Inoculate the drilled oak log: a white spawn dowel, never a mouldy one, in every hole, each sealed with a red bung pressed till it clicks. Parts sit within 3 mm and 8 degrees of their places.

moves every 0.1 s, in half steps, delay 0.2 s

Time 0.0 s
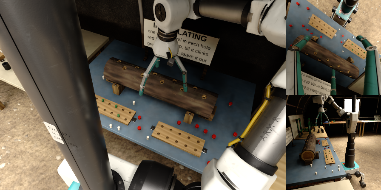C550 R520637385500600500408500540175t500404700i583548700m417548700e576546318

R497498500
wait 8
R497498502
R501498527t500506500i495497500m505497500
R506498549t500512500i490494500m510494500
R506500549t500512500i490494500m510494500
Rt500511500i491495500m509495500
Rt500511500i490495500m510495500
R497496500t500511500i491495500m509495500
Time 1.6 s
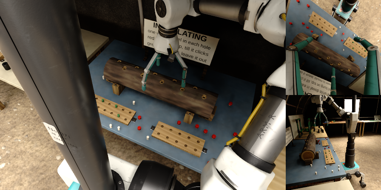C550 R521637391500600500408500540156t500416700i573542700m427542700e575547322

Rt500511500i491495500m509495500
Rt500511500i491494500m509494500
Rt500511500i491494500m509494500
Rt500511500i490494500m510494500
R493496498t500511500i490495500m510495500
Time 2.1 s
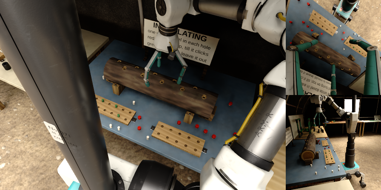C550 R521637392500600500408500540125t500432700i560535700m440535700e575548323

Rt500511500i490495500m510495500
Rt500512500i490494500m510494500
Rt500512500i490494500m510494500
Rt500512500i490494500m510494500
Rt500512500i489494500m511494500
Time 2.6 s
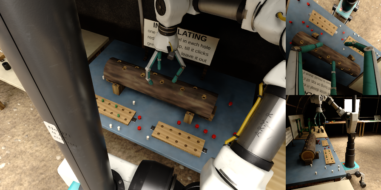C550 R520637392500600500408500540084t500453700i543525700m457525700e574548323

Rt500513500i489494500m511494500
Rt500513500i489494500m511494500
R495500497t500512500i489494500m511493500
R479512493500498500500t500506500i490494500m510494500
R460530485500496500500t500504500i495497500m505497500
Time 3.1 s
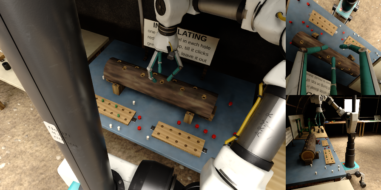C550 R520637392500600500408500540044t500474700i526515700m474515700e574548323

R433554476500484500500t500504499i497498499m503498499
R411576468500470500500t500501500i499499500m501499500
R398588464500460500500
R393594462500456500500
R393598462500454500500
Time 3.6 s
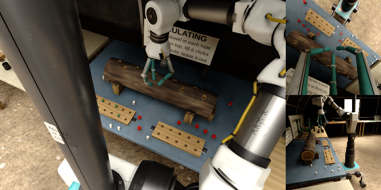C550 R514642390500600500407500536023t500483699i516510699m484509699e571549326

R398600464500454500500
R399604465500454500500
R402606465501454502500
R407610466501454502500
R414614468501454502500
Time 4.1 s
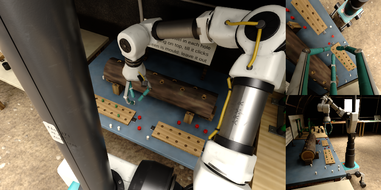C550 R492664383501600500400501503024t500482700i516509700m484509700e560555339

R425616473501454502500
R436616477500454500500
R454604483500464500500
R470588488500474500500
R484564492
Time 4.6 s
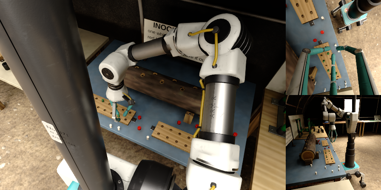C550 R477684378500600500403500474024t500482700i516509700m484509700e546567351

R492542496
R497522500
R499510498
hold
hold
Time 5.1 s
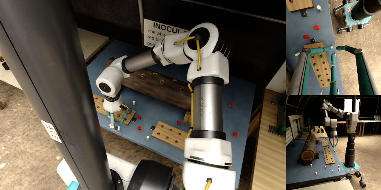C550 R472700376500600500408500461024t500482700i516509700m484509700e541575356

hold
R500506503
R502518506502498499500
R502534506e503530513
R502546503e509546518
R501544502e513556520
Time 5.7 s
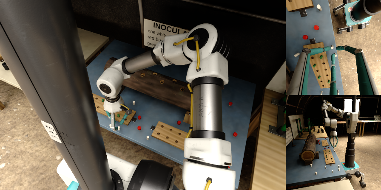C550 R472701376500600500408500461024t500482700i516509700m484509700e541575357

R500536500e515548516
Re510530510
hold
R496502498
hold
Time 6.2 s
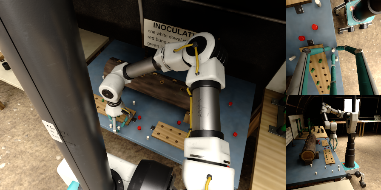C550 R473709377500600500408501460024t500482700i516509700m484509700e543584360

hold
hold
Rt500504500i497498500m503499500
Rt500506500i495497500m505497500
Rt500506500i495497500m505497500
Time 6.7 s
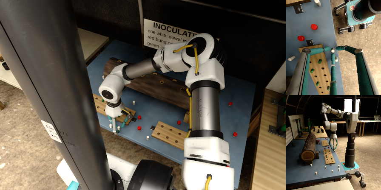C550 R473709377501600500408501460023t500482700i516509700m484509700e542584360

Rt500505500i495497500m505497500
Rt500503499i496498499m504498499
Rt500507497i491495496m509495496
Rt500511496i486492494m514492494
Rt500511496i486492494m514492494
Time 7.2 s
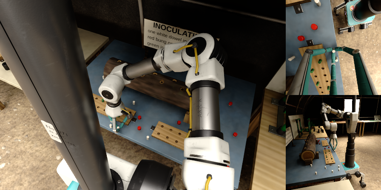C550 R473709377501600500408501460009t500490700i510506700m490506700e542584360

R500496500
R501486504500502500500
R507472515
R519446541500510500500t500509497
R532424569500518500500
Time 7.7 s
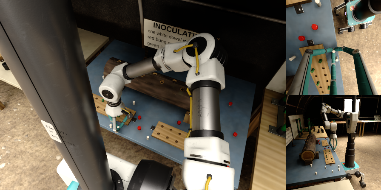C550 R473708377501600500408501460007t500491699i509505699m491505699e543584360

R543412591500524500500
R549408601500526503500
R551410607501526502500
R554412610501528502500
R555414612500528500500
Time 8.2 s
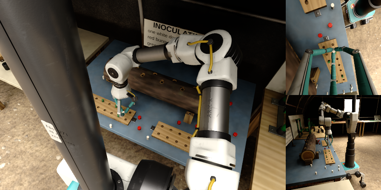C550 R479696390500600500404500471007t500491699i509505699m491505699e550580357

R555416615500528500500
R555420615500526500500
R555422615500526500500
R552430612500528500500
R550438608502526499500
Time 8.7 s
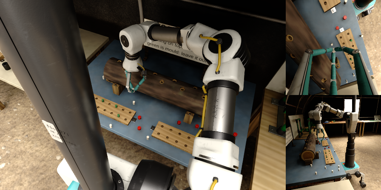C550 R492677415499600500400499491007t500491699i509505699m491505699e554579355

R542456592502522499500
R535476574502516499500
R520498545
R511510524
R502514509
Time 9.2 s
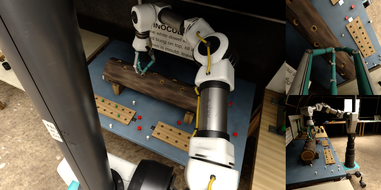C550 R501668434499600500400499506007t500491699i509505699m491505699e549583358

R498512501
R499508498503500500500
hold
hold
hold
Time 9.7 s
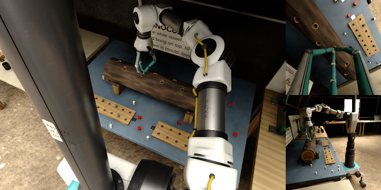C550 R503670437499600500400499507007t500491699i509505699m491505699e548586359

hold
R496504498
R496510498
R498516497
R498518497i486493494
R499518498
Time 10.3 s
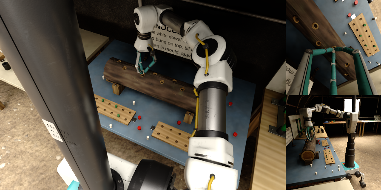C550 R503671436499600501400499507007t500491699i509505699m491505699e549586359

R499514498
R497508500
hold
R497502500499500498500t500508497i484493493m513494495
hold
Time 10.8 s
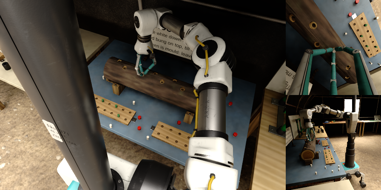C550 R503674436499600501400499507007t500492699i510505699m492505699e549587360

hold
hold
Rt500504499i492496498m507497498
Rt500500501i500500501m501500500
R498496497t500499500i501500500m499500500
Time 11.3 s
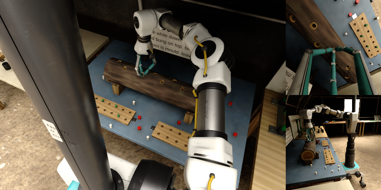C550 R503675436499600501400499507007t500492699i510506699m491505699e549588360

Rt500499499i501501499m499501499
Rt500498499i501501499m498501499
Rt500497500i502501500m498501500
hold
Rt500497501m498501501
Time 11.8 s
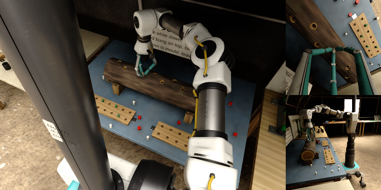C550 R503674436500600501400499507012t500489698i512507699m489506698e549587360

Rt500497501
hold
R497498500
hold
hold
hold
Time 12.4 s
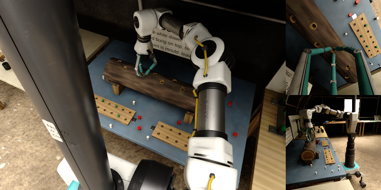C550 R503674436500600501400499507017t500485700i513507699m487507699e549587360

hold
R493494491t500497500i502502500m497502500
R484490477500496500500
R464496447500490500500i502501500
R441506419500482500500e510466487
R427522397500478500500e509464485
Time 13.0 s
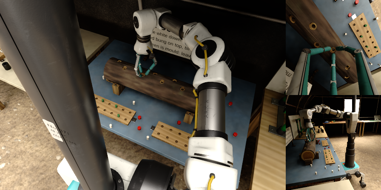C550 R502674435499600500400499507022t500482700i515509699m485509699e549587359

R422532388500474500500
R421540387500474500500
R422544388499474498500
R422548388499474498500
R421550389497472500500
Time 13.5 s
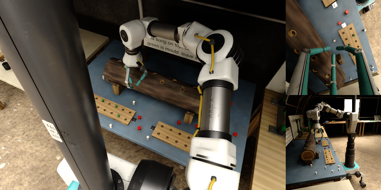C550 R489678417500600501400500492023t500482700i516509700m484509699e551579357

R422552391498472501500
R423556393498472501500
R427560394500474500500
R432562401500474500500
R443560418500478500500
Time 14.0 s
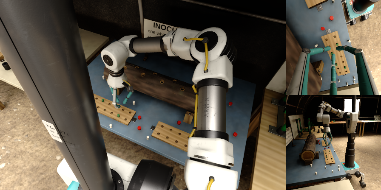C550 R475687398500600501403500476023t500482700i516509700m484509699e545579357

R456556438
R474546464498492501500
R485534481
R495520494500498500500
hold
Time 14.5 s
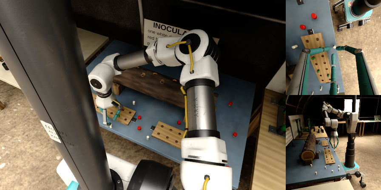C550 R463700381500600501408500461023t500482700i516509700m484509699e537582359

R499502498
hold
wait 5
R500516500e505520506
R500530500e510542513
R500536500e511548514
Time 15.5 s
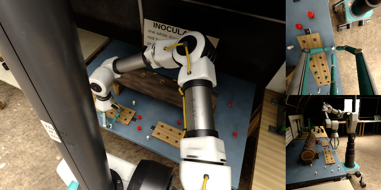C550 R462703380500600500408500460023t500482700i516509700m484509699e536583360

R500530500e503536510
R499518498
hold
hold
hold
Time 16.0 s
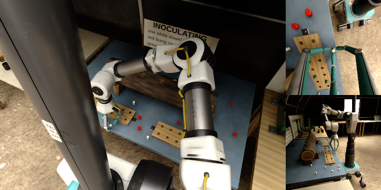C550 R463709380500600500408500461023t500482700i516509700m484509699e537589362

hold
Rt500503500i497499500m502499500
Rt500505500i496498500m504497500
Rt500505500i496498500
Rt500505500i496497500m504498500
Rt500505500i496497500m504498500
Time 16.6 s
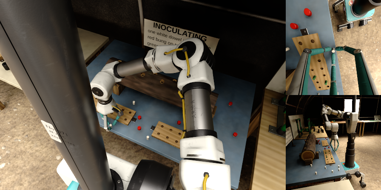C550 R463709380500600500408500461016t500486700i512507700m487507699e537590362

Rt500502499i498499499m502499499
Rt500505498i493496497m507496497
Rt500509496i488493495m512493495
R500496500t500510497i487492495m513492495
R504488505t500510497i487493495
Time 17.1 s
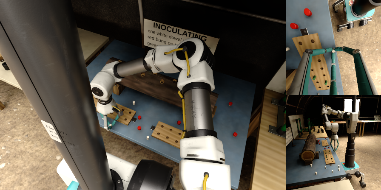C550 R463709380500600500408500461008t500490699i509505699m490506699e537590362

R511474511500496500500t500509497
R529452531500490500500
R547434550500480500500
R563424567500474500500
R572422576500472500500
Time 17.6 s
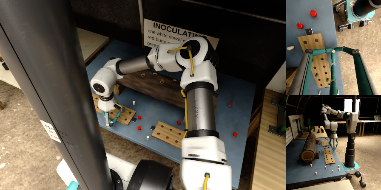C550 R464706382500600500409500459007t500491699i509505699m491505699e539588361

R575424579498470501500
R575426579497470500500
R576428580499470498500
R576430583500470500500
R577432585500470500500
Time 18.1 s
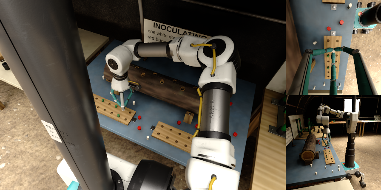C550 R480690398499600499419499441007t500491699i509505699m491505699e552585358

R578434583500470500500
R578436583500470500500
R578438583502470499500
R578440586502470499500
R579442588502470499500
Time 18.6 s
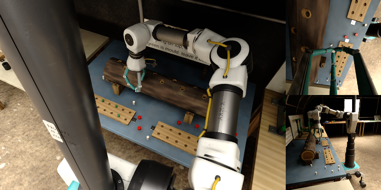C550 R495678413499600499432498427007t500491699i509505699m491505699e560585356

R581448589500470500500
R581458587500472500500
R568478574500476500500
R553498558502482499500
R533514535
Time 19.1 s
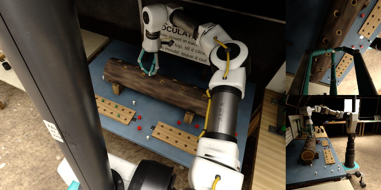C550 R513667432499600498450498414007t500491699i509505699m491505699e560588357

R516520518
R504518505
R497512500
R496508498
hold
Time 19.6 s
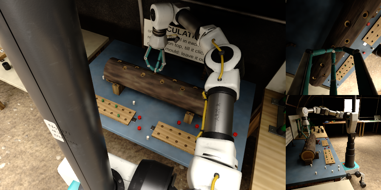C550 R519669438499600499455498411007t500491699i509505699m491505699e558592359

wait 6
R496496498
Rm513493495
hold
hold
R497506500
R497512500
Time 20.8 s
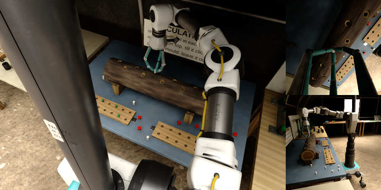C550 R519670439499600499455499411007t500491699i509505699m491506699e558593359

R497520500
R497520500
R499518498
R499514498
hold
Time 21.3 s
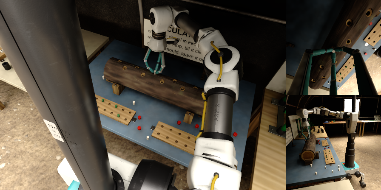C550 R519673439499600499455499411007t500491699i509505699m491506699e558594359

hold
hold
hold
hold
hold
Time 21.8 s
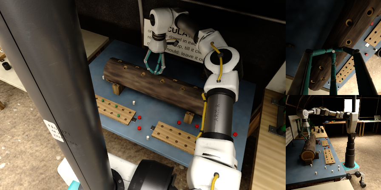C550 R519674439499600499455499411007t500491699i509505699m491505699e559595359

hold
R496500498
hold
hold
hold
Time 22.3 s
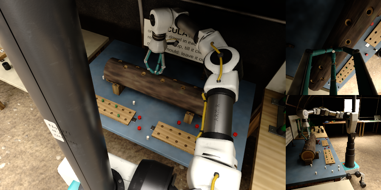C550 R519675439500600499455499411007t500491699i509505699m491505699e559595359

R498502501494500502500
R501504507489500506500
R503506510483500508500
R504506512483500508500
R502502509488500507500
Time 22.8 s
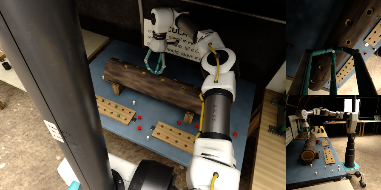C550 R519675440499600497455497411007t500491699i509505699m491505699e557596360

hold
R498500501498500501500
hold
hold
Rt500504499i493497498m507496498
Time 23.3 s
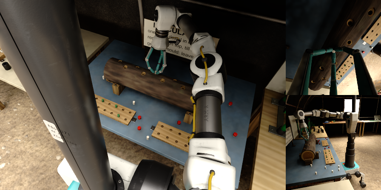C550 R520676441494599489455488411007t500491699i509505699m491506699e550602363

R499498498t500499500i499500500m500500501
Ri501500500m499500500
R499496498t500498500i501500500m499501500
Rt500498500i502501499m499501499
Rt500497500m498501499
hold
Ri501501500
Rt500498501i501501501m499500501
Ri501501501
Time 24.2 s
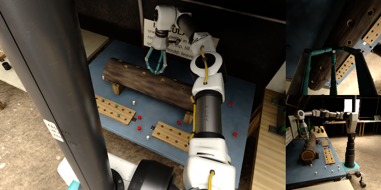C550 R520675441494599489455488411016t500486699i512507699m487508699e550602363

Ri501501501
Rt500499500
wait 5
R498500497
hold
R498502497
hold
Ri501500500
R496500498
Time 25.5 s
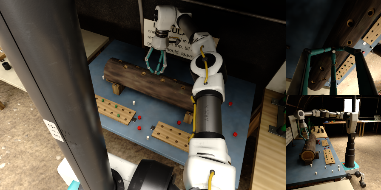C550 R520675441494599489455488411018t500484700i513508700m487508700e550602363

hold
hold
Rt500503500i498499500m502499500
Rt500505500i496498500m504498500
Rt500505500i496498500m504498500
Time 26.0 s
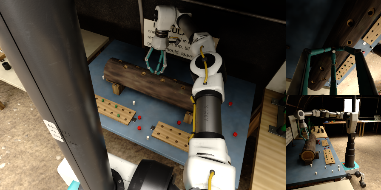C550 R520676441494599489455488411017t500484700i513508699m487507699e550602363

Rt500504500i496498500m503498500
Rt500503498i496497498m504497498
Rt500506497i491495496m509495496
Rt500509496i487493494m513492494
R499494498t500508497m513493495
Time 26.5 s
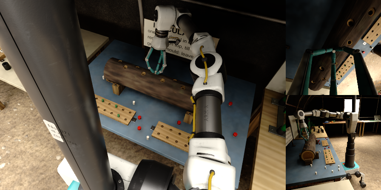C550 R520676441494599489455488411009t500491699i510506699m490505699e550602363

R499488498
R499482498
R499476498
R497476500
R497480500
R497486500
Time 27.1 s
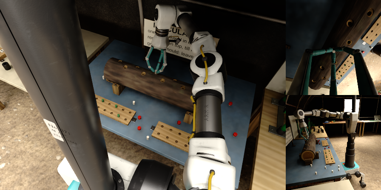C550 R520674441494599489455488411007t500491698i509505699m491505699e550601363

R499490498
hold
hold
hold
R499504496499500506500
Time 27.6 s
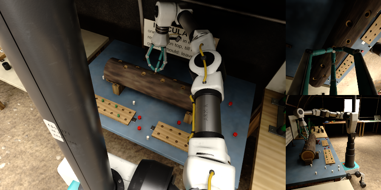C550 R520671441494599489455488411007t500491698i509505699m491505699e549600363

R499512496499502511500
R501518494
R499520496
R496516495500500503500
R495512497
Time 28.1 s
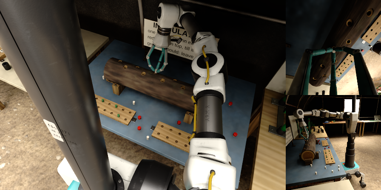C550 R520673441490599489455485412007t500491698i509505699m491505699e551602362

R496508495
R498504497t500507498m513494495
hold
hold
hold
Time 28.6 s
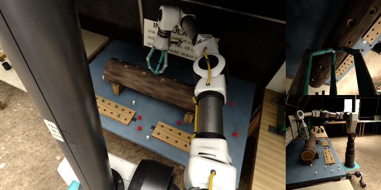C550 R520676441489599489455485412007t500491698i509505699m491505699e552603362

Rt500505498i490496496m510496496
R498496497t500502500i497499499m503498499
Rt500499500i501500500m499500500
Rt500499500i501500500m499501500
R498496497t500498500i501501500m499501500
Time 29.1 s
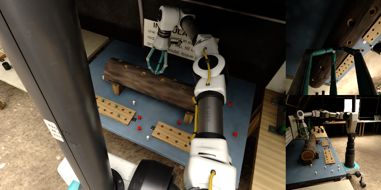C550 R520676441489599489455485412008t500491699i510506699m490505699e552603362

Rt500498500i502501500m498501500
hold
Rt500498500i501501500
Rt500497500i501501500m499501500
hold
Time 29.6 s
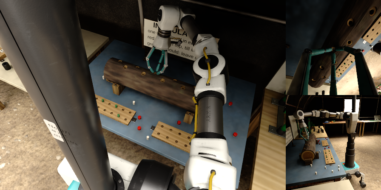C550 R520675441489599489455485412014t500488699i513507699m488507699e552603362

Rt500498500m499501500
Rt500499501
R493494495t500497501i502501500m498501500
R486490488500502500500m498501500
R471484477500512497500
R455480462501526494500
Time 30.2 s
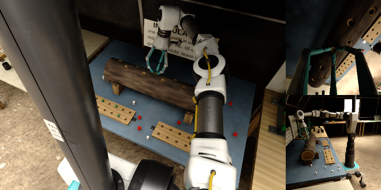C550 R519675441489599489455485412020t500483700i514508699m486508699e552603362

R443480451502538493500e533454484
R435486444502546493500
R434496442502550493500
R434508442502552493500
R435518444502552493500
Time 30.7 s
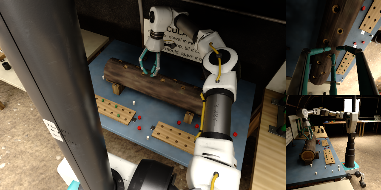C550 R510672433491599492438488423022t500482700i515509699m485509699e558596360

R438528447502552493500
R440538450502550493500
R446548454501550492500
R451556460501550492500
R459566464501552492500
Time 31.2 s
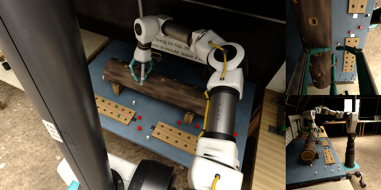C550 R500676424493600496416492446022t500482700i515509699m485509699e560590358

R466572470502552493500
R471576477502552493500
R479576483502546493500
R486576488502534496500
R491566492500522497500
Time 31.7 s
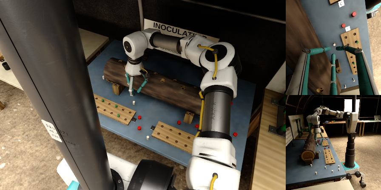C550 R492691418498600499402498482022t500482700i515509699m485509699e555591359

R496552495
R496532498
hold
hold
hold
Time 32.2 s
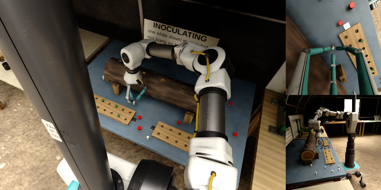C550 R491702417500600499400500494022t500482700i515509699m485509699e552596361

hold
R499516498
R497530500e491516505
R497536500
R497530500
hold
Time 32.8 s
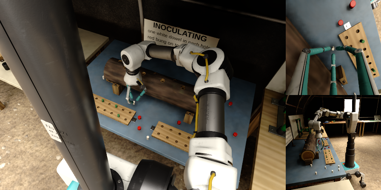C550 R491705416500600499400500494022t500482700i515509699m485509699e552598362

R499510498
hold
hold
hold
Rt500503500i498499500m502499500
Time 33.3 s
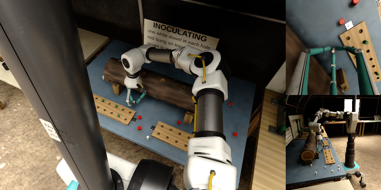C550 R491709417500600499400500494022t500482700i515509699m485509699e551600362

Rt500505500i496498500m504498500
Rt500505500
Rt500505500i496498500m504498500
Rt500504500i497498500m504498500
Rt500503500i497498500m504498500
Rt500504498i496498498m504497498
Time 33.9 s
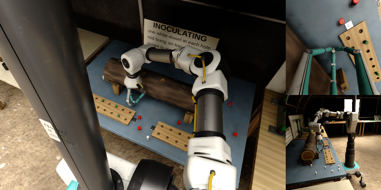C550 R490709417500600499400500494011t500489700i511506699m489506699e551600362

Rt500508497i491495496m509494496
R499496498t500511495i487493494m513492494
R499484498t500510496
R500466500t500509497
R507432502498504501500
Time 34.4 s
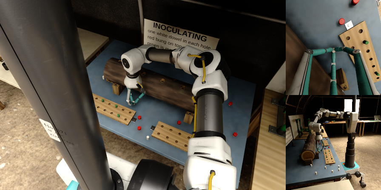C550 R491709417500600499400500494007t500492698i509505698m491506699e551600362

R519400505495506504500
R534378511492508503500
R548370516492508503500
R564376520492508503500
R578384525491508505500
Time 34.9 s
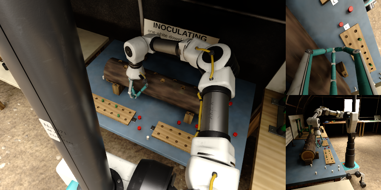C550 R494693418499600497400498498007t500491699i509505698m491505699e554593360

R592396529491510505500
R600406530491510505500
R607422533492508503500
R609440531492508503500
R596468529494506502500
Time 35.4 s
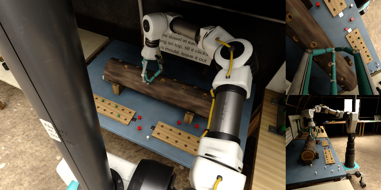C550 R511672423495600492400495504007t500491699i509505698m491505699e563586355

R577492521
R547512511497502500500
R522518503
R504518499
R498512497
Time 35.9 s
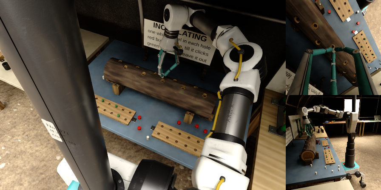C550 R528668427493599489401493508007t500491699i509505698m491505699e569587353

hold
R496502498
hold
Rt500508497m513493494
hold
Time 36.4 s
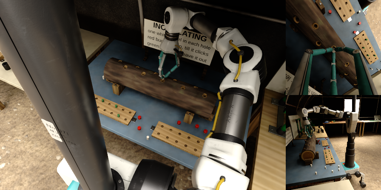C550 R528670427493599489400494508007t500491699i509505698m491505699e569588353

hold
R496504498
R498512497
R498518497
R498520497
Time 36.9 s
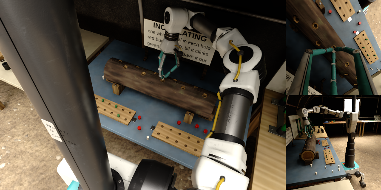C550 R528670427493599489400494508007t500491699i509505698m491505698e569588354

R496516495
R496514495
hold
hold
hold
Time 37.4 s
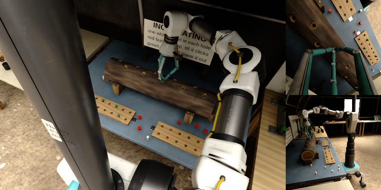C550 R528674427493599489400494508007t500491699i509505698m491505698e570590354

hold
Rt500506498i490496496m509495496
R497496500t500502499i497499499m503498499
Rt500499500i501500500m499500500
Rt500499500i501500500m499501500
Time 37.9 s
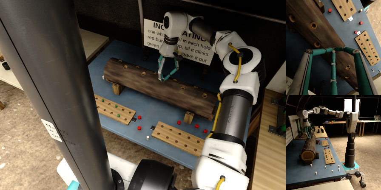C550 R528674427493599489400494508007t500491699i509505698m491506699e570590354

Rt500498500i501501500m499501500
Rt500498500i502501500m498501500
Rt500498500
Rt500497500
hold
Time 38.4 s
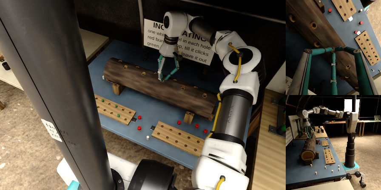C550 R528674427493599489400494508013t500488699i512507699m488507699e570590354

Rt500498501i501501501m499500501
hold
Rt500499500
Rt500499500m499501500
hold
R496496495t500498500i502501500m497502500
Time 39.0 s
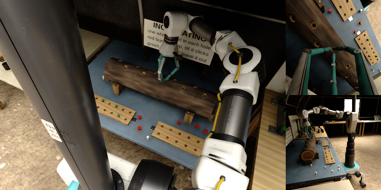C550 R528674427493599489400494508017t500485700i514508700m487507700e570590354

R494492487t500497500m496502500
R488492469500496500500m497501500
R478500433502488499500t500499500m499500500
R469514402506480498500
R463526382506476498500e555466457
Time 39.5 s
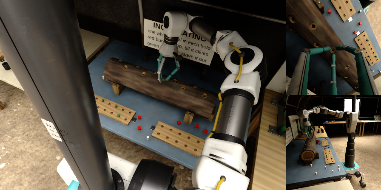C550 R527674425493599489400494507024t500482699i515509700m484509699e571589353

R461534376509474498500
R459540374506474498500
R459544374506474498500
R461546376506474498500
R461550376506472498500
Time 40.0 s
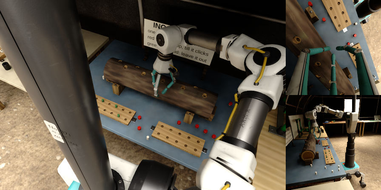C550 R521679404496600493400496492024t500481699i516509700m484509699e580582345

R460552378506472498500
R462556380506472498500
R461560383506472498500
R464560393504476499500e489502509
R470558414504480499500
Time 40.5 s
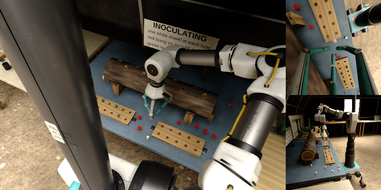C550 R514689381499600497404498473024t500481699i516509700m484509699e584580341

R479552438
R487542464
R494530482
R498518494500498500500
hold
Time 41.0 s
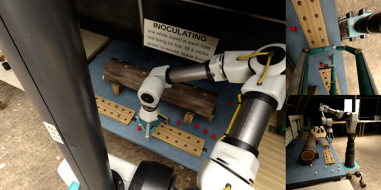C550 R509700365500600500408500462024t500481699i516509700m484509699e581581344

hold
hold
hold
hold
R497514500
R497528500
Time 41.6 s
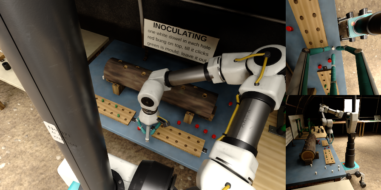C550 R508703364500600500408500461024t500481699i516509700m484509699e581582345

R497536500
R497530500
R497518500
hold
hold
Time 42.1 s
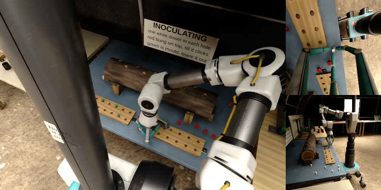C550 R508708364500600500408500461024t500481699i516509700m484509699e580585347

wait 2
Rt500505500i495497500m505498500
Rm508495500
Rt500505500i495497500m504498500
Rt500505500i496498500m504498500
Rt500501500i498499500m501499500
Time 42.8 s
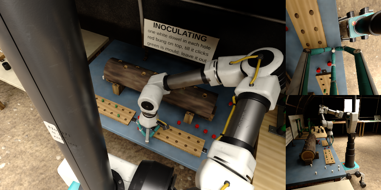C550 R508709364500600500408500461018t500484699i513507700m487508699e579586347

Rt500504498i493496497m507496497
Rt500508497i488493495m512493495
Rt500510496i486492494m514492494
R501492502m513493495
R505482506500502500500
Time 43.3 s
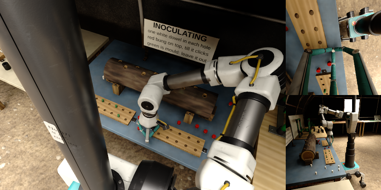C550 R508709364500600500408500461008t500489699i509505699m492505699e579586347

R516462520497506500500
R532442541496512501500
R547426560494518502500
R557420572494522502500
R563420577494522502500
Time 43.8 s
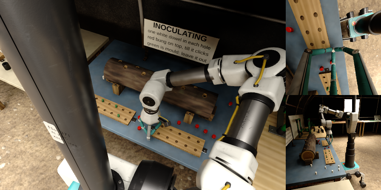C550 R511705367500600499407500463007t500490698i508505699m492505699e582584345

R566424580494522502500
R567426582494522502500
R566428583494524502500i488491494e518488478
R568428584496524501500e512492486
R568430584494524499500e502490493
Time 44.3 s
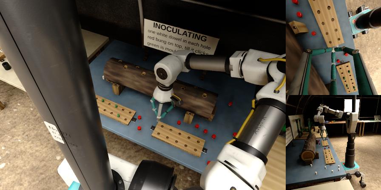C550 R523689382498600495403497477007t500490698i508505699m492505699e591582337

R568432584493524501500
R570434585494524502500
R571436587494524502500
R571440587496522501500
R566450580496520501500
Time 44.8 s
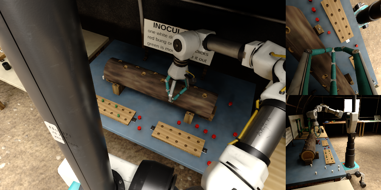C550 R536677397496600491400495493007t500489698i509504699m492505699e592580335

R557466569497516500500
R541486549
R523504525
R507512509
R501514502
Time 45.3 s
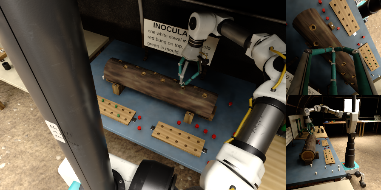C550 R551667414493599488400493507007t500489698i509504699m492505699e588583339

hold
R496504498
R496500498
hold
hold
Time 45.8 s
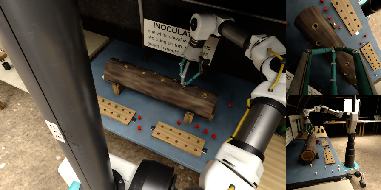C550 R552670415493599489401494508007t500489698i509504699m492505699e588584340

R496506498
R496512498
R495518497
R495518497
R495518497
R495516497
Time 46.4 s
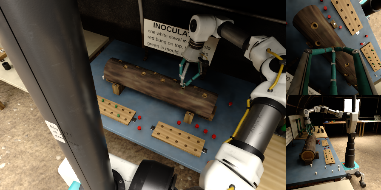C550 R552671415493599489401494508007t500489698i509504699m492505699e588585340

Rm512492495
hold
hold
hold
Rt500507498i491494496m509494496
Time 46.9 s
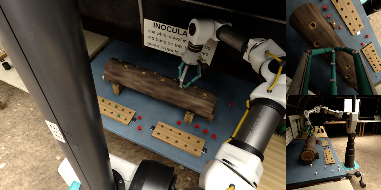C550 R551675415493599489401494508007t500489698i509504699m492504699e589586341

R499496498t500502499i497498499m503498499
Rt500499500i501500500m499500500
Rt500499500i501501500m499501500
R497496500t500499500i501501500m499501500
Rt500498500i501501500m498501500
hold
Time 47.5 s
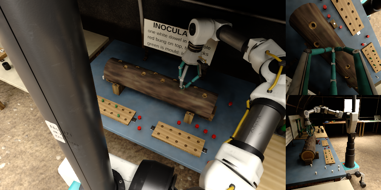C550 R552674415493599489401494508010t500487699i510505699m490505699e589586340

Ri503501500m497501500
Ri502502500m498502500
Ri502501500
hold
hold
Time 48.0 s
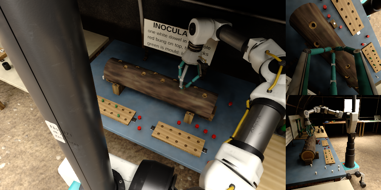C550 R552674415493599489401494508015t500485699i512507699m488506699e589586340

hold
Rt500499501
hold
R502494499t500495500i504503500m495502500
R510488500t500494500
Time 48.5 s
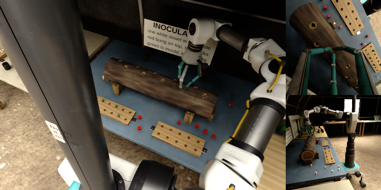C550 R552674415493599489401494508017t500485699i513507699m487508699e589586340

R537482502
R572480502502502499500t500499500
R605484501503502498500
R624492502505502496500
R630502500506502495500
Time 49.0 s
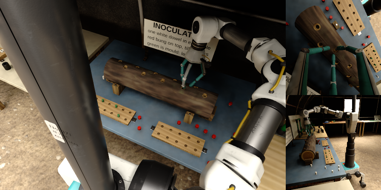C550 R556672415493599489401494508028t500479699i517510699m482510699e590586339

R631510499506502495500e536514472
R631518499506502495500
R630524500506502495500
R628532501506502495500
R625540501506502495500
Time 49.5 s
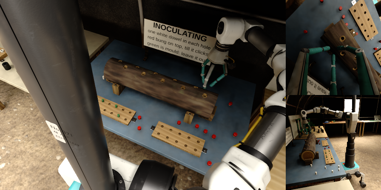C550 R582673415495600493401496509028t500479699i517510699m482510699e598588332

R621550499506502495500
R617560497506502495500
R606572498506502495500e519568498
R592586497506502495500
R569592497
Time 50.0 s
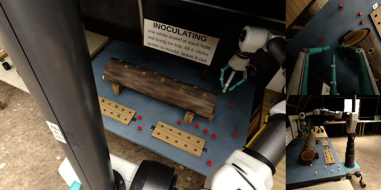C550 R605681416497600496401498510028t500479699i517510699m482510699e603595329

R544586498505502496500
R523570497
R509552498
R502530499
hold
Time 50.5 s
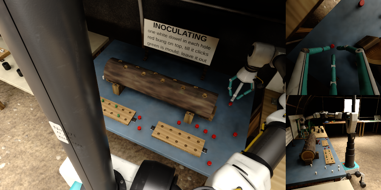C550 R622699416499600499401499512028t500479699i517510699m482510699e606607329

hold
R496500498
hold
hold
R496514498
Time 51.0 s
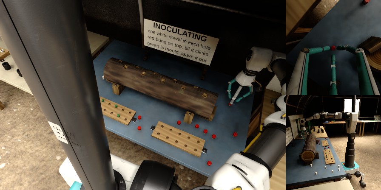C550 R623703416500600500401500512028t500479699i517510699m482510699e606609329

R496528498
R496534498
R497528500
R497514500
R496506498
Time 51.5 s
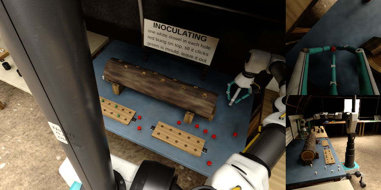C550 R622706416500600500401500512028t500479699i517510699m482510699e605611330

hold
hold
hold
Rt500502500i498499500m502499500
Rt500504500i496497500m504498500
Rt500504500
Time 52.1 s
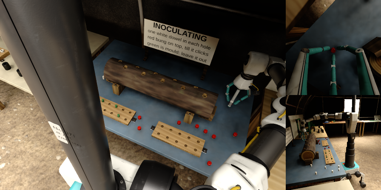C550 R622710416500600500401500512028t500479699i517510699m482510699e605613330

Rt500504500i496498500m504498500
Rt500504500i496498500m503498500
Rt500504500m503498500
Rt500502499i496498498m503498499
Rt500506497i491495496m508495496
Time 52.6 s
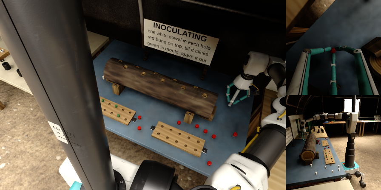C550 R622710416500600500401500512016t500485699i512507700m487507699e605613330

Rt500510496i487492494m514493494
Ri488493495m513493495
R496494498t500509497
R496484498
R493466498
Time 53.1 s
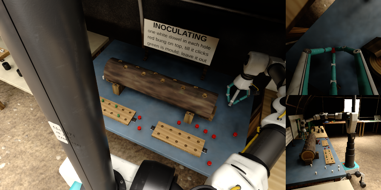C550 R622710416500600500401500512013t500487698i511506699m489507698e605613330

R482430499498500501500
R463398498497498502500
R439380500494498502500
R418380499492498503500
R400390500492498503500
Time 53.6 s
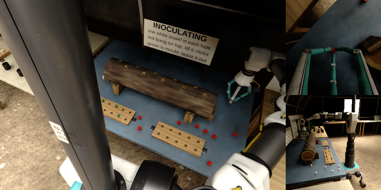C550 R621704416499600500401500512013t500487698i511506699m489506698e606608329

R389400498492498503500
R378412497
R371422497495498504500
R366432498494498505500e469460519
R364438498494498505500e464464526
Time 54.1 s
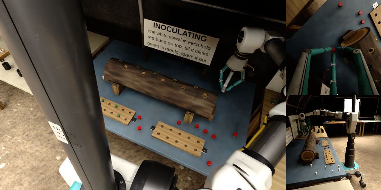C550 R602680416497600495401498511013t500487698i511506699m489506698e603596330

R361448498492498503500e458466531
R358456497494498505500
R359466496494496505500
R365476494494498505500
R385492493495498504500
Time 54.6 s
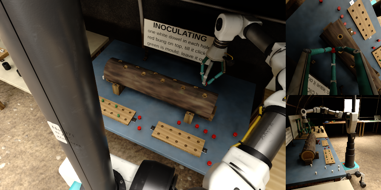C550 R578669416495600492401496509013t500487698i511506699m489506698e596587334

R409506495
R442516495
R471522495
R486518496
R495512497
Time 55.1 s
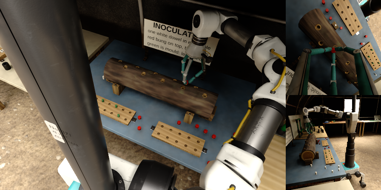C550 R554667415493599489401494508013t500487698i511506699m489506698e589586340

hold
hold
hold
hold
R496508498
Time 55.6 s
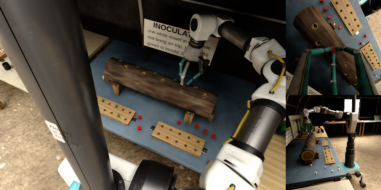C550 R552670415493599489401494508013t500487698i511506699m489506698e590587340

R496516498
R496518495
R498514497
R496508495
R496506498
R496504498
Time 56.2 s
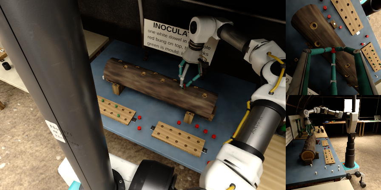C550 R552673415493599489401494508013t500487698i511506699m489506698e590588340

R496504498
hold
Rt500508498m512492495
hold
hold
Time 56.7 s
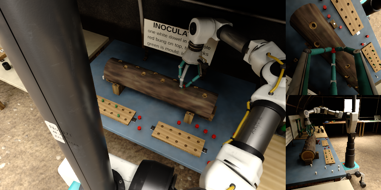C550 R552674415493599489401494508013t500487698i511506699m489507698e590589340

Rt500504499i494497498m506496498
Rt500501500i500501500m500501500
Rt500499500i501501500m499501500
R499498498
hold
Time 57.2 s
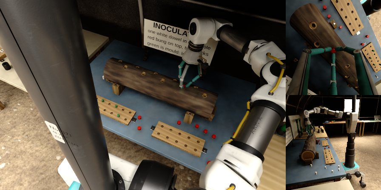C550 R552674415493599489401494508015t500486699i511507699m487507699e590589340

Rm501499500
Rt500501500i499499500
hold
hold
Rt500500499i501500500m500500499
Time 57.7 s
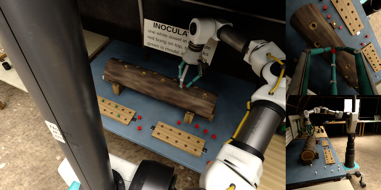C550 R552674414493599489401494508016t500485699i512507699m487507699e590589340

hold
R497496500t500499499
R497490500
R497484500
R497478500
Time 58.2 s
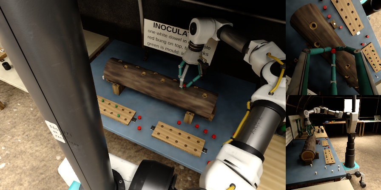C550 R552674415493599489401494508017t500484698i513507699m487508698e590589340

R497476500t500500501i502501500m499501501
R498480501t500499501m498501501
Rt500498501i502501500m498501501
R497494500
Rt500499501
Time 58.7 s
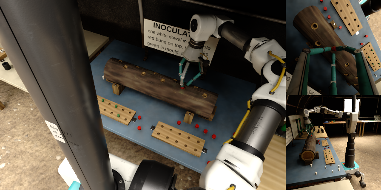C550 R552670415493599489401494508020t500483699i514508699m486508699e590587340

Ri501501501
hold
Rt500505500i496498500m504498500
R498498497
R496500495t500506500i495497500
R495500494t500505500i496498500m504498500
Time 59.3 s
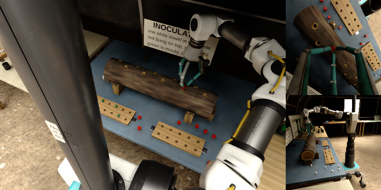C550 R552670415493599489401494508018t500485700i513508700m487508699e590587340

R494498492t500505500i496498500
R492498493t500505500i496497500m503498500
R493498495t500505500i496497500m504498500
R495500497t500505500i496497500
R498502497i496497500m504498500
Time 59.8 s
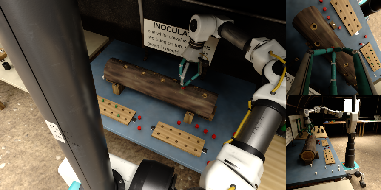C550 R551670414493599489401494508003t500493700i507504699m492505699e590587340

R498502497m504497500
R499506498t500504498i496498498m502498499
R500510500t500507497i492496496m506496497
R501516502
R501518502i493495497
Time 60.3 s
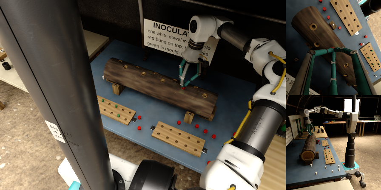C550 R551671414493599489401494508000t500495700i505503701m494504700e590587340

R500520500t500506498
R500524497
R499526496t500509497i489493496m508494497
hold
hold
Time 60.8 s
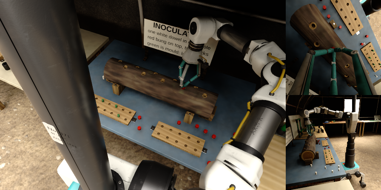C550 R551673414492599489401493508000t500498699i505505700m495505699e590589340

hold
R499504488t500505498i491493496m507494497
R495488474500500497500t500496500i500498498m499499499
R490482439503500495500t500486500i509503499m491504500e531464458
R487484403509502493500t500483501i513506500m488506501
R484504386515502490500m490505501
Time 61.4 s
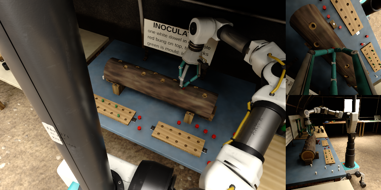C550 R551673414492599489401493508000t500497699i505505700m494505699e591588339

R483534381515504490500
R484568396515504490500
R485590413515504490500
R485606433517502492500
R487614451517502492500
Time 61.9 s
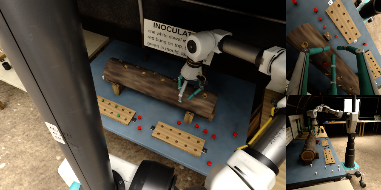C550 R550677394499600498400499510028t500480700i518510699m483510699e601581326

R491606469512502493500e506532511
R492590481509502495500e498528517
R494564489
R498544494
R498524497
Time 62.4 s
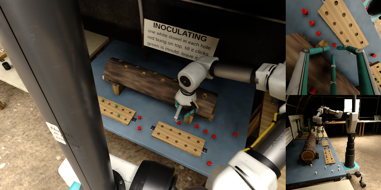C550 R548698385504600508401503512028t500480700i518510699m483510699e603586325

hold
hold
hold
hold
R497514500
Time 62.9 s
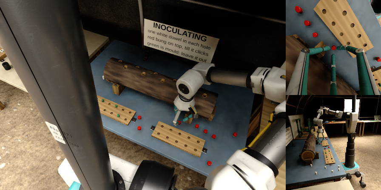C550 R548703385505599509401504512028t500480700i518510699m483510699e603588327

R497528500
R497536500
R498530501
R498518501
hold
hold
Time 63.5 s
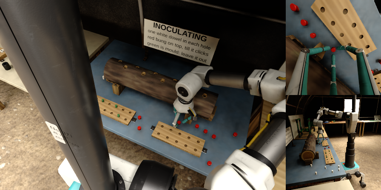C550 R548708385505599509401504512028t500480700i518510699m483510699e603591329

hold
hold
Rt500505500i496497500m504498500
hold
Rt500505500i496498500m504498500
Rt500505500i496498500m504497500
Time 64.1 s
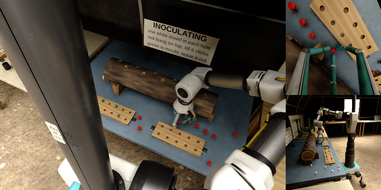C550 R548710385505599509401504512026t500481700i517510699m483510699e603592329

Rt500501500i499500500m501499500
Rt500505498i494496498m506497498
Rt500509497i489494496m511494496
Rt500511496i486492494m514492494
R499490498t500509497
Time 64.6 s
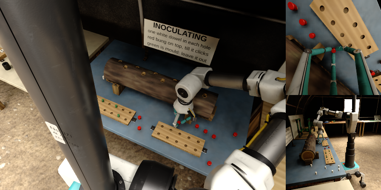C550 R548710385505599509401504512014t500487699i512507699m488507699e603592329

R497478500
R495450504498500501500
R491420512494500502500t500502500i498499500m502499500
R487396526492498503500t500503500i497498500m502499500
R481386540491498505500t500504499i495497499m504498499e486460498
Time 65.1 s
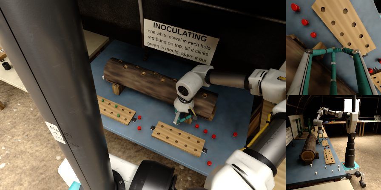C550 R548705385504600509401503512000t500493697i505502696m496502696e603590328

R478400543492498503500t500495502i504503503m495503503
R482434532t500495502
hold
R495488504
Ri501500500
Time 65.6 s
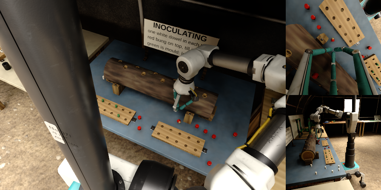C550 R545688392502600504401502511007t500490699i508505699m492505699e600583328

hold
hold
R503490490t500498500i502501500m498501500
R511482479503502500500
R518496468508508504500m498501500
R523526461516514508500
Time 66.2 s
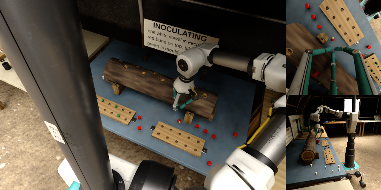C550 R545687392502600504401502511010t500488700i510506700m490506700e600583328

R520558467524520511500
R515576473528524513500
R506580485524522511500
R501578494517516509500
R496564501e517552499
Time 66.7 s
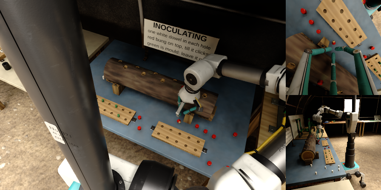C550 R549692387498599515402495520014t500487700i512507700m488507700e608585318

R495548504505504503500e514546499
R497526502e510534497
R498512501e506522498
Re506510495
hold
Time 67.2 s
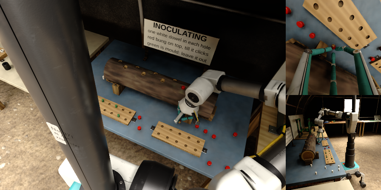C550 R549705387495597523404489526014t500487700i512507700m488507700e611594317

hold
hold
hold
R497502500t500501500i499499500m501499500
R497504500m502499500
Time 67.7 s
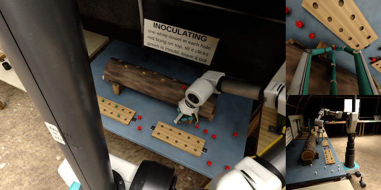C550 R549705387495597524404489526014t500487700i512507700m488507700e612595317

R497508500
R497510500
R497512500
R496512501
hold
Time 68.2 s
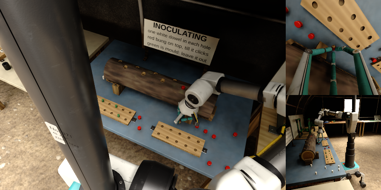C550 R549707388495597524404489526011t500488700i511506700m490506700e611595318

hold
hold
hold
R499500498
hold
hold
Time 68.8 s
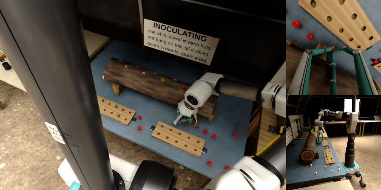C550 R549708388495597524404489526011t500488700i511506700m490506700e611596319

hold
hold
R497500500
hold
hold
R497500500
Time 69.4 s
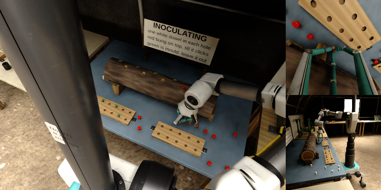C550 R549709388495597524404489526011t500488700i511506700m490506700e611596319

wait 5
Ri499500499
hold
hold
R499500498
R499502498
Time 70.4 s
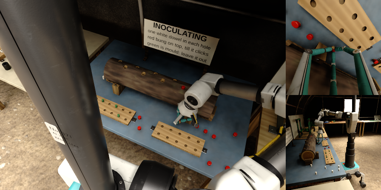C550 R549709388495597524404489526011t500488700i510506699m490506700e611597319

hold
Ri500500501
R498500501
Rt500501500i500499501
hold
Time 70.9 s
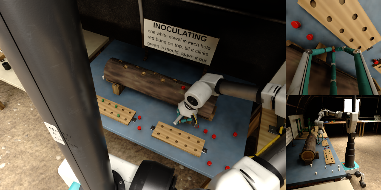C550 R549709388495597524404489526011t500488700i510507699m490506700e611597319

hold
R488500501
R478500505502500499500t500501499
R469500506
R465500507i499498500
R464498506
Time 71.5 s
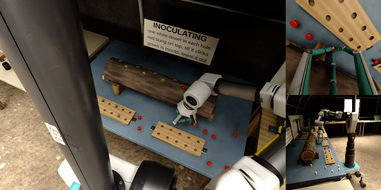C550 R548709388495597524404489526011t500488699i511506700m490506700e611597320

R464500506i499498499
R465500507t500501500i499499499
R465500507
R465498507
R465498507
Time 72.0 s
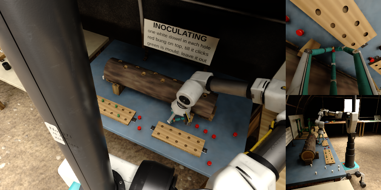C550 R541709390495597524404489526011t500488699i510505700m490506700e607597325

R474498505
hold
R493490501m500500499
R497478500t500501500e501488494
R497466500e503482490
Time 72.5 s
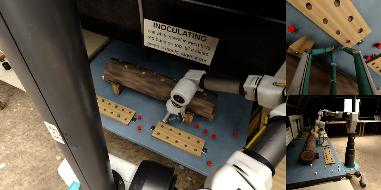C550 R536709391495597524404489526011t500488699i510505700m490506700e604597329

R497460500i500501500m500500501e501474489
R498468497t500499500e506486488
R499480498
hold
hold
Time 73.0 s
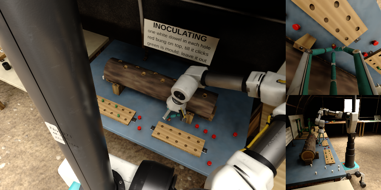C550 R536704391495597524404489526010t500489699i510506699m490506700e604593328

hold
R497488500t500497500i503501500m497502500
R497478500499496498500t500492500i508504500m492504500
R497468500499482496500t500489500i511506500m490506500
R497464500499466496500i508505500
R498462501499456493500t500496500
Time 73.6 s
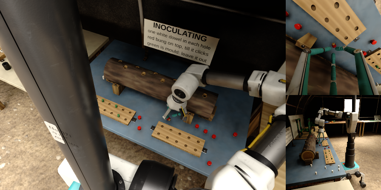C550 R536701391495597524404489525023t500482699i515509699m485509700e604593327

R500462500499450493500
R498464501499448493500
R498464501498448494500
R498464501498448494500
R497464500498448494500e505496491
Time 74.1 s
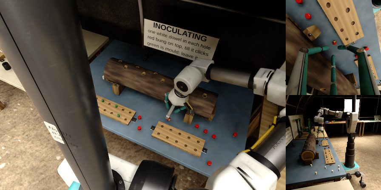C550 R536695391493597522400493499035t500476699i521512699m479512700e606591325

R497464500499448493500e502494493
R496464501499448493500e502492493
R497464502499450493500
R497464502499450493500
R497464502499448493500
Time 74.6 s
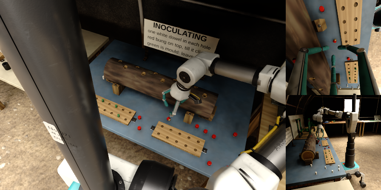C550 R536688391490598517408498460035t500476699i521512699m479512700e606590323

R496464501499448493500
R496464501499448493500
R494466502499448493500
R494474505498448494500
R492486506498448494500
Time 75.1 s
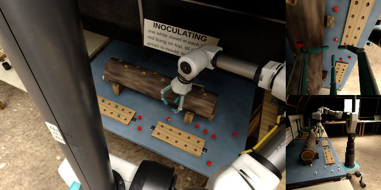C550 R536681392489599513428501431035t500476699i521512699m479512700e606589323

R492504506498450494500
R494518505499450493500
R495528504499450493500e491514517
R494532502499448493500e492514516
R494532502499448493500e492516516
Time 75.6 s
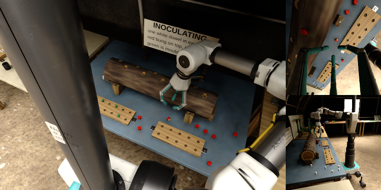C550 R535680393490599508453503412035t500476699i521512699m479512700e605590326

R496532501499448493500
R496532501499448493500
R496532501499450493500
R496530501499450493500
R496532501499450493500
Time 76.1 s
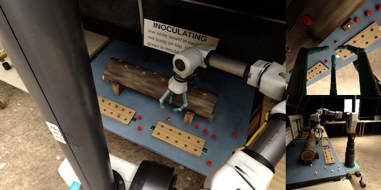C550 R535688393493600504491503400035t500476699i521512699m479512700e602593330

R496532501499448493500
R494532499499448493500
R496532498499448493500
R496532498499450493500
R497532500499460493500
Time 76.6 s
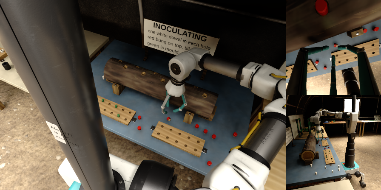C550 R535694393497600501526502404035t500476699i521512699m479512700e600597334

R497532500499472496500
R497530500500484497500
R497526500
R499516498
hold
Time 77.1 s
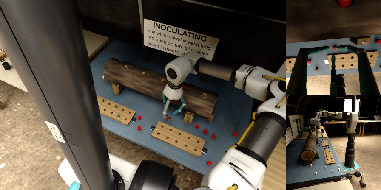C550 R535701393500600500548500412035t500476699i521512699m479512700e598601336

hold
hold
hold
R496510501
R494522502
R496534501e495514507
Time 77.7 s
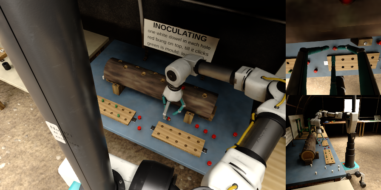C550 R535703393500600501548501412035t500476699i521512699m479512700e598602337

R496538501
R497534500500500500500
R497530500
R497520500
hold
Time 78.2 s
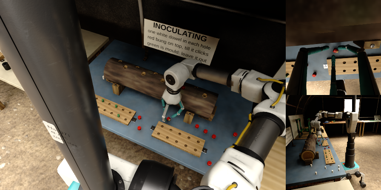C550 R535709393500600500548500412035t500476699i521512699m479512700e597605338

hold
hold
R499498498i498499501m503498501
Ri494497498m506496498
Ri494496498
Ri494496498m506497498
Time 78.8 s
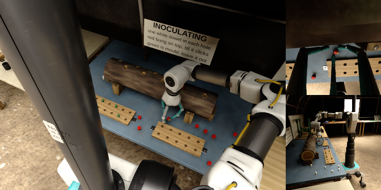C550 R534711393500600500548500412035t500476699i521512699m479512700e597606338

Ri494496498m506497498
Ri494497498m506497498
Ri494498498m506497498
Rm506499498
hold
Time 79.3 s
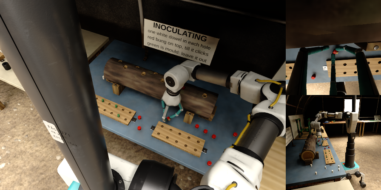C550 R535711393500600500548500412023t500476699i514507697m487507698e597606338

Rm505500499
hold
hold
R497496500
R497492500
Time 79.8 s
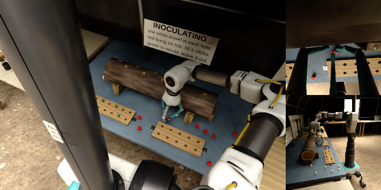C550 R535711393500600500548500412023t500476699i514507697m487506698e597606338

R497486500
R497482500
R499476498
R499472498
R497476500
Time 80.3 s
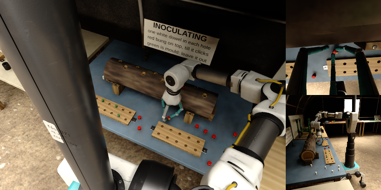C550 R535710393500600500548500412023t500476699i514507697m487506698e597606338

hold
hold
hold
hold
R498488494500488500500
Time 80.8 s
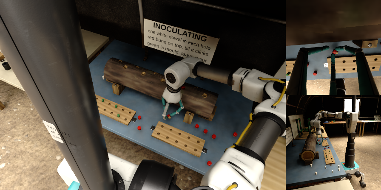C550 R535706394500600500548500412023t500476699i514507697m487506698e597604338

R497476490500474500500
R498460478500464500500
R498452466500458500500
R498448456500456500500
R499450447499454498500
R498452443499454498500
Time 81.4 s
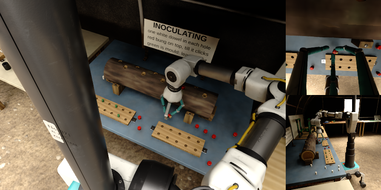C550 R535702391499600500562501421023t500476699i514507697m487506698e599602336

R497454441499454498500
R497456438500454500500
R499460437500456500500e526478462
R498466436500464500500e526480462
R499472437499474498500e520480467
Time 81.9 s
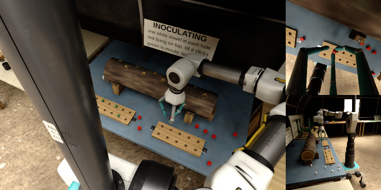C550 R535693380500600500583500444023t500476699i514507697m487506698e604597329

R497480454
hold
hold
hold
R498498497
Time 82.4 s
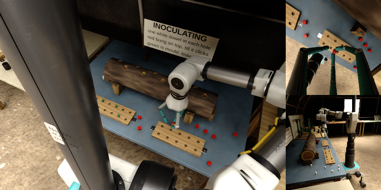C550 R535688370500600500592500460023t500476699i514507697m487506698e607593324

hold
R499494498
R499488498500500503500
R500488497504500512500
R505496496510500525500
R508506494516500536500
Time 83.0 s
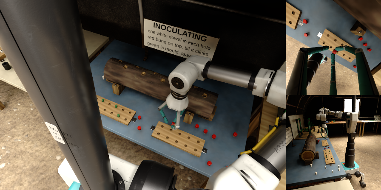C550 R535687369500600500592500460023t500476699i514507697m487506698e607593323

R511516494518500542500
R511520494520500545500
R508522494520500545500
R506522495521500547500
R506524495520500548500
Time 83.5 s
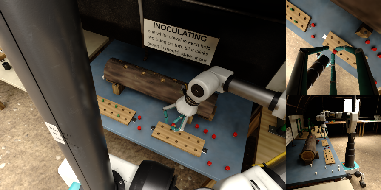C550 R535689369475596510588527462023t500476699i514507697m487506698e618602307

R509526495520500548500
R509526495519500546500
R509526495520502545500
R508526497520502545500
R508528497521502547500
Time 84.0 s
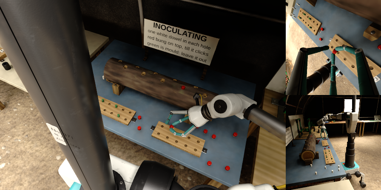C550 R535693369446581522574559468023t500476699i514507697m487506698e626617285

R506528498521502547500
R506530498521502547500
R506530498520502545500e489560447
R506532498520502545500e488558459
R504532499520502545500
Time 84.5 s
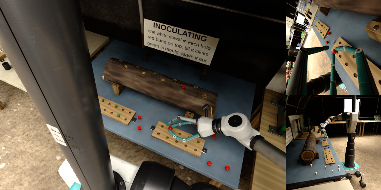C550 R535697369424556532551583477023t500476699i514507697m487506698e626630269

R504530499519502541500
R502528499516502530500
R500524500512502521500
R499522498
R497518500
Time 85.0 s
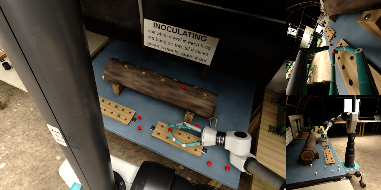C550 R535701369412529538527596488023t500476699i514507697m487506698e623642263

hold
hold
hold
hold
R496504498
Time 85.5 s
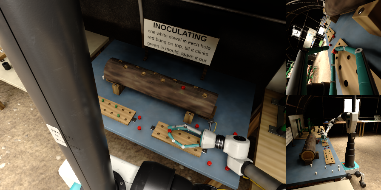C550 R535704369411525539523597490023t500476699i514507697m487506698e622646263

R496508498
R497510500
R499508498
hold
R499502498
R497500500
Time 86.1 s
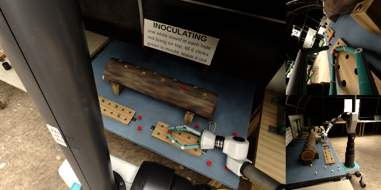C550 R535706369411525539523597490023t500476699i514507697m487506698e621646264

hold
hold
Ri502501499m498501499
hold
Ri502501499m498501499
Ri504502500m496502500
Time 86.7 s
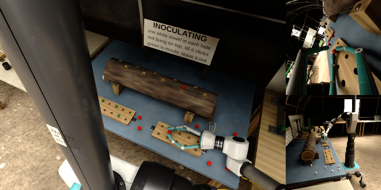C550 R535706369411525539523597489025t500476699i515507697m486507697e621647264

Ri504503502m496503502
Ri501502501
Ri499502501
Ri498503501m499502501
hold
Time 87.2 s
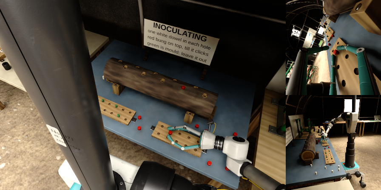C550 R535706369411526539523597490031t500476699i518509698m481510699e621647264

Ri499503501m500503501
Ri500504501
Ri502504501m501503500
Ri503504501
Ri503504501m501502499
Ri501502500m500501500
Ri499500500m499500501
Rt500499500i500501500m498501501
Rt500498500i502501500m498501500
Rt500497500i503502500m497502500
Rt500497500i504503500m496503500
Rt500492500i510508500m490507500
Rt500487500i517512501m483512500
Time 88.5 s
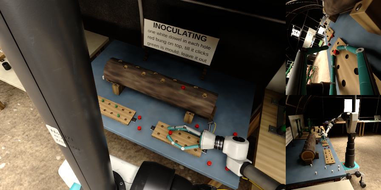C550 R535706369411526539523597489035t500473699i520510699m479510699e621647264

Rt500484500i523516500m478516499
R497502505t500506500i499502501m502502501
R494502531i490498501m510498501
R491504553t500512500
R490500551t500509500i490497500m511498500
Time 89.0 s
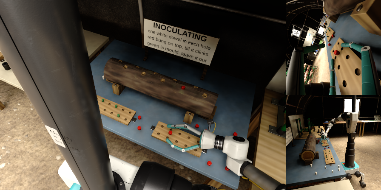C550 R535706369411526539523597489060t500465700i533516699m466516699e621647264

Rt500506500i495497500
R494498512502500499500t500505499i494496498m508500498
Rt500509498i488493497m513496497
Rt500508498i489494497
Rt500507498i492496498m508496498
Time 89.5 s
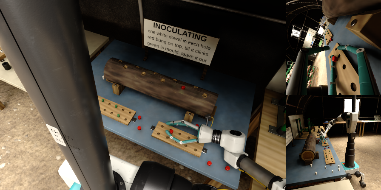C550 R534706376411526538523597489031t500478699i519511698m481509698e621649270

Rt500505499i495497499m505497499
Rt500496502i507504503m494503503
hold
hold
hold
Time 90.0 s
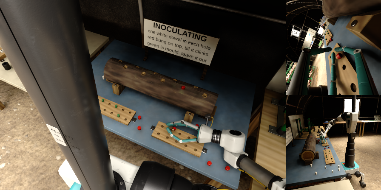C550 R534706377411526538524597490017t500484698i512507698m488507698e621649270

Rm499501500
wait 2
R500488497499500498500t500496500i503502500m497502500
R503480495498500494500
R505472493494500482500
R501466492486500470500
R499462493483498460500
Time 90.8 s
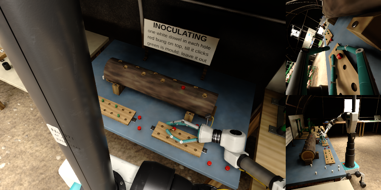C550 R534706376411526538524597489029t500479699i518511699m482510699e621648270

R498460494481498456500e522412521
R498462494481500454500
R495462494481500454500
R493464495480500452500
R491464495479500453500
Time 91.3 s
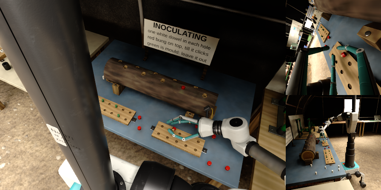C550 R535700375421551534547586480032t500478699i519511699m481511700e625634272

R492464496479500453500
R492466496480500452500
R491466495480500452500e486414580
R491466495480500452500e476410590
R489466496480500452500
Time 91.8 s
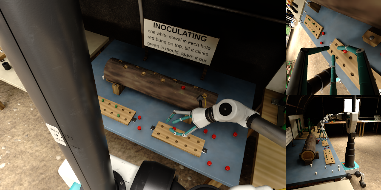C550 R535695373441577525571564470032t500478699i519511699m481511700e626618284

R488466494480500452500
R486468496480500452500
R485468494480500452500
R485470494480500452500
R484472492481500454500
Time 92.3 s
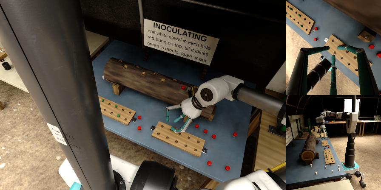C550 R535690372469594513587534463032t500478699i519511699m481511700e620600303

R485484491485502461500
R487496493491500472500
R492504493495500484500
R496502495497500492500
hold
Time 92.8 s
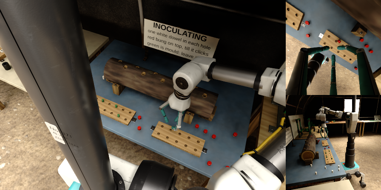C550 R535687370497600501592503460032t500478699i519511699m481511700e607587321

hold
hold
R497494500500498500500t500502500i498499500m502499500
R497490500500494500500t500503500i496497499m505497499
R497486500500482500500t500501500i499499500m501499500
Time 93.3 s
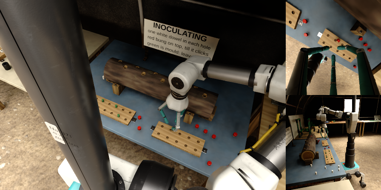C550 R535687369500600500592500460032t500478699i519511699m481511700e605586323

R499486498500468500500t500503499i497498499m504498499e502494493
R498490497500458500500t500500501i501501501m498501501e503500495
R496496498500452500500t500499501e505504496
R496502498500450500500
R497506500500450500500
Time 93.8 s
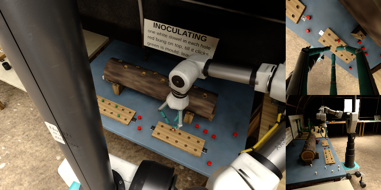C550 R535685369500600500596500474024t500481699i516509699m485509699e605585323

R497508500500450500500
R497510500500450500500
R497512500500450500500
R497512500500450500500
R496512498500450500500e503510500
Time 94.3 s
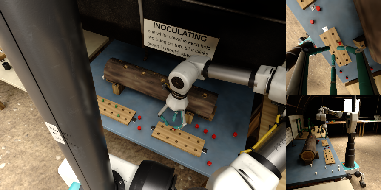C550 R535687369500600500599500511028t500479700i517510700m482510700e606588323

R496512498502450499500
R496512498502450499500
R497512500500450500500
R497510500500450500500
R499512498500450500500
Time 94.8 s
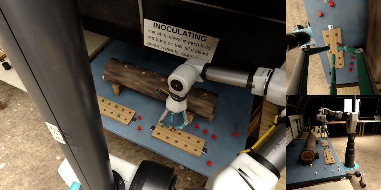C550 R535689369500600500591500541028t500479700i517510700m482510700e606590324

R497510500500450500500
R497512500500450500500
R497510500500450500500e504512499
R497512500500450500500e506510498
R496510498500450500500e504510499
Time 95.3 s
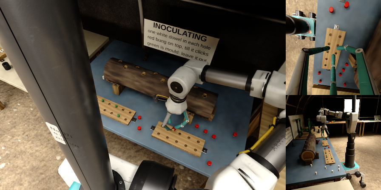C550 R535692369500600500569500572028t500479700i517510700m482510700e606593325

R496512498500450500500e504512499
R497512500500450500500e506512498
R499514498500450500500e508514497
R499512498500450500500e505512496
R499510498500452500500
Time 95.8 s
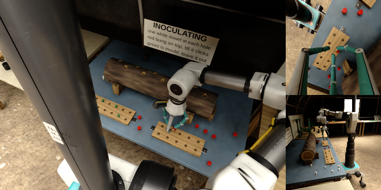C550 R534695369500600500540500592028t500479700i517510700m482510700e606595325

R496510498500462500500
R497510500500472500500
R497514500
R498518497
R497514500
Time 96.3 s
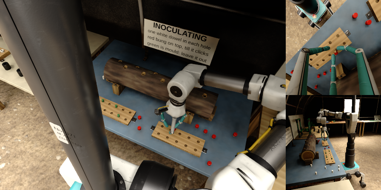C550 R535698369500600500514500599028t500479700i517510700m482510700e607597326

hold
R497502500
hold
hold
hold
R500492500500514500500t500496500i504502500m497502500
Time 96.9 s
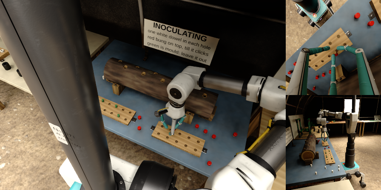C550 R535700369500600500512500599028t500479700i517510700m482510700e606599326

R501488502500528500500
R502484503502540499500
R501484504502546499500
R501484504500548500500
R504484505500548500500
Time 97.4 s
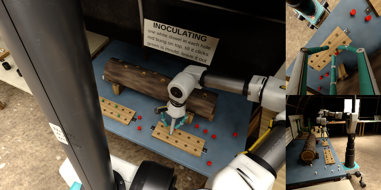C550 R535699370500600500526500597036t500476700i521512700m479512700e607598326

R504484505500548500500
R504486505500550500500e504490492
R505486506500550500500e504490492
R505486506500550500500e501488492
R506488508500550500500
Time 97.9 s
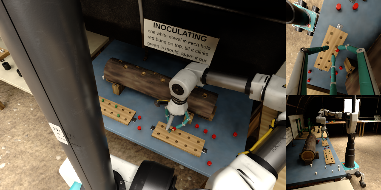C550 R536696371500600500554500584036t500475700i521512700m479512700e607597325

R506488508499550498500
R507486509499548498500
R506488508500548500500
R506492508500548500500
R507494509500550500500
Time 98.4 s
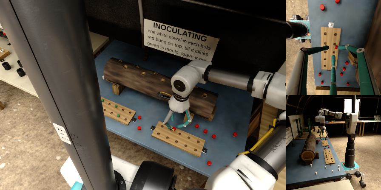C550 R538694373500600500581500558036t500475700i521512700m479512700e607594324

R509496511500550500500
R509498511502550499500
R507500509502550499500e502494496
R507504509502550499500e500492497
R506506508500548500500
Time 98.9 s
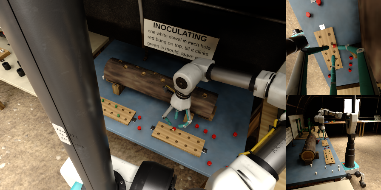C550 R540693375500600500596500528036t500475700i521512700m479512700e607594323

R504510505500548500500
R504512505500548500500
R502512503500548500500
R498514501500538500500
R498514501500528500500
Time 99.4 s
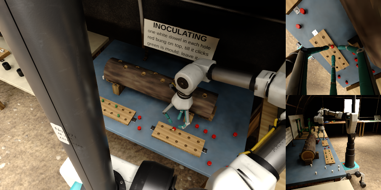C550 R542695376500600500600500494036t500475700i521512700m479512700e607593324

R497518500
R499518498
R499514498
hold
hold
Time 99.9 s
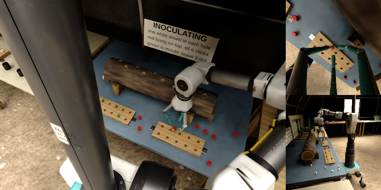C550 R542699376500600500598500479036t500475700i521512700m479512700e607595324

hold
hold
R497510500
R498522501
R498534501
R498538501
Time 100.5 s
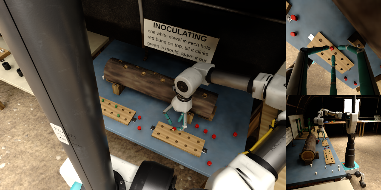C550 R542700377500600500598500479036t500475700i521512700m479512700e607596325

R497536500
R496530498
R496520498
hold
R499502498
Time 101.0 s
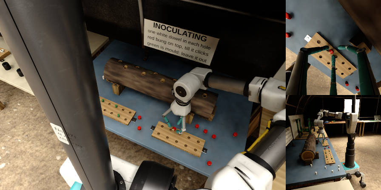C550 R542707377500600500598500479036t500475700i521512700m479512700e607600326

hold
R499498498499502498500
hold
hold
hold
Rt500505500m506496499
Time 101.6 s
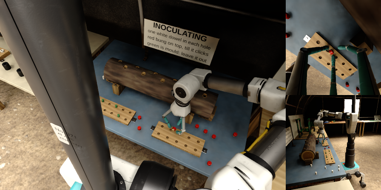C550 R542708377500600500598500478036t500475700i521512700m479512700e606600327

Rt500506499
Rt500506499m506497499
Rt500506499m506497498
Rt500505499m506497498
Rt500505499m506496498
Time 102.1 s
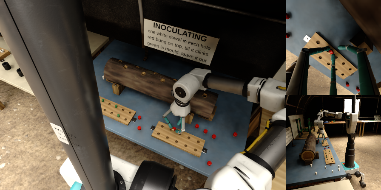C550 R542708377500600499597500478027t500481699i521512700m485509699e606600327

Rt500506499
hold
Rm503494499
Rt500504499
Rm503493498
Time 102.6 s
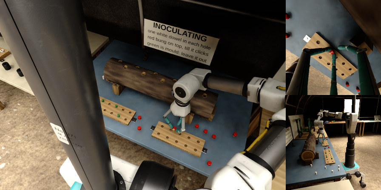C550 R542708377500600499598500478023t500485699i521512700m489509698e606600327

hold
hold
R497496500
R497492500
R499486498e502490496
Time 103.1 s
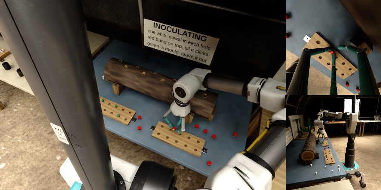C550 R542708377500600499598500478023t500485699i521512700m488509699e606600327

R498482497
R498476497
R496472498
R497476500
hold
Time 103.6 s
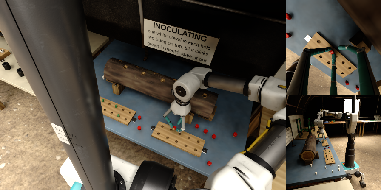C550 R542706377500600499597500478023t500485699i521512700m488509699e606598327

hold
hold
hold
R498486497
R499474493500504500500
R500462487502516499500
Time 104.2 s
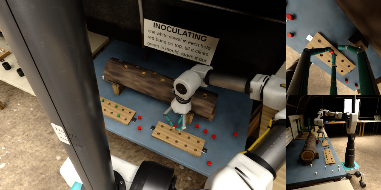C550 R542703377500600499598500478023t500485699i521512700m488509699e606597326

R501454479502530499500
R502452473500542500500
R504450469500546500500
R506454465500548500500e517470461
R507456461500546500500
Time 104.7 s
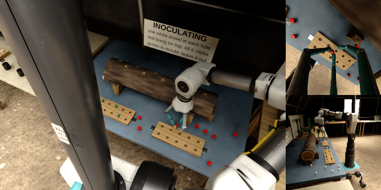C550 R543698375500600500595500468023t500485699i521512700m488509699e608593323

R507462457500538500500
R507468457500526500500
R504478469499514498500
R501488482
hold
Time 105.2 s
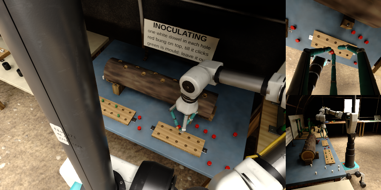C550 R544689366500600500580500440023t500485699i521512700m488509699e611588315

hold
hold
R497490500
R496486498502500496500
R492490496508500484500
R488500494512500470500
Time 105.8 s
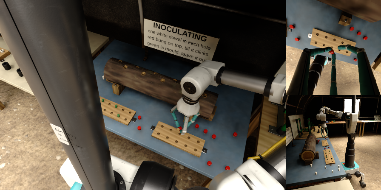C550 R545687364501600500579499438023t500485699i521512700m488509699e611587313

R483512495516500459500
R483518495518500455500
R486522496518500452500
R488522494520500454500e388462593
R488524494520500454500e376476598
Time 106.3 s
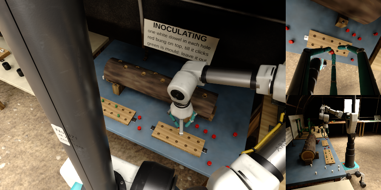C550 R544688364519598507577489438023t500485699i521512700m488509699e602580323

R486524496521500453500
R488526494520500454500
R489526496520500454500
R489526496520500454500
R489526496518500452500
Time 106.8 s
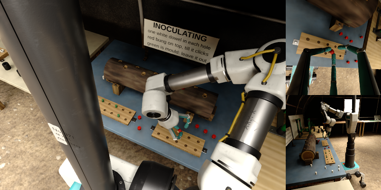C550 R544692364549585519571473435023t500485699i521512700m488509699e578575343

R489526496518500452500
R489528496518500452500
R492528496521498453500
R492530496521498453500
R490528497520498454500e401620530
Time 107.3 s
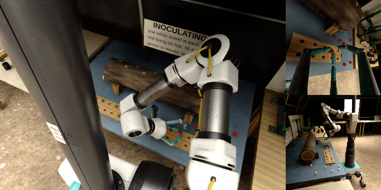C550 R545696364571565527561461431023t500485699i521512700m488509699e549585359

R490528497518500455500e432628523
R493528498514500463500e461616515
R495526497512500473500e473592508
R495524497
R498522497
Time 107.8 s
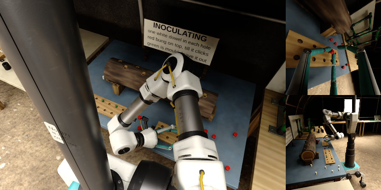C550 R544701364588533534547452425023t500485699i521512700m488509699e529607365

R499516498
hold
hold
hold
hold
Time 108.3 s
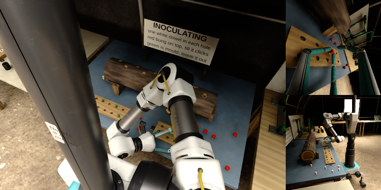C550 R544704364590526535544452424023t500485699i521512700m488509699e527616366

hold
R499502498
R499508498
R499510498
R499508498
R497504500
hold
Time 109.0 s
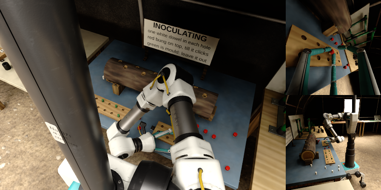C550 R544705364590526535544452424023t500485699i521512700m488509699e527617366

hold
R499498498
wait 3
Rt500497500m497502500
Rt500498499m498501499
Rt500498499m498501499
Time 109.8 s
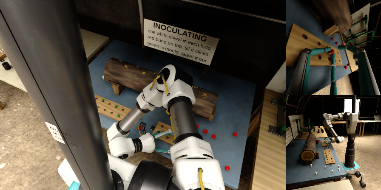C550 R544706364590526535544452424024t500485699i521512700m487509699e527617366

Rt500497500m497502500
Rt500495501m496502501
hold
Rm498500501
hold
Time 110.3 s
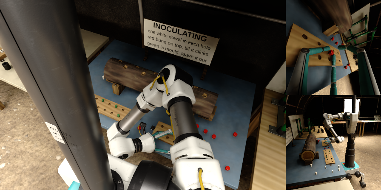C550 R544706364590526535544452424030t500480699i521512700m483511698e527617366

hold
R495490497t500499500i498499499m499500500
R492482496498500504500
R492472496492500516500i499499500
R495468497488500530500
R498464497484500541500
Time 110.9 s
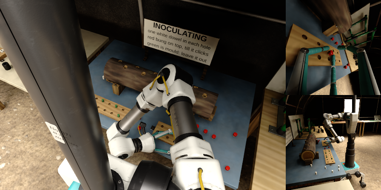C550 R544706364590526535544452424033t500478699i520512699m481511699e527616366

R499462498482500545500
R500462500480500546500
R501462502480500546500
R504462502483500546500
R504462502483500546500
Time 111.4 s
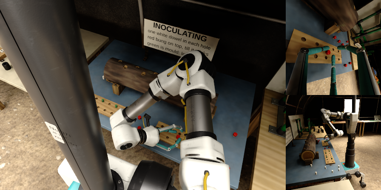C550 R543701363580551531556457429033t500477699i520511699m480511699e543600364

R504462502483500546500
R505464503480500546500
R508464504480500546500
R508466504482500548500
R508466504482500548500
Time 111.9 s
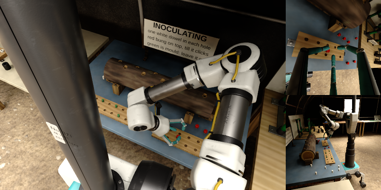C550 R543695363559577523568468434033t500477699i520511699m480511699e571586352

R509466505483500546500
R512468506483500546500
R512468506483500546500
R512470506482500548500
R513472507482500545500
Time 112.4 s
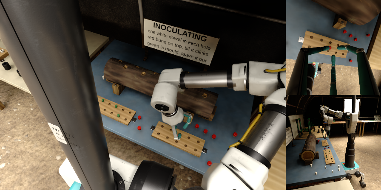C550 R543690364531594512576483437033t500477699i520511699m480511699e598585331

R513484507486500537500
R511496507490500526500
R505504503
R501504502498500507500
Re504502492
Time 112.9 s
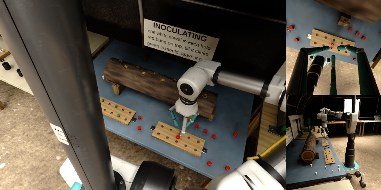C550 R545687364503600501578498438033t500477699i520511699m480511699e613592314

hold
hold
hold
R497492500500514500500t500501500i498499500m501500500
R497488500500528500500t500505499i493496498m506496499
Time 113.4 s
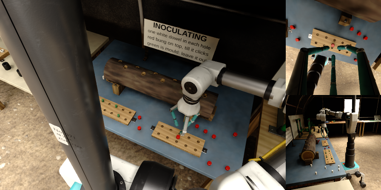C550 R545687364500600500578500438033t500477699i520511699m480511699e614593313

R496484498500542500500t500502500i498499500m501499500
R498484497500548500500t500502500i497499500m502499500
R496490495499550498500t500499501i502501501m499501501
R495500497499550498500e500492497
R495508497499550498500
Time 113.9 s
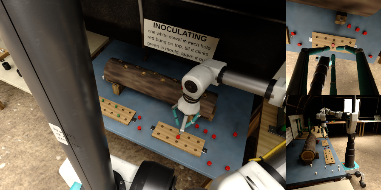C550 R545686364500600500568500427025t500480699i516509699m483509699e614592313

R496512498500550500500i501501500
R496512498500550500500
R496512498500550500500
R496512498500550500500
R496514498502550499500
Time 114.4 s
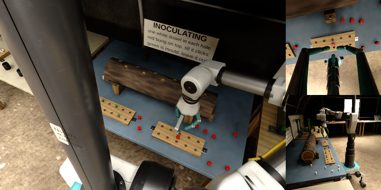C550 R544687364500600500539500408027t500480700i517510699m483510700e613591313

R496514498502550499500
R496514498500552500500e500500500
R496512498500552500500
R496512498500552500500
R496512498500550500500
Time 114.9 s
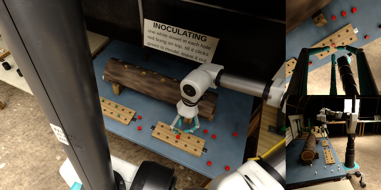C550 R544690364500600500502500400028t500480700i518510699m483510700e613592314

R498514497500550500500
R499514498500550500500
R497514500500550500500
R496514498500550500500
R496514498500550500500e497498502
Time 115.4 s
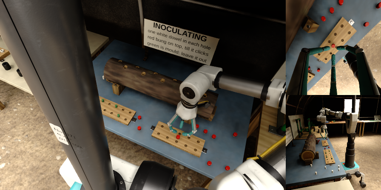C550 R544693364500600500467500406028t500480700i518510699m483510700e612592315

R496514498499550498500e500498503
R497512500499548498500
R497512500500540500500
R497514500500528500500
R498516497500516500500
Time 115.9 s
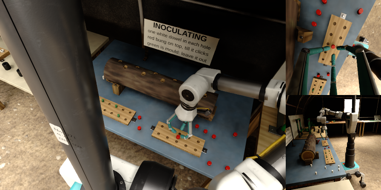C550 R544696364500600500437500422028t500480700i518510699m483510700e612592316

R498518497
R497514500
hold
hold
hold
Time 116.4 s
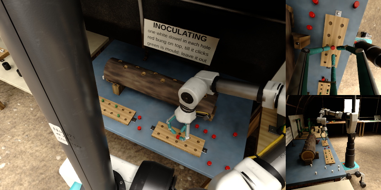C550 R544699363500600499427499431028t500480700i518510699m483510700e611594317

hold
R499514498
R497530500
R497536500
R497530500
R497518500
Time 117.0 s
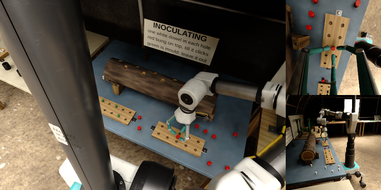C550 R544702363500600499427499431028t500480700i518510699m483510700e611595318

R499508498
hold
hold
hold
Rt500504500i498499500m503498500
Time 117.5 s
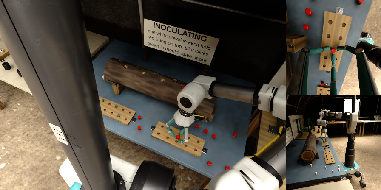C550 R544706364500600499427499431028t500480700i518510699m483510700e611597319

Rt500506500i496498500m505497500
Rt500506500i496498500
Rt500505500i496498500m505497500
Ri496497500
Rt500502499i499499499m502499499
Rt500506498i494496498m507496497
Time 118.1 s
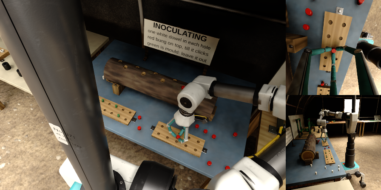C550 R544706364500600500427499431017t500486700i514508699m487507700e611597319

Rt500510496i489494495m512493495
R497496500t500511496i486492494m514492494
R497486505500502500500
R492472516500506500500
R485450545497518500500i492496498m507496498e484478518
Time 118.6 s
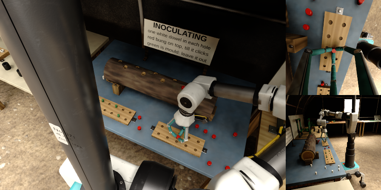C550 R544706364500600500427500431013t500489699i512507699m489507699e611597319

R477430574496530501500t500501500i500500501m503498500e468466533
R471416599494540499500t500494503i506504504m495503503e454462549
R470416608493544501500
R476436583496534501500i504502502
R484462548
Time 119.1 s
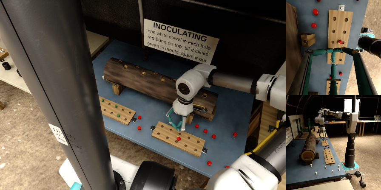C550 R542698371499600498421498439000t500494697i505503697m495503698e607593324

Rm499500500
hold
hold
R504488479500498500500t500499500i501501500m499500500
R509478457500494500500t500493500i506504500m494503500
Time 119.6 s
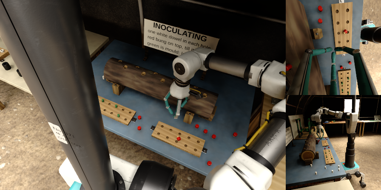C550 R539689384498600495411497454009t500489700i510505699m490506700e602590329

R515478438502482499500t500488500i510506500m490506500
R517488428504468499500t500489500i509505500m490506500
R516504426504458499500i506503500
R517516428504452499500
R516526429504450499500
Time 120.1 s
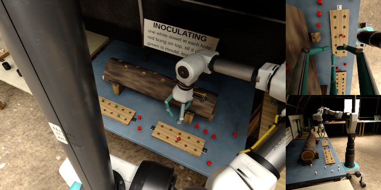C550 R541686376499600496415497447031t500477700i519511699m481511700e606588323

R515536435504452499500
R511546446503460500500
R508552458502472499500e516526482
R505548473e511522491
R500538484e503516500
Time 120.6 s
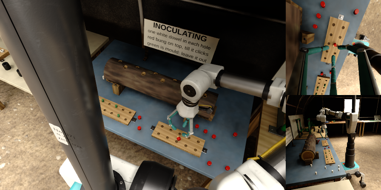C550 R545691364500600500434500425036t500475700i521512699m479512700e613592313

R498522494
hold
R497502500
hold
hold
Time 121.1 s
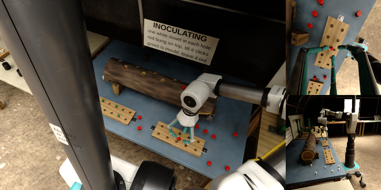C550 R546699360500600500441500419036t500475700i521512699m479512700e614595313

R497510500
R497522500
R497534500
R499538498500498500500
R499536498
R499530498
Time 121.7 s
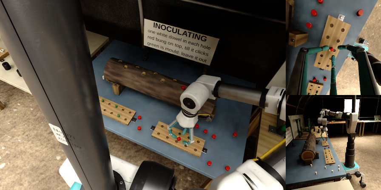C550 R546701360500600500441500419036t500475700i521512699m479512700e614596314

R497520500
R497510500
hold
hold
hold
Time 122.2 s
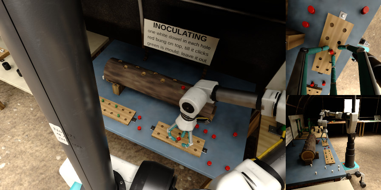C550 R546708360500600500442500418036t500475700i521512699m479512700e613599316

Rt500502501m502499501
Rt500506499m506497498
Rt500506498m506497498
Rt500507498m506496498
Rm506496498
Rt500504500m506496498
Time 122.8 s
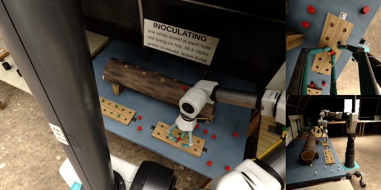C550 R546708360500600500442500419029t500481699i521512699m484510698e613600316

Rm505496498
Rt500504500
hold
Rm502496499
hold
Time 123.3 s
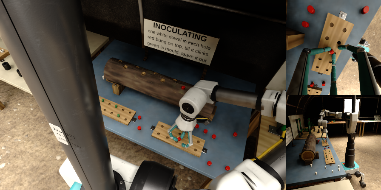C550 R546708360500600500442500419024t500484699i521512699m488508697e613600316

hold
R497496500
R497492500
R497486500
R497482500
R497476500
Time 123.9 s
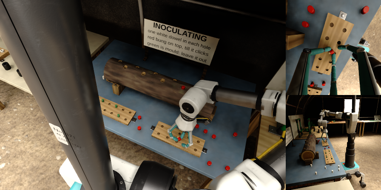C550 R546708360500600500442500419024t500484699i521512699m488508697e613599316

R497472500
R497476500
hold
hold
hold
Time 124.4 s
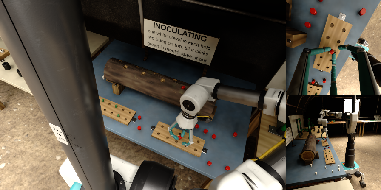C550 R546704360500600500442500419024t500484699i521512699m488508697e614598315

hold
R499488498500486500500e503492490
R502480499500472500500e506486485
R502472499500460500500
R504468499500454500500
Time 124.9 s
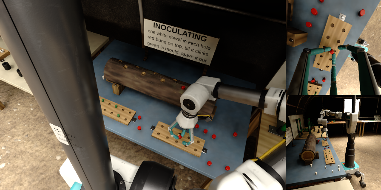C550 R546703360500600500445500417024t500484699i521512699m488508697e614597314

R506470498500452500500
R507470499500450500500
R510470500500450500500
R510470497500450500500
R512472499500450500500
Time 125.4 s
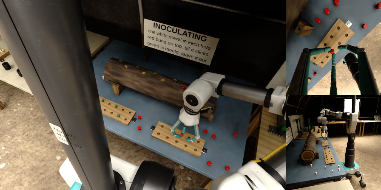C550 R547697360500600500474500404024t500484699i521512699m488508697e615595311

R512472499500450500500
R514472499500450500500e510494474
R513474497500452500500
R516474498500452500500
R516476498500452500500
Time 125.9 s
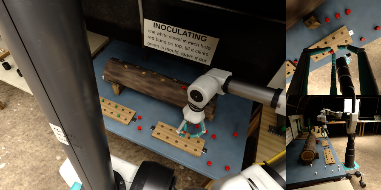C550 R550692360500600500508500400024t500484699i521512699m488508697e616594307

R519478498500460500500
R517482499502472499500
R512488499502484499500
R506492498
hold
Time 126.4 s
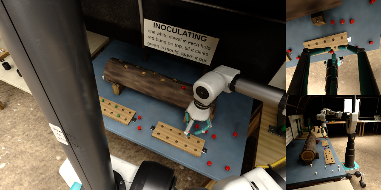C550 R554688359500600500535500406024t500484699i521512699m488508697e618593303

hold
hold
R497492500499500498500
R494486499498500494500
R490490500496500482500
R487500500495500468500
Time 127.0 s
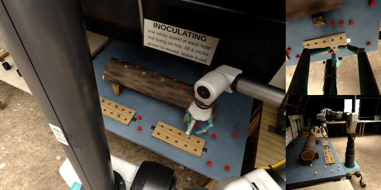C550 R555687359500600500537500407024t500484699i521512699m488508697e619593302

R486512501494500457500e434454600
R484518502494500451500
R484520502493500449500
R484522500493500449500
R487524500493500449500
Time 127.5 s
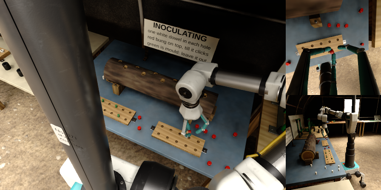C550 R555688359523597496535488407024t500484699i521512699m488508697e609586316

R487524500493500449500
R487526500494500451500
R487526500494500451500
R487526500494500451500
R487526500493500449500
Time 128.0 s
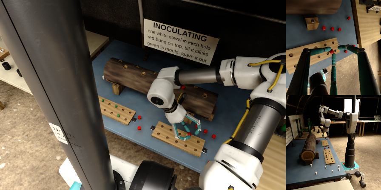C550 R554693359555583491528472408024t500484699i521512699m488508697e588584340

R487528500493500449500
R490528500493498449500
R490528500493498449500
R492528499494498451500
R492530499494500451500
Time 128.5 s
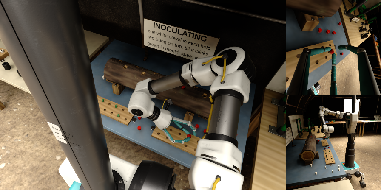C550 R554697359580559487516459410024t500484699i521512699m488508697e564593357

R492530499494500451500
R493528501496500460500
R493526501498498471500
R496522498
R499522498
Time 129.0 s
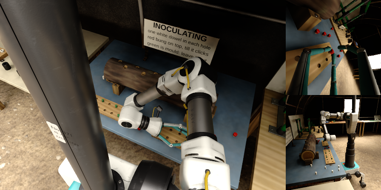C550 R554701359594530485502452412024t500484699i521512699m488508697e544609365

R499516498
hold
hold
hold
hold
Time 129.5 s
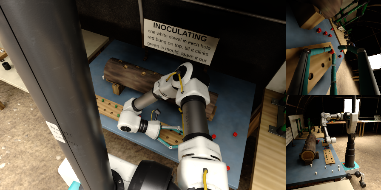C550 R554704360595526486500452412024t500484699i521512699m488508697e540615365

R499502498
R499506498
R497508500
R496508498
hold
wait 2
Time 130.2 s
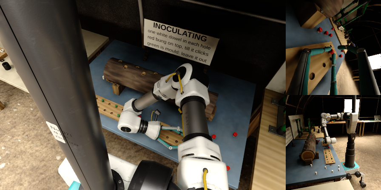C550 R554706360595526486500452412024t500484699i521512699m488508697e539616365

hold
Rt500498499m498501499
hold
Rt500498499m498501499
Rt500496500m496502500
Rt500495501m496502502
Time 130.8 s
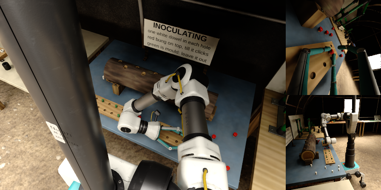C550 R554706359595526486500452412025t500483699i521512699m487509697e539616365

Rt500497501m498500501
Rm499499501
Rm499500501
hold
hold
R493490501i498499500m499501501
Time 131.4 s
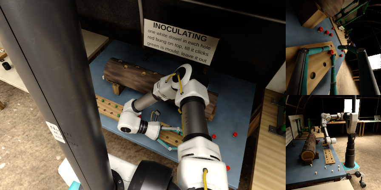C550 R554706359595526486500452412032t500478699i521512699m482510698e539616365

R488482501
R481472502
R477468500
R478470502
R483476501501500504500
R490480500502500516500
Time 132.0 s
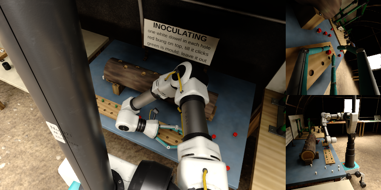C550 R552703360595527486500452412032t500478699i519511699m480512699e538614365

R494478499505500532500e548440490
R499476498505502542500
R499474498507502548500
R503474498506500549500
R506474498507500551500
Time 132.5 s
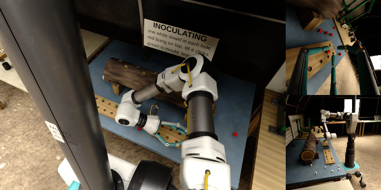C550 R550699360590542487508455411032t500478699i519511699m480512699e544605364

R509474498507500551500
R510476497507500551500
R513478497507500548500
R515478496507500548500
R516480498507500548500
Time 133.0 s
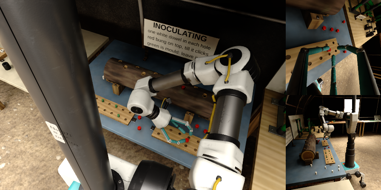C550 R550697360572568489521463409032t500478699i519511699m480512699e566592356

R518482496507500551500
R518482496507500551500
R519484495507500551500
R519482495508500549500
R519484498508500549500
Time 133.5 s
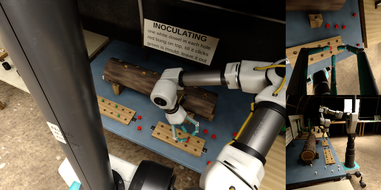C550 R552695360542591494532479408032t500478699i519511699m480512699e592587338

R518484496507500548500
R516486498506500546500e585538375
R513484497505500539500e563530392
R509484498504502528500e544524420
R504488499502500516500e526514449
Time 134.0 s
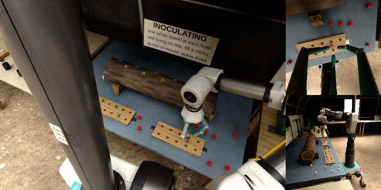C550 R554693359510600498537495407032t500478699i519511699m480512699e613592313

Re513510474
hold
hold
hold
R497492500500502500500t500502500i498499500m502499500
R497486500500506500500t500503499i496498499m504497499
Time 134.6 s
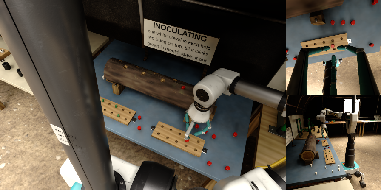C550 R555691359500600500537500407032t500478699i519511699m480512699e618594303

R497482500500520500500t500507498i491495497m509494497
R496482498500534500500t500501500i499500500m501499500
R496488498500544500500t500498501i503502501m497502501
R494496499500548500500
R494504499500550500500i502501501m498501501
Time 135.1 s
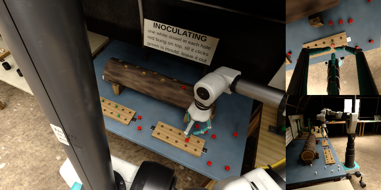C550 R555689359500600500529500404019t500483698i513508697m487507697e618594302

R494510499500552500500
R494514499499552498500e501498502
R494514499499552498500
R494514499499550498500
R496514498500550500500
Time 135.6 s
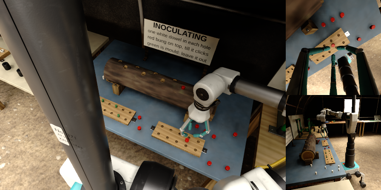C550 R554691359499600500491500400028t500480699i518510699m482510699e618594303

R497516500500550500500
R497516500502552499500
R497514500502552499500
R496514498500552500500e500502500
R496514498500550500500
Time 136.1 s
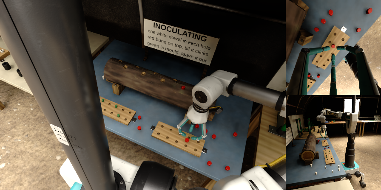C550 R554694359500600500461499408028t500480699i518510699m482510700e618594304

R497514500500548500500
R497514500500540500500
R497516500500528500500
R498518497500516500500
R496520498
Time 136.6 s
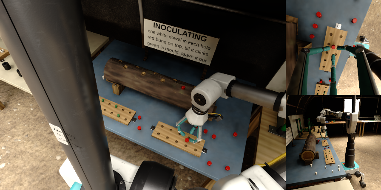C550 R554697360500600500431500428028t500480699i518510699m482510700e617594305

hold
R497508500
hold
hold
hold
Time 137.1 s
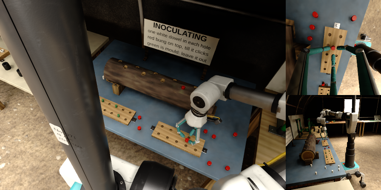C550 R554700359500600500427500431028t500480699i518510699m482510700e617596306

R499514498
R499528498
R499536498
R497530500
R497518500
hold
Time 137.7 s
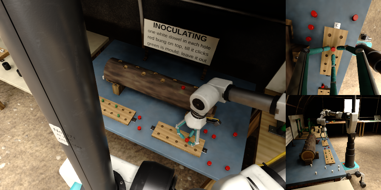C550 R554703359499600500427499431028t500480699i518510699m482510700e617598307

hold
hold
hold
Rt500504500i496498500m504498500
hold
Rt500504500i496497500m504498500
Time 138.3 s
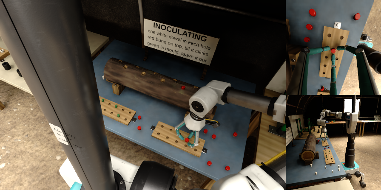C550 R554707359499600500427500431027t500480699i518510699m482510700e617599308

Rt500504500i496497500m504497500
Rt500504500i496498500m504498500
Rt500503499i496498498m504498498
Rt500506497i491495496m509495496
Rt500510496i486492494m514492494
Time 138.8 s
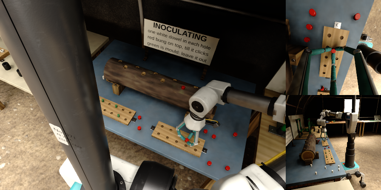C550 R554707359499600500427500431016t500486700i512507700m488507700e617599308

R497496500i487492495
R497494500
R497488500m512493495
R499484498
R499482498
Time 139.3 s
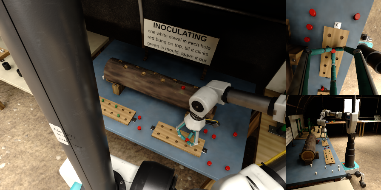C550 R554706360499600500427500431013t500487698i511506699m489506699e617599308

hold
hold
hold
hold
R495486507499502498500
R491474517499504498500e493482508
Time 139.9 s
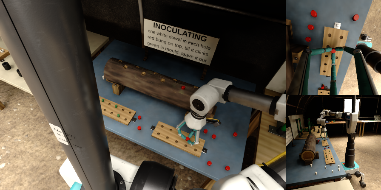C550 R554704359499600500427500431013t500487698i511506699m489506699e618598307

R481454543499516498500
R470438569497526500500
R462428591494534499500
R457426600493538501500
R456430606493540501500
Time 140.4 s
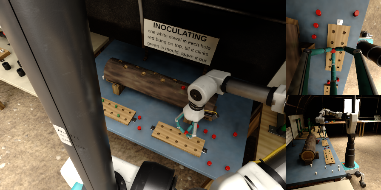C550 R552697367500600499421499438013t500487698i511506699m489506699e615595311

R454432607494540502500
R456434609494540502500
R454436610494540502500
R454438610494540499500
R453440611494540499500e420484573
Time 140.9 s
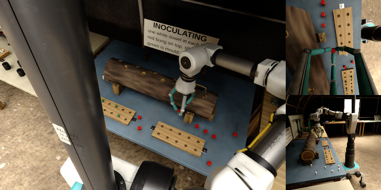C550 R544684388498600494408496462013t500487698i511506699m489506699e603590327

R453442611494540499500
R454444613496540501500
R454450613496540501500
R453456611496540501500
R457468597497532500500
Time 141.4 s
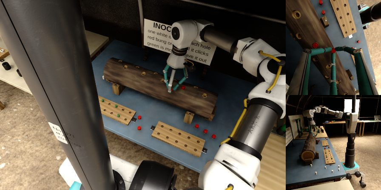C550 R536673408496599490401494486013t500487698i511506699m489506699e587587342

R462484578497524500500
R476502547
R486512521
R494514505
R496512498
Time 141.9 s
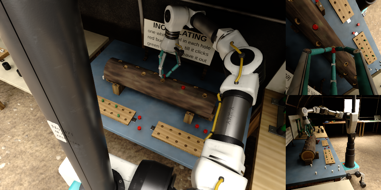C550 R528668427493599487400494508013t500487698i511506699m489506699e570590354

hold
hold
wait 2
R498506497
R498514497
R498516497
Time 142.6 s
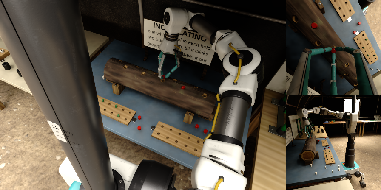C550 R528671427493599488401494508013t500487698i511506699m489506699e570592354

R498512497
R496508498
R496506498
R496504498
R498504497
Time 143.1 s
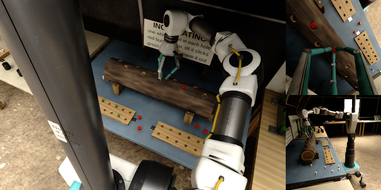C550 R528673427493599488401494508013t500487698i511506699m489506699e570593354

R498502497
Ri488489494m510494496
hold
hold
hold
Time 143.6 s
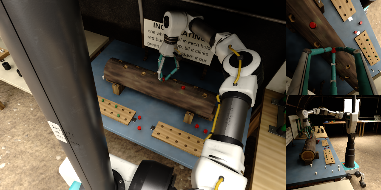C550 R528674427493599488401494508013t500487698i511508699m490506698e570593354

hold
hold
R499500498
Ri488490495m511495497
hold
hold
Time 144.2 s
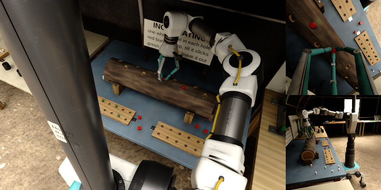C550 R528674427493599488401494508013t500487698i512506699m490506698e570593354

Rt500504499i494495498m505496498
Rt500499500i499501500m500499500
R496498498i500501500m499500500
hold
hold
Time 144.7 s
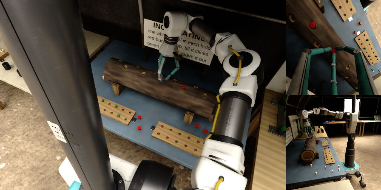C550 R528674427493599488401494508015t500486699i513506699m489507699e570593354

hold
hold
Ri499500499m500499499
hold
Rm500499499
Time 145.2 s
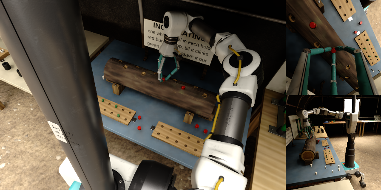C550 R528674427493599488400494508016t500485699i514507699m489507699e570593354

hold
Ri498500500
hold
Rm500499500
Ri498499499
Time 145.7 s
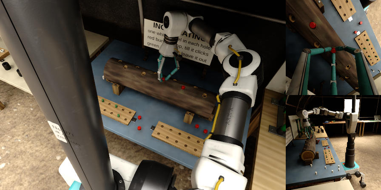C550 R528674427493599488400494508016t500485699i513507699m488507698e570593354

R499498498
hold
Rm501500500
hold
Ri499498500
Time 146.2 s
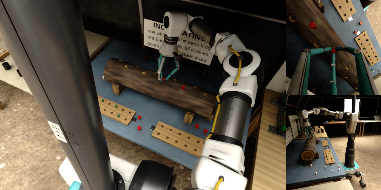C550 R528674427493599488400494508016t500485699i513507699m488506698e570593354

hold
Rt500501499m502499500
hold
hold
R496496498t500502500i498498499
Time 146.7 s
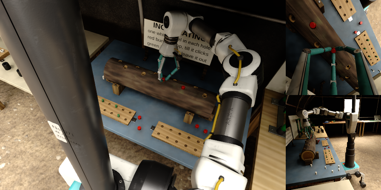C550 R528674427493599488400494508016t500485698i513507699m488507699e570593354

hold
hold
R497496500
Rm502500500
hold
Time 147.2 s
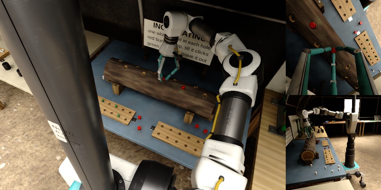C550 R528674427493599488401494508015t500485698i513507699m488506699e570593354

hold
Rt500499501i498499500
Rt500503499i494497498m506496498
Rt500508498i489494496m511493496
Rt500510497i487493495m513493495
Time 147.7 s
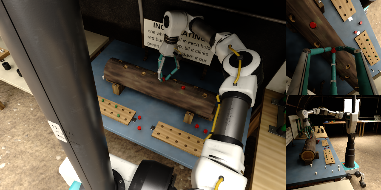C550 R528674427493599488401494508016t500485699i513507699m489507699e570593354

R498498497502500499500t500509497m512493495
R496498495506500498500
R495500494509500495500
R495500494512500496500
R495502491512500493500
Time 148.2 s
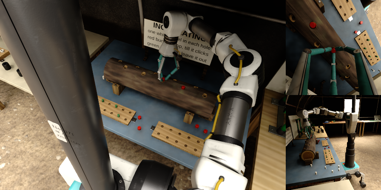C550 R528674427493599489400494508013t500487698i512507699m490506699e571593354

R495502494509500495500
R496502495
hold
hold
Ri488492495
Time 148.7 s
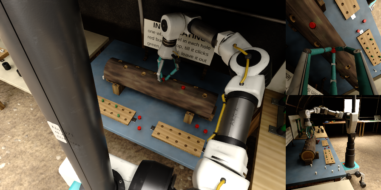C550 R528674426497600496400497508013t500487698i512507699m490506699e573590352

hold
Rt500505499i494495498m506497498
Rt500501500i499500500m501500500
R498498497t500499500i501501500m499500500
Rm499500500
hold
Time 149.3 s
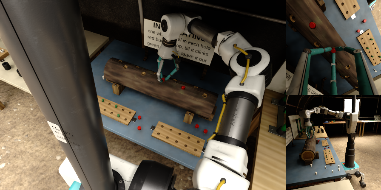C550 R528674426497600496400497508014t500486699i512507699m489506699e573590352

R497496500
hold
hold
hold
hold
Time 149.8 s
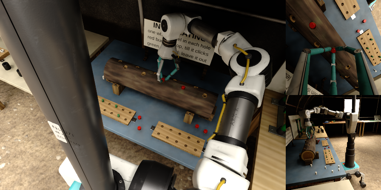C550 R528674426497600496400497508017t500485699i513508699m488507699e573590352

Rt500499500i501500500m500501500
R499498498502500499500
R499496498
R499490498i501501500m498501500
R497484500t500499500m497501500
R498478501m497501500
R498476501t500499501
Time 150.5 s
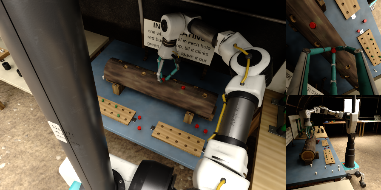C550 R528674426497600496400497507018t500484699i514508699m488507699e573589352

R498480501t500499501i501501501
hold
hold
hold
hold
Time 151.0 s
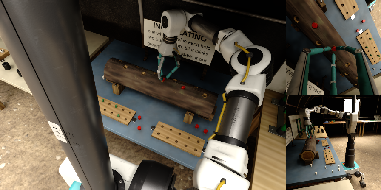C550 R528670427497600496400497508023t500482700i516509700m485509699e573588351

R498498501490500503500t500505500i495497500m504498501
R500498503484500505500
R500500503484500505500t500505500i495497500m504498500
R497500500t500505500i495497500m505497500
Rt500505500i495497500m505497500
R498498494t500505500i495497500m505497500
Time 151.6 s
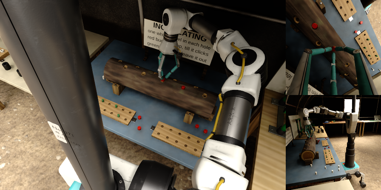C550 R528670427495599490400495508013t500487700i511506700m488507700e570590353

R496500495t500505500i495497500m505497500
R498502497t500502500i499499500m502499500
R498502497t500506498i492495497m508495497
R498504497m508496497
R497508500i493496497m507496497
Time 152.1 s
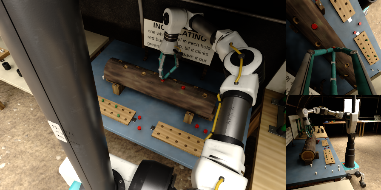C550 R528671426494599488400495508000t500494700i505503700m494503700e570591354

R497514500
R497518500
R496522498
R496526495t500508497i489494496m510494496
R496530495t500509496i488493495m512493495
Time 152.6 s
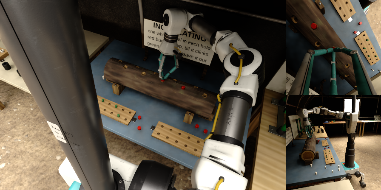C550 R528672427494599489400495508000t500494700i505503700m495503700e570592354

Rt500510496i487492494m513493494
Rt500511496i485492494m515492494
Rt500512496i484491494m516492494
Rt500513495i483490493m517491493
Rt500514495i482490492m518490492
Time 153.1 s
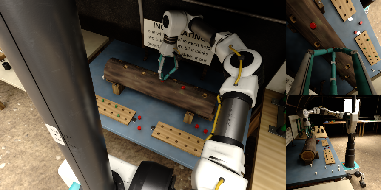C550 R528673426494599489400495508000t500495699i504502699m495502699e570593354

Rt500515494i480489491m520489491
R495512494t500513495i483491493m517491493
R490498487499498498500t500501498i495497497m505498497
R476496463499492498500t500489500i509505500m492505500
R456506428503482498500t500485501i514508501m487508501
R438522396506474498500t500487502m488509502e542470469
R429540380509470498500m491509502e539476472
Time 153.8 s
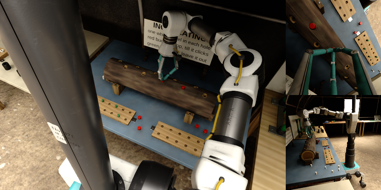C550 R527673425494599489400495507001t500492698i505503698m494502698e571592354

R429550378507470499500t500499500m498502500e534484476
R429558378507468499500e522494485
R430562382507468499500m501499500e512500493
R431564384507468499500e502500499
R434568387507468499500e494504505
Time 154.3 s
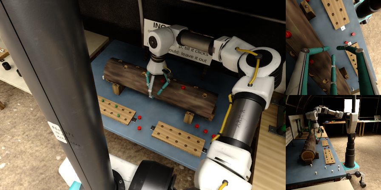C550 R516680407497600493401497490029t500479699i518510699m481511699e578587348

R436570393507468499500e486508511
R444570406506472498500e478514517
R456566425504478499500
R472554451503486500500
R483542472
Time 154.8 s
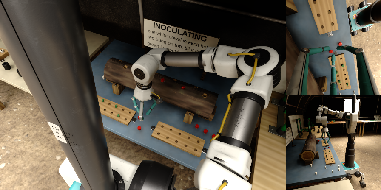C550 R502695383500600499406499466028t500480699i518510699m482510699e576587349

R491528489500496500500
R496516495
hold
hold
hold
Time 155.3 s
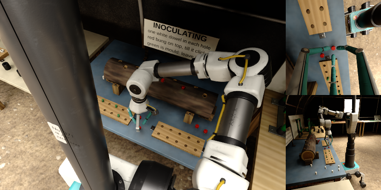C550 R498703377500600500408500460028t500480699i518510699m482510699e573590352

R497514500
R497530500
R497536500
R497530500
R497518500
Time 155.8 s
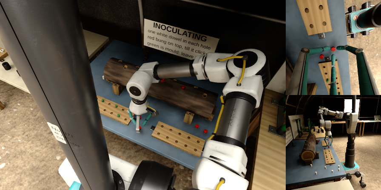C550 R498706377500600500408500460028t500480699i518510699m482510699e573591352

hold
hold
R499500498
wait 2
Rt500504500i496498500m504498500
hold
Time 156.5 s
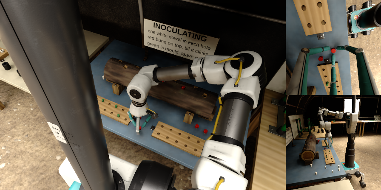C550 R498710377500600500408500460028t500480699i518510699m482510699e572594354

Rt500504500i496498500m504498500
Rt500504500i496498500m504498500
Rt500504500i496498500m504498500
Rt500501500i498499500m502499500
Rt500504498i494496497m506496497
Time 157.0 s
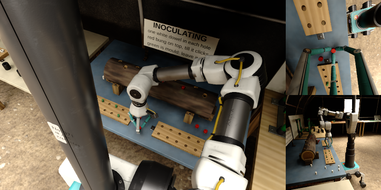C550 R498710377500600500408500460016t500486699i512507699m487507699e572594353

Rt500508497i488493495m512493495
R498492501t500510497i487493495m513493495
R498480504t500509497
R503456520500494500500
R512430541498484501500
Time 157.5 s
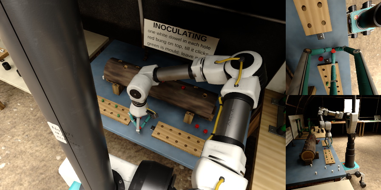C550 R498709377500600500408500460013t500487699i511506699m489507699e572594353

R521412565497474505500m512493495
R527408583495468507500
R530410593495466507500
R531416601495466504500
R530420603495466504500
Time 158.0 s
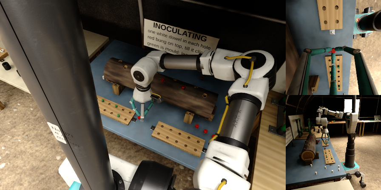C550 R501697386498600498413498450013t500487698i511506699m489507699e576591351

R533424606495466504500
R534428608497466505500
R535430610497466505500
R535432612497466505500
R535436615497466505500
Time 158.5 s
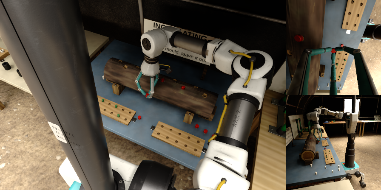C550 R509680409495600493429492430013t500487698i511506699m489507699e575592351

R535444615497466505500
R535452612498466504500
R530466603498470504500
R525486587500478503500
R518506562500484500500
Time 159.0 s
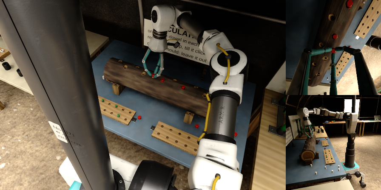C550 R517669431493599488448487416013t500487698i511506699m489507699e562596358

R510518533
R504520512502496499500
R501516502
R499510498
R498506497
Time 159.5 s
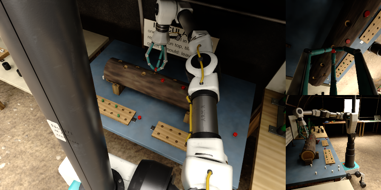C550 R520670441493599487455485412013t500487698i511506699m489507699e547603363

hold
hold
hold
R496506495
R495514494
R497516492
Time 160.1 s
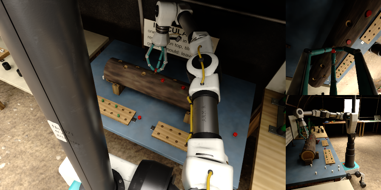C550 R520672441494599487455486412013t500487698i511506699m489507699e547603363

R498512494
R498508494
R496506495
hold
R498504497
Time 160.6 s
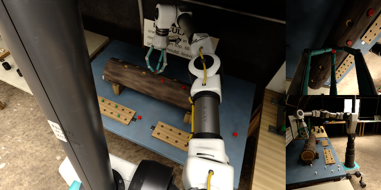C550 R520674441494599487455486412013t500487698i511506699m489507699e549604363

hold
hold
hold
Rt500504499i493497498m506497498
Rt500499500i500500501m500500501
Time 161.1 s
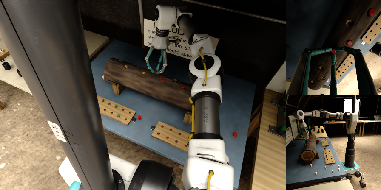C550 R520675441493599487455486412013t500487698i511506699m489507699e549604363

Ri501500500m499500500
R496500498t500499500i501500500m499500500
Ri500500499m500500499
hold
hold
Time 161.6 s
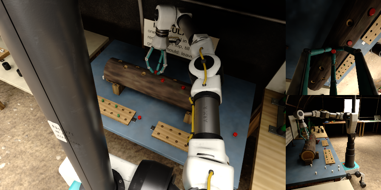C550 R520675441493599487455486412017t500485699i513507699m487507699e549604363

hold
hold
hold
R498496497
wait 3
Rt500499500i501501500m499501500
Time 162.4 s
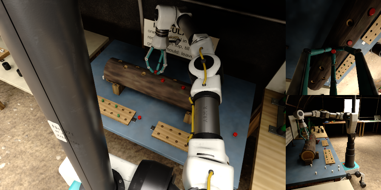C550 R520675441493599487455486412017t500485699i513507699m487507699e549604363

hold
R498496497
R498492497t500499500i501501500
R498484497t500498500i501501500m499501500
R499478498t500498501m499501501
R499476498
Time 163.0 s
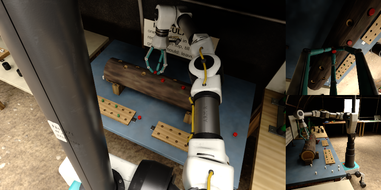C550 R520675441493599487455486412019t500484699i514508699m486508699e549604363

R499482498i501501500
hold
hold
hold
R497486500500492500500t500497500i502501501m497501500
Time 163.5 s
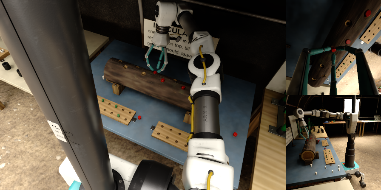C550 R520671441493599487455486412023t500482700i516509699m485509700e548603363

R497474500500484500500t500495500i504502501m496502500
R495458494500470500500
R492450486500464500500i502501500
R492458486502468499500
R493474488
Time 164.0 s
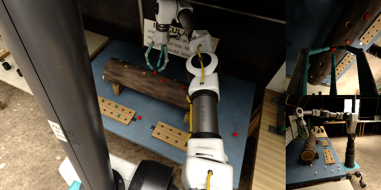C550 R520668441494599487462485409031t500478700i519511700m481511700e546602363

hold
hold
hold
hold
hold
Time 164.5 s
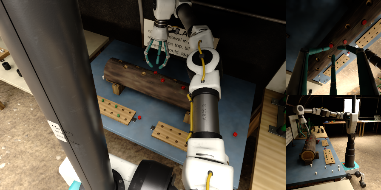C550 R519663440496599487475486404032t500477700i519511700m481511700e546598363

R500498497 B500501500
R502498496 B500502500
R505498493 B500503500
R507498492 B500504501
R511498491 B500505501
R513498490 B501506501
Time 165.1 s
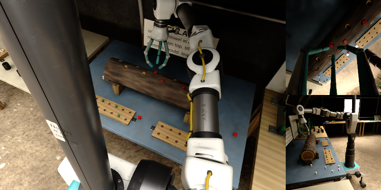C550 R519663440496599487475486404032t500477700i519511700m481511700e546598363

R515498490 B501507501
R517498489500502500500 B500508501
R520498487 B500508501
R523498484 B501509501
R526498485 B501510502
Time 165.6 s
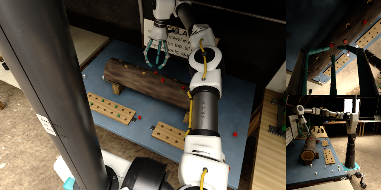C550 R519663440496599487475486404032t500477700i519511700m481511700e547597364

R530500486 B500511502
R528498483 B500512502
R532496482 B501513502
R534498481499502498500 B501513502
R536498482e534490486 B501514502
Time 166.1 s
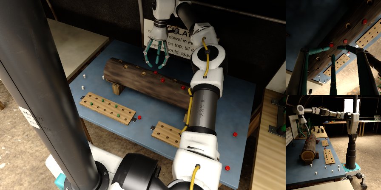C550 R519663440496599487475486404032t500477700i519511700m481511700e549596364

R537498479 B501514502
R540496479 B501515502
R540498479 B500516502
R542498479500502500500 B500516503
R541498478 B501516503
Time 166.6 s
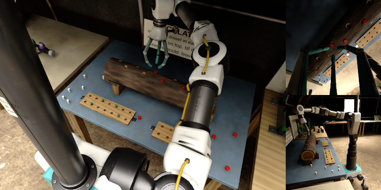C550 R518663440497599486475486404032t500477700i519511700m481511700e550593365

R543498477 B501517503
R548498477 B501517502
R547498476500502500500 B501517502
R547496476 B501518503
R549498474 B501518503
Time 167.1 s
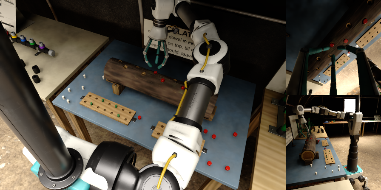C550 R518663440497599486475486404032t500477700i519511700m481511700e550592365

R545498477 B501518503
R547498476 B501518503
R547498476500502500500 B500518502
R547498476 B501517502
R547496476 B501517503
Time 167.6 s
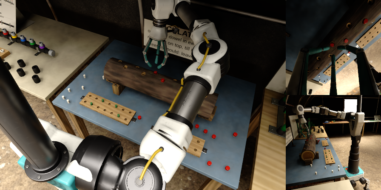C550 R518663440497599487475486404032t500477700i519511700m481511700e549592365

R548498477 B501517503
R545498477 B500517503
R544496475500502500500 B501517502
R543498477 B501517502
R544498478 B501516502
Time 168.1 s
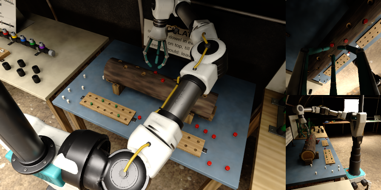C550 R518663440497599487475486404032t500477700i519511700m481511700e548591364

R542498479499502498500 B501515503
R541496478 B501515503
R540498479 B501514502
R535498480500502500500 B500514502
R534498481 B500513502
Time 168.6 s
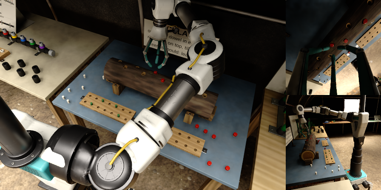C550 R518663440497599486475486404032t500477700i519511700m481511700e546591364

R534498481 B501512502
R530496484e516496482 B501511502
R532498485 B501511502
R526496485 B500511501
R524496486 B500510501
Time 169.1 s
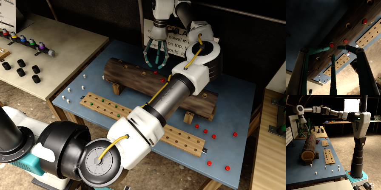C550 R518663440496599487475486404032t500477700i519511700m481511700e544591363

R521498488 B500508501
R520498490 B501507501
R520498490500502500500 B501506501
R515498490 B500506501
R511498491 B500505501
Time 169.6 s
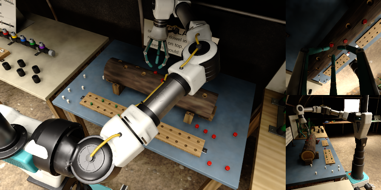C550 R519663440497599487475486404032t500477700i519511700m481511700e541591362

R507496492 B500504501
R503498495 B500503501
R503498495
hold
hold
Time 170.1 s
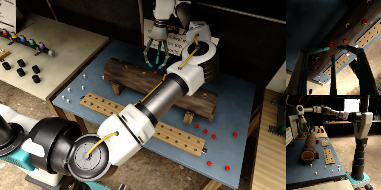C550 R519663440496599487475486404032t500477700i519511700m481511700e541591362

hold
hold
hold
R502512506t500506500i496497500m504498500
R504528512t500504499i494497498m505497498
R504538512t500502500i498499500m502499500
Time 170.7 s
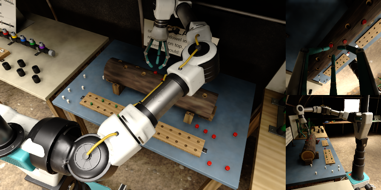C550 R519663439496599487475486404032t500477700i519511700m481511700e541591361

R501538504t500502499i498499499m502499499
R497528500t500507498i493496498m507496498
R496518495t500501500i498499500m501499500
Rt500503500i495497499m504497499
Rt500497502i504502502m497502502
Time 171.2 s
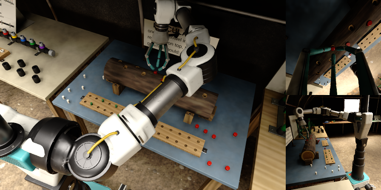C550 R520669441496599486475486404022t500483699i515509699m485509699e541594363

Rt500498501
Rm497502501
R497498500
hold
Rt500505500i495497500m504498500
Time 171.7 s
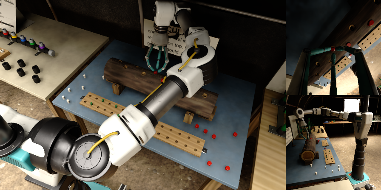C550 R520671441496599487475486404021t500483700i515508700m486508699e541595363

R496500501
R496500501t500506500i495497500
Rt500506500i495497500m504498500
R497500500t500505500i495497500m504498500
R497500500t500506500i495497500m504498500
R497500500t500505500i496498500m504498500
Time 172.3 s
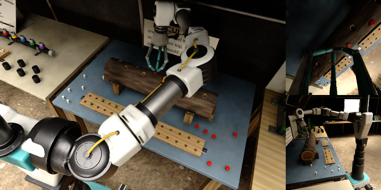C550 R520672441496599487475486404005t500492700i507504700m491506699e541595363

R497500500m504497500
R497502500m504497500
Rt500505498i494496497m504497498
R498506497t500507497i491494496m506496497
R496510495
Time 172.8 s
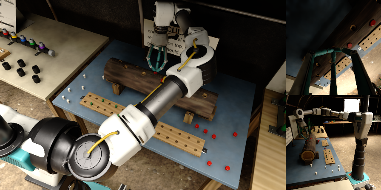C550 R520672441496599487475486404000t500495700i505504701m494504700e540595363

R497514492
R497516492
R495520494
R495526494t500509497i489493496m509495496
R495526494
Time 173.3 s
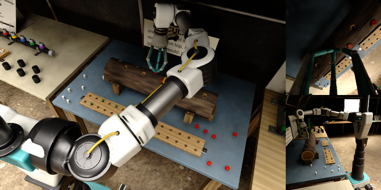C550 R520674441496599487475487404000t500496700i504503700m494503700e541596363

Rt500509497
R493522495
hold
hold
R485506497t500507498i490494496m507495497
R469492499498502501500t500498499i498498498m500499499
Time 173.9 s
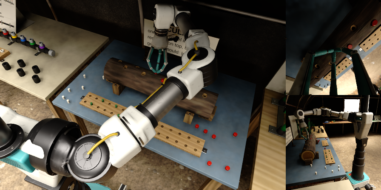C550 R520674441497599488474487404000t500496699i505503700m495504699e541596363

R433482499500506500500t500489500i507504499m492504500
R395472499502510499500t500487500i508506499m489505500
R369472499503514498500i506506500m491505501
R359476496503516498500e465478527
R358488495503518498500e462482530
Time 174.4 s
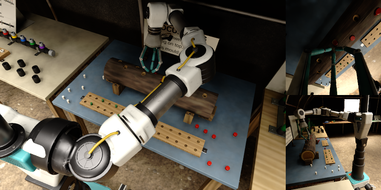C550 R513673441496599487472487405014t500486699i512506699m489507699e539595364

R358496495504518499500e458484533
R359504492504518499500
R360510493504518499500
R360514493504518499500
R360518493503518498500
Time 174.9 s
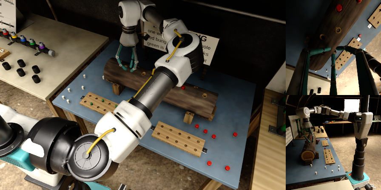C550 R483671441497600491460490409023t500482699i516509699m485509700e531591371

R360522493503518498500
R360524493503518498500
R360528493504518499500
R361530492504518499500e421506542
R363534491504518499500e413504541
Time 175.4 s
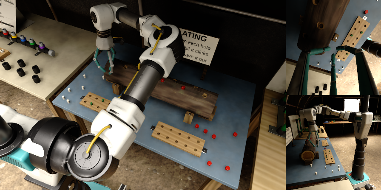C550 R458675441498600493450493414023t500482699i516509699m485509700e518590380

R363538491504518499500e405510541
R364542492504518499500
R366546491504516499500
R369550491504516499500
R370552493504518499500
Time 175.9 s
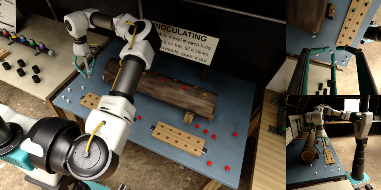C550 R428683440499600496438496421023t500482699i516509699m485509700e500591389

R374558492504518499500
R384562492506518498500
R405564493504514499500
R432560495503510498500
R459550497
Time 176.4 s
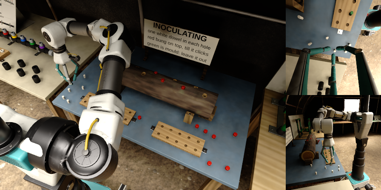C550 R404694439500600499429499429023t500482699i516509699m485509700e479598395

R480536498
R493520498
hold
hold
hold
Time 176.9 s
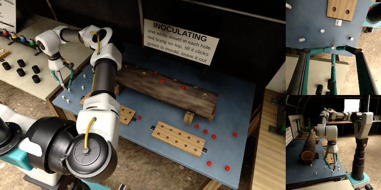C550 R397703439501600500427500432023t500482699i516509699m485509700e470603396

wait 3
R500500500
hold
hold
R499498498
hold
hold
R502514499
R502530499
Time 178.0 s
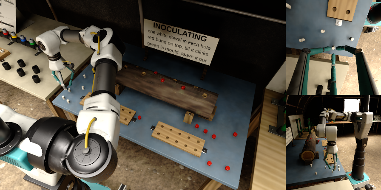C550 R397703439500600500427500432023t500482699i516509699m485509700e470604396

R502536499
R500530500501500502500
R499518498
hold
hold
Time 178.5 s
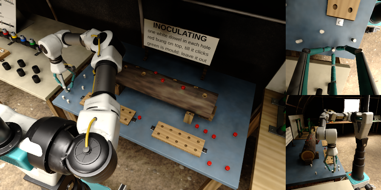C550 R397708439500600500427500431023t500482699i516509699m485509700e470607396

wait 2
Rt500504500i496497500m504497500
hold
Rt500504500i496498500m505497500
Rt500504500i495498500m505498500
Rt500504500i496498500
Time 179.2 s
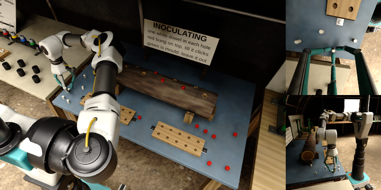C550 R397709439500600500427500432016t500486699i513507700m488507700e471607397

Rt500502500i497498499m503498499
Rt500505498i492495497m508495497
Rt500509496i487493494m513492494
R503492500t500510496i487492494m513493494
R510482503
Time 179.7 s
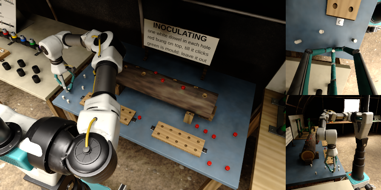C550 R397709439500600500427500432008t500489699i509506700m491505700e471607397

R526462510498496501500
R552440520497492502500
R576422529497488502500
R593416534495486504500
R600416536494486502500
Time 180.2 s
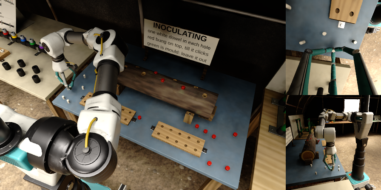C550 R401705441499600500428499430007t500490699i509505699m492504699e474605396

R601418538494486502500
R603420541494486502500
R605422540495484504500
R608426540495484504500
R609428541495484504500
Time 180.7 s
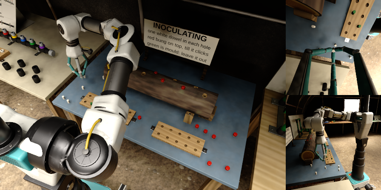C550 R420689448497600496435495424007t500490699i509505699m492504699e489598394

R609430541495486504500
R609432541494486502500
R609436541494486502500
R612440542494486502500
R615448542497484502500
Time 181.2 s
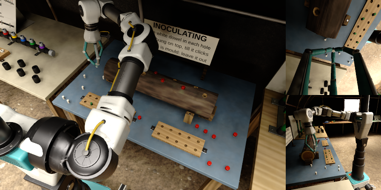C550 R442675456495600492444491418007t500490699i509505699m492504699e500595390

R617458542497484502500
R604480535497486502500
R580508524
R550528512497494500500
R524532501
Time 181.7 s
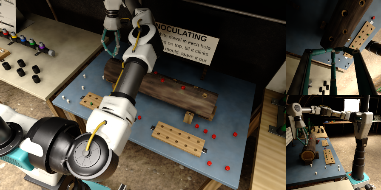C550 R466665464493599488453487413007t500490699i509505699m492504699e503595389

R509526498
R499518496
hold
R496504498
hold
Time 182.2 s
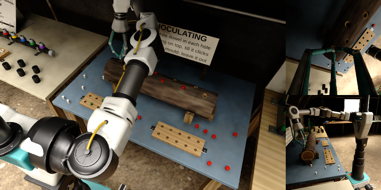C550 R472670465494599487455485412007t500490699i509505699m492504699e504599389

hold
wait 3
R495498497
hold
hold
hold
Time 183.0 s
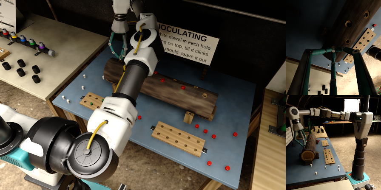C550 R472671465494599487455485412007t500490699i509505699m492504699e504599389

R495504497
R493512495
R492518493
R493520495
R493516495
R496514495i488491494m512494495
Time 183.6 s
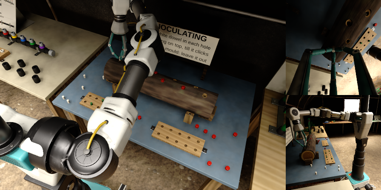C550 R471672465494599487455485412007t500490699i509505699m492504699e504600389

hold
R498504497
hold
hold
hold
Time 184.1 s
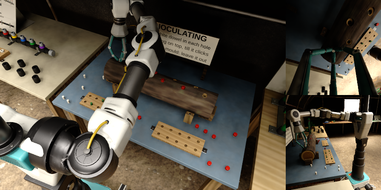C550 R471676465494599487455485412007t500490699i509505699m492504699e505601389

Rt500504499i494496498m506497498
R496496498t500501500i500500501m500500501
Rt500499500i501500500m499500500
R496496498t500499500i501501500m498501500
R496496498t500498499i502501499
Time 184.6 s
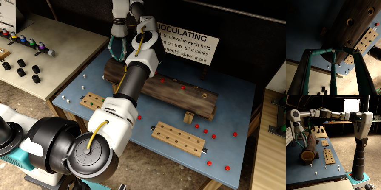C550 R471676465494599487455485412009t500489699i510506700m492505699e505601389

Rt500498500m497502500
Rt500498500
Rt500500501
Rt500501500
hold
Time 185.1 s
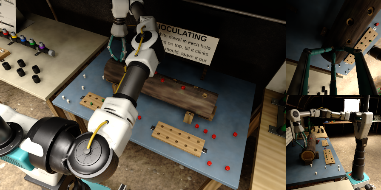C550 R471675465494599487455485412014t500486699i512507699m489506699e505601389

hold
R486494498t500497500i503502500m496502500
R472490499503502500500t500496500
R437486501504506499500
R407486502505512496500i501501501
R384492502506516495500t500499501
R374502502506520495500
R373514501506520495500e426502520
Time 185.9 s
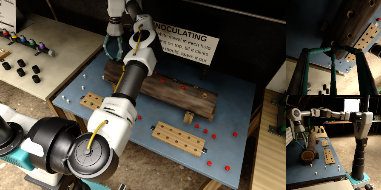C550 R464674465494599489453487413022t500483699i515509699m485508699e502600390

R375524499506520495500e424506517
R379534498506520495500
R382542499506520495500
R386554498508520497500
R391564497508520497500
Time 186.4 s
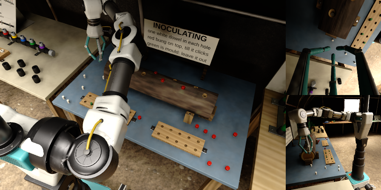C550 R439677467496600493441493420023t500482700i516509700m485508699e487599394

R402576498508520497500
R416586497506518495500
R439588497506514495500
R460578498505510496500
R480560498
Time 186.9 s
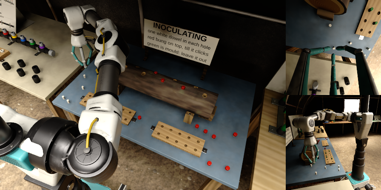C550 R419690467499600498430498428023t500482700i516509700m485508699e472607397

R490542497
R495522497
R498510497
hold
hold
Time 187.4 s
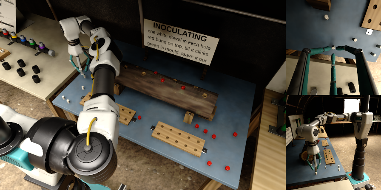C550 R414702467501600500427500431023t500482700i516509700m485508699e467613397

hold
hold
hold
hold
R502498499
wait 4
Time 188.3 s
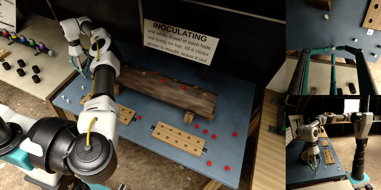C550 R414703467500600500427500431023t500482700i516509700m485508699e467614397

R499514496
R500528497
R500536497
R500530497
R499518498
hold
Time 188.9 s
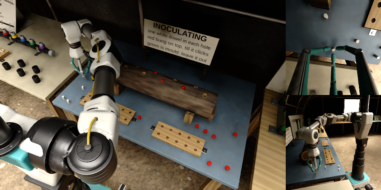C550 R415707467500600500427500431023t500482700i516509700m485508699e467616397

hold
hold
Rt500504500i497498500m502499501
Rt500506500i495497500m504498501
Rt500506500i495497500m504498500
Rt500505500i495497500m505497500
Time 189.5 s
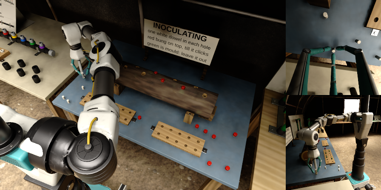C550 R415709467500600500427500431022t500482700i515509700m485508699e467617397

Rt500504498i495497498m505497498
Rt500508497i490495496m510494496
R500496497501502502500t500511496i486492494m515492494
R500484497
R505466496500506500500
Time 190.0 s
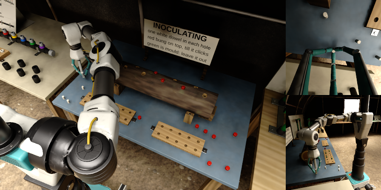C550 R415709467500600500427500431009t500490699i509505699m490506700e467617397

R521432494497514500500
R541404491496526501500
R566386486493534501500
R585382482493538501500
R597390477493540501500
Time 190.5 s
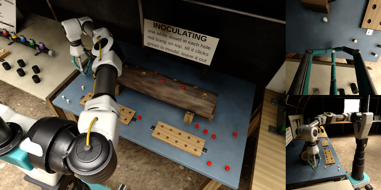C550 R417701467500600499423500436007t500491699i509505699m491506699e471612397

R605396478493540501500
R611404476491540502500e591438474
R617410474491540502500e591446469
R621416473493542501500e590448465
R626424472493542501500
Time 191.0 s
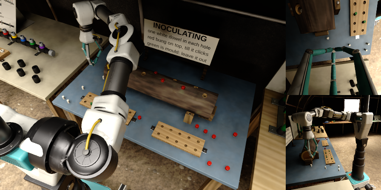C550 R434681463499600496410497457007t500491699i509505699m491506699e489597393

R629432473493540501500
R630442471492540499500
R628460468492540499500
R621480466493540501500
R595508471493532501500
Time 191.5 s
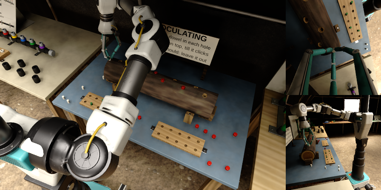C550 R459666458496600492401494484007t500491699i509505699m491506699e508588385

R565530476494522499500
R530538484
R510534490
R501522494500502500500
R496514495
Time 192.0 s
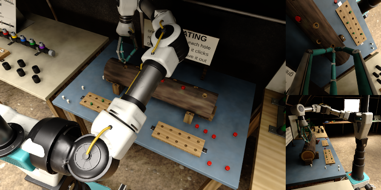C550 R479665452493599489400494507007t500491699i509505699m491506699e521589378

R496508498
Rt500509497i486493494m514492494
hold
hold
hold
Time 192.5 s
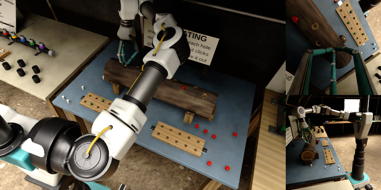C550 R480670451493599488401494508007t500491699i509505699m491506699e522590378

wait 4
R496504498
R498512497
R496518495
R496520495
R496518495
R498514497
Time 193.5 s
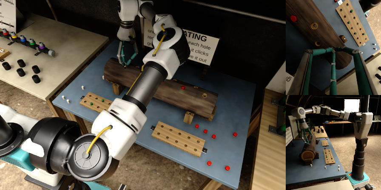C550 R480672451493599488401494508007t500491699i509505699m491505699e522591378

R498508497
hold
hold
hold
Rt500506498i489495496m511494496
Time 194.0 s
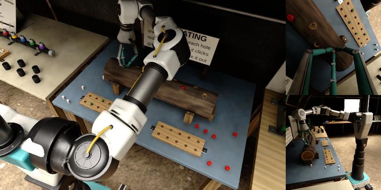C550 R480674451493599488401494508007t500491699i509505699m491505699e522592378

Rt500502500i496498499m504498499
R497496500t500499500i501500500m499500500
Rt500499500i501501500m499501500
Rt500498500i501501500m498501500
Rt500498500i502501500m498501500
Rt500497500i502501500m497502500
Rm497502500
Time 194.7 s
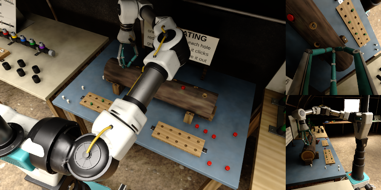C550 R480674451493599488401494508010t500489699i511506700m489506700e522592378

Rm497502500
Rm497501500
hold
Rm498500500
R490496497t500496500i503502500m496501501
R479492496
R454492493502498499500m496502501
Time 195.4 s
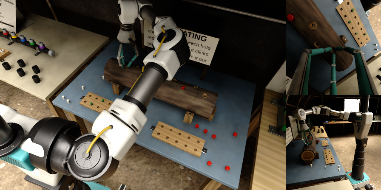C550 R480674451493599488401494508017t500487699i513507700m486508699e522592378

R419492490503496498500t500499500m498501500
R390500487505494496500m501500500
R374510485508494497500m502499500
R368524481508492497500
R371534482508492497500m501500500
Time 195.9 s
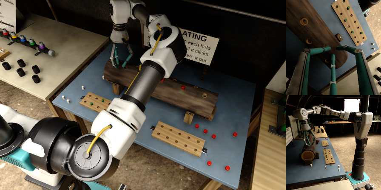C550 R470674450494599490400495506024t500482699i515509700m482510700e518591380

R374542479508492497500m501500500e434504532
R376548481508494497500
R378554481508494497500
R381560482508494497500
R386566481506492498500
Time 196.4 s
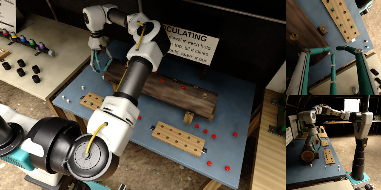C550 R445680447497600494400497501023t500482699i516509700m484509700e506590387

R388572481506492498500
R402572483506492498500
R422568485506494498500
R450558491
R472544494
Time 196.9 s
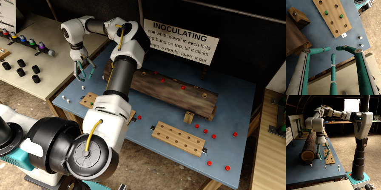C550 R422694444500600498400500496023t500482699i516509700m484509700e490596393

R488528497
hold
hold
hold
R499500498
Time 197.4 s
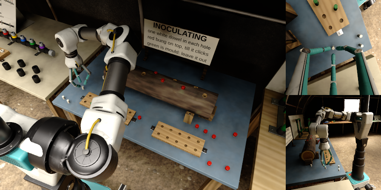C550 R416702444500600500400500494023t500482699i516509700m484509700e485600395

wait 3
R499514498
R499530498
R499536498
R498532501
R497518500
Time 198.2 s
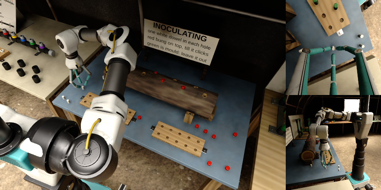C550 R416705444500600500400500494023t500482699i516509700m484509700e485602395

hold
hold
hold
Rt500502500i497498500m503498500
R499498498t500504500i495497500m505497500
Rt500504500
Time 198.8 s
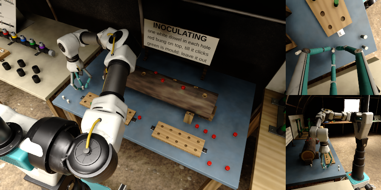C550 R416709444500600500400500494023t500482699i516509700m484509700e484604395

Rt500504500i495497500m505497500
Rt500504500
Rt500501500i499500499m501500499
Rt500503498i494497497m506497497
Rt500507497i489494495m511494495
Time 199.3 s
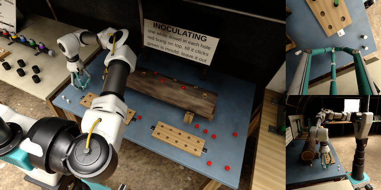C550 R416709444500600500400500494010t500488699i510505700m490505700e484604395

Rt500510497i487492495m514492495
R499486498t500509497
R502468499500496500500
R517432502500484503500
R534404504498470504500
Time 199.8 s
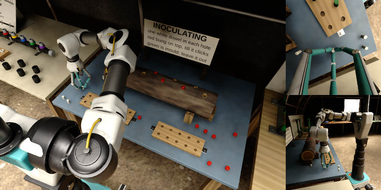C550 R416709444500600500400500494007t500489699i508505699m492505699e484604395

R560390509497462505500
R577390511497456505500
R595400511497456505500
R608410514495454504500
R616420515495456504500
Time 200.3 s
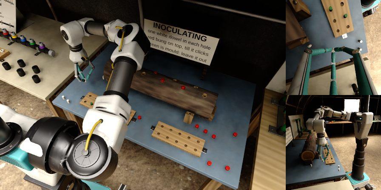C550 R422694445498600499402498479007t500489698i508505699m492505699e494596392

R620430517495456504500
R623438518497456505500
R626444518497454505500
R630452517497454505500
R632456519497454505500
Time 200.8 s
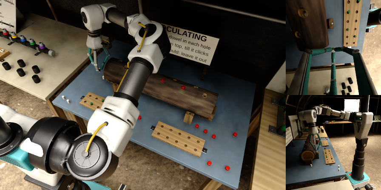C550 R447677448495600495415493448007t500489698i508505699m492505699e510592385

R633464517495454504500
R633468517495456504500m512492494
R632476519497456502500
R628484517498456504500
R608498511498464504500e521512488
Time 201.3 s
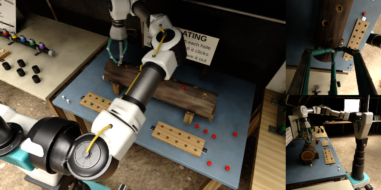C550 R474668451493599490435488425007t500489698i508505699m492505699e521593379

R585510507498474501500
R551518503
R523520500
R506516498
R498512497
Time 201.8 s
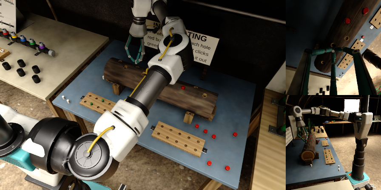C550 R495668453493599487454486412007t500489698i508505699m492505699e526595377

R498506497500500500500
hold
hold
hold
R495506497
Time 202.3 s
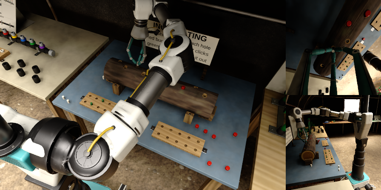C550 R496671453493599487455486412007t500489698i508505699m492505699e526596376

R496512495
R495518494
R496520495
R496518495
R496514495
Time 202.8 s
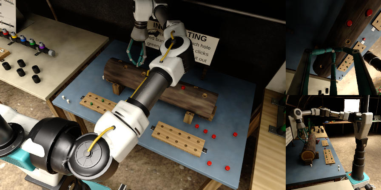C550 R496673453493599487455486412007t500489698i508505699m492505699e527597376

R496510495
R498504497
hold
hold
Rt500507498i491495497m509494497
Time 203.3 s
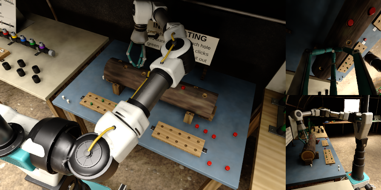C550 R496676452493599487455486412007t500489698i508505699m492505699e528598376

R497496500t500502499i497498499m503498499
Rt500499500i501500500m499500500
Rt500499500i501501500m499501500
R498496497t500498500i502501500m499501500
R498496497i502501500m499501500
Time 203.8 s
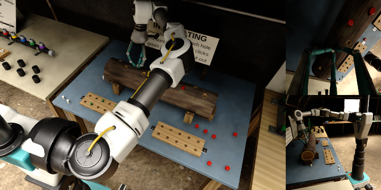C550 R496676452493599487455486412009t500487699i509505699m490505699e527598376

Ri502501500m499501500
hold
Rt500501500
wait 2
R493488501t500495500i506503500m494503500
R484474502502500499500t500494500
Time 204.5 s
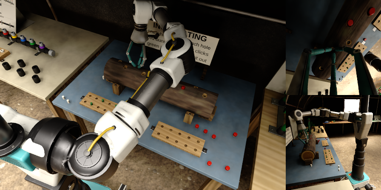C550 R496676452493599487455486412012t500487699i511506699m489506699e528598376

R459450509503504495500i505503500m495503500
R431432513504508492500t500498501
R405422519505512491500t500499501i501501501
R391426520507514489500
R381438523507514489500
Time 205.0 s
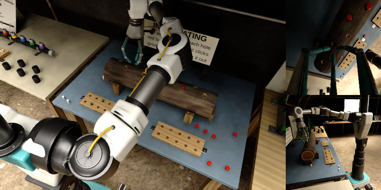C550 R490668454495599489452488413026t500480699i517510699m483510699e525595377

R376452524506514488500
R372474525506516488500
R371496523507516489500
R376526521507516489500
R388554519507514489500
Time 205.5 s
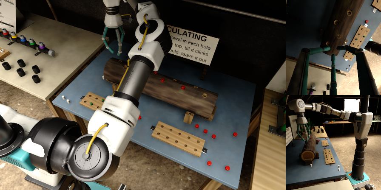C550 R466658460502600493443495418027t500480700i517510700m483510699e508588385

R404582517507514489500
R421600513507514489500
R439614510507514489500
R455622505509514488500e453554521
R467626503509514488500e460556517
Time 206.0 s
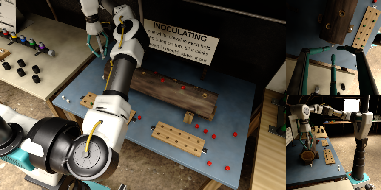C550 R447672464509600497435503424027t500480700i517510700m483510699e491592392

R476624501507514489500e463558514
R483612498507512492500
R490592497
R496566498
R496542498502502499500
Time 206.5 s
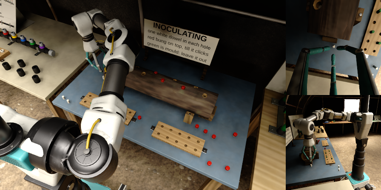C550 R442696465516599500429511431027t500480700i517510700m483510699e483603395

R499522498
hold
R499502498
hold
hold
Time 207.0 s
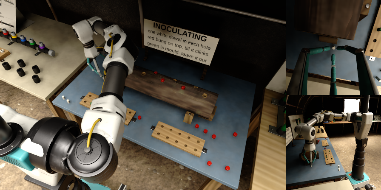C550 R442704465517599500428513432027t500480700i517510700m483510699e482608396

R498514497
R498530497
R498536497
R497530500
R496518498
hold
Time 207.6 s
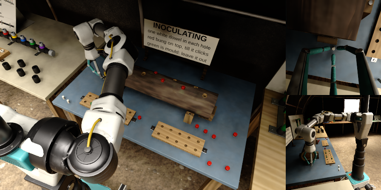C550 R442707465517599500428513432027t500480700i517510700m483510699e481610396

hold
hold
R499498498
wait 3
R499498498
hold
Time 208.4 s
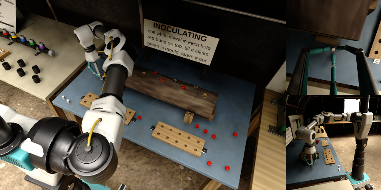C550 R442710465517599500428513432027t500480700i517510700m483510699e481612396

hold
R499498498t500507499i493496498
hold
Rt500507498i493496497
Rt500507498i493496497
Rt500507498i493495497
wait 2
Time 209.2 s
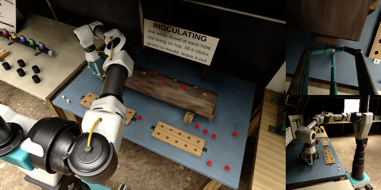C550 R442710465517599500428513432016t500488698i509507697m483510699e481612396

hold
Ri496493498
hold
hold
R499486498
R497472500
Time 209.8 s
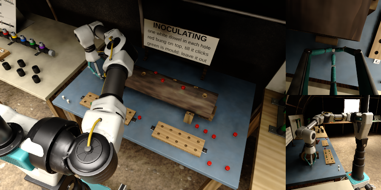C550 R442710465517599500428513432015t500489698i509507697m483510699e481612396

R494448499
R491428502
R493406501
R494390499
R500380497
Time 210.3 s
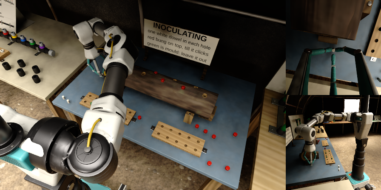C550 R442704465517599500428513432015t500489698i509507697m483510699e482608396

R505374493
R519376488
R534382481499498498500
R561396470497496500500
R586410458497492500500
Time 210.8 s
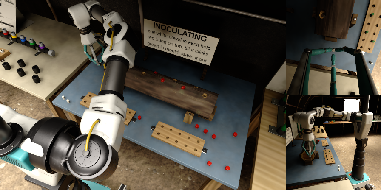C550 R442683465517599501428513432015t500489698i509507697m483510699e484596394

R607428449497490502500e611446453
R621442443497490502500e619452444
R627456441497490502500
R630466439496490501500
R631476437496490501500
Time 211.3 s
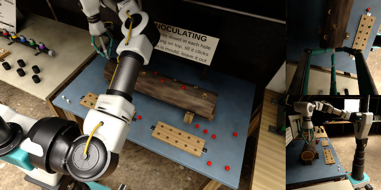C550 R457665459517599500431512429015t500489698i509507697m483510699e501583386

R631480437496490501500
R631484437494490502500
R633488439496490501500
R633492439497490502500
R631494437497490502500e590510417
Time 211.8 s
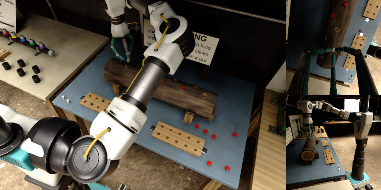C550 R486659445515599499436509423015t500489698i509507697m483510699e525579371

R631498437497490502500e581510416
R631500437496490501500
R631502437496490501500
R631504437496490501500
R631506437496490501500
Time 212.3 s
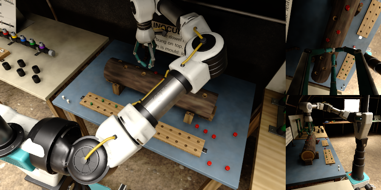C550 R510658434513599499441507419015t500489698i509507697m483510699e543581354

R631508437496490501500
R631510437497490502500e550528415
R631512437497490502500e544528417
R631514437497490502500e538526422
R630518439496490501500
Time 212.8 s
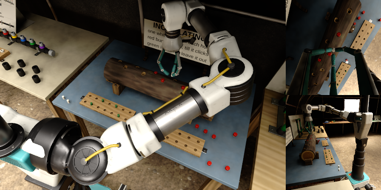C550 R537660421512599497447504415015t500489698i509507697m483510699e555586336

R625520439497490500500
R616522444497490500500
R598526450497490500500
R575528459
R545528473
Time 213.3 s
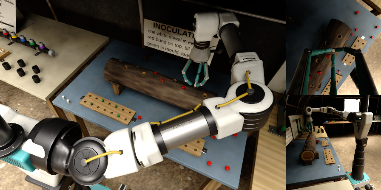C550 R563663409510599496453501412015t500489698i509507697m483510699e561592322

R519524485
R502518493
R498512497
R496506498500500500500
hold
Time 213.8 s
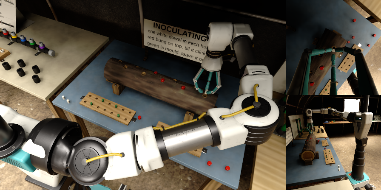C550 R575669402510599495456500410015t500489698i509507697m483510699e563595317

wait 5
R496496498
hold
hold
R497504500
R497510500
R499516498
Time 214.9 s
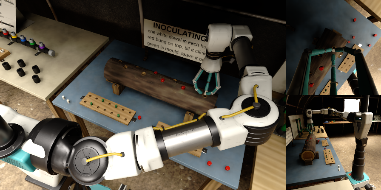C550 R575671402510599495456500410015t500489698i509507697m483510699e563596317

R498516497
R498514497
R496512498
hold
hold
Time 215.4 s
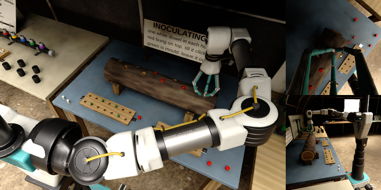C550 R575674402510599495456499410015t500489698i509507697m483510699e564597317

R498500497
hold
hold
hold
R496500498
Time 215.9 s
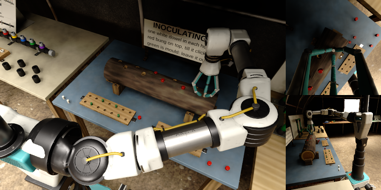C550 R575675402510599495456500410015t500489698i509507697m483510699e564597317

Rm499501501
hold
hold
R496498495
hold
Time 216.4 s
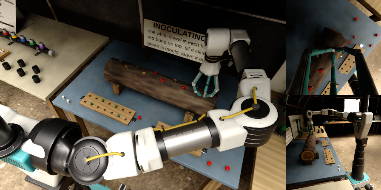C550 R575675402510599495456500410015t500489698i509507697m484509699e564597317

hold
hold
hold
hold
R499500498
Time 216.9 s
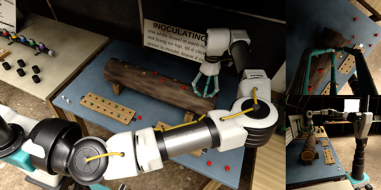C550 R575675402510599495456500410015t500489698i509507697m484509699e564597316

hold
hold
R497500500
hold
R496500501
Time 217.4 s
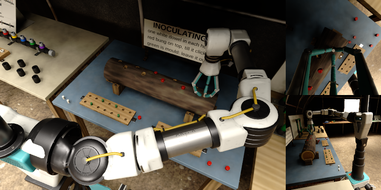C550 R575675402510599495456500410015t500489698i509507697m483509699e564597316

hold
hold
hold
R498482501
R500468503
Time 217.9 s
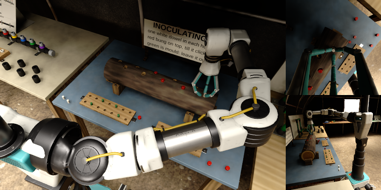C550 R575675402510599495456500410014t500489698i509507697m484509699e564597317

R500466503
R498474501
hold
hold
hold
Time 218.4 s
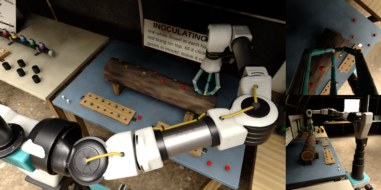C550 R575671403510599495456500410016t500489698i509507697m483510700e563596317

R497504500497500500500
R497510500496500501500e497498512
R496516498
R496516498
R496514495
R496512495
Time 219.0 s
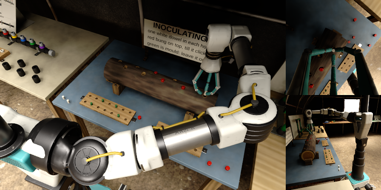C550 R575672403510599493456498410016t500489698i509507697m483510700e563596318

hold
hold
hold
hold
hold
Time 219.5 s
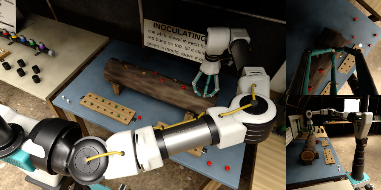C550 R575675402509599493456498410016t500489698i509507697m483510700e563596318

R497498500t500502499i498497499
R497496500t500501500i500500501
Rt500499500i501500500
Rt500498500i501500500m498501500
Ri501500499
hold
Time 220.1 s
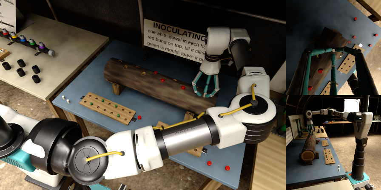C550 R575675402509599493456497410017t500488698i510508698m483510699e563596318

hold
Rt500497501i503501501m501499500
Rt500496501i504501502m503498500
Rt500496501i504501502
Rt500497501m501499500
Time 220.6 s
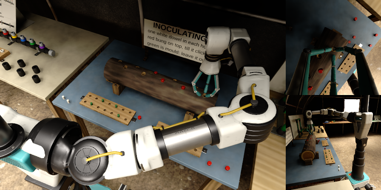C550 R575674402509599493456498410021t500486698i512508697m481511700e563596318

hold
R498492497t500497500i502501500m499501500
R499482493t500497500
R504472469501506502500
R510468429502516503500
R516484394507524505500
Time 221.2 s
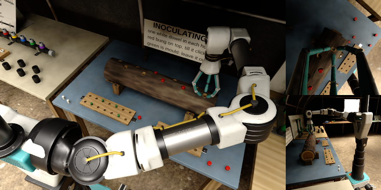C550 R575674402509599493456497410027t500480699i517510699m483510700e563596318

R521514374508528507500t500501500
R518552381508530507500
R515586399506530508500i501500500
R511608423505530506500
R505620445505530506500
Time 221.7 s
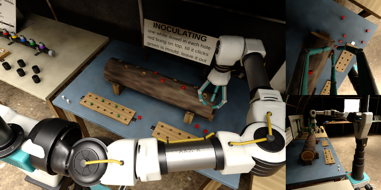C550 R578673384505600496444500417027t500480699i517510699m483510700e566603298

R502614463507526505500
R498600478505520503500
R499576488504512502500
R498552494
R499532498
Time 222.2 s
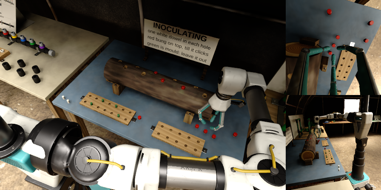C550 R579694374501600499430500428027t500480699i518510699m483510700e566612286

hold
hold
hold
hold
R496514498
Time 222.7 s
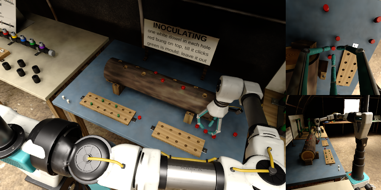C550 R579703373500600500427500431027t500480699i518510699m483510700e566613286

R496530498
R496536498
R497528500
R497516500
hold
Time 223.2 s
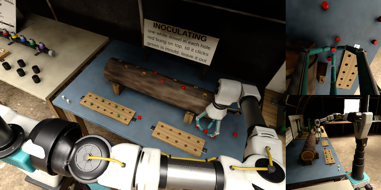C550 R579708373500600500427500431027t500480699i518510699m483510700e566614287

hold
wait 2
Rt500505500i496498500m504497500
hold
Rt500505500i496498500m504497500
Rt500504500i496498500m504498500
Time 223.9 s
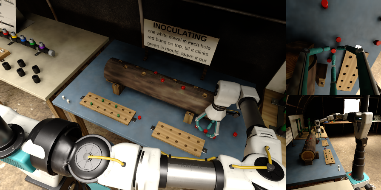C550 R579710373500600500427500431027t500480699i518510699m483510700e566614287

Ri496498500
Ri498499499m503499499
Rt500505498i493496497m508496497
Rt500509496i488493495m513493494
R496490498t500510496i487492495m513492494
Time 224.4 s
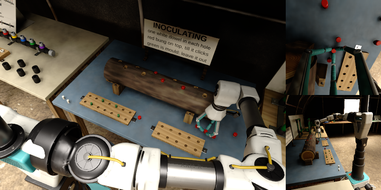C550 R579710373500600500427500431015t500487700i513508700m488507700e566614287

R496476498
R494446502
R489408506498496501500
R480376513497494502500
R472360522497492502500
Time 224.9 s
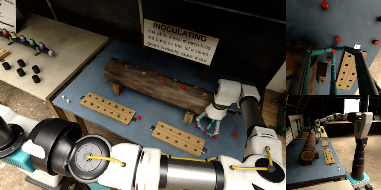C550 R579707373500600500427500431013t500488698i512507699m489506699e566614286

R458358533497492502500
R446364545497492502500e500456548
R432374553497490502500
R423384563496490501500
R413398571496490501500
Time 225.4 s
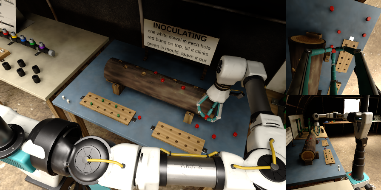C550 R574682378499600499431498428013t500488698i512507699m489506699e566609290

R405412580497492502500
R399426585497492502500e484444599
R391436588497492502500
R388446591497492502500
R385456593497492502500
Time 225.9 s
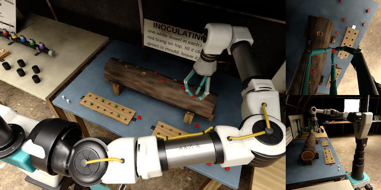C550 R559663391498600497435496424013t500488698i512507699m489506699e565598307

R383468594497492502500
R385476596497490502500e455470611
R383482597498490504500e448472612
R382488596500492503500i486493494m512493495
R382496596500492503500
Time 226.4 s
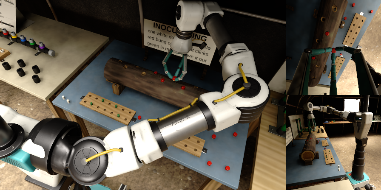C550 R535654412497600493440493420013t500488698i512507699m489506699e558589330

R382500596498492501500
R380506597497492502500
R382512596497492502500i488493495m513493495
R382516596500492503500
R383520594500490503500e402512602
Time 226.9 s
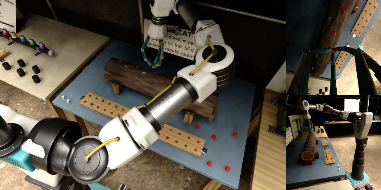C550 R513653431495599491445490417013t500488698i511507698m488506699e545585354

R383526594500490503500
R385532593498490501500
R387538589498492501500
R393542584498492501500
R408546570500494503500
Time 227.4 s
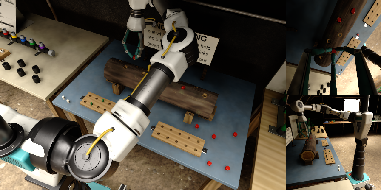C550 R490658451494599489451487414013t500488698i511507698m489506699e525588375

R427548553501494502500
R449546532
R471538515m514494495
R485528504
R494518499
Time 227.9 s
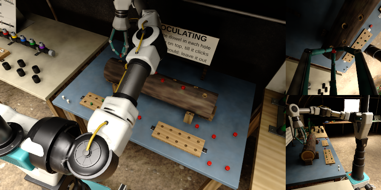C550 R473667465494599487455485412013t500488698i511507698m489506699e505597388

R498510497
hold
hold
R498498497
hold
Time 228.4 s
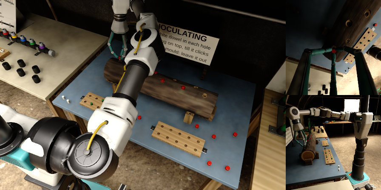C550 R472671466494599488455486412013t500488698i512507698m489507699e504599389

hold
R498506497
R496512495
R496516495
R496514498
R496510498
R496506498
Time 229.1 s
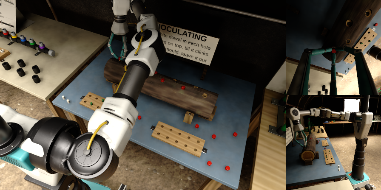C550 R471673465494599488455486412013t500488698i512507698m489507699e505599389

R498504497
R498504497
hold
Rt500507498i485495495
hold
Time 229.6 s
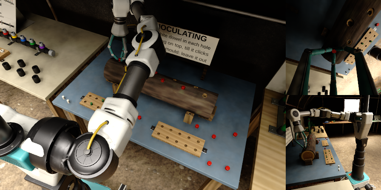C550 R471675465494599488455486412012t500489698i512506698m489507699e505600389

hold
R498500497
R498502497
hold
hold
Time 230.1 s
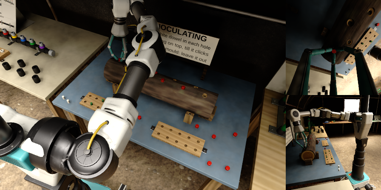C550 R471675465494599488455486412013t500489698i512508699m489506699e505600389

hold
R498500501496500501500
R498500501492500503500
R500502503491500505500
R500502503489500506500
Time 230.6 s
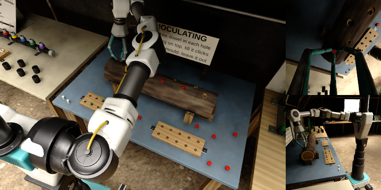C550 R471676465493599487455486412013t500489698i512508699m489506699e505601389

Ri487493495
hold
hold
hold
Ri486493495m515495495
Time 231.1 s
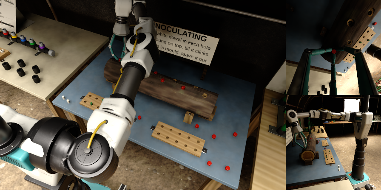C550 R471676465490598481456479413013t500489698i512507698m489506699e500604391

hold
R496494498t500506499i488494496m513496496
R492484496t500505499i489495496m511495496
R466476486503504498500
R425472470506508495500t500505498i490497497m510495496
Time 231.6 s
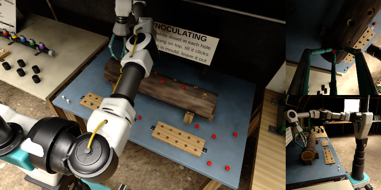C550 R471676465490598481456479413013t500489699i512507699m489508699e500604392

R392480453509514493500m509495496
R370498442511516494500i492495497m505496498
R366528440511518494500t500504499i497494498m501498500
R371552443511518494500t500502500i499496500m500500501
R382572448512518493500t500502500i498498500m502499500
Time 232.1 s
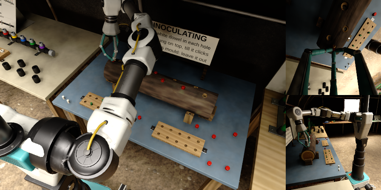C550 R461672462492599485451483414005t500490698i507509698m497503696e502598390

R399590452512518493500t500497502i504502503m495503503e474516513
R431572468t500496502i503502502e479512509
R462544481e488508504
Re497508502
Rm499500500
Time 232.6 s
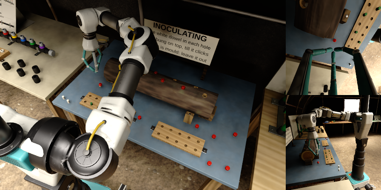C550 R436686452497600494440494420007t500490699i509505699m492505699e499599391

R499500498500500500500
hold
R498498497
hold
hold
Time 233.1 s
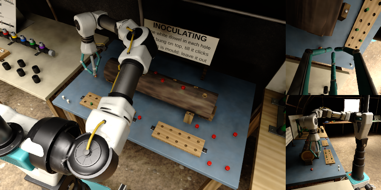C550 R435689451497600495439494421009t500489700i509505699m490505699e498599391

R497498500
hold
hold
hold
hold
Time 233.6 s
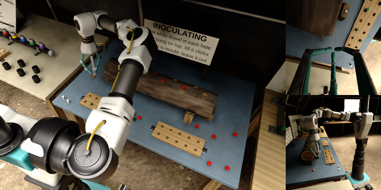C550 R435689451497600495439494421009t500489700i509505699m490505699e498599391

hold
R488492514t500495500i505503500m495503500
R478486530t500489500i510506500m490506500
R467498549503500498500t500488500i511506500m490506500
R460518559505500496500
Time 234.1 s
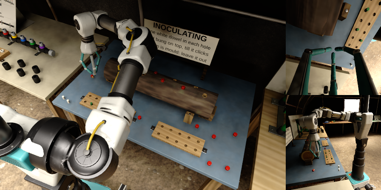C550 R434688452497600495439494421016t500485700i512507699m488507699e498599391

R460540562506500495500
R462552558509500495500
R469560548
R476560534508500497500
R486552521
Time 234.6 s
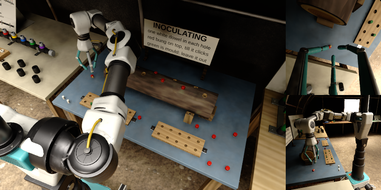C550 R428692463498600497439497421036t500475700i521512699m479512699e484605395

R491538512
R497522502
hold
R498502497
hold
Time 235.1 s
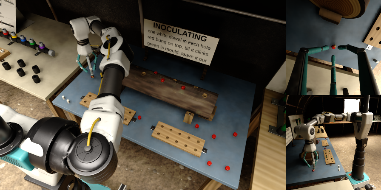C550 R426702468500600500439500421036t500475700i521512699m479512699e478612397

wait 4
R500500497
hold
hold
R499498498
hold
hold
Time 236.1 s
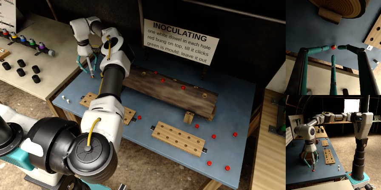C550 R426703468500600500439500421036t500475700i521512699m479512699e478612397

R498492497500486500500
R498488497500472500500
R497484500500460500500
R497482500500454500500
R498482501500452500500
R498482501500450500500
R497484502500450500500
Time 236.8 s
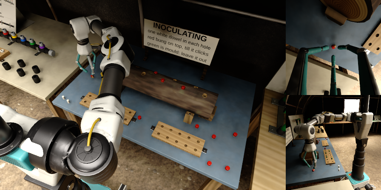C550 R426701468500600500454500411036t500475700i521512699m479512699e478612397

R495488504502450499500
R495496504502450499500
R497504502500450497500
R497510502499450498500
R497514500500450500500
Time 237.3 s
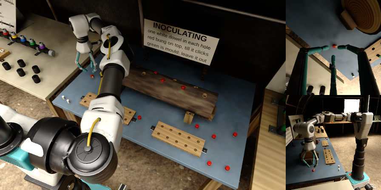C550 R425699469500600500483500401036t500475700i521512699m479512699e477611397

R497516500500450500500
R499514498500450500500
R499514498500450500500
R497514500500452500500
R497514500500462500500
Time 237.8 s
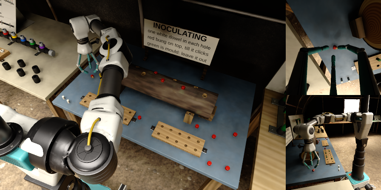C550 R425702469500600500521500402036t500475700i521512699m479512699e476614397

R499516498500472500500
R498518497
R498518497
R499514498
hold
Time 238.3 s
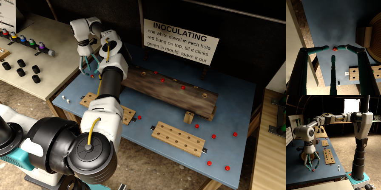C550 R425705469500600500544500410036t500475700i521512699m479512699e476616397

hold
hold
hold
R497504500
R498510501
R498516501
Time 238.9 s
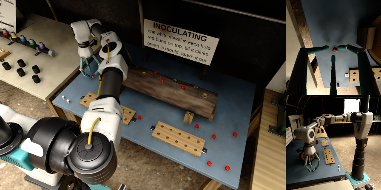C550 R425707469500600500546500411036t500475700i521512699m479512699e475617397

R497518500
R496518498
R498514497
hold
R499504498
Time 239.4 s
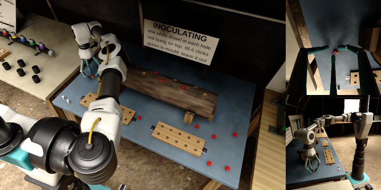C550 R425710470500600500546500411036t500475700i521512699m479512699e474619397

hold
hold
hold
Ri498499501m502499501
Ri494497498m506497498
Ri494497498m506497498
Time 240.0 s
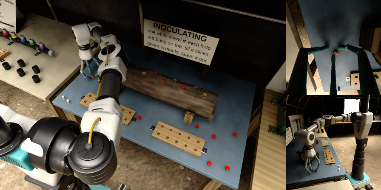C550 R425712470500600500546500411036t500475700i521512699m479512699e474620397

Ri494497498m506497498
Ri494497498m506496498
Ri494497498m506496498
Ri494497498m506497498
Rm506498498
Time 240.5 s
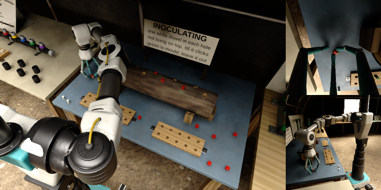C550 R425712470500600500546500411024t500475700i514508697m487507697e474620397

Rm506499498
hold
hold
R498494497
R498492497
R498486497
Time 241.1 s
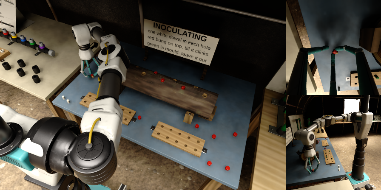C550 R425712470500600500546500411023t500475700i514506697m487506697e474620397

R499482498
R499476498
R499472498
R499476498
hold
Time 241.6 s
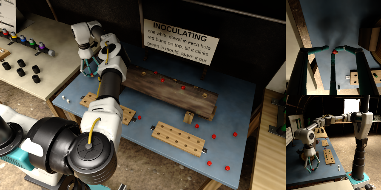C550 R425709470500600500546500411023t500475700i514506697m487506697e474619397

hold
hold
hold
R498486497
R499470496
R507434489
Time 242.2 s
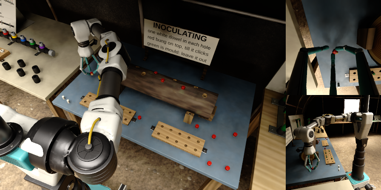C550 R425707470500600500546500411023t500475700i514506697m487506697e475617397

R518400484
R535380470
R548378454500502500500e580414483
R567390440e602414471
R580404430
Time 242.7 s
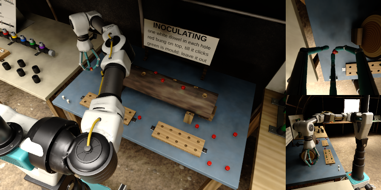C550 R427696469500600500546500411023t500475700i514506697m487506697e480609396

R591420421500502500500
R596436415
R600450411497504500500
R602460410
R603470408
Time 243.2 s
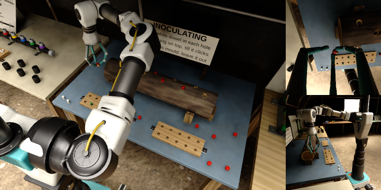C550 R441676456500600501545501411023t500475700i514506697m487506697e503593388

R605478407499502498500
R607484406e610482413
R608490405499502498500
R607496406497502500500
R607500406
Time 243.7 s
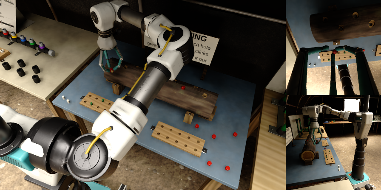C550 R464669436500600501543501410023t500475700i514506697m487506697e527587373

R607502406497502500500
R607506406
R607510406499502498500e584520383
R605512407500504500500e576524379
R606514409e571526370
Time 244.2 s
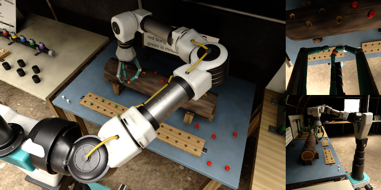C550 R486670418500600501542500409023t500475700i514506697m487506697e547588353

R605516407
R605520407
R605520407499502498500
R605522407
R605524407
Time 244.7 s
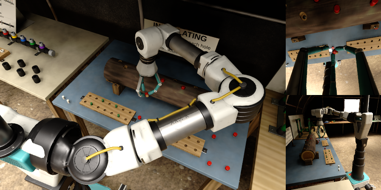C550 R508673399500600501540501408023t500475700i514506697m487506697e560594327

R603526408499502498500
R603528408
R605530410499504498500
R602532410
R600532411
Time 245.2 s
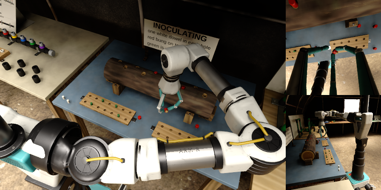C550 R529678381500600501539501408023t500475700i514506697m487506697e566605299

R595532417499502498500
R583530427
R565526441
R542518462
hold
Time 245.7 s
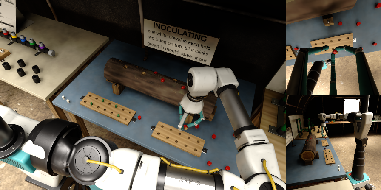C550 R549685364500600501537501407023t500475700i514506697m487506697e564616276

hold
hold
hold
hold
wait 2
R496496501
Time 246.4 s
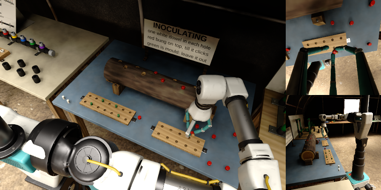C550 R555688359500600500537500407023t500475700i514506697m487506697e562619270

hold
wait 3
R499490498501500502500
R499486498504500502500
R501488494518500506500e480532452
R500498490530502512500e466554418
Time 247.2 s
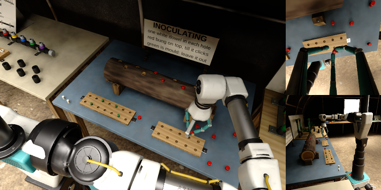C550 R555687359500600500537500407023t500475700i514506697m487506697e562618270

R502510486541502516500
R502518486545500518500
R503522488548500518500
R501522489548500518500
R501522489548500518500e421582412
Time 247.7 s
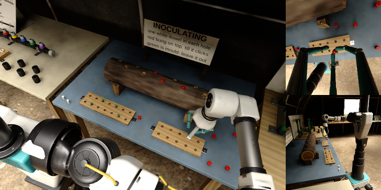C550 R555688359493598519536520409023t500475700i514506697m487506697e556627257

R501524489548500518500
R503526490548500518500
R501526489548502518500
R501526489548502518500
R500526490548500518500e414594468
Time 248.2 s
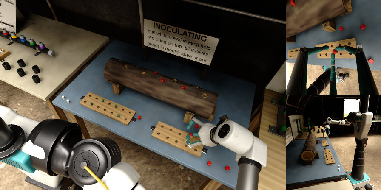C550 R555692359479583552531556423023t500475700i514506697m487506697e540643240

R501528492548500518500
R501528494546500520500e427586491
R501528494546500520500e435570495
R501530494548500518500e444558501
R501530494548502518500e451554506
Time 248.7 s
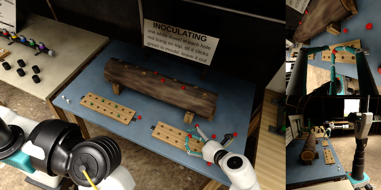C550 R555697359470559575522581445023t500475700i514506697m487506697e524660233

R501530494545502518500e459554512
R500528497537502514500e471544515
R500526497526500510500e484532515
R499524498e496516511
R497522500507500502500e504502505
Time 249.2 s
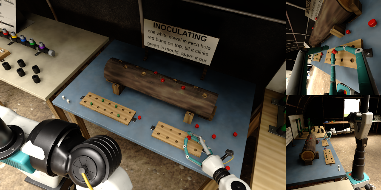C550 R555700359465532588511595470023t500475700i514506697m487506697e514671234

R497516500
hold
hold
R497498500499500498500
R498498501
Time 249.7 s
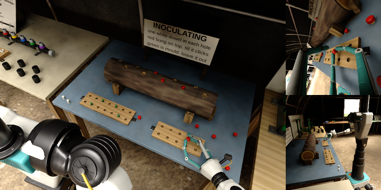C550 R555704358465525590509597476023t500475700i514506697m487506697e513672234

hold
R498502501
R497506500
R497510500
R497510500
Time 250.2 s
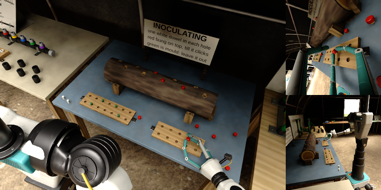C550 R555704359465526590510597476023t500475700i514506697m487506697e513672234

R498508501
hold
hold
hold
hold
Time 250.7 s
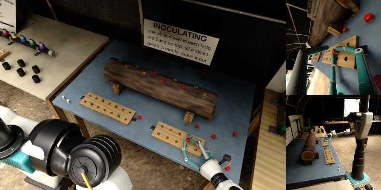C550 R555707359465526590510597476023t500475700i514506697m487506697e513672235

Ri502501499m498501499
hold
Ri502501499m498501499
Ri504502500m497502500
Ri504503501m496503501
Ri504503501m495503501
Ri504504502
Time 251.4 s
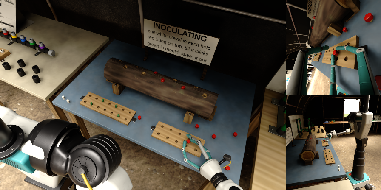C550 R555707359465526590510597476028t500475700i517508696m484508696e513673235

Ri504505501
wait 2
R500490497t500502500i499502503m500502503
R501482494
R502468493i502503502m497503502
R501462492t500505499i495497499m505497499
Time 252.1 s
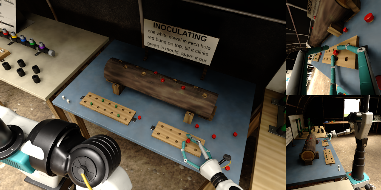C550 R555706359465526590510597476034t500475700i520510697m480510697e513672235

R501464494t500501500i499500500m501499500
R499472496496500498500t500499500
R499476498482500494500
R497478500470500488500i501500500
R497476502459500484500
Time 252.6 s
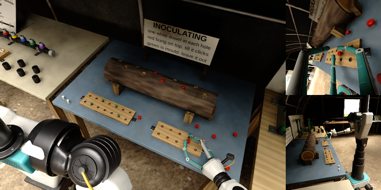C550 R555700357465526590510596476030t500479700i519511700m481511699e514669233

R497476505455500482500
R495476507454500480500
R495476507454500480500e567396504
R493476508454500480500
R493476511454500480500
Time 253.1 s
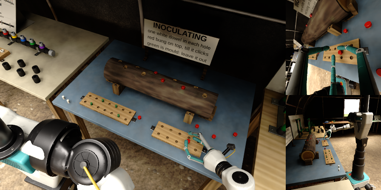C550 R556698357468549581518587455032t500477700i519511700m480511699e523652228

R491478512452500482500
R491480515452498482500
R491482515452498482500
R492482516454500480500
R492482516454500480500
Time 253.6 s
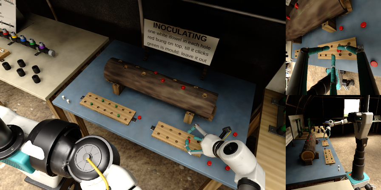C550 R555696357477578559528563428032t500477700i519511700m480511699e537631232

R491482517454500480500
R491484517452500482500
R491484517454500480500
R491484515454500480500
R493484513455500482500
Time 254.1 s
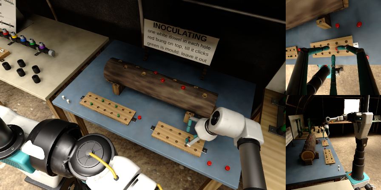C550 R555694358488594531535533412032t500477700i519511700m480511699e551621248

R493484511462502484500
R495484507473502488500
hold
hold
R497494500
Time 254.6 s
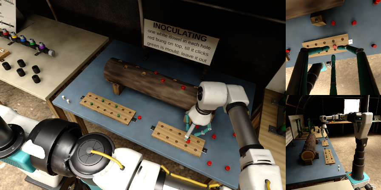C550 R555692359498600505537505407032t500477700i519511700m480511699e561617268

hold
hold
hold
R497492500t500502499i497498499m503499499
R497488500500504500500t500507498i492495497m508495497
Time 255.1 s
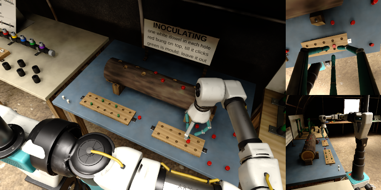C550 R555691359500600500536500407032t500477700i519511700m480511699e562617270

R497482500500518500500t500501500i498499500m502499500
R498482497499532498500t500504499i495498499m504497499
R498486497499544498500t500498502i503502502m497502502
R499494496500548500500t500498501i503502501
R499502496500552500500
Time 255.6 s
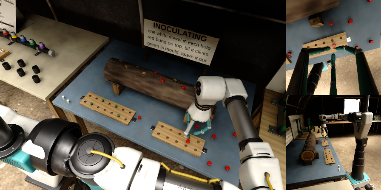C550 R555689359500600500526500404020t500482698i514508698m486508698e562617270

R499508496500552500500
R498512497500552500500
R498514497500550500500
R498514497500550500500
R498514497500550500500
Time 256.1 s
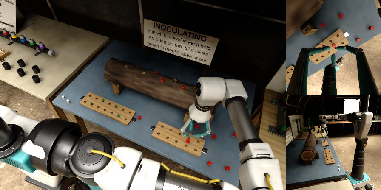C550 R555690359500600500492500400028t500479700i517510699m483510700e562617270

R498514497500552500500
R496516498500552500500
R498516497500552500500
R498514497500550500500
R499514498500550500500
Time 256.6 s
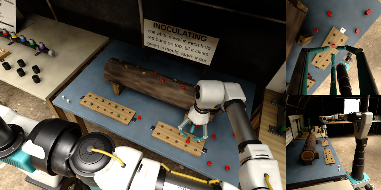C550 R555694358500600500457500410028t500479700i517510699m483510700e562617270

R497514500500548500500
R497514500500540500500
R497514500500530500500
R496516498
R496518498
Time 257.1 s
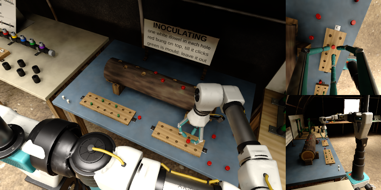C550 R555697358500600500431500428028t500479700i517510699m483510700e562617270

R497514500
hold
hold
hold
hold
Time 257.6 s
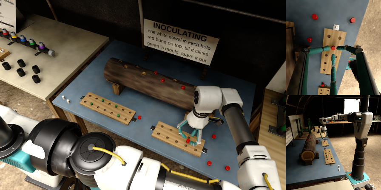C550 R555700358500600500427500431028t500479700i517510699m483510700e562617270

R497514500
R497528500
R499534498
R499530498
hold
hold
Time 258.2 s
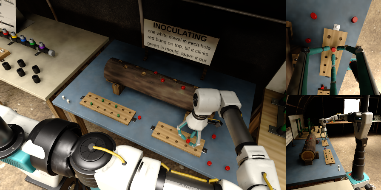C550 R555704358500600500427500431028t500479700i517510699m483510700e562617271

hold
hold
Rt500503500i498498500m503498500
Rt500505500i496497500m504497500
Rt500505500m505497500
Rt500505500i496498500m505497500
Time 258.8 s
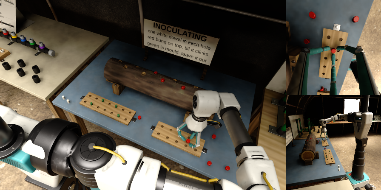C550 R555706358500600500427500431024t500481700i516509699m484509700e562617271

R497498500t500501500i499500500m501499500
Rt500505499i493497498m506497498
Rt500508497i490494496m510494496
hold
Rt500508497i490493496m511494496
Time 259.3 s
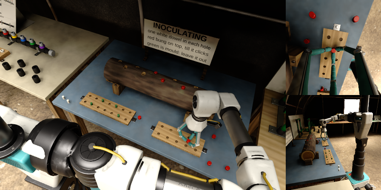C550 R555706358500600500427500431014t500486699i512507699m489506700e562617271

R496494498
R497490500
R497484500i489493496
R497480500
R498482497m511493496
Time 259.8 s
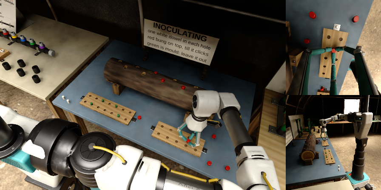C550 R555706358500600500427500431013t500487699i512507699m489506699e562617271

Rt500508498i488493496
Rt500509497m512493495
R497496500i488492495
hold
Rm513493495
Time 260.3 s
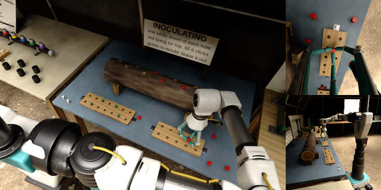C550 R555704358500600500427500431013t500487699i512507699m489506699e562617270

R500490503499508498500t500510497i487492495
R501480507497520500500
R509458524494532499500i486491495m514493495
R520434548493542501500
R530418571493546501500
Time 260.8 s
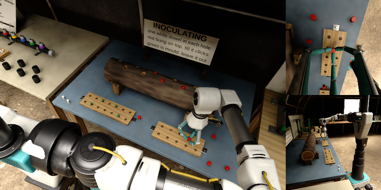C550 R555703359500600499425500434013t500487699i512507699m490506699e562617271

R535410587491548502500
R539410594490548500500
R541410597490548500500
R544414601492548499500e507478619
R542416602492548499500
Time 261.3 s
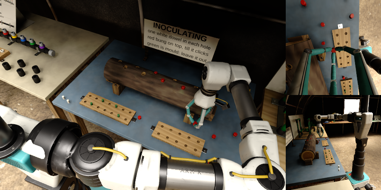C550 R562688371498600494409496460013t500487699i512507699m490506699e566616286

R543420603492548499500
R543424603492548499500
R541440595494542499500
R535460580496532498500
R525482557499522498500i486491494m513492494
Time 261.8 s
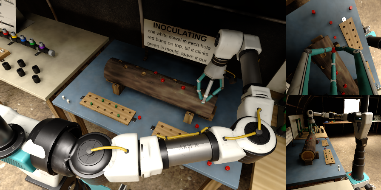C550 R571672392494599489401493492013t500487699i512507699m490506699e566611311

R512500531
R504510512
R498512501
R498508497
R496504498
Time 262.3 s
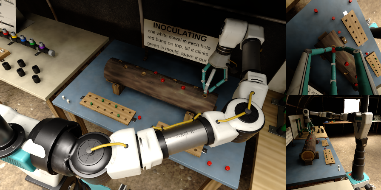C550 R576669403493599488401494508013t500487699i512506699m490506699e564609324

hold
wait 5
R496496495
hold
hold
hold
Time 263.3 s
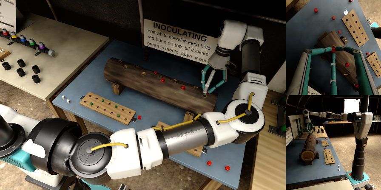C550 R576670403493599488401494508013t500487699i512506699m490506699e564610324

R497498500
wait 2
R496504498
R496512498
R496514498
R496512498
R496506498
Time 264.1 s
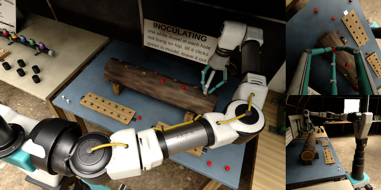C550 R576671403493599488401494508013t500487699i512506699m490506699e564610324

R496504498
R496504498
R496504498
hold
Ri485491494m512492496
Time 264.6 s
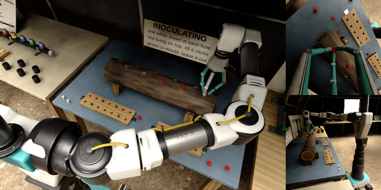C550 R576673402493599488401494508013t500487699i512506699m490506699e564611323

hold
hold
Rt500505498i493496497m506496497
Rt500499500i500499500m500500499
Ri501500500m499501500
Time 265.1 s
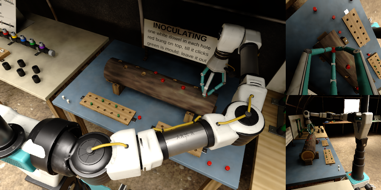C550 R576674402493599488401494508013t500487699i512506699m490506699e564611323

Rt500499500i501501500m499501500
Rt500499500i501501500m499501500
Rt500499500
R498496497
Rm498501500
hold
Rt500499500
R497496500
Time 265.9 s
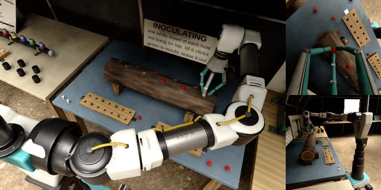C550 R576674402493599488401494508019t500484699i514508700m487508699e564611323

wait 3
Rt500499500i501501500m498501500
hold
R496494498i501501500m499501500
R497490500
R497484500
R498478501
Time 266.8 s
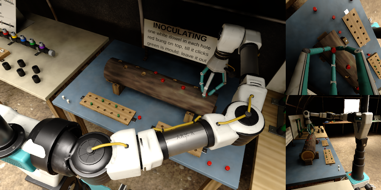C550 R576674402493599488401494508023t500482699i515509700m484509699e564611323

R498476501
R497480500
hold
hold
hold
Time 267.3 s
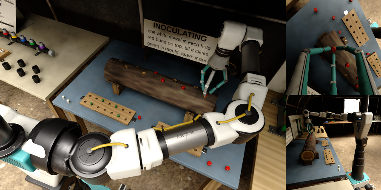C550 R576671403493599488401494508023t500482699i515509700m484509699e564610324

hold
Rt500504500i495497500m504498500
R499498496
Rt500504500i495497500m504498500
Rt500504500i495497500m504498500
Rt500504500i495497500m504498500
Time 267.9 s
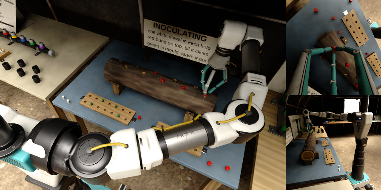C550 R576670403493599488401494508014t500486699i511506700m488507699e564610324

R496498498t500504500i495497500m504497500
R496500498t500504500i495497500m504497500
Rt500504500m504497500
R498502497t500504500m504498500
R498502497t500505500m505498500
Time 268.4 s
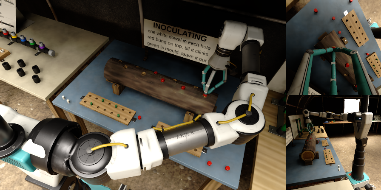C550 R576671402493599488401494508001t500492699i504502700m493504700e564610324

R498508497t500503499i494497498m505498498
R496512498t500505498i492495497m507496497
R496518495t500505498m507496497
R496522495i492496497
R498526494
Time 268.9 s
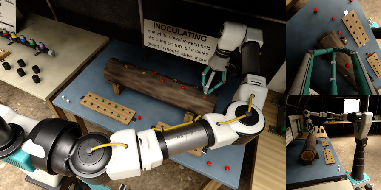C550 R576672402493599489401494508000t500494700i504502700m495503699e564611323

R498528494t500509497i488494496m510495497
hold
R498522494i488494496m510495496
hold
hold
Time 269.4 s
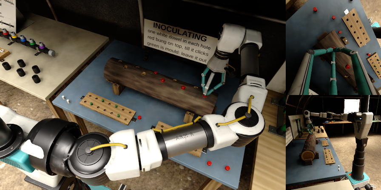C550 R576673402493599489401494508000t500493700i504501699m495502699e564611323

R503504488t500507497i491495497m508496497
R507490474497498500500t500499499i500501499m500501499
R519490437502496499500t500490499i510507500m491506500
R532496398505494496500t500487500i514508500m489508500
R538514376509490495500m489507501
R537538372509490495500
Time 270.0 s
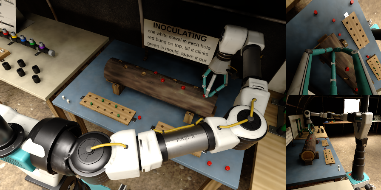C550 R578673397494599489400494507011t500487699i509505699m490505699e565612320

R533566380509488495500m499501500
R529584391509490495500
R524598407509490495500
R517604425509490495500
R512598450508492497500
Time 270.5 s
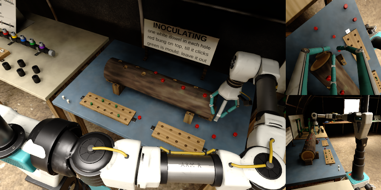C550 R585682376497600495400497500027t500480699i517510699m482511699e567615293

R505584471508494497500
R500562484
R497542492502498499500
R498522497
hold
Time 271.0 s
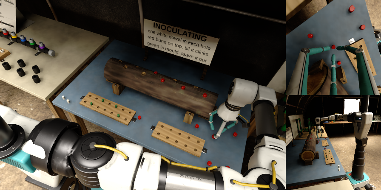C550 R588701366500600500400500495027t500480699i517510699m482511699e565617280

hold
hold
hold
R497514500
R497528500
R497534500
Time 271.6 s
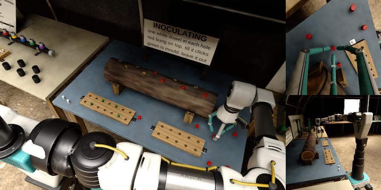C550 R588704366500600500400500494027t500480699i517510699m482511699e565618280

R497530500
hold
hold
hold
hold
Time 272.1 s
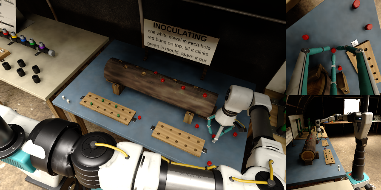C550 R588709366500600499400500494027t500480699i517510699m482511699e565619281

hold
Rt500504500i496498500m504497500
hold
Rt500504500i496498500m504497500
Rt500504500i496498500m504498500
Rt500504500i497498500m504498500
Rt500502499i497498499m504498499
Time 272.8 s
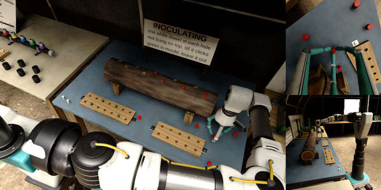C550 R588710366500600500400500494019t500484699i513508699m486508699e565619281

Rt500506497i492495496m508495496
Rt500510496i487492494m513492494
hold
R498494497t500509497
R498488497
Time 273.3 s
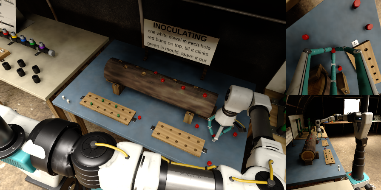C550 R588710366500600499400500494014t500487698i511507699m489506699e565619281

R496480498
R497480500
R497484500
hold
hold
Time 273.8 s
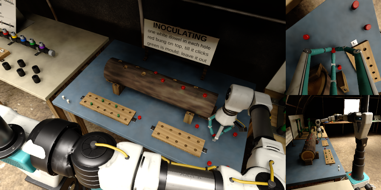C550 R588708366500600500400500494013t500487698i511506699m489506699e565618281

hold
R496484501
R491468505500498500500
R475438517500490500500
R458414533500482503500
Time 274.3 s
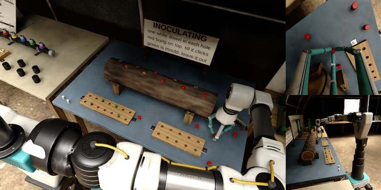C550 R588706366500600499400500494013t500487698i511506699m489506699e565618281

R437404552500476503500
R420408566497474502500e510486558
R409418575497474502500e510484571
R403428581497474502500
R401436581498474504500
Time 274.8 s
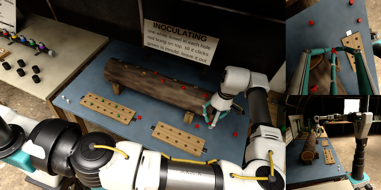C550 R580692373499600499401499483013t500487698i511506699m489506699e566617285

R399444585498474504500
R396450584498474504500
R394454586498474504500
R394458589498474504500
R393460587498474504500e483482605
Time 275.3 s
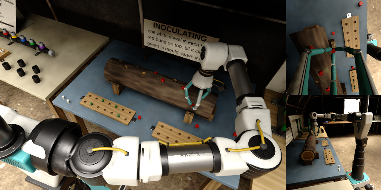C550 R559679392497600497407496464013t500487698i511506699m489506699e567614303

R391464588498474504500
R391466588500474503500
R391468588500474503500
R391472588500474503500
R392474590500474503500
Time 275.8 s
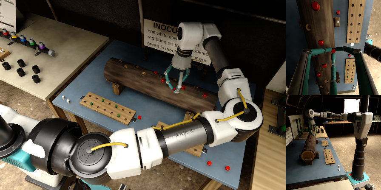C550 R540673408495600495414493450013t500487698i511506699m489506699e563610325

R391476591500474503500
R390476589500474503500i487494495m513494495
R390478589500474503500
R388480588500474503500
R390484589498474504500
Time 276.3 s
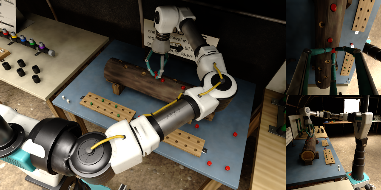C550 R517667428494600493426491434013t500487698i511507699m489506699e554608349

R388486591498474504500
R388490591500474503500
R387492589500474503500
R388496588500474503500
R392500585500474503500
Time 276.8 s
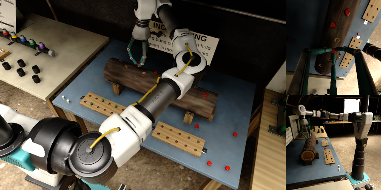C550 R495665447493599490439488422013t500487698i511507699m489507699e536606370

R395508580500474503500t500508498
R411518565500480500500
R430526547500486500500
R455528527
R477524510503496500500
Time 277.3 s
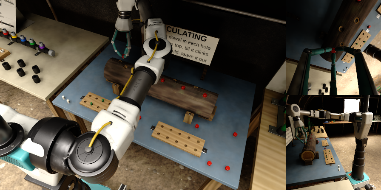C550 R476667463493599487453485413013t500487698i511507699m489507699e512606387

R491518502
R496512498
hold
hold
R498500497
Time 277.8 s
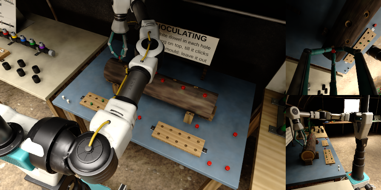C550 R472671465494599488456486411013t500487698i511507699m489507699e506608390

hold
hold
hold
R496506495
R496512495
R496516495499500498500
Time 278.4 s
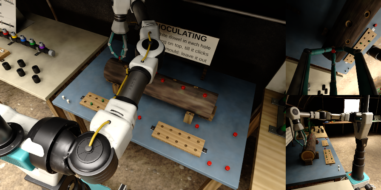C550 R472672465493599488456486411013t500487698i511507699m489507699e506608390

R496514495
hold
R495506497500500500500
R496504498
R496504498
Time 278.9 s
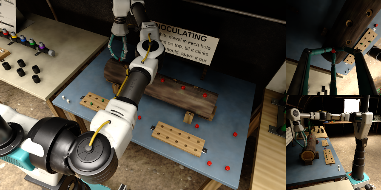C550 R472674465494599487456486412013t500487698i511507699m489507699e506610390

hold
hold
hold
Rt500504499i494496498m506496498
Rt500499500i500500501m500500501
Ri501501500m499501500
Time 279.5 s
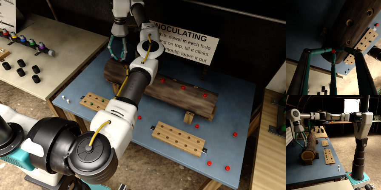C550 R471675465494599487456486412013t500487698i511507699m489507699e506610390

R499498498t500499500
hold
hold
hold
hold
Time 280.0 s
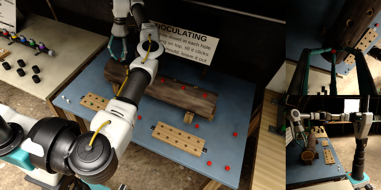C550 R471675465494599487456486412017t500485699i513508699m487508699e506610390

Rt500499500i501500500m499500500
hold
R498494497
R497490500t500499500i501501500m499501500
R497484500t500498500i502501500m499501500
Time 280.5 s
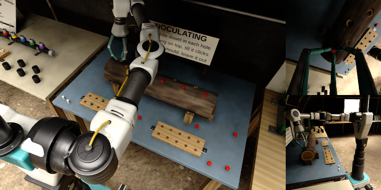C550 R471675465494599487456486412018t500485699i513508699m487508699e506610390

R498478501m499501500
R497476500t500499501
R499482498i501500501
Rm499500500
hold
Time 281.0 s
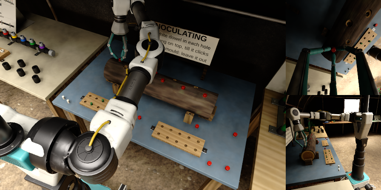C550 R472672465494599487456486412022t500482699i515509699m485509699e506609390

hold
Rt500504500i496498500m502499501
Rt500506500i495497500m504498501
Rt500506500i495497500m504498500
Rt500506500i495497500m505497500
Rt500506500i495497500m505497500
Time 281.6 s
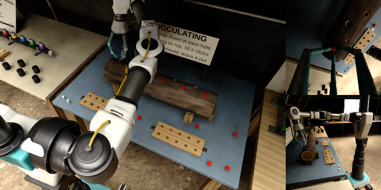C550 R472671465494599487456486412017t500486700i513507700m486508700e506608390

Rt500506500i495497500m505497500
Rt500505500i495497500m505497500
Ri495497500m505497500
Rt500504498i495497498m504498498
Rt500507498i492495497m507496497
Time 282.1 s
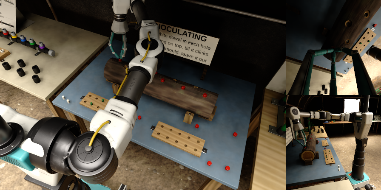C550 R472671465494599487456486412001t500494700i506504700m493504700e506608390

R497500500t500507498m507496497
Ri493495497
hold
R498500497
R498502497
R498502497
R498504497i493496497
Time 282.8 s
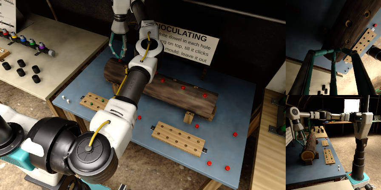C550 R472672465494599487456486412000t500496700i505504701m495504700e505608390

R496508495
R496514495t500505498
R495518494t500509496i489493495m511493495
R495522494t500516493i480488490m520488491
R495528494t500521491i474484487m526485487
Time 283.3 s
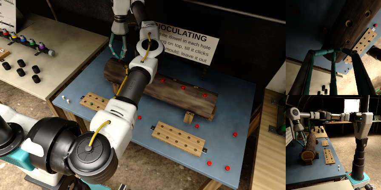C550 R472673465494599488456486411000t500496700i505504700m494503700e506609390

R496530495
Ri475485487m525486487
hold
hold
R487504493i476485488m524486488
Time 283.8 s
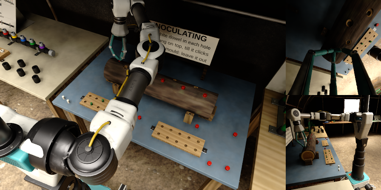C550 R471674465494599488456486411000t500497699i504503699m495503699e507610390

R474488487499502498500t500511495i485491493m515491493
R441478470500506497500t500496499i501500498m499500498
R409472455503510498500t500487500i511506500m490506500
R386474442505512496500t500487501i511506501m490506501e502484496
R376488437503514498500i509505501
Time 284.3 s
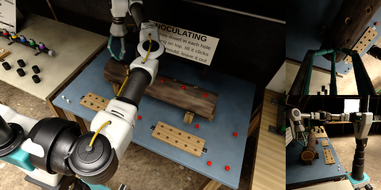C550 R469674463494599488454486412000t500495699i504503699m495503699e507610390

R375504435503514498500
R374516434503516498500m499501500
R377526434505516496500
R378532433505516496500
R381538436506514498500
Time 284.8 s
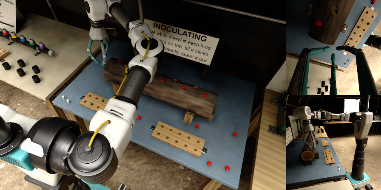C550 R445672452496600491446490416023t500482700i516509699m485509700e505608390

R382544435504514499500
R385550438504514499500
R385554438503514498500
R386558439505516496500
R388562438505516496500
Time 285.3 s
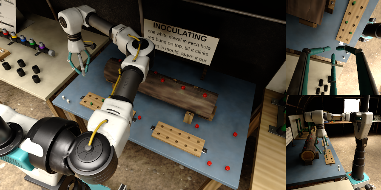C550 R422680440497600495438495422023t500482700i516509699m485509700e497611393

R393566442505516496500
R400568444506514498500
R419566455504512499500
R439560464
R464548480502504499500
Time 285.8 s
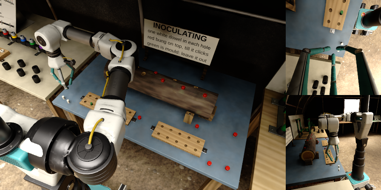C550 R400693429500600499430499429023t500482700i516509699m485509700e483616396

R481536489
R492520496
hold
hold
hold
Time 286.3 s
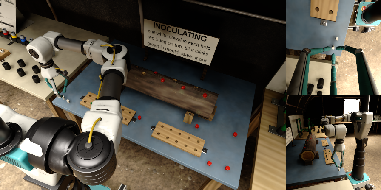C550 R393702425500600500427500431023t500482700i516509699m485509700e476621397

hold
hold
hold
R502500499
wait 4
R500516500
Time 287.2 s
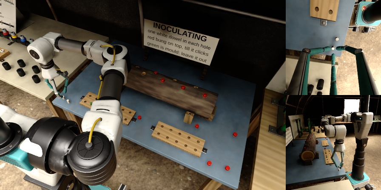C550 R393703425500600500427500431023t500482700i516509699m485509700e477621397

R501530502
R501536502
R500530500
R499518498
hold
hold
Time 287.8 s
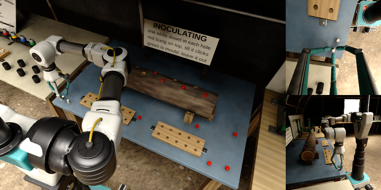C550 R393708426500600500427500431023t500482700i516509699m485509700e477624396

hold
hold
Rt500503500i498499500m503498500
Rt500506500i493496500m505497500
Ri496498500
Rt500506500i496498500m505497500
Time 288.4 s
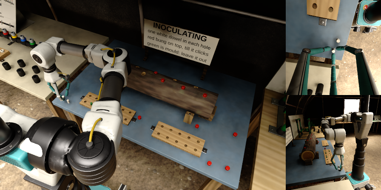C550 R393709425500600500427500431022t500483700i515509699m485509700e477624396

Rt500502499m502498499
Rt500506498i493496498m507496497
Rt500509496i488492495m512493495
Rt500511496i486492494m513493494
Rm513493495
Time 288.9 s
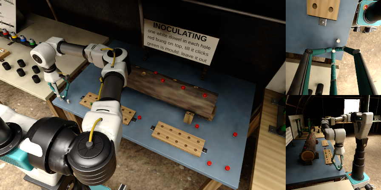C550 R393709425500600500427500431009t500490699i510506699m491505699e477624396

R509490498t500509497
R524480499
R559464497498498501500i487491495
R593452498498496501500
R620444497497492502500
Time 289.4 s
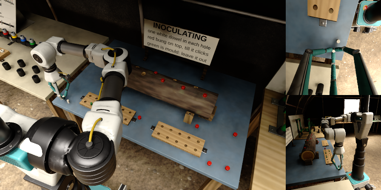C550 R395708425500600500427500431007t500491699i509506699m492505699e478624396

R632444496497492502500
R637446494497492502500t500507497i489493495m510494496
R637448494497492502500t500506498i491494496m508496497
R637450494496492501500
R639452495496492501500
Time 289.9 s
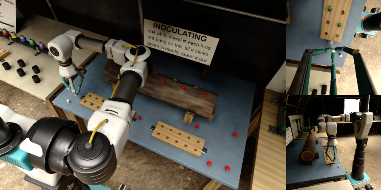C550 R417699425499600499430498428007t500490699i509506699m492505699e500618392

R637454496497492500500
R637454496497492500500
R636456495497492500500
R639456495496492501500
R639456495496492501500
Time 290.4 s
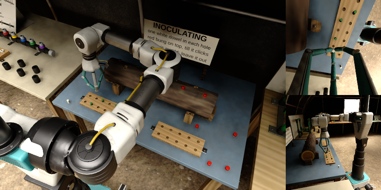C550 R445689424497600497434496425007t500490699i509505699m491505699e523614381

R639458495496492501500
R639458495496492501500
R639460495498492501500e571484422
R640460494498492501500
R640460494498490501500
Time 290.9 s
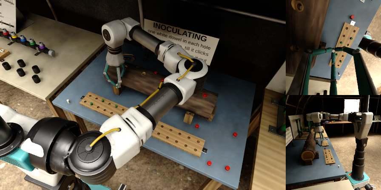C550 R470682423496600495438493422007t500490699i509505699m491505699e541611366

R640462494496490501500
R639462495497492500500
R640464494497492500500
R640464494497492500500
R642466493497492500500
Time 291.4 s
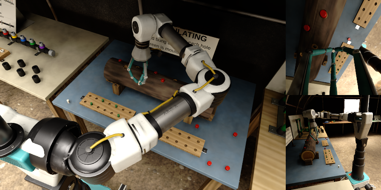C550 R501674421495600492444491418007t500490699i509505699m491505699e552609352

R640468494498492501500
R640470494498492501500
R642472493498492501500e513488472
R642476493497492500500e510488477
R642480493497492500500e505486483
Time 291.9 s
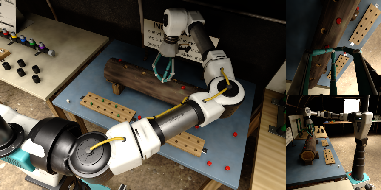C550 R530668420494599490449489415007t500490699i509505699m491505699e557607342

R638490491497492500500
R631496491497492500500t500506498i491493495m508496497
R605516488497494500500
R575528489
R542532492
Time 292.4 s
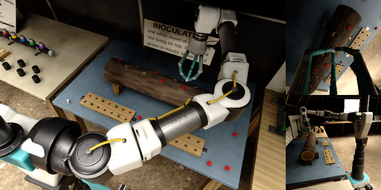C550 R558665418493599488454486413007t500490699i509505699m491505699e558605338

R518528494502498499500
R503520495
R498512497
hold
hold
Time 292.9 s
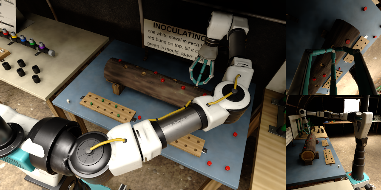C550 R568670417493599487455486412007t500490699i509505698m492505699e559607338

R496498498
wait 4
R496496498
hold
hold
R494504499
R493510498
R495516497
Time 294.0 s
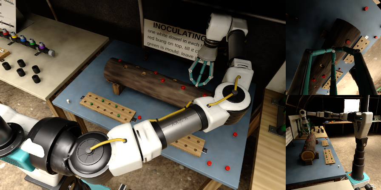C550 R568671417493599488456486412007t500490699i509505698m492505699e559608337

R495518497
R496516495
R496514495
hold
Ri490494496m507495497
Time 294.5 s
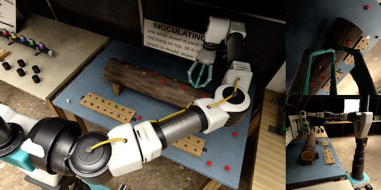C550 R568675416493599488456486412007t500490699i509505698m492505699e559609337

hold
hold
Rt500504499i493495497m506497498
R497494500t500501499i498498499m502499499
Rt500499500i501500500m499500500
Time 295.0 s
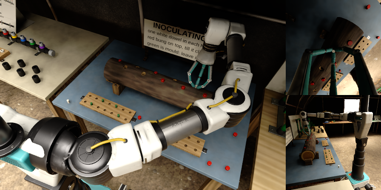C550 R568676416493599488456486412007t500490699i509505698m491504699e560610336

Rt500499500i501501500m499501500
Rt500499500i501501500m498501500
R496496498t500498500i502501500m498501500
hold
Rt500498500m498501500
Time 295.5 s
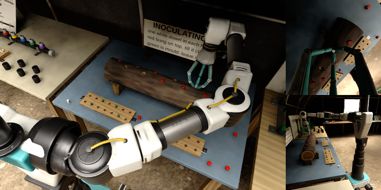C550 R568676416493599488456486412012t500488699i511506699m489506699e559609337

Rm498502500
Rt500498500i501501500
Ri501501501
hold
R499492496t500495501i504503501m496502501
R505484491i504502500m496502500
R523470477502504499500i504502500m497502500
R547454456503510498500
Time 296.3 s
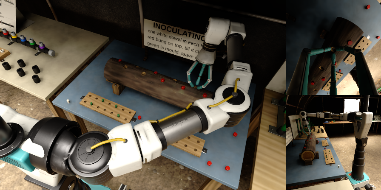C550 R568675416493599488456486412020t500483699i514508699m485508699e559609337

R569452436505514496500
R582462420505516496500
R588484411505516496500
R588506408505516496500
R587524406503516495500
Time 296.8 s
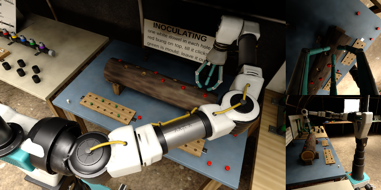C550 R578668408494599490450489414028t500480700i518510700m483510699e562607328

R585540408503518495500
R580550411505518496500
R576560412506518495500
R571568416506516495500
R568574418506516495500
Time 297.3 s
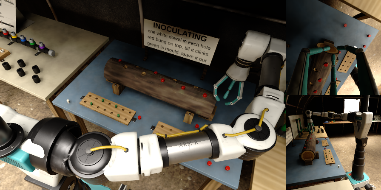C550 R595674390496600494440492420028t500480700i518510700m483510699e566610311

R565582424506516495500
R560588430506518495500
R549588439505516496500
R534582453502512496500
R521568471502508496500
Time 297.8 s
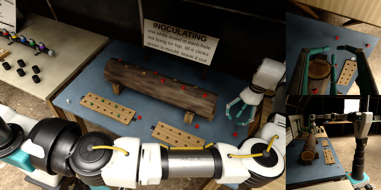C550 R609689375498600498431497428028t500479700i518510700m483510699e567615297

R509548485
R501528494
R498512497
hold
hold
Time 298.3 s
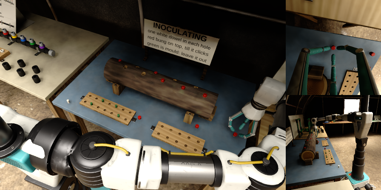C550 R615703369500600500427500432028t500479700i518510700m483510699e566618293

hold
hold
R497514500
R497528500
R497534500
R497528500
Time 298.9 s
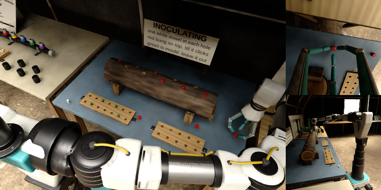C550 R615704368500600500427500432028t500479700i518510700m483510699e566618293

R496516498
hold
hold
hold
hold
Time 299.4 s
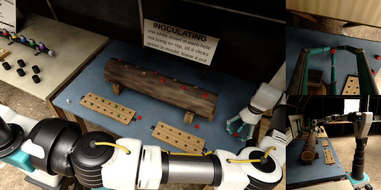C550 R615709369500600500427500432028t500479700i518510700m483510699e566620294

Rt500506500i496498500m504498500
hold
Rt500506500i496498500m504498500
Rt500504500i496497500m504498500
Rt500502500i499499500m501499500
Rt500506498i494496498m506496498
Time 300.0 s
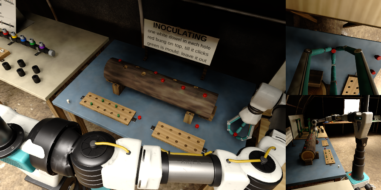C550 R615710369500600500427500432017t500486700i514508700m487508699e566620294

Rt500510496i489494495m511493495
Rt500511495i486492494m514492494
Rt500510496
R496492498
R496488498t500509497
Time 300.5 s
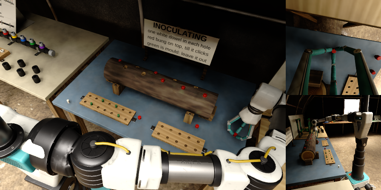C550 R615710369500600500427500432013t500489699i512507699m488507699e566620294

R496480498
R497480500
R497484500
R497490500
hold
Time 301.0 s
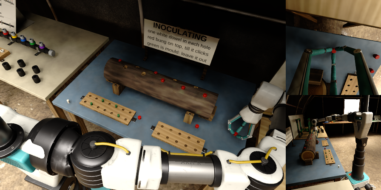C550 R614708368500600500427500432013t500489698i512507699m489507699e566619293

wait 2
R496504498
R496510498i486493495
R496514498
R497510500
R497506500
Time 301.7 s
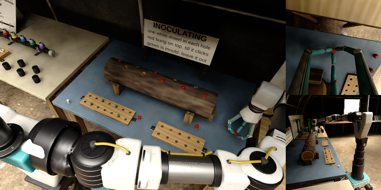C550 R614708368500600500427500432013t500489698i512507699m488507699e566619294

hold
hold
hold
hold
Rt500504499i493497498m507496498
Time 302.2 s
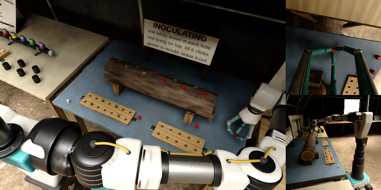C550 R615710369500600500427500432013t500489698i512507699m488507699e566620294

Rt500499500i500500501m500500501
Ri501500500m499500500
Rt500499500i501501500m499501500
Rt500498500i502501499m498501499
Rt500497500
Rt500494500i503502500m497502500
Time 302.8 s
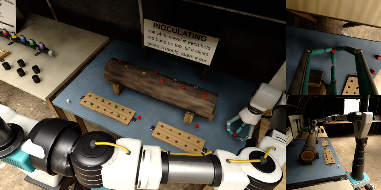C550 R614710369500600500427500432017t500487699i514508700m487508699e566620294

hold
Rm498501500
Rt500498500
R496496498i501500500m499500500
hold
R495496497
hold
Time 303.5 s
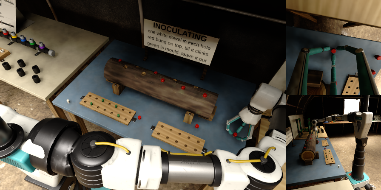C550 R614710369500600500427500432027t500480699i517510699m483510699e566620294

hold
hold
Rt500501500i498499500m501499500
Rt500507500i496498500m503498500
Rt500509500
Rt500503500i496498500m503498500
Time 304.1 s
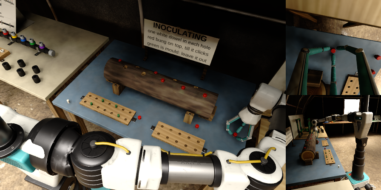C550 R614710368500600500427500432026t500480699i517509699m483509699e566620293

Rt500503500i496498500m503498500
Ri496498500m503498500
Rt500499500i499499499m501500500
Rt500503499i493496498m506497498
Rt500508497i489494495m511494495
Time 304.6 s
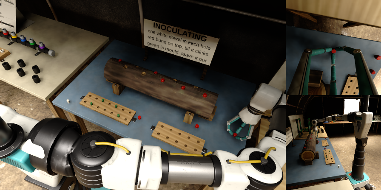C550 R614710368500600500427500432015t500487699i512507700m486507700e566620293

Rt500510497i486493495m514493495
hold
R497494500i487493495
R497490500t500508497
R497482500
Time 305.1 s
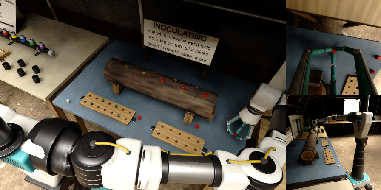C550 R614710368500600500427500432013t500488699i511506699m488507699e566620294

R498478497
R498480497
hold
hold
hold
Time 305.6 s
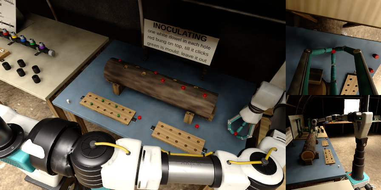C550 R614707368500600500427500432013t500488698i511506699m488507699e566619293

hold
R496484498
R493464501
R482428509500506500500
R468394518498512501500
R445378530497518502500
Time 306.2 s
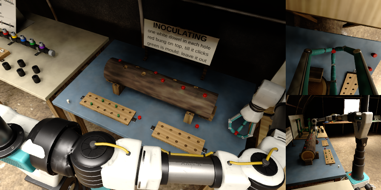C550 R614704368500600500427500432013t500488698i511506699m488507699e566619293

R428378541496520501500e503474520
R408390552496520501500e502472529
R397402560494520499500
R387416566496520501500
R381428568496522501500
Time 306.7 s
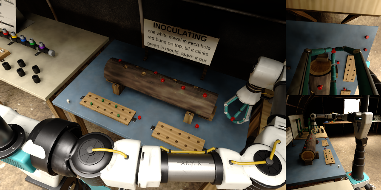C550 R604684375499600499420499440013t500488698i511506699m488507699e567614294

R376440572496522501500
R374448573496522501500
R371456576496520501500
R371460576497520502500
R370466577497520502500
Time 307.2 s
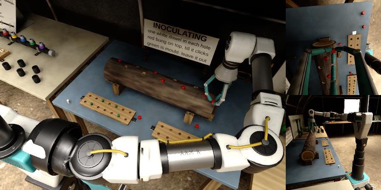C550 R579670390499600495411497454013t500488698i511506699m488507699e567610305

R369472575497520502500e484480586
R368476578496520501500
R367478577497520500500
R368482578497520500500
R367486577498522501500i486494494m513495495
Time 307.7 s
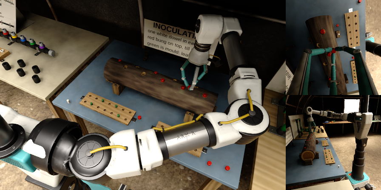C550 R554664406498600493406495467013t500488698i511506699m488507699e564607322

R367490577497522502500
R367492577497522502500
R367494577497520502500
R367498577497520500500
R367500577497520500500
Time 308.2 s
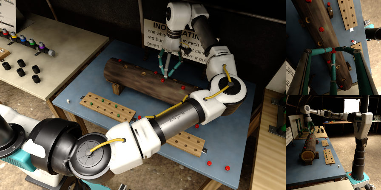C550 R530662421496600491402494480013t500489698i511507699m488507699e556604342

R365502578497520500500
R365506578498520501500e421496593
R367510577498520501500
R373514572498520501500
R382516567498520501500
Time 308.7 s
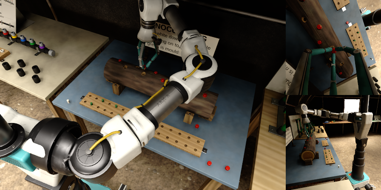C550 R502663438494599489400494495013t500489698i511507699m488507699e542603363

R401522555498518501500
R423524541
R449526522500506500500
R473524508
R490518500
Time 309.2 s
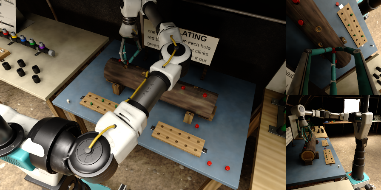C550 R483666450493599488400493506013t500489698i511507699m488507699e526604378

R496512498
hold
hold
hold
hold
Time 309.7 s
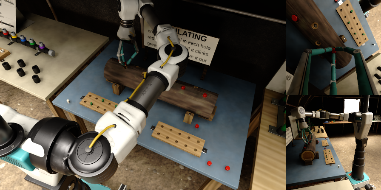C550 R480670451493599488400493507013t500489698i511507699m488507699e524606380

R498506497
R498514497
R499518496
R498514497
R498508497
R495506497
R498504497
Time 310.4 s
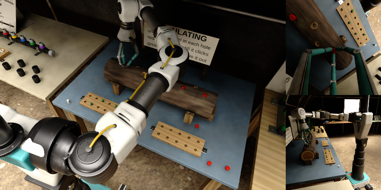C550 R480673451492599488400493507013t500489698i511507699m488507699e525607380

R498504497t500506498m514494495
hold
hold
hold
Rt500503499i493497498m507497498
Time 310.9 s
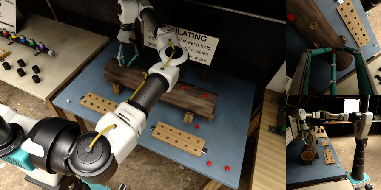C550 R480674451492599489400493507013t500489698i511507698m488507699e525608379

Rt500501500i500500501m500500501
Rt500499500i501500500m499500500
R497498500i501500500m499500500
Rt500499500i500500499m500500499
hold
hold
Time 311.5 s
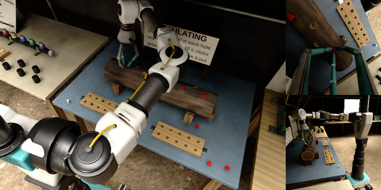C550 R480674451492599489400493507016t500487698i513507699m486508699e525608379

R498496497
Ri499500500
hold
hold
Rt500499500i501500500m499501500
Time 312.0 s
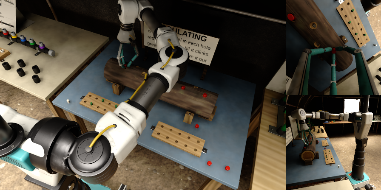C550 R480674451493599489400493507017t500487698i513508699m486508699e525608379

hold
R497494500t500499500
R497488500t500498500i500501500
R498480501t500497500i501501500
R498476501t500497501
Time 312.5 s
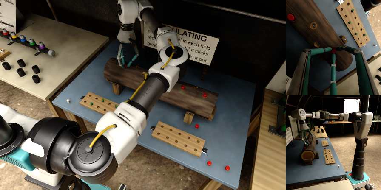C550 R480674451493599489400493507019t500486698i514508699m485509699e525608379

R498476501i501501501
R497484500
Ri501500500
Rm499500501
hold
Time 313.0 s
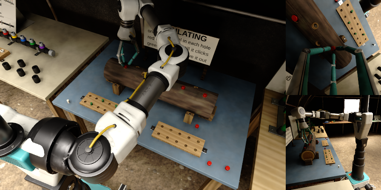C550 R480671451492599489400493507022t500482699i515509699m485509699e525606380

hold
hold
hold
hold
hold
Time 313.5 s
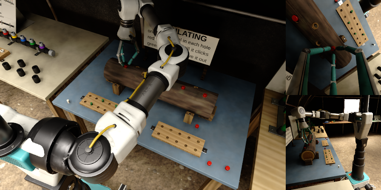C550 R480670451492599489400493507023t500482699i516509699m484509700e525606380

hold
hold
Rt500504500i497498500m505497499
R499500498i496498500
R500500500t500505500m505497500
R502502499t500505500i496498500m504498500
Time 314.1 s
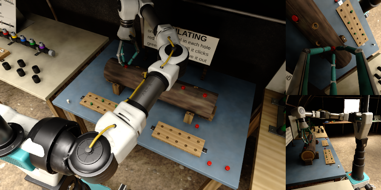C550 R480670451492599489400493507021t500483699i515508699m485508700e525606380

R502500499t500505500m504498500
R502500499t500505500i496498500m504498500
R500500500t500505500i496498500m504498500
R499502498t500505500m504498500
Rt500504500i496498500m504497500
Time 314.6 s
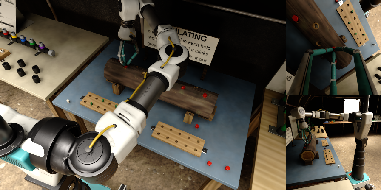C550 R480671451492599489400493507007t500491699i510506699m492505699e525606380

R498504497i496498500
R495508497i496497500
R491512495t500505498i496497498m505496497
R491516495t500507498i494496497m508495497
R491520492499502498500
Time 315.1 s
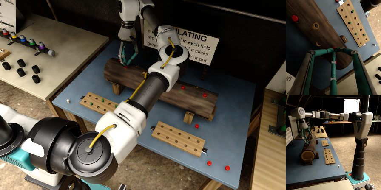C550 R481672451493599489400493507000t500495700i506504700m495503701e525607379

R491526492
R494530492499500498500t500509496i491495496m511494496
R495530494
Rt500508497
hold
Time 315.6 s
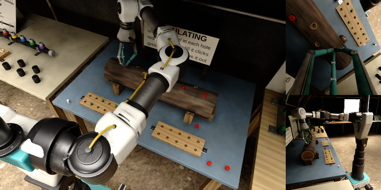C550 R479673451493599489401493508000t500496699i505504699m495504700e525607380

hold
R488506494t500506498i493495497m508494497
R474492490499498498500t500498500i500499499m501498499
R437494475500492497500t500489500i507504500m492504500
R398502458503484498500t500487501i510506501m489506501
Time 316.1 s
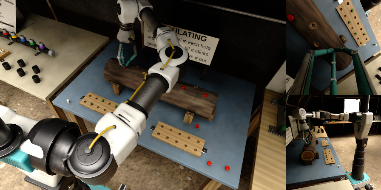C550 R479673451493599489400494508000t500496699i505504699m495503699e525608379

R373514445506480498500t500488501
R363526440506478498500t500495500
R363532440506478498500t500499500m499501500
R363536440506476498500t500501500
R363540440506476501500
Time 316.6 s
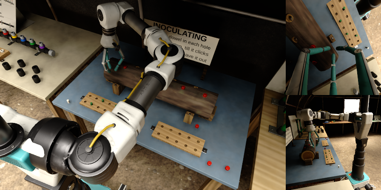C550 R459676443496600491400495496024t500481699i515509700m485509700e522608382

R366544440506476501500
R366546440506476501500
R366548440506476498500
R367550441506478498500
R370554442506478498500
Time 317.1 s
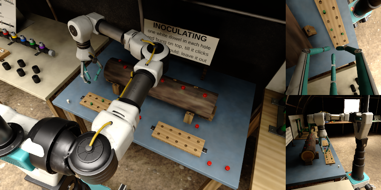C550 R433684432498600495402497480023t500482700i515509700m485509700e511611388

R375556445506478498500
R385556448507478499500
R405552457504482499500
R428550467504486499500
R455542479
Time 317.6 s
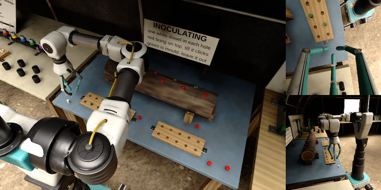C550 R408695422500600499406500465023t500482700i515509700m485509700e494615394

R477532490
R491520495
hold
hold
hold
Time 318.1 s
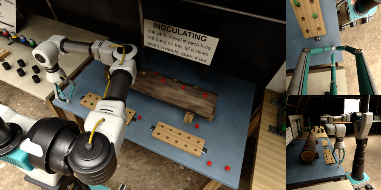C550 R401703419501600500408501461023t500482700i515509700m485509700e486619396

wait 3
R500500500
hold
hold
R500516500
R500530500
R500536500
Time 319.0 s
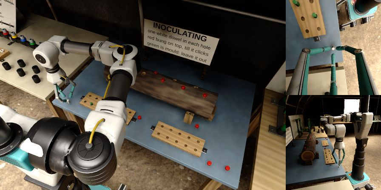C550 R401703419500600500408500461023t500482700i515509700m485509700e486620396

R498530501
R497518500
hold
hold
R499500498
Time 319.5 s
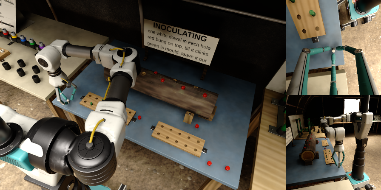C550 R401709419500600500408500461023t500482700i515509700m485509700e486623396

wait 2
Rt500505500i495497500m505497500
hold
Rt500505500i495497500m505497500
Rt500505500i496497500m504498500
Rt500504499i495497498m505497498
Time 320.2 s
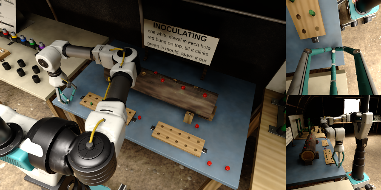C550 R401709419500600500408501461015t500486700i512507700m488507700e486623396

Rt500508497i490494496m510494496
Rt500511495i485492493m514491493
Rt500510496i486492494m513492494
R502494499
R511484501500498500500
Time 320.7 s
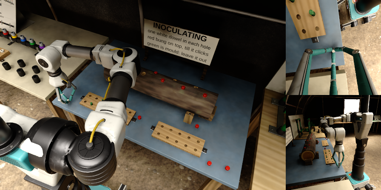C550 R401709419500600500408500461007t500490699i508505699m492505699e486623396

R538468503498496501500
R575452507498490501500
R609440509497484502500
R628434511497480502500
R637434512497480502500
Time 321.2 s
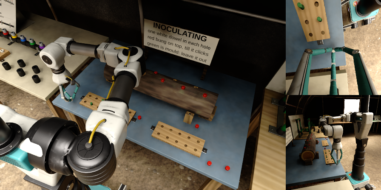C550 R408704420500600500409500458007t500490699i508505699m492505699e491621395

R638438511497480502500
R640440512497480502500
R640442512497480502500
R640444512497480502500e600472436
R640446512497480502500
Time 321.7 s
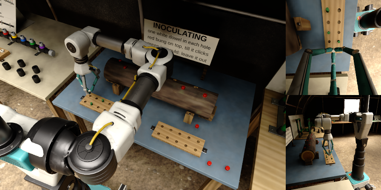C550 R436692422497600498416497446007t500490699i508505699m492505699e515615386

R640446512497480502500
R641450511496480501500
R642450513496480501500
R642450513497480502500
R642450513497480502500
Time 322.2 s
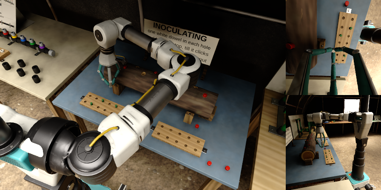C550 R464682424496600495425494435007t500490699i508505699m492505699e534610372

R642452513497480502500t500509497i487491494m513493495
R642454513497480502500
R642456513497478502500
R644458511498478501500
R645460510498480501500
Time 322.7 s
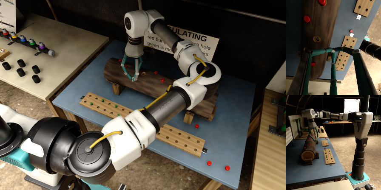C550 R490673427494600493433491426007t500490699i508505699m492505699e546608360

R645464510498480501500
R645468510496480501500
R643476510496480501500
R637486509498480501500
R619502506498482501500
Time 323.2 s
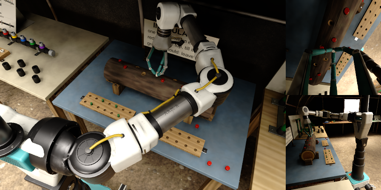C550 R523666429493599489446487417007t500490699i508505699m492505699e552606352

R592520501500486500500
R559530497499490498500
R529532495
R509524495
R499516496
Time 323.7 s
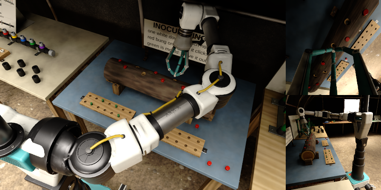C550 R543668429493599487455485412007t500490699i508505699m492505699e553606350

R496510498
hold
hold
hold
hold
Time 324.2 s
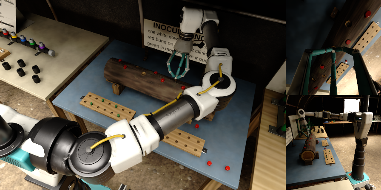C550 R544671429494599487456486412007t500490699i508505699m492505699e553608349

hold
hold
R496496498
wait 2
R495504497
R496510495
R496516495
R496518495
R496516495e502502499
R495514497
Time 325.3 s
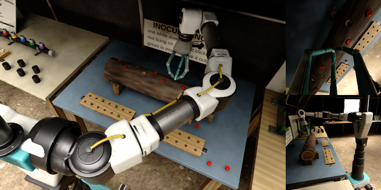C550 R544673429494599487456486412007t500490699i508505699m492505699e553609349

hold
hold
hold
hold
R499496498t500506498i489494496m510494496
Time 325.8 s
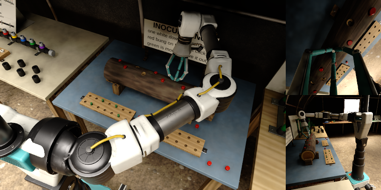C550 R544676428494599487456486412007t500490699i508505699m492505699e554609348

Rt500502500i496498499m503498499
R499494498t500499500i501500500m499500500
Ri501501500m499501500
Rt500499500i502501500m499501500
Rt500498500i502501500m498501500
Rm498501500
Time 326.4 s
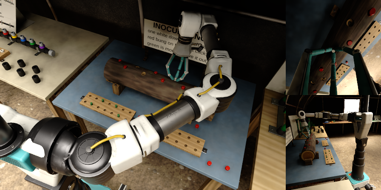C550 R544676428494599487456486412010t500488699i509506700m490505699e554609348

Ri502501500m498501500
hold
Rm499501500
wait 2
R498488494t500495500i505503500m496502500
R503478485501502502500t500494500m495502500
R517468451503506500500m496502500
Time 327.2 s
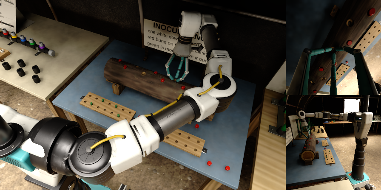C550 R544675428494599487456486412016t500486699i512507699m487508699e554609348

R530468412503508498500
R540478382505512496500
R543490367505512496500
R543502364503514498500
R542510363503512498500
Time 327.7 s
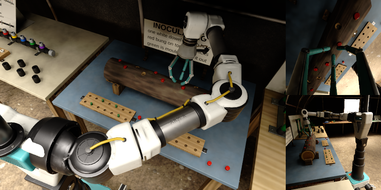C550 R548671418494599489452488413027t500480699i517510699m483510699e559608337

R540516364503514498500
R540520364503514498500
R540524364503514498500
R540528364503512498500
R539532365503512498500
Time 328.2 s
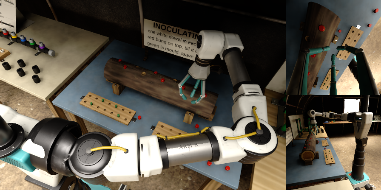C550 R556673394496600493445492417027t500480699i517510700m483510699e566611308

R540536367503514498500
R539540368503514498500
R540544369503514498500e465518362
R538550371503512498500e459520367
R536554375505512496500e451520373
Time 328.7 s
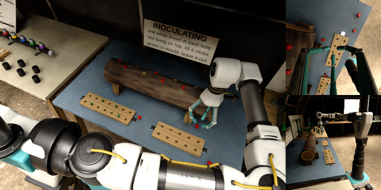C550 R565681365497600496436495423027t500480699i517510700m483510699e564615278

R534562382503514495500e448516383
R530570392503514495500e449512400
R521572417503510498500e460508430
R514568443502508499500e472506451
R506554469
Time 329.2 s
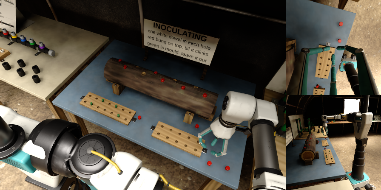C550 R573692340499600499430499429027t500480699i517510700m483510699e555618254

R502538486
R499520496
hold
hold
hold
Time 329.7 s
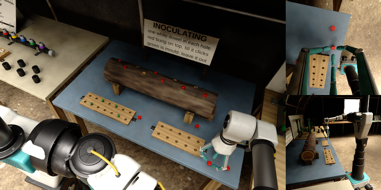C550 R575703333500600500427500431027t500480699i517510700m483510699e551619248

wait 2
R497514500
R498528501
R497534500
R497530500
hold
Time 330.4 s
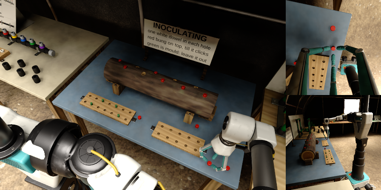C550 R575705333500600500427500432027t500480699i517510700m483510699e551619248

hold
hold
hold
hold
Rt500504500i496497500m504498500
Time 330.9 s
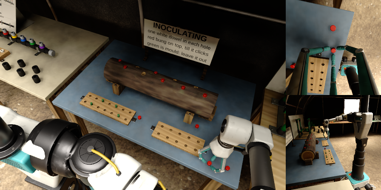C550 R575709333500600500427500432027t500480699i517510700m483510699e552618249

hold
Rt500504500i496497500m504498500
Rt500504500i496498500m504498500
Rm504498500
Rt500499500m501499499
Rt500504498i493496497m506496497
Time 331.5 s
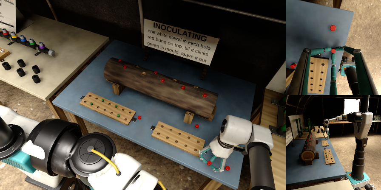C550 R575710333500600500427500431016t500486699i512507700m487507700e552618249

Rt500508497i488493495m511493495
Rt500510496i487493494m513493495
Rt500510497i488493495
hold
R497494500
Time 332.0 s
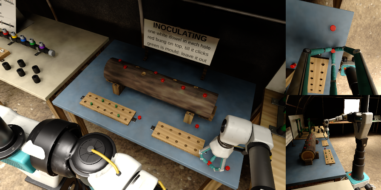C550 R575710333500600500427500432013t500487698i510506699m489506699e552618249

R497488500
R497480500
R499480498
hold
hold
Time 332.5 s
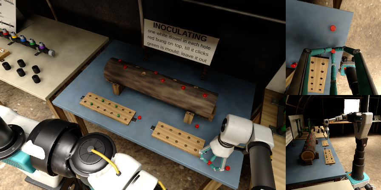C550 R575708333500600500427500432013t500487698i510506699m489507699e552618249

hold
R497496500
hold
R496494501
R491488507
R484478518500498500500
R464462548500496500500
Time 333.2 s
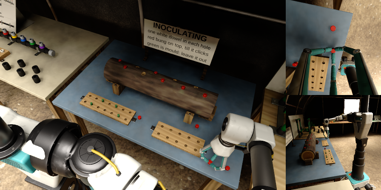C550 R575707333500600500427500432013t500487698i510506699m489507699e552618249

R447450578498494501500
R431444603497492502500
R424444613497490502500
R421444616497490502500
R419446617497490502500
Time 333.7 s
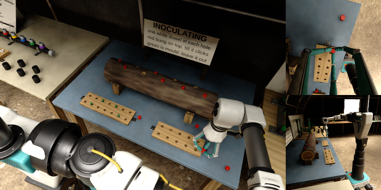C550 R567699346499600499430499429013t500487698i510506699m489507699e556618256

R418448618497490502500
R418450618497490502500e532484635
R418450618497490502500
R418452618497490502500
R416454617497490502500
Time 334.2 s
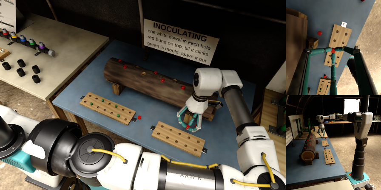C550 R552689370497600496435496424013t500487698i510506699m489507699e565616282

R418456618497490502500
R418456618497490502500
R416456620498490501500
R416456620500490503500e468472640
R415458618500490503500e460472636
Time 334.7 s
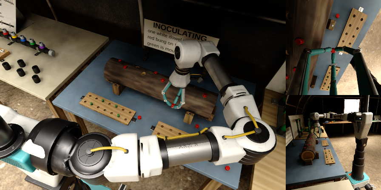C550 R536681394496600493440492420013t500487698i510506699m489507699e566612311

R416460620498490504500
R416462620497490502500
R414462621498490501500t500508497i488492495m512492495
R414464621498488501500
R413466619498490501500
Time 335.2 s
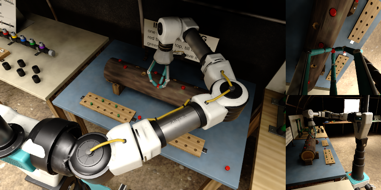C550 R522674416494599491445490417013t500487698i510506699m489507699e558606339

R415470618498490501500
R415476615498490501500
R420484609500490503500
R431498590500492503500
R446510568
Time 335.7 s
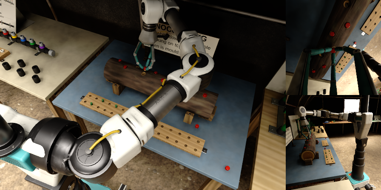C550 R504667442494599488452487413013t500486698i511505699m489506699e541603365

R466518537
R482520516502498499500
R492518503
R496514498
hold
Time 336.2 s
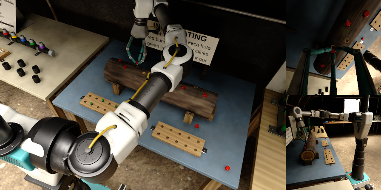C550 R496669453493599487455486412013t500486698i511505699m489506699e528605377

hold
hold
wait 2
R496506495
R495512494
R495514494
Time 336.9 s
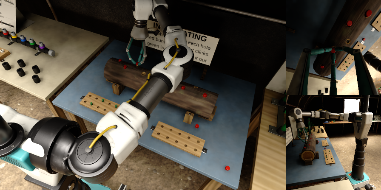C550 R496672453494599488456486411013t500486698i511505699m489506699e528605377

R496512495
R498508497
R498506497
R498506497
hold
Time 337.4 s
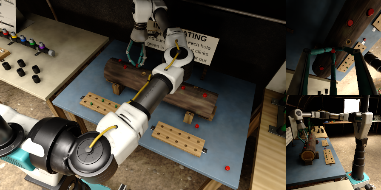C550 R495674453494599488456486411013t500486698i511505699m489506699e529607377

R496504498t500508498i490495496m510493496
Rt500504499i495498498m506496498
hold
R498502497
hold
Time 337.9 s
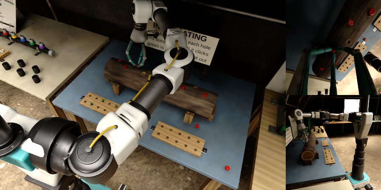C550 R495675453493599488456486411012t500486698i510505698m489505698e529607377

hold
R499498498
hold
hold
hold
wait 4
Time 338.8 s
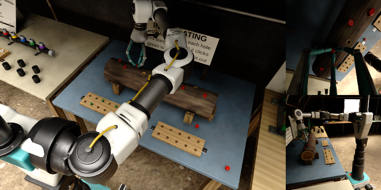C550 R495675453494599488456486411012t500486698i510505698m489505698e529607377

Rt500504499i497498499m505497499
R498500497t500501500i499499500m501499500
Rt500499500i501500500m499500500
hold
R498500497
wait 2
R496498495t500501500m501500500
R496496495
Rm502500499
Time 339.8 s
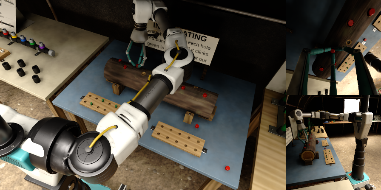C550 R496675453494599488456486411015t500484698i511505698m487506699e529607377

Rt500502499
hold
hold
Rt500502500
Rm501499500
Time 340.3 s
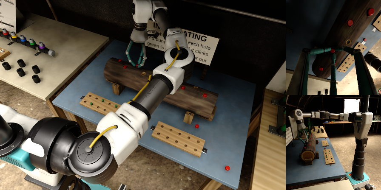C550 R495675452494599488456486411015t500484698i511505698m488507698e529607376

Rt500501500i501501500m499499500
hold
R496494498
R496490498
R497484500m500501500
R498478501
R498478501t500499500i502502500m499501500
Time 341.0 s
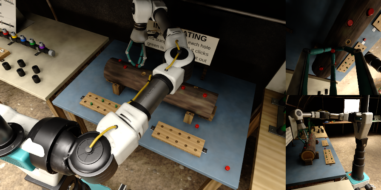C550 R495674452494599488456486411016t500484698i512506698m487506698e529607377

Rt500498501i503502501m498502501
Rt500498501i503502501
Rt500498501i502502501
Rm499501500
hold
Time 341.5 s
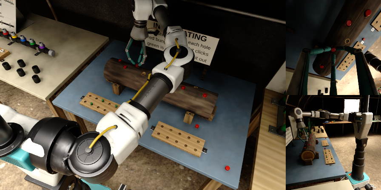C550 R495671453494599488456486411020t500483699i515508699m485508699e528605377

Rt500502500i497499500m502499500
R497498500t500504500i495497500m504498500
R498500501t500504500
Rt500504500i495497500m504498500
R497500500t500504500i495497500m504498500
R496500498t500504500i495497500m504498500
R495500497t500504500i495497500m504498500
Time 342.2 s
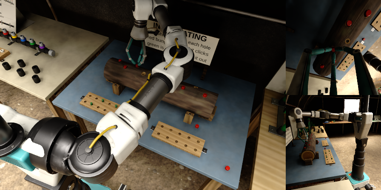C550 R496671453494599488456486411012t500487699i510506700m489507699e528606377

R495500497t500504500i495497500m504498500
Rt500504500i497498500m504498500
R496502498t500505500m504497500
R498504497t500502499i496497498m503498499
R498508497t500505498i492495496m506496497
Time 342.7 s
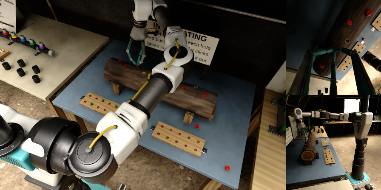C550 R495672453494599488456486411000t500493700i504503700m494504700e528606377

R500514497m507496497
R499518498i492496497
R498522497t500508497i488494496m510495496
R496528495
R496530495t500508497
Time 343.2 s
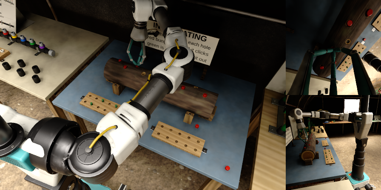C550 R496673453494599488456486411000t500493700i504502699m495503699e529606377

R498530497t500509497i487494495m511494495
Rt500510497i486493495m512494495
R498522497497500500500t500511496i485492494m514493494
Rt500512496i483491494m515492494
Rt500513495i482490493m516491493
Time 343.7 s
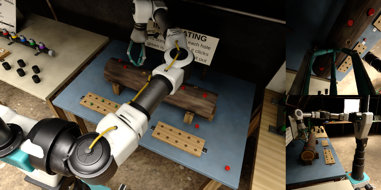C550 R496674453493599488456487411000t500494699i504502699m495502699e529607377

Rt500514495i481490492m518490492
R498512491t500512495i484491493m515492493
R498494484t500501498i496498497m504498497
R501480459502504499500t500490500i509506500m492506500
R505470422503510498500t500486501i514509501m487509501
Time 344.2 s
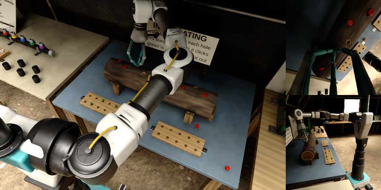C550 R496674452493599488456486411000t500494699i504501699m495502699e528607377

R506470391505516496500
R507486373505518496500t500495501
R506510368505520496500
R504528369505520496500
R503544371505520496500
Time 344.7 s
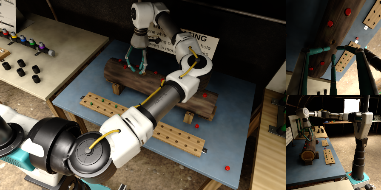C550 R497671436495599491448490415027t500480700i517510699m482510699e541605366

R501554375505520496500
R502562379505520496500e553522412
R501570385503520495500
R501578392503520495500
R499586399505520496500
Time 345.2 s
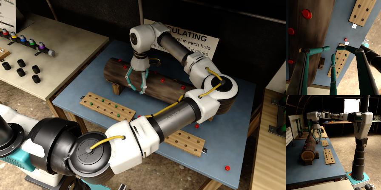C550 R498680414497600496438495422028t500480700i518510699m482510699e555609347

R500586416505516496500
R499582437503512498500
R497566461503508498500
R498550481
R497530492
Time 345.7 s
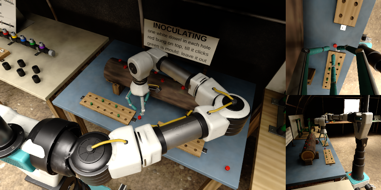C550 R499698394500600500428499431028t500480700i518510699m482510699e561615333

R498516497
hold
hold
hold
hold
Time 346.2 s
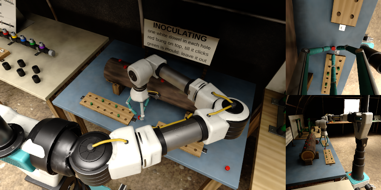C550 R499704393500600500427500432028t500480700i518510699m482510699e562618332

hold
R496514498
R496528498
R496534498
R497530500
R497518500500500500500
R497508500
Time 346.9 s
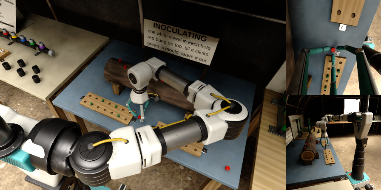C550 R498708393500600500427500432028t500480700i518510699m482510699e561620332

hold
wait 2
Rt500506500i496498500m504498500
hold
Rt500506500i496498500m504498500
Rt500504500i496498500m504497500
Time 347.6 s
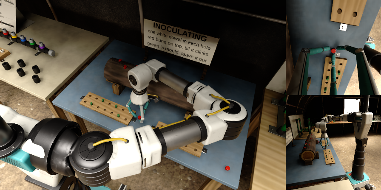C550 R498710393500600500427500432025t500481700i517509699m483510699e561621333

Ri496498500m504497500
Rt500503499i497498499m503498499
Rt500507497i492496497m508496497
Rt500511495i487493494m513493494
R497496500i487492494
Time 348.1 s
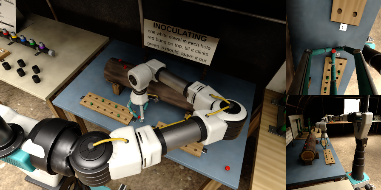C550 R498709393500600500427500432015t500487700i513507700m487507700e561621333

R497494500t500509497m513492495
R497488500
R497482500i487493495e502488496
R499480498
hold
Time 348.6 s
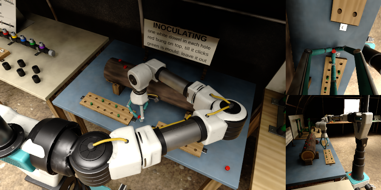C550 R498709393500600500427500432013t500489698i512506699m488507699e561621333

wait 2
R496498498
hold
R497496500500502500500
R497484502497514500500
R499468508496526501500
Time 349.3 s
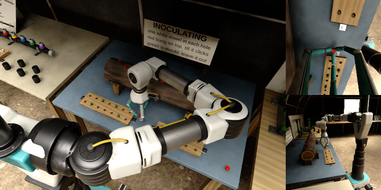C550 R498707393500600500427500432013t500489699i512506699m488507699e561619333

R501438530493538501500
R504412550493544501500
R507396573493548501500
R508396588493548501500
R508400598493548501500e467460564
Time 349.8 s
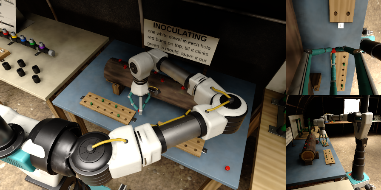C550 R499697398499600496415497448013t500489699i512506699m488507699e560616335

R508406603490548500500e462458568
R510408609492548499500
R511414611493548501500
R511422614493548501500
R511430611493546501500
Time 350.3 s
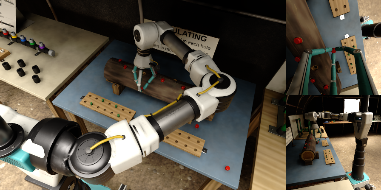C550 R502678418496600491402495479013t500489699i512506699m488507699e554608348

R507452596494538499500
R505474578497526500500
R502496547
R500508523502508499500
R498514507
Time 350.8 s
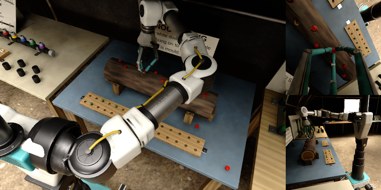C550 R503668436493599488400493505013t500489699i512506699m488507699e543604363

R497510500
R496506498
hold
hold
hold
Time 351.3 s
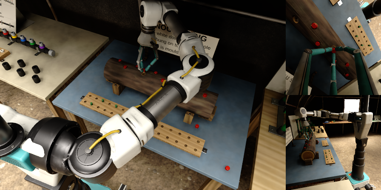C550 R504670439493599488401494508013t500489699i512506699m488507699e541604365

R498508497t500508498i486494495m514493495
R499514496
R499516496
R498512497
R496508498
R496506498
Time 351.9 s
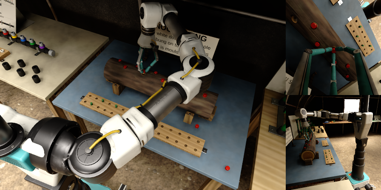C550 R504672439493599488401494508013t500489699i512507699m488507699e542605364

R496506498
R498504497
Ri488492495
hold
hold
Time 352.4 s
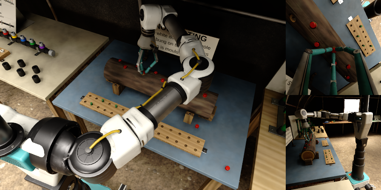C550 R504674439493599489401494508012t500489699i511507699m488507699e542606364

R499498498500500500500
hold
hold
hold
hold
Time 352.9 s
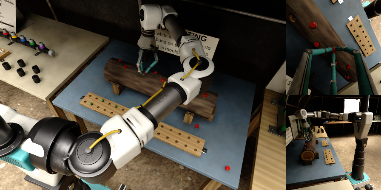C550 R504674439493599489401494508012t500489699i511507699m488507699e542606364

Ri488492495m514494495
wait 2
Rt500505498i492494496m510496496
R498500497t500501499i498498499m503499499
Rt500499500i501500500m499500500
R496500495t500499500i501501500m499501500
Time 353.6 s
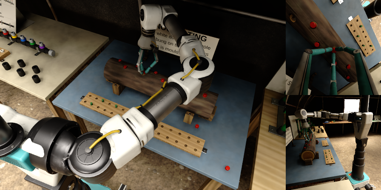C550 R504674439493599489401494508012t500489699i511507699m488507699e542606364

Rt500498500i502501500m499501500
Rm499501500
Ri501500500
Ri499500500
R497496500t500498500i500500501
hold
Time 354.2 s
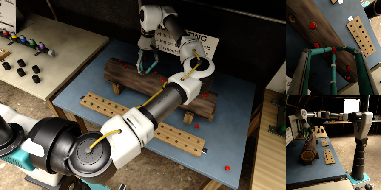C550 R504674439493599489401494508018t500486699i513508699m485508699e542606364

Ri501500500
Rt500499501
Rm500500501
hold
Rt500499500i501500500
Rt500498500i501501500m499501500
hold
R497492500
R497486500
R498480501
R498476501
R500478500
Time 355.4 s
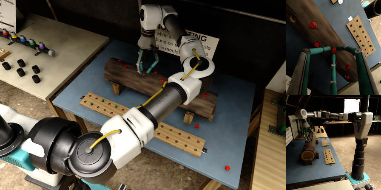C550 R504673439493599489401494508023t500482700i515509699m484509700e542606364

hold
hold
hold
R496498498t500501500m501499500
Rt500506500i496498500m505497500
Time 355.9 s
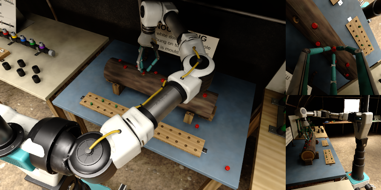C550 R504670439493599489401494508023t500482700i515509699m484509700e542605364

hold
Rt500506500i496498501m505497500
Rt500506500i496497500m505497500
Rt500506500i496497500m505497500
Rt500506500i495497500m505497500
Rt500505500i496497500m505497500
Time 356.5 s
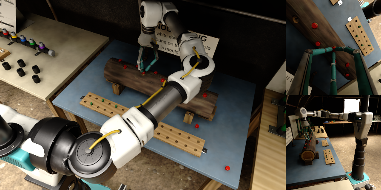C550 R504670439493599489401494508009t500490700i510506700m491505700e542605364

Ri495497500
R496498498t500504498i496498498m504497498
Rt500507497i493496497m508495496
R496500498
hold
R496500498m507495497
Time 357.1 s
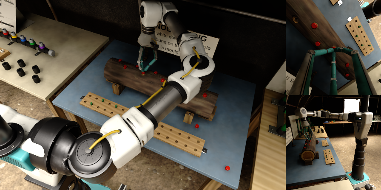C550 R504670439493599489401494508000t500496700i506504700m495504700e542605364

R496500498
R496502498
hold
R498506497t500506498m507496497
R499510496
R498516494
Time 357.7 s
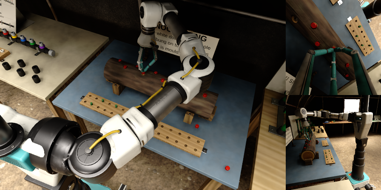C550 R504671439493599489401494508000t500496700i506504700m495504700e542605364

R498520494t500509496i489493495m511493495
R496524495t500516494i480488491m520488491
R496528495t500521491i475485487m526484487
R498528494497498500500
R498522494
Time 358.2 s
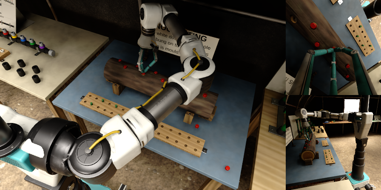C550 R504672439493599489401493508000t500496699i505503699m496503699e542606364

Ri476486488
hold
hold
R504506489i477486488m524485488
R514492479t500510495i486492493m514491493
R540490451499500498500t500494499i502501498m498500498
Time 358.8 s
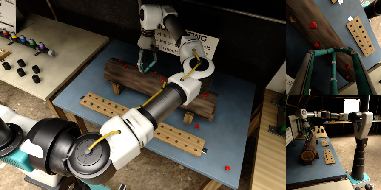C550 R504673439493599489401493508000t500497699i504503699m496503699e542606364

R565490418500502497500t500484500i512506500m487506500
R582494397503502498500t500485501i512507501m487507501
R587500388
R589508387503502498500t500497501i504502501
R589512387
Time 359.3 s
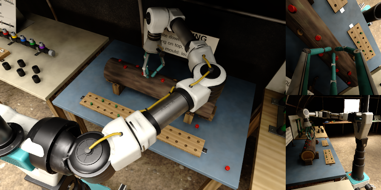C550 R512672429494599489400494508020t500482699i514508699m486508699e550606354

R589516387503500498500
R588516385
R589518387503500498500e537512366
R589520387
R586520386503502498500
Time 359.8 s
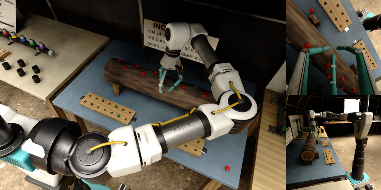C550 R529675409495600492401495509027t500479700i517510700m483510699e563609328

R586522386
R587524388502502496500
R589524387
R589526387502502496500
R587526388
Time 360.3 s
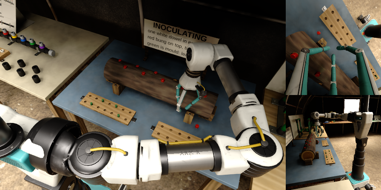C550 R549680384496600494401496510027t500479700i517510700m483510699e567612300

R587526388503502498500
R587528388e473518381
R587530388503500498500e468520388
R587532388503500498500e466520395
R587534388503502498500e465516403
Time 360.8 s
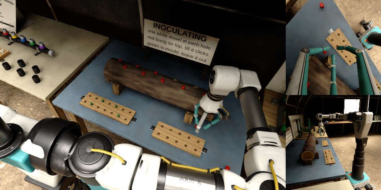C550 R567686362497600496401498511027t500479700i517510700m483510699e563615275

R586536389503502498500e464512412
R580540394e465512423
R574544401502500496500
R561548419502500496500
R546548439
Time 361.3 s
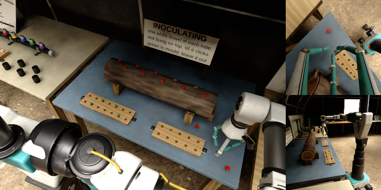C550 R583692342498600498401498511027t500479700i517510700m483510699e556618256

R527540463
R512530483
R502518493
hold
hold
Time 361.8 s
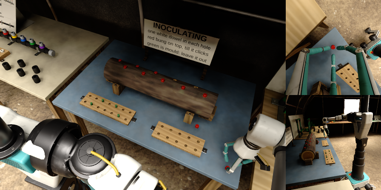C550 R594702328499600499401500511027t500479700i517510700m483510699e552619250

hold
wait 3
R498496501
hold
hold
hold
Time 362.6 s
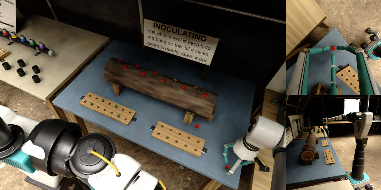C550 R594704328500600499401500511027t500479700i517510700m483510699e552619250

hold
R497514500
R497528500502502499500
R497534500
R497528500
R497516500
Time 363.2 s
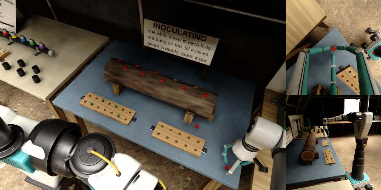C550 R594706328500600499401500512027t500479700i517510700m483510699e553619250

hold
R496502498
hold
hold
hold
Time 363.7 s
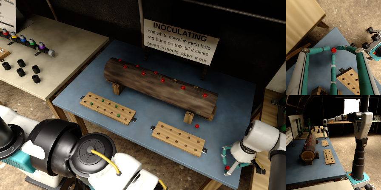C550 R594710328500600500401500512027t500479700i517510700m483510699e553619250

Rt500505500i496498500m504497500
hold
Rt500505500i495498500m504497500
Rt500505500i496498500m504498500
Rt500503499i496498499m504498499
Rt500507498i491495497m509495497
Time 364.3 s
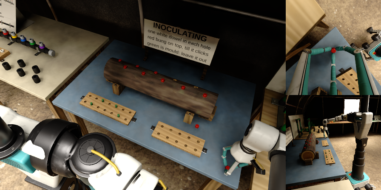C550 R594710328500600500401500512017t500485700i513508700m487507700e553619250

Rt500510496i486492494m514492494
Rt500510496
R497494500
R497492500
R497486500
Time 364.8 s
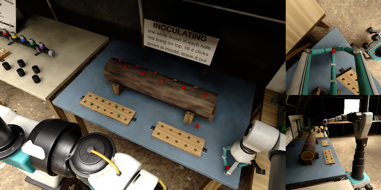C550 R594710328500600500401500512013t500488699i511507699m489506699e553619250

R497482500
R497480500
hold
hold
hold
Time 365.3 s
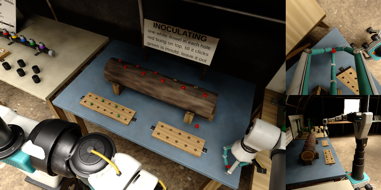C550 R594707328500600500401500512013t500488699i511507699m489506699e553619250

hold
R494486505e504508505
R486474518500502500500
R474454548498506501500
R461438579497512500500
R450430601496518501500
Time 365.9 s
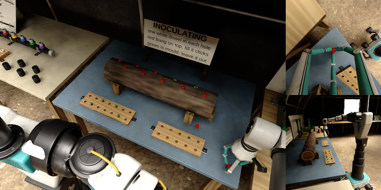C550 R593706329500600500401500512013t500488699i511507699m489506699e553619250

R443428611496520501500
R439430614494522502500
R439432617494522502500
R440436618496522501500
R439438619496520501500
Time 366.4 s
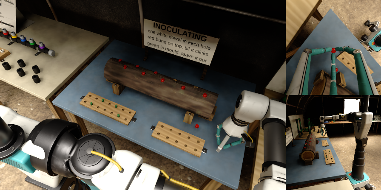C550 R586695345500600498402500522013t500488699i511507699m489506699e560617264

R438438618496520501500
R436440619497520502500
R437442621497520502500e512474623
R437444621496522501500e505470623
R437446621497522500500
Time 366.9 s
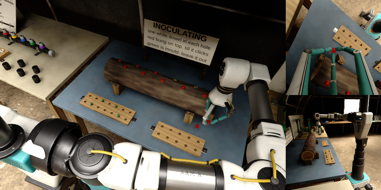C550 R575682369498600495407500536013t500488698i511507699m489506699e566614287

R436448622497522500500
R436450622497520500500
R434452623496520501500
R433458622496520501500
R431464623496522501500
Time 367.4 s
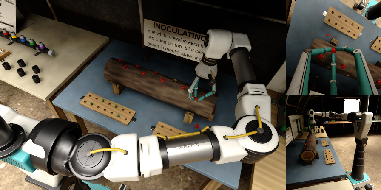C550 R563672394496600492413500549013t500488698i511507699m489506699e566608313

R433474622497522500500t500508498
R435486615497520500500
R447508590498516501500
R458526563500512500500
R475534533
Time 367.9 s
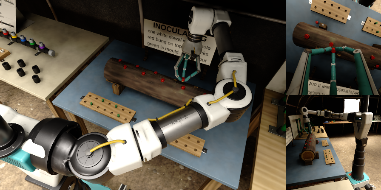C550 R549665421494599489422502562013t500487699i511507699m489506699e558604340

R486530511
R493520501
R495512497500500500500
R498506497
hold
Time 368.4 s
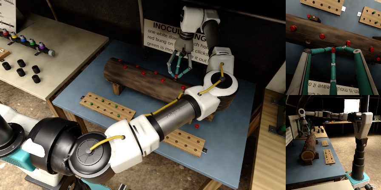C550 R544671429493599489425502566013t500487699i511507699m489506699e554606348

hold
hold
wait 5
R496504495
R496512495
R496516495
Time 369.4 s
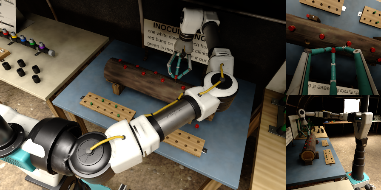C550 R544672429493599489425502566013t500487699i511507699m489506699e554607348

R496512498
R496508498
R496506498
hold
R498504497
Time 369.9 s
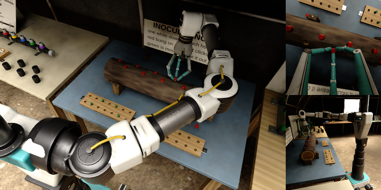C550 R544674428493599489425502566013t500487699i511507699m489506699e554608347

hold
hold
hold
R496500498t500504499i494496498m507496498
Rt500499500i500500501m500500501
R496498498i501501500m499501500
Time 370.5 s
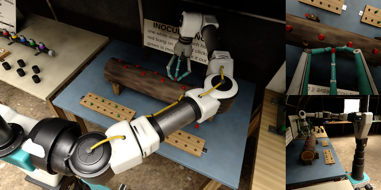C550 R544675428493599489425502566013t500487699i511507699m489506699e555608347

Rt500499500i501501500m499501500
Rt500499500i501501499
hold
hold
hold
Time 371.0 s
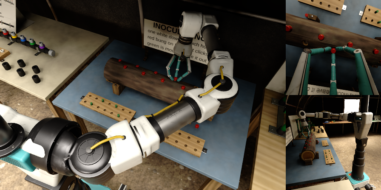C550 R544675428493599489425502566017t500485699i513508699m487507700e554609347

hold
Rt500499500i501500501m499500500
Rm499501500
hold
hold
R499496498t500498500i502501500m498501500
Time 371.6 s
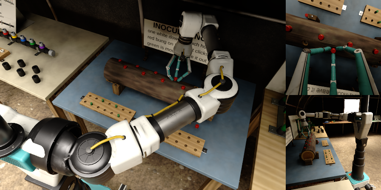C550 R544675428493599489425502566019t500484699i514508699m486508700e554609347

hold
R497492500t500499500
R497486500
R497480500e497488505
R497476500
R497478500
R497484500
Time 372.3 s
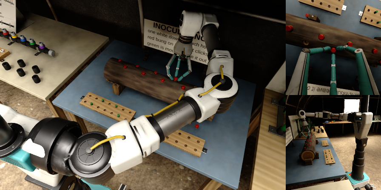C550 R544674428493599489425502566024t500482699i516509700m484509700e554608347

hold
hold
hold
Rt500502500i498498500m503499500
R499498498t500505500i496497500m505497500
Ri496497500
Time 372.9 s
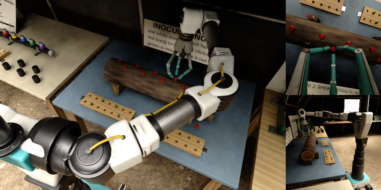C550 R544671429493599489425502566024t500482699i516509700m484509700e554606348

Rt500505500i496498500m504497500
Rt500505500i496498500m505497500
R498498497t500505500i496498500
Rt500505500i496498500m505497500
Rt500505500i496498500m505497500
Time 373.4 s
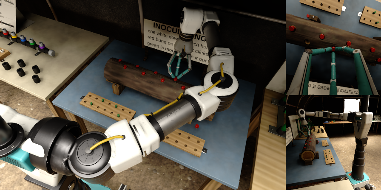C550 R544671429493599489425502566011t500488699i511506700m490506700e554606348

Rt500505500i496498500
Rt500501500i499499500m502499499
Rt500505498i493496497m508495497
Rt500506498
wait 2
R496500498t500505498
hold
R498502497
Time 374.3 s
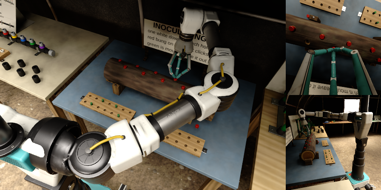C550 R544672429493599489425502566000t500495700i505503700m496503700e554606347

R498502497
R498502497
R498508497
R498514497m507496497
R496518495t500504498
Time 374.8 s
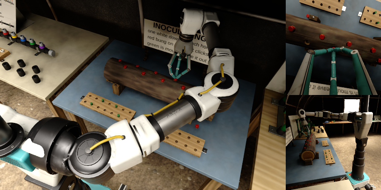C550 R544672428493599489425502566000t500495700i505503700m496503700e554606347

R496522495
R497526492t500511496i486492494m515491494
R497530492t500519493i478487489m524486489
R497528492t500520492i475486488m526485488
Rm525485488
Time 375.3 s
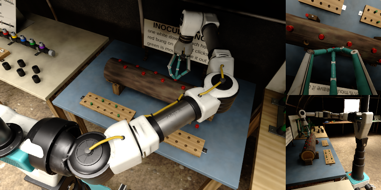C550 R544674428493599490425502566000t500495699i505502699m496502699e554607347

R498520494i476486488
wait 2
R503502488t500516493i480488490m522487489
R510484477500498500500t500503497i493496495m508495495
R528468442507490499500t500489500i508504500m492504500
R547456407517482499500t500484501i513507501m486507501
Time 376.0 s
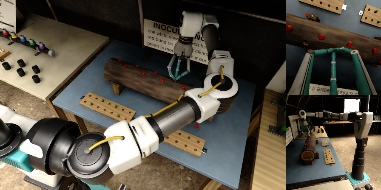C550 R544675428493599490425502566000t500496699i504503699m496503699e555608347

R560460379524476499500
R566478364527472499500
R568504363526472500500
R565522362526470500500
R561540368526472500500
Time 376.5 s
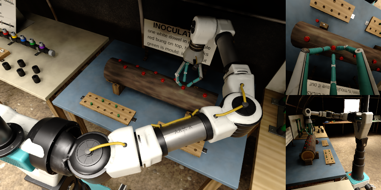C550 R552669414495600498419497559026t500481699i517509699m483510699e564608323

R558558373527472499500
R552576382527472499500
R546594397527472499500
R535608419526472500500
R527616443526472500500e473516407
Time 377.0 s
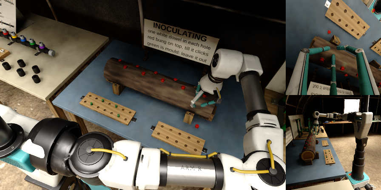C550 R566678387493598518409487538027t500480699i517510699m483510700e566614286

R514606469520478500500e481512446
R506590488516484498500e490510475
R498562501e496506495
R495542504e499504506
R495522504e502502506
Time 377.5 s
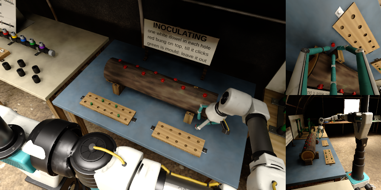C550 R571699377489594531403483519027t500480699i517510699m483510700e561617268

Re499502506
hold
hold
hold
hold
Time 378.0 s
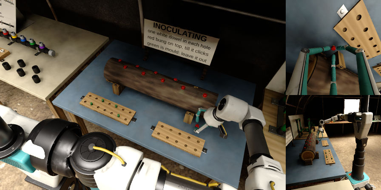C550 R571705378489594533403483518027t500480699i517510699m483510700e561617268

R495512504
R493526508
R493534511
R495528509
R495516504
R496506501
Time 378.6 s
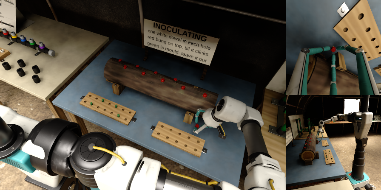C550 R571708379489594533403483518027t500480699i517510699m483510700e562618270

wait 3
R496498498
hold
hold
Rt500504500i496498500m504497500
hold
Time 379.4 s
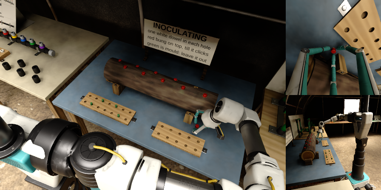C550 R570711380489594533403483518027t500480699i517510699m483510700e562618271

R497498500t500504500i496498500m505497500
Rt500504500i496498500m505498500
Rt500504500i496498500
Rt500501500i497498499m503498499
Rt500504498i492495496m508495496
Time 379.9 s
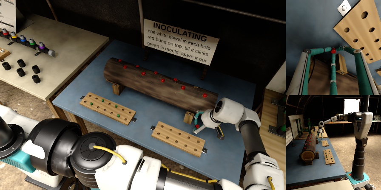C550 R570711380489594533403483518016t500486699i513508700m488507700e562618271

Rt500508496i487493494m513492494
R496496498t500510496m513493494
R498492497i487493495m513493495
R498488497
R498482494
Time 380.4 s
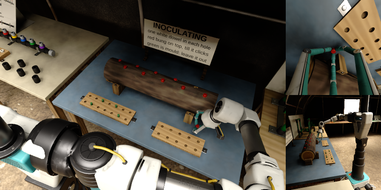C550 R570711380489594533403483518013t500486698i512507699m489506699e562618271

R498480494
hold
hold
hold
hold
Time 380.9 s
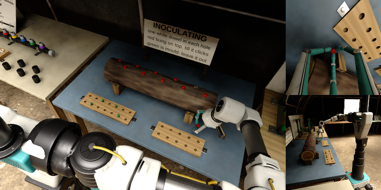C550 R570709379489594533403483518013t500486698i512506699m489506699e562618270

R504488492492508499500
R513480484485518497500
R526472475476526496500
R535470467473530495500
R546472461472532494500
R551478458472532494500
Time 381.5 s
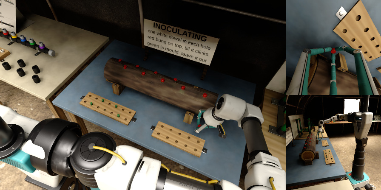C550 R572707377492595529404484523013t500486698i512506699m489506699e562617271

R555488457472532494500
R553500458472532494500
R547520463476526496500
R538534470482518496500
R524536479
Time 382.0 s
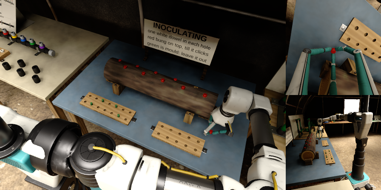C550 R582703368499599512411494546013t500486698i512506699m489506699e563617274

R511524489496504498500
R502512496
hold
hold
hold
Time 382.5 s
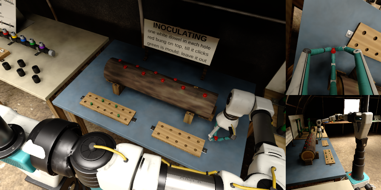C550 R589709363501600502416500555013t500486698i512506699m489506699e564618277

hold
R496500498
R499502498
hold
R499502498
hold
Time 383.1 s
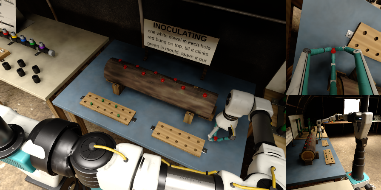C550 R589710363502600502416500555013t500486698i512506699m489506699e564618277

Ri488492495m512493495
hold
hold
hold
R497498500
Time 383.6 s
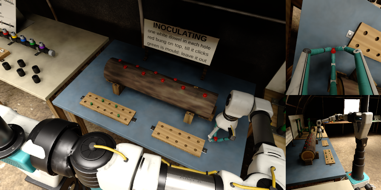C550 R589711363502600502416500555013t500486698i512506699m489506699e564618277

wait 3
Rt500507498i490494497m509495497
Rt500502499i497498499m503498499
Rt500499500i501500500m499500500
Rt500499500i501501500m499501500
Rt500498500i501501500m498501500
Rt500498500i502501500m498501500
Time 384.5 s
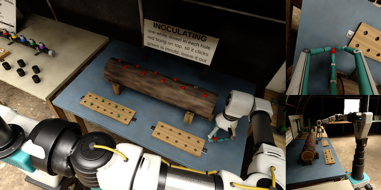C550 R589711363502600502416500555016t500485698i513507699m488506699e564618277

Rt500497500m498501500
Ri503502500m496502500
R496496498t500498501m497502500
R496494498i502502500
R496492498t500499501m499501500
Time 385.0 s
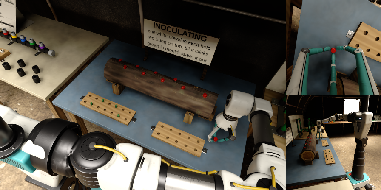C550 R589711363502600502416500555024t500481698i516509699m484509699e564618277

R497490500498500501500
R498488501495500504500
hold
hold
hold
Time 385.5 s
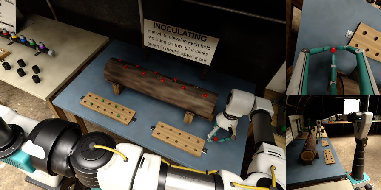C550 R589710363501600501416500555027t500480700i518510699m483510699e564618278

hold
R498496497
R498496494
R499496493
hold
hold
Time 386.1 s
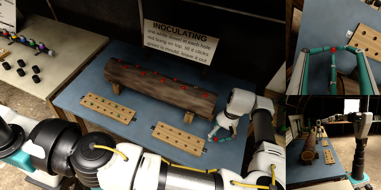C550 R589710363500600500416500555027t500480700i518510699m483510699e564618279

hold
Rt500503500i498499500m502499500
Rt500505500i496498500m504498500
Rt500505500i496498500
Rt500505500i496498500m504498500
Rt500504500i496498500m504498500
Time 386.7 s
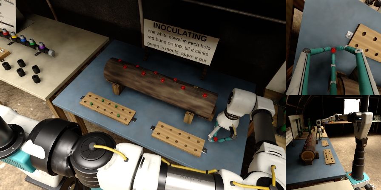C550 R589710362500600500416500555021t500484700i515509699m485508699e564618278

Rt500501500i499500500m501500500
Rt500505498i494497498m505497498
Rt500509497i489494496m510494496
Rt500510496i487492495m513492495
R497494500i487492495
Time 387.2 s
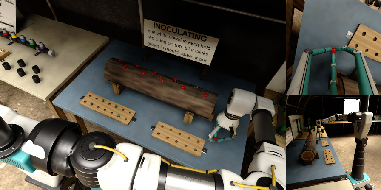C550 R589710362500600500416500555015t500487700i513508700m487507699e564618278

R497490500
R497484500
R496480498m513493495
R496482498
hold
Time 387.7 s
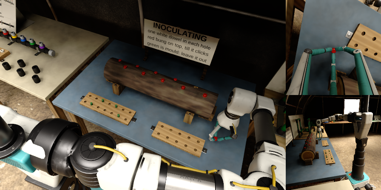C550 R589708362500600500416500555013t500489699i512507699m488507699e564618278

hold
hold
hold
R497482500
R497466502
R493434511498504501500
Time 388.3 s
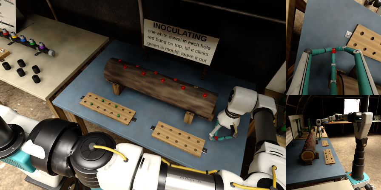C550 R589707362500600500416500555013t500489699i512507699m488507699e564617278

R489406521497508502500
R483390539494512502500
R478388556494514502500
R472394571494514502500e513480579
R466402580494514502500e512474590
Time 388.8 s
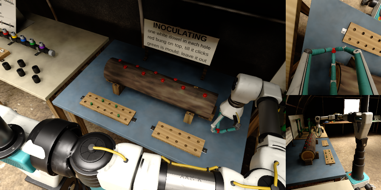C550 R588695365499600499418500558013t500489699i512507699m488507699e565616280

R464410590494514502500
R461418597494514502500
R459428603494514502500
R456438606494514502500
R454446610494514502500
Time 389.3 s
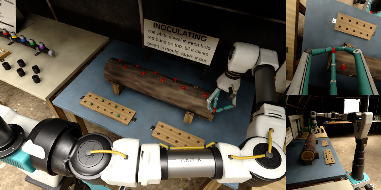C550 R582674383496600495425501566013t500489699i512507699m488507699e567612298

R454456613494514502500
R452468614496512501500t500507498i487492494
R451484612496512501500
R456506593496510501500
R465524568497508500500
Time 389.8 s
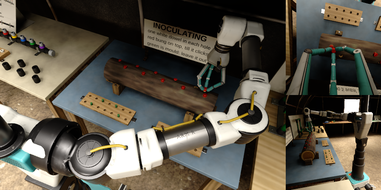C550 R573665406494599491431503573013t500489699i511507699m488507699e564607322

R478530537
R488528514
R494520502
R496514498
hold
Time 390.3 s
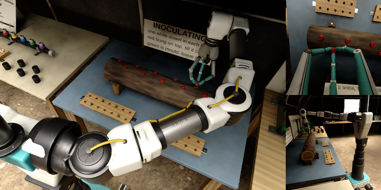C550 R568670417493599489435504575013t500488699i511507699m488507699e559608336

hold
hold
hold
R498506497
R498512494
R498516494
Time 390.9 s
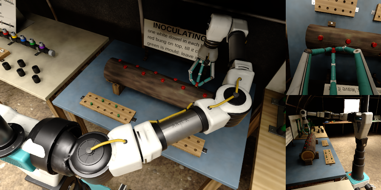C550 R568672417493599489434504575013t500488699i511507699m488507699e560608336

R496512495
R496508498
R496504498
R496504498
hold
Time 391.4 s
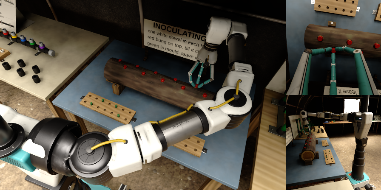C550 R568674416493599489434504575013t500488699i511507699m488507699e560610335

R498502497
hold
hold
Rt500504499i493497498m507497498
Rt500499500i500500501m500500501
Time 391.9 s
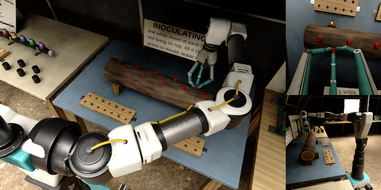C550 R568675416493599490435504575013t500488699i511507699m488507699e560610335

Ri501500500m499500500
Rt500498500i501500500m499501500
Ri501501499m499501499
hold
R497496500
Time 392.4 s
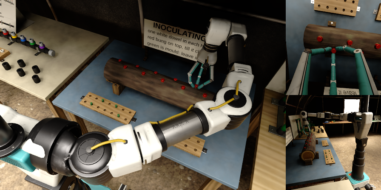C550 R568675416493599489434504575016t500487699i513507699m487507699e560610335

R497494500i499499500
Rt500499500i499499500
Rt500498500i500500501
Rm500500501
Ri501501501
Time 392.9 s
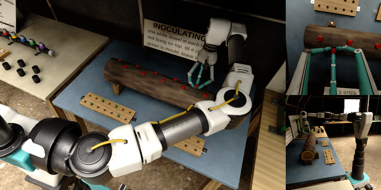C550 R568675416493599489435504575018t500486699i513508699m486508699e560610335

hold
Rt500499500
hold
Ri501500500m499500500
Rt500499501i502501500m498501500
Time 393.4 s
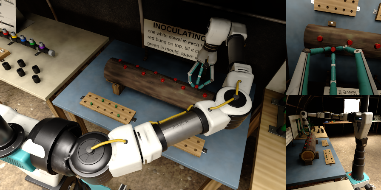C550 R568675416493599489434504575020t500484699i514508700m486508700e560610335

hold
R496492498t500499500m499501500
R497486500
R497480500
R498476501
R497478500
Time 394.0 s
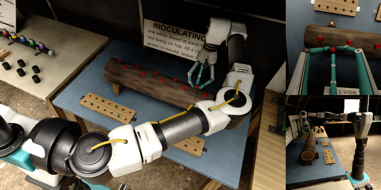C550 R568674416493599489434504575024t500482700i516509700m484509700e560610335

hold
hold
hold
hold
hold
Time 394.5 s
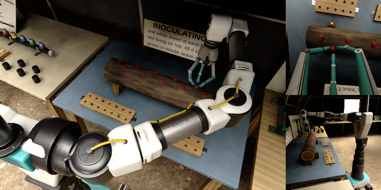C550 R568671416493599489435504575024t500482699i516509700m484509700e560609336

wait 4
R498498497t500503500i497498500m503498500
R498498494t500505500i495497500m505497500
R498498491t500505500i495497500m505497500
R498498491t500505500i495497500m505497500
R498498491t500505500i495497500m505497500
R498498491t500505500i495497500m505497500
Rt500505500i495497500m505497500
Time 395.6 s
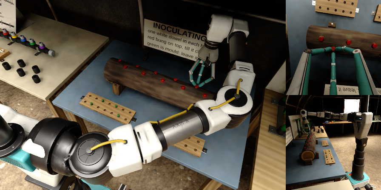C550 R568671416493599489434504575011t500488699i510506700m490506700e560609335

Rt500505500i495497500m505497500
R498500497t500502500i498499499m502499499
R496502498t500505498i492496497m508496497
R496506498t500506498i492495497
R496506498
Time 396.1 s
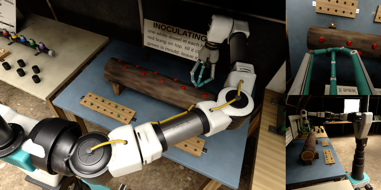C550 R569672415493599489434504575000t500494700i505503701m495503701e561609334

R496504498
R496502501m507496497
R495502504
R497502505
R497502505
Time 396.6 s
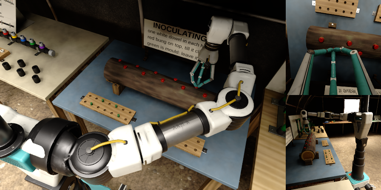C550 R568673415493599490435504575000t500494700i505502700m495502700e561609334

R497502505
R497502505t500505498
R497504505i493496497
hold
hold
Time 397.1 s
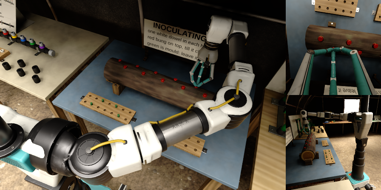C550 R568673416493599490435503575000t500494700i505502700m496502700e560609335

Rt500505498
Rt500508497i490495496m510495496
Rt500515494i481490491m519490491
Rt500521491i474486487m526486487
R498504497t500516493i479489490m521489490
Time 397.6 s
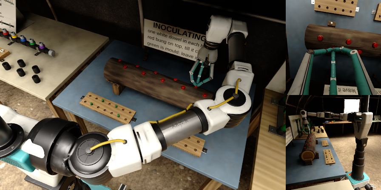C550 R568673417493599490435503576000t500494700i505502700m496502700e560609336

R496508495t500517493i478488489m522488489
R495514494t500517493i477487489m523487489
R497520492t500518493i476486488m524486488e502504493
R497524492t500519492i475486487m525486487
R497526492
R497528492
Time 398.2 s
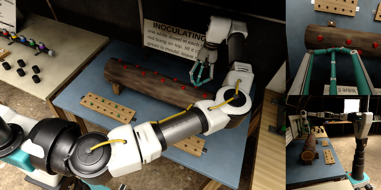C550 R568673416494599490435503575000t500495699i504502699m496502699e560609335

hold
hold
hold
R498498497t500515494i480489490m521489490
R496474495t500498498i498499496m503499496
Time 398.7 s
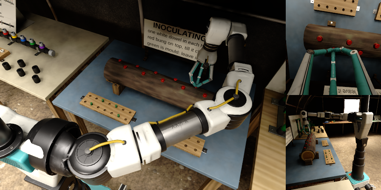C550 R568674416494599491435503576000t500495699i503502699m496501699e560609335

R490446485t500479500i518511500m483511500
R482416471t500472501i524515501m475515501
R474404454503500500500t500478502
R471408447
R473416450i503501500
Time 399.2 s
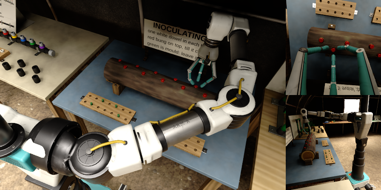C550 R567667414493599490435504576042t500471699i523514699m477514699e560607334

R478428459
R483450472i501500500
R489470486
hold
R496494498
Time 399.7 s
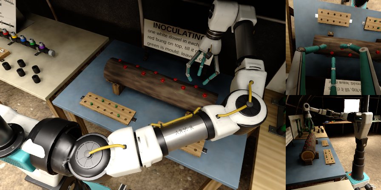C550 R563653406493599491435503576054t500467700i529516699m471517700e562603326

hold
hold
hold
hold
hold
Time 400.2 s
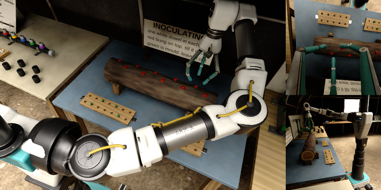C550 R563652405493599490435503576054t500467700i529517699m471517700e562602326

hold
hold
hold
hold
hold
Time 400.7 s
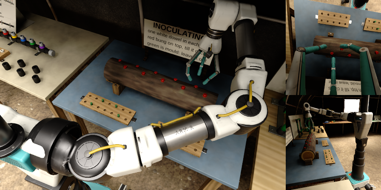C550 R563652405493599490435503576054t500467700i529517699m471517700e562602326

done
